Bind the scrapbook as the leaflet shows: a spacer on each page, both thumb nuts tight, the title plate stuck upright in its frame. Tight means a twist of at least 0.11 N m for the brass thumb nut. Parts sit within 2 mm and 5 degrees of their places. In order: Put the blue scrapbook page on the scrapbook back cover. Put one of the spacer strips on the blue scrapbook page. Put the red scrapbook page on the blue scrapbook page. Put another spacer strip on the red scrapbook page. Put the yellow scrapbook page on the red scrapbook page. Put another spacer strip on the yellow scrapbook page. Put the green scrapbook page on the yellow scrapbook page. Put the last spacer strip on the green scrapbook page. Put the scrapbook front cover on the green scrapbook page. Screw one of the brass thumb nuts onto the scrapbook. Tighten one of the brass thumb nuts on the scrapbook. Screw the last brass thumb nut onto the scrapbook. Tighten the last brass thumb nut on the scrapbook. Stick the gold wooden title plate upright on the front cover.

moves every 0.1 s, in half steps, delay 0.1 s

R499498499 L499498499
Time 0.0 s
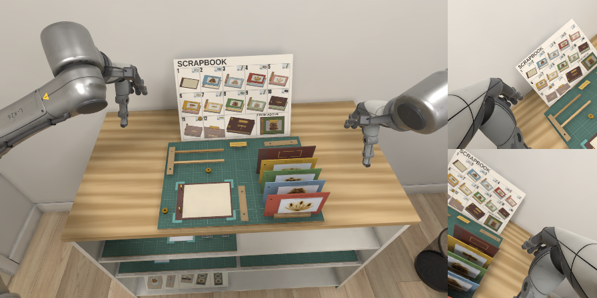C549 R576621361500600500508500600104t509490633i525612635m507613635r489613631e628606278 L440608384500600500492500400104t509510633i525388635m507387635r489387631e366598322

hold
Rr500489501
Rr499455493
Ri501500500r499437468
Rr500448443
Rr500477450
Rr501496474
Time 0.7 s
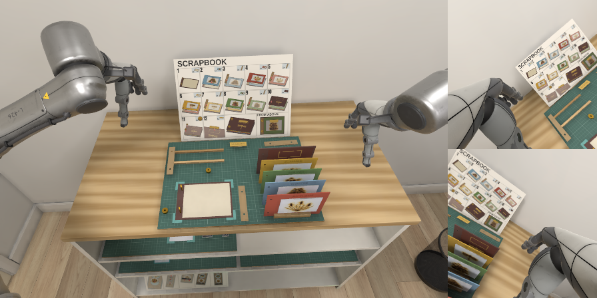C549 R576621361500600500508500600104t509490633i526612635m507613635r488543586e628606278 L440608384500600500492500400104t509510633i525388635m507387635r489387631e366598322

hold
Rt500502501i500499500
R499486496t501506501i500496501m500496500
R499468496t501509501i500493500m500493500
R497464497t502510500i500491500m500490500
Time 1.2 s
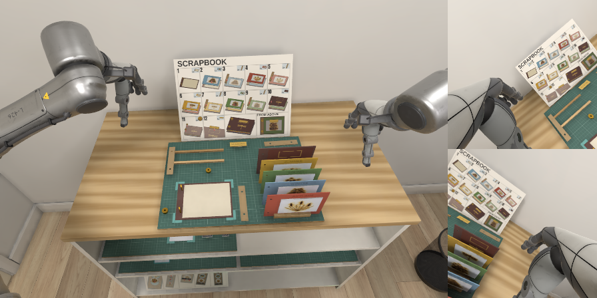C549 R576620361500600500508500600100t509493634i526609636m507610635r489543572e628605279 L440608384500600500492500400104t509510633i525388635m507387635r489387631e366598322

Ri500490500m500490500
R499494499i500490500m500489500
Rt500502499i500490500m500489500
Rt501505500i500490500m500489500
Rt501509500i500489500m500490500
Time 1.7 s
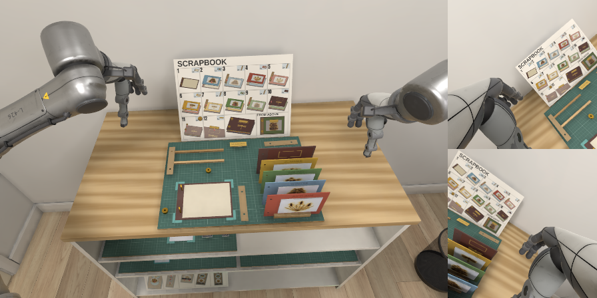C549 R576616361500600500508500600073t511503634i526592636m506593635r489543572e628604280 L440608384500600500492500400104t509510633i525388635m507387635r489387631e366598322

Rt502510500i500489500m500490500
R499496496t502511500i500489500m500489500
Rt502511500i500489500m500489500
Rt502510500i500489500m500489500
R497498497t502510500m500489500
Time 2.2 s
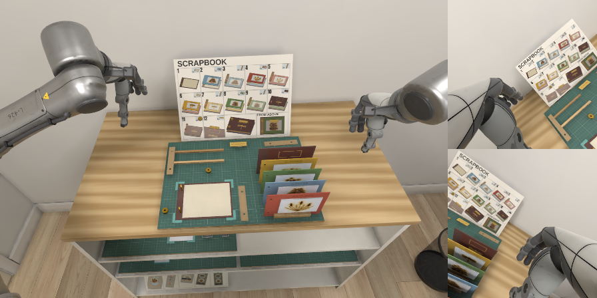C549 R576616361500600500508500600040t513519634i526575636m506576635r489543572e628604279 L440608384500600500492500400104t509510633i525388635m507387635r489387631e366598322

Rt502510500i500494500m500495500
Rt502510501i500495500m500495500
Rt500499500i500498500m500498500 Lm500501500
Rt500502499i499496499m500496499r501501497 Li497500500m499516499r500509501
Rt500503499r501500497 Li494500500m498543486r499540495
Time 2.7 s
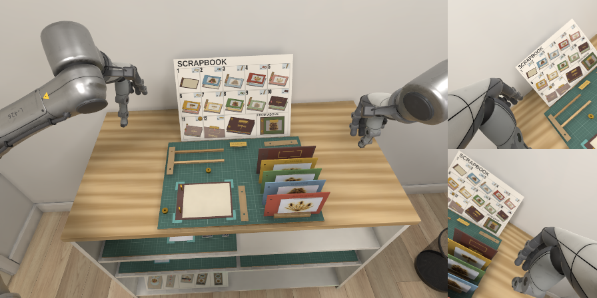C549 R576616361500600500508500600021t515529634i526566636m506566635r489543572e628604280 L440608384500600500492500400104t509510633i525388635m506389635r489387631e366598322

Ri500498499r500500497 Li493500500m500558462r500566467
Rr500500497 Li495500500m501544450r500554446
Li497500500m502520462r502525453
Rr500501498 Lr501503474
hold
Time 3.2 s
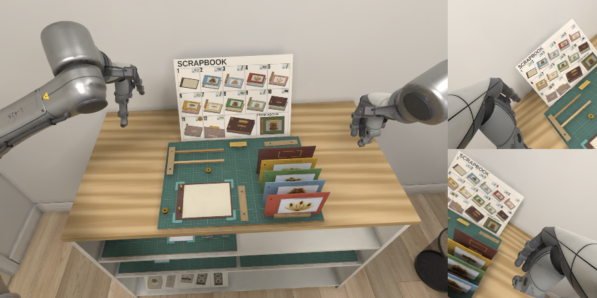C549 R576616361500600500508500600014t516533634i525564635m506564635r489544567e628604280 L440608384500600500492500400074t509510633i517388634m506453583r489457578e366598322

Rr500501499 Lr500500495
Rt500507498i499497499m500496499 L499510496t501495501i500503501m500500499
Rt500500501i500502501m500502501r500499505 L499528496t501491501i500507501
Rt500500501m500501500 L497532497t502489500i500509500
Rt500508498i500497500m500497499r500499502 L497518497t502490500i500510500
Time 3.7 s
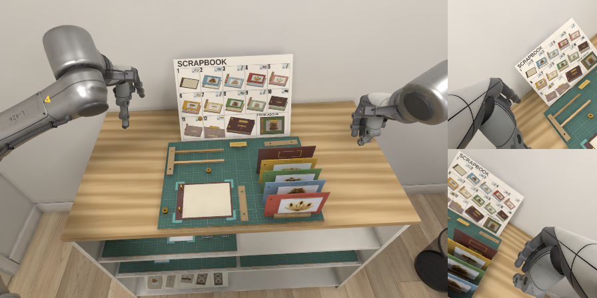C549 R576616361500600500508500600012t516536634i525564635m506564635r489544569e628604280 L440612383500600500492500400062t510503634i516395636m506453580r489457571e365601322

Rt500501500i500501500m500501500r500500502 Lt502491499i500509499
Rr500500501 L500498497t502491496i500510496
Lt503490492i500510492
Lt503490490i500510490
Lt502490492i500509492
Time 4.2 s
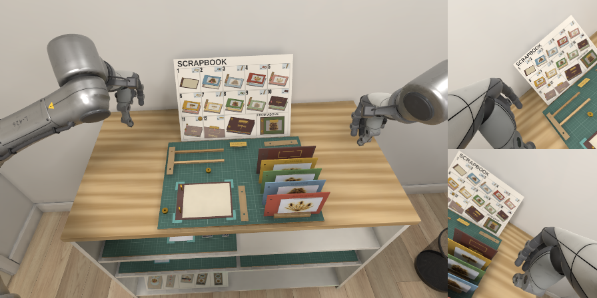C549 R576616361500600500508500600013t516536634i525566635m506565635r489543571e628604280 L440613383500600500492500400037t513486628i517413629m506453580r489457571e365601322

L497498497t502490496i501509496
Li501510499
Lt501496500i501511500
Lt500497500i500505500
Lt500497500i500504500
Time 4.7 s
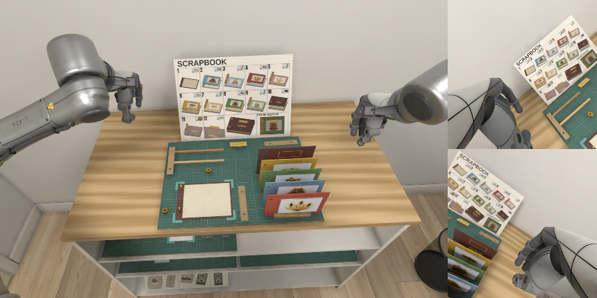C549 R576616361500600500508500600013t516536634i525566635m506565635r489543571e628604280 L439613383500600500492500400018t515475622i518428624m507453580r489457571e365601322

Lt500497500
R499494499 L497494497t501496500
R499484499e498490504 L497484497t500499500e501488501
R497470497e498474504 L499468499t500497499i501504498m500500499r500500499e501472501
R499454496e498460504 L500454497t500499500i500501500m500499500r501500500e503460503
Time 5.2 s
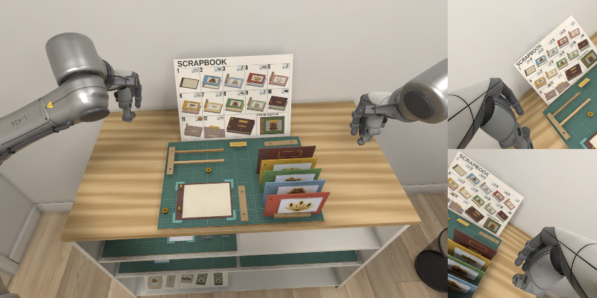C549 R576614361500600500508500600013t516536634i525566635m506565635r489543571e628601280 L439611383500600500492500400013t516471622i518430624m507453580r489457571e365598322

R499444496e496454507 L499444496t500499500i500501500r500500501e504454504
R500444497e496454507 L499444496t500497499i500503499m500500499r500500499e504452504
R499450499e497456506 L499450499t500498500i500499500m500500501r499500500e503454503
R499454499e498456504 L499454499e503456503
R499454499e498456504 L499454499r500500501e503456503
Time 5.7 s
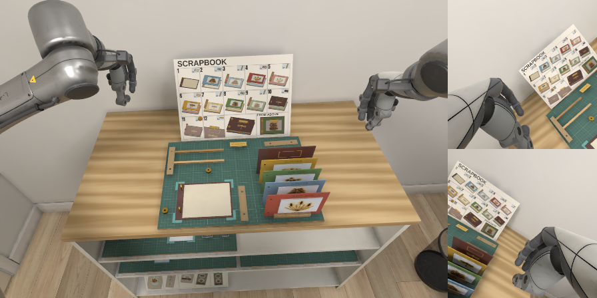C549 R576601361500600500508500600013t516536634i525566635m506565635r489543571e627589280 L439598383500600500492500400009t517468622i518432623m507453579r489457571e365585322

R499452496e498456504 L499452496e503456503
R499454496e498456504 L499456496e501458501
R497464497e500462503 L500466497e500464500
R499480499e500478503 L499480499e501478501
hold
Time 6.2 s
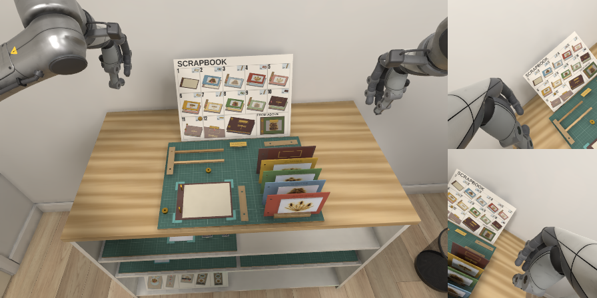C549 R575591361500600500508500600013t516536634i525566635m506565635r489543571e628578280 L439587383500600500492500400010t517468622i518430624m507453580r489457571e365575322

L499498499
hold
hold
hold
B501505498
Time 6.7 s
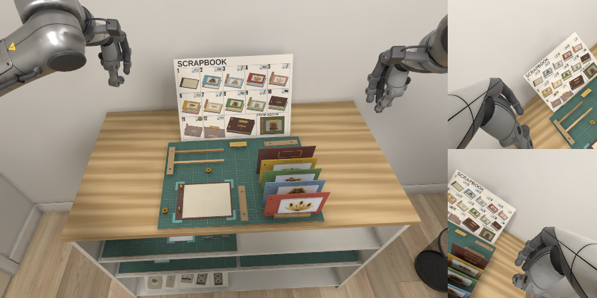C549 R576591361500600500508500600013t516536634i525566635m506565635r489543571e628578280 L439587383500600500492500400010t517468622i518430624m507453580r489457571e365575322

B504515492
B508528485
B512541479
B515551474
B518558470
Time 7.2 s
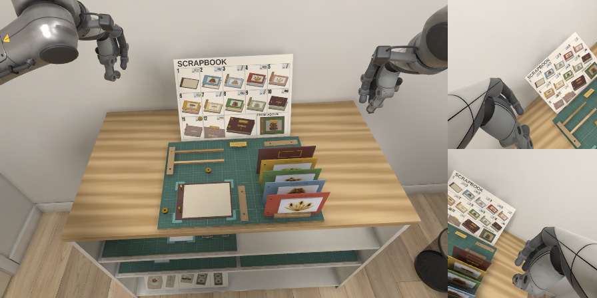C549 R568591361500600500514500599013t516536634i525566635m506565635r489543571e615578278 L433587391500600500486500401010t517468622i518430624m507453580r489457571e355575334

R497498497 B519561469
B519562469
B517558470
B515550474
B512541479
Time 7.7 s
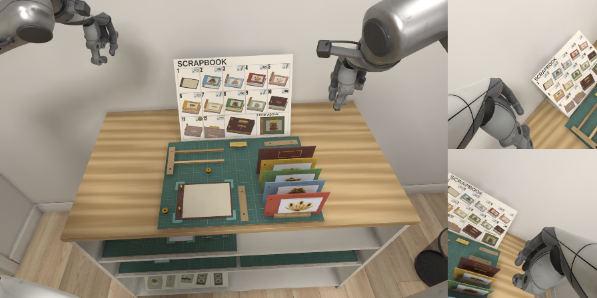C549 R553591364500600500524500597013t516536634i525566635m506565635r489543571e592578275 L423587408500600500476500403010t517468622i518430624m507453580r489457571e339575360

B508529486
B504515492
hold
hold
hold
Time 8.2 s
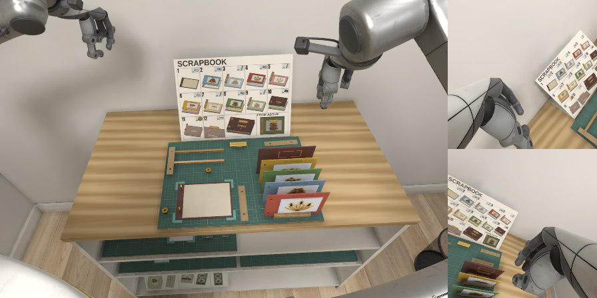C549 R550591364500600500527500596013t516536634i525566635m506565635r489543571e586578274 L421587412500600500473500404010t517468622i518430624m507453580r489457571e336575366

hold
hold
hold
R496498496500500503500
R494498494501502507500
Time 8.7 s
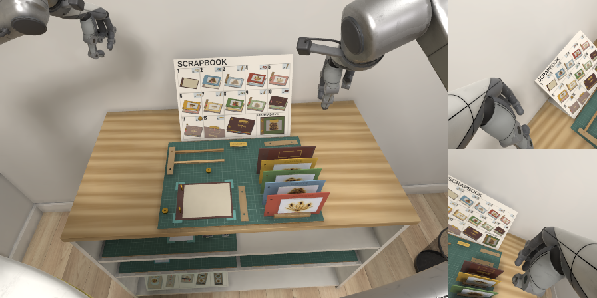C549 R550591364499600500527501596013t516536634i525566635m506565635r489543571e586578274 L421587412500600500473500404010t517468622i518430624m507453580r489457571e336575366

R487500495501506513500
R479500495501508518500e500502500
R472500494501510527500e502500493
R466496491501514533500e502500493
R461494490500518541500e503508492
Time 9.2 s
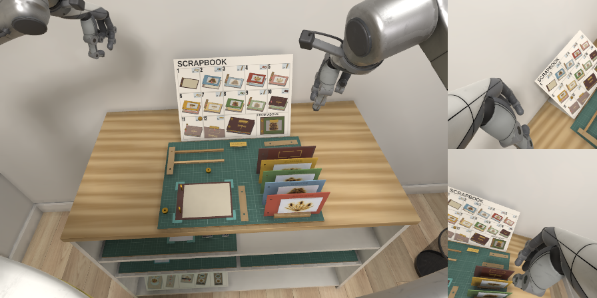C549 R544591363480598501534506594013t516536634i525566635m506565635r489543571e586579272 L421587412500600500473500404010t517468622i518430624m507453580r489457571e336575366

R456490489499520548500e503506489
R454486486496524554500e503510489
R451480486493528559500e505510485
R451472486488530566500e503508486
R451464486484534573500e505504479
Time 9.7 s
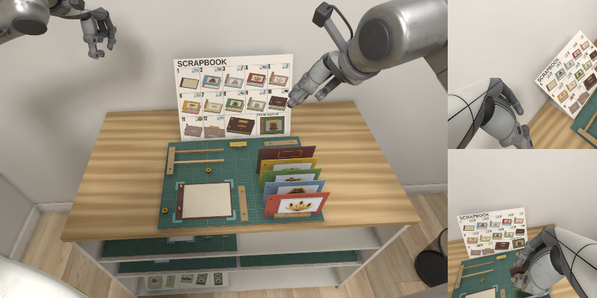C549 R530586361437577507546530583013t516536634i525566635m506565635r489543571e588580268 L421587412500600500473500404010t517468622i518430624m507453580r489457571e336575366

R454456486478538579500e505506479
R461446488472542584500e503506480
R469440491465544588500e503508480
R480434494459544594500e503508477
R492430497452546598500e504506475
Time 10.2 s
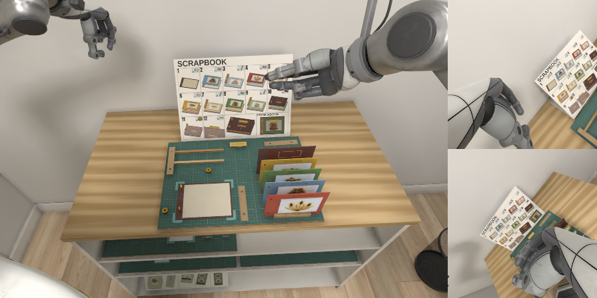C549 R520570360405519526530580552013t516536634i525566635m506565635r489543571e589580261 L421587412500600500473500404010t517468622i518430624m507453580r489457571e336575366

R507428502445548602500e502504476
R520428506436546604500e504506475
R534432509429544608500e502504476
R546440514425542613500e501502475
R559448519420538617500e501498472
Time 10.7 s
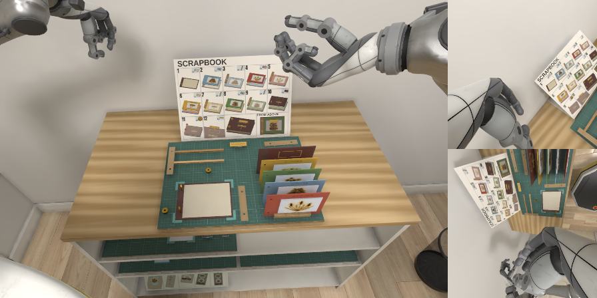C549 R528550364436467569454589499013t516536634i525566635m506565635r489543571e589579253 L421587412500600500473500404010t517468622i518430624m507453580r489457571e336575366

R569460520416534618500e501500475
R576470519413532621500
R580480521415528625500
R586488521414526631500
R590496522416526635500
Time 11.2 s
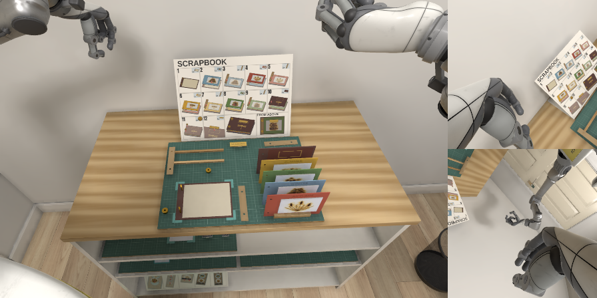C549 R550544371487496599402488486013t516536634i525566635m506565635r489543571e589577244 L421587412500600500473500404010t517468622i518430624m507453580r489457571e336575366

R594504524418528641500
R596516525424534641500
R590536525430540630500
R580564523435544609500
R567594516438544583500e497490491
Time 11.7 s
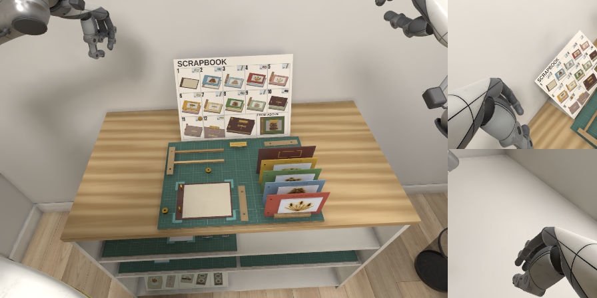C549 R574554377487549586476414546013t516536634i525566635m506565635r489543571e588573238 L421587412500600500473500404010t517468622i518430624m507453580r489457571e336575366

R554618507439540561500e500500497
R540640495439530544500e503512506
R526652487441518531500e504518510
R513650479446506524500e505524514
R501640475453498520500e505522517
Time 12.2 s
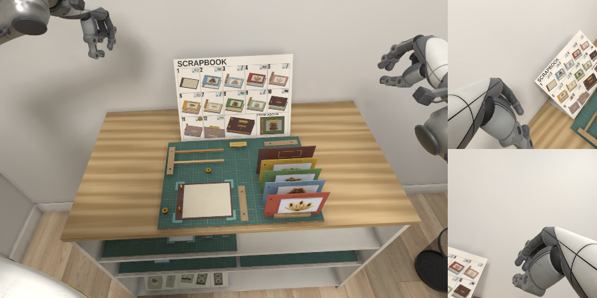C549 R584591375477580556520448583013t516536634i525566635m506565635r489543571e588574238 L421587412500600500473500404010t517468622i518430624m507453580r489457571e336575366

R488632470457492519500e505524517
R478618468463488516500e505526517
R470602468468484516500e505526520
R467586468474482516500e504524516
R463574469478482515500e504522518
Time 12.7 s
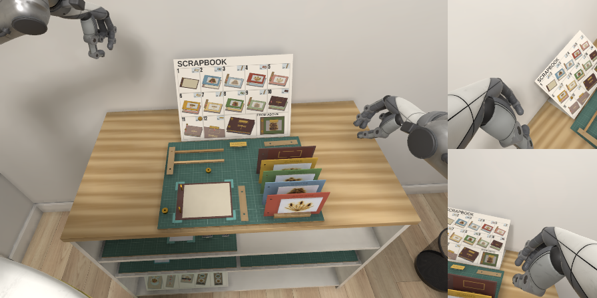C549 R578622366458587526516479596013t516536634i525566635m506565635r489543571e589579241 L421587412500600500473500404010t517468622i518430624m507453580r489457571e336575366

R464562471483484514500e504522518
R465548475485484514500e502522514
R468538478490486512500e502522514
R471528481493488510500e501514510
R478520482494490508500e501510510
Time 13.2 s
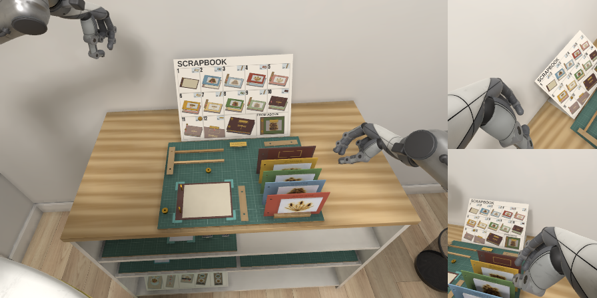C549 R569635360446583510504491599013t516536634i525566635m506565635r489543571e589582243 L421587412500600500473500404010t517468622i518430624m507453580r489457571e336575366

R483510488496494507500e501510510
R490504493498496504500e501506510
R493502496e501510507
Re501506507
hold
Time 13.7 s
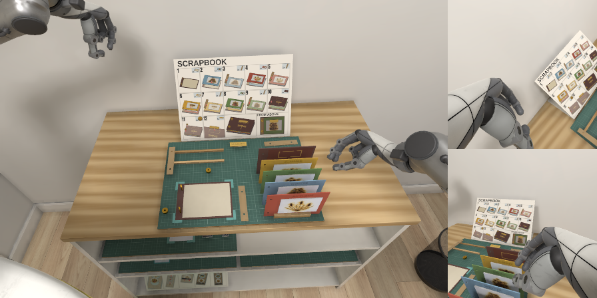C549 R567637358443582507501493600013t516536634i525566635m506565635r489543571e589583243 L421587412500600500473500404010t517468622i518430624m507453580r489457571e336575366

R499496499500500500500
R499498499
R497518500
R499542499
R499558499
R501560499
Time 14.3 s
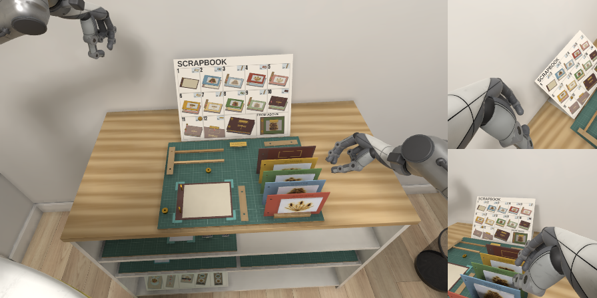C549 R567642358442582507501493600013t516536634i525566635m506565635r489543571e590587244 L421587412500600500473500404010t517468622i518430624m507453580r489457571e336575366

R499540499
R497516497
hold
hold
hold
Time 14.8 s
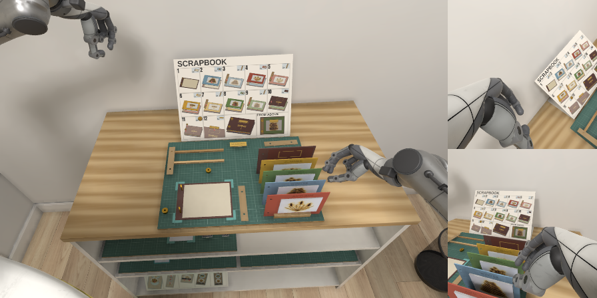C549 R567650358442582507501493600013t516536634i525566635m506565635r489543571e590590245 L421587412500600500473500404010t517468622i518430624m507453580r489457571e336575366

hold
R487518498
R477538497
R472544496
R476536498501500499500
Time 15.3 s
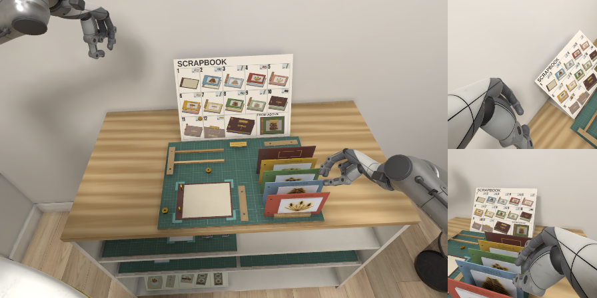C549 R564656358443582506501493600013t516536634i525566635m506565635r489543571e590593245 L421587412500600500473500404010t517468622i518430624m507453580r489457571e336575366

R482522498 L497498497
hold
hold
hold
Rt500503500i500497500m500497500 L497522489500510500500
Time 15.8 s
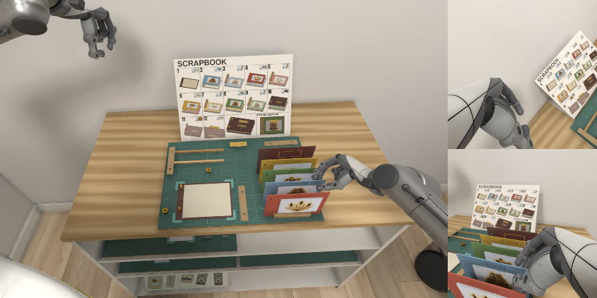C549 R562659358443582507501492600013t516536634i525566635m506565635r489543571e589595245 L421587412500600500473500404010t517468622i518430624m507453580r489457571e336575366

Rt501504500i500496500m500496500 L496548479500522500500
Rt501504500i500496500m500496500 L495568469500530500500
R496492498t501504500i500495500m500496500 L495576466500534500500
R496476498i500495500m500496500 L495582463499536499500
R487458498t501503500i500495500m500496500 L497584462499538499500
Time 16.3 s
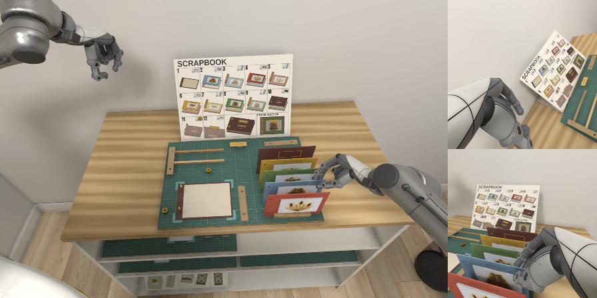C549 R561657358443582507501492600001t517542634i525559635m506559635r489543571e590594245 L421604405499600500449500414010t517468622i518430624m507453580r489457571e327585362

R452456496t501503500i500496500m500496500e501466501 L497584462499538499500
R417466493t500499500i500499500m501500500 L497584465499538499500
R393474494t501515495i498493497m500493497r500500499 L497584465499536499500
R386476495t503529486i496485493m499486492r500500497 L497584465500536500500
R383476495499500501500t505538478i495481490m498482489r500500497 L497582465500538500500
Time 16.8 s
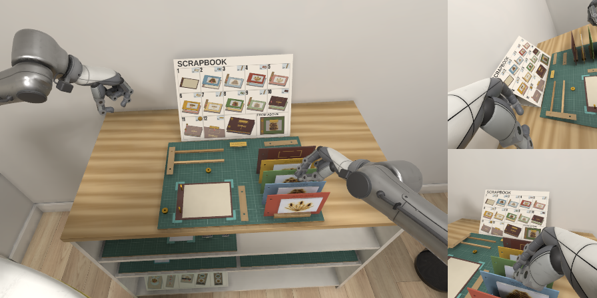C549 R541649358443582507501493600000t518547633i525555635m507553633r489543570e590586246 L421626396499600500424500435010t517468622i518430624m507453580r489457571e319597355

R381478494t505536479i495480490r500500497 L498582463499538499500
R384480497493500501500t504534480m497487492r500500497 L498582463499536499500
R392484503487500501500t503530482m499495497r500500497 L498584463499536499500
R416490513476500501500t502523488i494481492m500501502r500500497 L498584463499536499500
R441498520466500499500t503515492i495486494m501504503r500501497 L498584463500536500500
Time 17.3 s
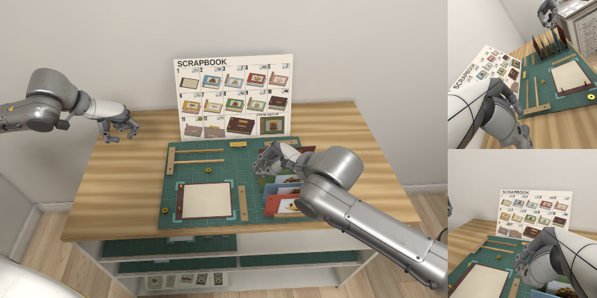C549 R514645358443582498501503600000t519553631i525559636m505542627r489543565e589596257 L421648387500600500407500464010t517468622i518430624m507453580r489457571e314607349

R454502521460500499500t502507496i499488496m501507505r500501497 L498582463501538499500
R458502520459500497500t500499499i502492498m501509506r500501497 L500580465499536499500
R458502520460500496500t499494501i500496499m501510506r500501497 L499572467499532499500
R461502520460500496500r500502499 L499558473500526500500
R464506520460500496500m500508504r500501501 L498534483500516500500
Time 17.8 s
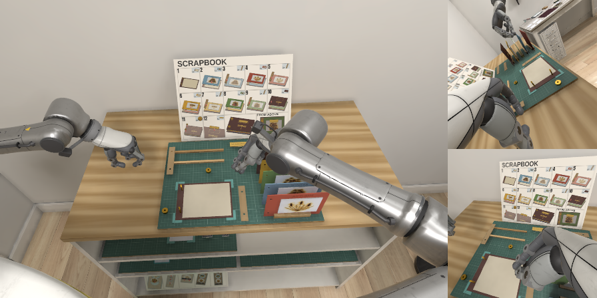C549 R503646363444577469502538592000t518549632i527557636m506547631r489546560e584598281 L420668379500600500400500494010t517468622i518430624m507453580r489457571e314615346

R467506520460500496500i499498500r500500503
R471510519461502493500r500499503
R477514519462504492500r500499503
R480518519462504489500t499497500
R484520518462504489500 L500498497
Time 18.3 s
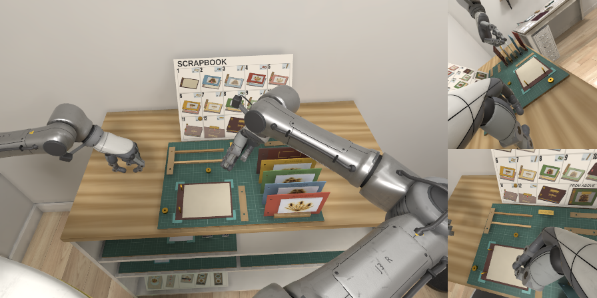C549 R496649367446564445506568573000t518548631i527557637m506549632r489545565e573598302 L420669378500600500400500496010t517468622i518430624m507453580r489457571e314615346

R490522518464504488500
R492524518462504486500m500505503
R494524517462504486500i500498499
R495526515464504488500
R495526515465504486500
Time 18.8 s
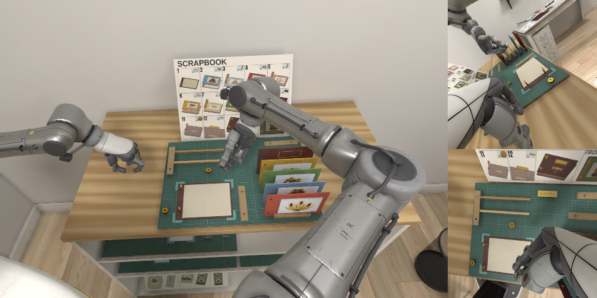C549 R494655372449547427517588545000t518545632i527555636m506554635r489545565e560599318 L420669378500600500400500496010t517468622i518430624m507453580r489457571e314615346

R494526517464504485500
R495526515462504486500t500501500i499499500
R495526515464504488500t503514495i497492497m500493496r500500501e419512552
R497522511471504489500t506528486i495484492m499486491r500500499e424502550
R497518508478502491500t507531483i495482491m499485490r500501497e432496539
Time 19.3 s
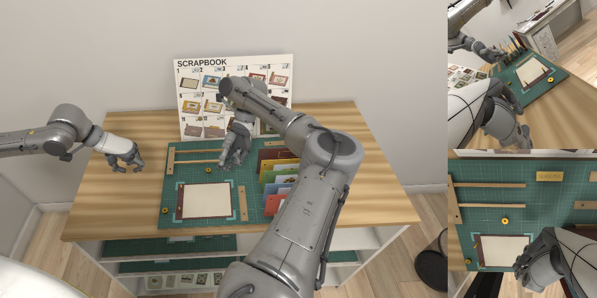C549 R493661376450526417528595514000t519549631i527555636m506550633r489545565e542601332 L420669378500600500400500496010t517468622i518430624m507453580r489457571e314615346

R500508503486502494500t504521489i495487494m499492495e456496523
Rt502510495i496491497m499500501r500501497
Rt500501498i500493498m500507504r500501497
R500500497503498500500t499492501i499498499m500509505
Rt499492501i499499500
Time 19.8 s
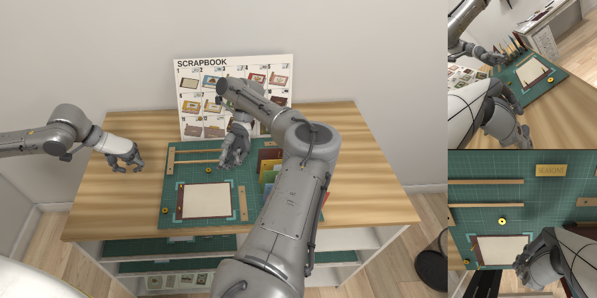C549 R493662376450523416530595508000t519550630i527557636m506548631r489547560e537601334 L420669378500600500400500496010t517468622i518430624m507453580r489457571e314615346

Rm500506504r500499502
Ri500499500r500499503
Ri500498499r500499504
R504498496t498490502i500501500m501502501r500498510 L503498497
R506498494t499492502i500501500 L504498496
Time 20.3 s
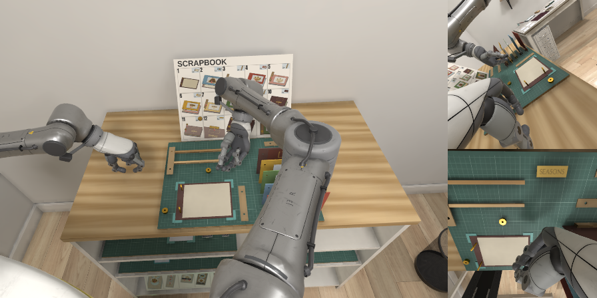C549 R493663376451523416530595508000t517542631i527556636m506554635r489545566e537601334 L420669378500600500400500496010t517468622i518430624m507453580r489457571e314615346

Rt499495502
Rt500498502i499499500
Rt500500501
Rt500502501
Ri500499499r500498493
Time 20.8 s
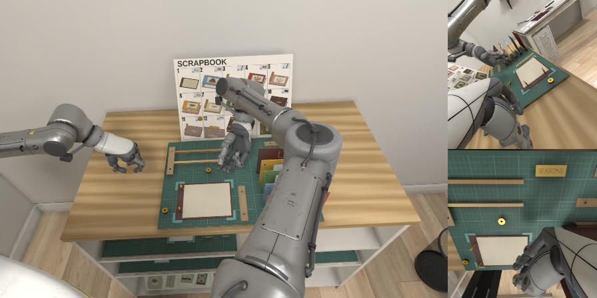C549 R493663376450523416530595508003t516537634i526556636m507555636r489544572e538601334 L420669378500600500400500496010t517468622i518430624m507453580r489457571e314615346

hold
Rr500498494
Rt500501500i499500500r500499497
Ri500499500
hold
hold
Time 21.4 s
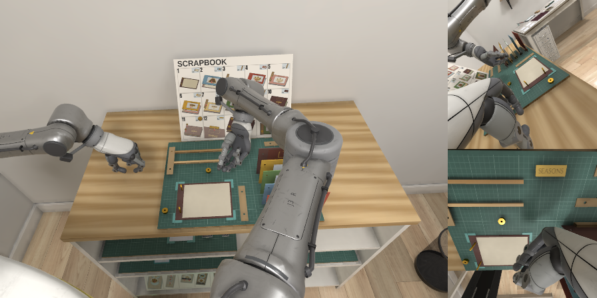C549 R493663376450523416530595508000t517539634i526554635m507555636r489541563e538601334 L421669378500600500400500496010t517468622i518430624m507453580r489457571e314615346

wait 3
R500466497i500509501m500507500r500502508e496466507
R504432496t499497500i500512500m500511500e507442502
R517410492510500502500i500510500e534432487
R533414488520498503500
R550438486530496505500
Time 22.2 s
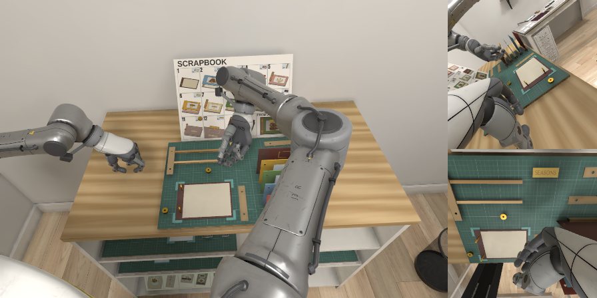C549 R495650376450526417530595513013t516536634i526565636m507565635r489543571e545588331 L420669378500600500400500496010t517468622i518430624m507453580r489457571e314615346

R560468482534496507500 L503498497
R564486481537496507500
R564492481538494508500
R564494481538494508500
R564496478538496508500
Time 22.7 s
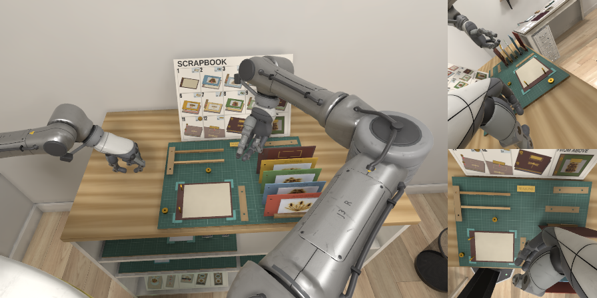C549 R510644372452549427523587543014t516536634i526566636m507566636r489543571e565582314 L421669378500600500400500496010t517468622i518430624m507453580r489457571e314615346

R564494478539496507500
R564494478539496507500
R564494481538496508500
R564496481537496507500
R563498479537496507500
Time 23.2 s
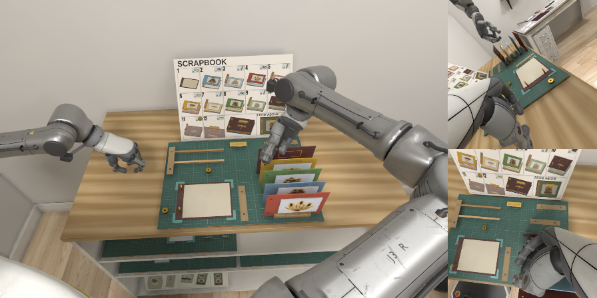C549 R527644368451568446516568571014t516536634i526566636m507566636r489543571e580581291 L421669378500600500400500496010t517468622i518430624m507453580r489457571e314615346

R561500478538496508500
R563504476539496507500
R564506478539496507500
R564508478538496508500
R563508479538496508500
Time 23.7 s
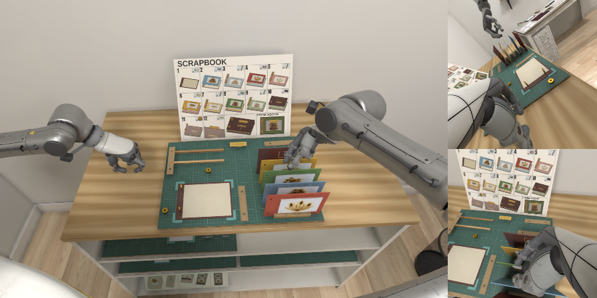C549 R544645364449581470509540591014t516536634i526566636m507566636r489543571e588581267 L421669378500600500400500496010t517468622i518430624m507453580r489457571e314615346

R563510479539496507500
R561512478538496508500
R561512478538496508500
R561512480537496507500
R554510482532496505500
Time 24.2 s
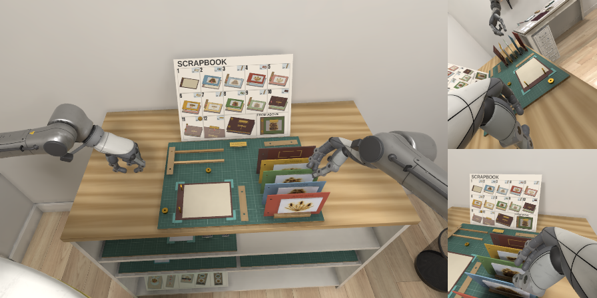C549 R560648360445583496504507600014t516536634i526566636m507566636r489543571e589582250 L421669378500600500400500496010t517468622i518430624m507453580r489457571e314615346

R544508486527498505500
R524504491517498503500
R507500496
hold
hold
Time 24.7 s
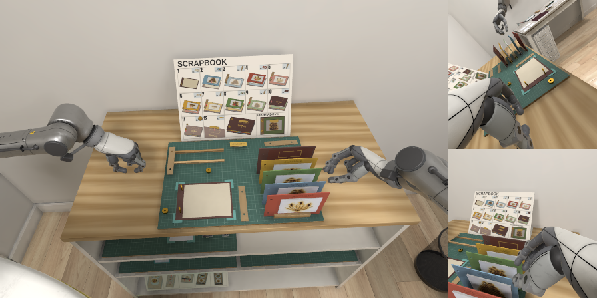C549 R568650358442581508502491600014t516536634i526566636m507566636r489543571e590584246 L421669378500600500400500496010t517468622i518430624m507453580r489457571e314615346

R497498497
hold
R494500497
hold
hold
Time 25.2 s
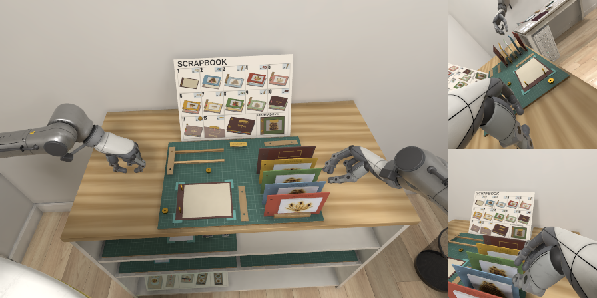C549 R567650358442581508502491600014t516536634i526566636m507566636r489543571e590584246 L421669378500600500400500496010t517468622i518430624m507453580r489457571e314615346

hold
R486518494504500499500
R475536491507500499500
R469544491506500500500
R473536495e501518510
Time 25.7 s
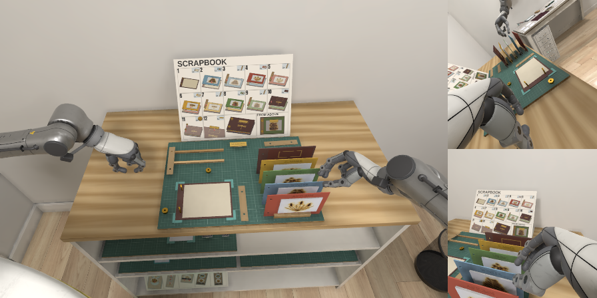C549 R563656357443581511502488599014t516536634i526566636m507566636r489543571e590587246 L421669378500600500400500496010t517468622i518430624m507453580r489457571e314615346

R482522498e500510511 Le501496504
Re501502510
hold
hold
hold
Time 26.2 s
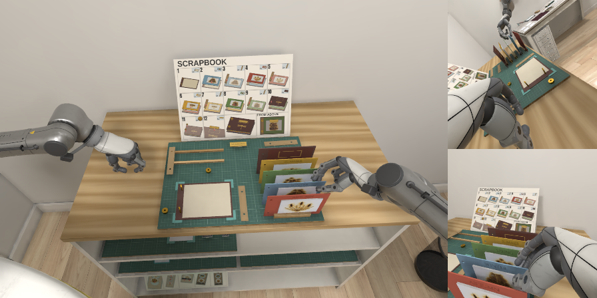C549 R561659357442581511502488599014t516536634i526566636m507566636r489543571e590587247 L421669378500600500400500496010t517468622i518430624m507453580r489457571e314615347

hold
R500498500
hold
R500496500
hold
hold
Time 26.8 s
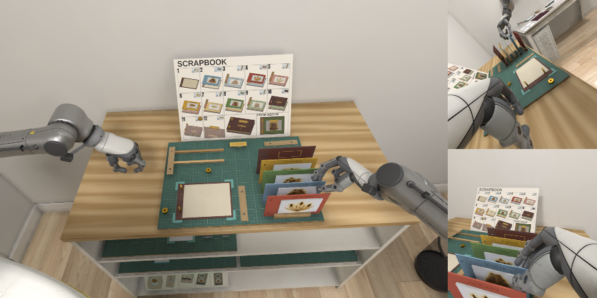C549 R562659357442581511502488599014t516536634i526566636m507566636r489543571e590587247 L421669378500600500400500496010t517468622i518430624m507453580r489457571e314615347

hold
Rt500503500i500496500m500496500
Rt501504500i500494500m500495500
Ri500494500m500494500
Rt501504501i500494500m500494500
Ri500494500m500494500
Rt501504500
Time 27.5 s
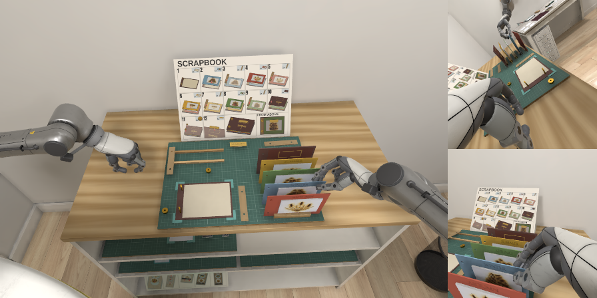C549 R562659357442581511502488599001t517541635i526558636m507558636r489543571e590587247 L421669378500600500400500496010t517468622i518430624m507453580r489457571e314615347

Rt501508497i498495498m500496498
Rt503524490i496489495m499490494r500501498
R496488498t505537481i495483491m498483489r500500497
R494466497t505540478i495480490m498481488r500500497
R472454496t505539478r500500497
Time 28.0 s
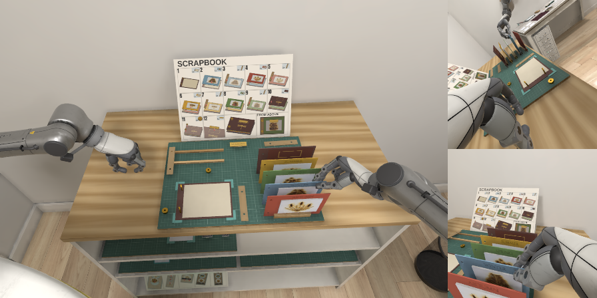C549 R561658357442581511502488599000t517543634i525555635m507556635r489544569e590586246 L421669378500600500400500496010t517468622i518430624m507453580r489457571e314615347

R432458495t505539478r500500497
R402470496497500500500t505539478r500500497
R391476498496500498500t505538479r500500497
R388478498497500500500t505538479r500501497
R386478495497500503500t504538479r500501497
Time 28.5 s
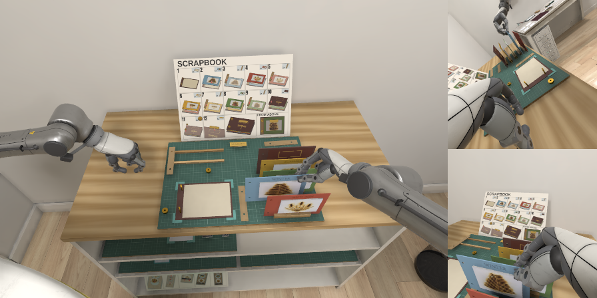C549 R542650357444582509501491600000t517544634i525556635m507556635r489544564e589578248 L421669378500600500400500496010t517468622i518430624m507453580r489457571e314615347

R386478495494500503500t504538478
R390480503490500501500t504538478r500501498
R402484510482500501500t504538479
R425492516472500499500t504538479r500502499
R446498521463500499500t504538479
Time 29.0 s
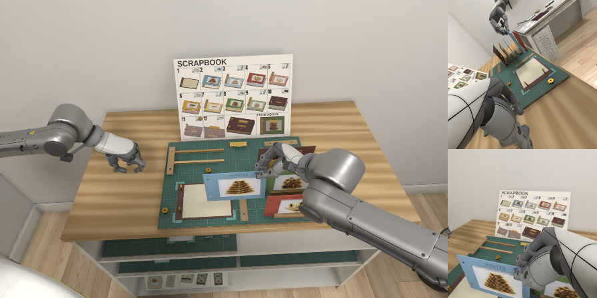C549 R515645358443582499501502600000t518544634i525556636m507556635r489545561e589587260 L421669378500600500400500496010t517468622i518430624m507453580r489457571e314615347

R454502521460500499500t504538479
R457502521460500499500t504538479
R461504520460500496500t504538479
R461504520460500496500t504538479
R464504520460500496500t504538479
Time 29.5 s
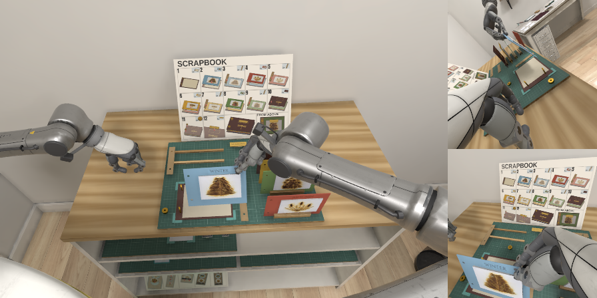C549 R504647363444577471502537593000t518544634i525556636m507556635r489547560e583587283 L421669378500600500400500496010t517468622i518430624m507453580r489457571e314615347

R467508520459500495500t504538479e459494591 Le503502503
R473512520461502493500t504538479
R477514519462502492500t503538479
R482516519462504489500t503538479
R487520518462504489500t503538479
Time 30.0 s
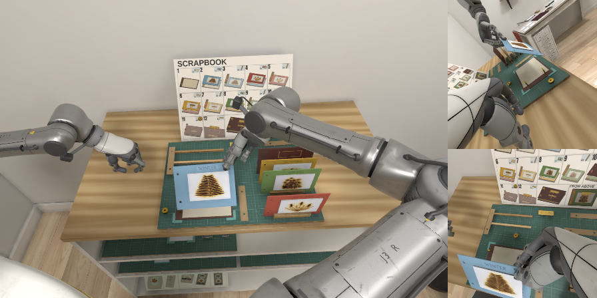C549 R496649367446564446505567574000t518544634i525556636m507556635r489547560e573587304 L421669378500600500400500496010t517468622i518430624m507453580r489457571e314615347

R490524518464504488500t503538479
R492524518462504486500t503538479
R495526518462504486500t503538479
R495526518464504488500t503538479
R495526515465504486500t503538479
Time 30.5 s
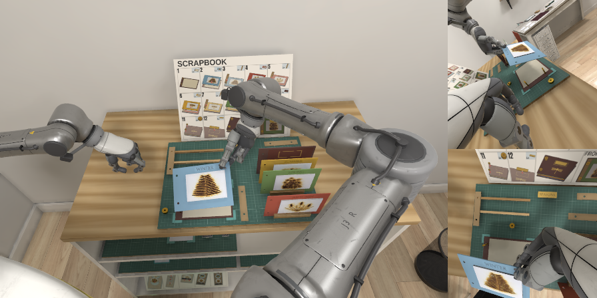C549 R494655372449547428516587546000t518544634i525556636m507556635r489547560e558590321 L421669378500600500400500496010t517468622i518430624m507453580r489457571e314615347

R495526515464504485500t503538479
R495526515462504486500t503538479
R495526515466504488500t503538479
R497520511471504489500t503538479
R497514506479502492500t503538479
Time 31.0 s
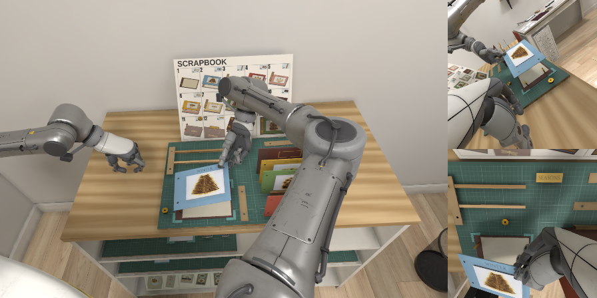C549 R493662376450528418528595515000t518544634i525556636m507555635r489547560e540597334 L421669378500600500400500496010t517468622i518430624m507453580r489457571e314615347

R500506500490500495500t503538479
Rt502538479
Rt502538479i495481490
Rt502538479
Rt502538479
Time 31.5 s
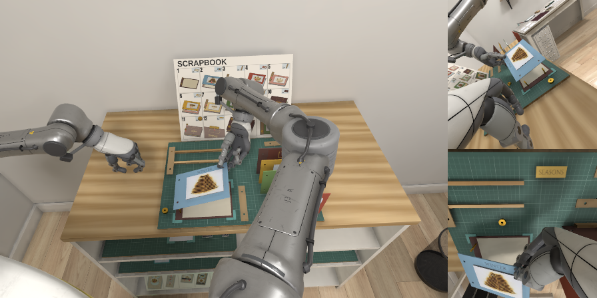C549 R493663377450523416530595508000t518544634i526556635m507556635r489547560e537598335 L421669378500600500400500496010t517468622i518430624m507453580r489457571e314615346

Rt502538479i495481491
Rt502537479
R502500496t502537479
Rt502537479i496478489
Rt502537480i497477489
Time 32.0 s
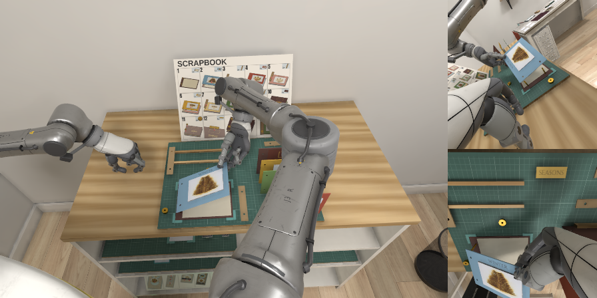C549 R493663377450523416530595508000t518544634i523557636m507555634r489547560e537598335 L421669378500600500400500496010t517468622i518430624m507453580r489457571e314615346

Rt501537479i496478489
Rt508536480i495480490r500496502
hold
Rr500496502
Rr500497501
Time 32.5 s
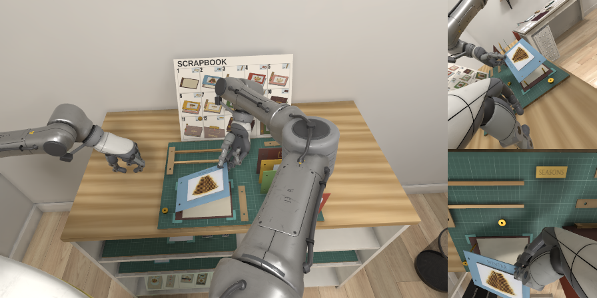C549 R493663377450523416530595508000t518544634i524557636m507555635r489543562e537598335 L421669378500600500400500496010t517468622i518430624m507453580r489457571e314615346

hold
Rt507536481
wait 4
R502512496503502509500
R503524494508502517500
R506530494511504520500
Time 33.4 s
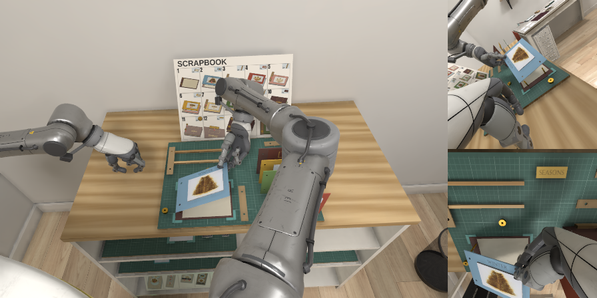C549 R493665377449523417527596509000t518544634i524557636m507555634r489540563e538601334 L420669378500600500400500496010t517468622i518430624m507453580r489457571e314615346

R506528494509504516500
R504524496507502510500
R500518497
R499514499
R500514497e486506505
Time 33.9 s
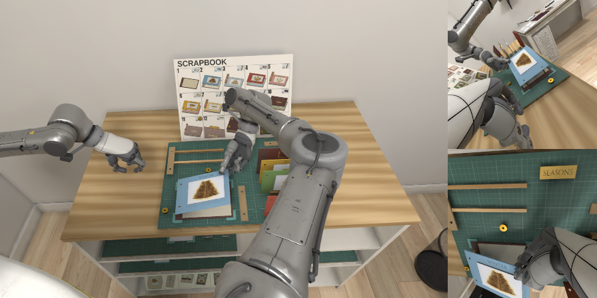C549 R493671377446522419517597515000t518544634i524557636m507555634r489540563e540605332 L421669378500600500400500496010t517468622i518430624m507453580r489457571e314615346

R502516496
R502514496
R502516496
R500514497
R500514497
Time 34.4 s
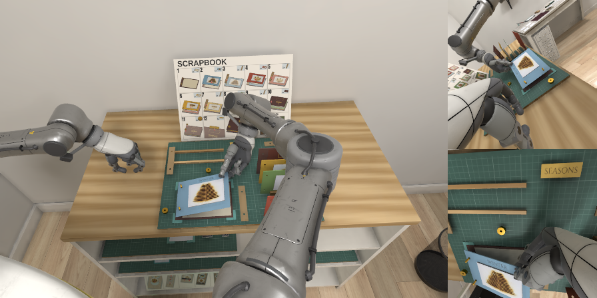C549 R493676377446522419518597515000t518544634i524557636m507555634r489540563e539607332 L421669378500600500400500496010t517468622i518430624m507453580r489457571e314615346

R500512497
R502508496
hold
hold
hold
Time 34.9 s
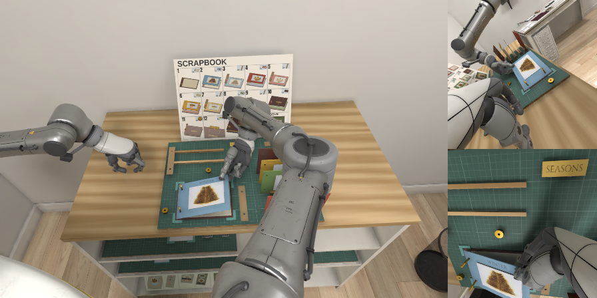C549 R493678376446522419518597515000t518544634i524557636m507555634r489540563e538609332 L421669378500600500400500496010t517468622i518430624m507453580r489457571e314615346

R500496497t504519493i498489496m499491495
R500492497t500499500i500499500m500499500
R499490496504500493500i500501500m500501500
R499492493509498486500
R496494490513492479500t500501499i500501499m500501499
R495496489518486475500t500500499i500501500m500501500
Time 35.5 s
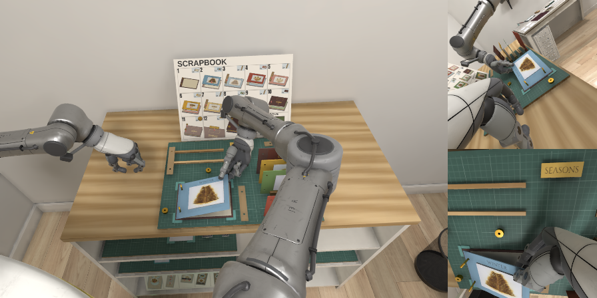C549 R493677376448529420524595519000t517542634i524559636m507556635r489540563e541605332 L421669378500600500400500496010t517468622i518430624m507453580r489457571e314615346

R496500490519478476500t499496500i500505500m500505500
R499504490516470479500t499492500i500508500m500510500r500501504
R507504490512466486500i501506500r500502506e484484512
R514502492510464493500t500497500m500504500r500502506
R523500495507466499500i501500500r500502504
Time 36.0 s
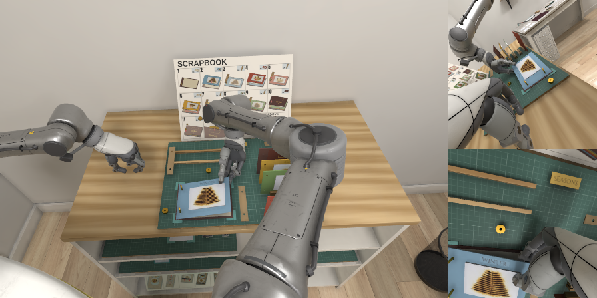C549 R494679374474547416533586539016t516535634i524566636m507567635r489542568e540599333 L421669378500600500400500496010t517468622i518430624m507453580r489457571e314615347

R526498495503468500500
R526498498500474500500i501500500
R523498498500480500500r500500501
R523498503
R522496506500496500500 L506498497
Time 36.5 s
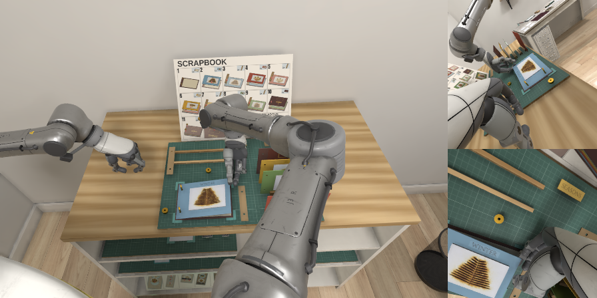C549 R501679374495549413523585547015t516535634i526566636m507566635r489543571e540599333 L421669378500600500400500496010t517468622i518430624m507453580r489457571e314615347

R515482513 L533502491
R507462519503498500500 L567506483
R504436516506498500500 L595510479
R501418507506500500500e507450502 L610510476
R503404500504500499500e511438497 L615510473
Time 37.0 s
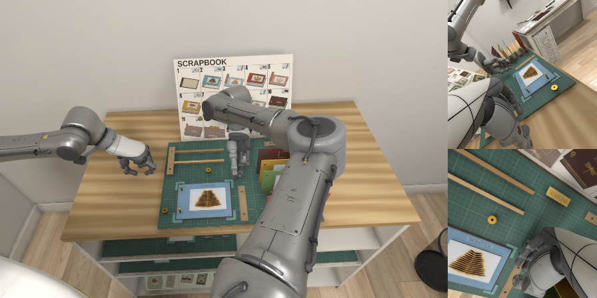C549 R504670378496551414522584549015t516535634i526566636m507566635r489543571e541592333 L435671375500600499400500496010t517468622i518430624m507453580r489457571e328625354

R506400494503500500500 L617508472
R524410485511500506500 L614510472
R544430477521502513500 L614510472
R560458468528504518500 L617510472
R566480465529504519500 L617510472
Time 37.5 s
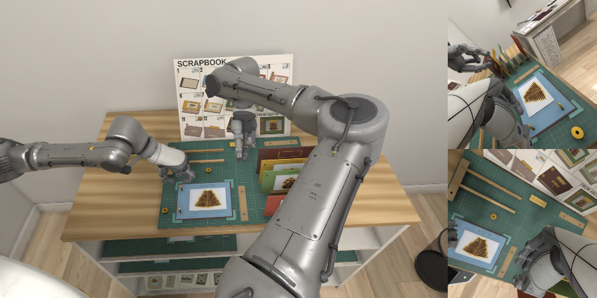C549 R509649376493561421518579559015t516535634i526566636m507566635r489543571e556579322 L464674369500600499400500496010t517468622i518430624m507453580r489457571e356636362

R567494464532502519500 L617512475
R566494465532502519500 L614512475
R565496464531504518500e572494402 L611512475
R563496465531504518500e564496398 L610510476503500497500
R562496463532502519500 L600510477
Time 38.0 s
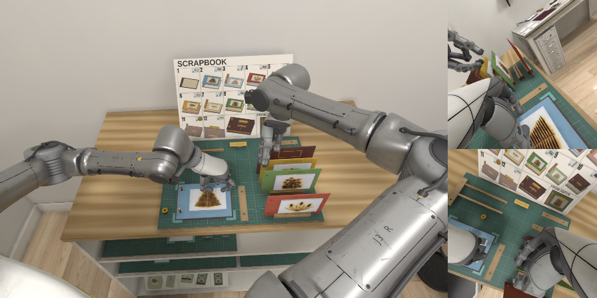C549 R526648368480578441508561579015t516535634i526566636m507566635r489543571e577577296 L494678363499600499400499496010t517468622i518430624m507453580r489457571e385640362

R562498463532502519500 L581508481
R563498465532504519500 L547502489
R562498466532504519500
R560498465532504519500 L496500501501500499500
R562500463532502519500
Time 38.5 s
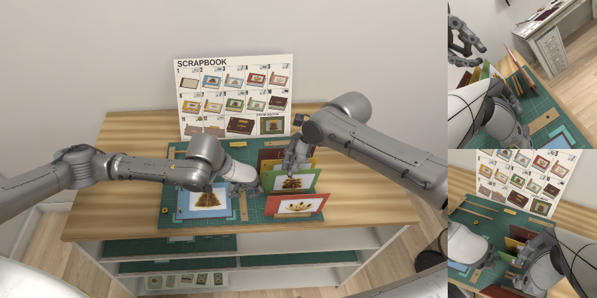C549 R542648360465587466502536593015t516535634i526566636m507566635r489543571e587577267 L509679359500600500400500496010t517468622i518430624m507453580r489457571e396641360

R562504463532502519500 L497498500
R563504465532504519500
R563504465531504518500
R563504465531502518500
R562506466531502518500
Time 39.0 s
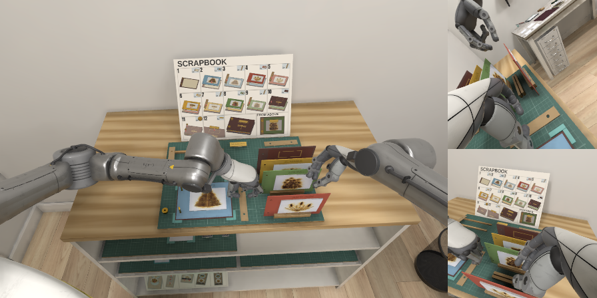C549 R558649352450586493500508600015t516535634i526566636m507566635r489543571e588574246 L509679359500600500400500497010t517468622i518430624m507453580r489457571e396641360

R555504470529502516500
R534500481520502509500
hold
hold
R494498500499500501500
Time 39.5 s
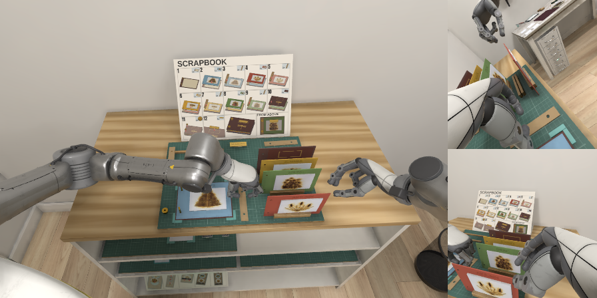C549 R568650348443582508502491600015t516535634i526566636m507566635r489543571e588575240 L509679359500600500400500496010t517468622i518430624m507453580r489457571e396641360

hold
hold
hold
hold
R496496498 L496498498
R494496500 L494498500
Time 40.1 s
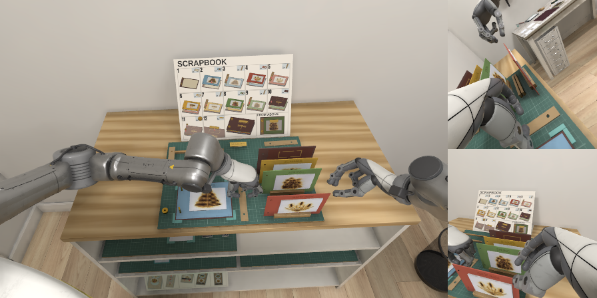C549 R568650348442581508502492600015t516535634i526566636m507566635r489543571e588575240 L509679360500600500400500497010t517468622i518430624m507453580r489457571e396641360

hold
R496498498
hold
hold
L499516499
L497532500
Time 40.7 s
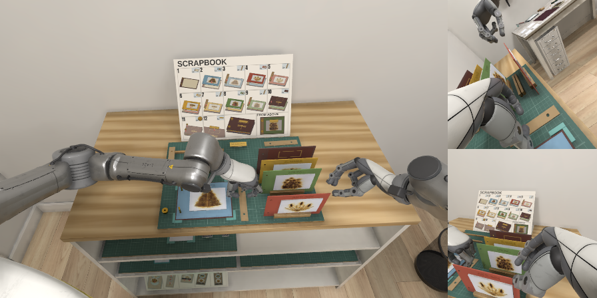C549 R567650348442581508502492600015t516535634i526566636m507566635r489543571e588575241 L508681360500600500400500497010t517468622i518430624m507453580r489457571e396641360

L497536500
L499526499
L497518497
L497510497
L499504499
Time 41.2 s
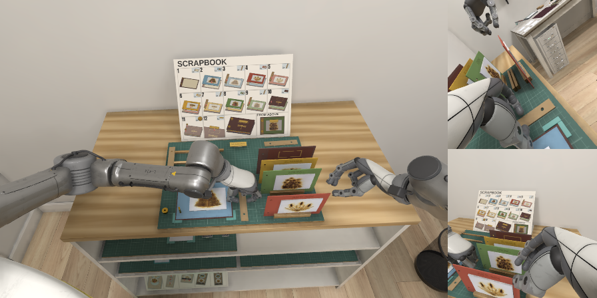C549 R567650348442581508502492600015t516535634i526566636m507566635r489543571e588575241 L508687360500600500400500496010t517468622i518430624m507453580r489457571e395644358

hold
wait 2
Lt500497500i500503500
Lt500496500i500505500
Lt501495500
Lt501495500i501505500
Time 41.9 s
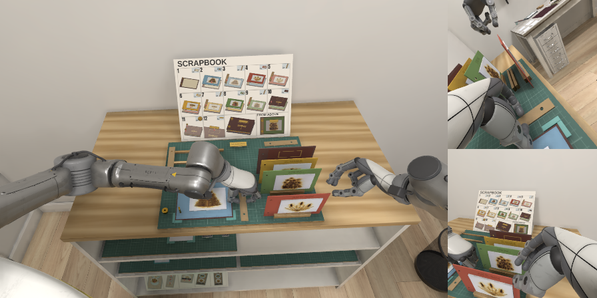C549 R567650348442581508502492600015t516535634i526566636m507566635r489543571e588575241 L508688360500600500400500496005t517465622i518433624m507453580r489457571e396644358

Lt500498499i500502499
Lt500496498i501505497m500500498r500500498
Lt500493497i501508496m500500496r500500497
Lt500493498i501507497r500500497
Lm500500497r500500497
Lm500500497r500500497
L497494500m500500497r500500497
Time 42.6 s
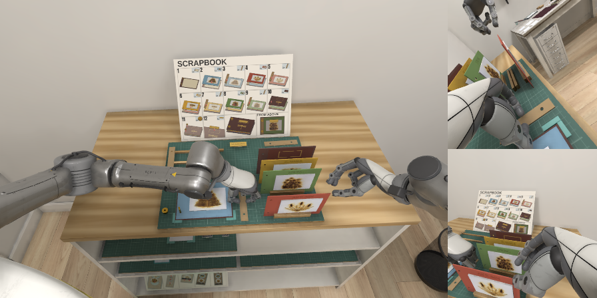C549 R567650348442581508502492600015t516535634i526566636m507566635r489543571e588575241 L508688360500600500400500496006t517465622i518434624m507453576r489456567e396644358

L497484500m500500497r500499497
L486472500m500500497r500499497
L466464499
L438462501m500500497r500499497
L412462503
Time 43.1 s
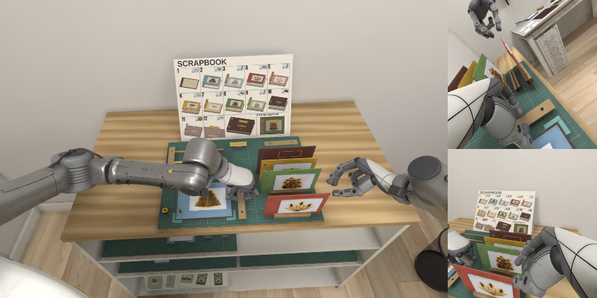C549 R567650348442581508502492600015t516535634i526566636m507566635r489543571e588575241 L504682360500600501400500497006t517465623i518434624m507453571r489455563e389642360

L394470504
L385480504m500499498r500499499
L384486502
L382492504
L388494504
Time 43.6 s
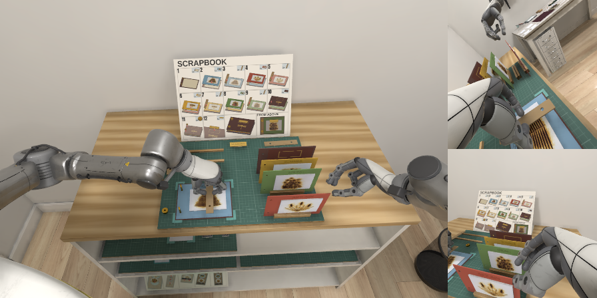C549 R567650348442581508502492600015t516535634i526566636m507566635r489543571e588575241 L477676361501600501400501496006t517465623i518434624m507452568r489454560e362640360

L398494503
L426494501
L463496499
hold
hold
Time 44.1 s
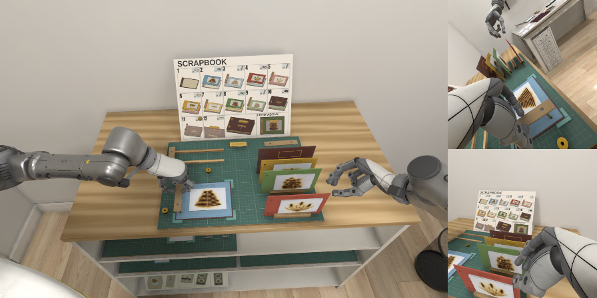C549 R567650348442581508502492600015t516535634i526566636m507566635r489543571e588575241 L459675362500600501400500497006t517465623i518434624m507452568r489454560e347637358

hold
R486518494504500499500 L499510501496500501500
R475536491509500497500e503514506 L500520503
R469544493e504520513 L500524500496498501500
R473536498503500500500e504520516 L499518499
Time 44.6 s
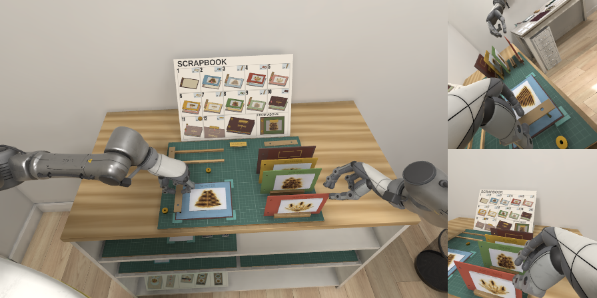C549 R564655347443582510502488599015t516535634i526566636m507566635r489543571e589577241 L459678362499600498400499496006t517465623i518434624m507452568r489454560e348638357

R482522498 L499516499
R492506500 L499512499
L499510499
L499506499
L499504499
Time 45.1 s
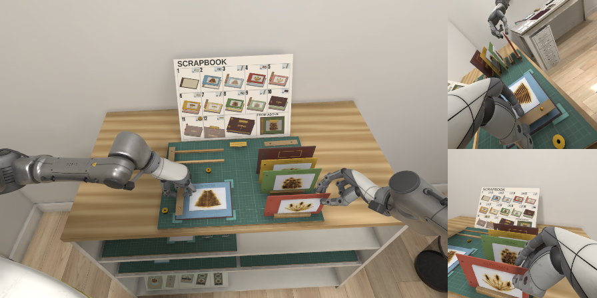C549 R562659348443581511502488599015t516535634i526566636m507566635r489543571e589578242 L460682362499600497400499496006t517465623i518434624m507452568r489454560e348640356

L497502497
L496500498
L496502501
L497508500
L499514499
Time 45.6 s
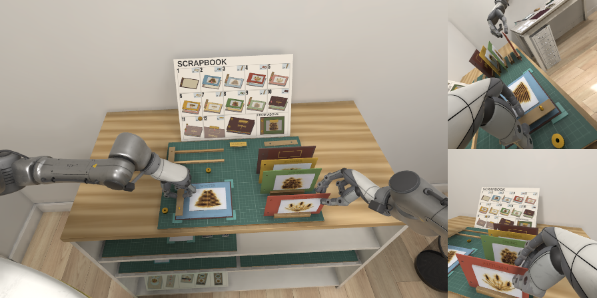C549 R562659347443581511502488599015t516535634i526566636m507566635r489543571e589578242 L459683362499600498400499496006t517465623i518434624m507452568r489454560e348640356

L499516499
L499516499
hold
hold
L497500497
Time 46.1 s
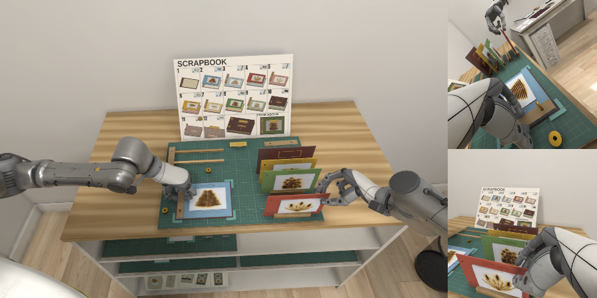C549 R562659348443581511502488599015t516535634i526566636m507566635r489543571e589578242 L460686362499600498400499496006t517465623i518434624m507452568r489454560e348642355

hold
Ri500497500m500499501 Lt501494498i501505498
Rt500503501i500494500m500496501 Lt500498499i500502499
Ri500494499m500495500 Lt500501500i500499500
Rt501504500i500493499m500494499
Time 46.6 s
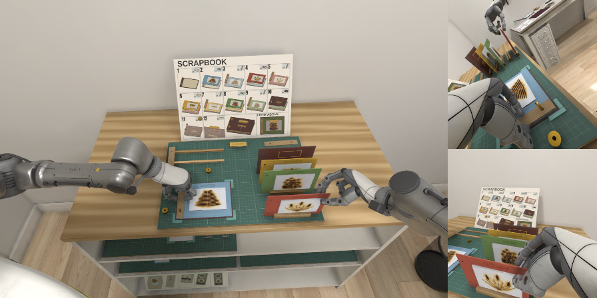C549 R562659347443581511502488599011t516536634i526562636m507564636r489543571e589578242 L460686362499600498400499496006t517465622i518433624m507452568r489454560e348642354

Rt501506500i500494500m500494500 L499498499t500502500i500499500
Rt501506500m500495500 Li500498500
Rt501505500m500496500 Lt500503500i500497500m500500502r500501502
Rt501507497i499495498m499497498 Lm500501506r500501505
Rt502523490i496488495m499490494r500501497 Lt500501500m500501506r500501506
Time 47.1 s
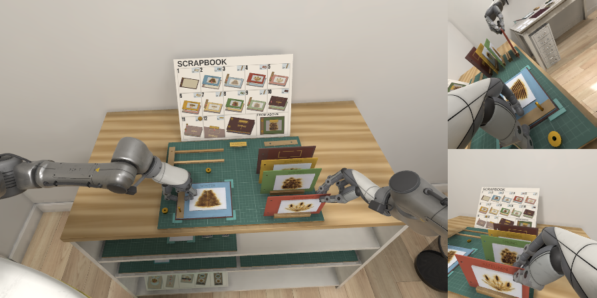C549 R562659348443581511502488599000t517541635i526557636m507557636r489543571e589578242 L460686362499600498400499496010t517468622i518431624m507452569r489454562e348642354

Rt505536481i495481491m498484490r500500497 Lm500500507r500501506
Rt505539478i494480489m498482489r500500497 Lm500500506r500501505
Rt505538479i496479489r500500497 L497496500m500500505r500501504
Rt504538479r500500497 L497492500m500500503
Rt504537479r500500497 L499482499
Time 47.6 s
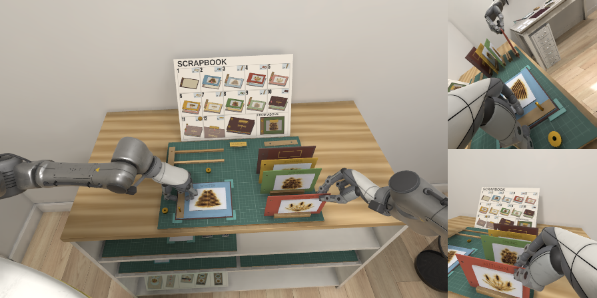C549 R562659348443581511502488599000t517544634i526555635m507556634r489544567e589578242 L460686362499600498400499496011t517469622i518430624m507453579r489456570e348642355

Rt504538479i494480490r500501497 L499470499r500500501
Rt504538479r500501497 L499450499
R497494497t504537479r500501497 L492440500
R497474497t504537479 L461450515
R494452497497500500500t504538479r500501498 L426472529500502500500
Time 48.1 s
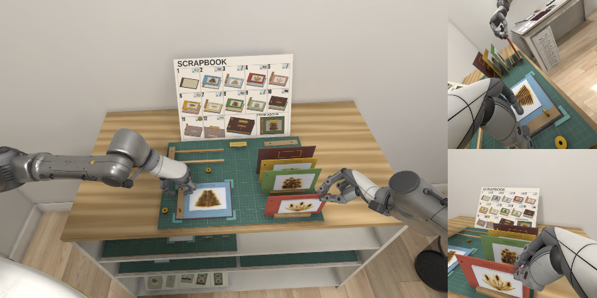C549 R562659347443581511502488599000t517544634i526555635m507556634r489545562e589577241 L459676363499600498400499496011t517468622i518430624m507453580r489456571e345635358

R476430501484498501500t504537480 L404482538501502499500
R450422509473498501500t504537480r500502499 L400486540
R426442523465500498500t504537479 L403486540
R407474533462500498500t504537479 L406486540500500500500
R394496540460500499500t504537479 L407486541
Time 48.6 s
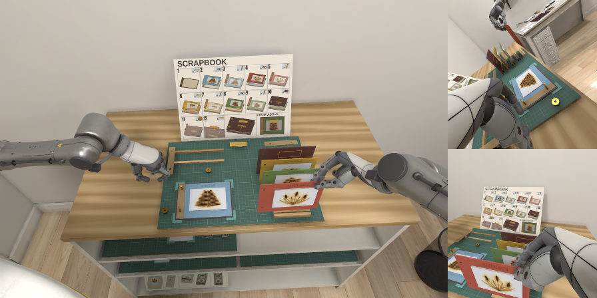C549 R551644350443582494501508600000t517544634i526555635m507556635r489547560e588572247 L435671373500600499400500497011t517468622i518430624m507453580r489456571e323622352

R389502539460500499500t504537480 L413486539
R386504539462500498500t504537480e491524616 L444490523500500500500
R384506538463502499500t504537480i493479490e481520625
R386506539465502498500t503537480
R389508539462500498500t503537480
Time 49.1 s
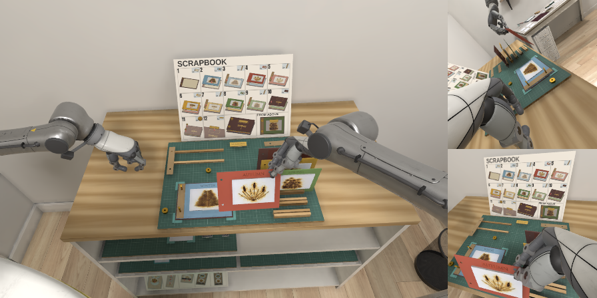C549 R522645359444575466501542591000t517544634i526555636m507556635r489547560e585577276 L421669379500600499400500497011t517468622i518430624m507453580r489456571e315614347

R393508538462500498500t503537479m498483490 L499498499
R399510535462500498500t503537479
R421516530462502495500t503537479
R443522527462502492500t503537479
R464524523463504491500t503537479
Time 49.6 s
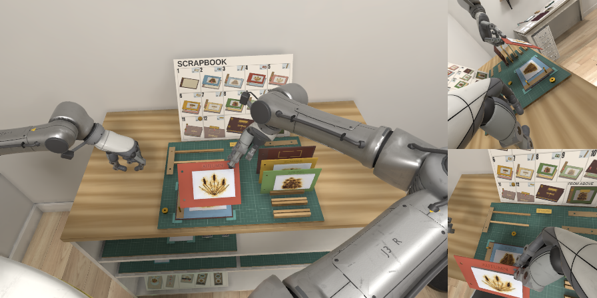C549 R498648368445561442504571571000t517544634i526555636m508556635r489547560e571583306 L421669379500600499400500497011t517468622i518430624m507453580r489456571e315614347

R477526519464504488500t503537479
R490530515462504486500t503537479i493479489e436512569
R494532514464504488500t503537480
R497532514464504488500t503537479
R498532513462504486500t503537479
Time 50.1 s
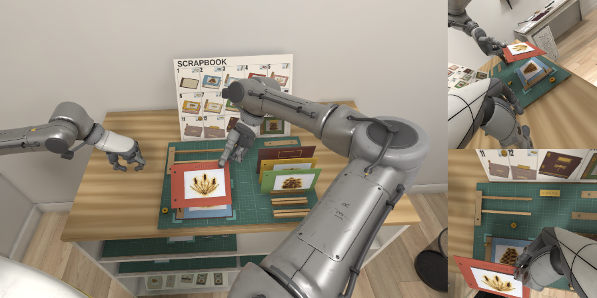C549 R493656373448543426514589542000t517544634i526554635m508556635r489547560e556587323 L421669379500600499400500497011t517468622i518430624m507453580r489456571e315614347

R498532513462502486500t503537479
R498534513465502486500t503538479
R498530510469502488500t503538479
R500522506475502491500t503538479
R501512501t503538479
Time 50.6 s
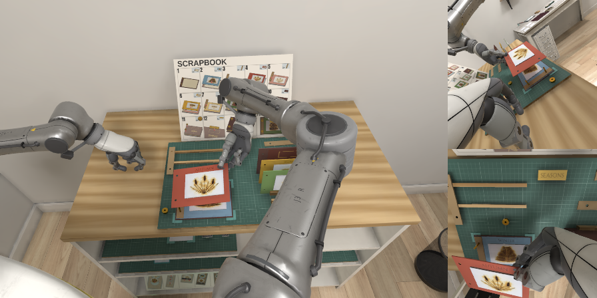C549 R493663376449524417525596512000t517543634i526554635m508556635r489547560e538596335 L421669380500600499400500497011t517468622i518430624m507453580r489456571e315614347

R501504499496500498500t503538479
Rt503537479
Rt503537479
Rt503537479
Rt503538479
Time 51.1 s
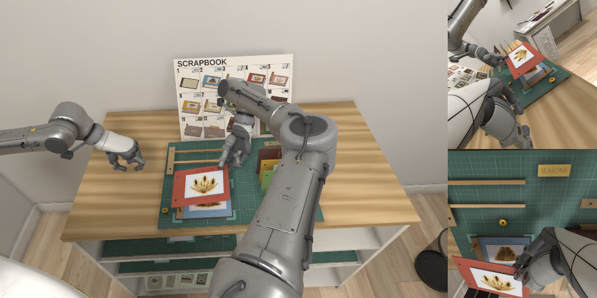C549 R493664377449521417526596508000t517543634i526554635m508556635r489547560e536597336 L421669379500600499400500497011t517468622i518430624m507453580r489456571e315614347

R502498496t503538479 L503500497
R504498496t503537479
Rt503537479
Rt503537479 L503498497
Rt503537479
Rt503537479
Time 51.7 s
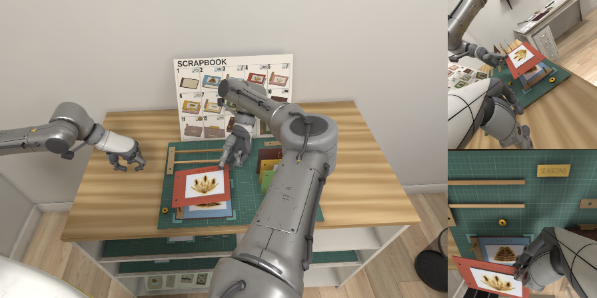C549 R493664376449521417526596508000t517543634i526554635m508556635r489547560e536597336 L421669379500600499400500497011t517468622i518430624m507453580r489456571e315614347

Rt508537480r500496502
hold
Rr500496502
R502498496r500497501
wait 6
R500516497497500494500
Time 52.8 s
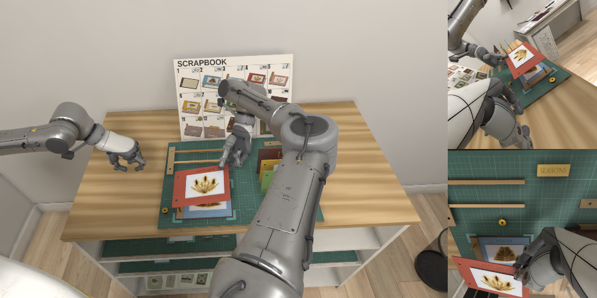C549 R494664376449521417526596508000t517543634i526554635m508556635r489541563e536597336 L421669379500600499400500497011t517468622i518430624m507453580r489456571e315614347

R500534497496500490500
R499538496495500491500
R500530497
R502522496499500499500
R502516496
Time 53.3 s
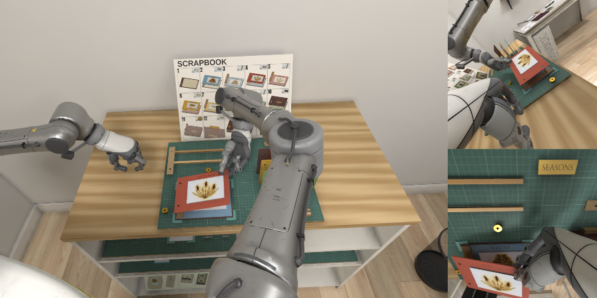C549 R493672377450521416532595505000t517543634i526554635m508556635r489541563e531602337 L421669379500600499400500497011t517468622i518430624m507453580r489456571e315614347

R502514496
R500514497501500499500
R500514497
R502514496
R502514496e480510505
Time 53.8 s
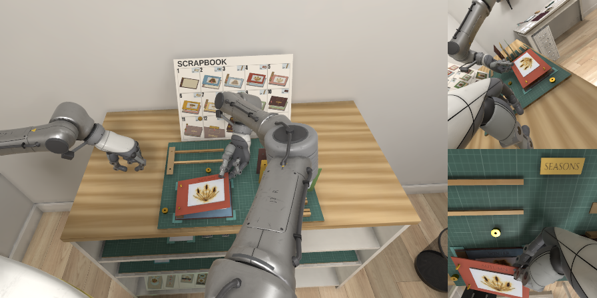C549 R494677377450521416532594505000t517543634i526554635m508556635r489541563e530605337 L421669379500600499400500497011t517468622i518430624m507453580r489456571e315614347

R500512494
R500506497
hold
hold
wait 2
R502494496t506529487i495484493m498487493
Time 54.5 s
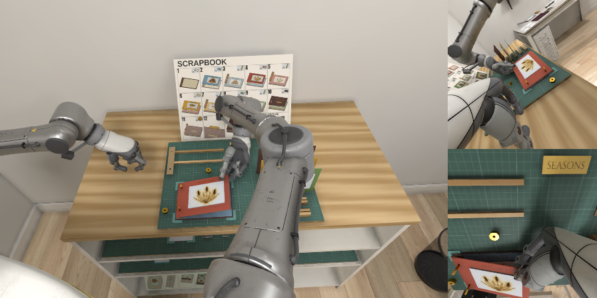C549 R493679377450521416532594505000t517543634i526554635m508556635r489541563e528606338 L421669379500600499400500497011t517468622i518430624m507453580r489456571e315614347

R502492496t502510497i498495498m499495498
R500492494507498499500t500499500i502500500m499500500
R500492492516496496500m499501500
R499494490524490494500t500500499i502500499m500501499
R499496487529486492500t500500499i501501499m500501499
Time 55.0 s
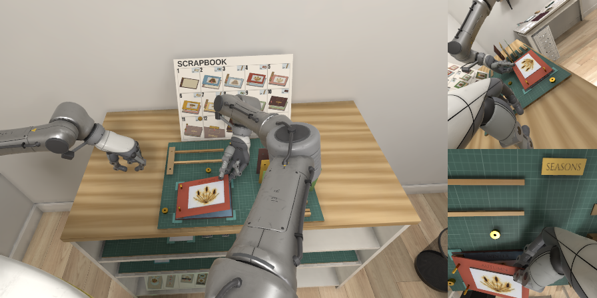C549 R493678376453528417534593512000t517541634i526556636m507557635r489541563e535601336 L421669379500600499400500497011t517468622i518430624m507453580r489456571e315614347

R499500487529480492500t500498500i501503500m500503500
R503502489524474494500t499494500i501509500m500508500r500501503
R509502492518468496500t499492500i501510499r500501505
R514500492511464497500t499494500i499507499m500504500r500501505e494488506
R520498495506466497500t500499501i499502501m499501501r500502505
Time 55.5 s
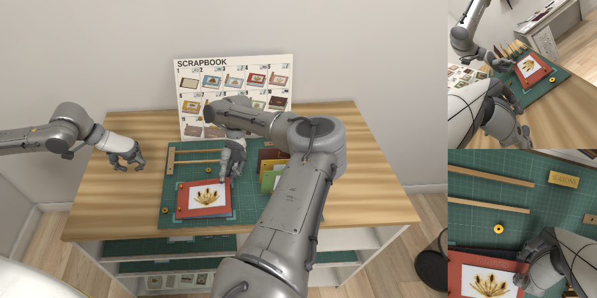C549 R495679374474548416532586539015t516534634i527565635m508565635r489542567e540595334 L421669379500600499400500497011t517468622i518430624m507453580r489456571e315614347

R523498498503468500500t500502501i499499501
R521498499501474501500
R523498498500480500500r500500501
R523498501
R521494505500496500500
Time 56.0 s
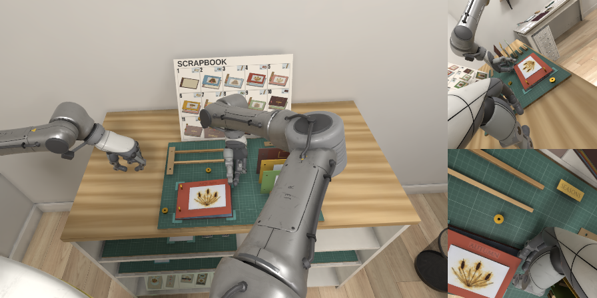C549 R501679374495549413523585547014t516535635i526566636m507566636r489543571e539594334 L421669379500600499400500497011t517468622i518430624m507453580r489456571e315614348

R514482509503498500500
R507462513
R501436510504500499500
R501418504504500499500e507448499
R500412500
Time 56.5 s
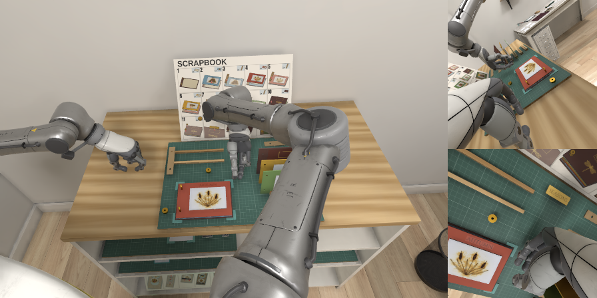C549 R504670377496552414523584549014t516535635i526566636m507566636r489543571e541587334 L421669379500600499400500497011t517468622i518430624m507453580r489456571e315614347

R501418499
R500450497
R501478499500500500500
hold
hold
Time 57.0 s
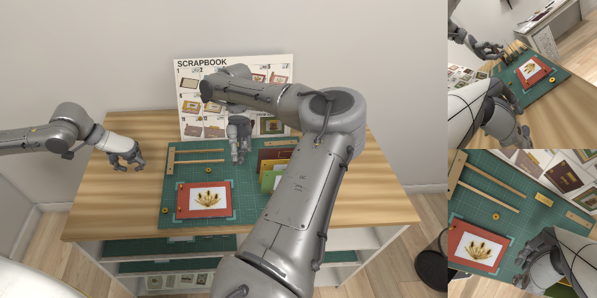C549 R504656377496553415523583551014t516535635i526566636m507566636r489543571e542580333 L421669379500600499400500497011t517468622i518430624m507453580r489456571e315614347

R502500496
Rt499495501i499507502m500497497
Rt497482502i498522503m499485484
Rt494466501i494536501m499481465
Rt494462498i495536497m500488456
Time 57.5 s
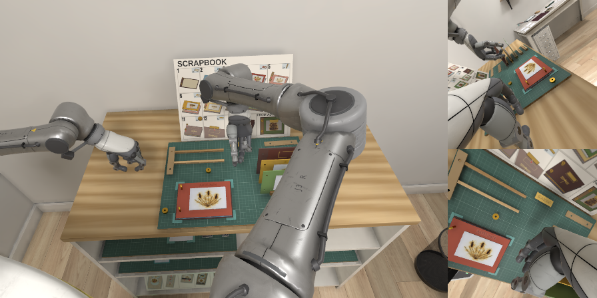C549 R504656377496552415523583550036t513517637i524588639m505550616r489543571e542580333 L421669379500600499400500497011t517468622i518430624m507453580r489456571e315614347

Rt496473496i494524496m501498466
Ri495511497m501501482
Rm501500493
hold
R504496499t501503500i500498500m500500499
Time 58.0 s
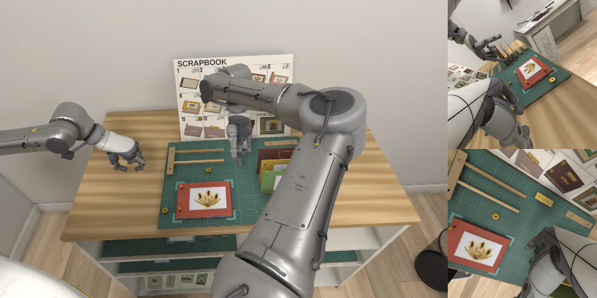C549 R504656377496552415523583550073t509490633i516612634m507547581r489543571e542580333 L421669379500600499400500497011t517468622i518430624m507453580r489456571e315614347

R515480505506508497500t501507501i500496501
R528460512512518492500t502509501i500494501
R541444517516526488500t502510500i500494499
R548438518519530485500t502510500i500495499
R550442518522530485500t502510497i500496498
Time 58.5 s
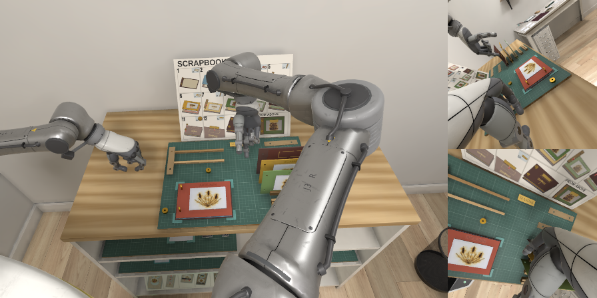C549 R511647381487561422538576553053t511504634i517599636m507547580r489543571e547573329 L421669379500600499400500497011t517468622i518430624m507453580r489456571e315614347

R549450520522530485500t502509494i500495499e518460481
R549460520519530485500t503510491i500493496e512466483
R549470523519532485500t503509491i500491493
R549482520519532485500t502510494i500490490
R548490518520530484500t502508497i500491492
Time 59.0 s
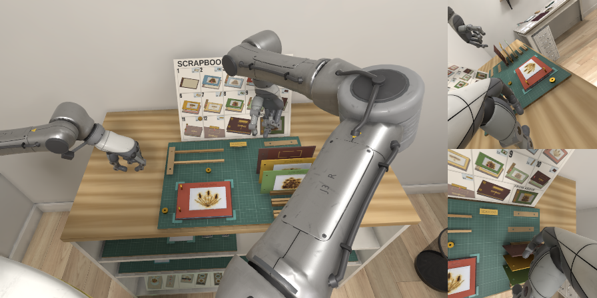C549 R523639388477576440562559551030t515520623i517586628m507547580r489543571e553564323 L421669379500600499400500497011t517468622i518430624m507453580r489456571e315614347

R548494518520530484500i500491495
R546496520522530485500i501490499
R546496520522530485500i501490500
R546498520520530484500t500502500i500495500
R548506518520532484500t501504501i501495500
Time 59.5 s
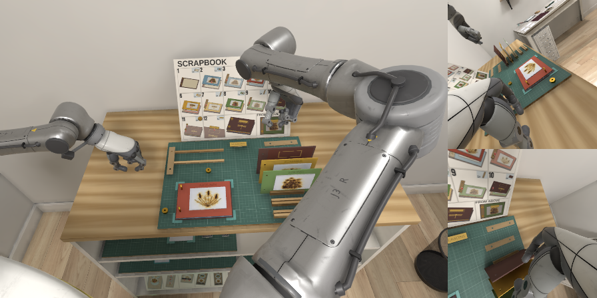C549 R535638394475589461582541540018t516525622i518572624m507547580r489543571e556563319 L421669379500600499400500497011t517468622i518430624m507453580r489456571e315614347

R546520520520532484500
R545544518520530486500t501504500e501522507
R542568518519530485500t500502499i500498499
R539590515519528485500t500505498i500495498m500500498r500501499
R535604514517524486500t500501500i499500500m500499500r500501500
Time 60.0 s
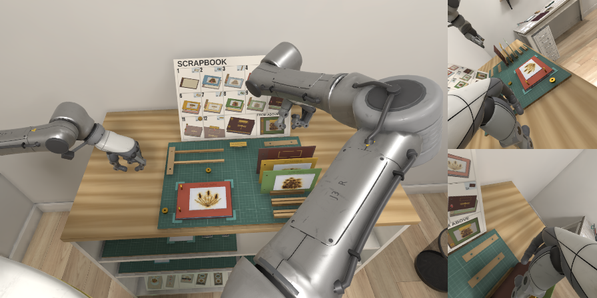C549 R547652401480596483595524521010t516531622i518568623m507547580r489543571e557569320 L421669379500600499400500497011t517468622i518430624m507453580r489456571e315614347

R532610514516522488500t500502500i500498500m500500499
R532606514517522489500t500500501i500502501m500500501r500500501e485572522
R527594511516520491500e481562521 Le503502503
R521576508512516492500
R511544503
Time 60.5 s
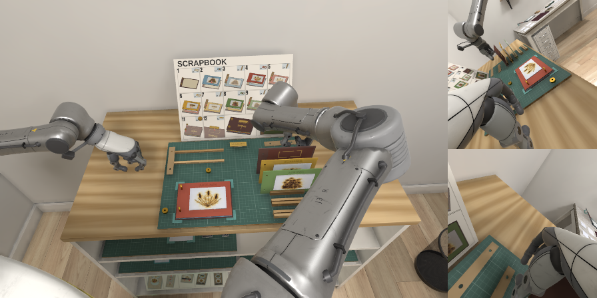C549 R555677405487599498599514506009t517532622i518569624m507547580r489544571e555585324 L421669379500600499400500497011t517468622i518430624m507453580r489456571e315614347

R503516497503502497500
hold
hold
R500522500501502499500
R499544501
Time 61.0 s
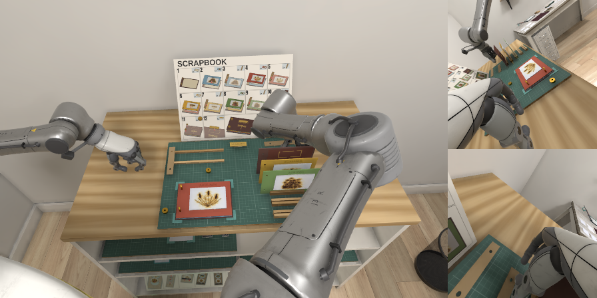C549 R555680405488599500599512504010t517532622i518569624m507547580r489544571e554588325 L421669379500600499400500497011t517468622i518430624m507453580r489456571e315614347

R499544499
R496524498
R478508494
R455502493
R441498496e477502516
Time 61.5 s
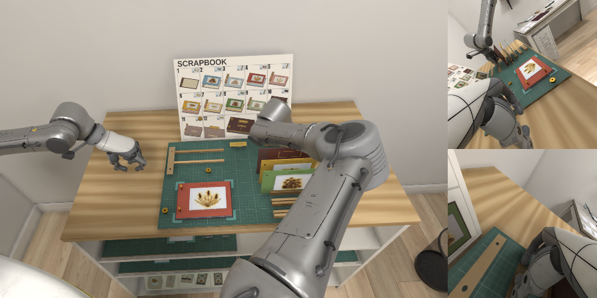C549 R551687405488599500599512504010t517532622i518569624m507547580r489544571e552592326 L421669379500600499400500497011t517468622i518430624m507453580r489456571e315614347

R439498497e473500520
R441498496e473500520
R439500494
R439498494
R441498496
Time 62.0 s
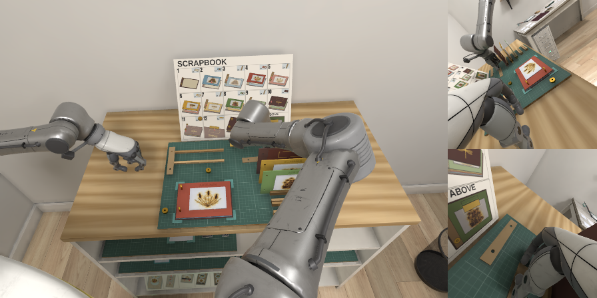C549 R535687405489599500599511504010t517532622i518569624m507547580r489544571e546592330 L421669379500600499400500497011t517468622i518430624m507453580r489456571e315614347

R442498494
R446498496
R472496496
R496490498
R509470497e501476499
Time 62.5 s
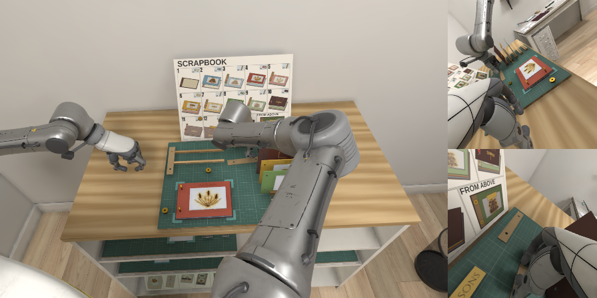C549 R525687405489599500599511504010t517532622i518569624m507547580r489544571e542592333 L421669379500600499400500497011t517468622i518430624m507453580r489456571e315614347

R506452497
R502460496
hold
hold
hold
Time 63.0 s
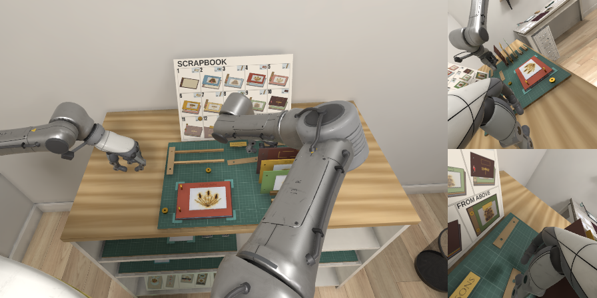C549 R525680404488599500599512504010t517532622i518569624m507547580r489544571e544587332 L421669379500600499400500497011t517468622i518430624m507453580r489456571e315614347

hold
R507470493501490501500 L523500503501488501500
R513442488503478500500 L545502507503476500500
R520416484501468499500 L565504510501466499500
R523408481501464499500e543436464 L573506513500462500500
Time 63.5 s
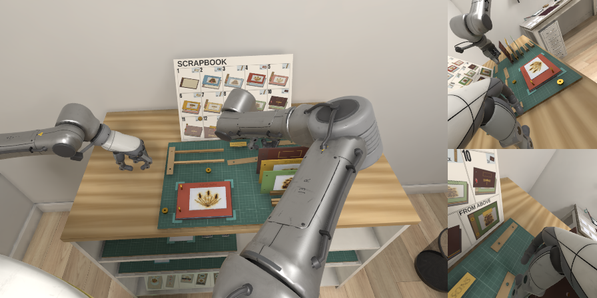C549 R527670403489599499598511517010t517532622i518569624m507547580r489544571e550580328 L429670381500600499402500482011t517468622i518430624m507453580r489456571e321620350

R525406479501462499500e544434459 L577506518501460501500
R525416479501462499500e544442453 L579506516503460500500
R525432479501462499500e541458453 L579508516503458500500
R523446481501460499500e540466452 L579506516503458500500
R523464481501460499500 L579506516503458500500
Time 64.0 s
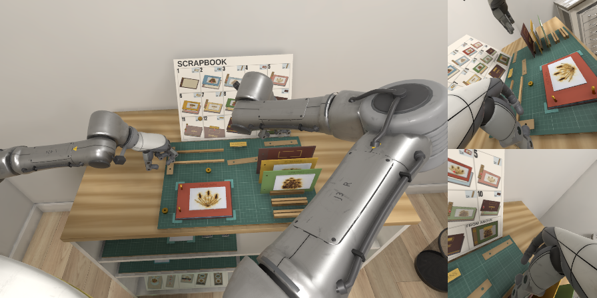C549 R534651398491600498586508550010t517532622i518569624m507547580r489544571e561565315 L448673386500600499414499449011t517468622i518430624m507453580r489456571e341636355

R523478481501462499500 L579506516503458500500
R523490481503462500500 L579506516503460500500
R522496479503462500500 L577506518503460500500
R522498479503462500500 L576506516503458500500
R520498481501462499500 L576506516503458500500
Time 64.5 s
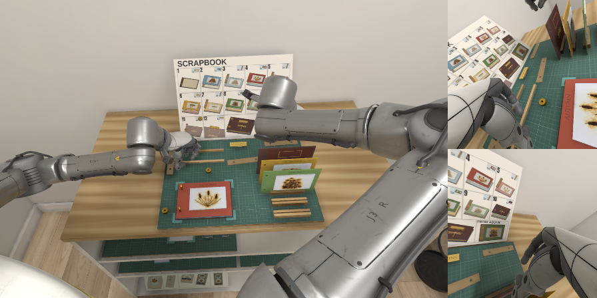C549 R540648393494600497564506577010t517532622i518569624m507547580r489544571e571564303 L468675391500600499438499421011t517468622i518430624m507453580r489456571e367646357

R520498481501460499500e525498460 L576504516503460500500
R520498481503462500500e524494458 L576506516503460500500
R522496479504462499500 L576506516503458500500
R520494481504462499500 L576506516503458500500
R522492479501462499500 L576504516503460500500
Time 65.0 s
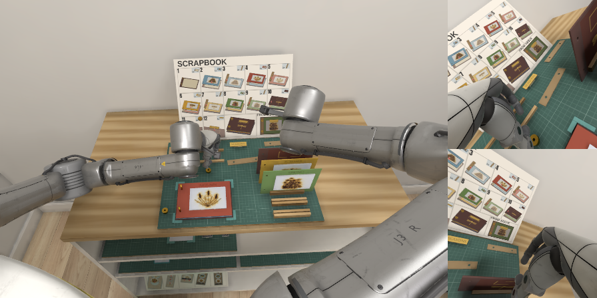C549 R546648389497600498533503594010t517532622i518569624m507547580r489544571e577563291 L488677396500600499471499404011t517468622i518430624m507453580r489456571e395647355

R520488481501462499500 L575506518503460500500e612476485
R520482481501462499500 L575506518503458500500e615466482
R520480481503462500500 L572504518503460500500e615460476
R520478481503462500500 L566504515503464500500e604452479
R519476482503462497500 L553502510503470500500e587448484
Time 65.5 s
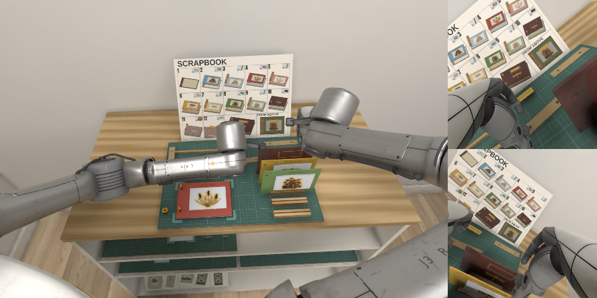C549 R552644384498600499499501600010t517532622i518569624m507547580r489544571e580559281 L507679400499600499505499400011t517468622i518430624m507453580r489456571e423639350

R515476483503466497500 L529498508504482499500e553464492
R512480486501472499500 L508496503e521482499
R505488490500482500500 L497498500501498499500e506496497
R499492496 Le506498497
hold
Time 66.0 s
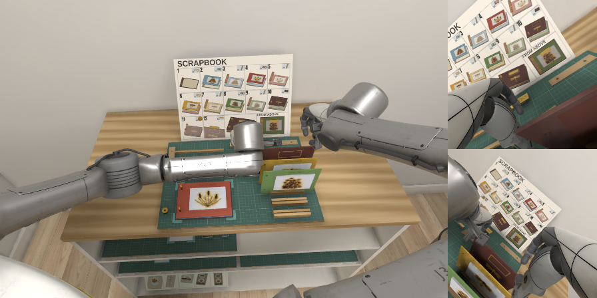C549 R555640382500600500478500598010t517532622i518569624m507547580r489544571e580554278 L511679401499600500514500401011t517468622i518430624m507453580r489456571e429634349

hold
hold
hold
R494498497 L494496497
R493498498 L493496498
hold
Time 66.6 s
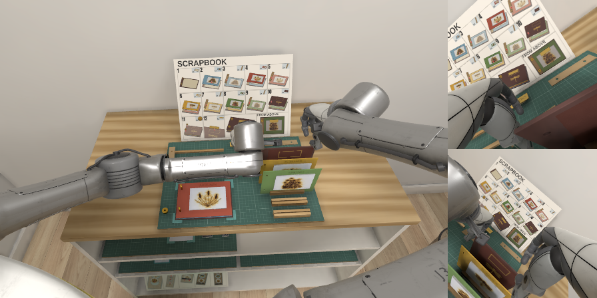C549 R555640381500600500479500598010t517532622i518569624m507547580r489544571e580554278 L511679401499600500513500401011t517468622i518430624m507453580r489456571e429635349

hold
hold
R497498497 L497516497e499494501
L496532496e497492506
L494534497500500497500e497496506
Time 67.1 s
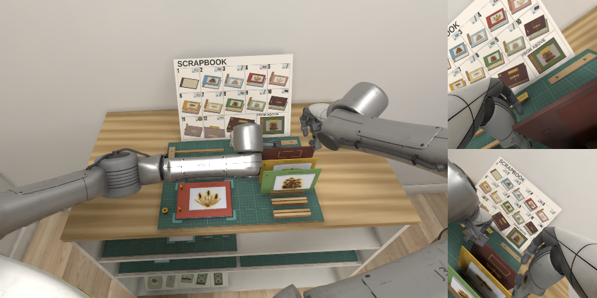C549 R555640382500600500479500598010t517532622i518569624m507547580r489544571e580554278 L511683401499600500513500401011t517468622i518430624m507453580r489456571e428634350

L497526497e500498503
L497518497e503494503
L499510499e506492503
L497504500
hold
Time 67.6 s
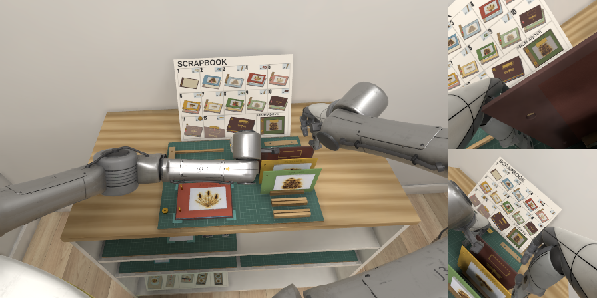C549 R555641382500600500479500598010t517532622i518569624m507547580r489544571e580554278 L511688401500600500513500401011t517468622i518430624m507453580r489456571e427633351

L496498498
hold
Lt500498500i500502500
Lt501495500i500505500
Li500505500
Lt501495500i501505500
Lt500499499i500501499
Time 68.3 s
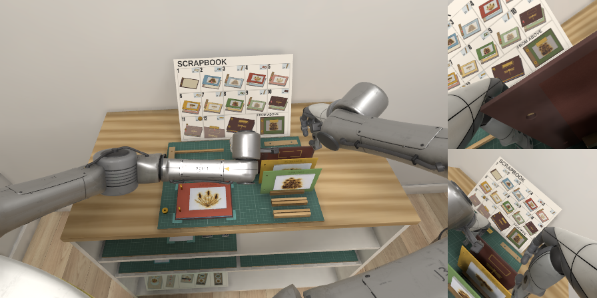C549 R555640382500600500479500598010t517532622i518569624m507547580r489544571e580554278 L511688401500600500513500401006t517465623i518433624m507453580r489456571e427633351

Lt500496499i500504498m500500499r500500499
Lt501495498i501506497m500500497r500500497
Lt500494498m500500496
L497496497t500493497i501507497r500500497
L497488497t501492497m500500497r500500497
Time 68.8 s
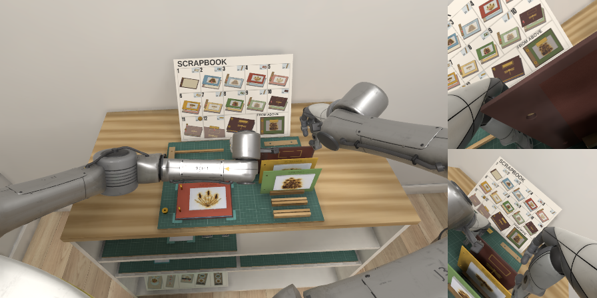C549 R555640382500600500479500598010t517532622i518569624m507547580r489544571e580554278 L511688401500600500513500401006t517465622i519433624m507453576r489456569e427634351

L496480498500502500500t501492498m500500497r500500497e500482511
L489472494500508500500e484476526
L482472487500516500500t501492498m500500497r500499497e465484530
L471478478500526500500e447500531
L461486473499532501500t501492497m500500497r500499497
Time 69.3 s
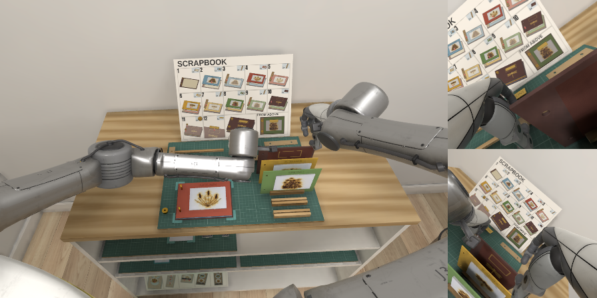C549 R555641382500600500479500598010t517532622i518569624m507547580r489544571e580554278 L509683399500600500505500400005t517465623i518433624m507453572r489456564e419631357

L456492470499536501500
L456492468497538500500t500492497m500499497r500499498
L457492466499540499500
L458492468499540499500e429512512
L457494469499538501500
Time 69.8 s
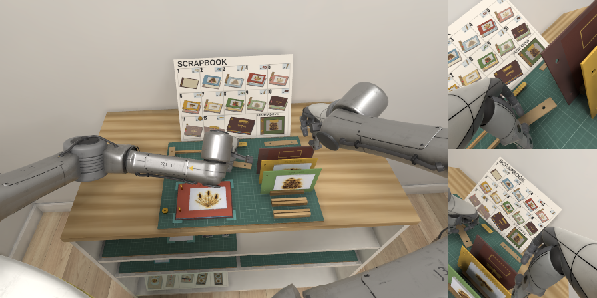C549 R555640382500600500479500598010t517532622i518569624m507547580r489544571e580554278 L498681392500600501473501404006t517465623i518433624m507452568r489454561e399634363

L457494469499538501500
L457492469499538501500
L456492468499538499500
L456492468499540499500
L457492469497540500500
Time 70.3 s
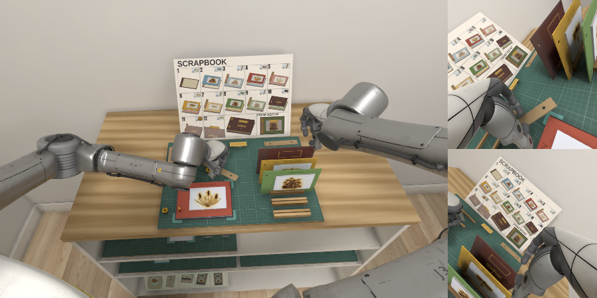C549 R555641382500600500479500598010t517532622i518569624m507547580r489544571e580554278 L487679384500600501442501418006t517465623i518433624m507452568r489454561e381634365

L458492468499538501500e439476511
L458494468499538501500
L457492469499538499500
L457492469499538499500
L457492469497538500500
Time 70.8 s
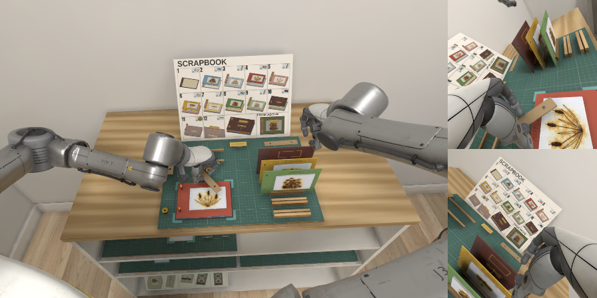C549 R555641382500600500479500598010t517532622i518569624m507547580r489544571e580554278 L477678376500600501418500443006t517465623i518433624m507452568r489454561e365628367

L457492469499540501500
L457492469500540500500
L457492469499538499500
L458492471497538500500
L458492471499538501500
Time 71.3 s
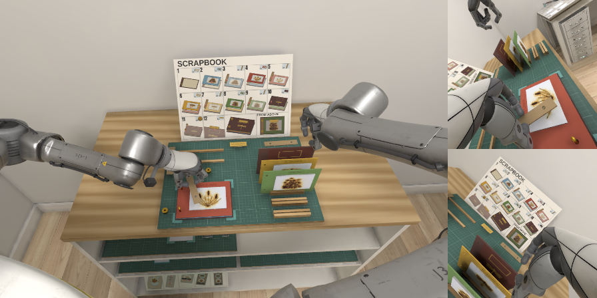C549 R555641382500600500479500598010t517532622i518569624m507547580r489544571e580554278 L466676368500600501404500474006t517465623i518433624m507452568r489454561e352619368

L463492472499534501500e470452506
L468494478499528499500e477456505
L481496488499516499500
hold
L499498499499502501500
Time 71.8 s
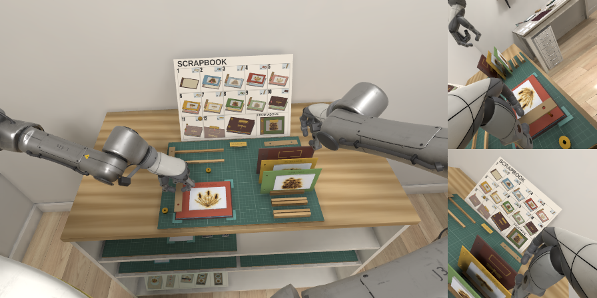C549 R555640381500600500479500598010t517532622i518569624m507547580r489544571e580554278 L459675363500600501400500496006t517465623i518433624m507452568r489454561e347611368

L499498499
hold
hold
hold
L499500499
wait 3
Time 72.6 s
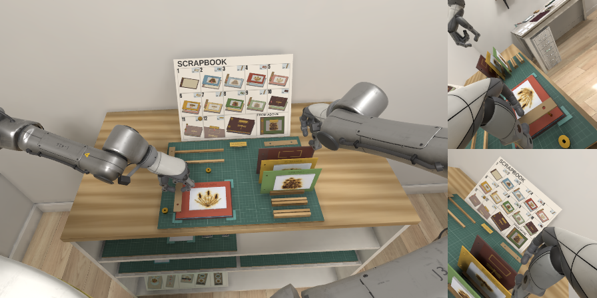C549 R555640382500600500479500598010t517532622i518569624m507547580r489544571e580554278 L459675363500600500400500497006t517465623i518433624m507452568r489454561e347611369

L499510499497500497500
L499522499496500493500
L499524499496500493500
L497518500
L499514499499500499500
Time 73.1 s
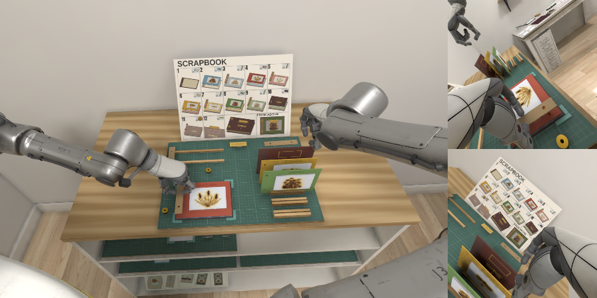C549 R555640382500600500479500598010t517532622i518569624m507547580r489544571e580554278 L459680363503600497400503497006t517465623i518433624m507452568r489454561e346614367

L499512499
L500510500
L500506500
L497502497
L496502496
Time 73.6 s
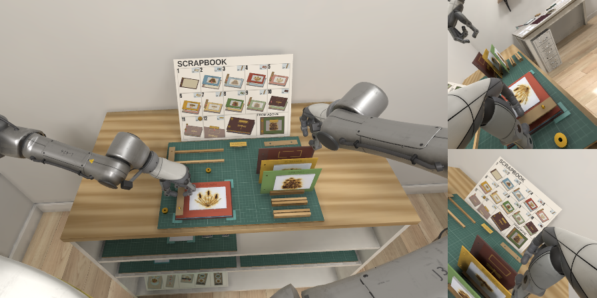C549 R555640382500600500479500598010t517532622i518569624m507547580r489544571e580554278 L460682363503600497400503497006t517465623i518433624m507452568r489454561e346616367

hold
L497502500
L497506500
L499510499
L500510497
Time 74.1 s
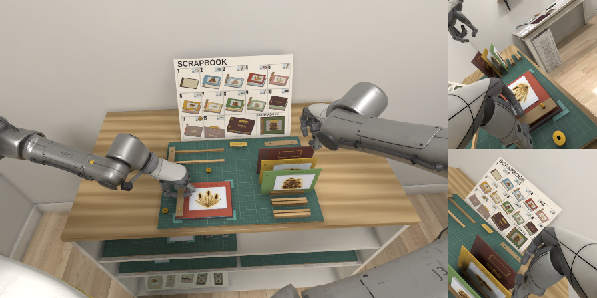C549 R555640382500600500479500598010t517532622i518569624m507547580r489544571e580554278 L459684363503600497400503497006t517465623i518433624m507452568r489454561e346617366

L500510497
hold
hold
hold
Lt500496499i501504499
Lt500501500i500501500
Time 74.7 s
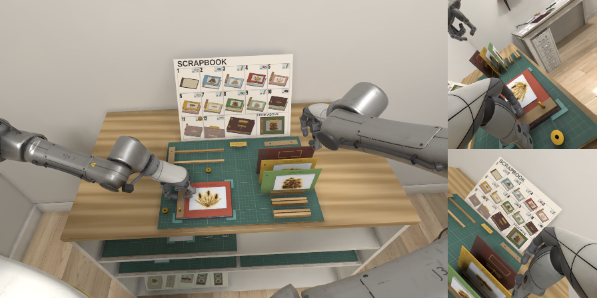C549 R555640382500600500479500598010t517532622i518569624m507547580r489544571e580554278 L460685363503600497400503497006t517465622i518433624m507452568r489454561e346618366

Li500499500
hold
Lt500502500i500498500m500500501r500500501
Lt500503500i500497500m500501506r500502505
Lr500502507
Lm500500507r500502507
Lm500500506r500500505
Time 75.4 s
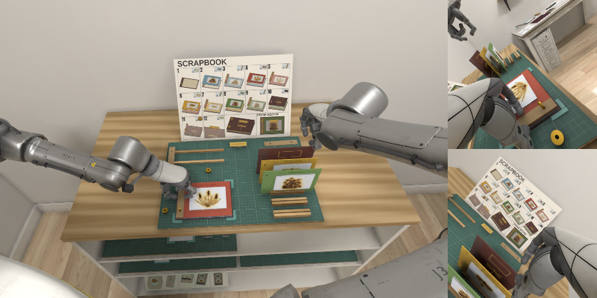C549 R555640382500600500479500598010t517532622i518569624m507547580r489544571e580554278 L460685363503600497400503497010t517468622i518430624m507453573r489456567e346618366

L499494499m500500505r500500503
L499486499m500500503
L499476499
L499464499
L497450497m500500501
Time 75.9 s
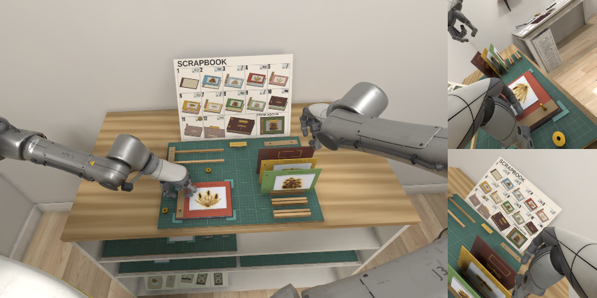C549 R555640382500600500479500598010t517532622i518569624m507547580r489544571e580554278 L460682363503600497400503497011t517468622i518430624m507453579r489456571e346616367

L477452508
L443466521501500501500
L416480533
L404484536501500501500
L403486537503500503500
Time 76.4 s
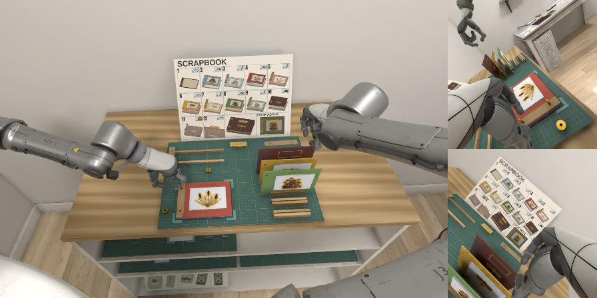C549 R555641382500600500479500598010t517532622i518569624m507547580r489544571e580554278 L448673368503600498400503497011t517468622i518430624m507453580r489456571e333603364

L404486536
L407486536501500504500e443432469
L407484536e450434468
L428486529501498501500e465450475
L463494513
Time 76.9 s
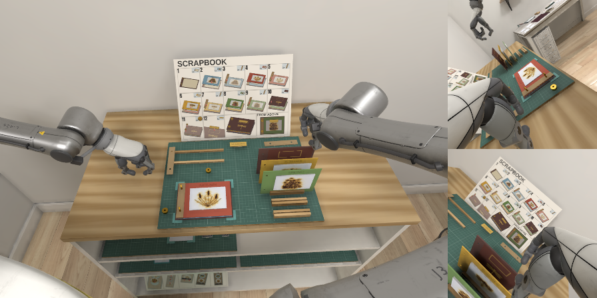C549 R555640382500600500479500598010t517532622i518569624m507547580r489544571e580554278 L423669378501600500400501497011t517468622i518430624m507453580r489456571e318588355

hold
hold
hold
hold
hold
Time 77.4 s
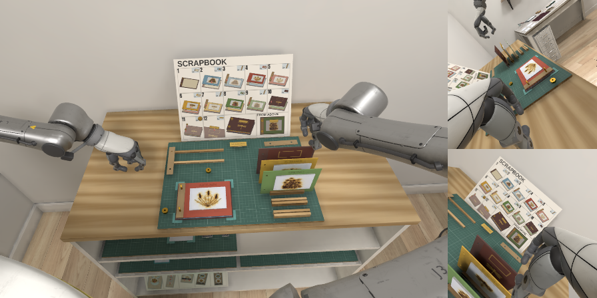C549 R555640382500600500479500598010t517532622i518569624m507547580r489544571e580554278 L421669379501600500400501496011t517468622i518430624m507453580r489456571e317587354

Rt499497503i499506505m500501504
Rt497486510i500518511m499505524
Rt494470512i502532511m498529546
Rt494466507i505534505m499553547
Rt496473501i505520501m500552528
Rt498486498i505506500m502533508
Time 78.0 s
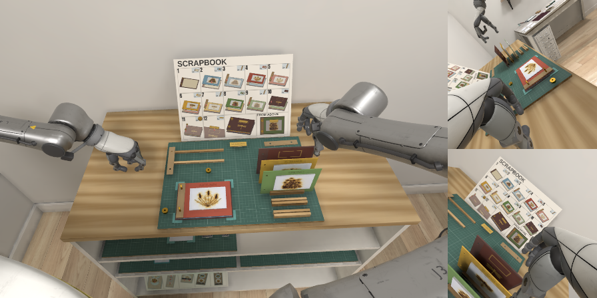C549 R555640382500600500479500598090t510495634i522609636m505595635r489544571e580554278 L421669379501600500400501496011t517468622i518430624m507453580r489456571e318587354

Ri504503499m502517500
Ri502503499m501509499
Rt500501500i501502499m500497500
R503500497500502503500t501504500i500499499m500491500
R507504496500504508500t501507500i500495499m500488500
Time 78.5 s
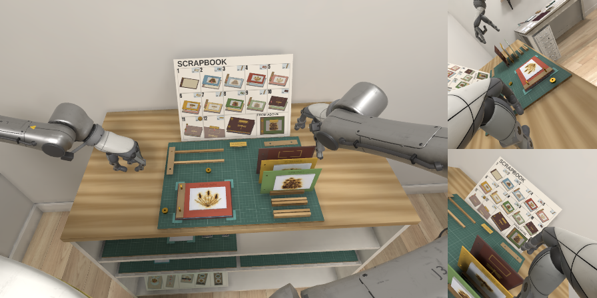C549 R555641382499600500479500598097t509493634i525606637m507605635r489544571e580554278 L421669379501600500400501496011t517468622i518430624m507453580r489456571e318587354

R511506495501504513500t501509500i500494499m500489500
R511508495501504516500t502510500m500489500
R513508493501506518500t502510500i501495499m500489500
R514506495501506518500t502510500i501493499m500489500
R513508493501506518500t502511501i500491500m500489500
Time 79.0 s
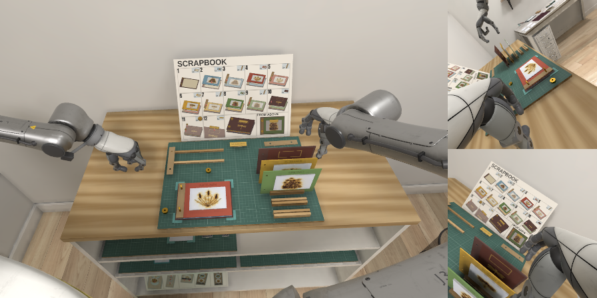C549 R558643381485599501484497599068t512508634i526596635m507588635r489544571e581556276 L421669379501600500400501496011t517468622i518430624m507453580r489456571e318587354

R513508493501506518500t502511500i500490500m500489500
R513508493501506518500t502511500i500489500m500489500
R514508495501506518500t502509500i500489500m500490500
R514510495502506520500t501509500i500489500m500490500
R514508495502506520500t501509500i500490500m500495500
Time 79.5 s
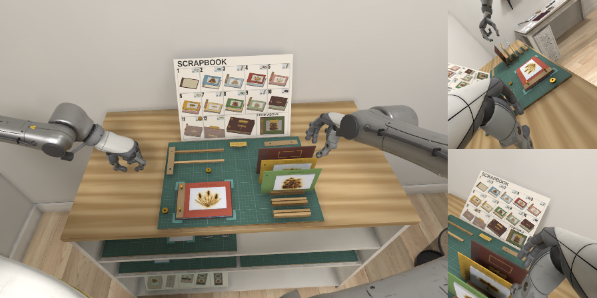C549 R561645380468595503490493599035t514523634i526579635m507570635r489544571e584563273 L421669379501600500400501496011t517468622i518430624m507453580r489456571e317587354

R514508495501506518500t501509500i500490500m500495500
R513508493501506518500t501509500i500490500
R513510493501506518500t500507498i499496499m500493498r500500499
R514510495501506518500t500498500i500499500m500499500r500499500
R514510495501504518500t500499500i500498500m500501500
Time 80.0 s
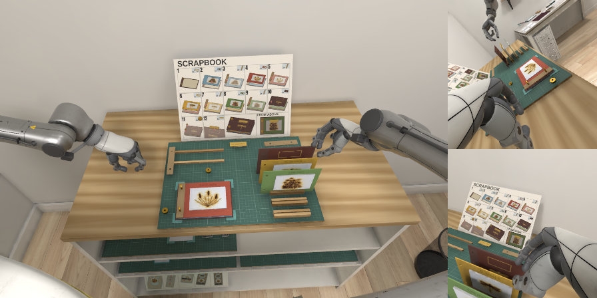C549 R564648379453588506497491600015t516534633i525568635m507563634r489544571e586571271 L421669379501600500400501496011t517468622i518430624m507453580r489456571e317587354

R511508495501504518500t500500501
R509506495501504516500t500503501
R507506496501504513500t501512497i499494498m500494498r500501499
Rt500501500i500500501m500501500r500501500
R500500497500502503500i500501501m500502501
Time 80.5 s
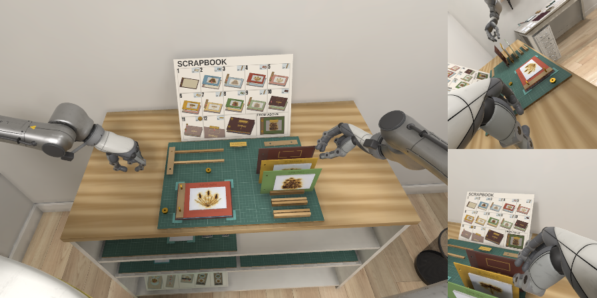C549 R567650378443581508501491600006t517540633i525563635m507562634r489544571e587577269 L421669379501600500400501496011t517468622i518430624m507453580r489456571e317587354

R499496499
hold
R496500498
R486518497
R476538498499500499500e501532513
R472544499e500534511
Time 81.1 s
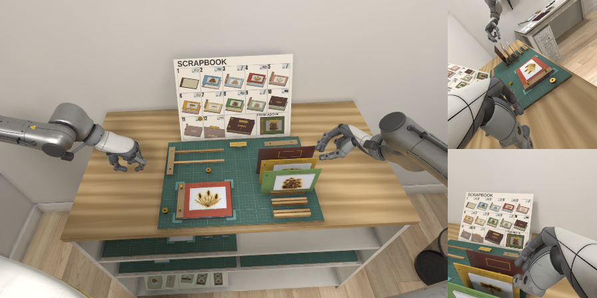C549 R565652378443581508501491600014t516535634i525565636m507566635r489544571e587579270 L421669379501600500400501496011t517468622i518430624m507453580r489456571e318587354

R473538498e500526514
R483520497e498510510
hold
hold
hold
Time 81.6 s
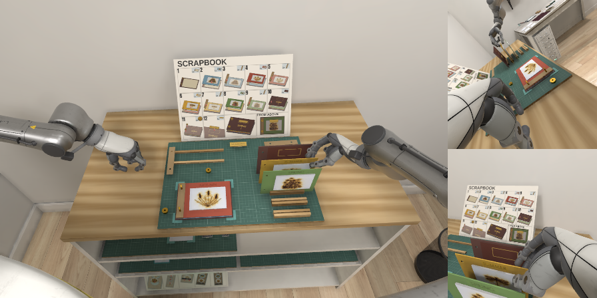C549 R561659378443582508501491600014t516535634i525565636m507566636r489544571e587582271 L421669379501600500400501496011t517468622i518430624m507453580r489456571e317587354

R499498499
hold
hold
R500498500
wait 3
Rt500503501i500495500m500496500
Rt501504501i500494500m500495500
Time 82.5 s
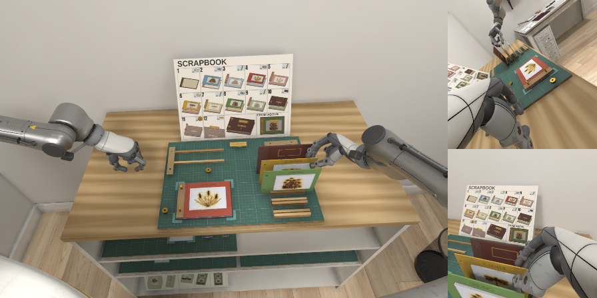C549 R561659378443582508501491600013t516536634i525564636m507565636r489544571e587582271 L421669379501600500400501496011t517468622i518430624m507453580r489456571e317587354

Rt501505500i500494500m500494500
Rt501507500i500493500m500494500
Rt501506500m500494500
Rt501505500i500496499
Rt502515494i498491496m500494496r500500499
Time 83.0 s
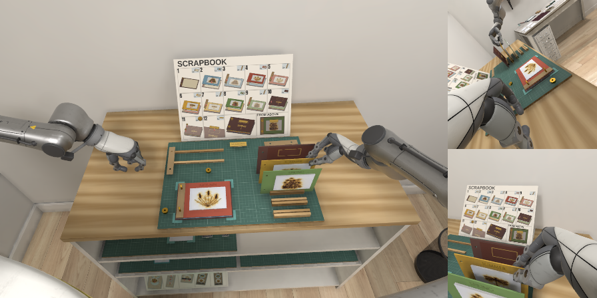C549 R561659378443582508501491600000t517542636i526557636m507557636r489544571e587582271 L421669379501600500400501496011t517468622i518430624m507453580r489456571e317587354

Rt504530485i496484493m499487492r500500497
R497486497t506541476i494479489m498482488
R494464497t505539478r500500497
R472452496t505539478i492478490m497481489r500500497
R432460495t505539478r500500497
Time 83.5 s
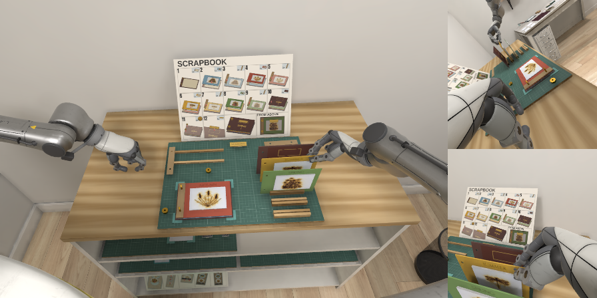C549 R559654378443582508502491600000t518544634i526556636m507556635r489544567e587578270 L421669379501600500400501496011t517468622i518430624m507453580r489456571e317587354

R402470496499498501500t505539478i493477489r500500497e490450521
R387476497t505539478r500501497
R384476497t505540477r500501497
R384478494t505540477i493479489r500501497
R388478493497500500500t505540477
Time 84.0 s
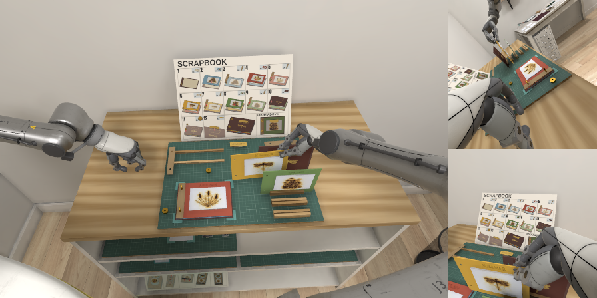C549 R532648378442581507501492600000t517544634i526555636m508556635r489545562e581559280 L421669379501600500400501496011t517468622i518430624m507453580r489456571e318587355

R394480493490500498500t505540477r499501498
R407484495480500497500t505539478
R428494497469500496500t505539478r500501499
R448500500462500498500t505539478
R459502500459500497500t505539478
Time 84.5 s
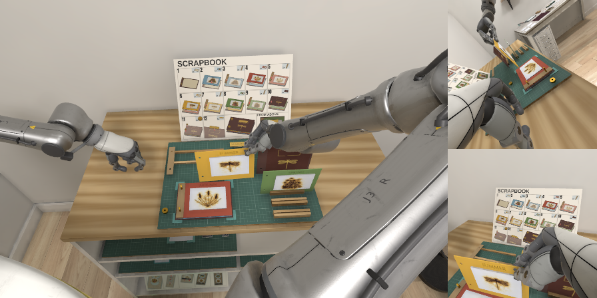C549 R510645377443582491501512599000t517544634i526555636m508556635r489546560e560537301 L421669379501600500400501496011t517468622i518430624m507453580r489456571e318587355

R462502500459500497500t505539478
R460504499459500497500t506539478
R462506500459500497500t506539478e491532534
R465506500462500498500t506539478e501546533
R472510502460500496500t506539478e499554537
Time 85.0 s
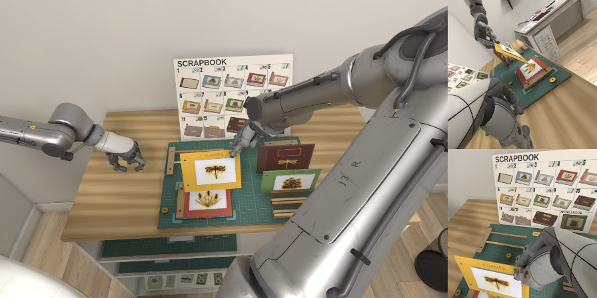C549 R500647376444574462502547588000t517544634i526555636m508556635r489546560e555541310 L421669379501600500400501496011t517468622i518430624m507453580r489456571e317587354

R476514501462502495500t506539478
R479518501461502493500t506539478
R482520501461502493500t506539478
R487522501462502492500t506539478e472554549
R493526501462504492500t506539478e472558546
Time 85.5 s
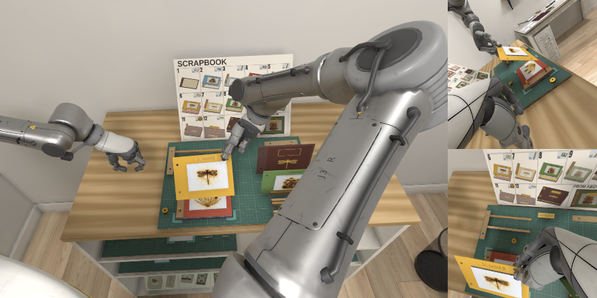C549 R495651376447560440507574567000t517544634i526555636m508556635r489546560e549551321 L421669379501600500400501496011t517468622i518430624m507453580r489456571e317587354

R496528501462504489500t506539478e463558549
R496528501462504489500t506539478
R496530501462504489500t506539478e461572546
R497530500462504489500t506539478e461580543
R497530500461504490500t506539478e449580542
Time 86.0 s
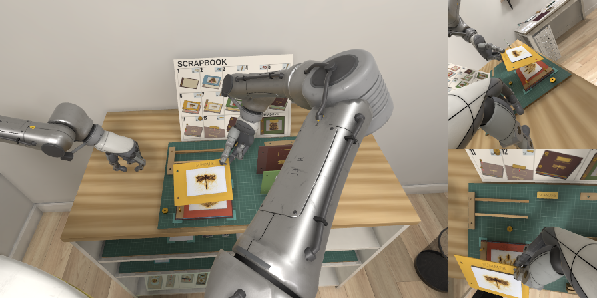C549 R495658376449541424518591537000t517544634i526555636m508556635r489546560e540567332 L421669379501600500400501496011t517468622i518430624m507453580r489456571e317587354

R497530500462502492500t506539478e444584539
R496528498465502492500t506539478e448588533
R497524497471502492500t506539478
R500516497478502494500t506539478
R500506497t506539478
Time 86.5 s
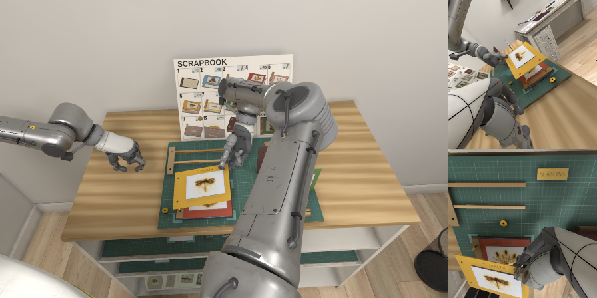C549 R494664377449521417525596509000t517544634i526555636m508556635r489546560e529584340 L421669379501600500400501496011t517468622i518430624m507453580r489456571e317587354

Rt506539478
Rt506539478
Rt506539478
Rt506539478
Rt506539478
R504500496t506539478
Rt506539478
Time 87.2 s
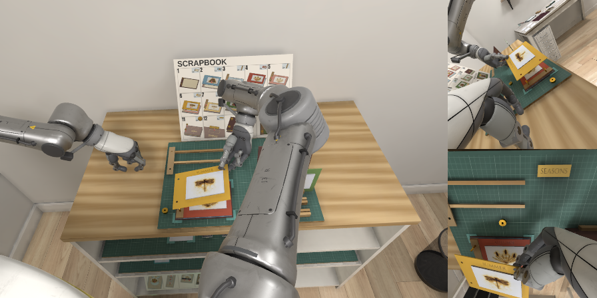C549 R494665377449520416525596508000t517544634i526555636m508556635r489546560e528585340 L421669379501600500400501496011t517468622i518430624m507453580r489456571e317587354

Rt506539478
Rt506539478
Rt506539478
Rr500496502
hold
Rr500496502
Rr500498502
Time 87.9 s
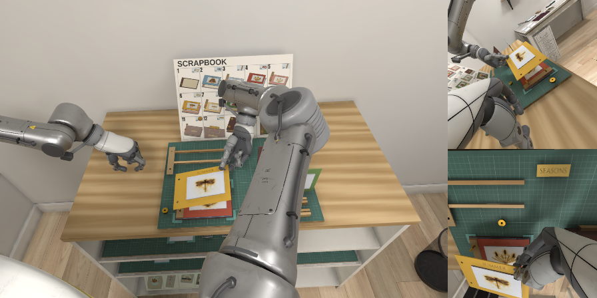C549 R494665377449520416525596508000t517544634i526555636m508556635r489541563e528585340 L421669379501600500400501496011t517468622i518430624m507453580r489456571e317587354

hold
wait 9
R500516494500502500500
R502534493499504499500
R503538494
R502528496
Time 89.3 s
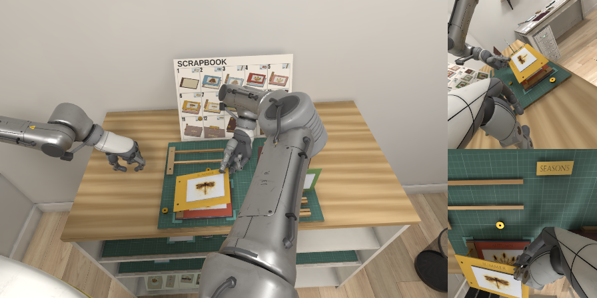C549 R494670376448520417526596507000t517544634i526555636m508556635r489541564e528590340 L421669379501600500400501496011t517468622i518430624m507453580r489456571e317587354

R502520496
R500516494
R502514496
R502514496
R502514496
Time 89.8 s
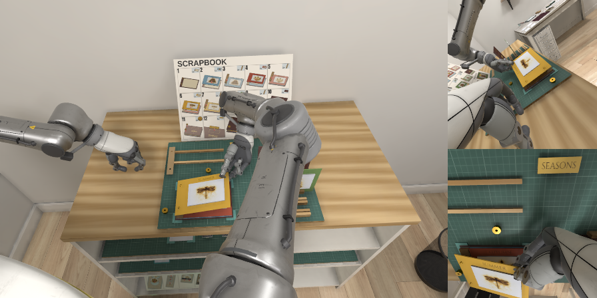C549 R494675376448520417526596507000t517544634i526555636m508556635r489541564e526594340 L421669379501600500400501496011t517468622i518430624m507453580r489456571e317587354

R502514496
hold
R500502497
hold
hold
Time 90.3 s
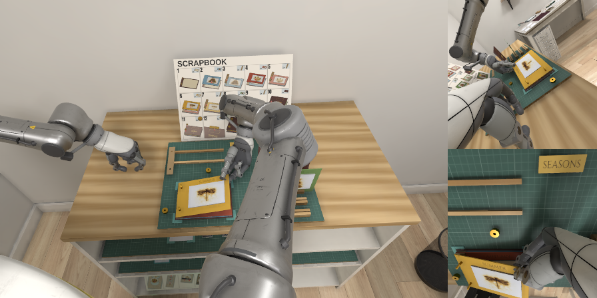C549 R494678376448520417526596507000t517544634i526555636m508556635r489541564e526596340 L421669379501600500400501496011t517468622i518430624m507453580r489456571e317587354

R502494496t506530485i495484492m498486492
R502492496503500500500t502511497i498494498m499495498
R500490494507500496500t500499500i499500500m501500500
R499492493513496490500i500501500m502501500e507462499
R497494489520490486500t500500499
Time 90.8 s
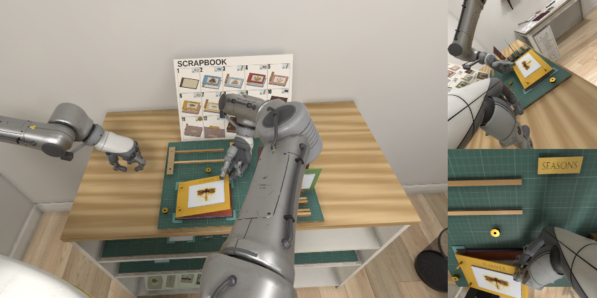C549 R494677376449525418529595512000t517541635i526557636m507557636r489541564e528591340 L421669379501600500400501496011t517468622i518430624m507453580r489456571e317587354

R495496489526484484500t500500499i500501499m501501499
R497498489526478487500t500498499i500503499m501503499
R503500489523472489500t499494500i501509500m501507500r500501502
R509500489517466492500t499491500i500510499m500509500r500501505
R514498492511464495500t499493501i499506500m499506500r500501505e484480504
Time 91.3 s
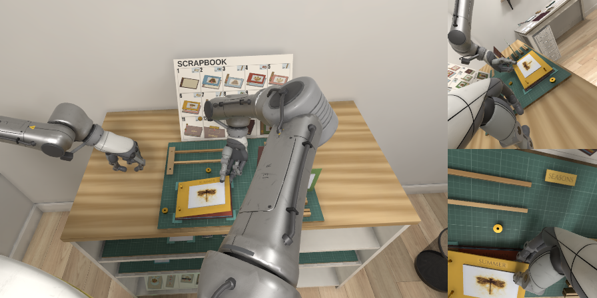C549 R495678374471546416533587537013t516536634i527565635m508565635r489542566e530578339 L421669379501600500400501496011t517468622i518430624m507453580r489456571e317587354

R518498496506466497500t500499500i499501500m499502500r500501505e486492502
R520500498503468500500m499499500r500501503e489506505
R523500498501474501500t500502500
R523498501501480499500
R523496501
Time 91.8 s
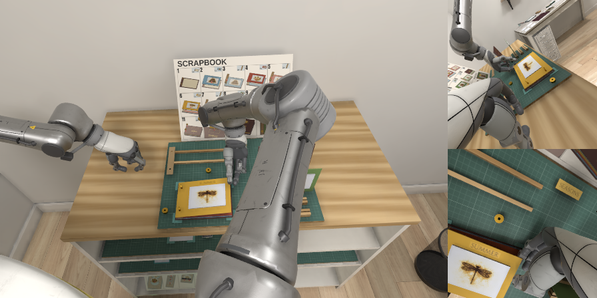C549 R501678374494549413523585547015t516535634i526567635m507566635r489543571e528577340 L421669379501600500400501496011t517468622i518430624m507453580r489456571e317587354

R520494503500496500500
R514482509501498501500
R505462514503498500500
R503438511504500499500
R501418504506500500500e506446492
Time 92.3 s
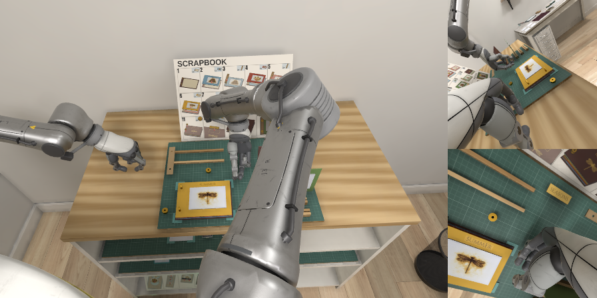C549 R504671377496551414522584549015t516535634i526566635m507566635r489543571e529573339 L421669379501600500400501496011t517468622i518430624m507453580r489456571e317587354

R501412499e505440487
R500418497
R500448497
R501480499499500499500
Ri500499500
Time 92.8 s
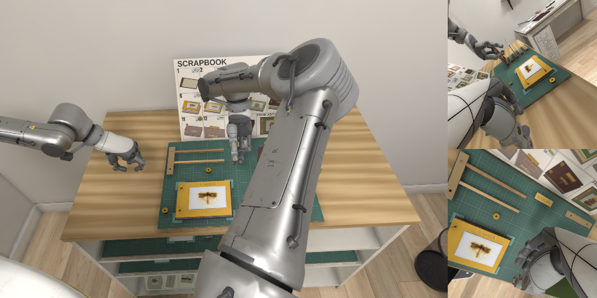C549 R504655377496552415523584550015t516535634i526566635m507566635r489543571e531561336 L421669379501600500400501496011t517468622i518430624m507453580r489456571e317587354

hold
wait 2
Rt500499501i500503501m500499500
Rt498490502i499514503m499493496
Rt496474502i499530503m499481474
Rt494463499i492538499m500481457
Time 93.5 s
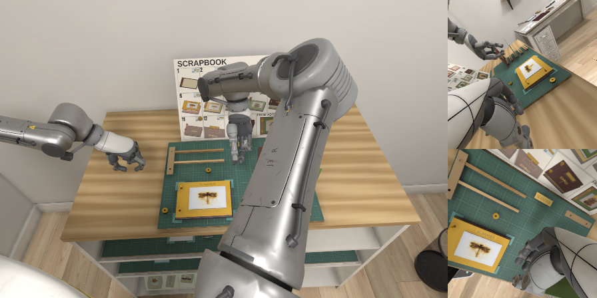C549 R504655377496552415523584550023t515529636i526575638m506561632r489543571e531562336 L421669379501600500400501496011t517468622i518430624m507453580r489456571e317587354

Rt495466497i493531496m501491457
Ri493516496m501499476
hold
Ri498502499m500501495
hold
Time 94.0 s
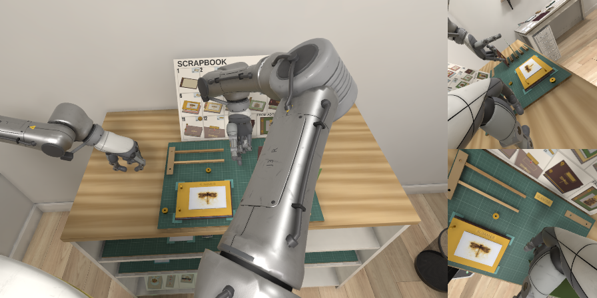C549 R504655377496552415523584550072t509491633i517611635m507546584r489543571e531562336 L421669379501600500400501496011t517468622i518430624m507453580r489456571e317587354

R510496505507498502500t501505501i500497501
R524496519516496502500t502509501i500494501
R537494534524494502500t502511500i500491500
R546494539531492504500t502510500i500490500
R550494544534490504500t502509499i500491499
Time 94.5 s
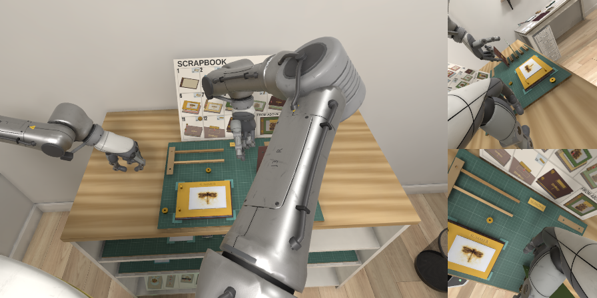C549 R509655383498562422520577560057t510501634i517601636m506547580r489543571e536560333 L421669379501600500400501496011t517468622i518430624m507453580r489456571e317587354

R550494544534490504500t502509495i500491496e532492481
R550496544535490505500t503510492i500490492e532494481
R553496544535490505500t503510490i500490490e536498477
R553500544535492505500t502510493i500491492e539508477
R553504544535492505500t502510496i500491496e534510481
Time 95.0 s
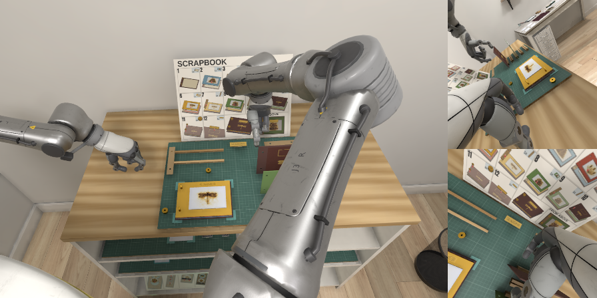C549 R522655396502582443511556582032t514517624i517584626m506547580r489543571e545558327 L421669379501600500400501496011t517468622i518430624m507453580r489456571e317587354

R550516544537490504500i501490499
R550528544537490504500i501489500
R551542542535492505500t501502500i501495500
R553554544535492505500t500503500i500496500
R551564542537490504500i500498500
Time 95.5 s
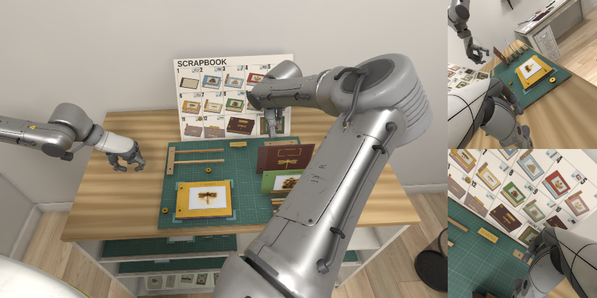C549 R535662409502595470502530595017t516526622i518572624m506547580r489543571e553565323 L421669379501600500400501496011t517468622i518430624m507453580r489456571e317587354

R553568544537490504500t501504500
R547564538534492504500t501504500e514574500
R542556532528494504500t500501500i501497499
R526540522521496502500t500504499i501494498m500500498r500501498
R514518509513498502500t500499500i500499500m500500501r500500501
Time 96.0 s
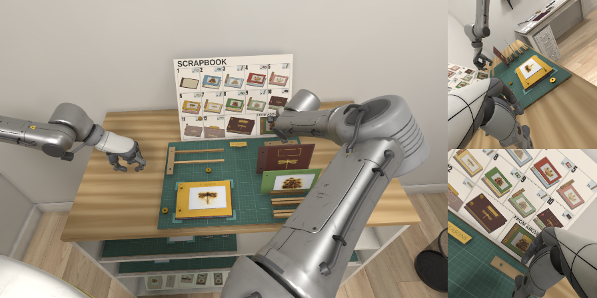C549 R547678421500600496494504600011t516530622i518569624m507547580r489543571e557581322 L421669379501600500400501496011t517468622i518430624m507453580r489456571e317587354

R503504500t500503500i500498500m500500501r500500501
Rt500501501i499503501
hold
hold
hold
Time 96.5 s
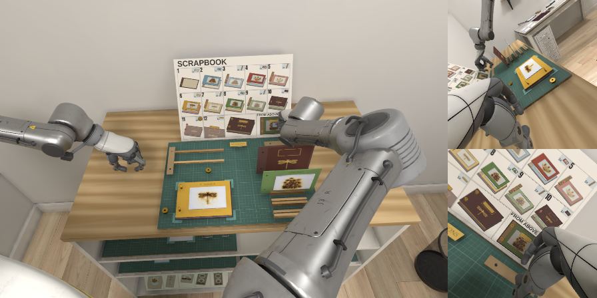C549 R548679422500600500494500600009t517533623i518569624m507547580r489543571e558583321 L421669379501600500400501496011t517468622i518430624m507453580r489456571e317587354

hold
R497498497
hold
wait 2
R499518493
R499534493
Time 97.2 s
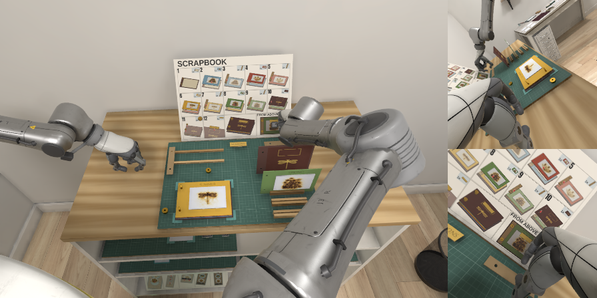C549 R548679422500600500494500600009t517533623i518570624m507547580r489543571e558584321 L421669379501600500400501496011t517468622i518430624m507453580r489456571e317587354

R499538493
R497526494500500500500
R497518494
R499510496
hold
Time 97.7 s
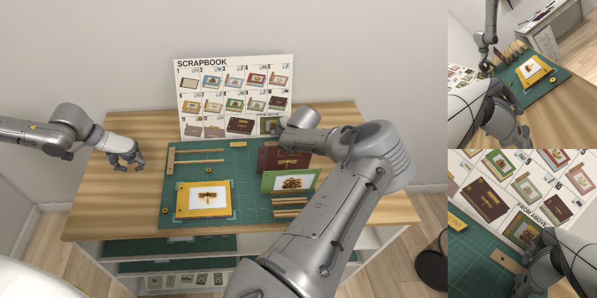C549 R548687422500600500494500600009t517533623i518570624m507547580r489543571e557589322 L421669379501600500400501496011t517468622i518430624m507453580r489456571e317587354

R499502496
hold
hold
hold
hold
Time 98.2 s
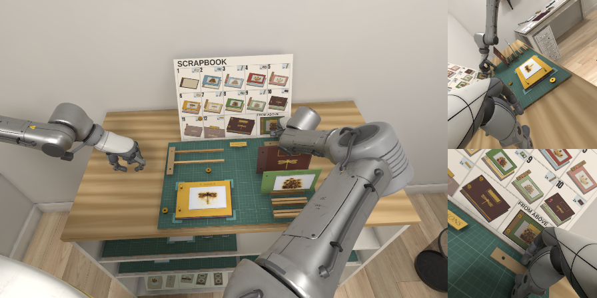C549 R548688422500600500494500600009t517533623i518569624m507547580r489543571e557590322 L421669379501600500400501496011t517468622i518430624m507453580r489456571e317587354

Rt501504500i501496500
Rt501506500i501495500
hold
Rt500501499i500499499
Rt500504498i500496498m500500499r500500499
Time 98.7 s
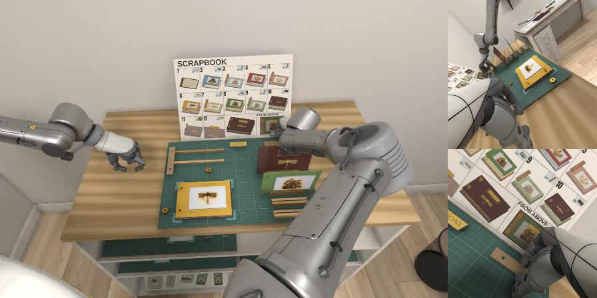C549 R548688422500600500494500600005t517535622i518567623m507547580r489543571e557590322 L421669379501600500400501496011t517468622i518430624m507453580r489456571e317587354

R499500496t501506498i501495498m500500497r500500497
Rm500500496
Ri501494498r500500497
R499494496t501507498m500500497r500500497
R499486496t501508497i501493497m500500497r500500497
R493468493500498500500
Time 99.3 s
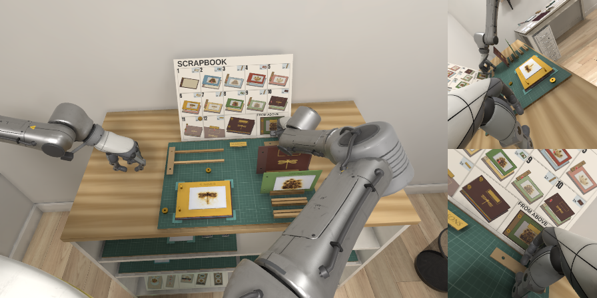C549 R548687422500600500494500600005t517536623i519567624m507547574r489543566e558589321 L421669379501600500400501496011t517468622i518430624m507453580r489456571e317587354

R483450485500492500500t501507497m500500497r500501497
R470430477500486500500e506434492
R456418465500478500500t501507497m500500497r500501497
R445410459500474500500t501507498m500500497r500501497
R440408455499470501500
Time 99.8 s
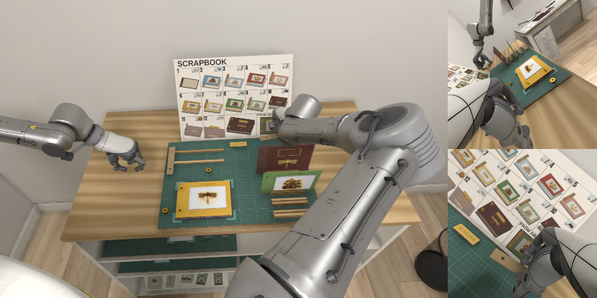C549 R539669416500600501480499598005t517536622i519567624m507547570r489545562e562573317 L421669379501600500400501496011t517468622i518430624m507453580r489456571e317587354

R439412453499470501500t501507498m500501498r500501499e490408487
R435416452499468501500e489416486
R428428447497464500500
R422446444497462500500
R420466441497460500500
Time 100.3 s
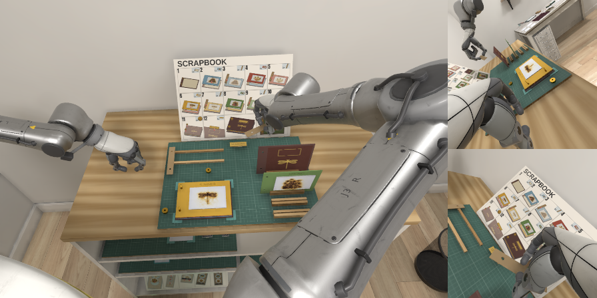C549 R523650405500600500452500588005t517536623i519567624m507548568r489546561e561554311 L421669379501600500400501496011t517468622i518430624m507453580r489456571e317587354

R421482443499460501500
R421494443499460501500
R421498443499462501500e500510506
R419500444499460501500e495510510
R419498444499460501500e495516513
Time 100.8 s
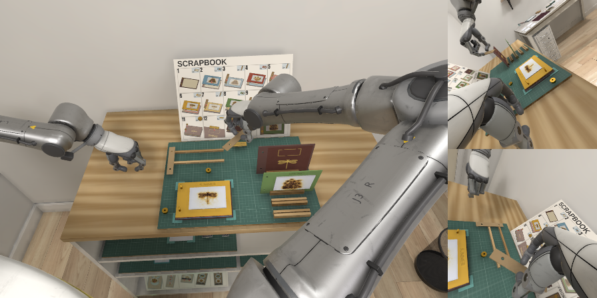C549 R503648391500600501425500566005t517536623i519567624m507548568r489546561e562554310 L421669379501600500400501496011t517468622i518430624m507453580r489456571e317587354

R421502443497460500500
R421504443499460501500
R421516443499460501500
R422530444500460500500e479530533
R422546444499462501500
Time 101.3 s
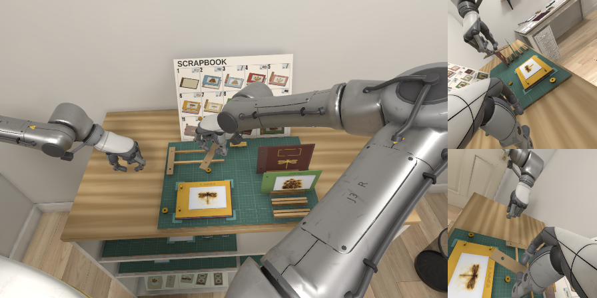C549 R483651377501600500406500535005t517536623i519567624m507548568r489546561e560559314 L421669379501600500400501496011t517468622i518430624m507453580r489456571e317587354

R425560447499464501500
R429572449499466501500
R432578451500466500500e460560548
R439574456501468501500e459556544
R449562460501474501500e467554534
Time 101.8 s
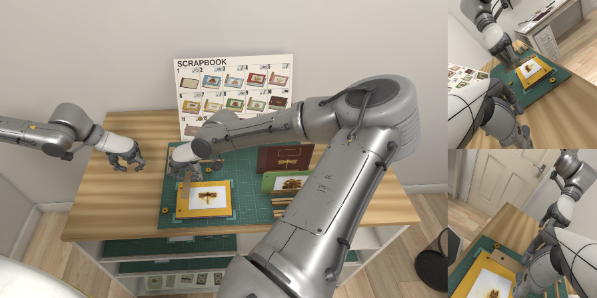C549 R464670365501600500400501505005t517536623i519567624m507548568r489546561e551571326 L421669379501600500400501496011t517468622i518430624m507453580r489456571e317587354

R464542471500482500500e475542523
R485518484500492500500
hold
hold
hold
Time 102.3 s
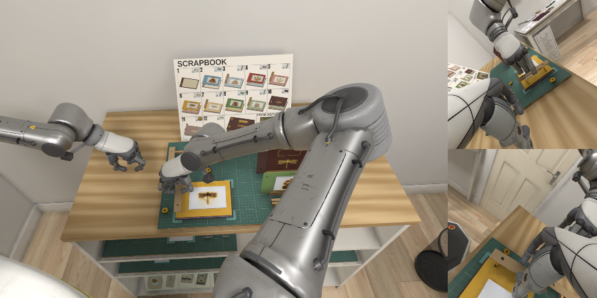C549 R460675362500600500400500497005t517536623i519567624m507548568r489546561e548576329 L421669379501600500400501496011t517468622i518430624m507453580r489456571e317587354

hold
R503510500493502501500
R504520502486502502500
R504524502486502502500
R501518499
R500516497
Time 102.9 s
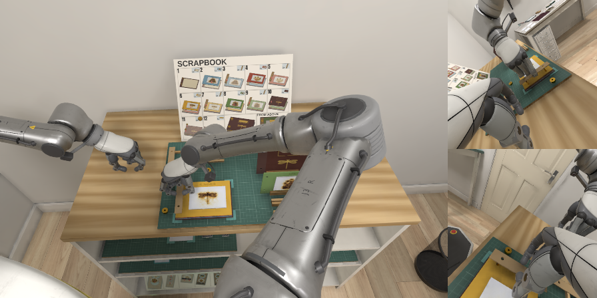C549 R460679362499600492400499498005t517536623i519567624m507548568r489546561e548583329 L421669379501600500400501496011t517468622i518430624m507453580r489456571e317587354

R500512497
R503510497
R504506499
R502504496
R500502494
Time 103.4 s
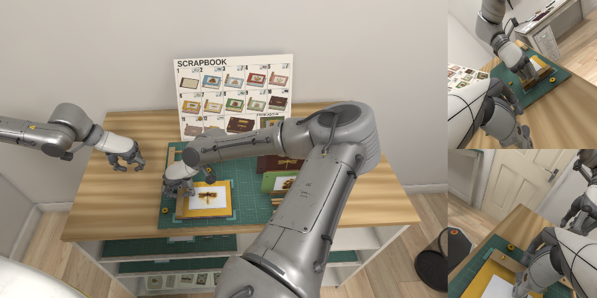C549 R460682362499600492400499498005t517536623i519567624m507548568r489546561e548585329 L421669379501600500400501496011t517468622i518430624m507453580r489456571e317587354

R499502496
R499502499
R500506500
R503508497
hold
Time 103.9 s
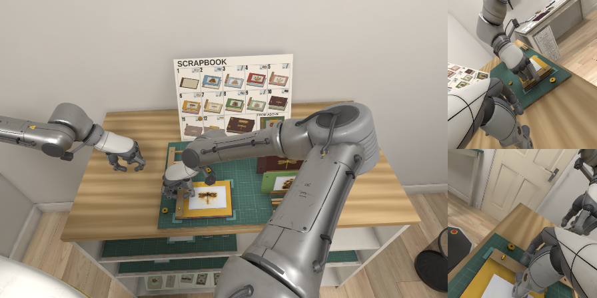C549 R460683362499600492400499498005t517536623i519567624m507548568r489546561e548587330 L421669379501600500400501496011t517468622i518430624m507453580r489456571e317587354

hold
hold
hold
Rt501506498i501495498m500501500r500501499
Rt500502499i500498499m500501500r500501500
Rt500499500i500501500m500499500r500499500
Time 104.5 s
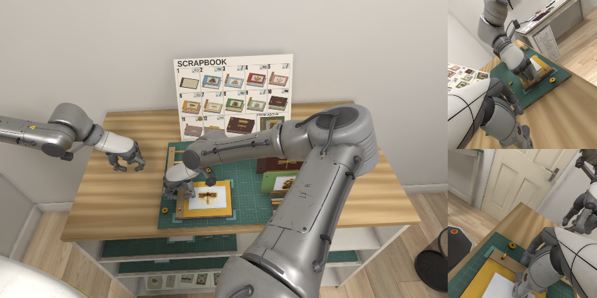C549 R460684362499600492400499498006t517536623i519567624m507549568r489547560e548587329 L421669379501600500400501496011t517468622i518430624m507453580r489456571e317587354

R500500497m500499500r500499501
Rt500498500i500501500
Rt499496500i499503500m500499504r500499503
Ri499502500m500500506r500499506
Rm500499508r500498507
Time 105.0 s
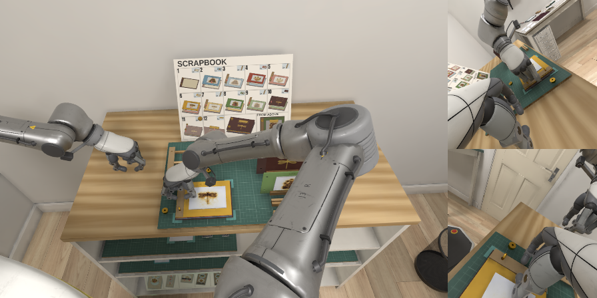C549 R460684362499600492400499498010t517532622i518570624m507547572r489545564e548587330 L421669379501600500400501496011t517468622i518430624m507453580r489456571e317587354

Rm500500507r500499506
R501496499
R501490499e500498500
R501480499e499486501
R502472496m500500501r500500501
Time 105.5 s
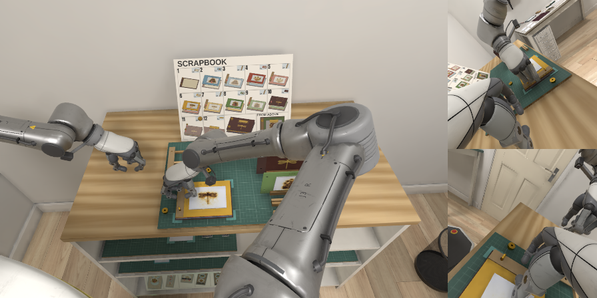C549 R460682362499600492400499498011t517532622i518570624m507547578r489544570e547585330 L421669379501600500400501496011t517468622i518430624m507453580r489456571e317587354

R502462496
R500452497m500500501r500500501
R500436497
R500428497e510464490
R502448496e503470494
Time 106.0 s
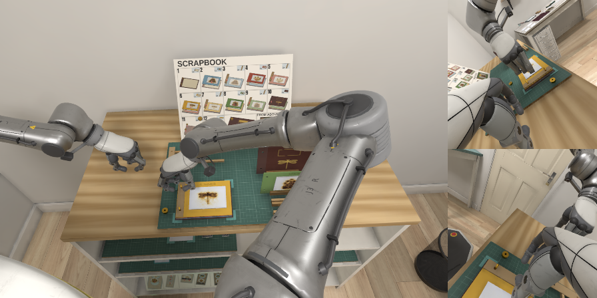C549 R460669362499600492400499498011t517531622i518570624m507547579r489544571e550576327 L421669379501600500400501496011t517468622i518430624m507453580r489456571e317587354

Re501494499
R500498497
hold
hold
hold
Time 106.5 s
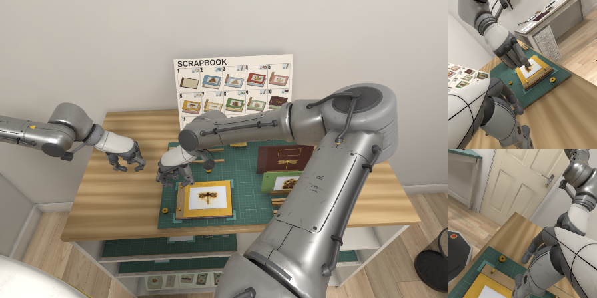C549 R460666362499600492400499498011t517531622i518570624m507547579r489544571e550575327 L421669379501600500400501496011t517468622i518430624m507453580r489456571e318587355

Rt500499501i500501502m500500502
Rt498493506i499510508m499501511
Rt495478512i502525512m498516537
Rt494466510i503532509m499539550
Rt495469503i507528502m500561539
Ri506515499m502544517
Rt499491498i505506498m502527502
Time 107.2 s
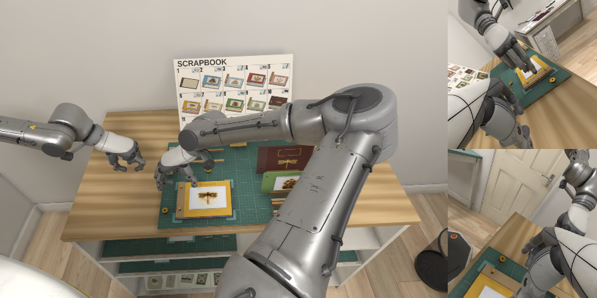C549 R460666362499600492400499498090t510496634i523609636m505596635r489544571e550575327 L421669379501600500400501496011t517468622i518430624m507453580r489456571e318587354

Rm501511500
hold
Ri500504499m500502500
R513494499499504501500t501506501i500501499m500495500
R537486501496514504500t502510501i500497499m500491500
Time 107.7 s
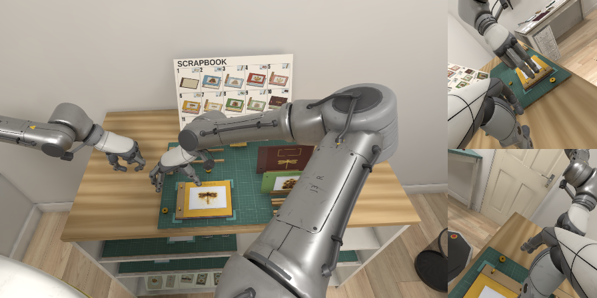C549 R460666362499600492400499498104t509490633i526609636m507612635r489544571e551575327 L421669379501600500400501496011t517468622i518430624m507453580r489456571e318587354

R564476503494524508500t502511501i500493500m500489500
R582468502493532510500t502510500i500493499m500489500
R590466502491536511500t502510500i500493499m500489500
R593464505491538511500t502510500i500492500m500489500
R592466507491536511500t502510500i500490500m500490500e554494429
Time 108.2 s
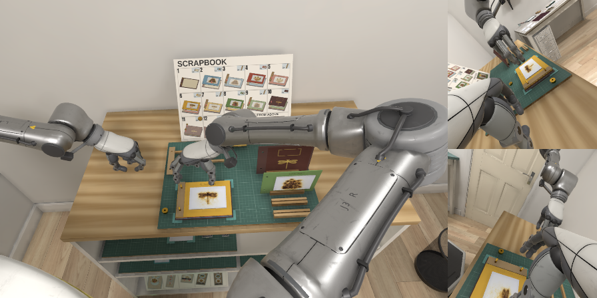C549 R478659363489599487403492524073t512507634i525598635m507595635r489544571e568574310 L421669379501600500400501496011t517468622i518430624m507453580r489456571e317587354

R592466507490536510500t502510500i500490500m500490500e546492432
R592468507490536510500t502509500i500489500m500489500e544492428
R592472504490538510500t501509500i500490500m500489500e539496433
R593480503490538510500t501509500i500489500m500489500e533500439
R593486505490536512500t501509500i500489500m500489500e528506443
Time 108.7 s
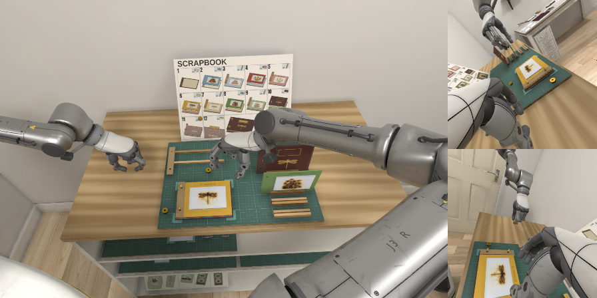C549 R501652365475596485418487555041t514522634i525582636m507578635r489544571e579571291 L421669379501600500400501496011t517468622i518430624m507453580r489456571e317587354

R593490505491536511500t502509500i500489500
R593496505490538510500t501509500i500494500m500495500
R592498504490538510500t501503500i500494500m500496500
R592500504491536511500t500503500i500495500
R590500502491536511500t500504499i500496499m500497499e511502465
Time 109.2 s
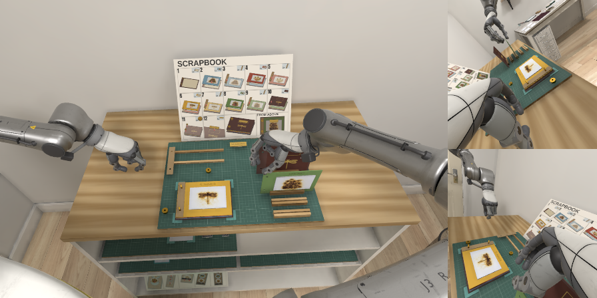C549 R525650367460591488442485580018t516533634i525568636m507567636r489544571e585573276 L421669379501600500400501496011t517468622i518430624m507453580r489456571e317587354

R589500504491538511500t501515496i499492498m500492497r500500498
R589498504490538510500t500499500i500499500m500499500r500500501
R590500502490536510500t499497501i501502501m500502501r500500501
R590498502490536510500i501504501
R590500502493538510500
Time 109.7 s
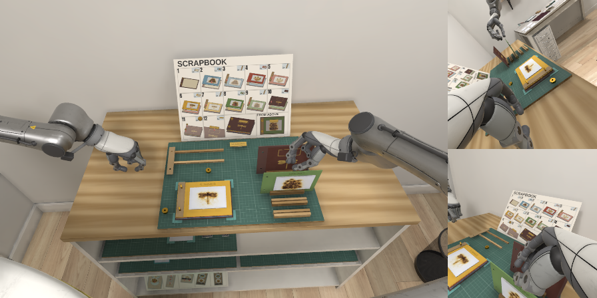C549 R549650368449586496473489596012t516536634i526565636m507564635r489544571e587573268 L421669379501600500400501496011t517468622i518430624m507453580r489456571e317587354

R585500502493536510500m500501500e506516478
R576500502491532508500e506522483
R555500500494524506500e504516493
R525498501
hold
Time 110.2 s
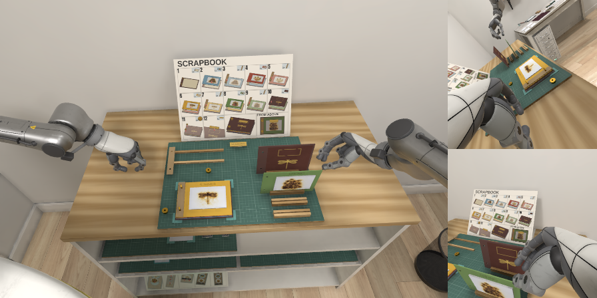C549 R567650369442581505500494600014t516536634i526566636m507566635r489544572e588575263 L421669379501600500400501496011t517468622i518430624m507453580r489456571e317587354

hold
hold
hold
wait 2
R497496500
hold
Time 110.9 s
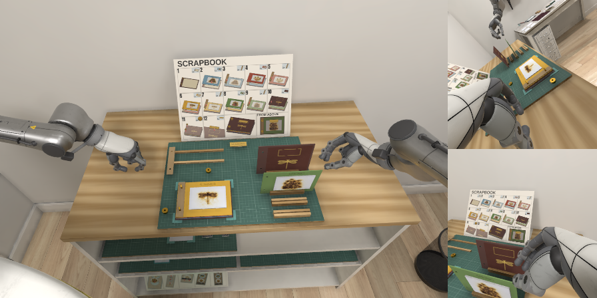C549 R568650369442582505500494600014t516536634i526566636m507566635r489544572e588575263 L421669379501600500400501496011t517468622i518430624m507453580r489456571e317587354

hold
R497498497
R496500496
R490510487506502500500
R484522480511502500500
R478528480511502500500e506532478
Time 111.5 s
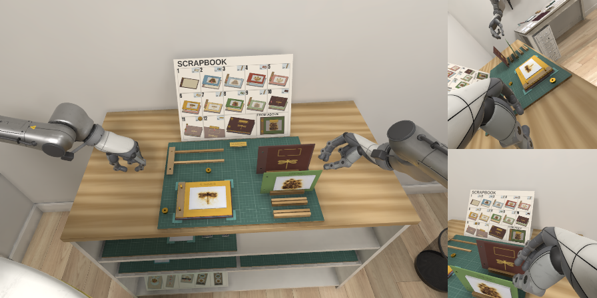C549 R566652368443582508501491600014t516536634i526566636m507566635r489544572e588576260 L421669379501600500400501496011t517468622i518430624m507453580r489456571e317587354

R476528487508500500500
R478530494506500500500
R480526499
R486516500
hold
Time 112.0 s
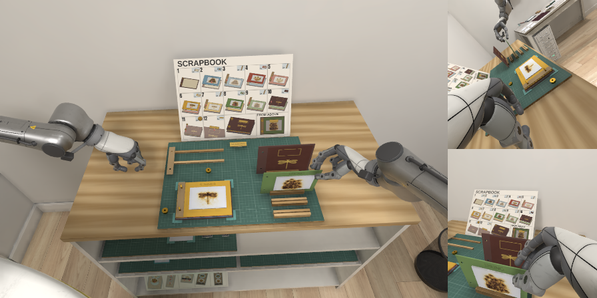C549 R561659367443581512501486599014t516536634i526566636m507566635r489544572e589582259 L421669379501600500400501496011t517468622i518430624m507453580r489456571e317587354

hold
hold
R499498499t500503500i500496500m500497500
Rt501504500i500494500m500495500
Rt501504500i500494500m500495500
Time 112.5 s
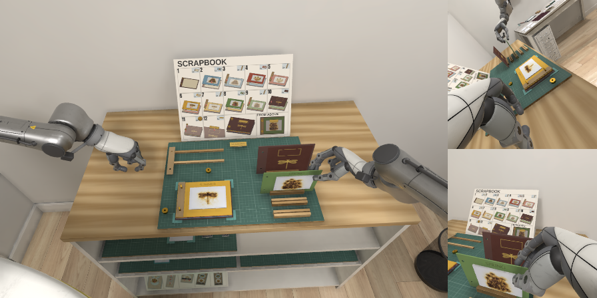C549 R561659367443581512502486599011t516537634i526564636m507564635r489544572e589582259 L421669379501600500400501496011t517468622i518430624m507453580r489456571e317587354

Rt501504500i500494500m500495500
Rt501504500i500494500m500495500
Rt501504500m500495500
Rt501504500i499499499m500499500
Rt501507498i498493498m499496498r500500499
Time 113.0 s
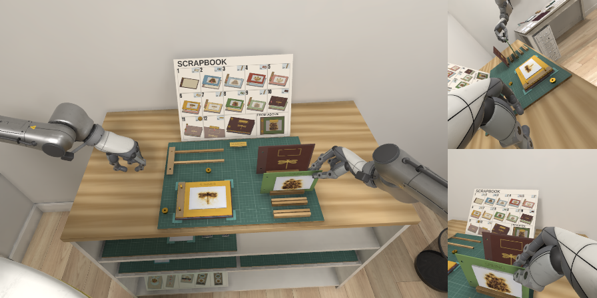C549 R561659367443581512502486599000t517542635i527557637m507558636r489544572e589582259 L421669379501600500400501496011t517468622i518430624m507453580r489456571e317587354

R497486497t502522490i496486494m499489493r500500497
R496464496t504535481i494478490m498482489
R487440498492500500500t505537478i494477488m498480487r500500497
R473424504477500499500t505538479i493478489m497481489r500500497
R447432508468500498500t505537479r500500497
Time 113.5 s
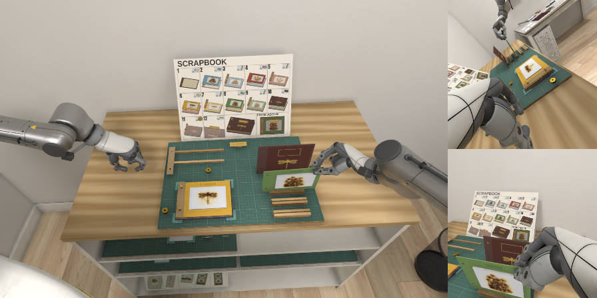C549 R560652366442581509502490600000t518545633i525556636m507556634r489544568e588574259 L421669379501600500400501496011t517468622i518430624m507453580r489456571e317587354

R422456511462500498500t505537479r500500497
R401480509460500499500t505537479r500501497
R391496507460500499500t505537479i492479490r500501497
R385504504460500499500t505537479r500501497
R384506502459500497500t505537479
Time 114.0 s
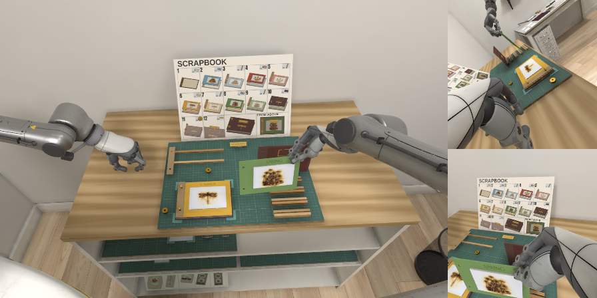C549 R537644368443580481502524597000t518544633i527555636m508557635r489545563e584566274 L421669379501600500400501496011t517468622i518430624m507453580r489456571e317587354

R382506504460500496500t505537479r500501498e463486598
R382506504462500498500t505537479e455488603
R387508505460500499500t505537479r500502499e449492603
R395510506459500497500t505537479e443502603
R412514506460500496500t505537479e439508599
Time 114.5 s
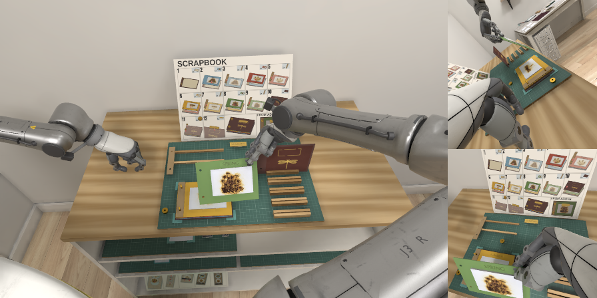C549 R508646368444569454502557582000t518544633i527555636m508556635r489547560e573563299 L421669379501600500400501496011t517468622i518430624m507453580r489456571e317587354

R433518508462502495500t505537479
R456522512462504492500t505537479
R473528512462504489500t505537479
R484530512462502489500t505537479
R493532513462502489500t505537479
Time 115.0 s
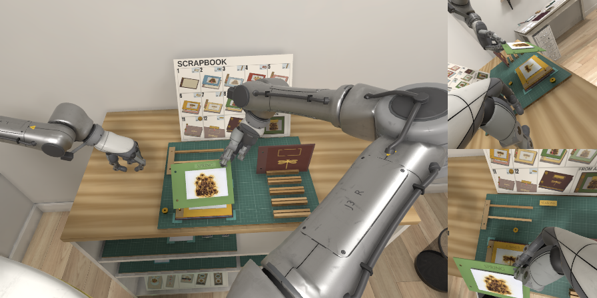C549 R495652371447552433509582557000t518544633i527556636m508556635r489547560e558569319 L421669379501600500400501496011t517468622i518430624m507453580r489456571e317587354

R495532513464504488500t505537479
R498534513464504488500t505537479
R498534513464504488500t505537479
R500536514464504488500t505537479
R500532511466502488500t505537479
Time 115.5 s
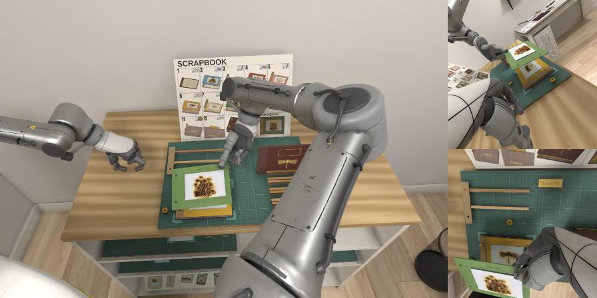C549 R494660374448533421520595526000t518544633i527556636m508556635r489547560e542581333 L421669379501600500400501496011t517468622i518430624m507453580r489456571e317587354

R500526508472502491500t505537479
R500518503480502494500t505537479
Rt505537479
Rt505537479
R503498497500498500500t505537479 L502498496
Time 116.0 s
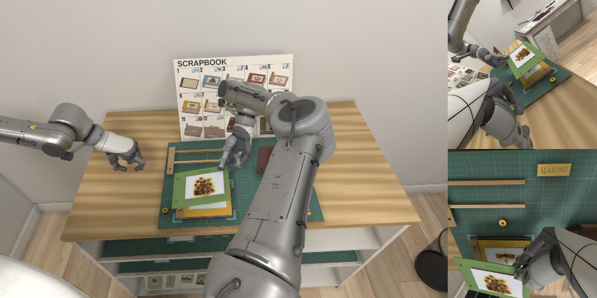C549 R493665376448521417526596508000t518544633i527556636m508556635r489547560e533589338 L421669379501600500400501496011t517468622i518430624m507453580r489456571e317587354

Rt505537479
Rt505537479
Rt505537479
Rt505537479
Rt505537479
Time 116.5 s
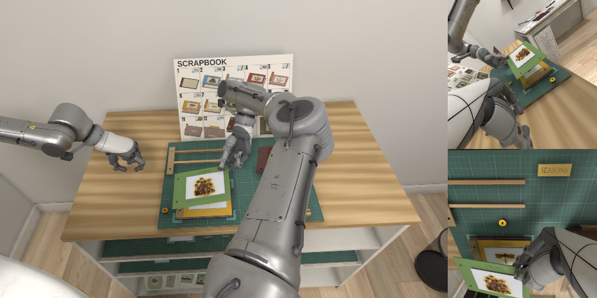C549 R493665376449520416526596508000t518544633i527556636m508556635r489547560e532589338 L421669379501600500400501496011t517468622i518430624m507453580r489456571e317587354

R503498494t505537479
Rt505537479
Rt505537479
Rt505537479i492478489
Rt505537479
Rr500496502
hold
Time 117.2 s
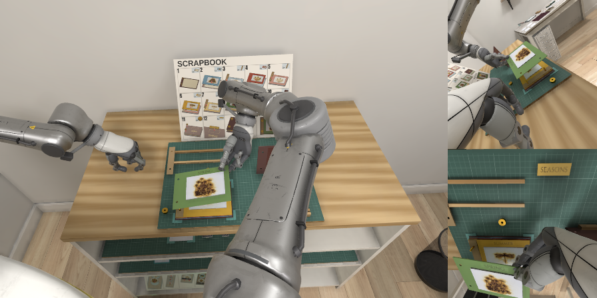C549 R494665376449520416526596508000t518544634i527555636m508557635r489546561e533589338 L421669379501600500400501496011t517468622i518430624m507453580r489456571e317587354

Rr500496502
Rr500497501
Rr500498501
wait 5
R501518499502502496500e484512507
R501536499502504493500e479516506
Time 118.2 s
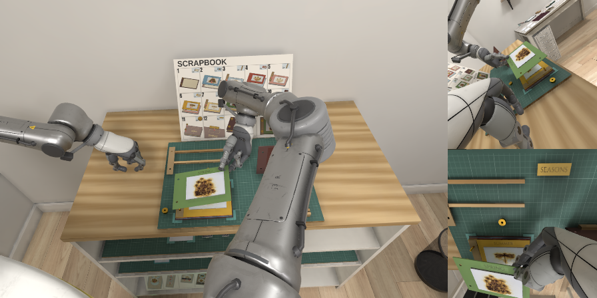C549 R494666376449521417527596508000t518544634i527555636m508556635r489541563e532590338 L421669379501600500400501496011t517468622i518430624m507453580r489456571e317587354

R501536499502504493500e483524505
R501526499e486526505
R502520496e487522504
R502518496
R502516496
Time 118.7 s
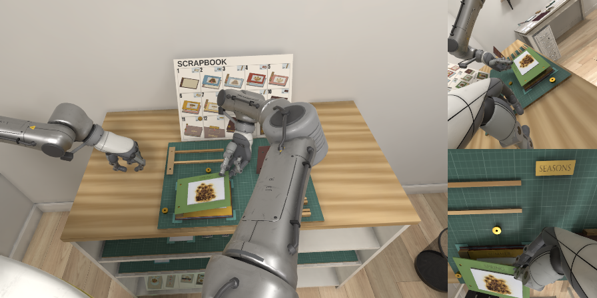C549 R494674377448523418530595508000t518544634i527555636m508557635r489541563e530593339 L421669379501600500400501496011t517468622i518430624m507453580r489456571e317587354

R502516496
hold
hold
hold
R502496496t504520492i496489496m498490495
R500494497501500499500t500501500i500499500m500499500 L504500502
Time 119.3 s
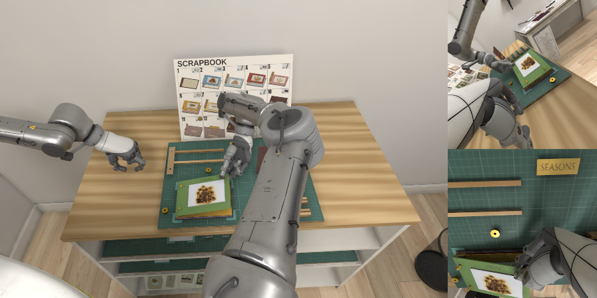C549 R494676377448523418530595508000t518544634i527555636m508557635r489541563e529595339 L421669379501600500400501496011t517468622i518430624m507453580r489456571e317587354

R500492494507498496500t500499500i500501500m500501500 L522506518
R499492493513496493500i500502500 L543514539
R499494490519490491500t500500499i501504501m500501499 L562520557500500503500
R497498489523484489500i501503500 L569524567
R499500487524476491500t500497500i501508500m500505500 L572526570
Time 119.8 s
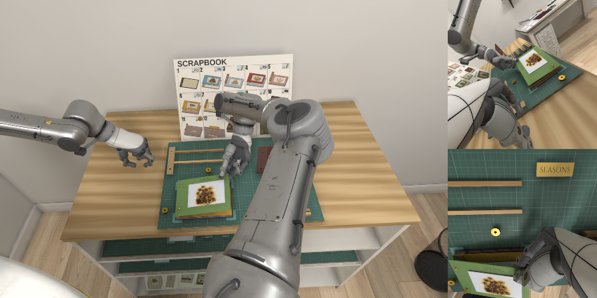C549 R494675376454534418534592519000t517541634i527557637m508559635r489541563e533587338 L430673389500600499400500496011t517468622i518430624m507453580r489456571e329592363

R500500489521470494500t499492500i500513499m500509500r500501504 L570524568
R507500490517466495500i499514499m500506500r500501505e491480505 L565520563503498500500
R516498493511464495500t499497500i499505499m499502500r500502506 L555518552
R520498495506466497500i499498500 L533510529e543508517
R521498496503468500500r500501503 Le521504508
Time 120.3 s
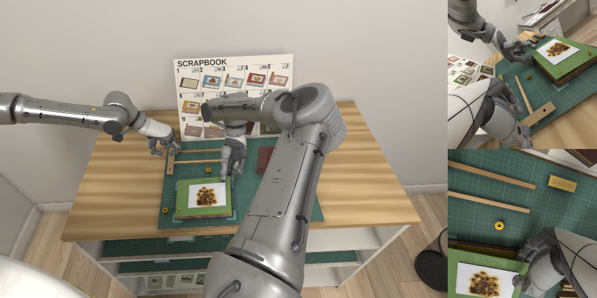C549 R497677374480549415530586542017t516534634i526569636m507566635r489543569e533581337 L446679405499600499400499495011t517468622i518430624m507453580r489456571e347597371

R521496496500474500500
R520496498500480500500
R521498502
R520496506
R515482513501500499500 L501498499
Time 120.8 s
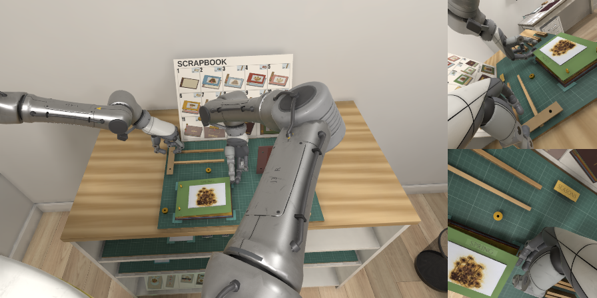C549 R503676374495549413522585547015t516535634i526566636m507566635r489543571e534581337 L446679405500600500400500495011t517468622i518430624m507453580r489456571e347598371

R507462516504498499500 L501498499
R501436513506498500500
R503418506506498500500e507450490
R518404502511500503500e526436478
R535398502518502510500e549428459
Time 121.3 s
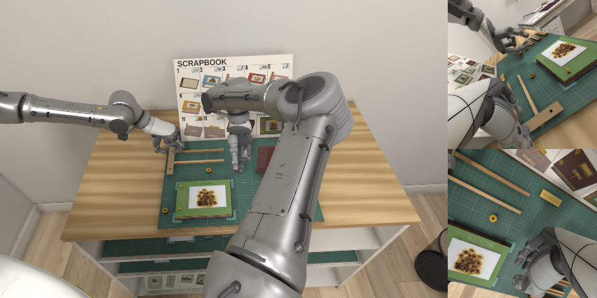C549 R505663378496553415522583551015t516535634i526566636m507566635r489543571e537570334 L446679405500600500400500495011t517468622i518430624m507453580r489456571e347598371

R545392504521502513500
R549390503522502515500
R551392504525502515500
R556398504528502515500e558452434
R562416505531502518500e558466431
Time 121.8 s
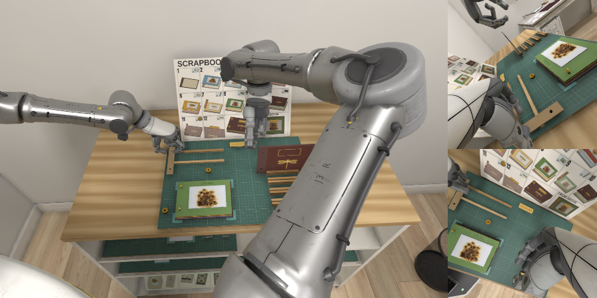C549 R516636380488569429513573568015t516535634i526566636m507566635r489543571e554553318 L447679405500600500400500495011t517468622i518430624m507453580r489456571e347598371

R566440506532504519500
R571468505533504521500
R571486505533502521500
R571496505533502521500
R568498505535504519500
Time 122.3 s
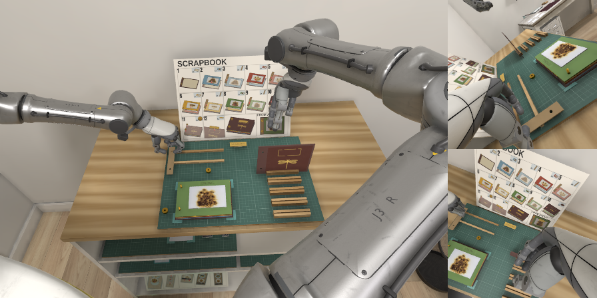C549 R533626383473583452504551586015t516535634i526566636m507566635r489543571e570553298 L447679405500600500400500495011t517468622i518430624m507453580r489456571e347598371

R568500505535504519500e543526443
R566504503535502519500
R568518505533502521500
R568536505535504522500
R569558506536504521500
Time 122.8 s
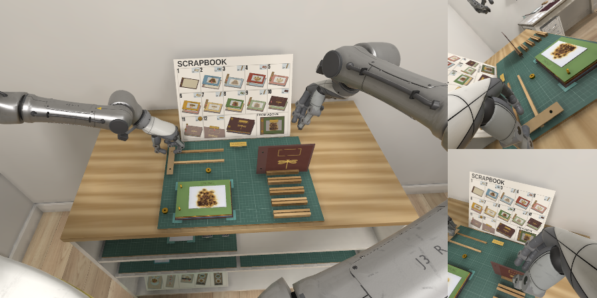C549 R550628386457588479499523597015t516535634i526566636m507566635r489543571e580562283 L447679405500600500400500495011t517468622i518430624m507453580r489456571e347598371

R568576505535504519500
R564588503535504519500
R558586503531504518500e514592495
R537556501519502512500
R511522500508502506500
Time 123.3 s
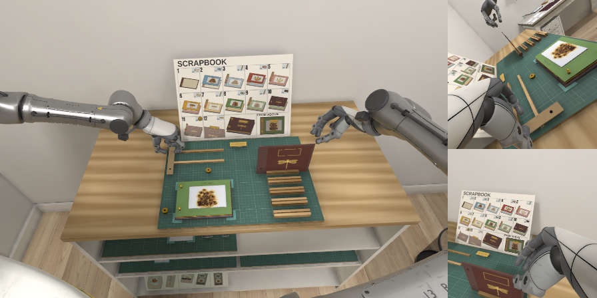C549 R567648388443582505501494600015t516535634i526566636m507566635r489543571e585581278 L447679405499600500400499495011t517468622i518430624m507453580r489456571e347598371

hold
hold
hold
hold
R497498500
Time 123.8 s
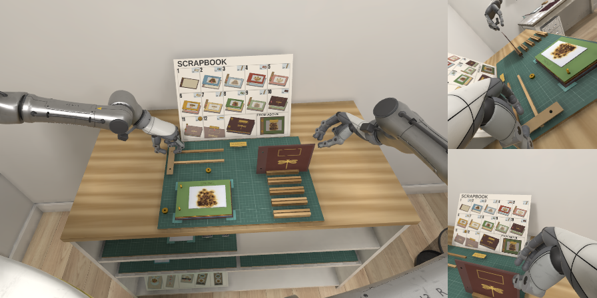C549 R567649389442581507501492600015t516535634i526566636m507566635r489543571e585582278 L447679405499600500400499495011t517468622i518430624m507453580r489456571e347598371

R493496501
R493496501
hold
hold
L497516489
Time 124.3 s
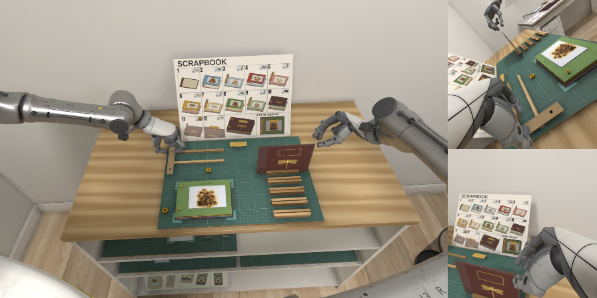C549 R567649389442581507501492600015t516535634i526566636m507566635r489543571e585582278 L447679405499600500400499495011t517468622i518430624m507453580r489456571e347598371

L496532482
L495534483499500499500
L496522493
hold
hold
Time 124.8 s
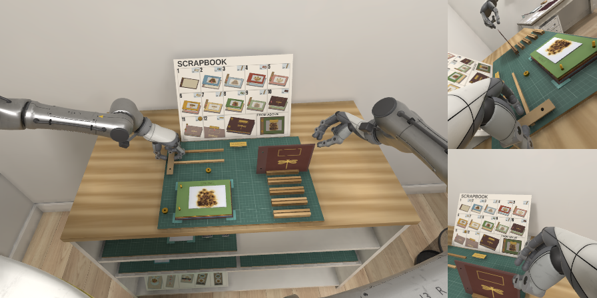C549 R567649389442581507501492600015t516535634i526566636m507566635r489543571e585582278 L446686403500600500400500495011t517468622i518430624m507453580r489456571e347602371

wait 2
Lt500498500i500502500
Lt501495500i500506500
Lt501495500
Lt501495500i501506500
Lt500498499i500502499
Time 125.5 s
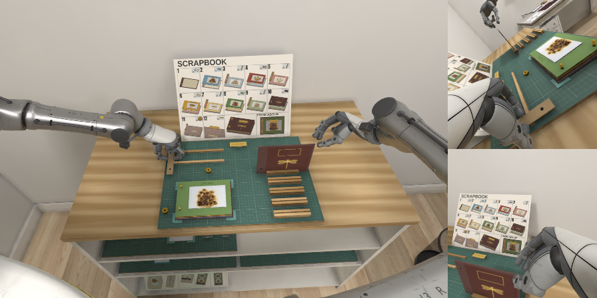C549 R567649389442581507501492600015t516535634i526566636m507566635r489543571e585582278 L446686403500600500400500495006t517465623i518434625m507453580r489456571e347602371

Lt501495498i501505497m500500498r500500499
Lt501494498m500500496r500500497
Lt501493498i501507497
Lt501492497i501508497m500500497r500500497
L497492497t501491497m500500497r500500497
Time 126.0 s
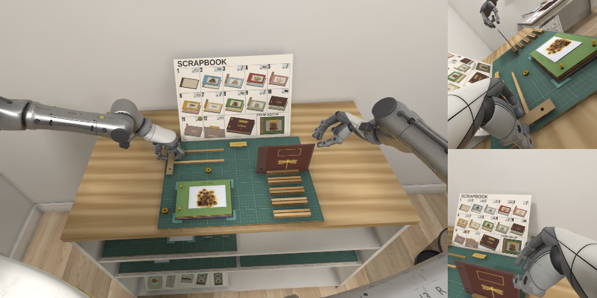C549 R567649389442581507501492600015t516535634i526566636m507566635r489543571e585582278 L446686403500600500400500495006t517465623i518434624m507453576r489456568e347602371

L499482496t501491497m500500497r500500497
L503470486t501492497m500500497r500499497
L508464471t501492497m500500497r500499497
L516462444
L523466420t501492497m500500497r500499497
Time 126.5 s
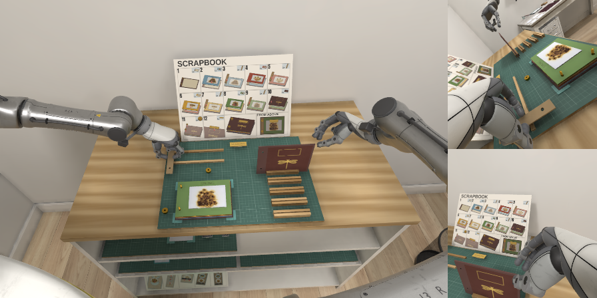C549 R567649389442581507501492600015t516535634i526566636m507566635r489543571e585582278 L448680399500600500400500495005t517465622i518434624m507453572r489455563e345599370

L527476406
L530484400500502500500t501492498m500499497r500499498
L531492399
L530496400e514534500
L525498410
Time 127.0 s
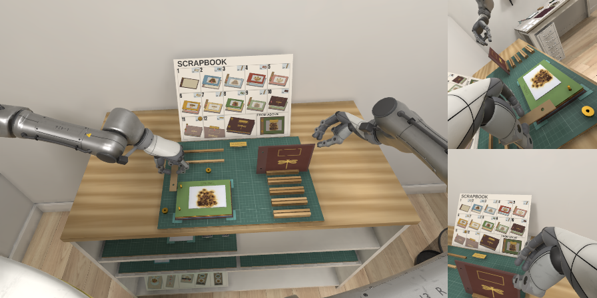C549 R567649389442581507501492600015t516535634i526566636m507566635r489543571e585582278 L455675375500600500400500496006t517465623i518434624m507452568r489454560e345605369

L520500426
L514500454500502497500
hold
L497498497
hold
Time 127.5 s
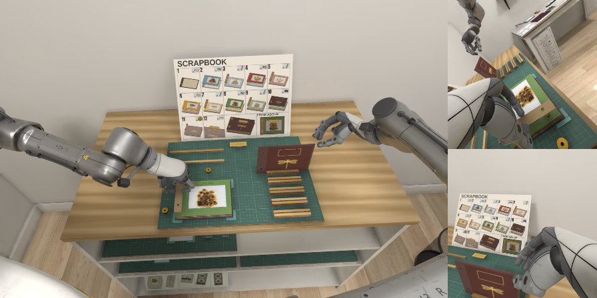C549 R567649389442581507501492600015t516535634i526566636m507566635r489543571e585582278 L459675362501600501400501496006t517465623i518434624m507452568r489454560e347611369

R496500498 L497500500497500500500
R490510504493500498500 L499510501492500497500
R484520512487500498500 L497518503489500494500
R478526512489500497500 L496520501489500494500
R477528505 L496518501
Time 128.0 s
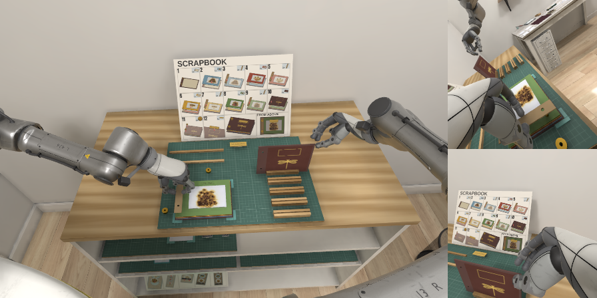C549 R565652391442582502501498600015t516535634i526566636m507566635r489543571e584583283 L459678362503600495400503496006t517465623i518434624m507452568r489454560e346611368

R479526498499500499500 L497516497
R482524495 L499514496
R487514495 L500512497
R493504498 L500508500
L497504497
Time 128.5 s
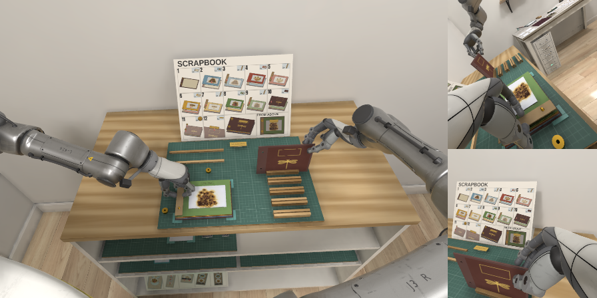C549 R561658391443582501501499600015t516535634i526566636m507566635r489543571e583585283 L460682362504600493400503496006t517465623i518434624m507452568r489454560e346614368

hold
L494500497
L496502501
L497502500
L499500499
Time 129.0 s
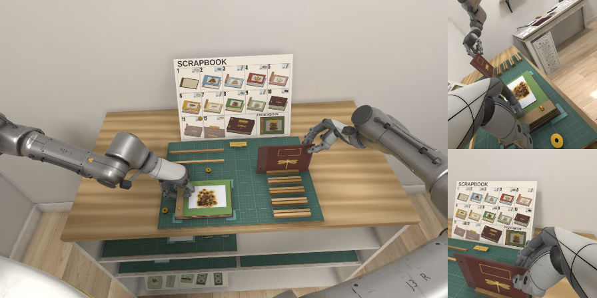C549 R561658391443582501501499600015t516535634i526566636m507566635r489543571e583585283 L459682362504600493400503496006t517465623i518433625m507452568r489454560e346614367

hold
hold
Rt500499500i500498499m500499500 Lt500493498i501508497r500499500
Rt500503501i500494500m500496500 Lt500497499i500503499
Rm500495500 Lt500501500i500499500r500501500
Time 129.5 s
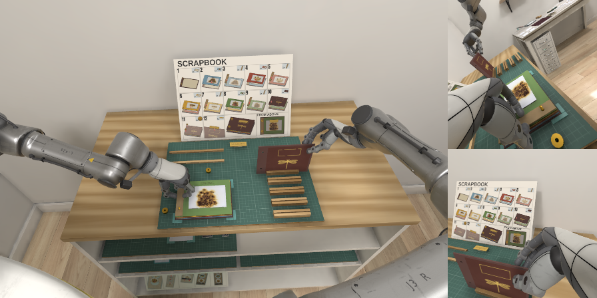C549 R561658391443582501501499600013t516535634i526564635m507564635r489543571e583585283 L459682362504600493400503496006t517465623i518433625m507452568r489453560e346615367

Rt501504500i500495500m500495500 Lr500501500
Rt501506500i500494500m500495500
Rt501506500i500495500m500495500 Lt500503500i500497500m500501504r500501503
Rt501505500m500495500 Lt500504499i500497499m500501506r500501506
Rt501506498i499496499m500498499 Lm500500506r500501506
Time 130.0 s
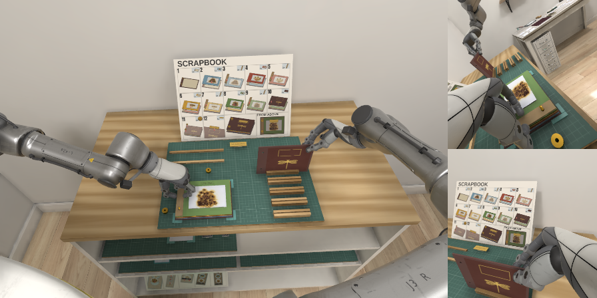C549 R561658391443582501501499600000t517541635i526557636m507557636r489543571e583585283 L459682362504600493400503496010t517467623i518431624m507453571r489455563e346615367

Rt502521491i497489495m499492495r500501498 Lt500501500m499500507r500501506
Rt504535482i495482491m498485490r500500497 Lm499500506r500501505
Rt505540477i494480489m498482488r500500497
Rt505539478i496478489m497482489r500500497 L499496499m500500502r500500502
Rt505539479r500500497 L499494499i500501500
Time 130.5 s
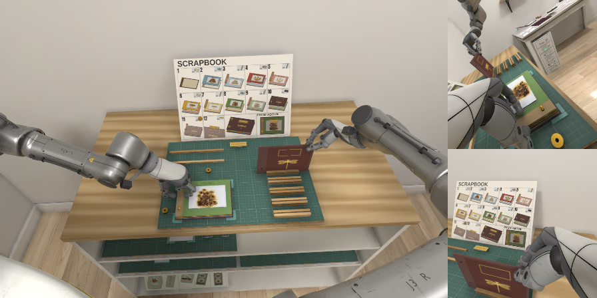C549 R561658391443582501501499600000t517544634i524556635m508556635r489543568e583585283 L459682362504600493400503496011t517469623i518429624m506453579r489457571e346614367

Rt505538479r500500497 L497484497m500500501
Rt505538479i495479490r500501497 L497474497
Rt505539478r500501497 L499466499
Rt504539478r500501497 L497466500
R499480499t504538479r500501497e497488508 L469472510501500501500
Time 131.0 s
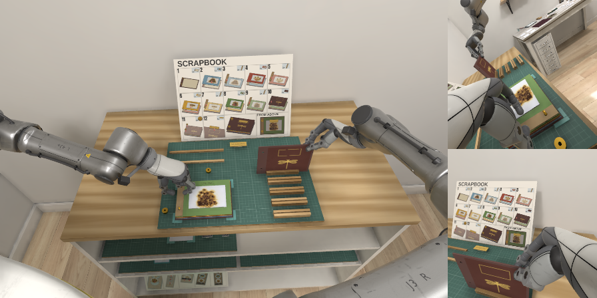C549 R561658391443582501501499600000t517543634i525556636m507556635r489545563e583585283 L459676362504600493400504496011t517469623i518430624m506453580r489456571e345610368

R497458500497500500500t504538479 L433480525503500503500
R479432495t504538479r500501499 L408482537504500502500
R455422485492500500500t504538478r500501499 L401484538504500502500
R433436470483498500500t504538479 L401484538506500503500
R413464458472498499500t504538479 L404484538504500504500
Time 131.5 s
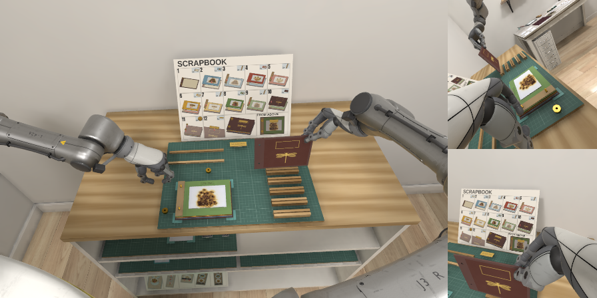C549 R554644388443582496501506600000t517544634i525556636m507556635r489546560e583573281 L438672371502600497400502496011t517468623i518430624m506453580r489456571e328597362

R404488451463500499500t504538479e482446519 L407486538504500504500
R400498449460500499500t503538479e478450529 L411486537504500504500
R400500449460500499500t503538479 L438490525
R402502449459498497500t503538479 L473494509
R415508459460500496500t503538479
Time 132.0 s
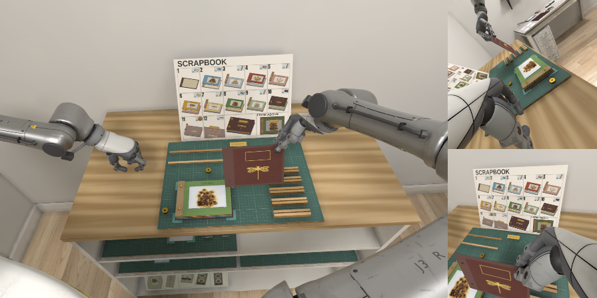C549 R528643374444577469502539592000t517544634i525556636m507556635r489546560e579561286 L421669379500600500400500496011t517468623i518430624m506453580r489456571e318586355

R429514474460500496500t503538479
R438518487461502493500t503538479e458496575
R445522497461502493500t503538479e453502581
R455526504462504492500t503538479e447506583
R459528509462504492500t502538479
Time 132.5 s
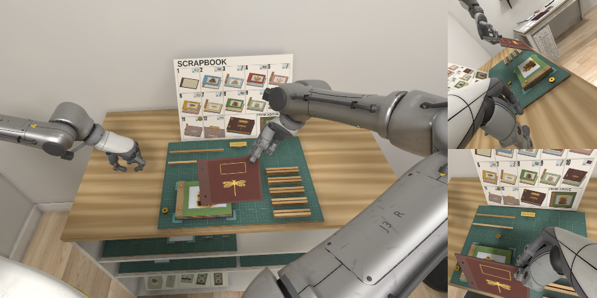C549 R513648370446564445507568573000t517544634i525556636m507556635r489546560e569560304 L421669379500600499400500496011t517468623i518430624m506453580r489456571e318586355

R464528512463504491500t502538479
R467530512463502491500t502538479
R467530512463502491500t502538479i495479490
R466532513461504490500t502538479
R466532513461504490500t502538479
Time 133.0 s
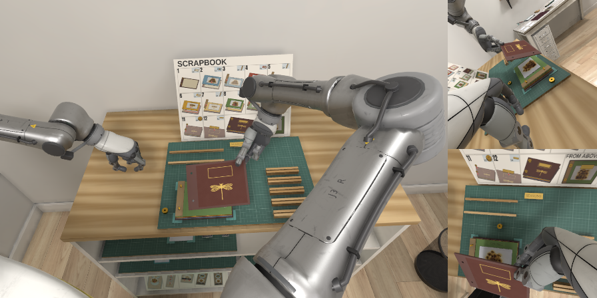C549 R504655373449546428515588545000t517543634i526556636m507556635r489546560e553568323 L421669379500600500400499496011t517468623i518430624m506453580r489456571e318586355

R466532510463504491500t502538479i494481490
R467532512463504491500t502538479i494481491
R469532510463502491500t502538479
R471528508468502492500t502538479
R477520505475502494500t502538479i494480490
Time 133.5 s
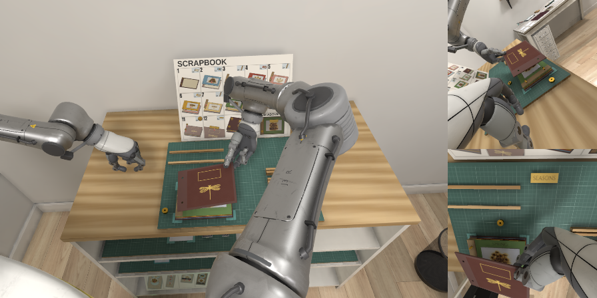C549 R496663377449525418524596514000t517544634i525556636m507556635r489546560e534583337 L420669379500600500400500496011t517468623i518430624m506453580r489456571e318586355

R487512501486502497500t502538479
R494504497494500500500t501538479
Rt502538479i493483492
Rt502538479
R503498497t502539479i492485493
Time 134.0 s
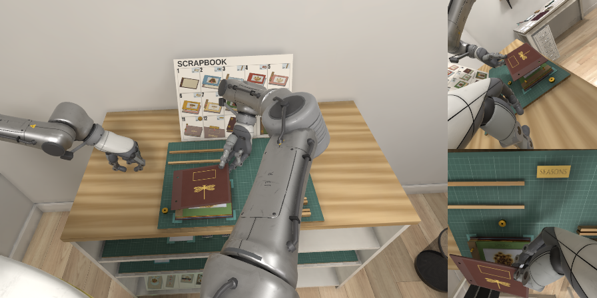C549 R494665377449520417525597507000t517543634i530554635m507556635r489546560e529588339 L421669379500600500400500496011t517468623i518430624m506453580r489456571e318586355

Rt502539478
Rt502538479i494481491 L501498499
R506498494t501537479i500473486m499485491 L504498499e507494507
Rt501536480
Rt500536480i496476488
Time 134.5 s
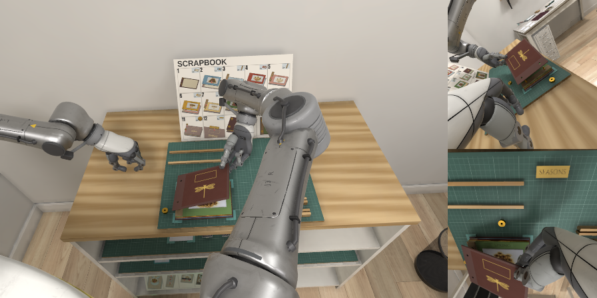C549 R495665377449520417525597508000t517543634i525556636m506556635r489546560e530587339 L421669379500600500400500496011t517468623i518430624m506453580r489456571e318585355

Rt500537480i495480490m499483490
Rt500538480
Rr500496502
hold
Ri494481491r500496502
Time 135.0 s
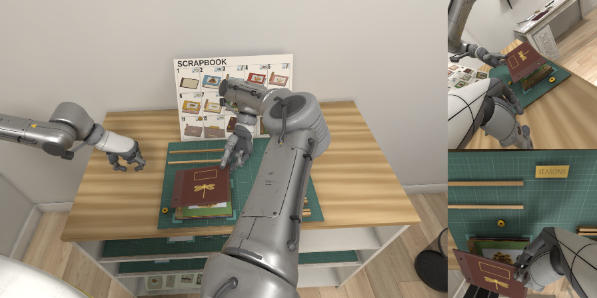C549 R495665377449520417525597508000t517543634i526556636m507556635r489543562e530588339 L421669379500600499400500496011t517468623i518430624m506453580r489456571e318585355

Rr500498502
hold
hold
hold
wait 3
R500514497494496500500
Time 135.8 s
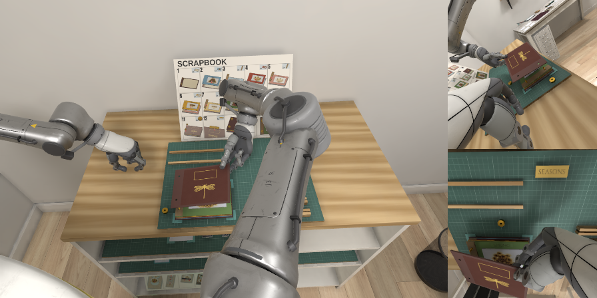C549 R495665377449520417525597508000t517543634i528555636m507556635r489541564e530588339 L421669379500600499400500496011t517468623i518430624m506453580r489456571e318585355

R500532497489494500500
R499538496489494500500
R499532496492494500500
R500522494
R499514493
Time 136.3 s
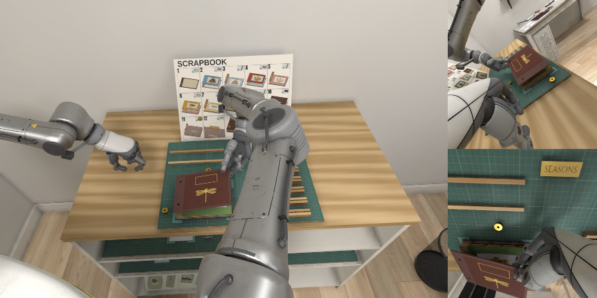C549 R495672377452514413525597501000t517543634i528555636m507556635r489541564e520599342 L421669379500600499400500496011t517468623i518430624m506453580r489456571e318585355

R502510493
R500510494
R502506496
hold
R500498494
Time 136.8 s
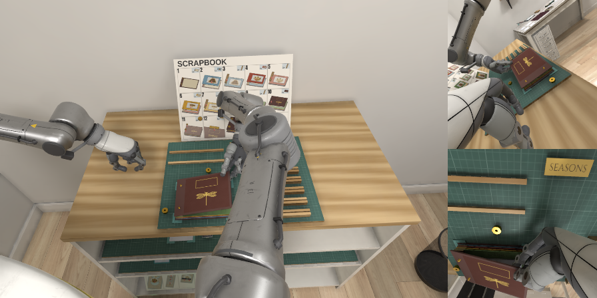C549 R495675377453514413525597501000t517543634i528555636m507556635r489541564e519602342 L421669379500600499400500496011t517468623i518430624m506453580r489456571e318585355

hold
hold
R502494496t504522491i496490496m499490495 Lt500501500i500499500
R502492496501500499500t500502500i500499500m500499500 L506500497500498500500
R500490494509500495500t500499500i500501500m500501500e513472502 L532504502500490500500
R500490492517500492500e531446498 L563508509500480500500
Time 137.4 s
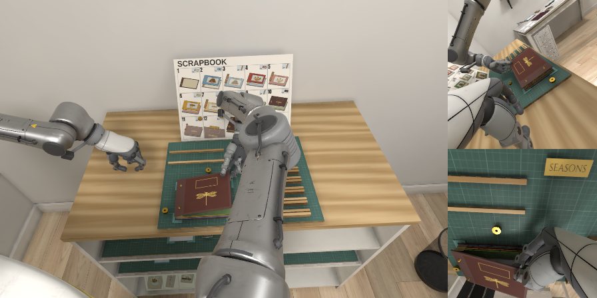C549 R495674377453515413526596502000t517541635i528556636m507557636r489541564e521598342 L422669379500600499400500495012t516469623i518429624m506453580r489456571e320587356

R502492490520500492500t500500499i500501499m500501499 L590512514501472499500
R500496489520502492500 L601514517503466500500
R500498489520504492500t500497500i500505500m500504500 L607516517503464500500
R499496490521506491500t499493500i500511500m500508500r500501504 L606516518503464500500
R503498489523512489500t499494500i499509500m500508500r500501505 L607516517503464497500
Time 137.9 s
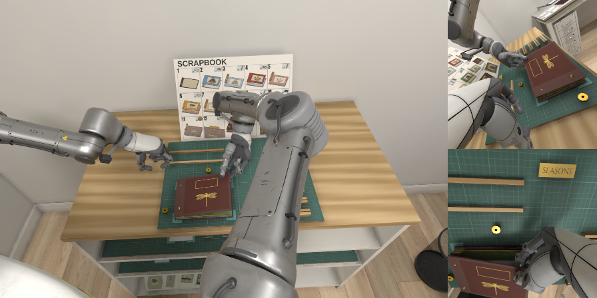C549 R494674375453533418533593518005t517538634i528560635m507561635r489541564e531584339 L445673384499600499405499469012t516469623i518429624m506453580r489456571e338606366

R506500486524520488500t500498500i498504500r500501505 L607516517503462497500
R513500485519526488500i498500500r500502504 L607516517504464499500
R519498488512530492500 L606516518503464500500e617552516
R524498491504528496500m500499500 L596514517503468500500
R527498494501526499500m500498500 L582510514503472500500
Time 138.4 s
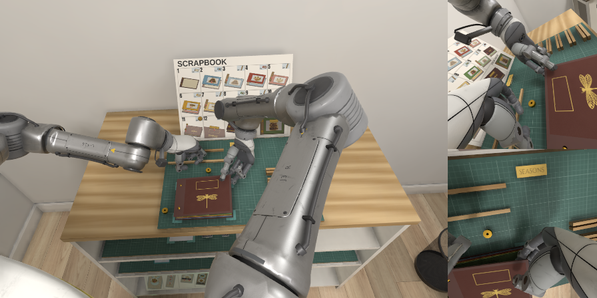C549 R497675374442549435546586523016t516535634i526566635m507568635r489543571e541573333 L472678389499600499420499441012t516469623i518429624m506453580r489456571e365621370

R526498495501522499500 L548504507504484499500
R523498495500518500500e513500493 L517500500
R518496499500510500500 L499498499501498499500
R517494503
R511480509501500499500
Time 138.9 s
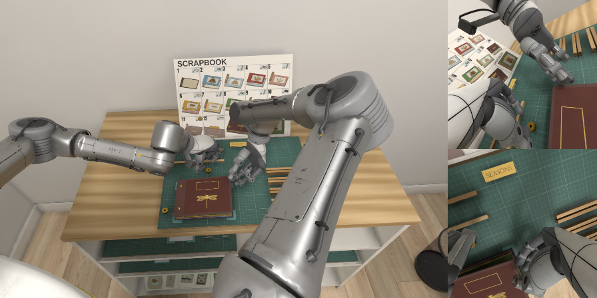C549 R503675374433549444549585516015t516535634i526566635m507566635r489544571e545571330 L480679391500600500426500433012t516469623i518429624m506453580r489456571e372624370

R505462511502500496500
R501436510503498494500
R500424503504496496500
R513436502511488495500e503456486
R530462502520478495500e509466483
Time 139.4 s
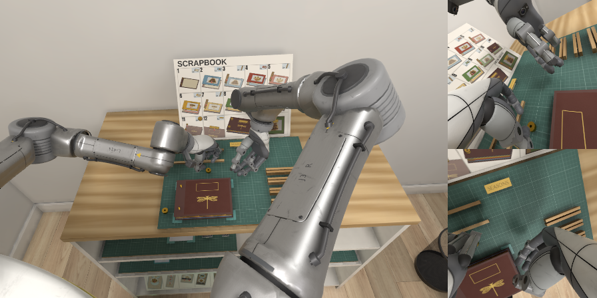C549 R504662376436553445552583520015t516535634i526566635m507566635r489544571e546561327 L480679391500600500426500433012t516469623i518429624m506453580r489456571e372624370

R540476504526472495500e513472482
R541478503526470495500e519476476
R541476503527470494500
R540478501527470494500
R540478501527472494500
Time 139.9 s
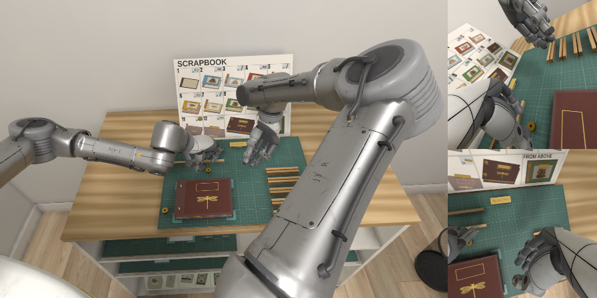C549 R516657377453569444547572550014t516535634i526566635m507566635r489544571e552553319 L480679391500600500426500433012t516469623i518429624m506453580r489456571e372624370

R540478501527472494500
R541476500527472494500
R541478500527470494500
R540478501527470494500e526486464
R540478501527472494500e528490463
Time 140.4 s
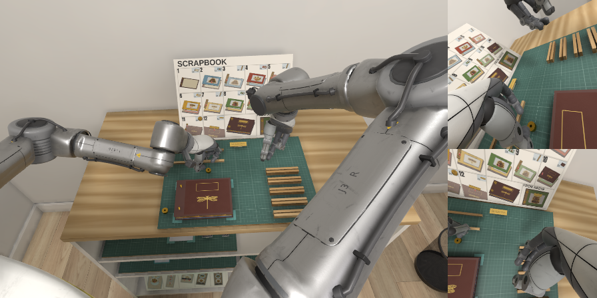C549 R527652379472584453534555577014t516535634i526566635m507566635r489544571e560548309 L480679391500600500426500433012t516469623i518429624m506453580r489456571e372624370

R540478498528472495500e531494460
R540480498528472495500
R541480500527472494500
R541478500527470494500
R542480498526470495500
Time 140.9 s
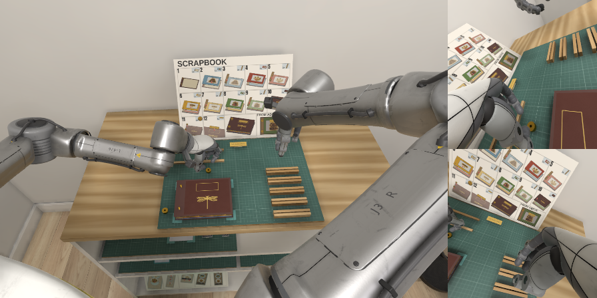C549 R539647380487594470514532594014t516535634i526566635m507566635r489544571e568546296 L480679391500600500426500433012t516469623i518429624m506453580r489456571e372624370

R542480498526472495500e537522451
R540480498527472494500e538528447
R540480498528472495500e535528447
R542480498528472495500e527520455
R538482500526474495500e518512464
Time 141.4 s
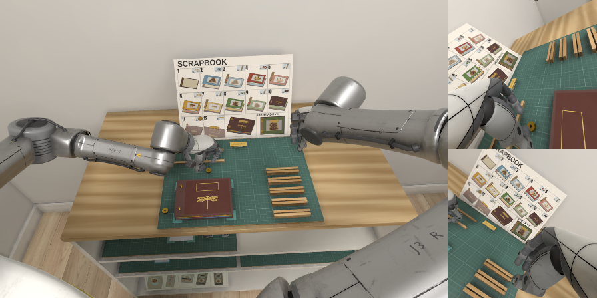C549 R551642381497600491489508599014t516535634i526566635m507566635r489544571e577552281 L481679391500600500426500433012t516469623i518429624m506453580r489456571e372624370

R523488498516484496500e509506480
Re503504497
hold
hold
hold
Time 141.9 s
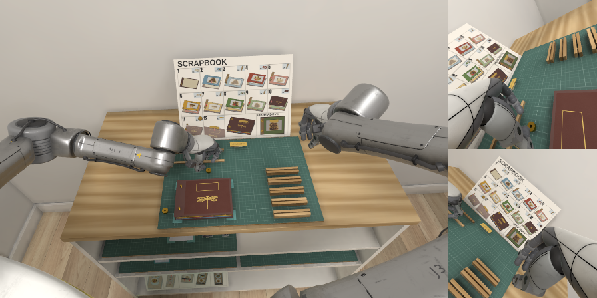C549 R555641381500600501479499598014t516535634i526566635m507566635r489544571e579552278 L480679391500600500426500433012t516469623i518429624m506453580r489456571e372624370

hold
R494498497
R493498498 L496498498
R493498498
hold
hold
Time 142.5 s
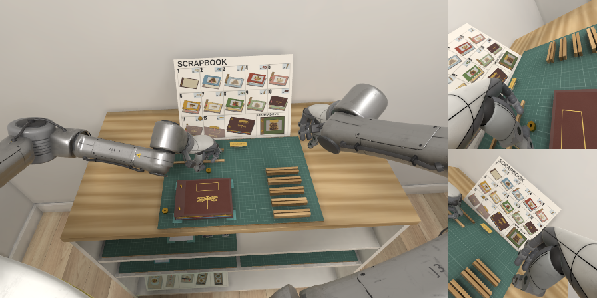C549 R555641381500600501479499598014t516535634i526566635m507566635r489544571e579552278 L480679391500600500426500433012t516469623i518429624m506453580r489456571e372624370

hold
Ri500501500
Rt499493502i499509503m500495496
Rt496479503i498525504m499483480
Rt494465501i496536501m499482462
Rt494464497i493534496m499488457
Rt496475496i494521495m500498472
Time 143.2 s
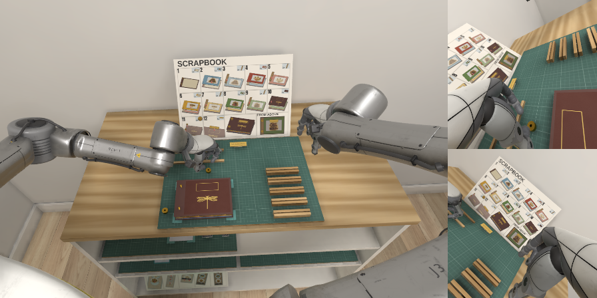C549 R555641381500600501480499598057t510502636i522603637m505546596r489544571e579552278 L480679391500600500426500433012t516469623i518429624m506453580r489456571e372624370

Ri494509497m501500486
Ri497503499
Rm501501496
Rt501503500i500494501 L496504498
Rt501507501i500490501 L496520498
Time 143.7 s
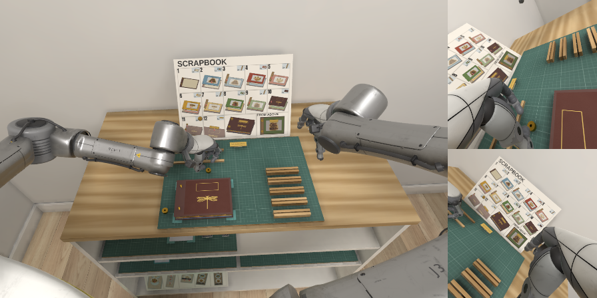C549 R555641381500600501480499598072t509491633i516610635m506547581r489544571e579552278 L480680391500600500426500433012t516469623i518429624m506453580r489456571e372624370

Rt502509501i500489501 L496534498
Rt502510500i500493499 L497530500
Rt502510500i500493499 L497520500
R496498498500498500500t502510497i500492496 L499514499
Rt502510494i500490493 L497512497
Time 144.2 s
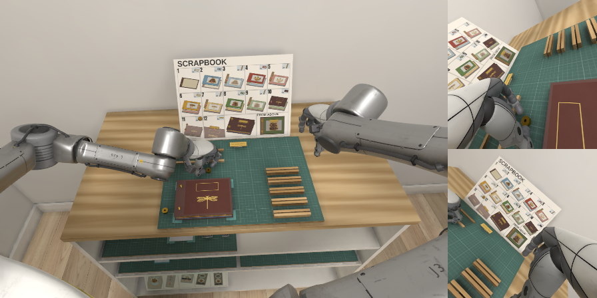C549 R555641381500600501479499598048t511507633i516593635m507547580r489544571e579552278 L480687391500600500426500433012t516469623i518429624m506453580r489456571e372629368

Rt503510491i500491490
Rt502510491i500491492
Rt502510494i500491495 L499498499
Rt502509498i501490499
Ri501490500
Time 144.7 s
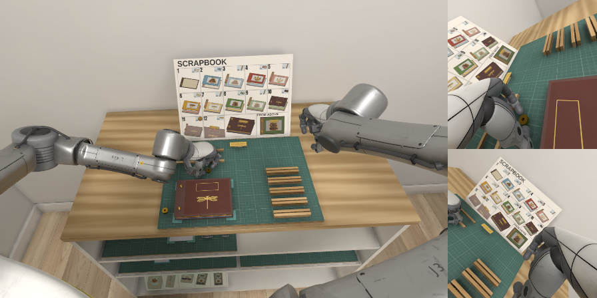C549 R555641381500600501479499598023t515523622i517577624m507547580r489544571e579552278 L480688391500600500426500433012t516469623i518429624m506453580r489456571e372629368

Ri501495500
Rt501503500i501495500 Lt501498500i500502500
Rt501504500 Lt501495500i500505500
Rt501505500 Lt501495500i500505500
Rt501502500 Lt501494500i500505500
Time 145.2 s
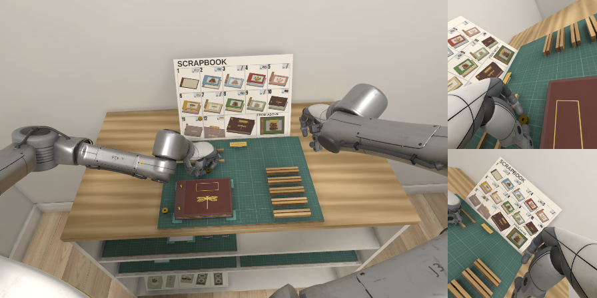C549 R555641381500600500479499598013t516529623i518570624m507547580r489544571e579552278 L480688391500600500426500433006t517465623i518432624m506453580r489456571e372629368

Rt500503499i500496498m500500499 Lt501495500i501506500
Ri500499500m500499500 Lt500498499i500502499
Lt500496498i501505497m500500499r500500499
Rt500501500m500500501 Lt500493497i501507496m500500496r500500497
Lt500493498
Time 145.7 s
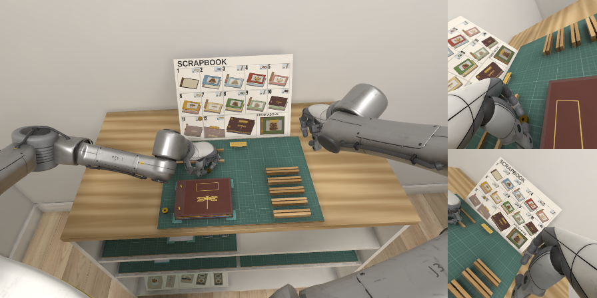C549 R555641381500600500479499598009t517532622i518568624m507546580r489544571e579552278 L480688391500600500426500433004t517464622i519434624m507453578r489456570e372629368

Lt501493498m500500497r500500497
Lt501493498m500500497r500500497
L499490499t500493498m500500497r500500497
L497480497
L492468488501494499500t500493498m500500497r500499497
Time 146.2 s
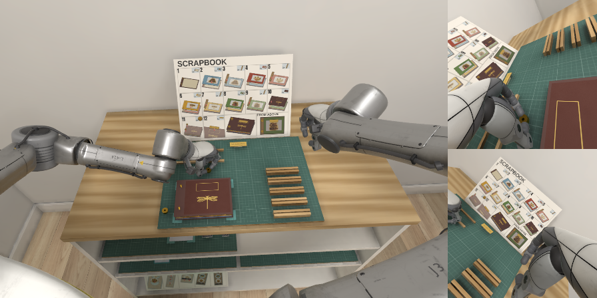C549 R555641381500600500479499598009t517532622i518569624m507547580r489544571e579552278 L480686391500600500426500433003t517463622i519434623m507453573r489456565e372629368

L486460477501484499500e496490504
L480460464500474500500t500493498m500500497r500499497
L474466453499464501500
L472476447500460500500t500493498m500499498r500499498
L472484447501460501500
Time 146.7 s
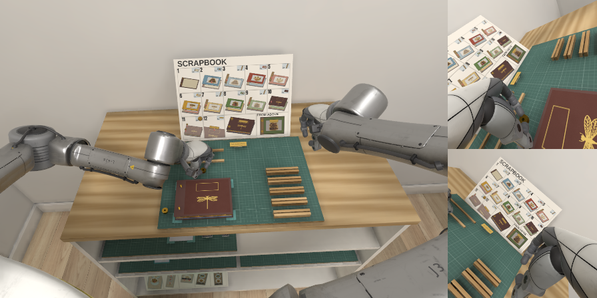C549 R555641381500600501479499598009t517532622i518569624m507547580r489544571e579552278 L475677381501600500445501417003t517463622i518434623m507453569r489455561e371630367

L472490447500460503500
L472496444499460501500e526530487
L472498444499460501500
L470500445500460503500
L472500444500460503500
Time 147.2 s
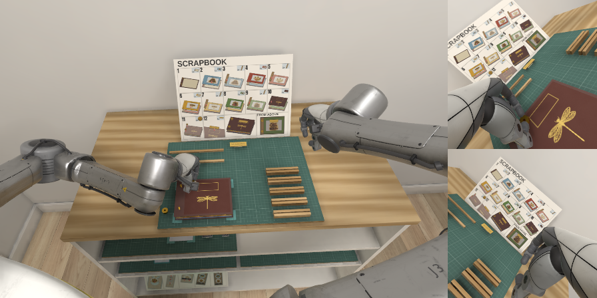C549 R555641381500600500479499598009t517532622i518569624m507547580r489544571e579552278 L468676368501600500477501403002t518462623i519435623m507452569r489454561e376640363

L472500444500460503500t500493497i501506498m500499499r500499500e536516491
L476500443499460501500e544426544
L475500444500460503500e556362574
R499498499 L472498455500462503500e562358563
L474498461498468504500e558392538
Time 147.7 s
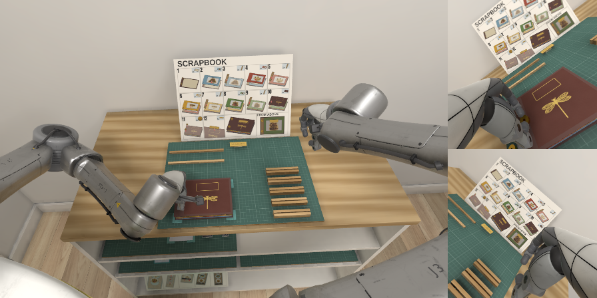C549 R555641381500600500479500598009t517532622i518569624m507547580r489544571e579552278 L462677355501600501512501401003t518462622i519435623m507451568r489453561e387623371

L481496474497480503500e536438518
Le517472506
L494498497497498503500
hold
hold
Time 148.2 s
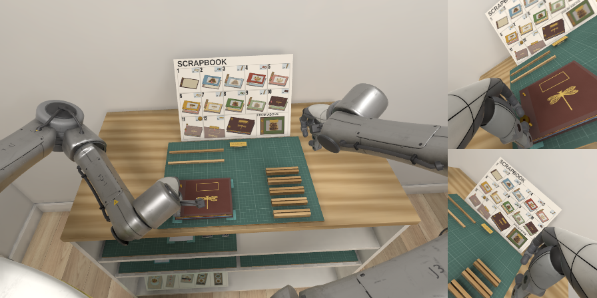C549 R555641381500600500479499598009t517532622i518569624m507547580r489544571e579552278 L459676351500600500521500402003t518462622i519435623m507451568r489453561e392615373

L497502500493500496500e487482507
L496506501486500488500e471470511
L494508503482500484500
L493508504481502485500
L494506503486502488500
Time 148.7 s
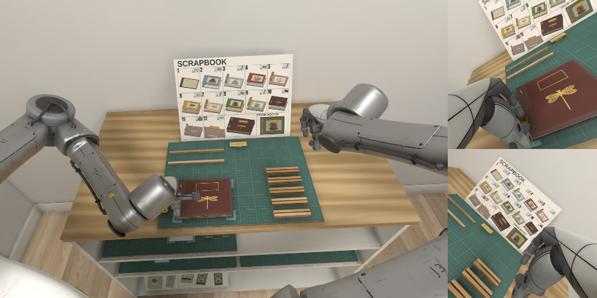C549 R555641381500600500479499598009t517532622i518569624m507547580r489544571e579552278 L459678352508599489520487403003t518462622i519435623m507451568r489453561e384612375

L497506500490500493500
L499508499
L499510499e499498501
L497514497e500504500
L496514498t500494499i500502500e499508499
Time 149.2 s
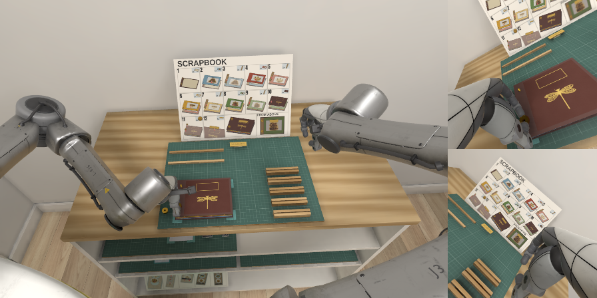C549 R555641381500600501479499598009t517532622i518569624m507547580r489544571e579552278 L459679351512598485519483403003t517464622i519437622m507451568r489453561e381612375

L496514498500500500500t500494499m500501502r500501501e499508499
hold
Lt500493498m500501503r500501502
Li500502499
L497500503t501493498i501503499
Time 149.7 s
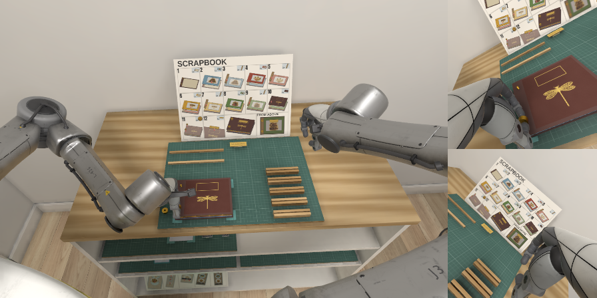C549 R555641381500600501479499598009t517532622i518569624m507547580r489544571e579552278 L459681351512598484519482403002t517464622i519438622m507452571r489455562e381613375

Lm500500499
Lt501492498i501503499r500499499
L498500504503526500500t501492498i500502499m500499498r500499498
L501500507503572500500t501492498m500499498
L501500507503608500500t501492498e443436510
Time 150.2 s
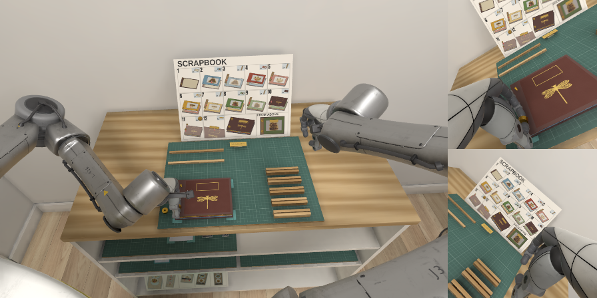C549 R555641381500600501479499598009t517532622i518569624m507547580r489544571e579552278 L459681351508598483497483401002t517464622i519440622m507451569r489454561e378610375

L501500507503624500500t501492498
L503500506503626500500t501492498e442424505
L504500504501626499500t501492498
L504500502500624497500t501492498e484414504
L504500499500624497500t501492498e524392505
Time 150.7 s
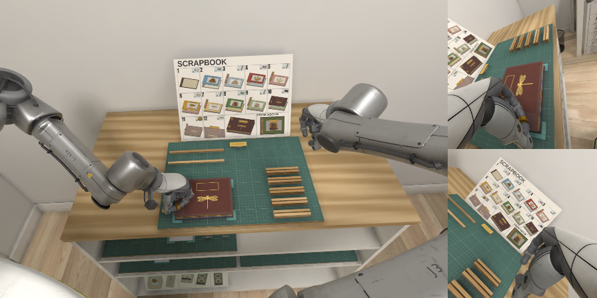C549 R554641381500600500479500598009t517532622i518569624m507547580r489544571e579552278 L460681352488599487411484458002t517464622i519440622m507451568r489454561e367589377

L504502496499626496500t501492498
L506502494499624496500t501492498
L507498499499614496500r500500499
L507496502500602497500e703374440
L508494500500592497500i500501500e659436446
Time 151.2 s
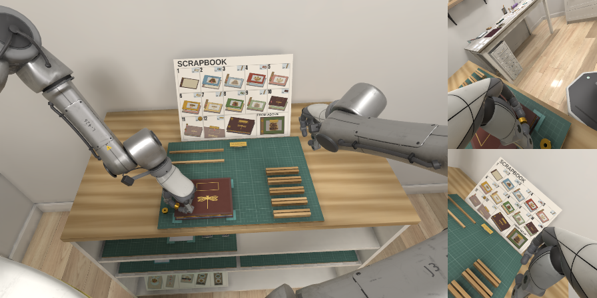C549 R554641381500600500479500598009t517532622i518569624m507547580r489544571e579552278 L461681352487599503418488556003t517465623i520441621m507451568r489454560e401554371

L500500492497600500500t501490497e604492467
L496502490497614500500t501490497i500501499e583518477
L490504490499624501500t501490498i500502499e568534485
L493502490499624501500t501491498e548548496
L493502490498624504500t501491498e528562506
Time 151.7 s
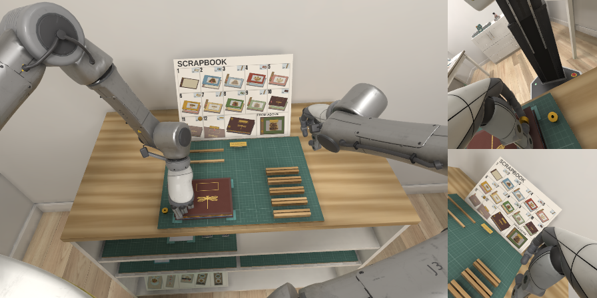C549 R555641381500600500479500598009t517532622i518569624m507547580r489544571e579552278 L461680351497599511503489599003t517465622i519440622m507451568r489454560e419557366

L492504491498624504500t501491498e522570509
L490504495498624504500t501491498e534554498
L492504497498624504500t501491498e540540490
L492502494498626504500t501491498e530542494
L493502496501626504500t501491498e524532494
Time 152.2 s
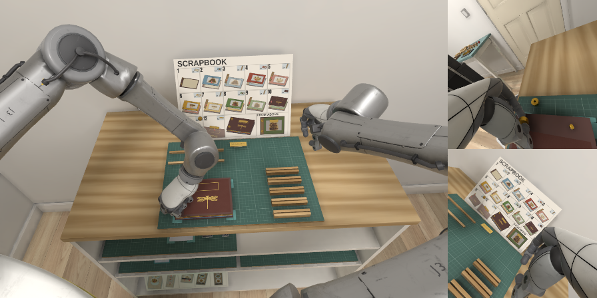C549 R555641381500600501479499598009t517532622i518569624m507547580r489544571e579552278 L461680351507600506591491541002t517465623i519441622m507451568r489454560e424568366

L492502500501624504500t501491498e526516489
L492502500501624504500t501491498
L492502500501624504500t501491498
L493502501503626503500t501491498e513478488
L491502503504626504500t501492498e491488503
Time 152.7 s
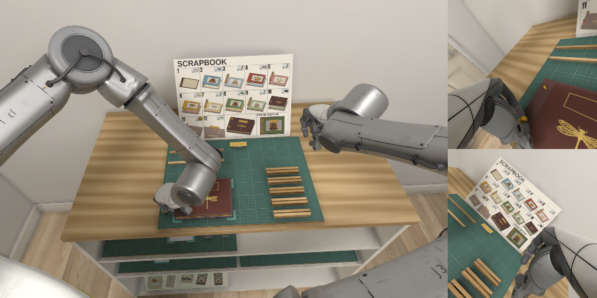C549 R555641381500600501479499598009t517532622i518569624m507547580r489544571e579552278 L460680351507600497578493437002t517464623i519440622m507451568r489454560e429564362

L494502506503624503500t501492497e479490509
L497502506504624502500t500492498
L498500504504624502500t500492498i500502499
L500500503506626500500t500492498i500503498
L500500503504624499500t500492498e467458503
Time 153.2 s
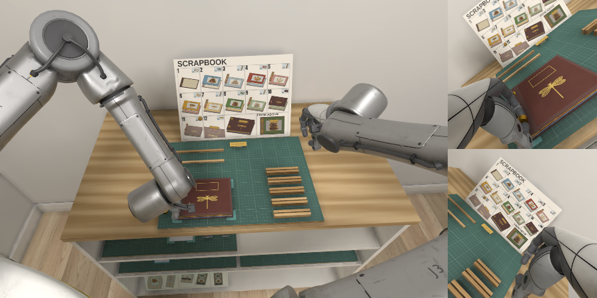C549 R555641381500600501479499598009t517532622i518569624m507547580r489544571e579552278 L460681351500600495478495402001t517463622i519441622m507451568r489454560e424557363

L499500501501624499500t500492498e434474521
L499500501501626499500t500492498e384498546
L499500501501626499500t500493498i501503499e357518553
L497500503503624497500t500493498e379520538
L501500501502624496500t500493498e433506517
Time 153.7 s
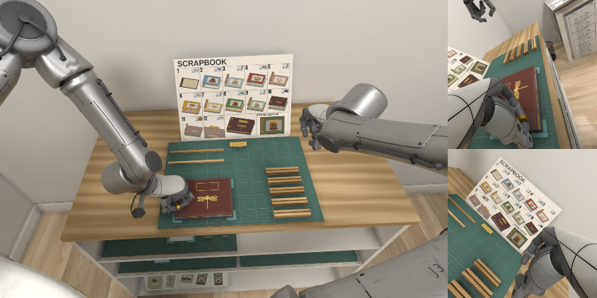C549 R554641381500600500479500598009t517532622i518569624m507547580r489544571e579552278 L459681352496600499403496476001t518462622i520440622m507451568r489454560e400555371

L501500499499626496500t500493498
L503500497497626494500t500494498i500504498e567480478
L502500496497626497500t500494498e617482461
L506500497497624497500t500494499e643494447
L502498496497624500500t500493499e642506440
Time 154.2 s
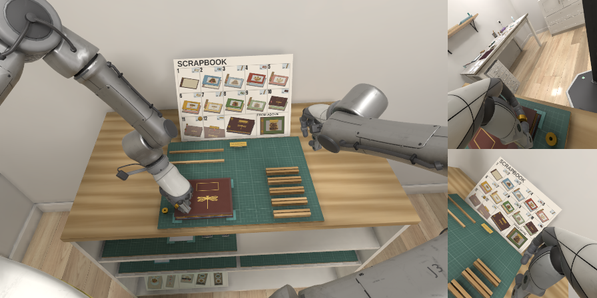C549 R555641381500600500479500598009t517532622i518569624m507547580r489544571e579552278 L460681352501600501435499576001t518463622i519440621m507451568r489454560e416551365

L502498496499590501500t500493499
L499500496500542503500t500493498
Lt500493498
L496500496499502501500t500493498
Lt500493498
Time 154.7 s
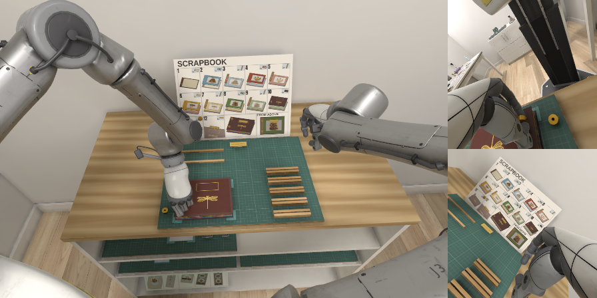C549 R555641381500600500479499598009t517532622i518569624m507547580r489544571e579552278 L461681352501600501470500596001t517463622i519440622m507451568r489454560e428552359

Lt500493498
Lt500493498
Lt500494498
L497498494t500497499i500502499
Lt500501500i500499500
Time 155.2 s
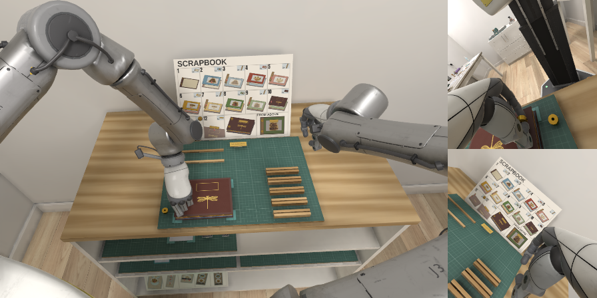C549 R555641381500600500479499598009t517532622i518569624m507547580r489544571e579552278 L461681352500600500471500596001t517463622i519440622m507451568r489454560e428552359

L497496494
L499496496500498500500
L499494499497464503500t500501500i500499500
L497490500496418507500t500501500i500498500
L496486501495386510500t499504500i499496500
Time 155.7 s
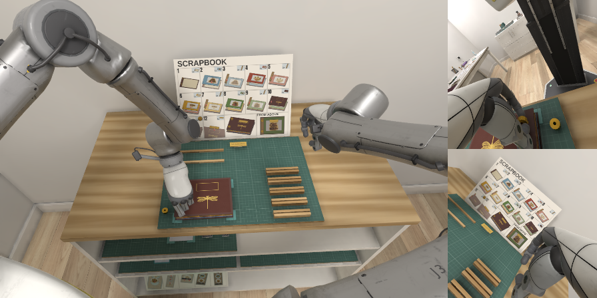C549 R555641381500600501479499598009t517532622i518569624m507547580r489544571e579552278 L461680352498600499446500584005t517466623i519438622m507451568r489454560e424550361

L494482503495376513500
L496486501497376514500t500502500i499496501m500501504r500501504
L499494501500376514500i499496501m500502507r500503506
L497500497502386514500i499497501m500502508r500502508
L490500498504396513500m500500507r500501506e367594557
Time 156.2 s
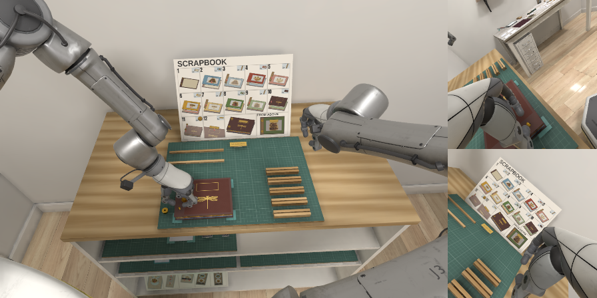C549 R555641381500600501479499598009t517532622i518569624m507547580r489544571e579552278 L461678352490599491401490492010t516469623i518432623m507453575r489456566e399552370

L489496500508400512500i500499501m500499505r500500505e414596540
L497494500514394509500m500500502e482588522
L502496496515384510500m500500502e541574511
L503498494514378512500
L502500496515376513500
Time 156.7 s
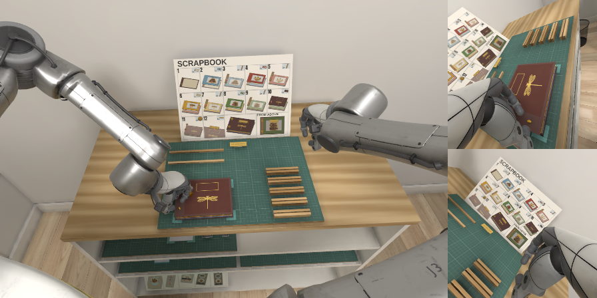C549 R555641381500600501479499598009t517532622i518569624m507547580r489544571e579552278 L460677352491599488454485412010t516469623i518431624m507453580r489456571e395572376

L499500496514378515500e602546483
L497500494514378515500e597540477
L500498494514378515500
L500500494512378516500e561550480
L500500497512378516500e559530480
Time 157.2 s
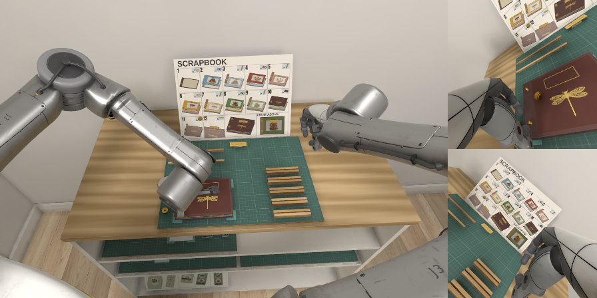C549 R555641381500600501479499598009t517532622i518569624m507547580r489544571e579552278 L459677351491599489559496419010t516469623i518431624m507453580r489456571e415584372

L500500497514378515500e549510482
L503500497512378513500
L501500499512378513500e506530497
L500500500511376512500e489532505
L501500501511376512500
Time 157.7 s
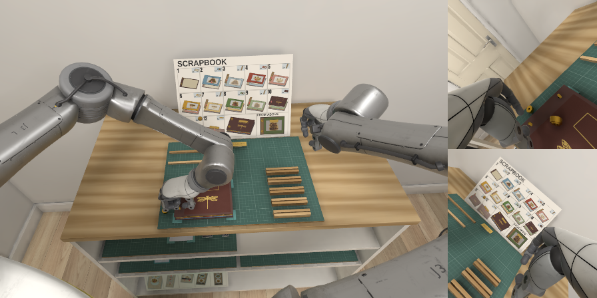C549 R555641381500600501479499598009t517532622i518569624m507547580r489544571e579552278 L460677351490599490598511516010t516469623i518431624m507453580r489456571e420589370

L501500501511376512500
L499500501511376512500
L499500501511376512500e414524523
L499502501511378509500
L500500503512376510500
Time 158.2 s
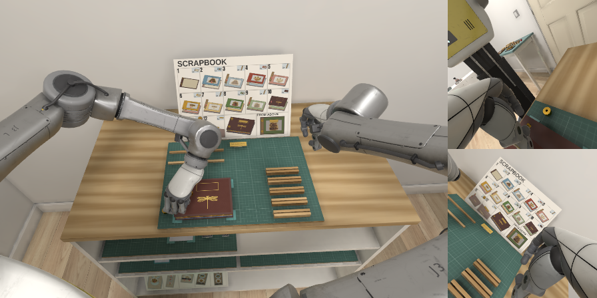C549 R555641381500600501479499598009t517532622i518569624m507547580r489544571e579552278 L461677351490599491529512595010t516469623i518431624m507453580r489456571e401596375

L497500503511376509500
L497498503511376509500
L496498501511376509500
L496498501511376509500
L497498500511376509500e451416497
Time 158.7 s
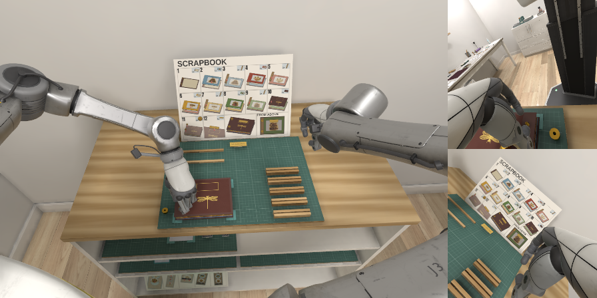C549 R555641381500600500479499598009t517532622i518569624m507547580r489544571e579552278 L460678352489599491428498569010t516469623i518431624m507453580r489456571e374590378

L499498499511384509500
L499498496511394509500
L500496494510412505500
L499494499508430503500e638374454
L496494501508440503500e600426460
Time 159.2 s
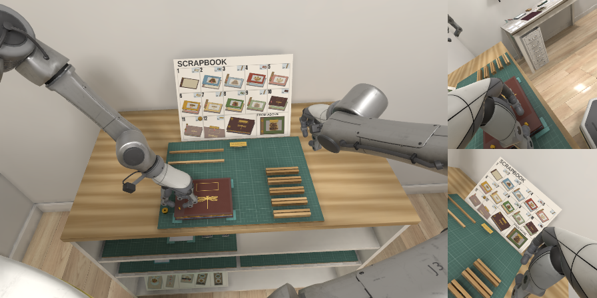C549 R555641381500600500479499598009t517532622i518569624m507547580r489544571e579552278 L461677351490599488401489489010t516469623i518431624m507453580r489456571e395554372

L493498504508444506500e557468476
L493498504510438505500e540488487
L496500501514414503500e541512494
L496502498520390503500e535548508
L492510494521378505500t500499500e516604529
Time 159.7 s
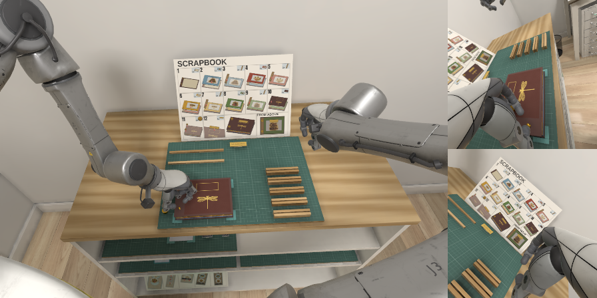C549 R554641381500600500479500598009t517532622i518569624m507547580r489544571e579552278 L461677352495599490433489427010t516469623i518431624m507453580r489456571e406552369

L489516494518376502500e502652537
L489520494516376499500e491688534
L490516493514392498500e502668514
L493510493511434500500
L497502494
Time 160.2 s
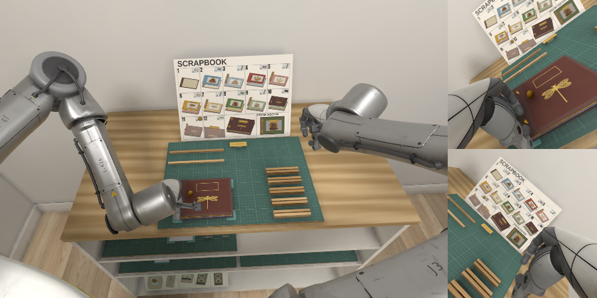C549 R555641382500600500479500598009t517532622i518569624m507547580r489544571e579552278 L459681351501600499520499402009t517468623i518431624m507453580r489456571e405588375

hold
L499498499
L499496501500500500500
L500486503
L503478509
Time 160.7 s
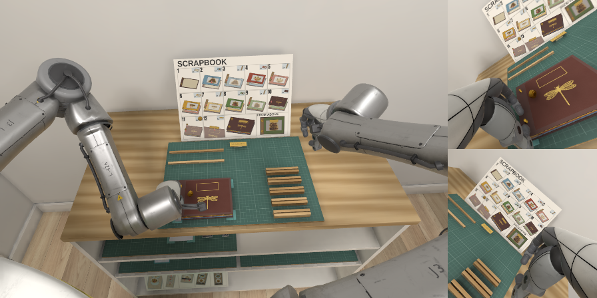C549 R555641381500600500479499598009t517532622i518569624m507547580r489544571e579552278 L460680352500600500521500402009t517468623i518431624m507453580r489456571e406588375

L508482523
L513492537
L516498543
L516502537
L514508520e506500500
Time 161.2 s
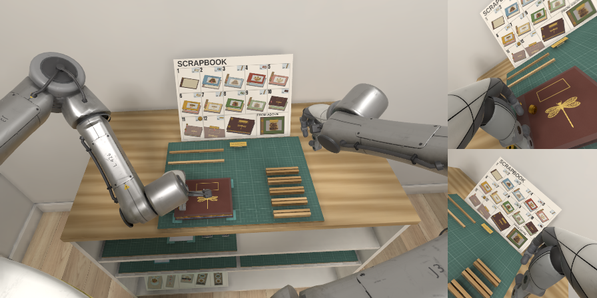C549 R555641381500600500479499598009t517532622i518569624m507547580r489544571e579552278 L463678360499600500521500402009t517468623i518431624m507453580r489456571e404585375

L510512505
L509508497
L506502494
L503496494
L503494494
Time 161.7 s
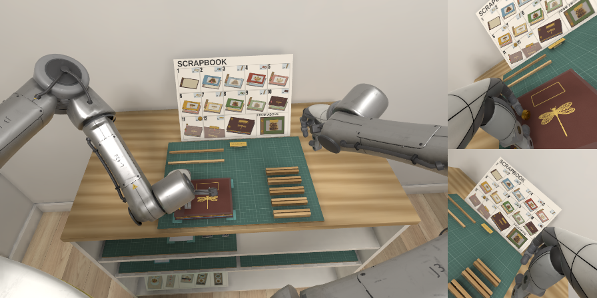C549 R555641381500600501479499598009t517532622i518569624m507547580r489544571e579552278 L466680360500600500521500402009t517468623i518431624m507453580r489456571e406586375

L504494493
L504494493
L503492494
L503490494
L502488496
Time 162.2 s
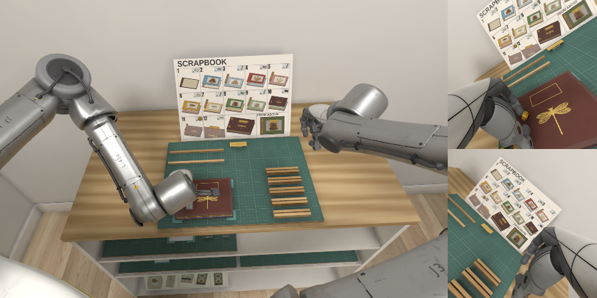C549 R555641381500600501479499598009t517532622i518569624m507547580r489544571e579552278 L468678359500600500521500402009t517468623i518431624m507453580r489456571e407585374

L501486499
L507480507
L511476512
L508484509
hold
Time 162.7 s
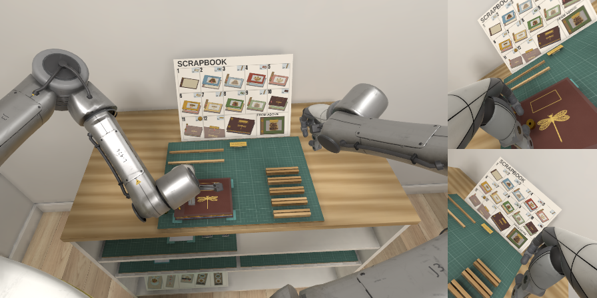C549 R555641381500600501479499598009t517532622i518569624m507547580r489544571e579552278 L470674361500600500521500402009t517468623i518431624m507453580r489456571e407582374

hold
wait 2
L496514496503500500500t500502500i500498500
L496528496
L496528496e506522497
L497520497e507512499
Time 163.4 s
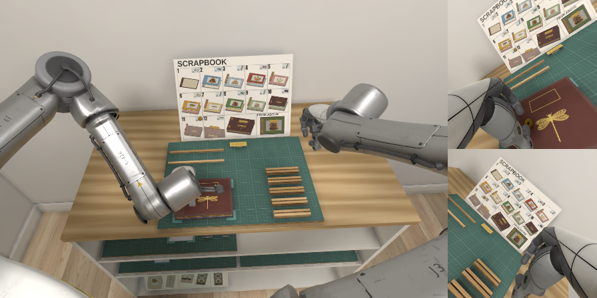C549 R555641381500600501479499598009t517532622i518569624m507547580r489544571e579552278 L469678361499600501521501402012t516469623i518429624m507453580r489456571e409586374

L497514497
L497510500
L497506500
hold
hold
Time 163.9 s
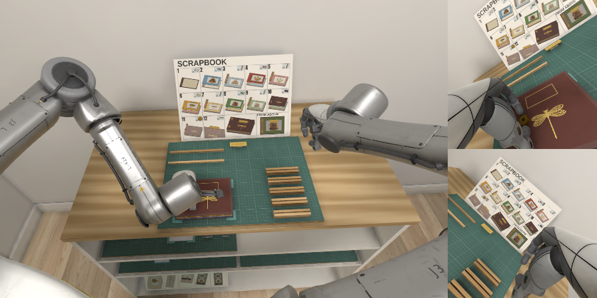C549 R555641381500600501479499598009t517532622i518569624m507547580r489544571e579552278 L469681361499600501521501402012t516469623i518429624m507453580r489456571e409587374

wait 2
Lt500498500i499501500
Lt501495500i500505500
Lt501494500
Lt501494500i501505500
Lt501494500i501505500
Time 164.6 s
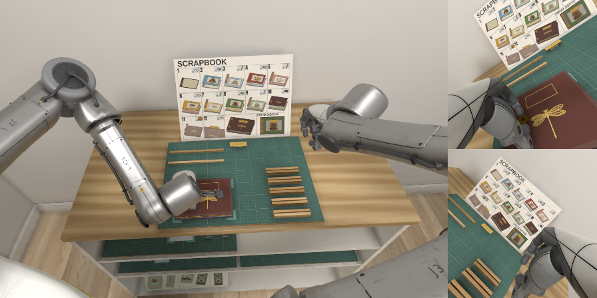C549 R555641381500600501479499598009t517532622i518569624m507547580r489544571e579552278 L469681361500600501521501402006t517465623i518433624m507453580r489456571e409587374

Lt500498499i500503499
Lt500495498i500505497m500500498r500500498
Lt500493497i501508496m500500496r500500497
Li501507497r500500497
Lt500494498i501506498m500500497r500500497
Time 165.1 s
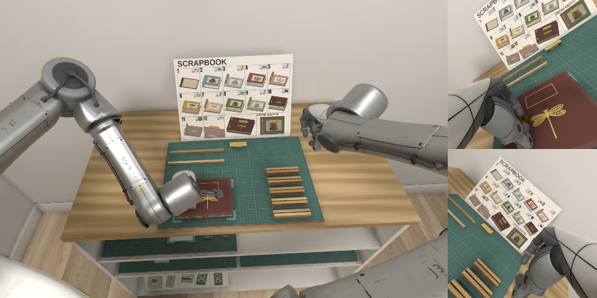C549 R555641381500600500479499598009t517532622i518569624m507547580r489544571e579552278 L469681361500600501521501402003t517463622i518434623m507453577r489456569e409587374

Lt500496499i500504499m500500497r500500497
L499490499i500503499m500500497r500500497
L497482497m500500497r500499498
L485476487
L470474474t500497499m500499500
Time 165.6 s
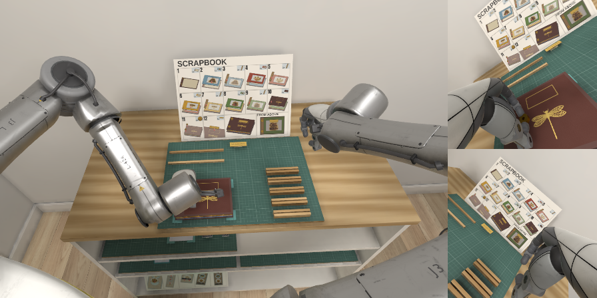C549 R555641381500600500479499598009t517532622i518569624m507547580r489544571e579552278 L469679360500600501521501402003t517463622i518434624m507453573r489456564e408586374

L456482459t500496499i501504498
L448494450i501505498e489500505
L459500462t500495498i501506498m500500499
L481500482t500494498m500500498r500499498
Lt500495498i501505498m500500497
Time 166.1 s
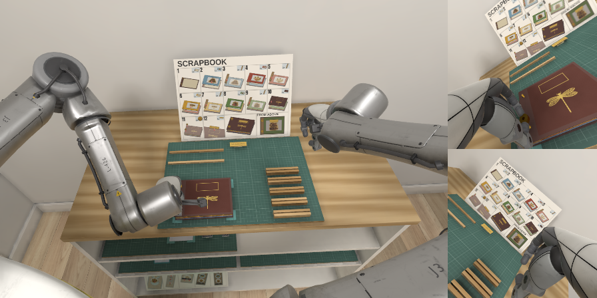C549 R555641381500600501479499598009t517532622i518569624m507547580r489544571e579552278 L459676351500600501521501402004t517463622i518434624m507452572r489455564e406585375

Lt500497499i501503498
Lt500497499m500500501r500500501
L497504497501500499500
L496510496504500496500i500504499m500500502r500501502
L497514497504500496500
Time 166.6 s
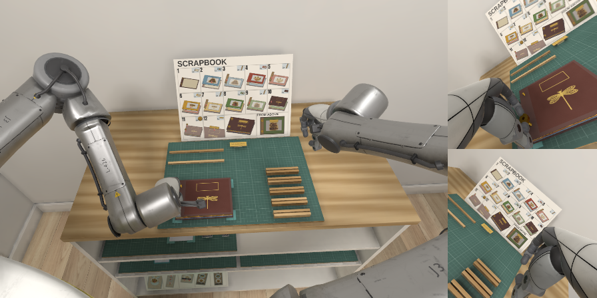C549 R555641381500600500479499598009t517532622i518569624m507547580r489544571e579552278 L459677351500600502521502402004t517463622i519434623m507452572r489455563e406586375

L496510498
L497508500501500499500
L497506497
L497506497
L499506499
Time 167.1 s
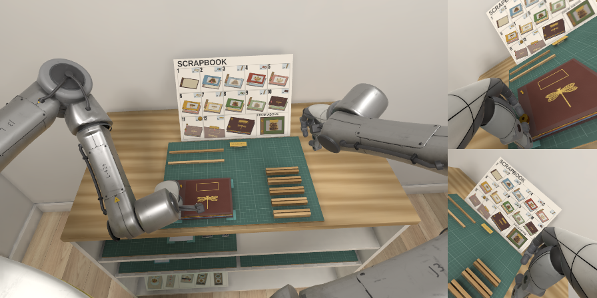C549 R555641381500600501479499598009t517532622i518569624m507547580r489544571e579552278 L459680351502600503521503402004t517463622i518434624m507452572r489455564e406589375

hold
hold
hold
L497500500500550500500
L497500503500598500500e405504519
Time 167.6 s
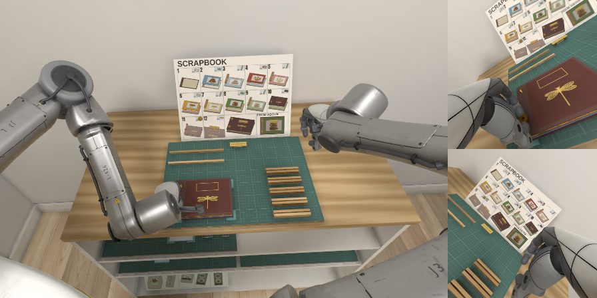C549 R555641381500600501479499598009t517532622i518569624m507547580r489544571e579552278 L460681351502600503510503400004t517464622i518434624m507452572r489455564e405588375

L497498503500622500500t500496499m500500501
L496500504499624499500t500495499i501505498
L498498504499626499500t500494499m500500499r500499499e391438504
L500498503499628499500t500493498i501506498m500500498r500499498e404438497
L501498501499626499500t500493498m500500497r500499497
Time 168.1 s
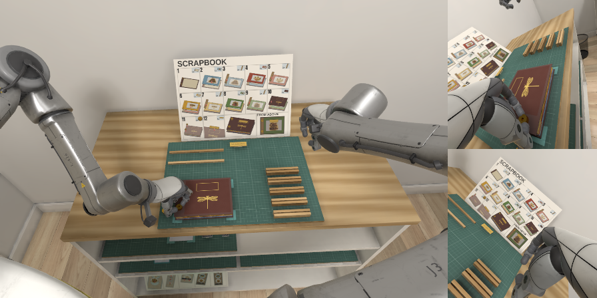C549 R555641381500600501479499598009t517532622i518569624m507547580r489544571e579552278 L460681352502600500416502446004t517464623i519435623m507452572r489455563e378578378

L500498503499626499500t500492497i501506497m500499497
L501498501496626498500t501492497r500499498
L500498500497626500500t500492498
L500498500497624500500t501492498i501506498m500500499e527524505
L501498499499626501500
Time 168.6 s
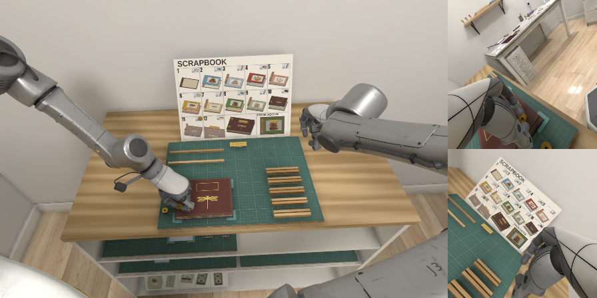C549 R555641381500600501479499598009t517532622i518569624m507547580r489544571e579552278 L461681352502600498415502552004t517463622i518435623m507451568r489453561e375575377

L501498499499626501500
L502498496499624501500
L500498494500624503500
L500498494500624503500
L500498494500624503500
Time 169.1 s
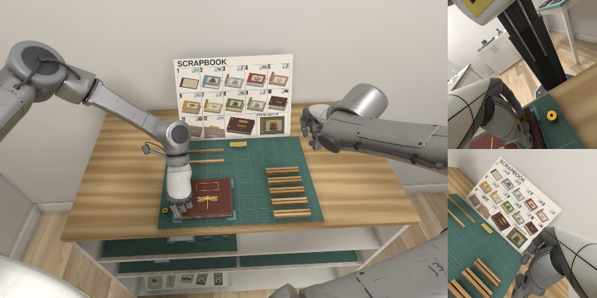C549 R555641381500600500479500598009t517532622i518569624m507547580r489544571e579552278 L461681352499600498509502600004t517463622i518434624m507451568r489453561e400579376

L499498493501626501500
L497498494501626501500e617482458
L494498494501626501500e599482459
L494498494503626503500e576488464
L496498496503624500500
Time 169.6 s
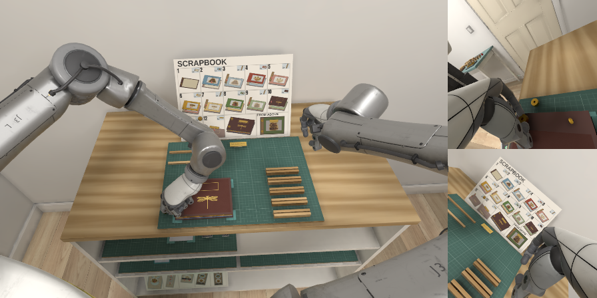C549 R555641381500600500479499598009t517532622i518569624m507547580r489544571e579552278 L460681351499600500593501536004t517463622i518434624m507451568r489453561e424576367

L494498497503624500500
L494498497501624501500
L496498498501626501500
L494498500501626501500e512466486
L494496500501626501500e492480500
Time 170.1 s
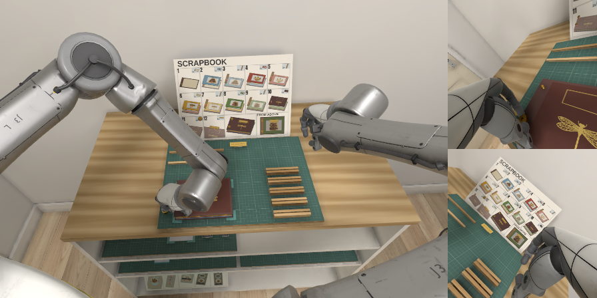C549 R555641381500600501479499598009t517532622i518569624m507547580r489544571e579552278 L460681351500600501574500432004t517463622i518434624m507451568r489453561e433566360

L496498501500624500500e464494520
L497498503501624499500e448494530
L497498503501624499500
L499498501501624499500
L500496500501624499500
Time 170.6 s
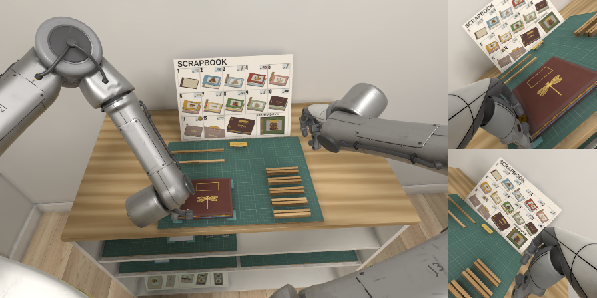C549 R554641381500600500479499598009t517532622i518569624m507547580r489544571e579552278 L459681352500600500472500404004t517464622i518435624m507451568r489453561e423560364

L500496500500624500500e419466525
L499498499499624501500e371492545
L499498501497624500500e353510546
L499498501499626499500e385508529
L499498499499626499500e450496509
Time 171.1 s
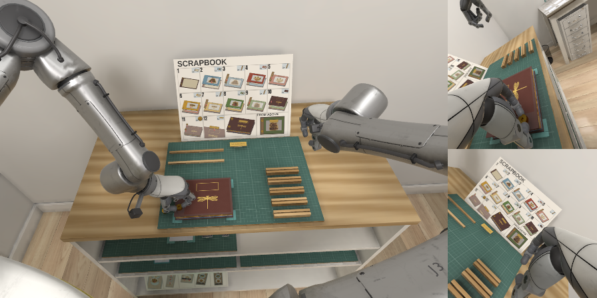C549 R554641381500600500479500598009t517532622i518569624m507547580r489544571e579552278 L460681352498600501402498483004t517463622i518434624m507451568r489453561e398556372

L501498499499624499500
L503496497497624497500e586474471
L500498497497626500500e633478454
L503496497497624500500e656490438
L502496496499616501500e639508440
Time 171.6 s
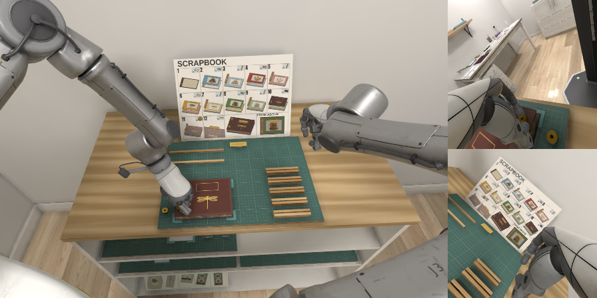C549 R555641381500600500479499598009t517532622i518569624m507547580r489544571e579552278 L461681352501600501441499581004t517463622i518434624m507451568r489453561e419551364

L500496497499574501500
L499498499499530501500
hold
Lt500495498i501505498
Lt500497499i501503499
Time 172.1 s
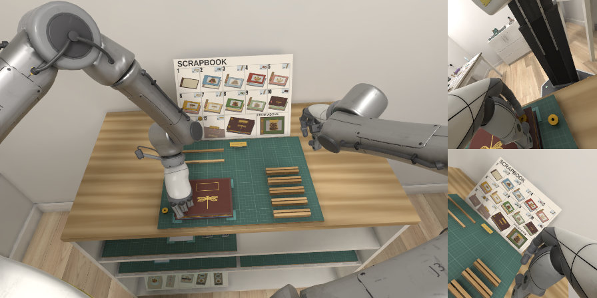C549 R554641381500600500479499598009t517532622i518569624m507547580r489544571e579552278 L461681352501600500471500596004t517463622i518434624m507451568r489453561e428552359

Lt500499500i500501500
L497496497t500499500i499500500
L497494497t500501500i500499500
L499494499500492500500
L499492499497450506500t500501499i500499499
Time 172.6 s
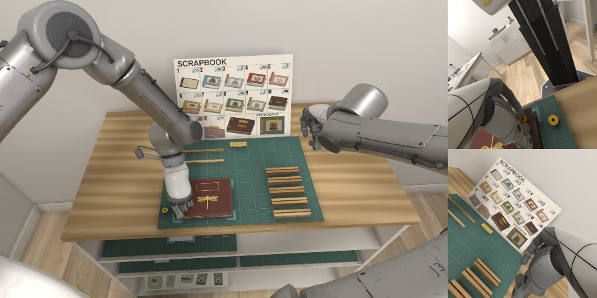C549 R555641381500600500479499598009t517532622i518569624m507547580r489544571e579552278 L461680352500600500469500595007t517465623i518433624m507451568r489453561e428551359

L499488501494406508500t500503499i500497499
L497484503494382511500i500498500
L494484503495376513500m500501502r500501502
L496488501500376514500m500501506r500502505
L497496500501378516500m500500506r500501506
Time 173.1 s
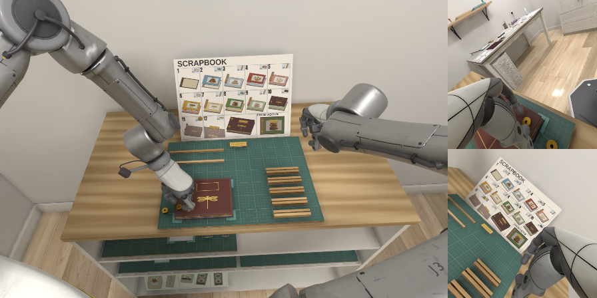C549 R555641381500600501479499598009t517532622i518569624m507547580r489544571e579552278 L461678352492599493404494528010t517468622i518431624m507452570r489455563e411546365

L494500497502390514500m500500507r500501506
L490500498505400511500m500500506r500501505e367604557
L490498501510402510500m500501505r500501504e424600536
L496496498512392510500e495588518
L500496494514382512500
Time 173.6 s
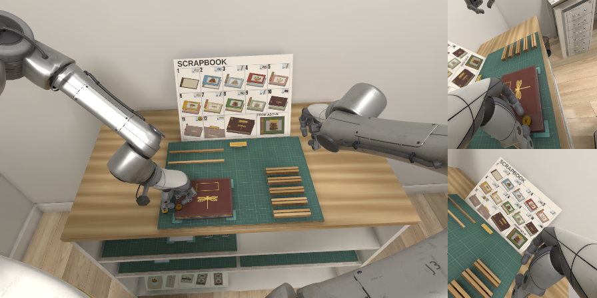C549 R554641381500600500479500598009t517532622i518569624m507547580r489544571e579552278 L459678352489599488423484438010t517468622i518431624m507453579r489456571e388567376

L502498496515376513500e586562498
L499500496515378513500
L499500496515378513500
L497500494514378515500
L497500494512376516500e573556481
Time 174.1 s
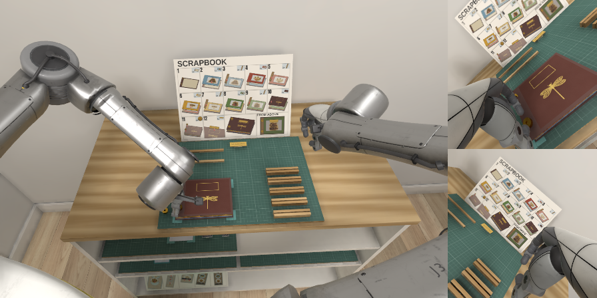C549 R555641381500600500479499598009t517532622i518569624m507547580r489544571e579552278 L460677352492599489522491403010t517468622i518431624m507453580r489456571e408582374

L497500494512376516500e573530475
L500500494512378516500e569508476
L502500496514378515500e553498480
L501498499512376513500
L501498501511376512500
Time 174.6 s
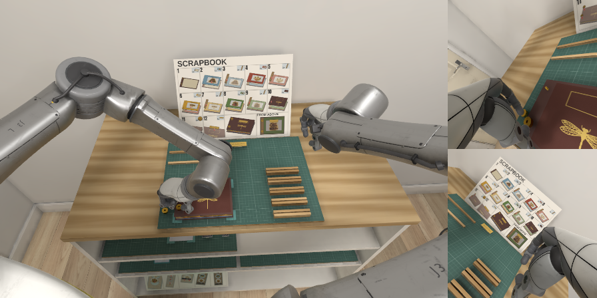C549 R555641381500600501479499598009t517532622i518569624m507547580r489544571e579552278 L460677351491599490597506476010t517468622i518431624m507453580r489456571e421586369

L499500501510378513500
L499502499510376513500
L499502499511376512500e447540517
L500500500511376512500
L499500501511376512500
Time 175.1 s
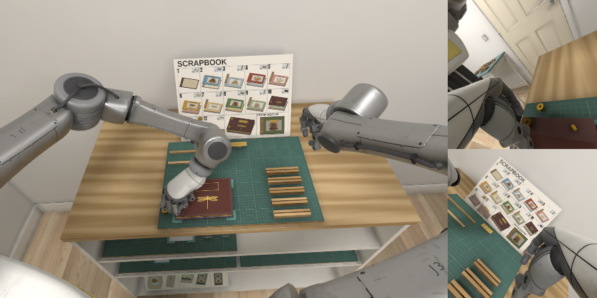C549 R555641381500600501479499598009t517532622i518569624m507547580r489544571e579552278 L461677351490599491564513576010t517468622i518431624m507453580r489456571e409597373

L497500503511376512500
L497500503510376510500
L496498501511376509500
L496498501511376509500
L496498501511376509500
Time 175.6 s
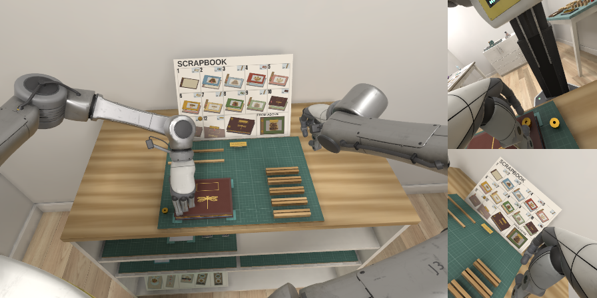C549 R555641381500600500479499598009t517532622i518569624m507547580r489544571e579552278 L461677352489599491460504592010t517468622i518431624m507453580r489456571e381597377

L496500501511374509500e418446501
L497498500511382509500
L496496498508398506500
L499496496508412506500
L500498494507424504500
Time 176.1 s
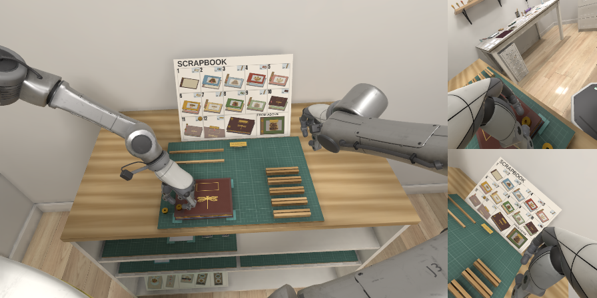C549 R555641381500600500479500598009t517532622i518569624m507547580r489544571e579552278 L460678352489599490402491518010t517468622i518431624m507453580r489456571e376573377

L499496496506442503500
L496496498506456503500e629398455
L496496498506462503500e584444467
L496498501506462503500e536480485
L493500501504462504500e511500497
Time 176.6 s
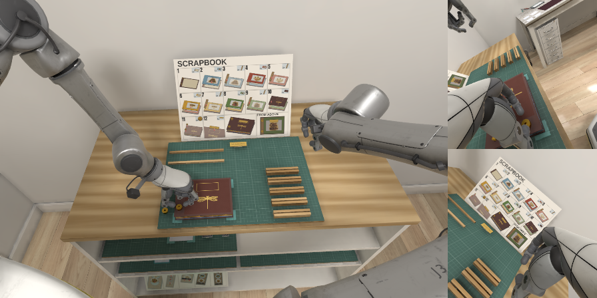C549 R555641381500600501479499598009t517532622i518569624m507547580r489544571e579552278 L461677352491599489404488475010t517468622i518431624m507453580r489456571e402549368

L493502501506462506500e510502499
L499500496508440503500e527506496
L502500493516406502500e532530502
L496504493518384502500e519574520
L487514493518378502500e502628537
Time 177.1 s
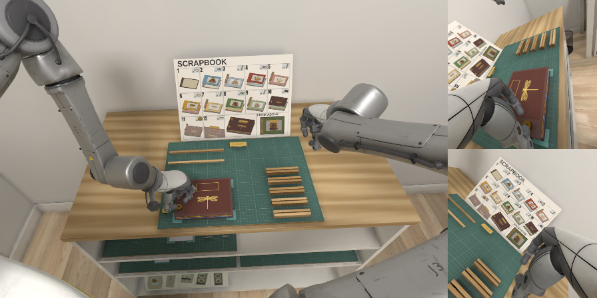C549 R555641381500600501479499598009t517532622i518569624m507547580r489544571e579552278 L461677352495600492441491420010t517468622i518431624m507453580r489456571e406555370

L487518493517376500500e493672539
L490520493514378498500e508672520
L493514490510412499500e517616506
L499506490506460500500
hold
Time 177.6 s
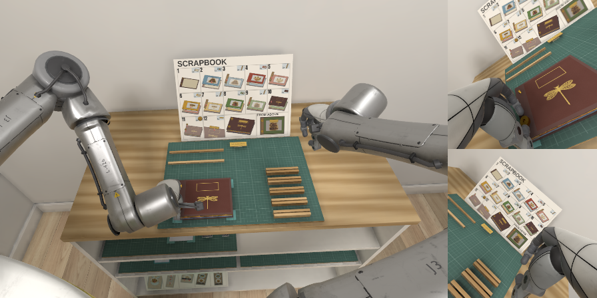C549 R555641381500600500479499598009t517532622i518569624m507547580r489544571e579552278 L459681352500600499521499402010t517468622i518431624m507453580r489456571e407585374

hold
L499500499
hold
hold
L500500500
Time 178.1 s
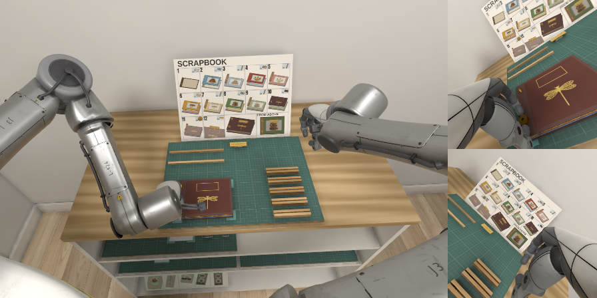C549 R555641381500600500479499598009t517532622i518569624m507547580r489544571e579552278 L460681351500600500521500402010t517468622i518431624m507453580r489456571e408586374

hold
hold
L496498496i500501500
L496496496t501497500i500505500
Lt501496500
Lt500496501i500505500
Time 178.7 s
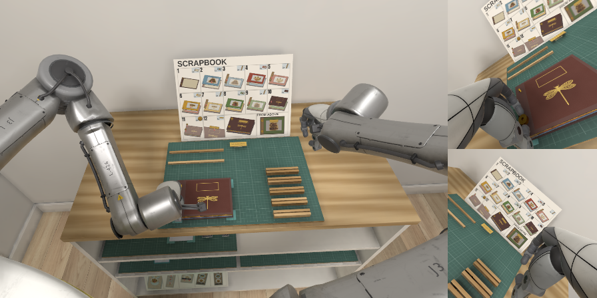C549 R555641381500600500479499598009t517532622i518569624m507547580r489544571e579552278 L460681351500600500521500402007t517467622i518433624m507453580r489456571e407586374

Lt501496500i500500499
L496498498500508500500t500499500i501503499
L497498500500548500500t500497498i501506497m500500499r500500499e461500512
L499498501500594500500t500494497i501509496m500500496r500500497
L496500501500620497500t500493497i501509496
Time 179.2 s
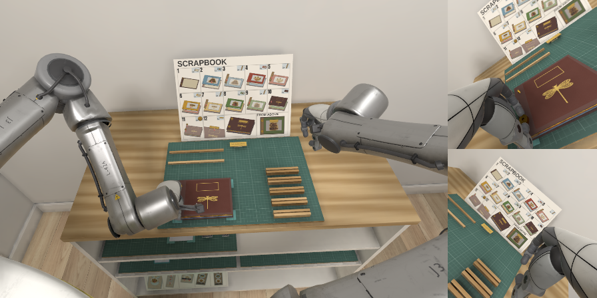C549 R555641381500600501479499598009t517532622i518569624m507547580r489544571e579552278 L460681351499600500499500400004t517465622i518434624m507453579r489456570e401584376

L497498500500626497500t500493498m500500496r500500497e401454511
L499498499499626499500t500493498i501507497m500500497r500500497e404444506
L499496499499626499500t500493498m500500497r500500497e418442498
L499496499499626499500t500493498m500500497r500500497e428450497
L499498499499624499500
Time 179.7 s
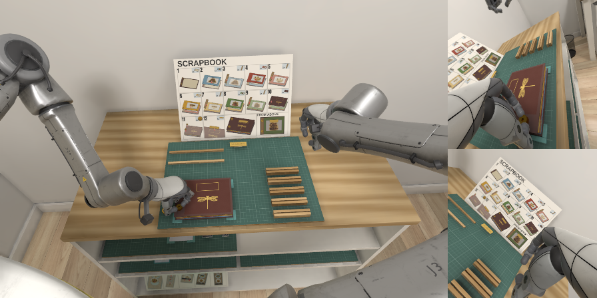C549 R555641381500600501479499598009t517532622i518569624m507547580r489544571e579552278 L460681352499600501410500456004t517464622i519435624m507453573r489456565e381571377

L499498499497624500500t500493498m500500497r500499497
L496498498497626500500
L497498497497626500500t500492498m500499497r500499498
L499498499496626501500e534544507
L499498499496624501500t500493498r500499499
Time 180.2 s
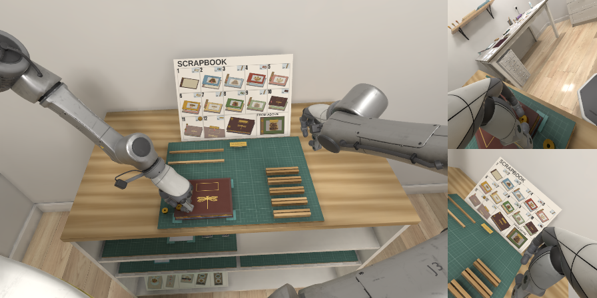C549 R555641381500600501479499598009t517532622i518569624m507547580r489544571e579552278 L460681352500600502421499561004t517464622i519435624m507452569r489455562e380575377

L497498497497624503500
L499498496499626501500
L499498496500626503500
L499498496500624503500e627498474
L499498496500624503500
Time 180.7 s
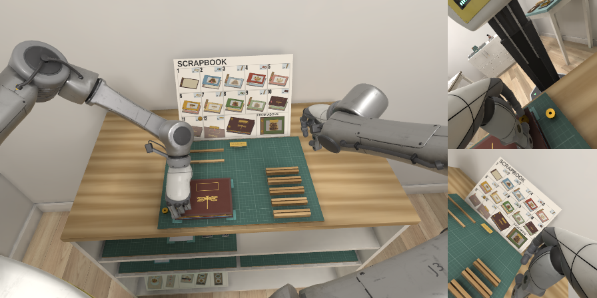C549 R555641381500600500479499598009t517532622i518569624m507547580r489544571e579552278 L461681351501600500520500598004t517464622i518435624m507452568r489454561e405578375

L497498494501626501500
L496498496503626503500
L496496496503626503500
L496496496503624503500
L496498496501624501500
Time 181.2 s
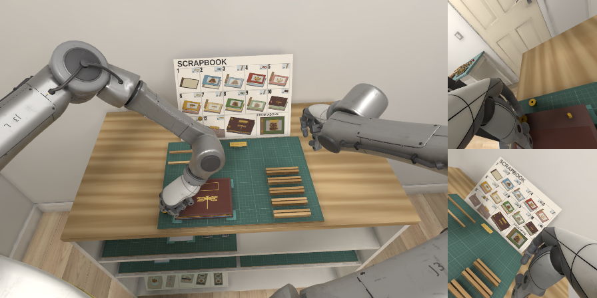C549 R555641381500600500479500598009t517532622i518569624m507547580r489544571e579552278 L460681351501600500597499525004t517464622i518435624m507452568r489454561e427572365

L494498497501626501500e539480474
L496498498501626501500
L497498500503626500500e519472482
L496498498503624500500e497478497
L496496498501624501500e464496520
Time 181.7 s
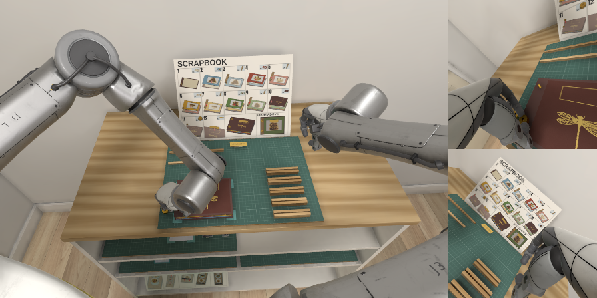C549 R555641381500600500479500598009t517532622i518569624m507547580r489544571e578551279 L460681351500600499565499424004t517464622i518435624m507452568r489454561e432564361

L497498500503624500500e443502532
L499498501501624499500
L500498500501624499500
L500496500501624499500
L499496499499624499500e422464522
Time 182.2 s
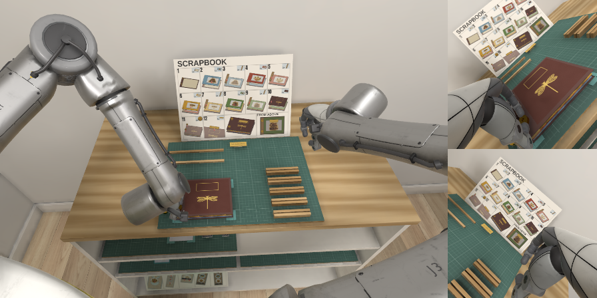C549 R555641381500600501479499598009t517532622i518569624m507547580r489544571e578552278 L460681352499600500461500408004t517464622i519435624m507452568r489454561e419558366

L497498497499626499500e376490540
L496498498499626499500e359510543
L497498500500626497500e389508528
L497498500499624499500e455494507
L500498497497624497500
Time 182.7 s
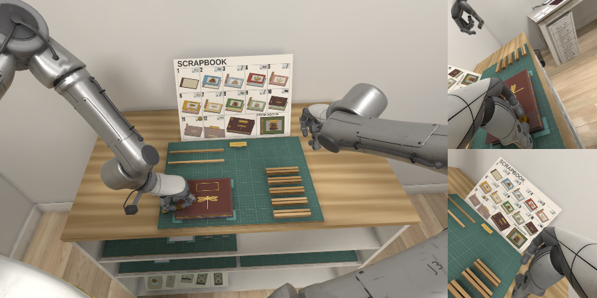C549 R554641382500600500479500598009t517532622i518569624m507547580r489544571e579552278 L460681352498600501400498494004t517463621i518435624m507452568r489454561e396556372

L503496497496624498500e590472470
L500498497497626500500e639476451
L500498497497624500500e653492441
L500496497497616500500e639506437
L497498497499576501500
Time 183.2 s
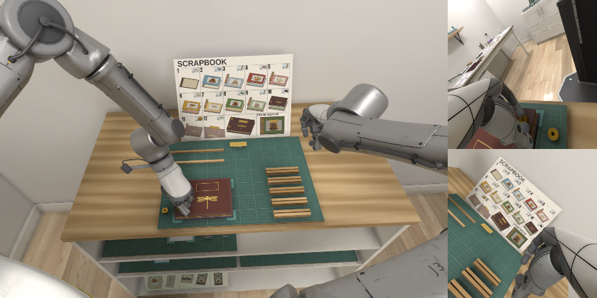C549 R555641381500600500479499598009t517532622i518569624m507547580r489544571e579552278 L461681352500600500450500586004t517464622i518435624m507452568r489454561e425551361

hold
hold
hold
hold
L499498499
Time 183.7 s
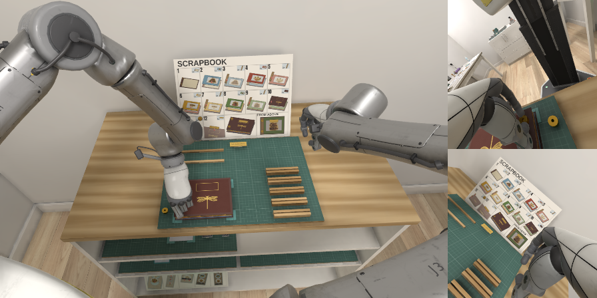C549 R555641381500600501479499598009t517532622i518569624m507547580r489544571e578552278 L460681352500600500470500596004t517464622i518435624m507452568r489454561e429552358

Lt500496499i500503499
L497496500t500499500i500500501
Lt500501500i500499500
L499496499
L499494499499474501500t500502500i500500499
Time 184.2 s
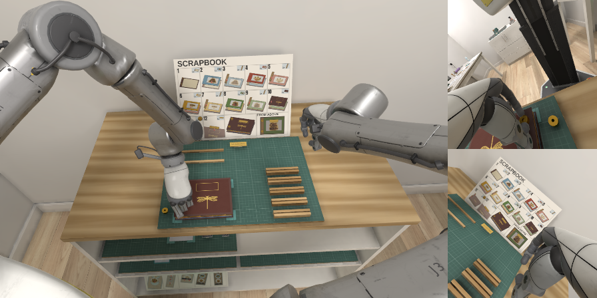C549 R555641381500600500479499598009t517532622i518569624m507547580r489544571e578552278 L461681352500600500470500596006t517465622i518433625m507452568r489454561e429552358

L497490500497428506500i500499499
L496486501495390510500t500502500i500497500m500500501r500500501
L496484501494378511500m500501506r500502505
L499484501495376513500m500502508r500503507
L499492501500376514500m500501508r500502507
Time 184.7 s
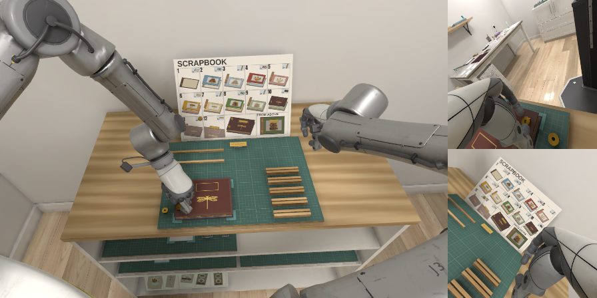C549 R555641381500600500479499598009t517532622i518569624m507547580r489544571e579552278 L460678352494600494412497548009t517467622i518431624m507453572r489456564e414546364

L497498497501382516500m499500506r500500505
L490500495504396513500e357592561
L489498500507404510500m500499502r500500502e398596544
L496496501511398509500e464588526
L500496497514386512500
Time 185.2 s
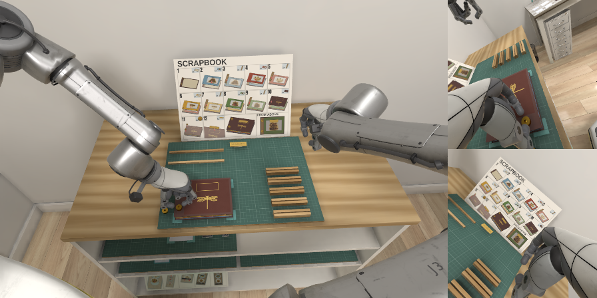C549 R554641381500600500479500598009t517532622i518569624m507547580r489544571e579552278 L459678352490599488412485455009t517467622i518430624m507453580r489457571e388564375

L503496494515378513500e572566503
L502498496515378513500
L500498494515378513500
L497500494515378513500
L499500496514376515500
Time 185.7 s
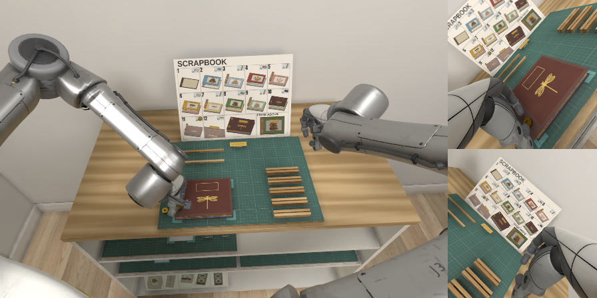C549 R555641381500600501479499598009t517532622i518569624m507547580r489544571e578552278 L460677351491599489500488401009t517467622i518430624m507453580r489457571e407580374

L500500494512376516500e574542477
Re500508506 L500500494512378516500e573508472
L502498496514378515500e557502476
L503498497512376513500e536512485
L501498499511376512500
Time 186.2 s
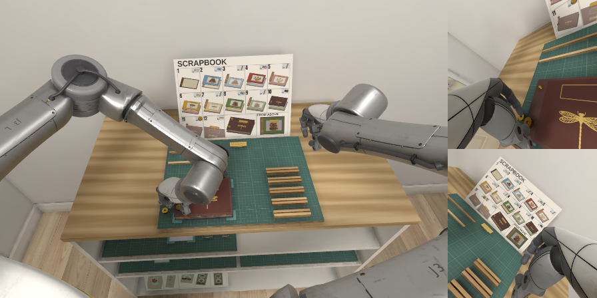C549 R555641381500600500479499598009t517532622i518569624m507547580r489544571e579552278 L460677351491599490589504455009t517467622i518430624m507453580r489457571e421585369

L500500500511376512500
L499500499510376513500
L500500500510378513500
L500500500511378512500
L500500500511376512500e422526522
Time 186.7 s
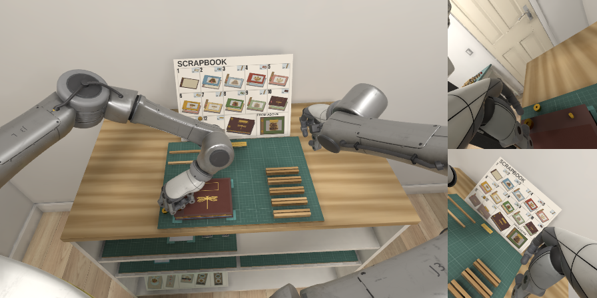C549 R555641381500600501479499598009t517532622i518569624m507547580r489544571e579552278 L461677351490599490579514560009t517467622i518430624m507453580r489457571e411596373

L499500501511376512500
L497500503511376512500
L497498503511376509500
L496498501511376509500
L496498501511374509500
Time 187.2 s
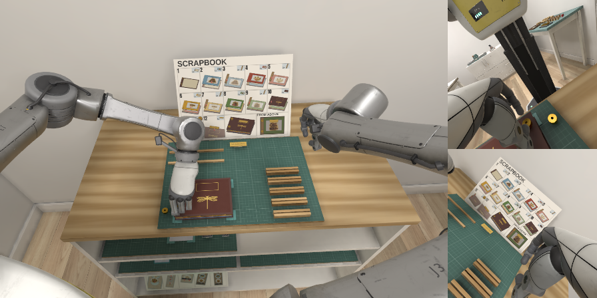C549 R555641381500600501479499598009t517532622i518569624m507547580r489544571e579552278 L461677352489599491481507598009t517467622i518430624m507453580r489457571e384597377

L497498500511376509500
L497496500511376509500
L497496500510388507500
L499496499510402505500
L500498494508414506500
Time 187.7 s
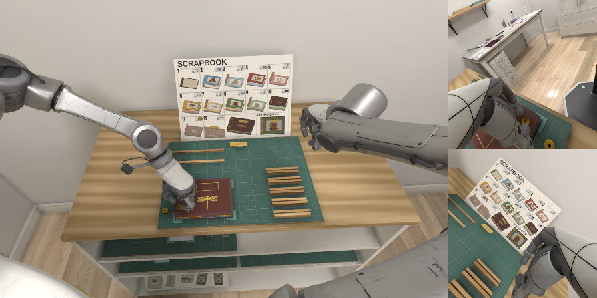C549 R555641381500600500479499598009t517532622i518569624m507547580r489544571e579552278 L460678352489599490406493532009t517467622i518430624m507453580r489457571e374576377

L500494494507428504500e652336463
L497494497507442504500
L496496501507448504500e597432463
L496498501507450504500e544478483
L493500504508444506500e526496492
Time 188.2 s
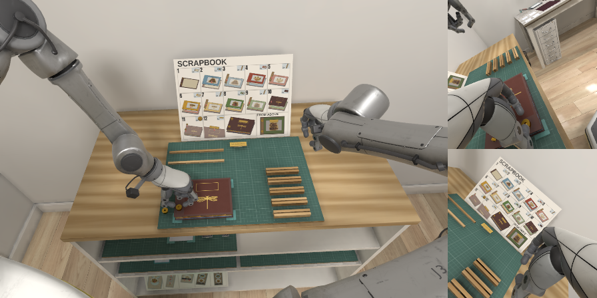C549 R555641381500600501479499598009t517532622i518569624m507547580r489544571e579552278 L461677351491599488404488475009t517467622i518430624m507453580r489457571e402549369

L494500500513422505500e531510495
L496500496518396502500e531540507
L493510493521380502500e523592525
L490516493518376502500e505644537
L489518491516376499500e491682537
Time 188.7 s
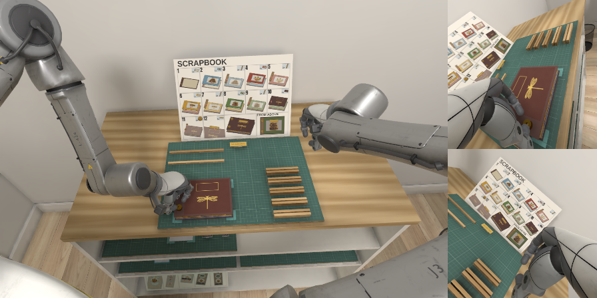C549 R555641381500600501479499598009t517532622i518569624m507547580r489544571e579552278 L460678352497600494456493410009t517467622i518430624m507453580r489457571e406565373

L490518493513384499500e508660517
L495512491510426499500
L500504492506470500500
hold
hold
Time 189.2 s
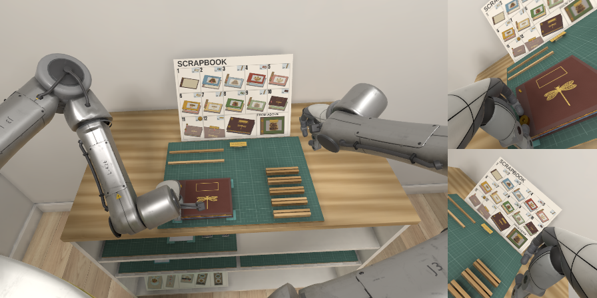C549 R555641381500600501479499598009t517532622i518569624m507547580r489544571e579552278 L459681351500600500521500402009t517467622i518430624m507453580r489457571e407586374

Lt500499501i500502500
L497500500t500496501i500505500
Li500505500
Lt501494500i501506500
Lt500497499i500503499
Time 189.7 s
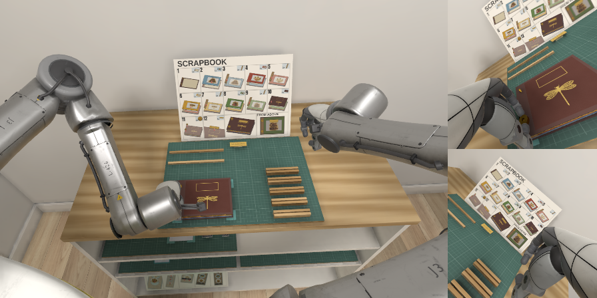C549 R555641381500600500479499598009t517532622i518569624m507547580r489544571e579552278 L459681351500600500521500402005t517465623i518434625m507453580r489457571e407586374

L499500499500510500500t500495498i501505497m500500498r500500498
L500500500500550500500t501492496i502508495m500500496r500500497e463502510
L499498501500594500500t501492497r500500497
L496498501501618499500t500492497i501509496m500500497r500500497
L497498500500624497500t501492498i501508497m500500497r500500497e403452512
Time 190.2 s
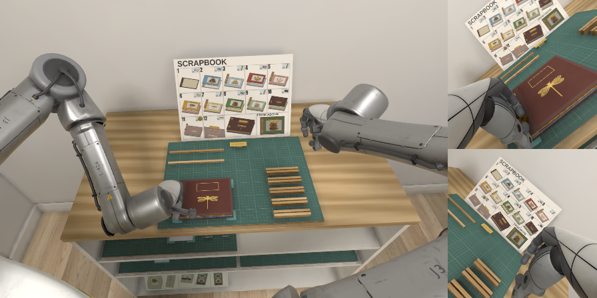C549 R555641381500600501479499598009t517532622i518569624m507547580r489544571e579552278 L460681352499600500477500403003t517463622i519435623m507453576r489457568e396583377

L497498500499624499500t501492498m500500497r500500497
L500496500499624499500t500492498m500500497r500499497e417442499
L500498500497624497500t500492498m500500497r500499497e432450495
L497498500499626499500
L497498500497626500500t501491497m500500497r500499497
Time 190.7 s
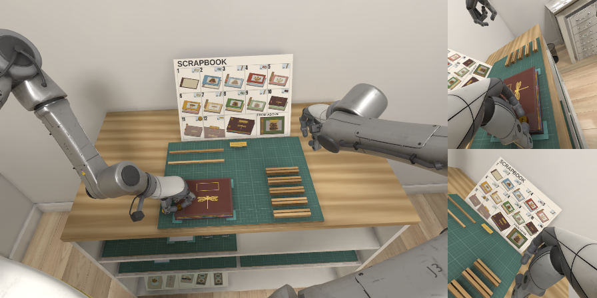C549 R555641381500600501479499598009t517532622i518569624m507547580r489544571e579552278 L460681352500600501403500476003t517464622i519435623m507453571r489456563e379570377

L497498500497624500500
L499498501497624500500
L499498499497624500500t501492497m500499498r500498499
L499498499497624503500
L500498497497622503500
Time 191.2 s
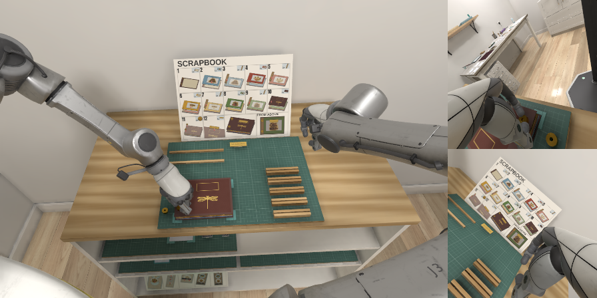C549 R555641381500600501479499598009t517532622i518569624m507547580r489544571e579552278 L460681352501600501436500577003t517463622i519435624m507452568r489454560e383577378

L500498497499622501500
L499498496499624501500
L499498496500624503500
L500498494500624503500
L499498493503624503500
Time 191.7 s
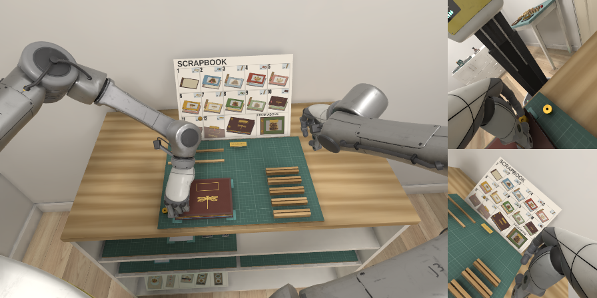C549 R555641381500600500479500598009t517532622i518569624m507547580r489544571e579552278 L460681351501600499539500592004t517463622i519435624m507452567r489453560e409579373

L497498494503624503500e606478458
L496498496503624503500
L496498496501624501500
L496498496501624501500
L494498497503624503500e545468469
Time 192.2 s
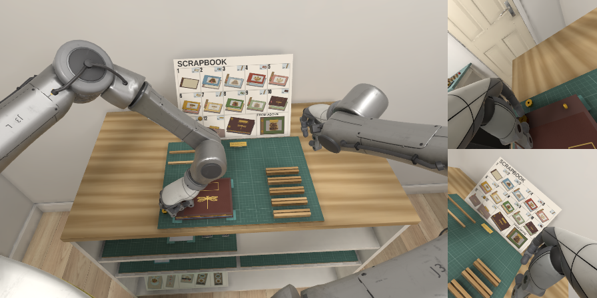C549 R555641381500600500479499598009t517532622i518569624m507547580r489544571e579552278 L460681351501600499600499507004t517463622i519435624m507452567r489453560e429571364

L494498497503624503500e527480480
L496498498501624501500
L496498498501624501500e499476496
L496496498501624501500e473490515
L496498498501624499500e444504534
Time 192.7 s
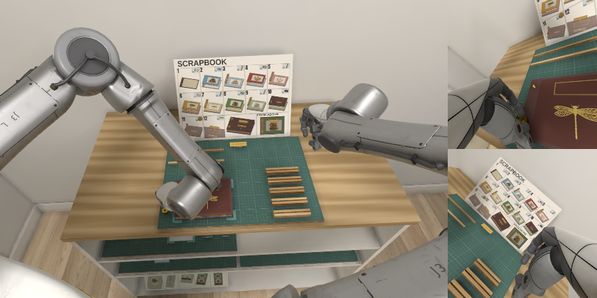C549 R555641381500600501479499598009t517532622i518569624m507547580r489544571e579552278 L460681351499600500551500414004t517463622i519435624m507452567r489453560e430565362

L496498501501622499500
L497498500501624499500
L499498499501624499500
L499498499499624499500e427462519
L497498500499624499500e380488539
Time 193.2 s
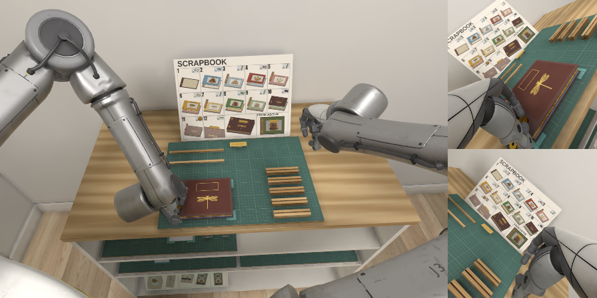C549 R555641381500600501479499598009t517532622i518569624m507547580r489544571e579552278 L460681352499600500446500416004t517463622i519435624m507452567r489453560e417556366

L496498498499624499500e356508546
L497498500500624497500e375512533
L497498500499624499500e435500512
L499498499499624499500
L501498499497624497500e576474475
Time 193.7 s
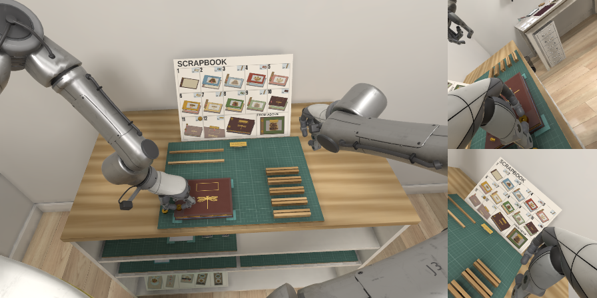C549 R554641381500600500479500598009t517532622i518569624m507547580r489544571e579552278 L460681352499600501401499510003t518463621i519434624m507452567r489453560e397555372

L501498499497624500500e621476459
L506496500496624498500e647490446
L501498499497616500500e642502440
L501498499499574501500
L499498499500530503500
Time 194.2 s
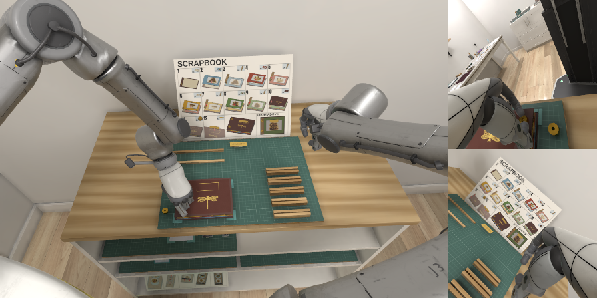C549 R555641381500600500479499598009t517532622i518569624m507547580r489544571e579552278 L460681352501600500459500591003t518463621i519435624m507452567r489453560e426551360

hold
L497500497
hold
hold
Lt500497499i500505498
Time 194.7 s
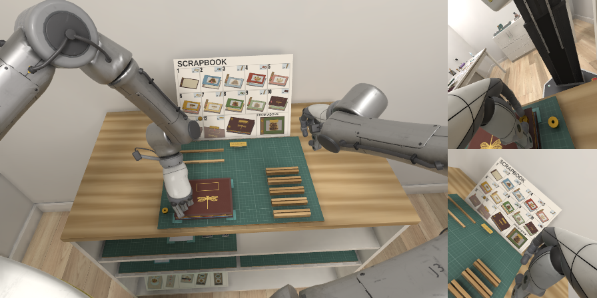C549 R555641381500600501479499598009t517532622i518569624m507547580r489544571e579552278 L461681352500600500465500593003t518463621i519435624m507452567r489453560e427551359

L497498497t500499500i500501500
L499496499t500501500i500499500
L499496499499492499500
L499492499497452503500t500501500i500499500e477494511
L497488500494406508500t500501500i500498500e450486520
L497484503494382511500t500502500i500497500m500500501e430478525
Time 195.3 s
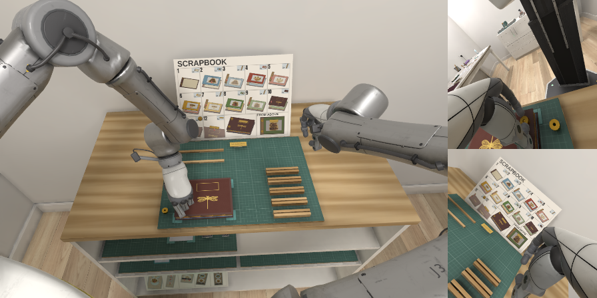C549 R555641381500600500479499598009t517532622i518569624m507547580r489544571e579552278 L461680352498600499445500583006t517465622i518433624m507452567r489453560e422549361

L494484503495378513500m500501506r500502505e419484527
L496488501498382513500m500502508e409500534
L499496499500386514500t500501501m500502508r500501506e374542553
L494500497502394514500t500501501m500500506r500501506e353584562
L487500498505402511500m500499504r500501505e386596548
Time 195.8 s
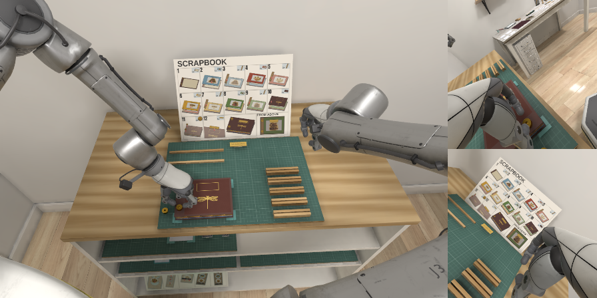C549 R555641381500600501479499598009t517532622i518569624m507547580r489544571e579552278 L461678352490599490401490494008t517467622i518431624m507454576r489455566e395555372

L493494501511404509500m499499503r500501504e443586530
L499494499512396510500r500501502e504578516
L502498496514384512500m500500501
L502500496514378512500e588562497
L499498496515378513500
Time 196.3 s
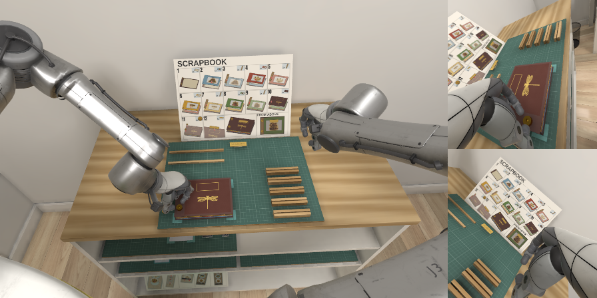C549 R555641381500600501479499598009t517532622i518569624m507547580r489544571e579552278 L459678352490599488448485416009t517467622i519430624m507453580r489457571e396573376

L499498496515378513500
L497500494514378515500
L497500494514378515500e574554479
L500500494512378516500e576526475
L502500496512378516500e567506475
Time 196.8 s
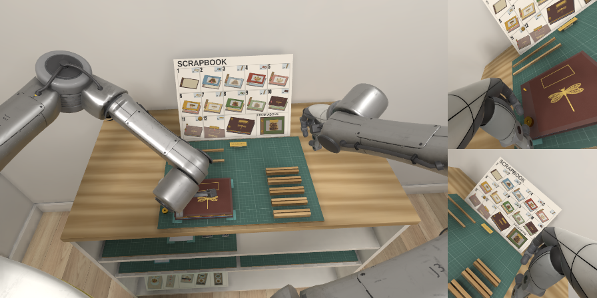C549 R555641381500600500479499598009t517532622i518569624m507547580r489544571e579552278 L459677351491599489553496415009t517467622i519430624m507453580r489457571e416585371

L503498497514378515500e550502480
L501498499512378513500
L500498500511378512500
L499500501511378512500
L499500501511378512500e463546513
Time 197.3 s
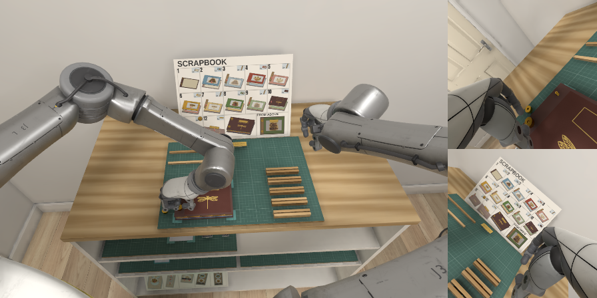C549 R555641381500600501479499598009t517532622i518569624m507547580r489544571e579552278 L460677351490599490599510507009t517467622i519430624m507453580r489457571e419592370

L500500500511376512500
L499500501511376512500
L497500503511376512500
L497500503510378510500
L496500501510376510500
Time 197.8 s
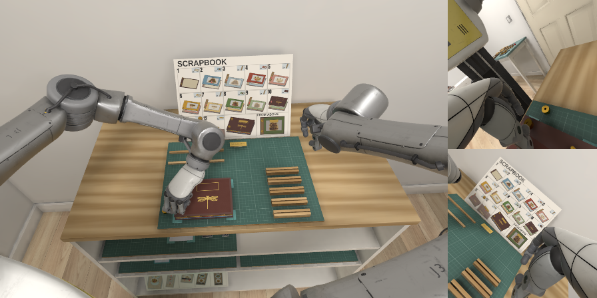C549 R555641381500600501479499598009t517532622i518569624m507547580r489544571e579552278 L461677351490599491537513592009t517467622i519430624m507453580r489457571e399599375

L496500501510376510500
L496498501512376510500
L496498501512376510500e392470503
L496498501511376509500
L496496501510380507500
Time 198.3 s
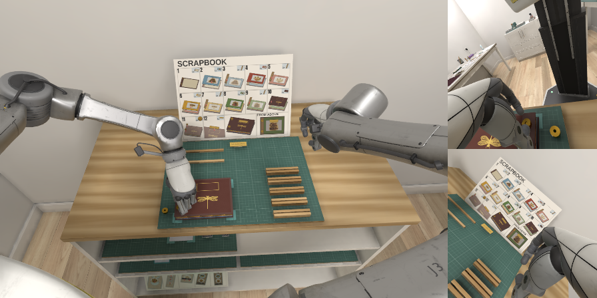C549 R555641381500600501479499598009t517532622i518569624m507547580r489544571e579552278 L460678352489599491434500576009t517467622i519430624m507453580r489457571e372593377

L497496500508396506500
L499496496508414506500
L500498494508424506500
L499496496507438504500
L497494497506454503500e637384456
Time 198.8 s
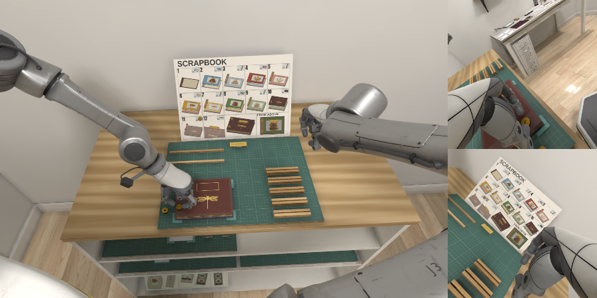C549 R555641381500600500479500598009t517532622i518569624m507547580r489544571e579552278 L460678352490599489400491502009t517467622i519430624m507453580r489457571e390558374

L497494497506462503500e594436463
L494498500506464503500e541476483
L494500503506464503500e511498497
L493502501506464503500e504506502
L497500497506454503500e521504496
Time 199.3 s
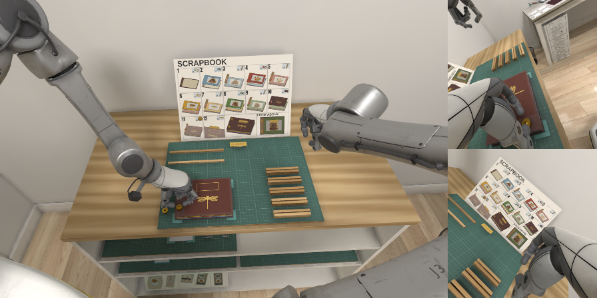C549 R554641381500600500479500598009t517532622i518569624m507547580r489544571e579552278 L460677352491599489406488467009t517467622i519430624m507453580r489457571e402549369

L502500493511424503500e530516499
L499502493517396500500e528552512
L490510493518380502500e512604530
L490514493517378500500e498654538
L490520490514378500500e492688532
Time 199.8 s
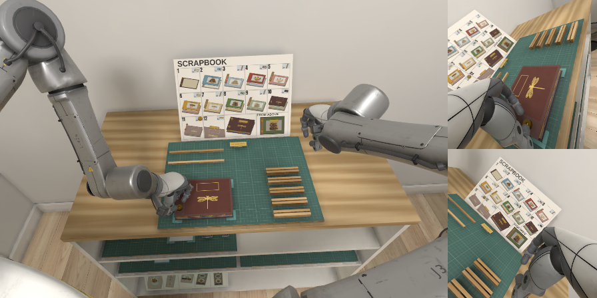C549 R555641381500600501479499598009t517532622i518569624m507547580r489544571e579552278 L460678352497600494460494408009t517467622i519430624m507453580r489457571e405567373

L493518490511392497500e512654513
L496510490507434499500e521582499
Le516526496
hold
hold
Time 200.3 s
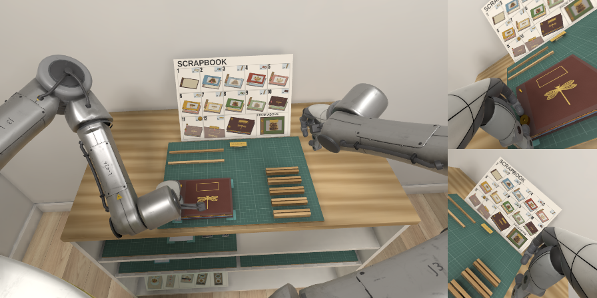C549 R555641381500600501479499598009t517532622i518569624m507547580r489544571e579552278 L460681351500600500521500402009t517467622i519430624m507453580r489457571e407586374

L497502500t501497500i500503500
L499500501501500499500t501495500i500505500
Lt501495500i500506500
Lt500499500i500506500
Lt501494498i501505497
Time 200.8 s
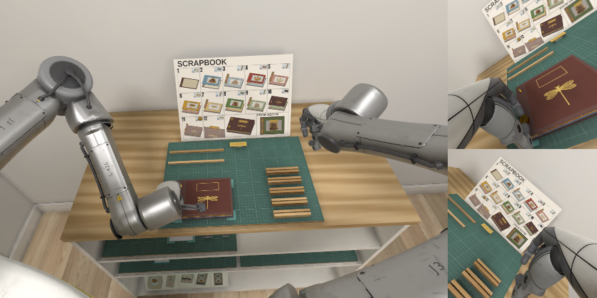C549 R555641381500600500479499598009t517532622i518569624m507547580r489544571e579552278 L460681351500600501520501402005t517464623i518434625m507453580r489457571e407587374

Lt502485494i503514492m500500497r500500497
Lt503476489i505522486
Lt503475489i505523486m500500496r500500497
Lt503476489i505522487m500500497r500500497
Lt502476489m500500497r500500497
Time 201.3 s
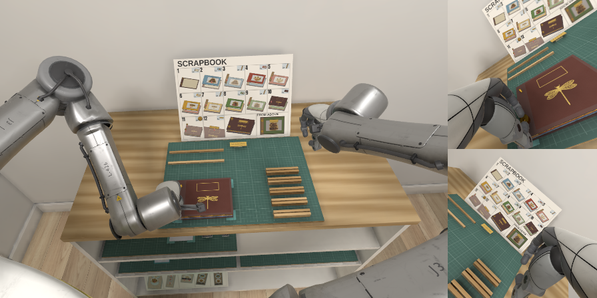C549 R555641381500600501479499598009t517532622i518569624m507547580r489544571e579552278 L459681351500600501520501402001t518462622i519436623m507453576r489457567e407587374

L500500500500508500500t502476489m500500497r500500497
L501500501500548500500t502476489m500500497r500499497e462502509
L501500501500594500500t502476489m500500497r500499497
L500500503500620500500t502475489i504522488m500500497r500499497
L500500503499624499500t502475489m500500497e405448510
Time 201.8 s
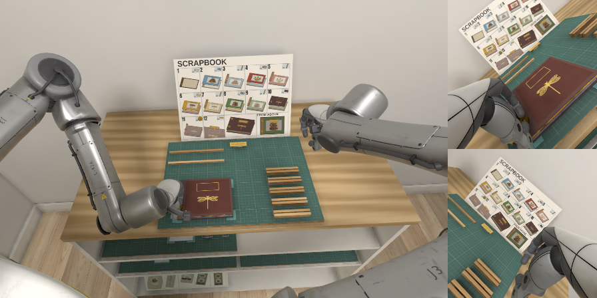C549 R554641381500600501479499598009t517532622i518569624m507547580r489544571e578552278 L460681352500600501467501406002t517463622i519436623m507453571r489456562e396583377

L500500500499624499500t502475488i504521488m500499497r500499498
L501502499500626500500t503475488
L501502499499628499500t503475488m500499499r500498499e410476498
L499502499499620499500t503475489
L497500500499576499500t503474488
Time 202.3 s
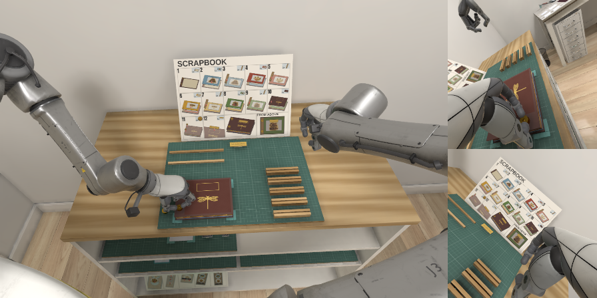C549 R554641381500600501479499598009t517532622i518569624m507547580r489544571e579552278 L460681352500600501401500486002t517463622i520436623m507452568r489453560e375573377

L499502499499532501500t503475489
Lt503476489i504522487
Lt503476489
L497502497t502481492i503517491
Lt500493498i501506498
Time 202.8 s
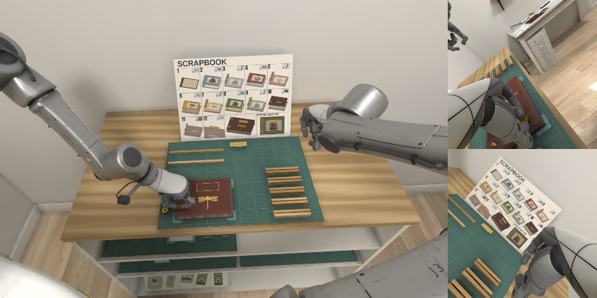C549 R555641381500600501479499598009t517532622i518569624m507547580r489544571e579552278 L460681352500600500400500499002t518462622i519436623m507452568r489453560e374572377

Lt500501500i501500500
L497500497i501499500
L497498497499492499500t500501500
L497494497499452499500t500501500i500499500
L497490497500406500500t499503500i499497500e521520505
L496486496503382500500t499504500e552530506
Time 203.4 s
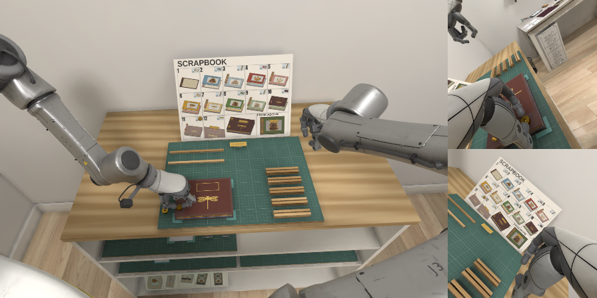C549 R555641381500600500479500598009t517532622i518569624m507547580r489544571e579552278 L460680352500600499406500467006t517465622i519434623m507452568r489453560e375574377

L494486494503376500500m500501505r500502505e575536506
L496496496501376501500i500499500m500502508e593552500
L499508496503376503500m500501509r500501506e603570496
L497516494503376503500m500500507r500501506e604578487
L497514494503384503500i499499500r500501505e584574484
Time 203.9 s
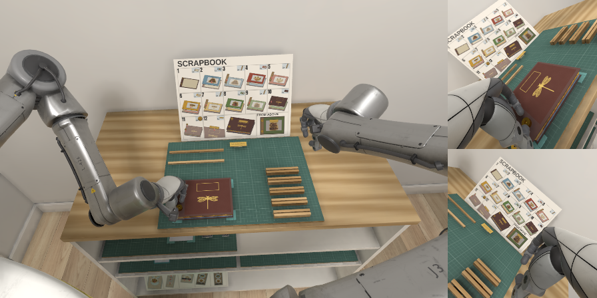C549 R555641381500600501479499598009t517532622i518569624m507547580r489544571e579552278 L460680352501600499487499401009t517468622i519431623m507453578r489455568e396588377

L497508494504424504500e556552486
L497502494r500501502e527518494
Lm499500501e511502497
hold
Lt500499500i500501500
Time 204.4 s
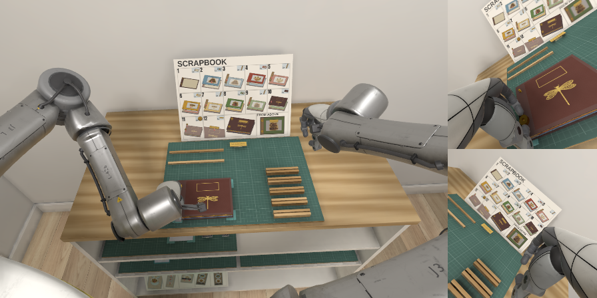C549 R555641381500600501479499598009t517532622i518569624m507547580r489544571e579552278 L460681351500600500520500402010t517468622i518430624m507453580r489457571e403595375

Lt501496500i501505500
L497498500500498500500
L497498500t501496500i501505500
Lt500501500i500501500
Lt501492497i501509496m500500499r500499498
Lt502482493i503517490m501500497r500500497
Lt502476490i504523486m501500496r500500497
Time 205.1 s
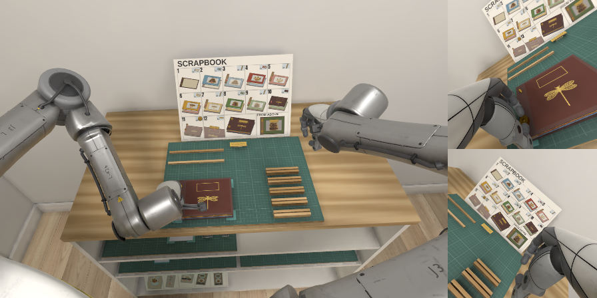C549 R555641381500600501479499598009t517532622i518569624m507547580r489544571e579552278 L460681351500600500521500402003t517464621i519436623m506453579r489456570e403595375

Lt502477491i504521488m500500496r500500497
Lt502477490m500500497r500500497
Lt502477490m500500497r500500497
L499500499500508500500t502477490m500500497r500500497
L499500501500550500500t502477490m500500497r500499497
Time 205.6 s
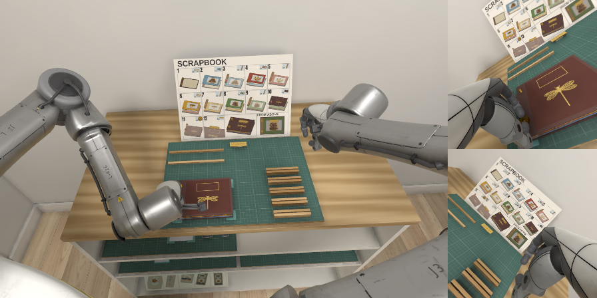C549 R555641381500600501479499598009t517532622i518569624m507547580r489544571e579552278 L460681351500600500521500402002t517463622i519436623m507453574r489457565e402594375

Re498500507 L499500501501594499500t502477490m500500497r500499497e446450513
L497500503501618499500t502476489m500500497r500499497e425436514
L496502501500618500500t502476489m500499497r500499498e416436510
L497502500497578500500t502476489
L497502500497532500500t502477490m500498499r500498499
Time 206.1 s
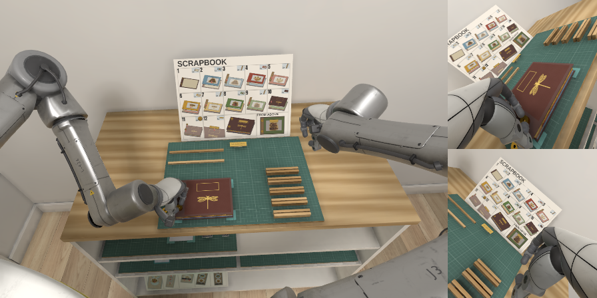C549 R554640381500600501479499598009t517532622i518569624m507547580r489544571e579552278 L460680352500600501442501418002t518463622i519436623m507453569r489455561e388581378

Lt502477490
Lt502477490
Lt501482493i503517491
Lt500494498i501506498
L499502499t500501500i500499500
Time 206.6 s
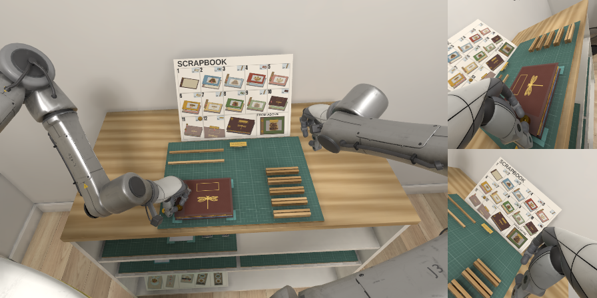C549 R555641381500600501479499598009t517532622i518569624m507547580r489544571e579552278 L460680352500600500438500422003t518463622i519436623m507451568r489453560e386581378

L499500499
L499496499t500501500i500498500
L497486497t500501500
L497474497501498499500t499503500i499497500
L492472497501486499500t499505500i499495500m500501504r500502504
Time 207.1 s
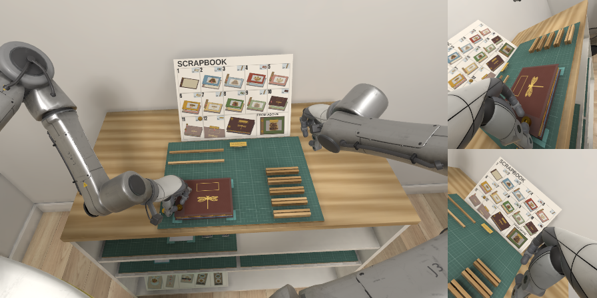C549 R555641381500600500479499598009t517532622i518569624m507547580r489544571e579552278 L460678352500600500438500422006t517465622i518434623m507451568r489453560e386579378

L484476498500474500500m500501506r500501505
L482482498500468500500i500497501m500500506r500501506e513494499
L482486501501466501500t500501501m500500506r500501506e520496498
L483488500501464501500m500501505r500501505e518504499
L482494498500464500500m500501505r500501504e514508500
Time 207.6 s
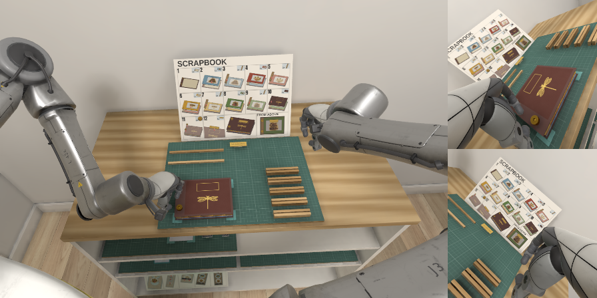C549 R555641381500600500479499598009t517532622i518569624m507547580r489544571e579552278 L456673352500600500462501408012t516469622i518429624m507452577r489456569e388578377

L479496498500464500500r500501502
L480498499501464501500
L480502499501464501500
L482506498500464500500
L482512498500464500500e516520499
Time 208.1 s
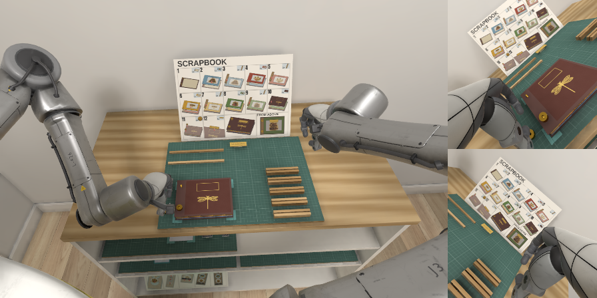C549 R555641381500600501479499598009t517532622i518569624m507547580r489544571e579552278 L451674352501600500493500400012t516469622i518429624m507453580r489457571e390582377

L483518500501464501500
L483526500501466501500
L483528500500468500500
L487518498500480500500
hold
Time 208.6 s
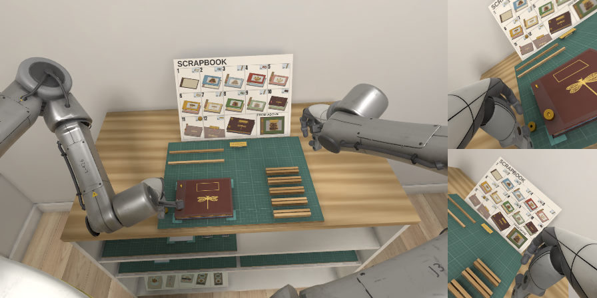C549 R555641381500600500479499598009t517532622i518569624m507547580r489544571e579552278 L448679353500600500521500402012t516469622i518429624m507453580r489457571e393590377

hold
hold
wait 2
L496498498
hold
hold
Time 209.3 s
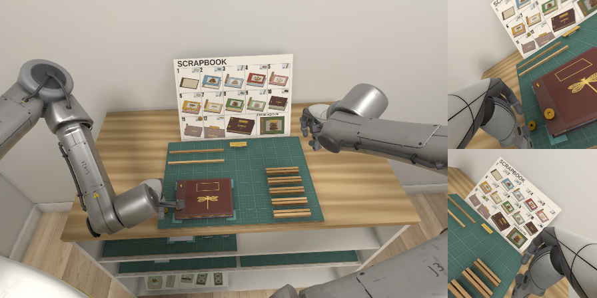C549 R555641381500600500479499598009t517532622i518569624m507547580r489544571e579552278 L447679352500600500521500402012t516469622i518429624m507453580r489457571e393590377

hold
L499518499
L500538500
L499536499e506526497
L497522500500500500500e506514497
L499516499e504508499
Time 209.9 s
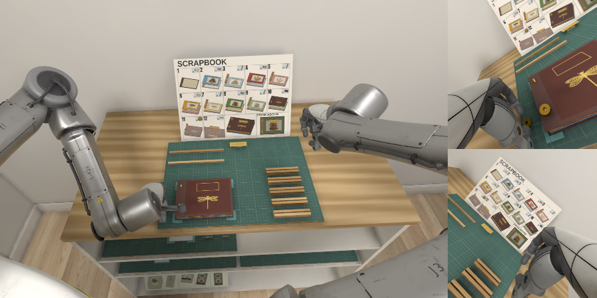C549 R555641381500600500479499598009t517532622i518569624m507547580r489544571e579552278 L448685352500600500521500402012t516469622i518429624m507453580r489457571e394595377

L499514499
hold
hold
hold
L497500497t501496500i500504500
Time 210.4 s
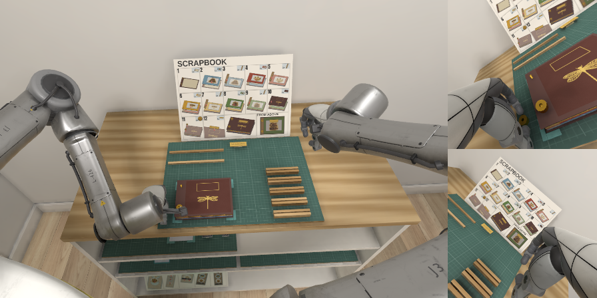C549 R555641381500600501479499598009t517532622i518569624m507547580r489544571e579552278 L448688352500600500521500402012t516469622i518429624m507453580r489457571e395596377

Lt501495500i500505500
Lt501495500i500505500
Lt501495500i501505500
Lt500499500i501506500
Lt500497499i500503498
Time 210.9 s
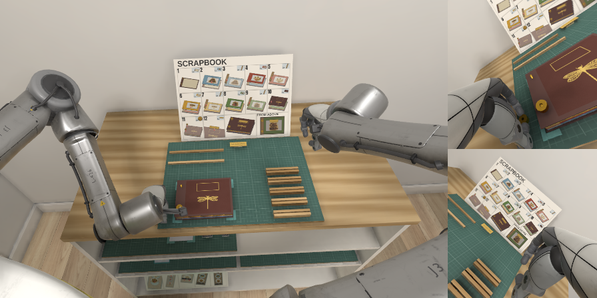C549 R555641381500600501479499598009t517532622i518569624m507547580r489544571e579552278 L447688352500600501521501402005t517464623i518433625m507453580r489457571e395596377

L499500499t501495498i501506497m500500497r500500497
Lt501492497i501507496
Lt501493497i501506497m500500496r500500497
Lt501493498i501507498m500500497r500500497
L497494500t500493498m500500497r500500497
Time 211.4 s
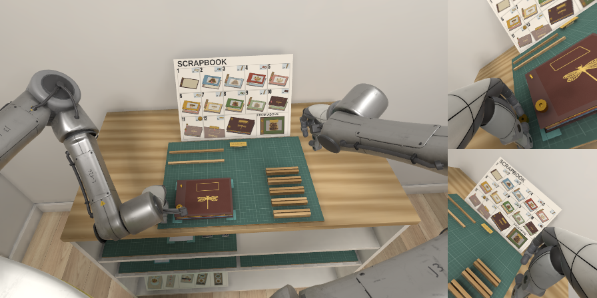C549 R555641381500600500479499598009t517532622i518569624m507547580r489544571e579552278 L448688352500600500521500402003t517463622i518434623m507453576r489457567e395596377

L499486499t500493498m500500497r500500497
L501472504500496500500t500493498i501507497m500500497r500499497
L508460514500492500500
L520454536500486500500t500493498m500500497r500499497
L534458562500476500500e504460502
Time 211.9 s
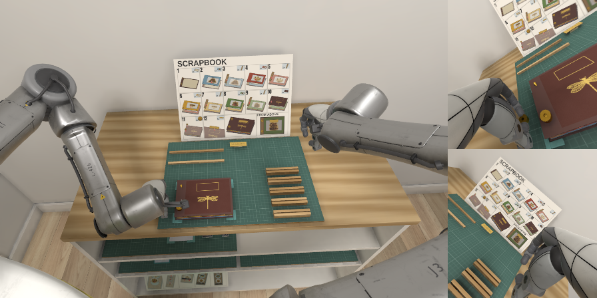C549 R555641381500600501479499598009t517532622i518569624m507547580r489544571e579552278 L450681356500600500526500403003t517463622i518434624m507453571r489455563e394591377

L543468575500470500500t500493498m500500497r500499498e518468499
L545484573500470500500e521484496
L532494555500478500500t500493498m500499498r499498499
L512498524
L498498504501498499500
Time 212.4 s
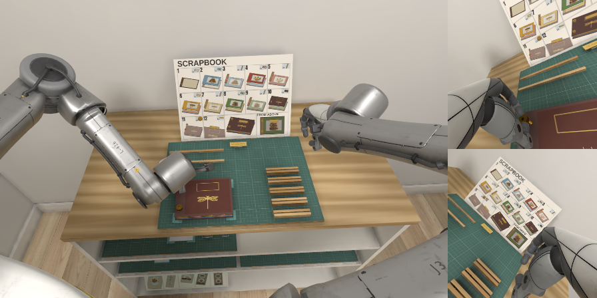C549 R555641381500600500479500598009t517532622i518569624m507547580r489544571e579552278 L459677371499600499546500411004t517463622i518434624m507452568r489453560e398587377

hold
hold
hold
L500506497507500502500
L502512496511500503500
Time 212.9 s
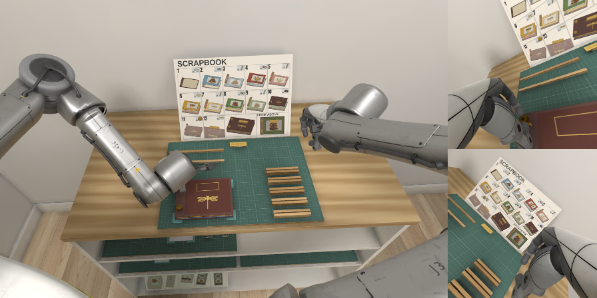C549 R555641381500600500479499598009t517532622i518569624m507547580r489544571e579552278 L459677371499600502546502411004t517463622i518434624m507452568r488453560e398587376

L502514496510500502500
L499510499506500500500
L496508498503500500500
L496506498
L499506499
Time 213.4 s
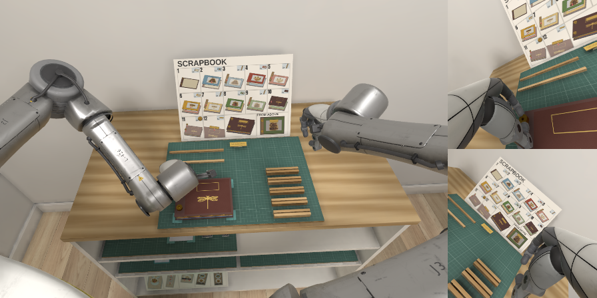C549 R555641381500600500479499598009t517532622i518569624m507547580r489544571e579552278 L459680371498600506546506411004t517463622i518434624m507452568r488453560e401590376

L499504499
L499502499
hold
hold
L497500500500550500500e470478506
L497500503500598500500e440458513
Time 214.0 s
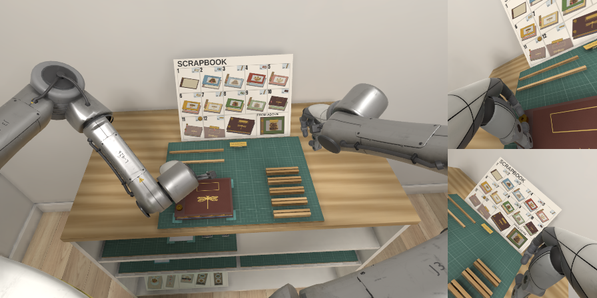C549 R555641381500600501479499598009t517532622i518569624m507547580r489544571e579552278 L459681371499600506535506406004t517463622i518434624m507452568r488453560e399589376

L496498501499622499500e412448512
L496498501499624499500e398448509
L497498503499626499500
L500498503499626499500e397460496
L500498503499626499500
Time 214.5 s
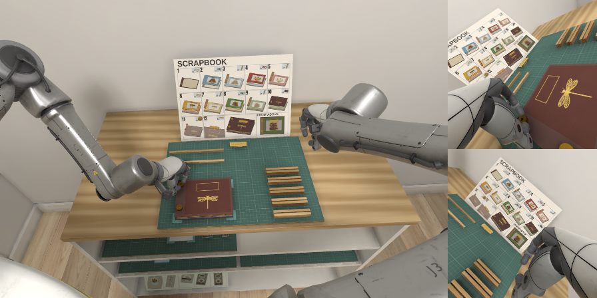C549 R554641381500600500479499598009t517532622i518569624m507547580r489544571e579552278 L460681372504600504433506426004t517464622i519435624m507452568r488453560e376577377

L500498500497626500500
L500498500497626500500
L500498500497626500500
L500500500497626500500
L500500500497624500500
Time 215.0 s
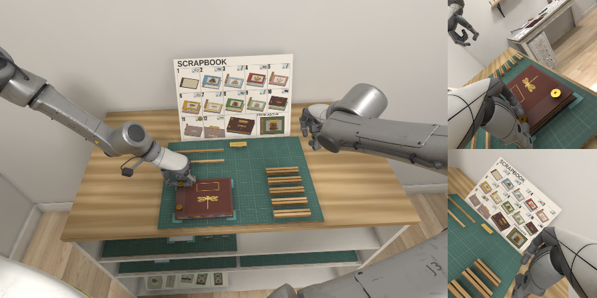C549 R555641381500600500479500598009t517532622i518569624m507547580r489544571e579552278 L460681372504600499404504529004t517464622i519435623m507452568r488453560e367578377

L501498499499624501500
L501498499499624501500
L503498497499626501500
L502498496500624503500
L502498496501624501500
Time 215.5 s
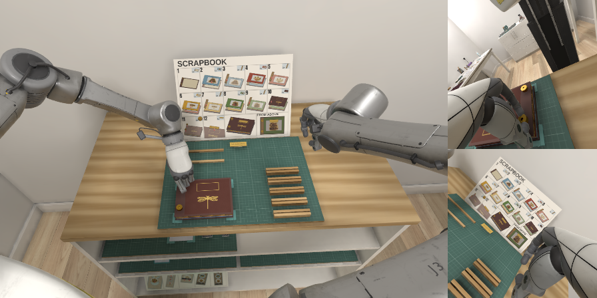C549 R555641381500600500479499598009t517532622i518569624m507547580r489544571e579552278 L460681372501600496483504599004t517463622i518435624m507452568r488453560e392584377

L500498494501624501500
L500498494501624501500
L499498496503624503500
L499498496503624503500e597472463
L497498494503626503500e574470468
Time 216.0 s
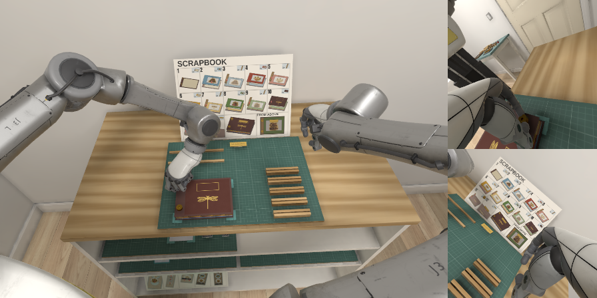C549 R555641381500600500479500598009t517532622i518569624m507547580r489544571e579552278 L460681371498600498581502559004t517463622i518435624m507452568r488453560e418581371

L496498496501626501500
L494498497501626501500e536466480
L494498497501626501500e516466488
L496498498501624499500
L497498500501624499500
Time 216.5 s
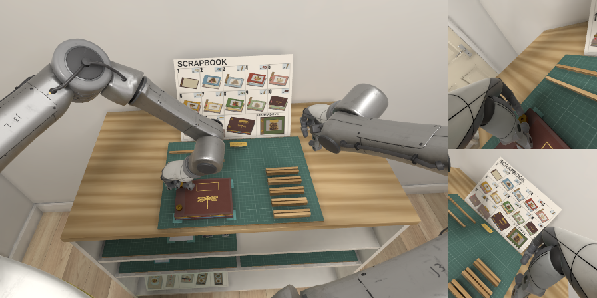C549 R555641381500600500479499598009t517532622i518569624m507547580r489544571e579552278 L459681371499600501589502454004t517464622i518435624m507452568r488453560e424571367

L497498500500624500500
L497498500500624500500
L497498500500622500500
L497498500500624500500
L499498501500624500500
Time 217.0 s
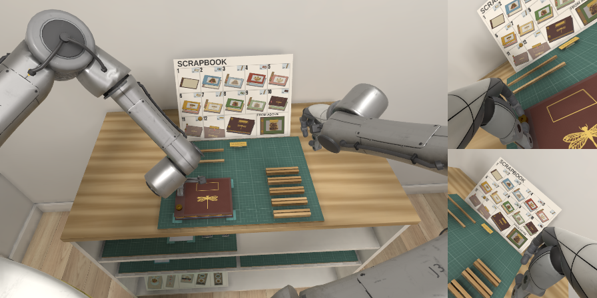C549 R555641381500600500479499598009t517532622i518569624m507547580r489544571e578552278 L459681372500600501497501400004t517464622i518435624m507452568r488453560e420557365

L500498500499624499500e419478525
L499498499499622499500e369506545
L497498500499622499500e350526545
L497498503499622499500e377524531
L499498501499622499500e446506510
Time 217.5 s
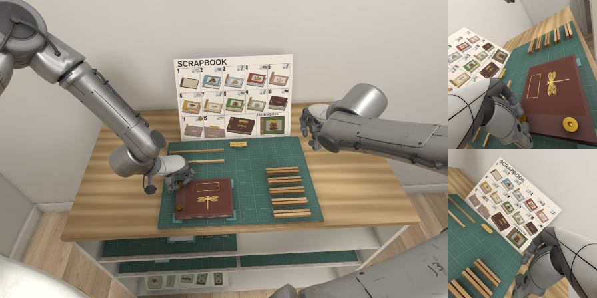C549 R554641381500600500479500598009t517532622i518569624m507547580r489544571e579552278 L459681372499600500409499458004t517463622i518434624m507452568r488453560e393556373

L503498500499624499500e520494495
L503498500499624499500e580488482
L504496502499622499500e611496475
L503498500497622500500e620516472
L501498499499616501500e610530473
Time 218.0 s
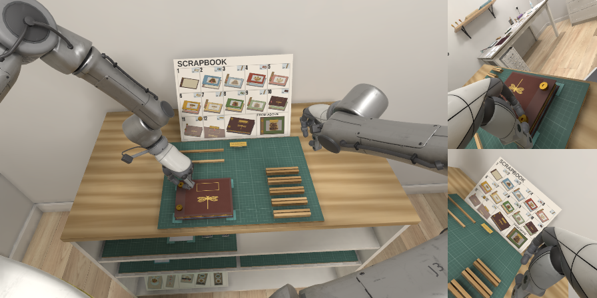C549 R555641381500600501479499598009t517532622i518569624m507547580r489544571e579552278 L460681372500600501422500563004t517463622i518435624m507452568r488453560e410554368

L501498499499574501500
L500498500499528501500
hold
hold
Lt500495499i501505498
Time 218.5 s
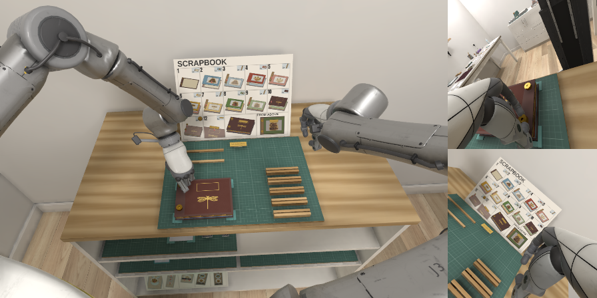C549 R555641381500600501479499598009t517532622i518569624m507547580r489544571e579552278 L460681372500600500447500585004t517463622i518434624m507452568r488453560e418557366

L501496499t500498499i500502499
Lt500501500i500499500
L499494499500492500500
L499490499497450503500i500499500
L499488501494406508500t500501500i500499500
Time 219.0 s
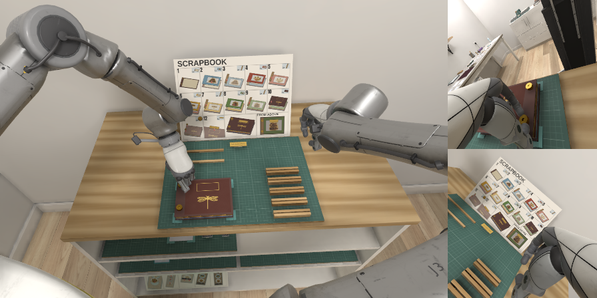C549 R555641381500600500479499598009t517532622i518569624m507547580r489544571e579552278 L460680372499600499436500577006t517465623i518433624m507452568r488453560e416555366

L496484501494382511500t500503500i500497500
L496482501495376513500
L497488500498374516500i500499500m500501505r500502505
L497496500501376516500m500502508r501503507
L494500497505382514500m500502508r501503507
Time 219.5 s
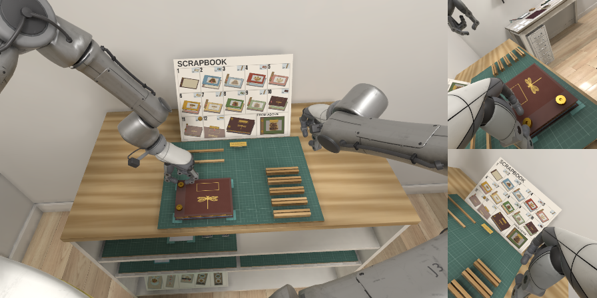C549 R555641381500600501479499598009t517532622i518569624m507547580r489544571e579552278 L460678372491599491403490480010t517468623i518431624m507453572r489455565e405547367

L490500495507390513500m499500507r500501506e414560540
L489498497510388513500e465560527
L497496497514382512500e534548509
L500496494514378512500m500499501r500500501
L502498493515376513500
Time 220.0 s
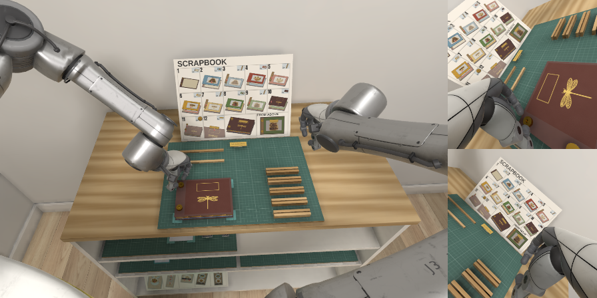C549 R555641381500600500479499598009t517532622i518569624m507547580r489544571e579552278 L459677372491599489470487406010t517468623i518431624m506453579r489456571e400560373

L500500494514376515500m500500501e589542487
L499500496512378516500
L499500496511378514500
L499500496511376514500
L499500496511376514500e547560489
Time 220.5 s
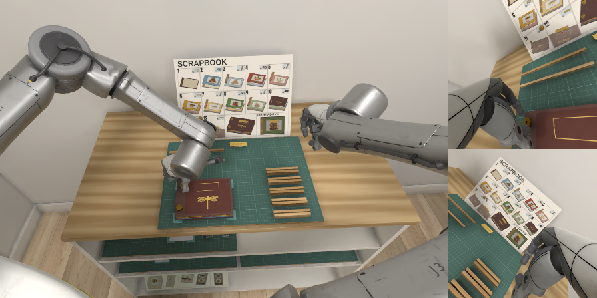C549 R555641381500600501479499598009t517532622i518569624m507547580r489544571e579552278 L459677371491599490572499430010t517468623i518431624m506453580r489456571e418572370

L500500494511378514500
L502500496512378513500
L500500497512376513500
L499500501511376512500
L499502501511376512500
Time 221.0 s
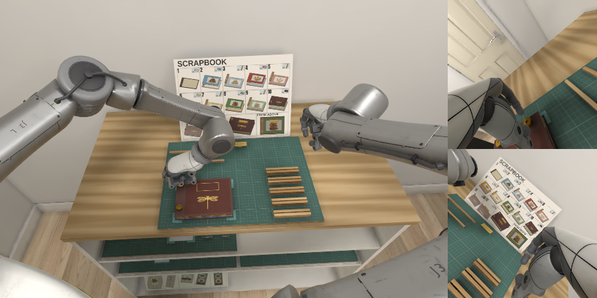C549 R555641381500600501479499598009t517532622i518569624m507547580r489544571e579552278 L460677371491599491594512532010t517468623i518431624m506453580r489456571e420587370

L497502500511376512500e456550517
L497500500511376512500
L497498500511376512500
L496500501510376510500
L496500501510376510500
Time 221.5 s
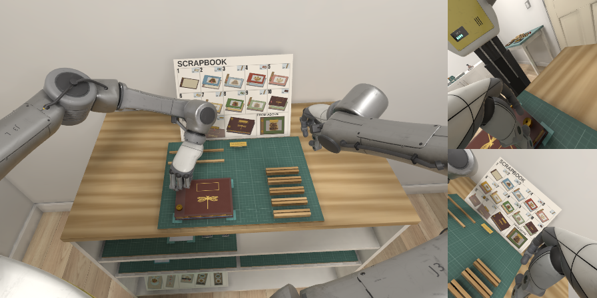C549 R555641381500600501479499598009t517532622i518569624m507547580r489544571e579552278 L460678371489599491513510599010t517468623i518431624m506453580r489456571e401594375

L496498501511374509500
L496498501511376509500
L496496501511376509500
L494498500511374509500
L496496498512374510500
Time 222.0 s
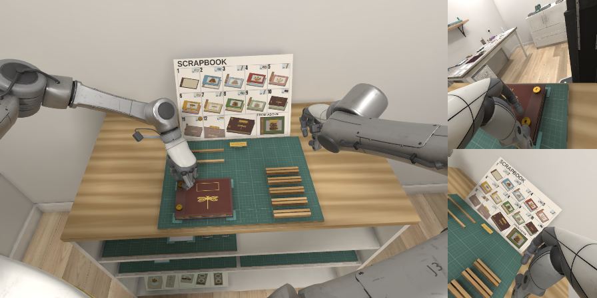C549 R555641381500600500479499598009t517532622i518569624m507547580r489544571e579552278 L460678372489599490417496556010t517468623i518431624m506453580r489456571e373587378

L497496497512376510500e506378492
L500496494513378507500
L499496496511396506500
L497494500510422505500e621394465
L497494503508438506500e580444474
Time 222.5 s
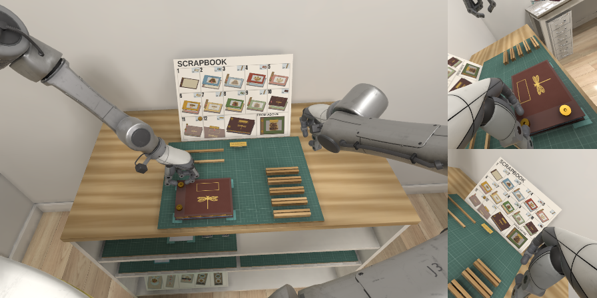C549 R555641381500600501479499598009t517532622i518569624m507547580r489544571e579552278 L460677371491599488407487464010t517468623i518431624m506453580r489456571e391554372

L491498503508444506500e553474483
L490502501508436506500e546488487
L494500500514412503500e544508494
L496502496520388503500e534544509
L493508493520378503500e516592526
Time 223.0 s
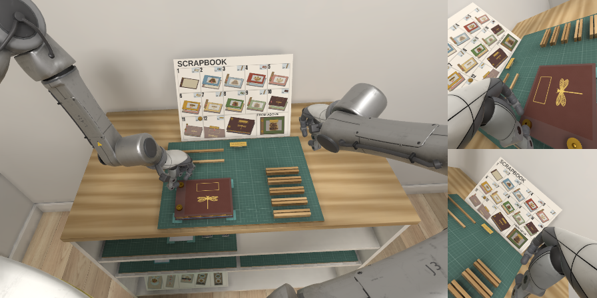C549 R555641381500600501479499598009t517532622i518569624m507547580r489544571e578552278 L460677372496600491454490412010t517468623i518431624m506453580r489456571e401553370

L489516491517376503500e500638535
L489520494514376500500e502654528
L490516493513390499500e525618509
L495510491508434500500
hold
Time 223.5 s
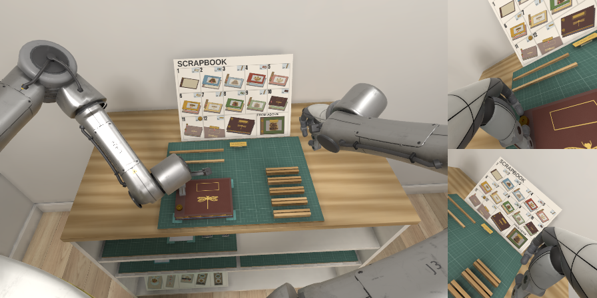C549 R555641382500600500479500598009t517532622i518569624m507547580r489544571e578552278 L459681371501600499544499410010t517468623i518431624m506453580r489456571e403580375

hold
hold
hold
L497498503t501498500i500501500
L497496500500498500500t501495500i500505500
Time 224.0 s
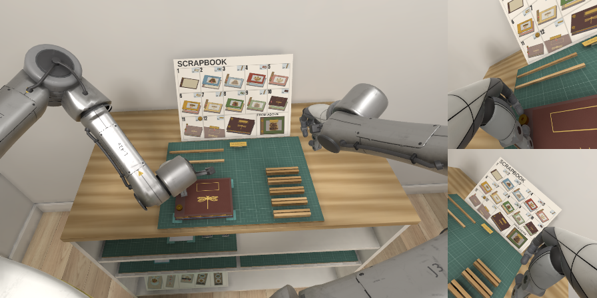C549 R555641381500600500479499598009t517532622i518569624m507547580r489544571e578552278 L459681371500600500545500411009t517468623i518431624m506453580r489456571e404580375

L497496500t501494500i500506500
Lt500499500i500506500
Lt500497499i500502499
L497498500500508500500t501494497i501504497m500500499r500500499
L497498500500550500500t501490497i501507496m500500497r500500497
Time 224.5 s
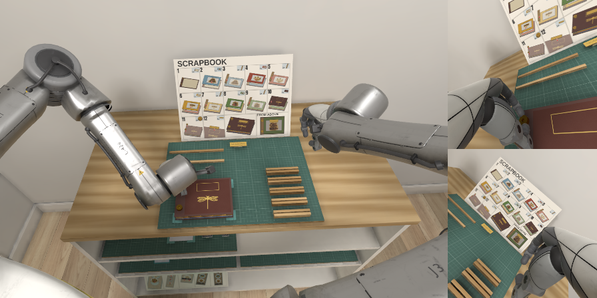C549 R555641381500600501479499598009t517532622i518569624m507547580r489544571e578552278 L459681371500600500544500410005t517465623i518435624m507453580r489456571e403580375

L497498503500594500500t501490497m500500496e427496514
L496498501499618499500t501491497i501507497r500500497
L496498501500624497500t501491497m500500497r500500497e395484508
L497498500500626497500t501491497m500500497r500500497
L499498501499626499500t500492497m500500497r500499497e404470497
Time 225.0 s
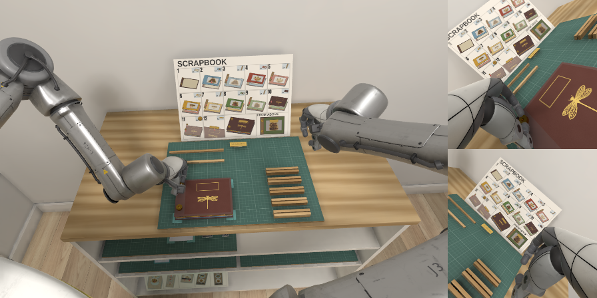C549 R554641381500600501479499598009t517532622i518569624m507547580r489544571e578552278 L459681372499600500451500413003t517464622i519435623m507453574r489456566e382576378

L499496501499626499500t500492497m500500497r500499497
L499496501497626497500e438482493
L499496501497626497500t500491497m500500497r500499497
L500496500497626497500
L500496500497624500500e513526505
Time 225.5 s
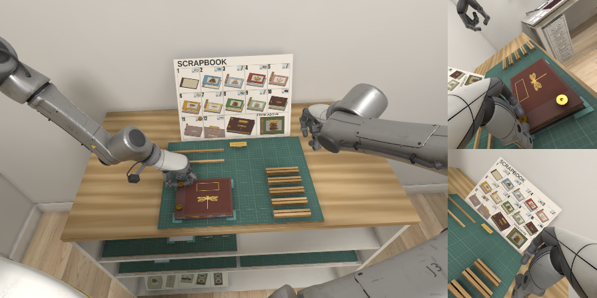C549 R555641381500600501479499598009t517532622i518569624m507547580r489544571e578552278 L460681372500600501400499506003t517464622i519435623m507453570r489455561e371572376

L500498500497626500500t500492498m500499498r500499499
L499498499499624501500
L500498497497624500500e593530505
Re501504507 L500498497497624503500
L500498497497626503500
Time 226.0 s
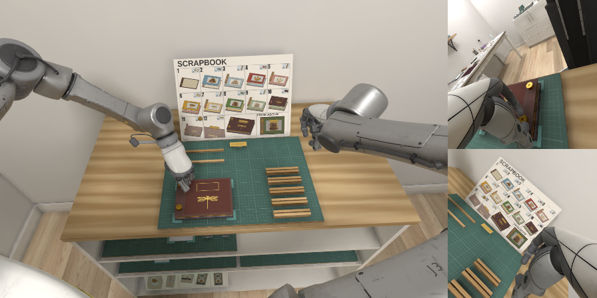C549 R555641381500600501479499598009t517532622i518569624m507547580r489544571e579552278 L460681372501600501461500592003t517463622i518434624m507452568r489454560e388579378

L499498496500626503500
L499496496501624501500
L497498494503624503500e617496469
L497498494501624504500
L497498494501626504500
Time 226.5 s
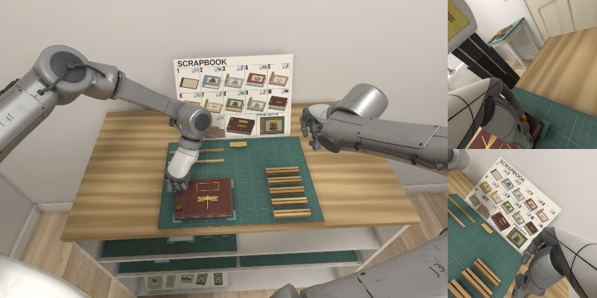C549 R555641381500600500479499598009t517532622i518569624m507547580r489544571e579552278 L460681371502600500565499576003t517463622i518434624m507452568r489454560e414579372

L496498496500626503500e570482469
L494496497501626501500e547480477
L494498497501626501500t500493498i501508497m500499500e526484487
L496498498503624503500t500493498e514474489
L496498498504624502500t500492498
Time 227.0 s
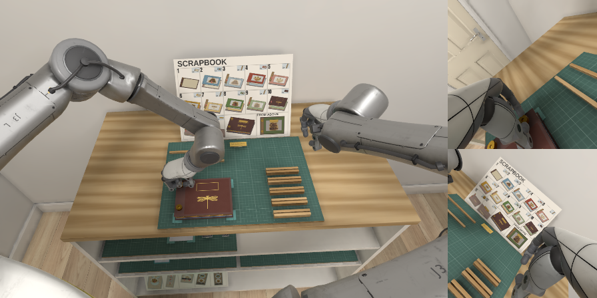C549 R555641381500600500479499598009t517532622i518569624m507547580r489544571e579552278 L459681371500600499597499475004t517464622i518435624m507452568r489454560e424572367

L496496498503626500500t500492498
L497496500501624501500t500492498
L496498501501622501500t500492497
L496498501500622500500t500492497
L497496503500624500500t500492497
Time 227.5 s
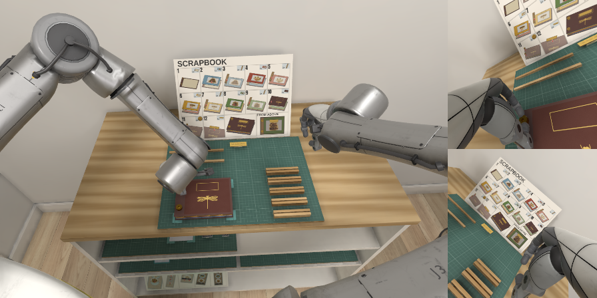C549 R555641381500600501479499598009t517532622i518569624m507547580r489544571e579552278 L459681372499600500520500402004t517464622i518435624m507451568r489454560e422558364

L499496501501624499500t500492498e460460505
L497498500500622497500t500491498e427478522
L499498499499622499500t500491498e370510546
L497498500499624499500t500492497e344532551
L497498503500624497500t500492497e370528535
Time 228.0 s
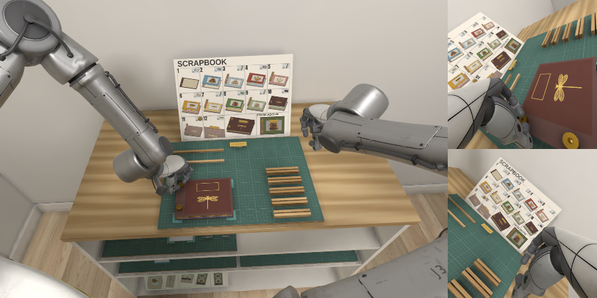C549 R555641381500600500479499598009t517532622i518569624m507547580r489544571e579552278 L459681372498600500421498439004t517463622i518435624m507451568r489454560e399555371

L497498503500624497500t500492497e440510513
L500498500497624497500t500493498
L503498500497624497500t500493498e580486482
L501498501499622499500t500493498e610498476
L504496502497624497500t500493498e614518475
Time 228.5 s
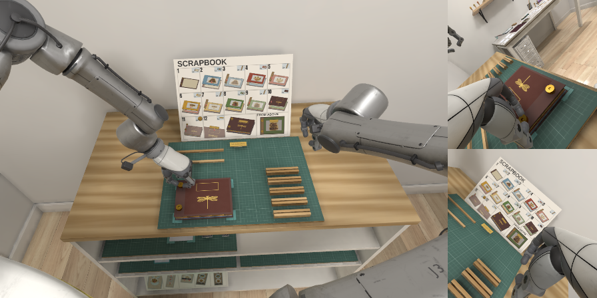C549 R555641381500600501479499598009t517532622i518569624m507547580r489544571e579552278 L460681372500600501410499544004t517463622i518435624m507451568r489454560e404553370

L500498500497616500500t500493498e608528472
L499498499499574501500t500493498
L500498500500530503500t500493498i502509496
L499498499t500493498
Lt500493498
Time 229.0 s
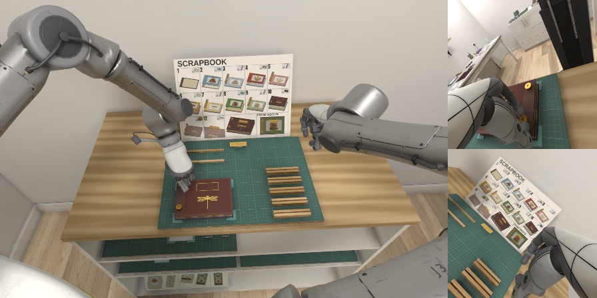C549 R555641381500600501479499598009t517532622i518569624m507547580r489544571e579552278 L460681372500600500447500585004t517463622i519434624m507451568r489454560e419556366

Lt500495498i501507497
Lt500498499i500502499
L499496499t500501500i499500500
Li500499500
L499494499500490500500t500501500i500499500
L497492500497450503500t500501500
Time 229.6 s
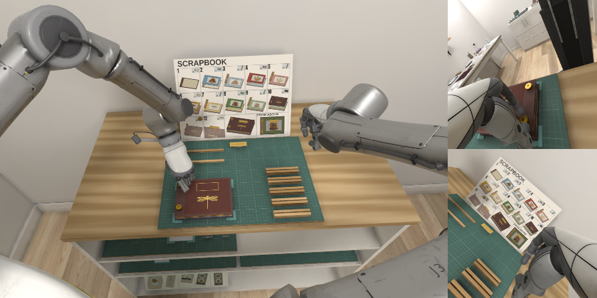C549 R555641381500600501479499598009t517532622i518569624m507547580r489544571e579552278 L460680372500600500447500585006t517464622i518433624m507451568r489454560e419556365

L499488501496406507500t500503500i500497500
L496484501494382511500m500501503r500501503
L496482501495376513500m500501507r500502506
L497488500500374514500i500500499m500502508r500503507
L499494499501376516500m500501507r500501506
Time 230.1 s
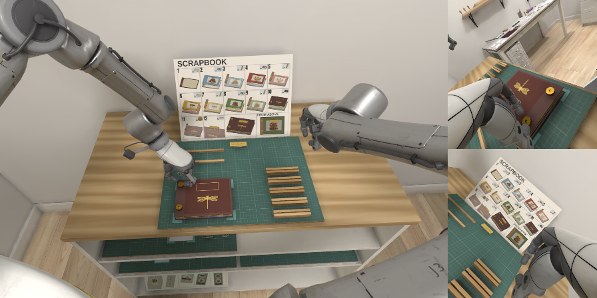C549 R555641381500600500479499598009t517532622i518569624m507547580r489544571e579552278 L460678373493600493401494512010t517467622i518430624m507453573r489455565e408547366

L494500497502384514500m500500505r500501505e416532533
L492500497507390513500e413562541
L492498497511388512500m500499502e460566530
L497496497514382512500m500500501e525552512
L500496494515380513500m500500501
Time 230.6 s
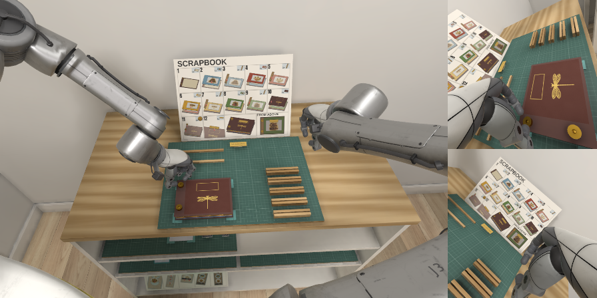C549 R554641382500600500479500598009t517532622i518569624m507547580r489544571e579552278 L459677372491599489441485421009t517467622i518430623m507453579r489457571e396558373

L502498493514378515500
L500498494514376515500e594544486
L499500496514376515500
L499500496514378515500
L500500494511378514500
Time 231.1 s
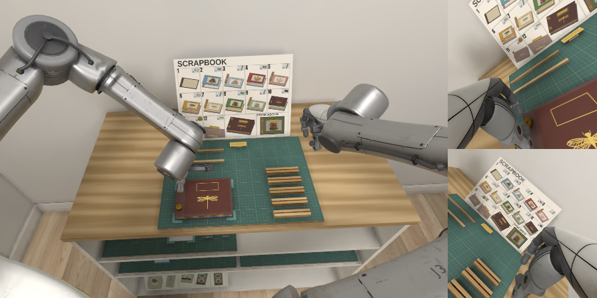C549 R555641381500600501479499598009t517532622i518569624m507547580r489544571e579552278 L459677372491599490545495411009t517467622i518430623m507453580r489457571e415569370

L500500494511378514500e547558489
L502500496511376514500
L503498497512376513500
L500500497511378512500
L499500499511378512500
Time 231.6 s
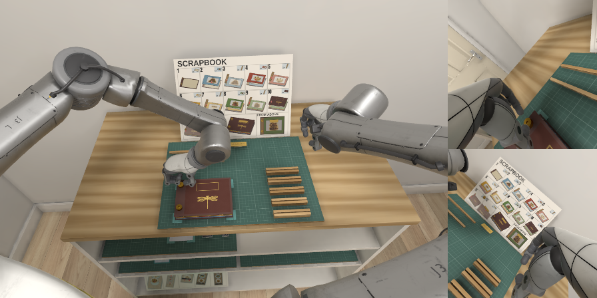C549 R555641381500600501479499598009t517532622i518569624m507547580r489544571e579552278 L460677371491599490600509500009t517467622i518430623m507453580r489457571e421584369

L499502499511376512500
L499500501511376512500e451548516
L499500501511376512500
L499500501511376512500
L497500500510376510500
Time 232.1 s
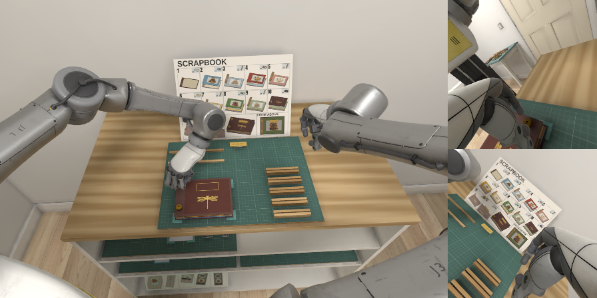C549 R555641381500600501479499598009t517532622i518569624m507547580r489544571e579552278 L460677372490599491544513589009t517467622i518430623m507453580r489457571e406594374

L496498501511376509500
L496498501511376509500
L494498500511376509500
L496496501511374509500
L496496501511374509500
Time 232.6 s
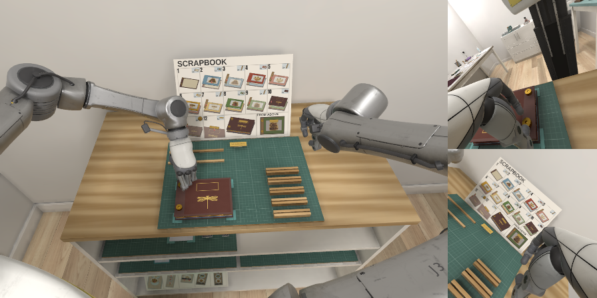C549 R555641381500600500479499598009t517532622i518569624m507547580r489544571e579552278 L460678372489599491439501579009t517467622i518430623m507453580r489457571e377590378

L496496498511376509500
L499496496511376509500e509378492
L502496493511378509500
L499494496511398509500
L497494500511424506500e618394465
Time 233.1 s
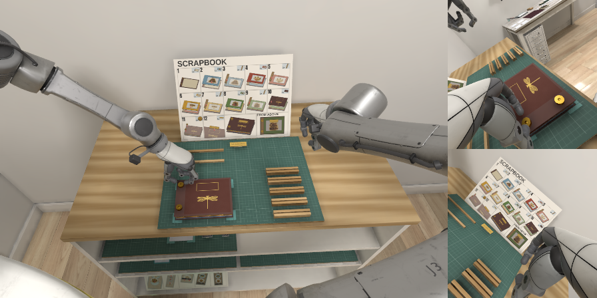C549 R554641381500600500479500598009t517532622i518569624m507547580r489544571e579552278 L460678372490599488402488483009t517468622i518430623m507453580r489457571e385558374

L496496501510440505500e580446474
L491500503508444506500e553474483
L491500503508440506500e546486487
L496500498514416503500e548504493
L497500494520392503500e535540508
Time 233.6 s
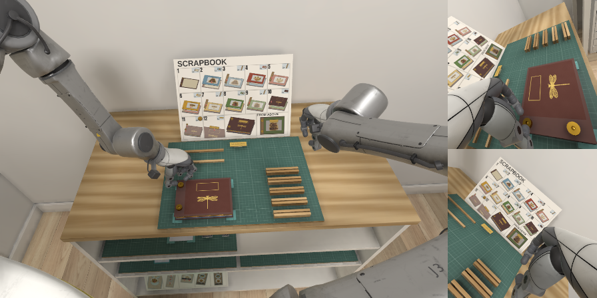C549 R554641381500600500479500598009t517532622i518569624m507547580r489544571e579552278 L459677373492599489428487432009t517468622i518430623m507453580r489457571e400550369

L493506493520378503500e513588526
L490516493517376503500e500636535
L490520493514376500500e505654528
L492516491513388499500e527618511
L495510491508430500500e530562499
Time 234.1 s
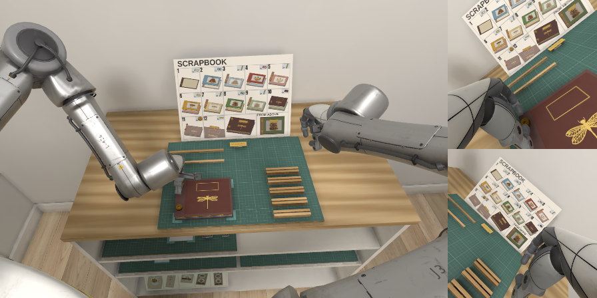C549 R555641381500600500479499598009t517532622i518569624m507547580r489544571e579552278 L459680372500600497527497404009t517468622i518430623m507453580r489457571e401578376

hold
hold
hold
Lt501498500i500502500
L497498500501498499500t501495500i500505500
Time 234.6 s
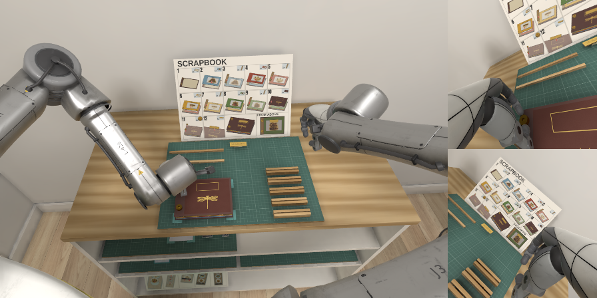C549 R555641381500600501479499598009t517532622i518569624m507547580r489544571e579552278 L459681371500600500545500411009t517468622i518430623m507453580r489457571e404580375

L499498499t501495500
Lt500500499i500505500
Lt500498499i500501499
L496500498500508500500t501495499i501504498m500500499
L497500500500550500500t501492498i501506497m500500496r500500497e467504506
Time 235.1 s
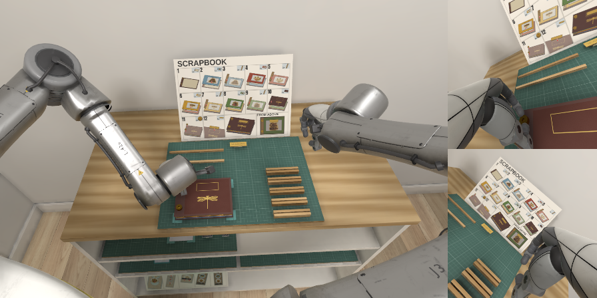C549 R555641381500600501479499598009t517532622i518569624m507547580r489544571e579552278 L459681371500600500546500411005t517465622i518434624m507453580r489457571e403580375

L499498501500594500500t500492498i501508497e423502515
L496498501500618500500t500492498i501507497m500500497r500500497
L496498501500624497500t500492498m500500497r500500497e399476507
L499500501500626497500t500492498m500500497r500500497e402466502
L500500500500626497500t500492498m500500497r500499497
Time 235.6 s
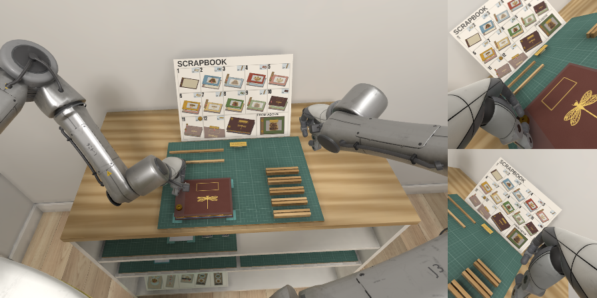C549 R554641381500600501479499598009t517532622i518569624m507547580r489544571e579552278 L459681372499600500461500408003t517464622i519435623m507453575r489457566e383576377

L500498500499624499500t500492498m500500497r500499497e415476495
L499498501497624497500
L499498499497624497500t501492497m500500497r500499497
L499500499499624499500
L499500499497624500500e515528505
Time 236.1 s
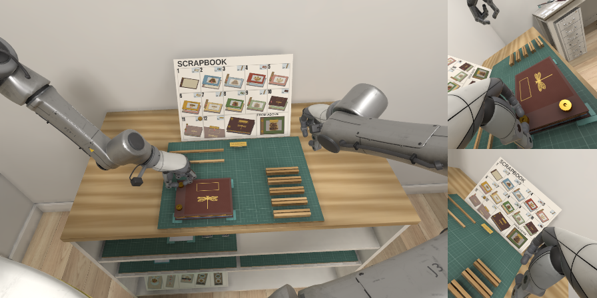C549 R555641381500600500479499598009t517532622i518569624m507547580r489544571e579552278 L459681372500600501400500493003t517463622i519435623m507453570r489455562e370572377

L499500499497626500500t500493498m500499498r500498499
L499500499497626500500
L499498499499624501500
L499500496499622501500
L499500496499622501500
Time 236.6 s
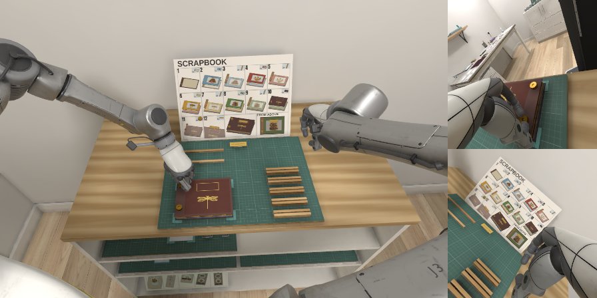C549 R555641381500600501479499598009t517532622i518569624m507547580r489544571e579552278 L460681372501600501449500586003t518463622i518434623m507452568r489453560e386580378

L499500496500624503500
L499500496501626504500e631506475
L497500494501624504500
L497498494501624504500
L496500496500624503500
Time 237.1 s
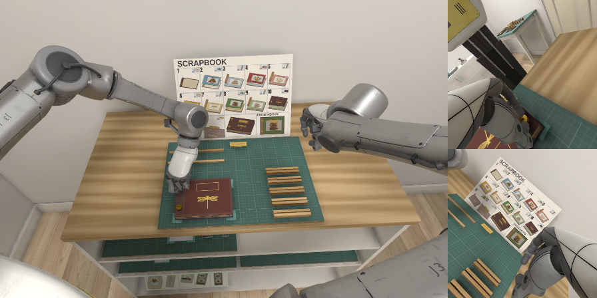C549 R555641381500600500479499598009t517532622i518569624m507547580r489544571e579552278 L460681371501600500554500584003t517463622i519435623m507452568r489453560e413579372

L494500497500626503500
L494500497503626503500e547482477
L494498497503624503500
L493498498501624501500e519474488
L496500498501624501500
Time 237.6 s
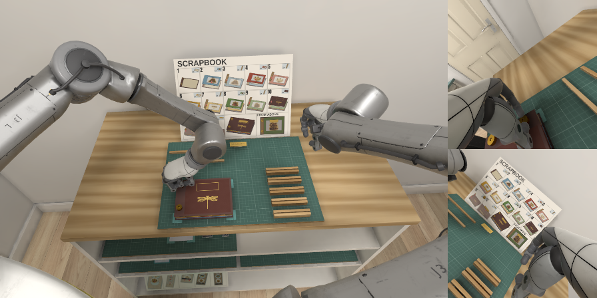C549 R555641381500600500479499598009t517532622i518569624m507547580r489544571e579552278 L459681371500600500599500490003t517464622i519436623m507452568r489453560e424572367

L496500498503624500500t500495499i500503499
L496498498503624500500t500495499m500500502r500501502
L496498501501624501500
L496500501501624501500t500495499m500500503r500501503
L496500501500624500500
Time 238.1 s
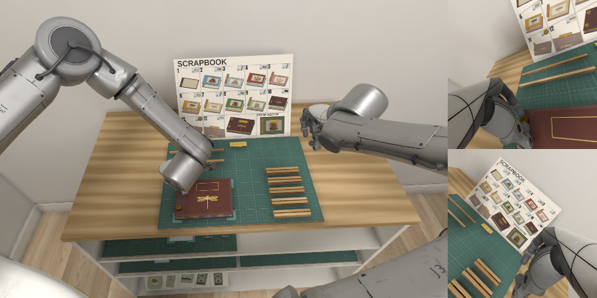C549 R555641381500600501479499598009t517532622i518569624m507547580r489544571e579552278 L459681372500600500535500406004t517464622i519435623m507452570r489454562e423558364

L497498500500624500500
L497498500500624500500e420482526
L499500499499622499500e367512549
L497500500499622499500t500495499m500500501e340532552
L496500501500624497500e365530535
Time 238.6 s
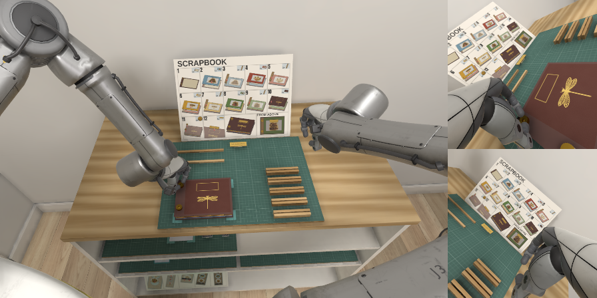C549 R555641381500600501479499598009t517532622i518569624m507547580r489544571e579552278 L459681372499600499433499426004t517463622i518435623m507452571r489454564e399555372

L497500500500626497500e430512514
L500500500499624496500
L503498500497624497500t500497499i501507498e577482482
L501500499499624499500t500496499e605494477
L503498500499624499500t500495498m500500499r500500499e612512476
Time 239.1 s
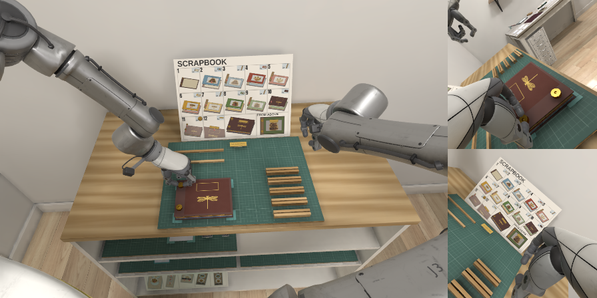C549 R555641381500600501479499598009t517532622i518569624m507547580r489544571e579552278 L459681372500600501404499527003t517463622i518434623m507452572r489454564e402553370

L499500499497616500500t500496499i501504499e608526475
L499500499497574503500
hold
Lt500497499i501504498m500500501r500500501
L496502498500500500500
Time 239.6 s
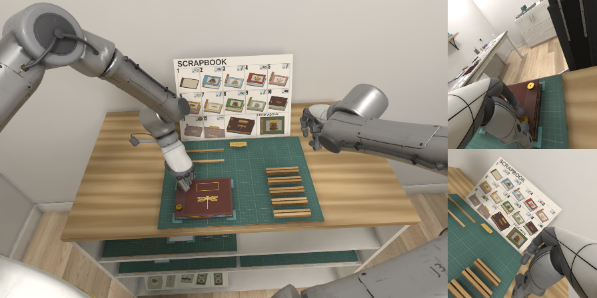C549 R555641381500600501479499598009t517532622i518569624m507547580r489544571e579552278 L460680372500600500441500580003t518463622i519435624m507452571r489455563e417556366

Lt500497499i501503498
L499500499t500499500i500501500
Lt500501500i500500501m500500499r500500499
L499498499i500499500
L499498499500492500500t500502500i500499500
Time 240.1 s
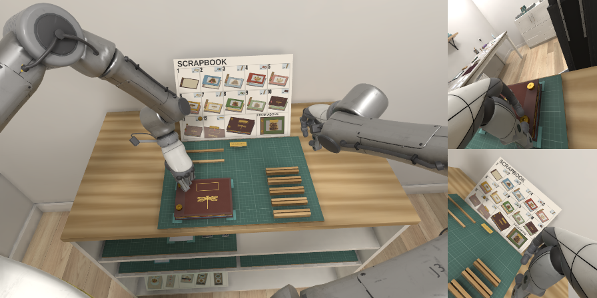C549 R555641381500600501479499598009t517532622i518569624m507547580r489544571e579552278 L460680372500600500441500581004t517463622i519434624m507452571r489454563e417556366

L499494499497452503500i500499500
L497488500496406507500t499503500i499497500
L496482501495382510500m500500502r500500501
L496482501495376513500t500502500m500501505r500501505
L497488500498376516500m500500506r500501506
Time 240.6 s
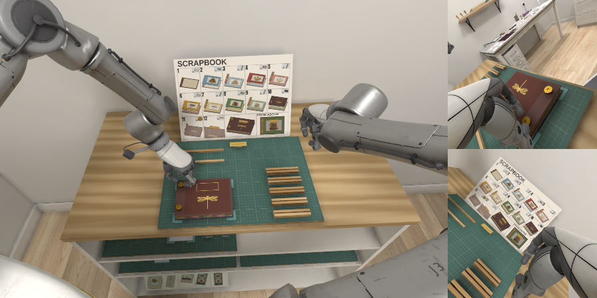C549 R555641381500600500479499598009t517532622i518569624m507547580r489544571e579552278 L459678372494600494402495517009t517467622i518431624m507452573r489455565e408548367

L499496499501378516500t500501500m500500506r500501505
L497498497504386516500r500501504e413544536
L492498497507392513500e423564538
L492496497510392510500t500501501m500500501e480558522
L497496497512386510500e538548508
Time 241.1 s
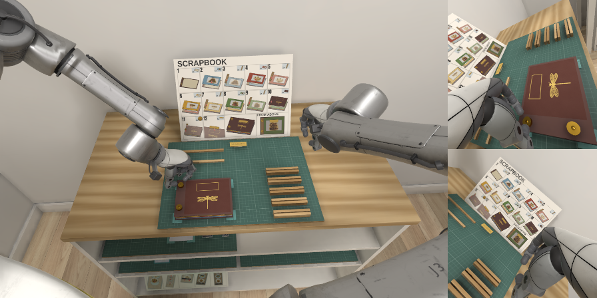C549 R554641381500600500479500598009t517532622i518569624m507547580r489544571e579552278 L458678372491599489435485425010t517468622i518430624m507453579r489457571e393557373

L502498493514380512500
L503498494515378513500m500500501
L500500494514378515500e589544487
L499498496512378516500
L499500496512378516500
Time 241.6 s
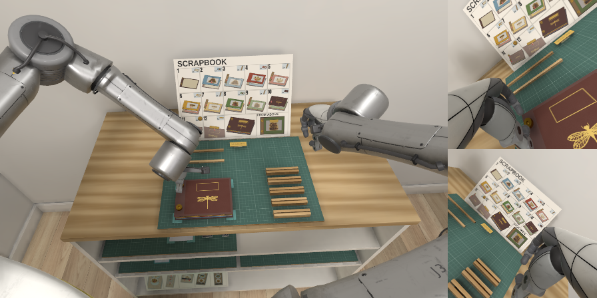C549 R555641381500600501479499598009t517532622i518569624m507547580r489544571e579552278 L459677372491599490537494407010t517468623i518430624m507453580r489457571e412567371

L500500494511378514500e558554486
L500500494512378513500
L502498496512378513500
L503500497512378513500
L501500499511378512500
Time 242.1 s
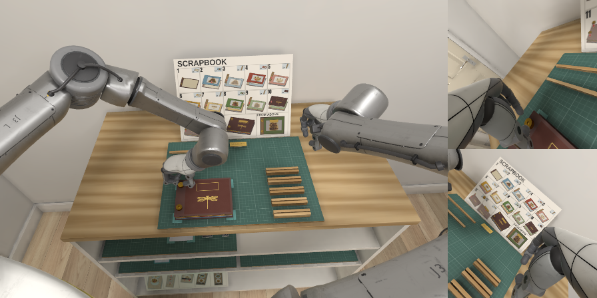C549 R555641381500600501479499598009t517532622i518569624m507547580r489544571e579552278 L459677371490599491599509491010t517468623i518430624m507453580r489457571e421582369

L500500500511378512500
L499500501511378512500e471554511
L499500501511378512500
L500500500511376512500
L499500501510376510500
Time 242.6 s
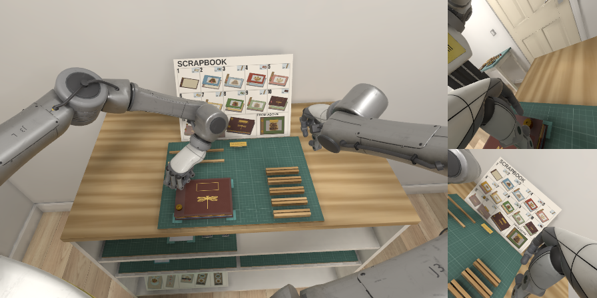C549 R555641381500600501479499598009t517532622i518569624m507547580r489544571e579552278 L460677371489599491553514584010t517468623i518430624m507453580r489457571e410594373

L496500501511376509500
L496498501512378510500
L496496501510378510500
L497496503511376509500
L496498501511374509500
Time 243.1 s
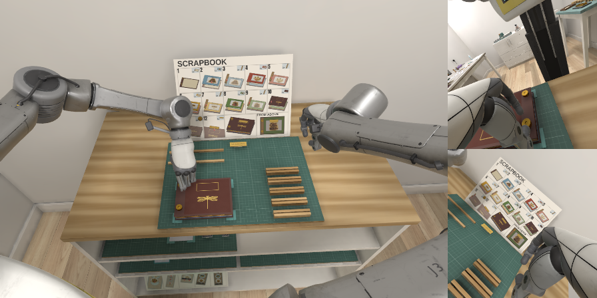C549 R555641381500600500479499598009t517532622i518569624m507547580r489544571e579552278 L460678372489599490449503586010t517468623i518430624m507453580r489457571e382593378

L497496500511376509500
L496496498511378509500
L499496499514378509500e502382493
L500496494513380507500
L500494494511396506500
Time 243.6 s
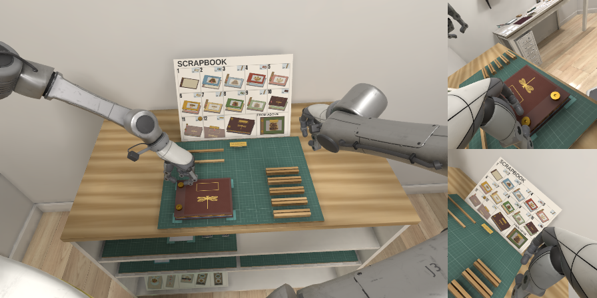C549 R554641381500600500479500598009t517532622i518569624m507547580r489544571e579552278 L459678372489599489401489494010t517468623i518430624m507453580r489457571e377567376

L499492499510420505500e631382464
L497494503510438505500e583438474
L491500505508444506500e551474484
L490500504508440506500e546486487
L494498500513418505500e545502493
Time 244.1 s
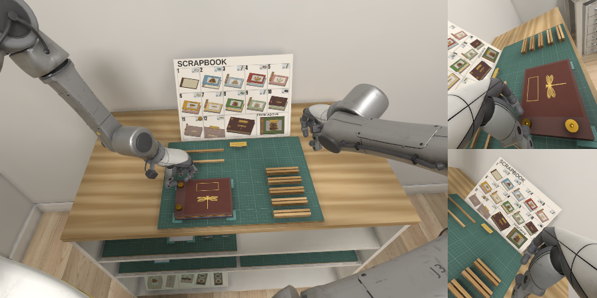C549 R554641381500600500479500598009t517532622i518569624m507547580r489544571e579552278 L459677372492599488423487438010t517468623i518430624m507453580r489457571e397550370

L497500497518394505500e534536507
L493508493520380503500e518586525
L492516491518378502500e500634535
L490518493516376499500e499654531
L490518493513384499500e521626513
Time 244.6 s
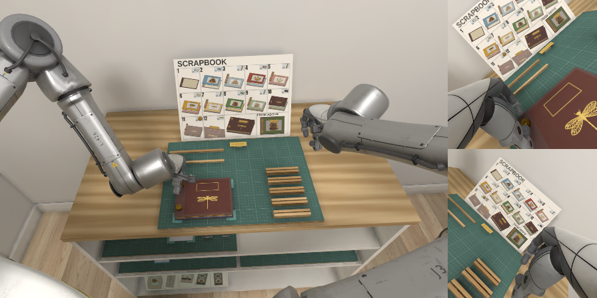C549 R555641381500600501479499598009t517532622i518569624m507547580r489544571e579552278 L459680372500600497514497401010t517468623i518430624m507453580r489457571e399573375

L496510493508426500500
L500502494506470503500
L499498496
hold
Lt500498500i500502500
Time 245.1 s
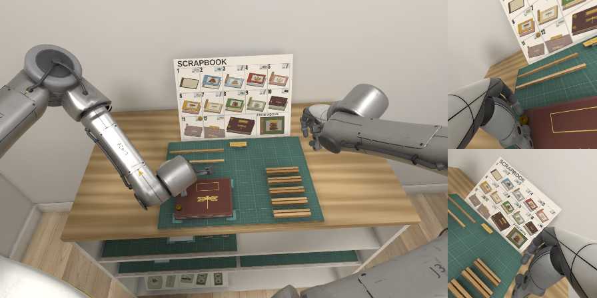C549 R555641381500600501479499598009t517532622i518569624m507547580r489544571e579552278 L459681371500600500546501411010t517468623i518430624m507453580r489457571e403581375

Lt501494500i501505500
hold
Lt501494500i501505500
Lt500495498i500504498
Lt501486494i502513493m500500497r500500498
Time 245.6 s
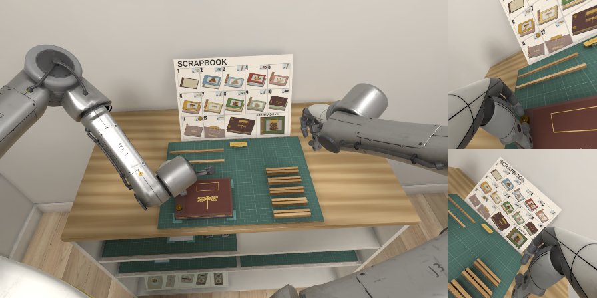C549 R555641381500600501479499598009t517532622i518569624m507547580r489544571e579552278 L459681371500600501546501411003t517463623i518434624m507453580r489457571e404581375

Lt502478490i504521488r500500497
Lt503476489i505522487m500500496r500500497
Lt502477490i504521489m500500497r500500497
Lt502476489i504521488m500500497r500500497
Lt502476489m500500497r500500497
L499500501499508499500t503476489m500500497r500499497
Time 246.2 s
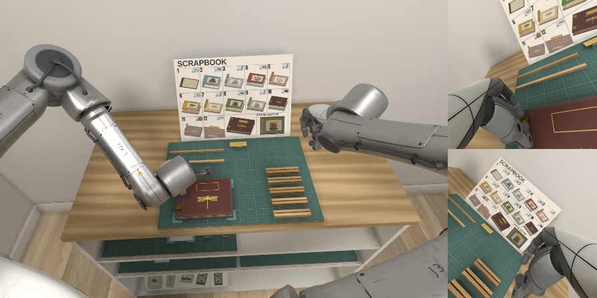C549 R555641381500600501479499598009t517532622i518569624m507547580r489544571e579552278 L459681371500600501546501411002t518462622i520436623m507453574r489456566e403581375

L499500501499550499500t502476489m500500497r500499497
L500500503500594500500t502476489m500500497r500499497e427500514
L500500503500620500500t503476489m500500497r500499497
L500500503499626499500t503476489m500499497e397484507
L500500500500626497500t503475488r500499499e404470500
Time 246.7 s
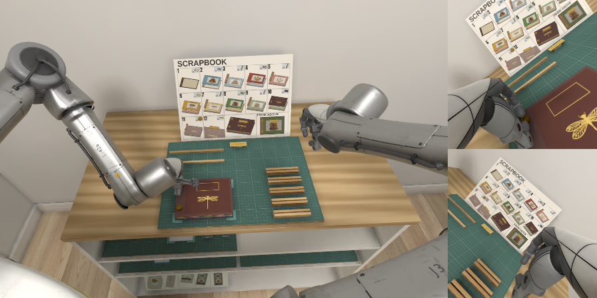C549 R554641381500600501479499598009t517532622i518569624m507547580r489544571e579552278 L458681372499600500481500402002t518462622i520436623m507453569r489455561e386578378

L501500499500624497500t503476489r500499499
L501500499499626499500t503476489
L500502497499620499500t503476489e446486493
L497502497499578499500t503476489
L497502497500532500500t503476489
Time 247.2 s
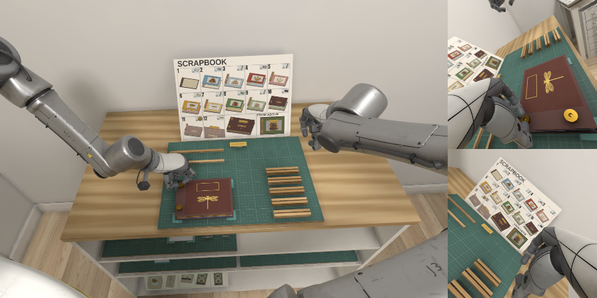C549 R554641381500600501479499598009t517532622i518569624m507547580r489544571e579552278 L459680373500600501405500467002t518462622i520436623m507452568r489454560e371571376

L499502496t503477489
Lt503477489
Lt502482493i502517491
Lt501494498i501506497
L499500496t500501500i501500500
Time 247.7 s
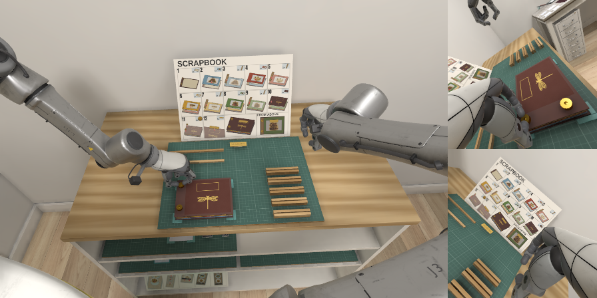C549 R555641381500600501479499598009t517532622i518569624m507547580r489544571e579552278 L459680373500600501404500473002t518462622i519436623m507452568r489454560e370571376

Li501499500
L499498496500492500500t500501500
L499494496499452499500t500502500i500498500
L499490496499406499500t500504500i500496500
L496486496500382500500m500501502r500501502e564510506
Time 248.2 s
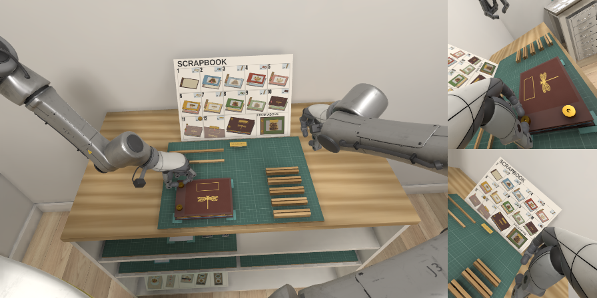C549 R555641381500600500479500598009t517532622i518569624m507547580r489544571e579552278 L459679372501600499418500443006t517464622i519433623m507452568r489454560e372572377

L496486496501376501500t499503500i499498500m500501506r500501505e586510507
L497494494503374503500i499500501m500500506r500502508e605524503
L497508494501376504500m499500507r500502507e606540499
L497516494501376504500m499500506r500501505e603548493
L497514494503384503500m500501505r500500503e585550491
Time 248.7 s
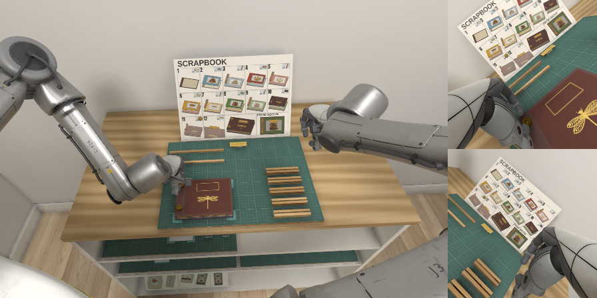C549 R555641381500600501479499598009t517532622i518569624m507547580r489544571e579552278 L459680372501600499513499401009t517467622i519431624m507453577r489456569e394579377

L499508493503424503500m500500502r500500502e554536493
Lm500500501
hold
Lm500500501
Lt500499501i500502500
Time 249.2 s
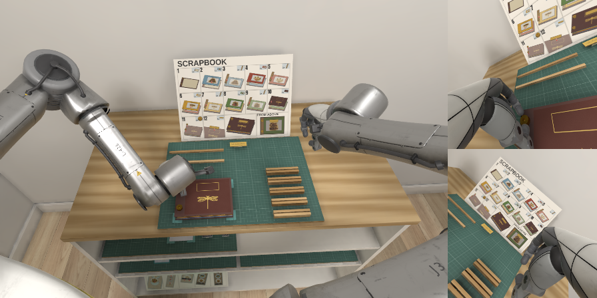C549 R555641381500600500479499598009t517532622i518569624m507547580r489544571e579552278 L459681371500600500545500411009t517467622i519431624m507453580r489456571e401584376

L500498500500498503500t501496501i500505500
Li500505500
Lt501494500i500506500
L499498499t501495498i501505498
Lt502486494i503514492m500500497r500500498
L499500499t502477490i504522487r500500497
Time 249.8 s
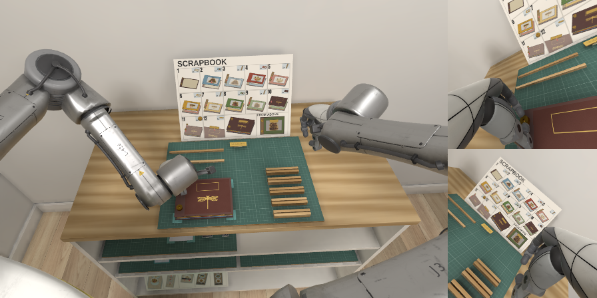C549 R555641381500600501479499598009t517532622i518569624m507547580r489544571e579552278 L459681371499600500546500411003t517464623i519435624m507453580r489456571e402584376

Lt502476489i504522486m500500496r500500497
Lt502477490i503520488m500500497r500500497
Lt503477490i503521488m500500497r500500497
Lt502476489m500500497r500500497
L499500499500508500500t503475489i504522487m500500497r500499497
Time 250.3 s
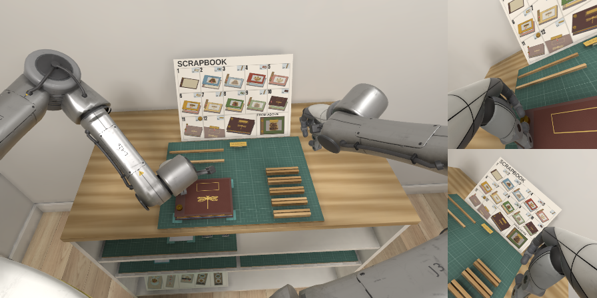C549 R555641381500600501479499598009t517532622i518569624m507547580r489544571e579552278 L459681371499600500546500411002t517463622i519437623m507453574r489456566e402584376

L499502499500548500500t503475489m500500497r500499497
L499502501500594500500t503475488m500500497r500499497e447472508
L499502501500618500500t503475489m500500497e426462509
L496502501500618500500t503475488m500499498r500499498
L496502498499578499500t503475488m500499498e435482504
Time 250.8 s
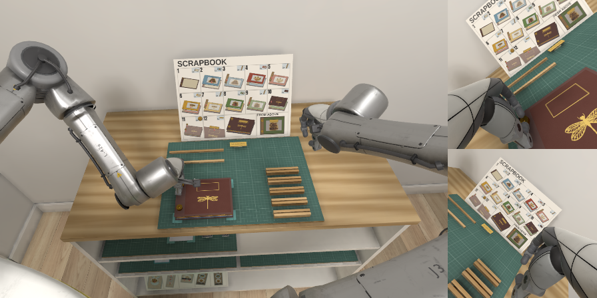C549 R554640381500600501479499598009t517532622i518569624m507547580r489544571e579552278 L459680372499600501483501401002t517463622i519436623m507453569r489455561e389577377

L496504498499532499500t503476489m500499499r500498499
Lt503476489m500499499
L500504497t503476489
Lt502482493i504518491
Lt500494498i501506497
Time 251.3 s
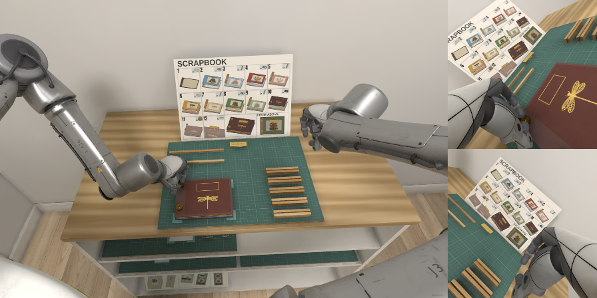C549 R555641381500600501479499598009t517532622i518569624m507547580r489544571e579552278 L459680372499600501461501408002t518462622i519436623m507451568r489453560e385576377

R493500501 L500502497t500501500i500499500m500501500
R477514516500504500500 L499500499
R458530531500506500500 L499496499t500501500i500499500
R441544545501506499500 L499486499t500502500i500498500
R429550550503506500500 L494476500500504500500t499504500i499496500
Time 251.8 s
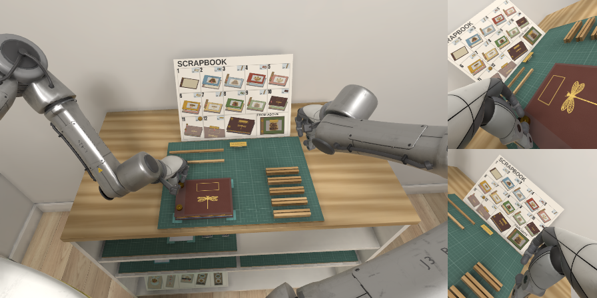C549 R549645386500600500481500598009t517532622i518569624m507547580r489544571e577557286 L459680372499600501460501408003t517463622i519435623m507452568r489453560e385575377

R425552552504508502500 L480476502500516500500t499504500i499496500m500501505r500502504
R425552555504508502500 L463484505500528500500m500502507r500503507e442476497
R425552555504508499500 L453490506500536500500t500502500i500498500m500500509r500503507e421486495
R426552556504508499500 L450490506499540499500m500500507r500501506e403502490
R428554555506508500500 L449490507499540499500m500499505r500500504e396504486
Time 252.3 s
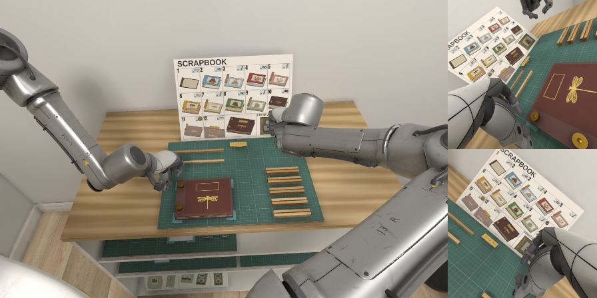C549 R531659400500600502488498599009t517532622i518569624m507547580r489544571e571572305 L452675373499600501442501419010t517468622i518430623m507454576r489456567e369571376

R428552555504506502500 L449490507500540500500r500500503
R428554555503508500500 L450490506500540500500e413496478
R429552553504508499500 L452490507499538499500e416496475
R435548548506506500500 L450490509499538499500e427492473
R447538540506506500500 L452490507499540499500
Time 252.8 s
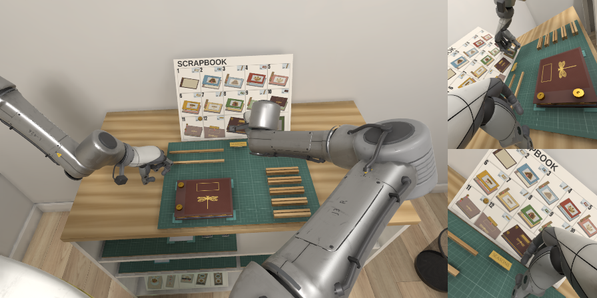C549 R513673415500600503495497600009t517532622i518569624m507547580r489544571e559588321 L440673375500600501417501444011t517468622i518430623m507453580r489456571e347569370

R470522523503504500500 L453488506500540500500
L455488507499538501500
R501498499 L455488507499538501500
L455490507499538501500
L455488507500538500500
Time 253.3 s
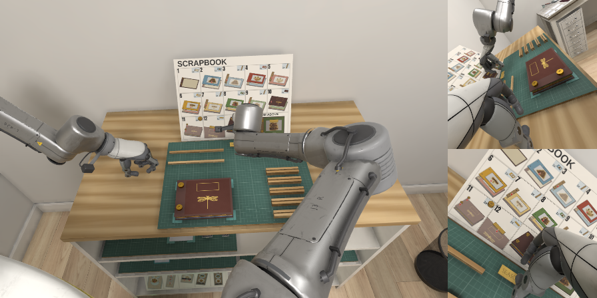C549 R507677420500600505497495600009t517532622i518569624m507547580r489544571e555592324 L428670377500600501403501476011t517468622i518430623m507453580r489456571e336563364

L457490507497536500500
L472494505497524500500
hold
hold
hold
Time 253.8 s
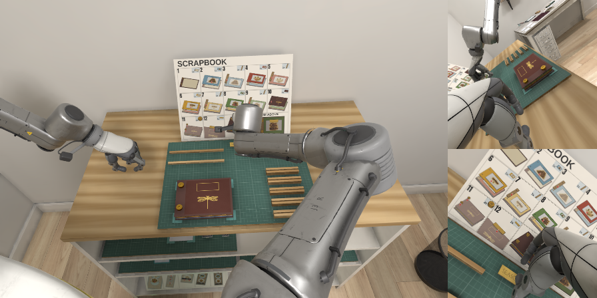C549 R507677420500600505497495600009t517532622i518569624m507547580r489544571e555592324 L420669379501600500400501496011t517468622i518430623m507453580r489456571e333561362

hold
hold
R501498499 L503498497
R504498499
hold
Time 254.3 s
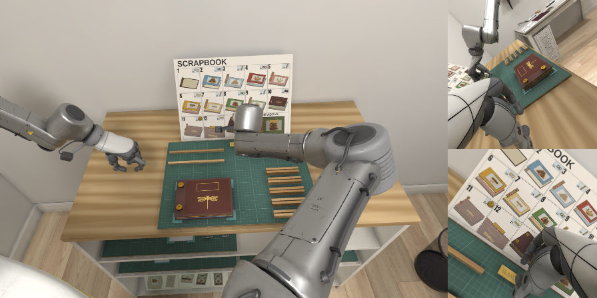C549 R508677420500600505497495600009t517532622i518569624m507547580r489544571e555592324 L421669379501600500400501496011t517468622i518430623m507453580r489456571e334561362

hold
hold
R499516496
R499532496
R499536496
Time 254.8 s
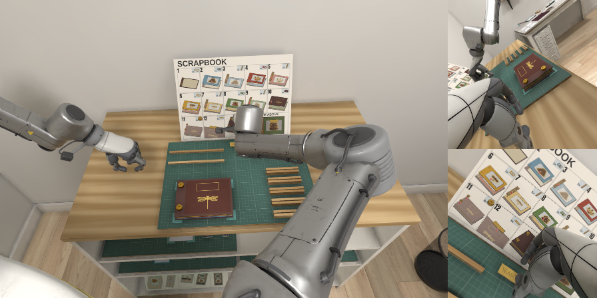C549 R508681420500600505497495600009t517532622i518569624m507547580r489544571e555595324 L421669379501600500400501496011t517468622i518430623m507453580r489456571e334561362

R500526497
R499518496e490512507
R500512497
hold
L500498497
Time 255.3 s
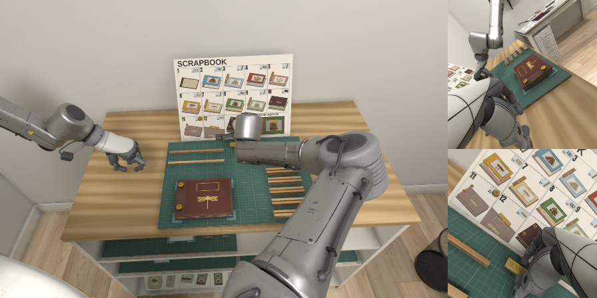C549 R508686420500600505497495600009t517532622i518569624m507547580r489544571e554598324 L421669379501600500400501496011t517468622i518430623m507453580r489456571e334561362

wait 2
Rt500503501i500496500
Rt500504501i500494500
Rt501505500
Rt501506500i501494500
Rt500502499i500497499
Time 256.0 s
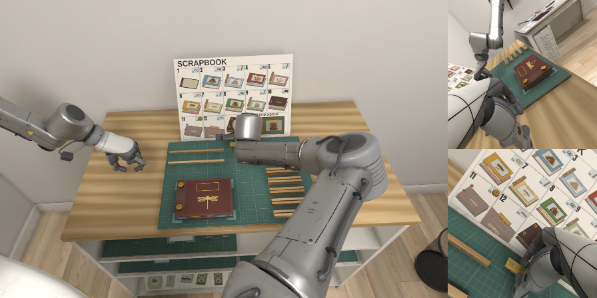C549 R508685420500600505497495600004t517536623i519565625m507547580r489544571e554598324 L421669379501600500400501496011t517468622i518430623m507453580r489456571e334561362

Rt501505498i501495497m500500498r500500499
Rt501508496i502492495m500500496r500500497
Rt501508497
Rt501508497m500500497r500500497
Rt501508497m500500497r500500497
R500494497t501508497m500500497r500500497
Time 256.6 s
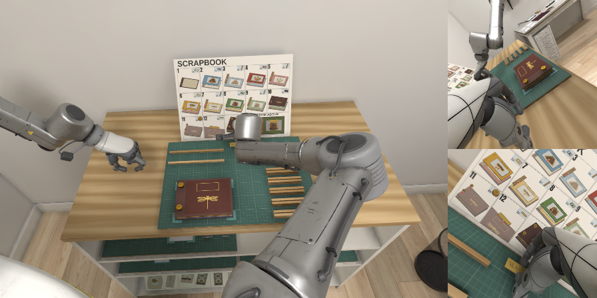C549 R508686420500600505497495600004t517536623i519565624m507547576r489544567e554598324 L421669379501600500400501496011t517468622i518430623m507453580r489456571e334561362

R500486497m500500497r500501497
R496478490m500500497r500501497
R491470479
R479472454m500500497r500501497
R465480428
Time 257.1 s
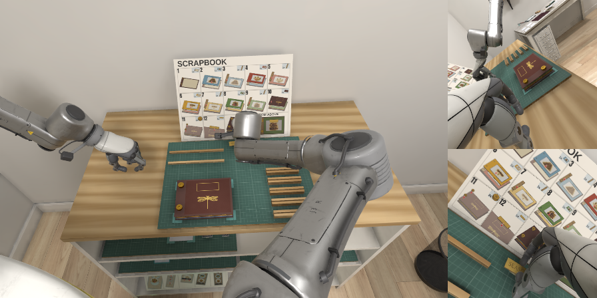C549 R506681417500600505497495600004t517536622i519565624m507547571r489545563e557595322 L421669379501600500400501496011t517468622i518430623m507453580r489456571e334561362

R454490411e525504477
R450494407m500501498r500501499e519504482
R450496404e515504486
R450498404e512512486
R450500404e507514490
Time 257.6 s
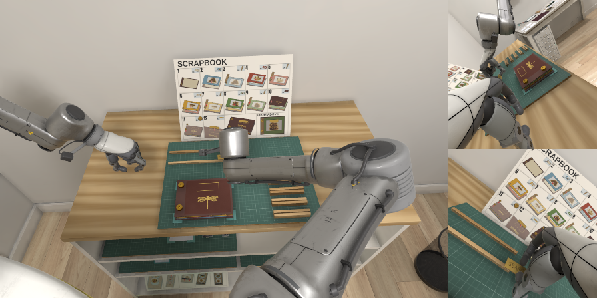C549 R494679395500600506497494600004t517536622i519565624m507548568r489546560e562596316 L421669379501600500400501496011t517468622i518430623m507453580r489456571e334561362

R449500402e504516493
R452502408e499520499
R457500420e497520500
R469500441e494516503
R484500468e496504504
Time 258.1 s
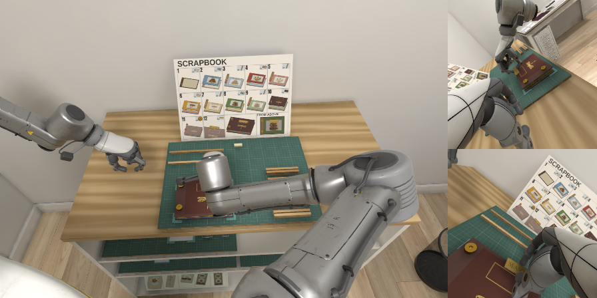C549 R482678372499600506497494600005t517536622i519565624m507548568r489546560e563601315 L421669379501600500400501496011t517468622i518430623m507453580r489456571e334561362

hold
hold
hold
R501504499500504503500
R503510500501506504500
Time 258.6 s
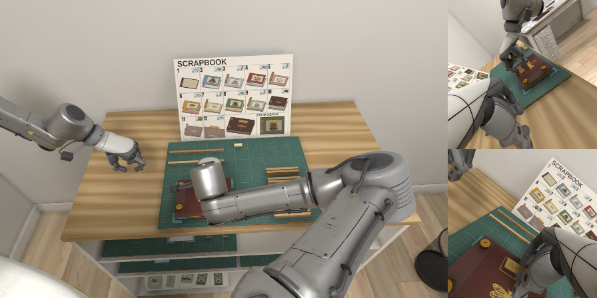C549 R481679370500600505497495600005t517536622i519565624m507548568r489546560e563601315 L421669379501600500400501496011t517468622i518430623m507453580r489456571e334561362

R503512500501506504500
R503508500500504503500
R501504499
R500504497
R500502497
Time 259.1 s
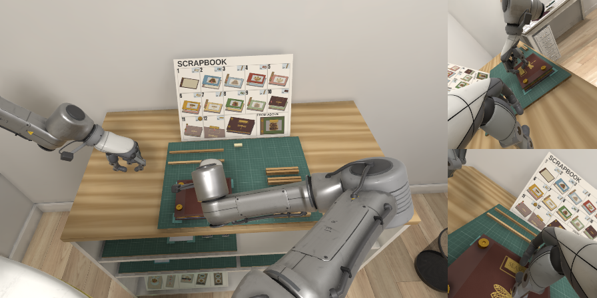C549 R481681371497600505501495600005t517536622i519565624m507548568r489546560e563604314 L421669379501600500400501496011t517468622i518430623m507453580r489456571e334561362

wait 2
Rt501504499i500496498
Rt500501500i500500501
Rt500499500i500501500
hold
Rt500498500i500502500
Rt500498500i500502500
Rt499496500i499505500
Rt499496500
Rt499496500i500502500
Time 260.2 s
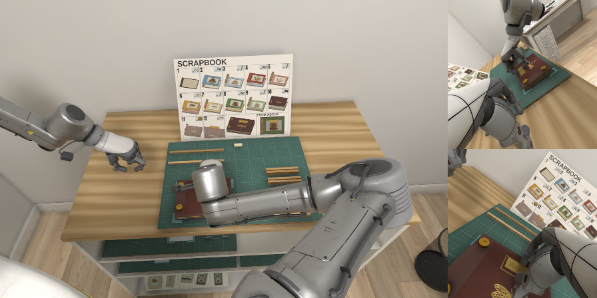C549 R481681371497600505501495600010t517533622i519569624m507548568r489546560e563604314 L421669379501600500400501496011t517468622i518430623m507453580r489456571e334561362

hold
Rt500498500
Rt500498500
hold
R500494497
R500488497t500500501
R501478499t500502501m500499503r500499503
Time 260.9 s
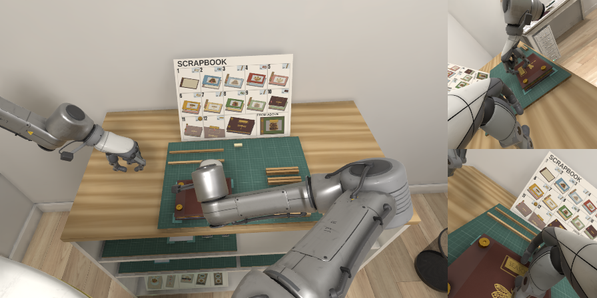C549 R481681371497600505501495600014t516529622i519570624m507548568r489546560e563604314 L421669379501600500400501496011t517468622i518430623m507453580r489456571e334561362

R501480499t500503500i499500500m500499506r500499506
Rm500498508r500499506
R499496499m500500507r500499506
Rm500501506r500499505
Rr500499504
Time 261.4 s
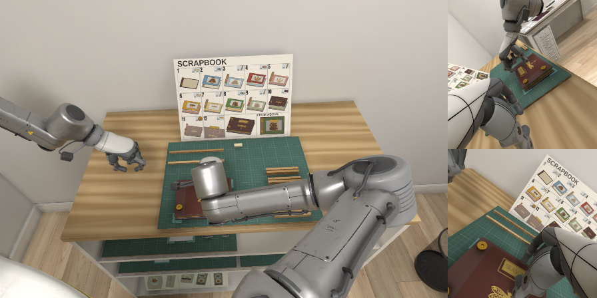C549 R481678371497600505501495600011t517531622i518570624m507546577r489545568e563602314 L421669379501600500400501496011t517468622i518430623m507453580r489456571e334561362

Rr500499502
Rt500502500i500498500m500500501
R500496497500496497500t501505500i501494500
R500496497502492493500
R500500497502492496500t501505500i501494500
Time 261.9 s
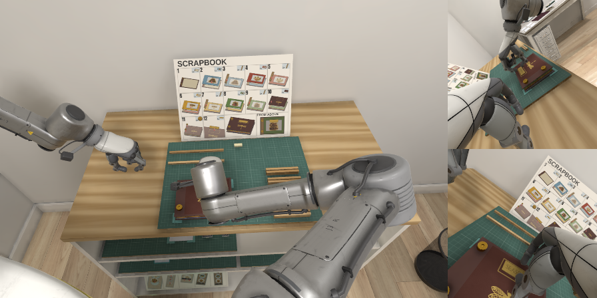C549 R481678371499600505498495600005t517535622i519565624m507547580r489543571e563601315 L421669379501600500400501496011t517468622i518430623m507453580r489456571e334561362

R500504497t501505500i500494500
R501504499t501505500i500494500
R501504499t501505500i500494499
R500504497t501505500i501495499
R500504497t501505500
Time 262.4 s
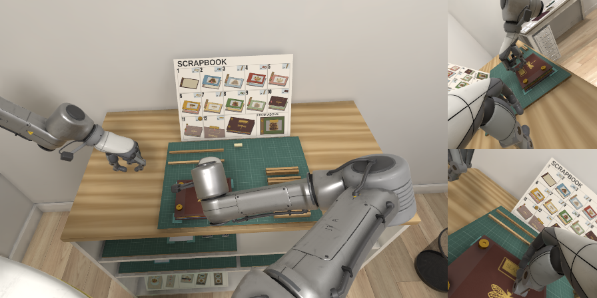C549 R481679371499600505496495600000t518543622i519557624m507547580r489543571e563602315 L421669379501600500400501496011t517468622i518430623m507453580r489456571e334561362

R500506497t500503499i500496499
R501506499t501506498i501493497m500500496r500500497
R501506499t500503499i500496498
R500506497t500503499r500500497
R500506497m500500497r500500497
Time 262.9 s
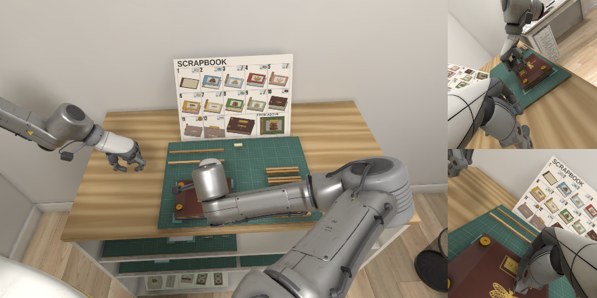C549 R482681371499600506496494600000t518544623i520556624m507547576r489543568e563603314 L421669379501600500400501496011t517468622i518430623m507453580r489456571e334561362

R500508497t501508497i502492496r500501498
R500508497t502518492i504483490m500500498r500501498e494500506
R500510497t504527485i506475482m500500497r500501498
Rt503527485i505475482m500500497r500501497
Rt503527485m500500497
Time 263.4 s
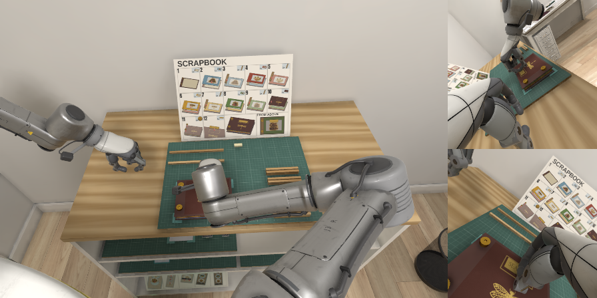C549 R481681371499600506496494600000t519545621i520554622m507547572r489545564e563603315 L421669379501600500400501496011t517468622i518430623m507453580r489456571e334561362

Rt503527486m500500497r500501497
Rt503527486m500501497
R502502496t503527486r500501498
R502496496t503527486
R500486497t503527486
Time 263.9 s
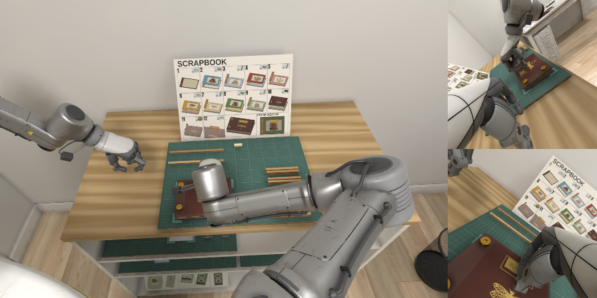C549 R481681371499600505496495600000t519545622i520554622m507548568r489546561e563603315 L421669379501600500400501496011t517468622i518430623m507453580r489456571e334561362

R500480497t503527485
R500484497t503527485
Rt503527485
R500498497t503527485
Rt503527485
R503494497t503526486
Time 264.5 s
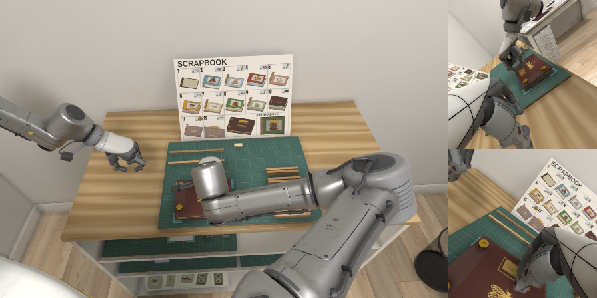C549 R481678371499600505496495600000t519545622i520554622m507548568r489546561e563601315 L421669379501600500400501496011t517468622i518430623m507453580r489456571e334561362

R513470493500498500500t503517491i503485489m500500502r500499502
R527444488499496499500t500499498i500503498m500497505r500498506
R557434479499494499500t498487500i498516501m499499510r500499508e547430453
R583438471497490500500t498485501i498517502r500499506e563420427
R597442466496488501500m500501505r500499505
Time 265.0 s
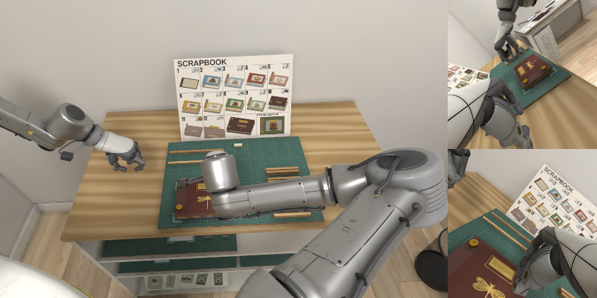C549 R492666367500600505492495600006t517535622i519568623m507547577r489545568e572588305 L421669379501600500400501496011t517468622i518430623m507453580r489456571e334560362

R599446464494488500500t499495501m500500503
R597444469496488498500t500499500i499500500m500500502
R594446469496488498500t500501500
R581450473497490500500
R564460478497492500500i500499500e512448431
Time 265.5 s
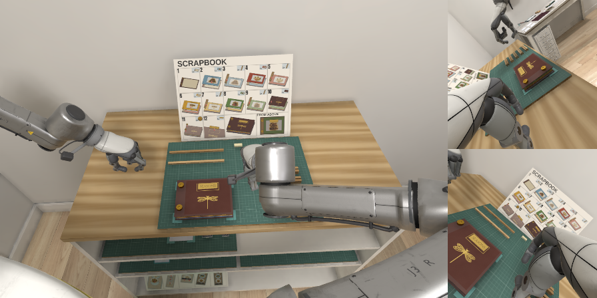C549 R516653359500600502481498598012t516531622i518572624m507547580r489544571e584571278 L421669379501600500400501496011t517468622i518430623m507453580r489456571e334561362

R536478485
R511492495t500501500
hold
hold
hold
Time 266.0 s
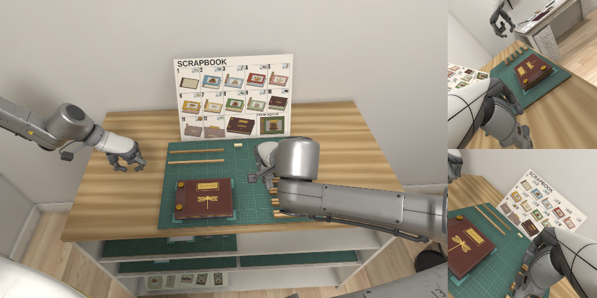C549 R521650358500600501479499598011t517532622i518571624m507547580r489544571e584567273 L421669379501600500400501496011t517468622i518430623m507453580r489456571e334561362

hold
hold
hold
hold
hold
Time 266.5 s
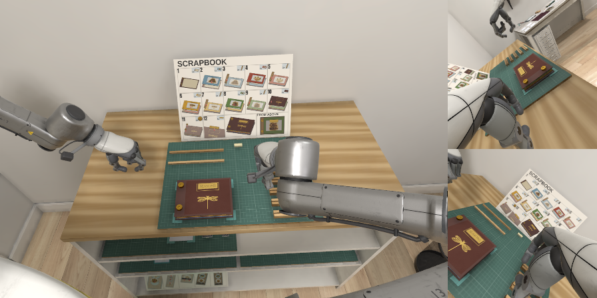C549 R521650358500600501479499598011t517532622i518571624m507547580r489544571e584567273 L421669379501600500400501496011t517468622i518430623m507453580r489456571e334561362

hold
hold
hold
hold
hold
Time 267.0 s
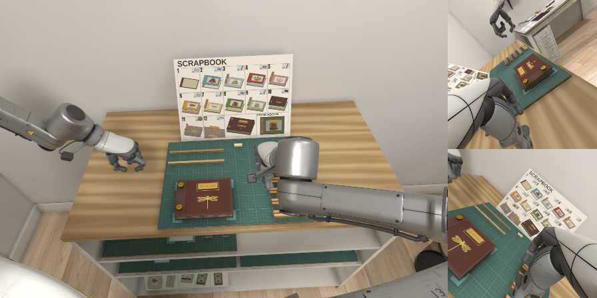C549 R521650358500600501479499598011t517532622i518571624m507547580r489544571e584567273 L421669379501600500400501496011t517468622i518430623m507453580r489456571e334561362

done
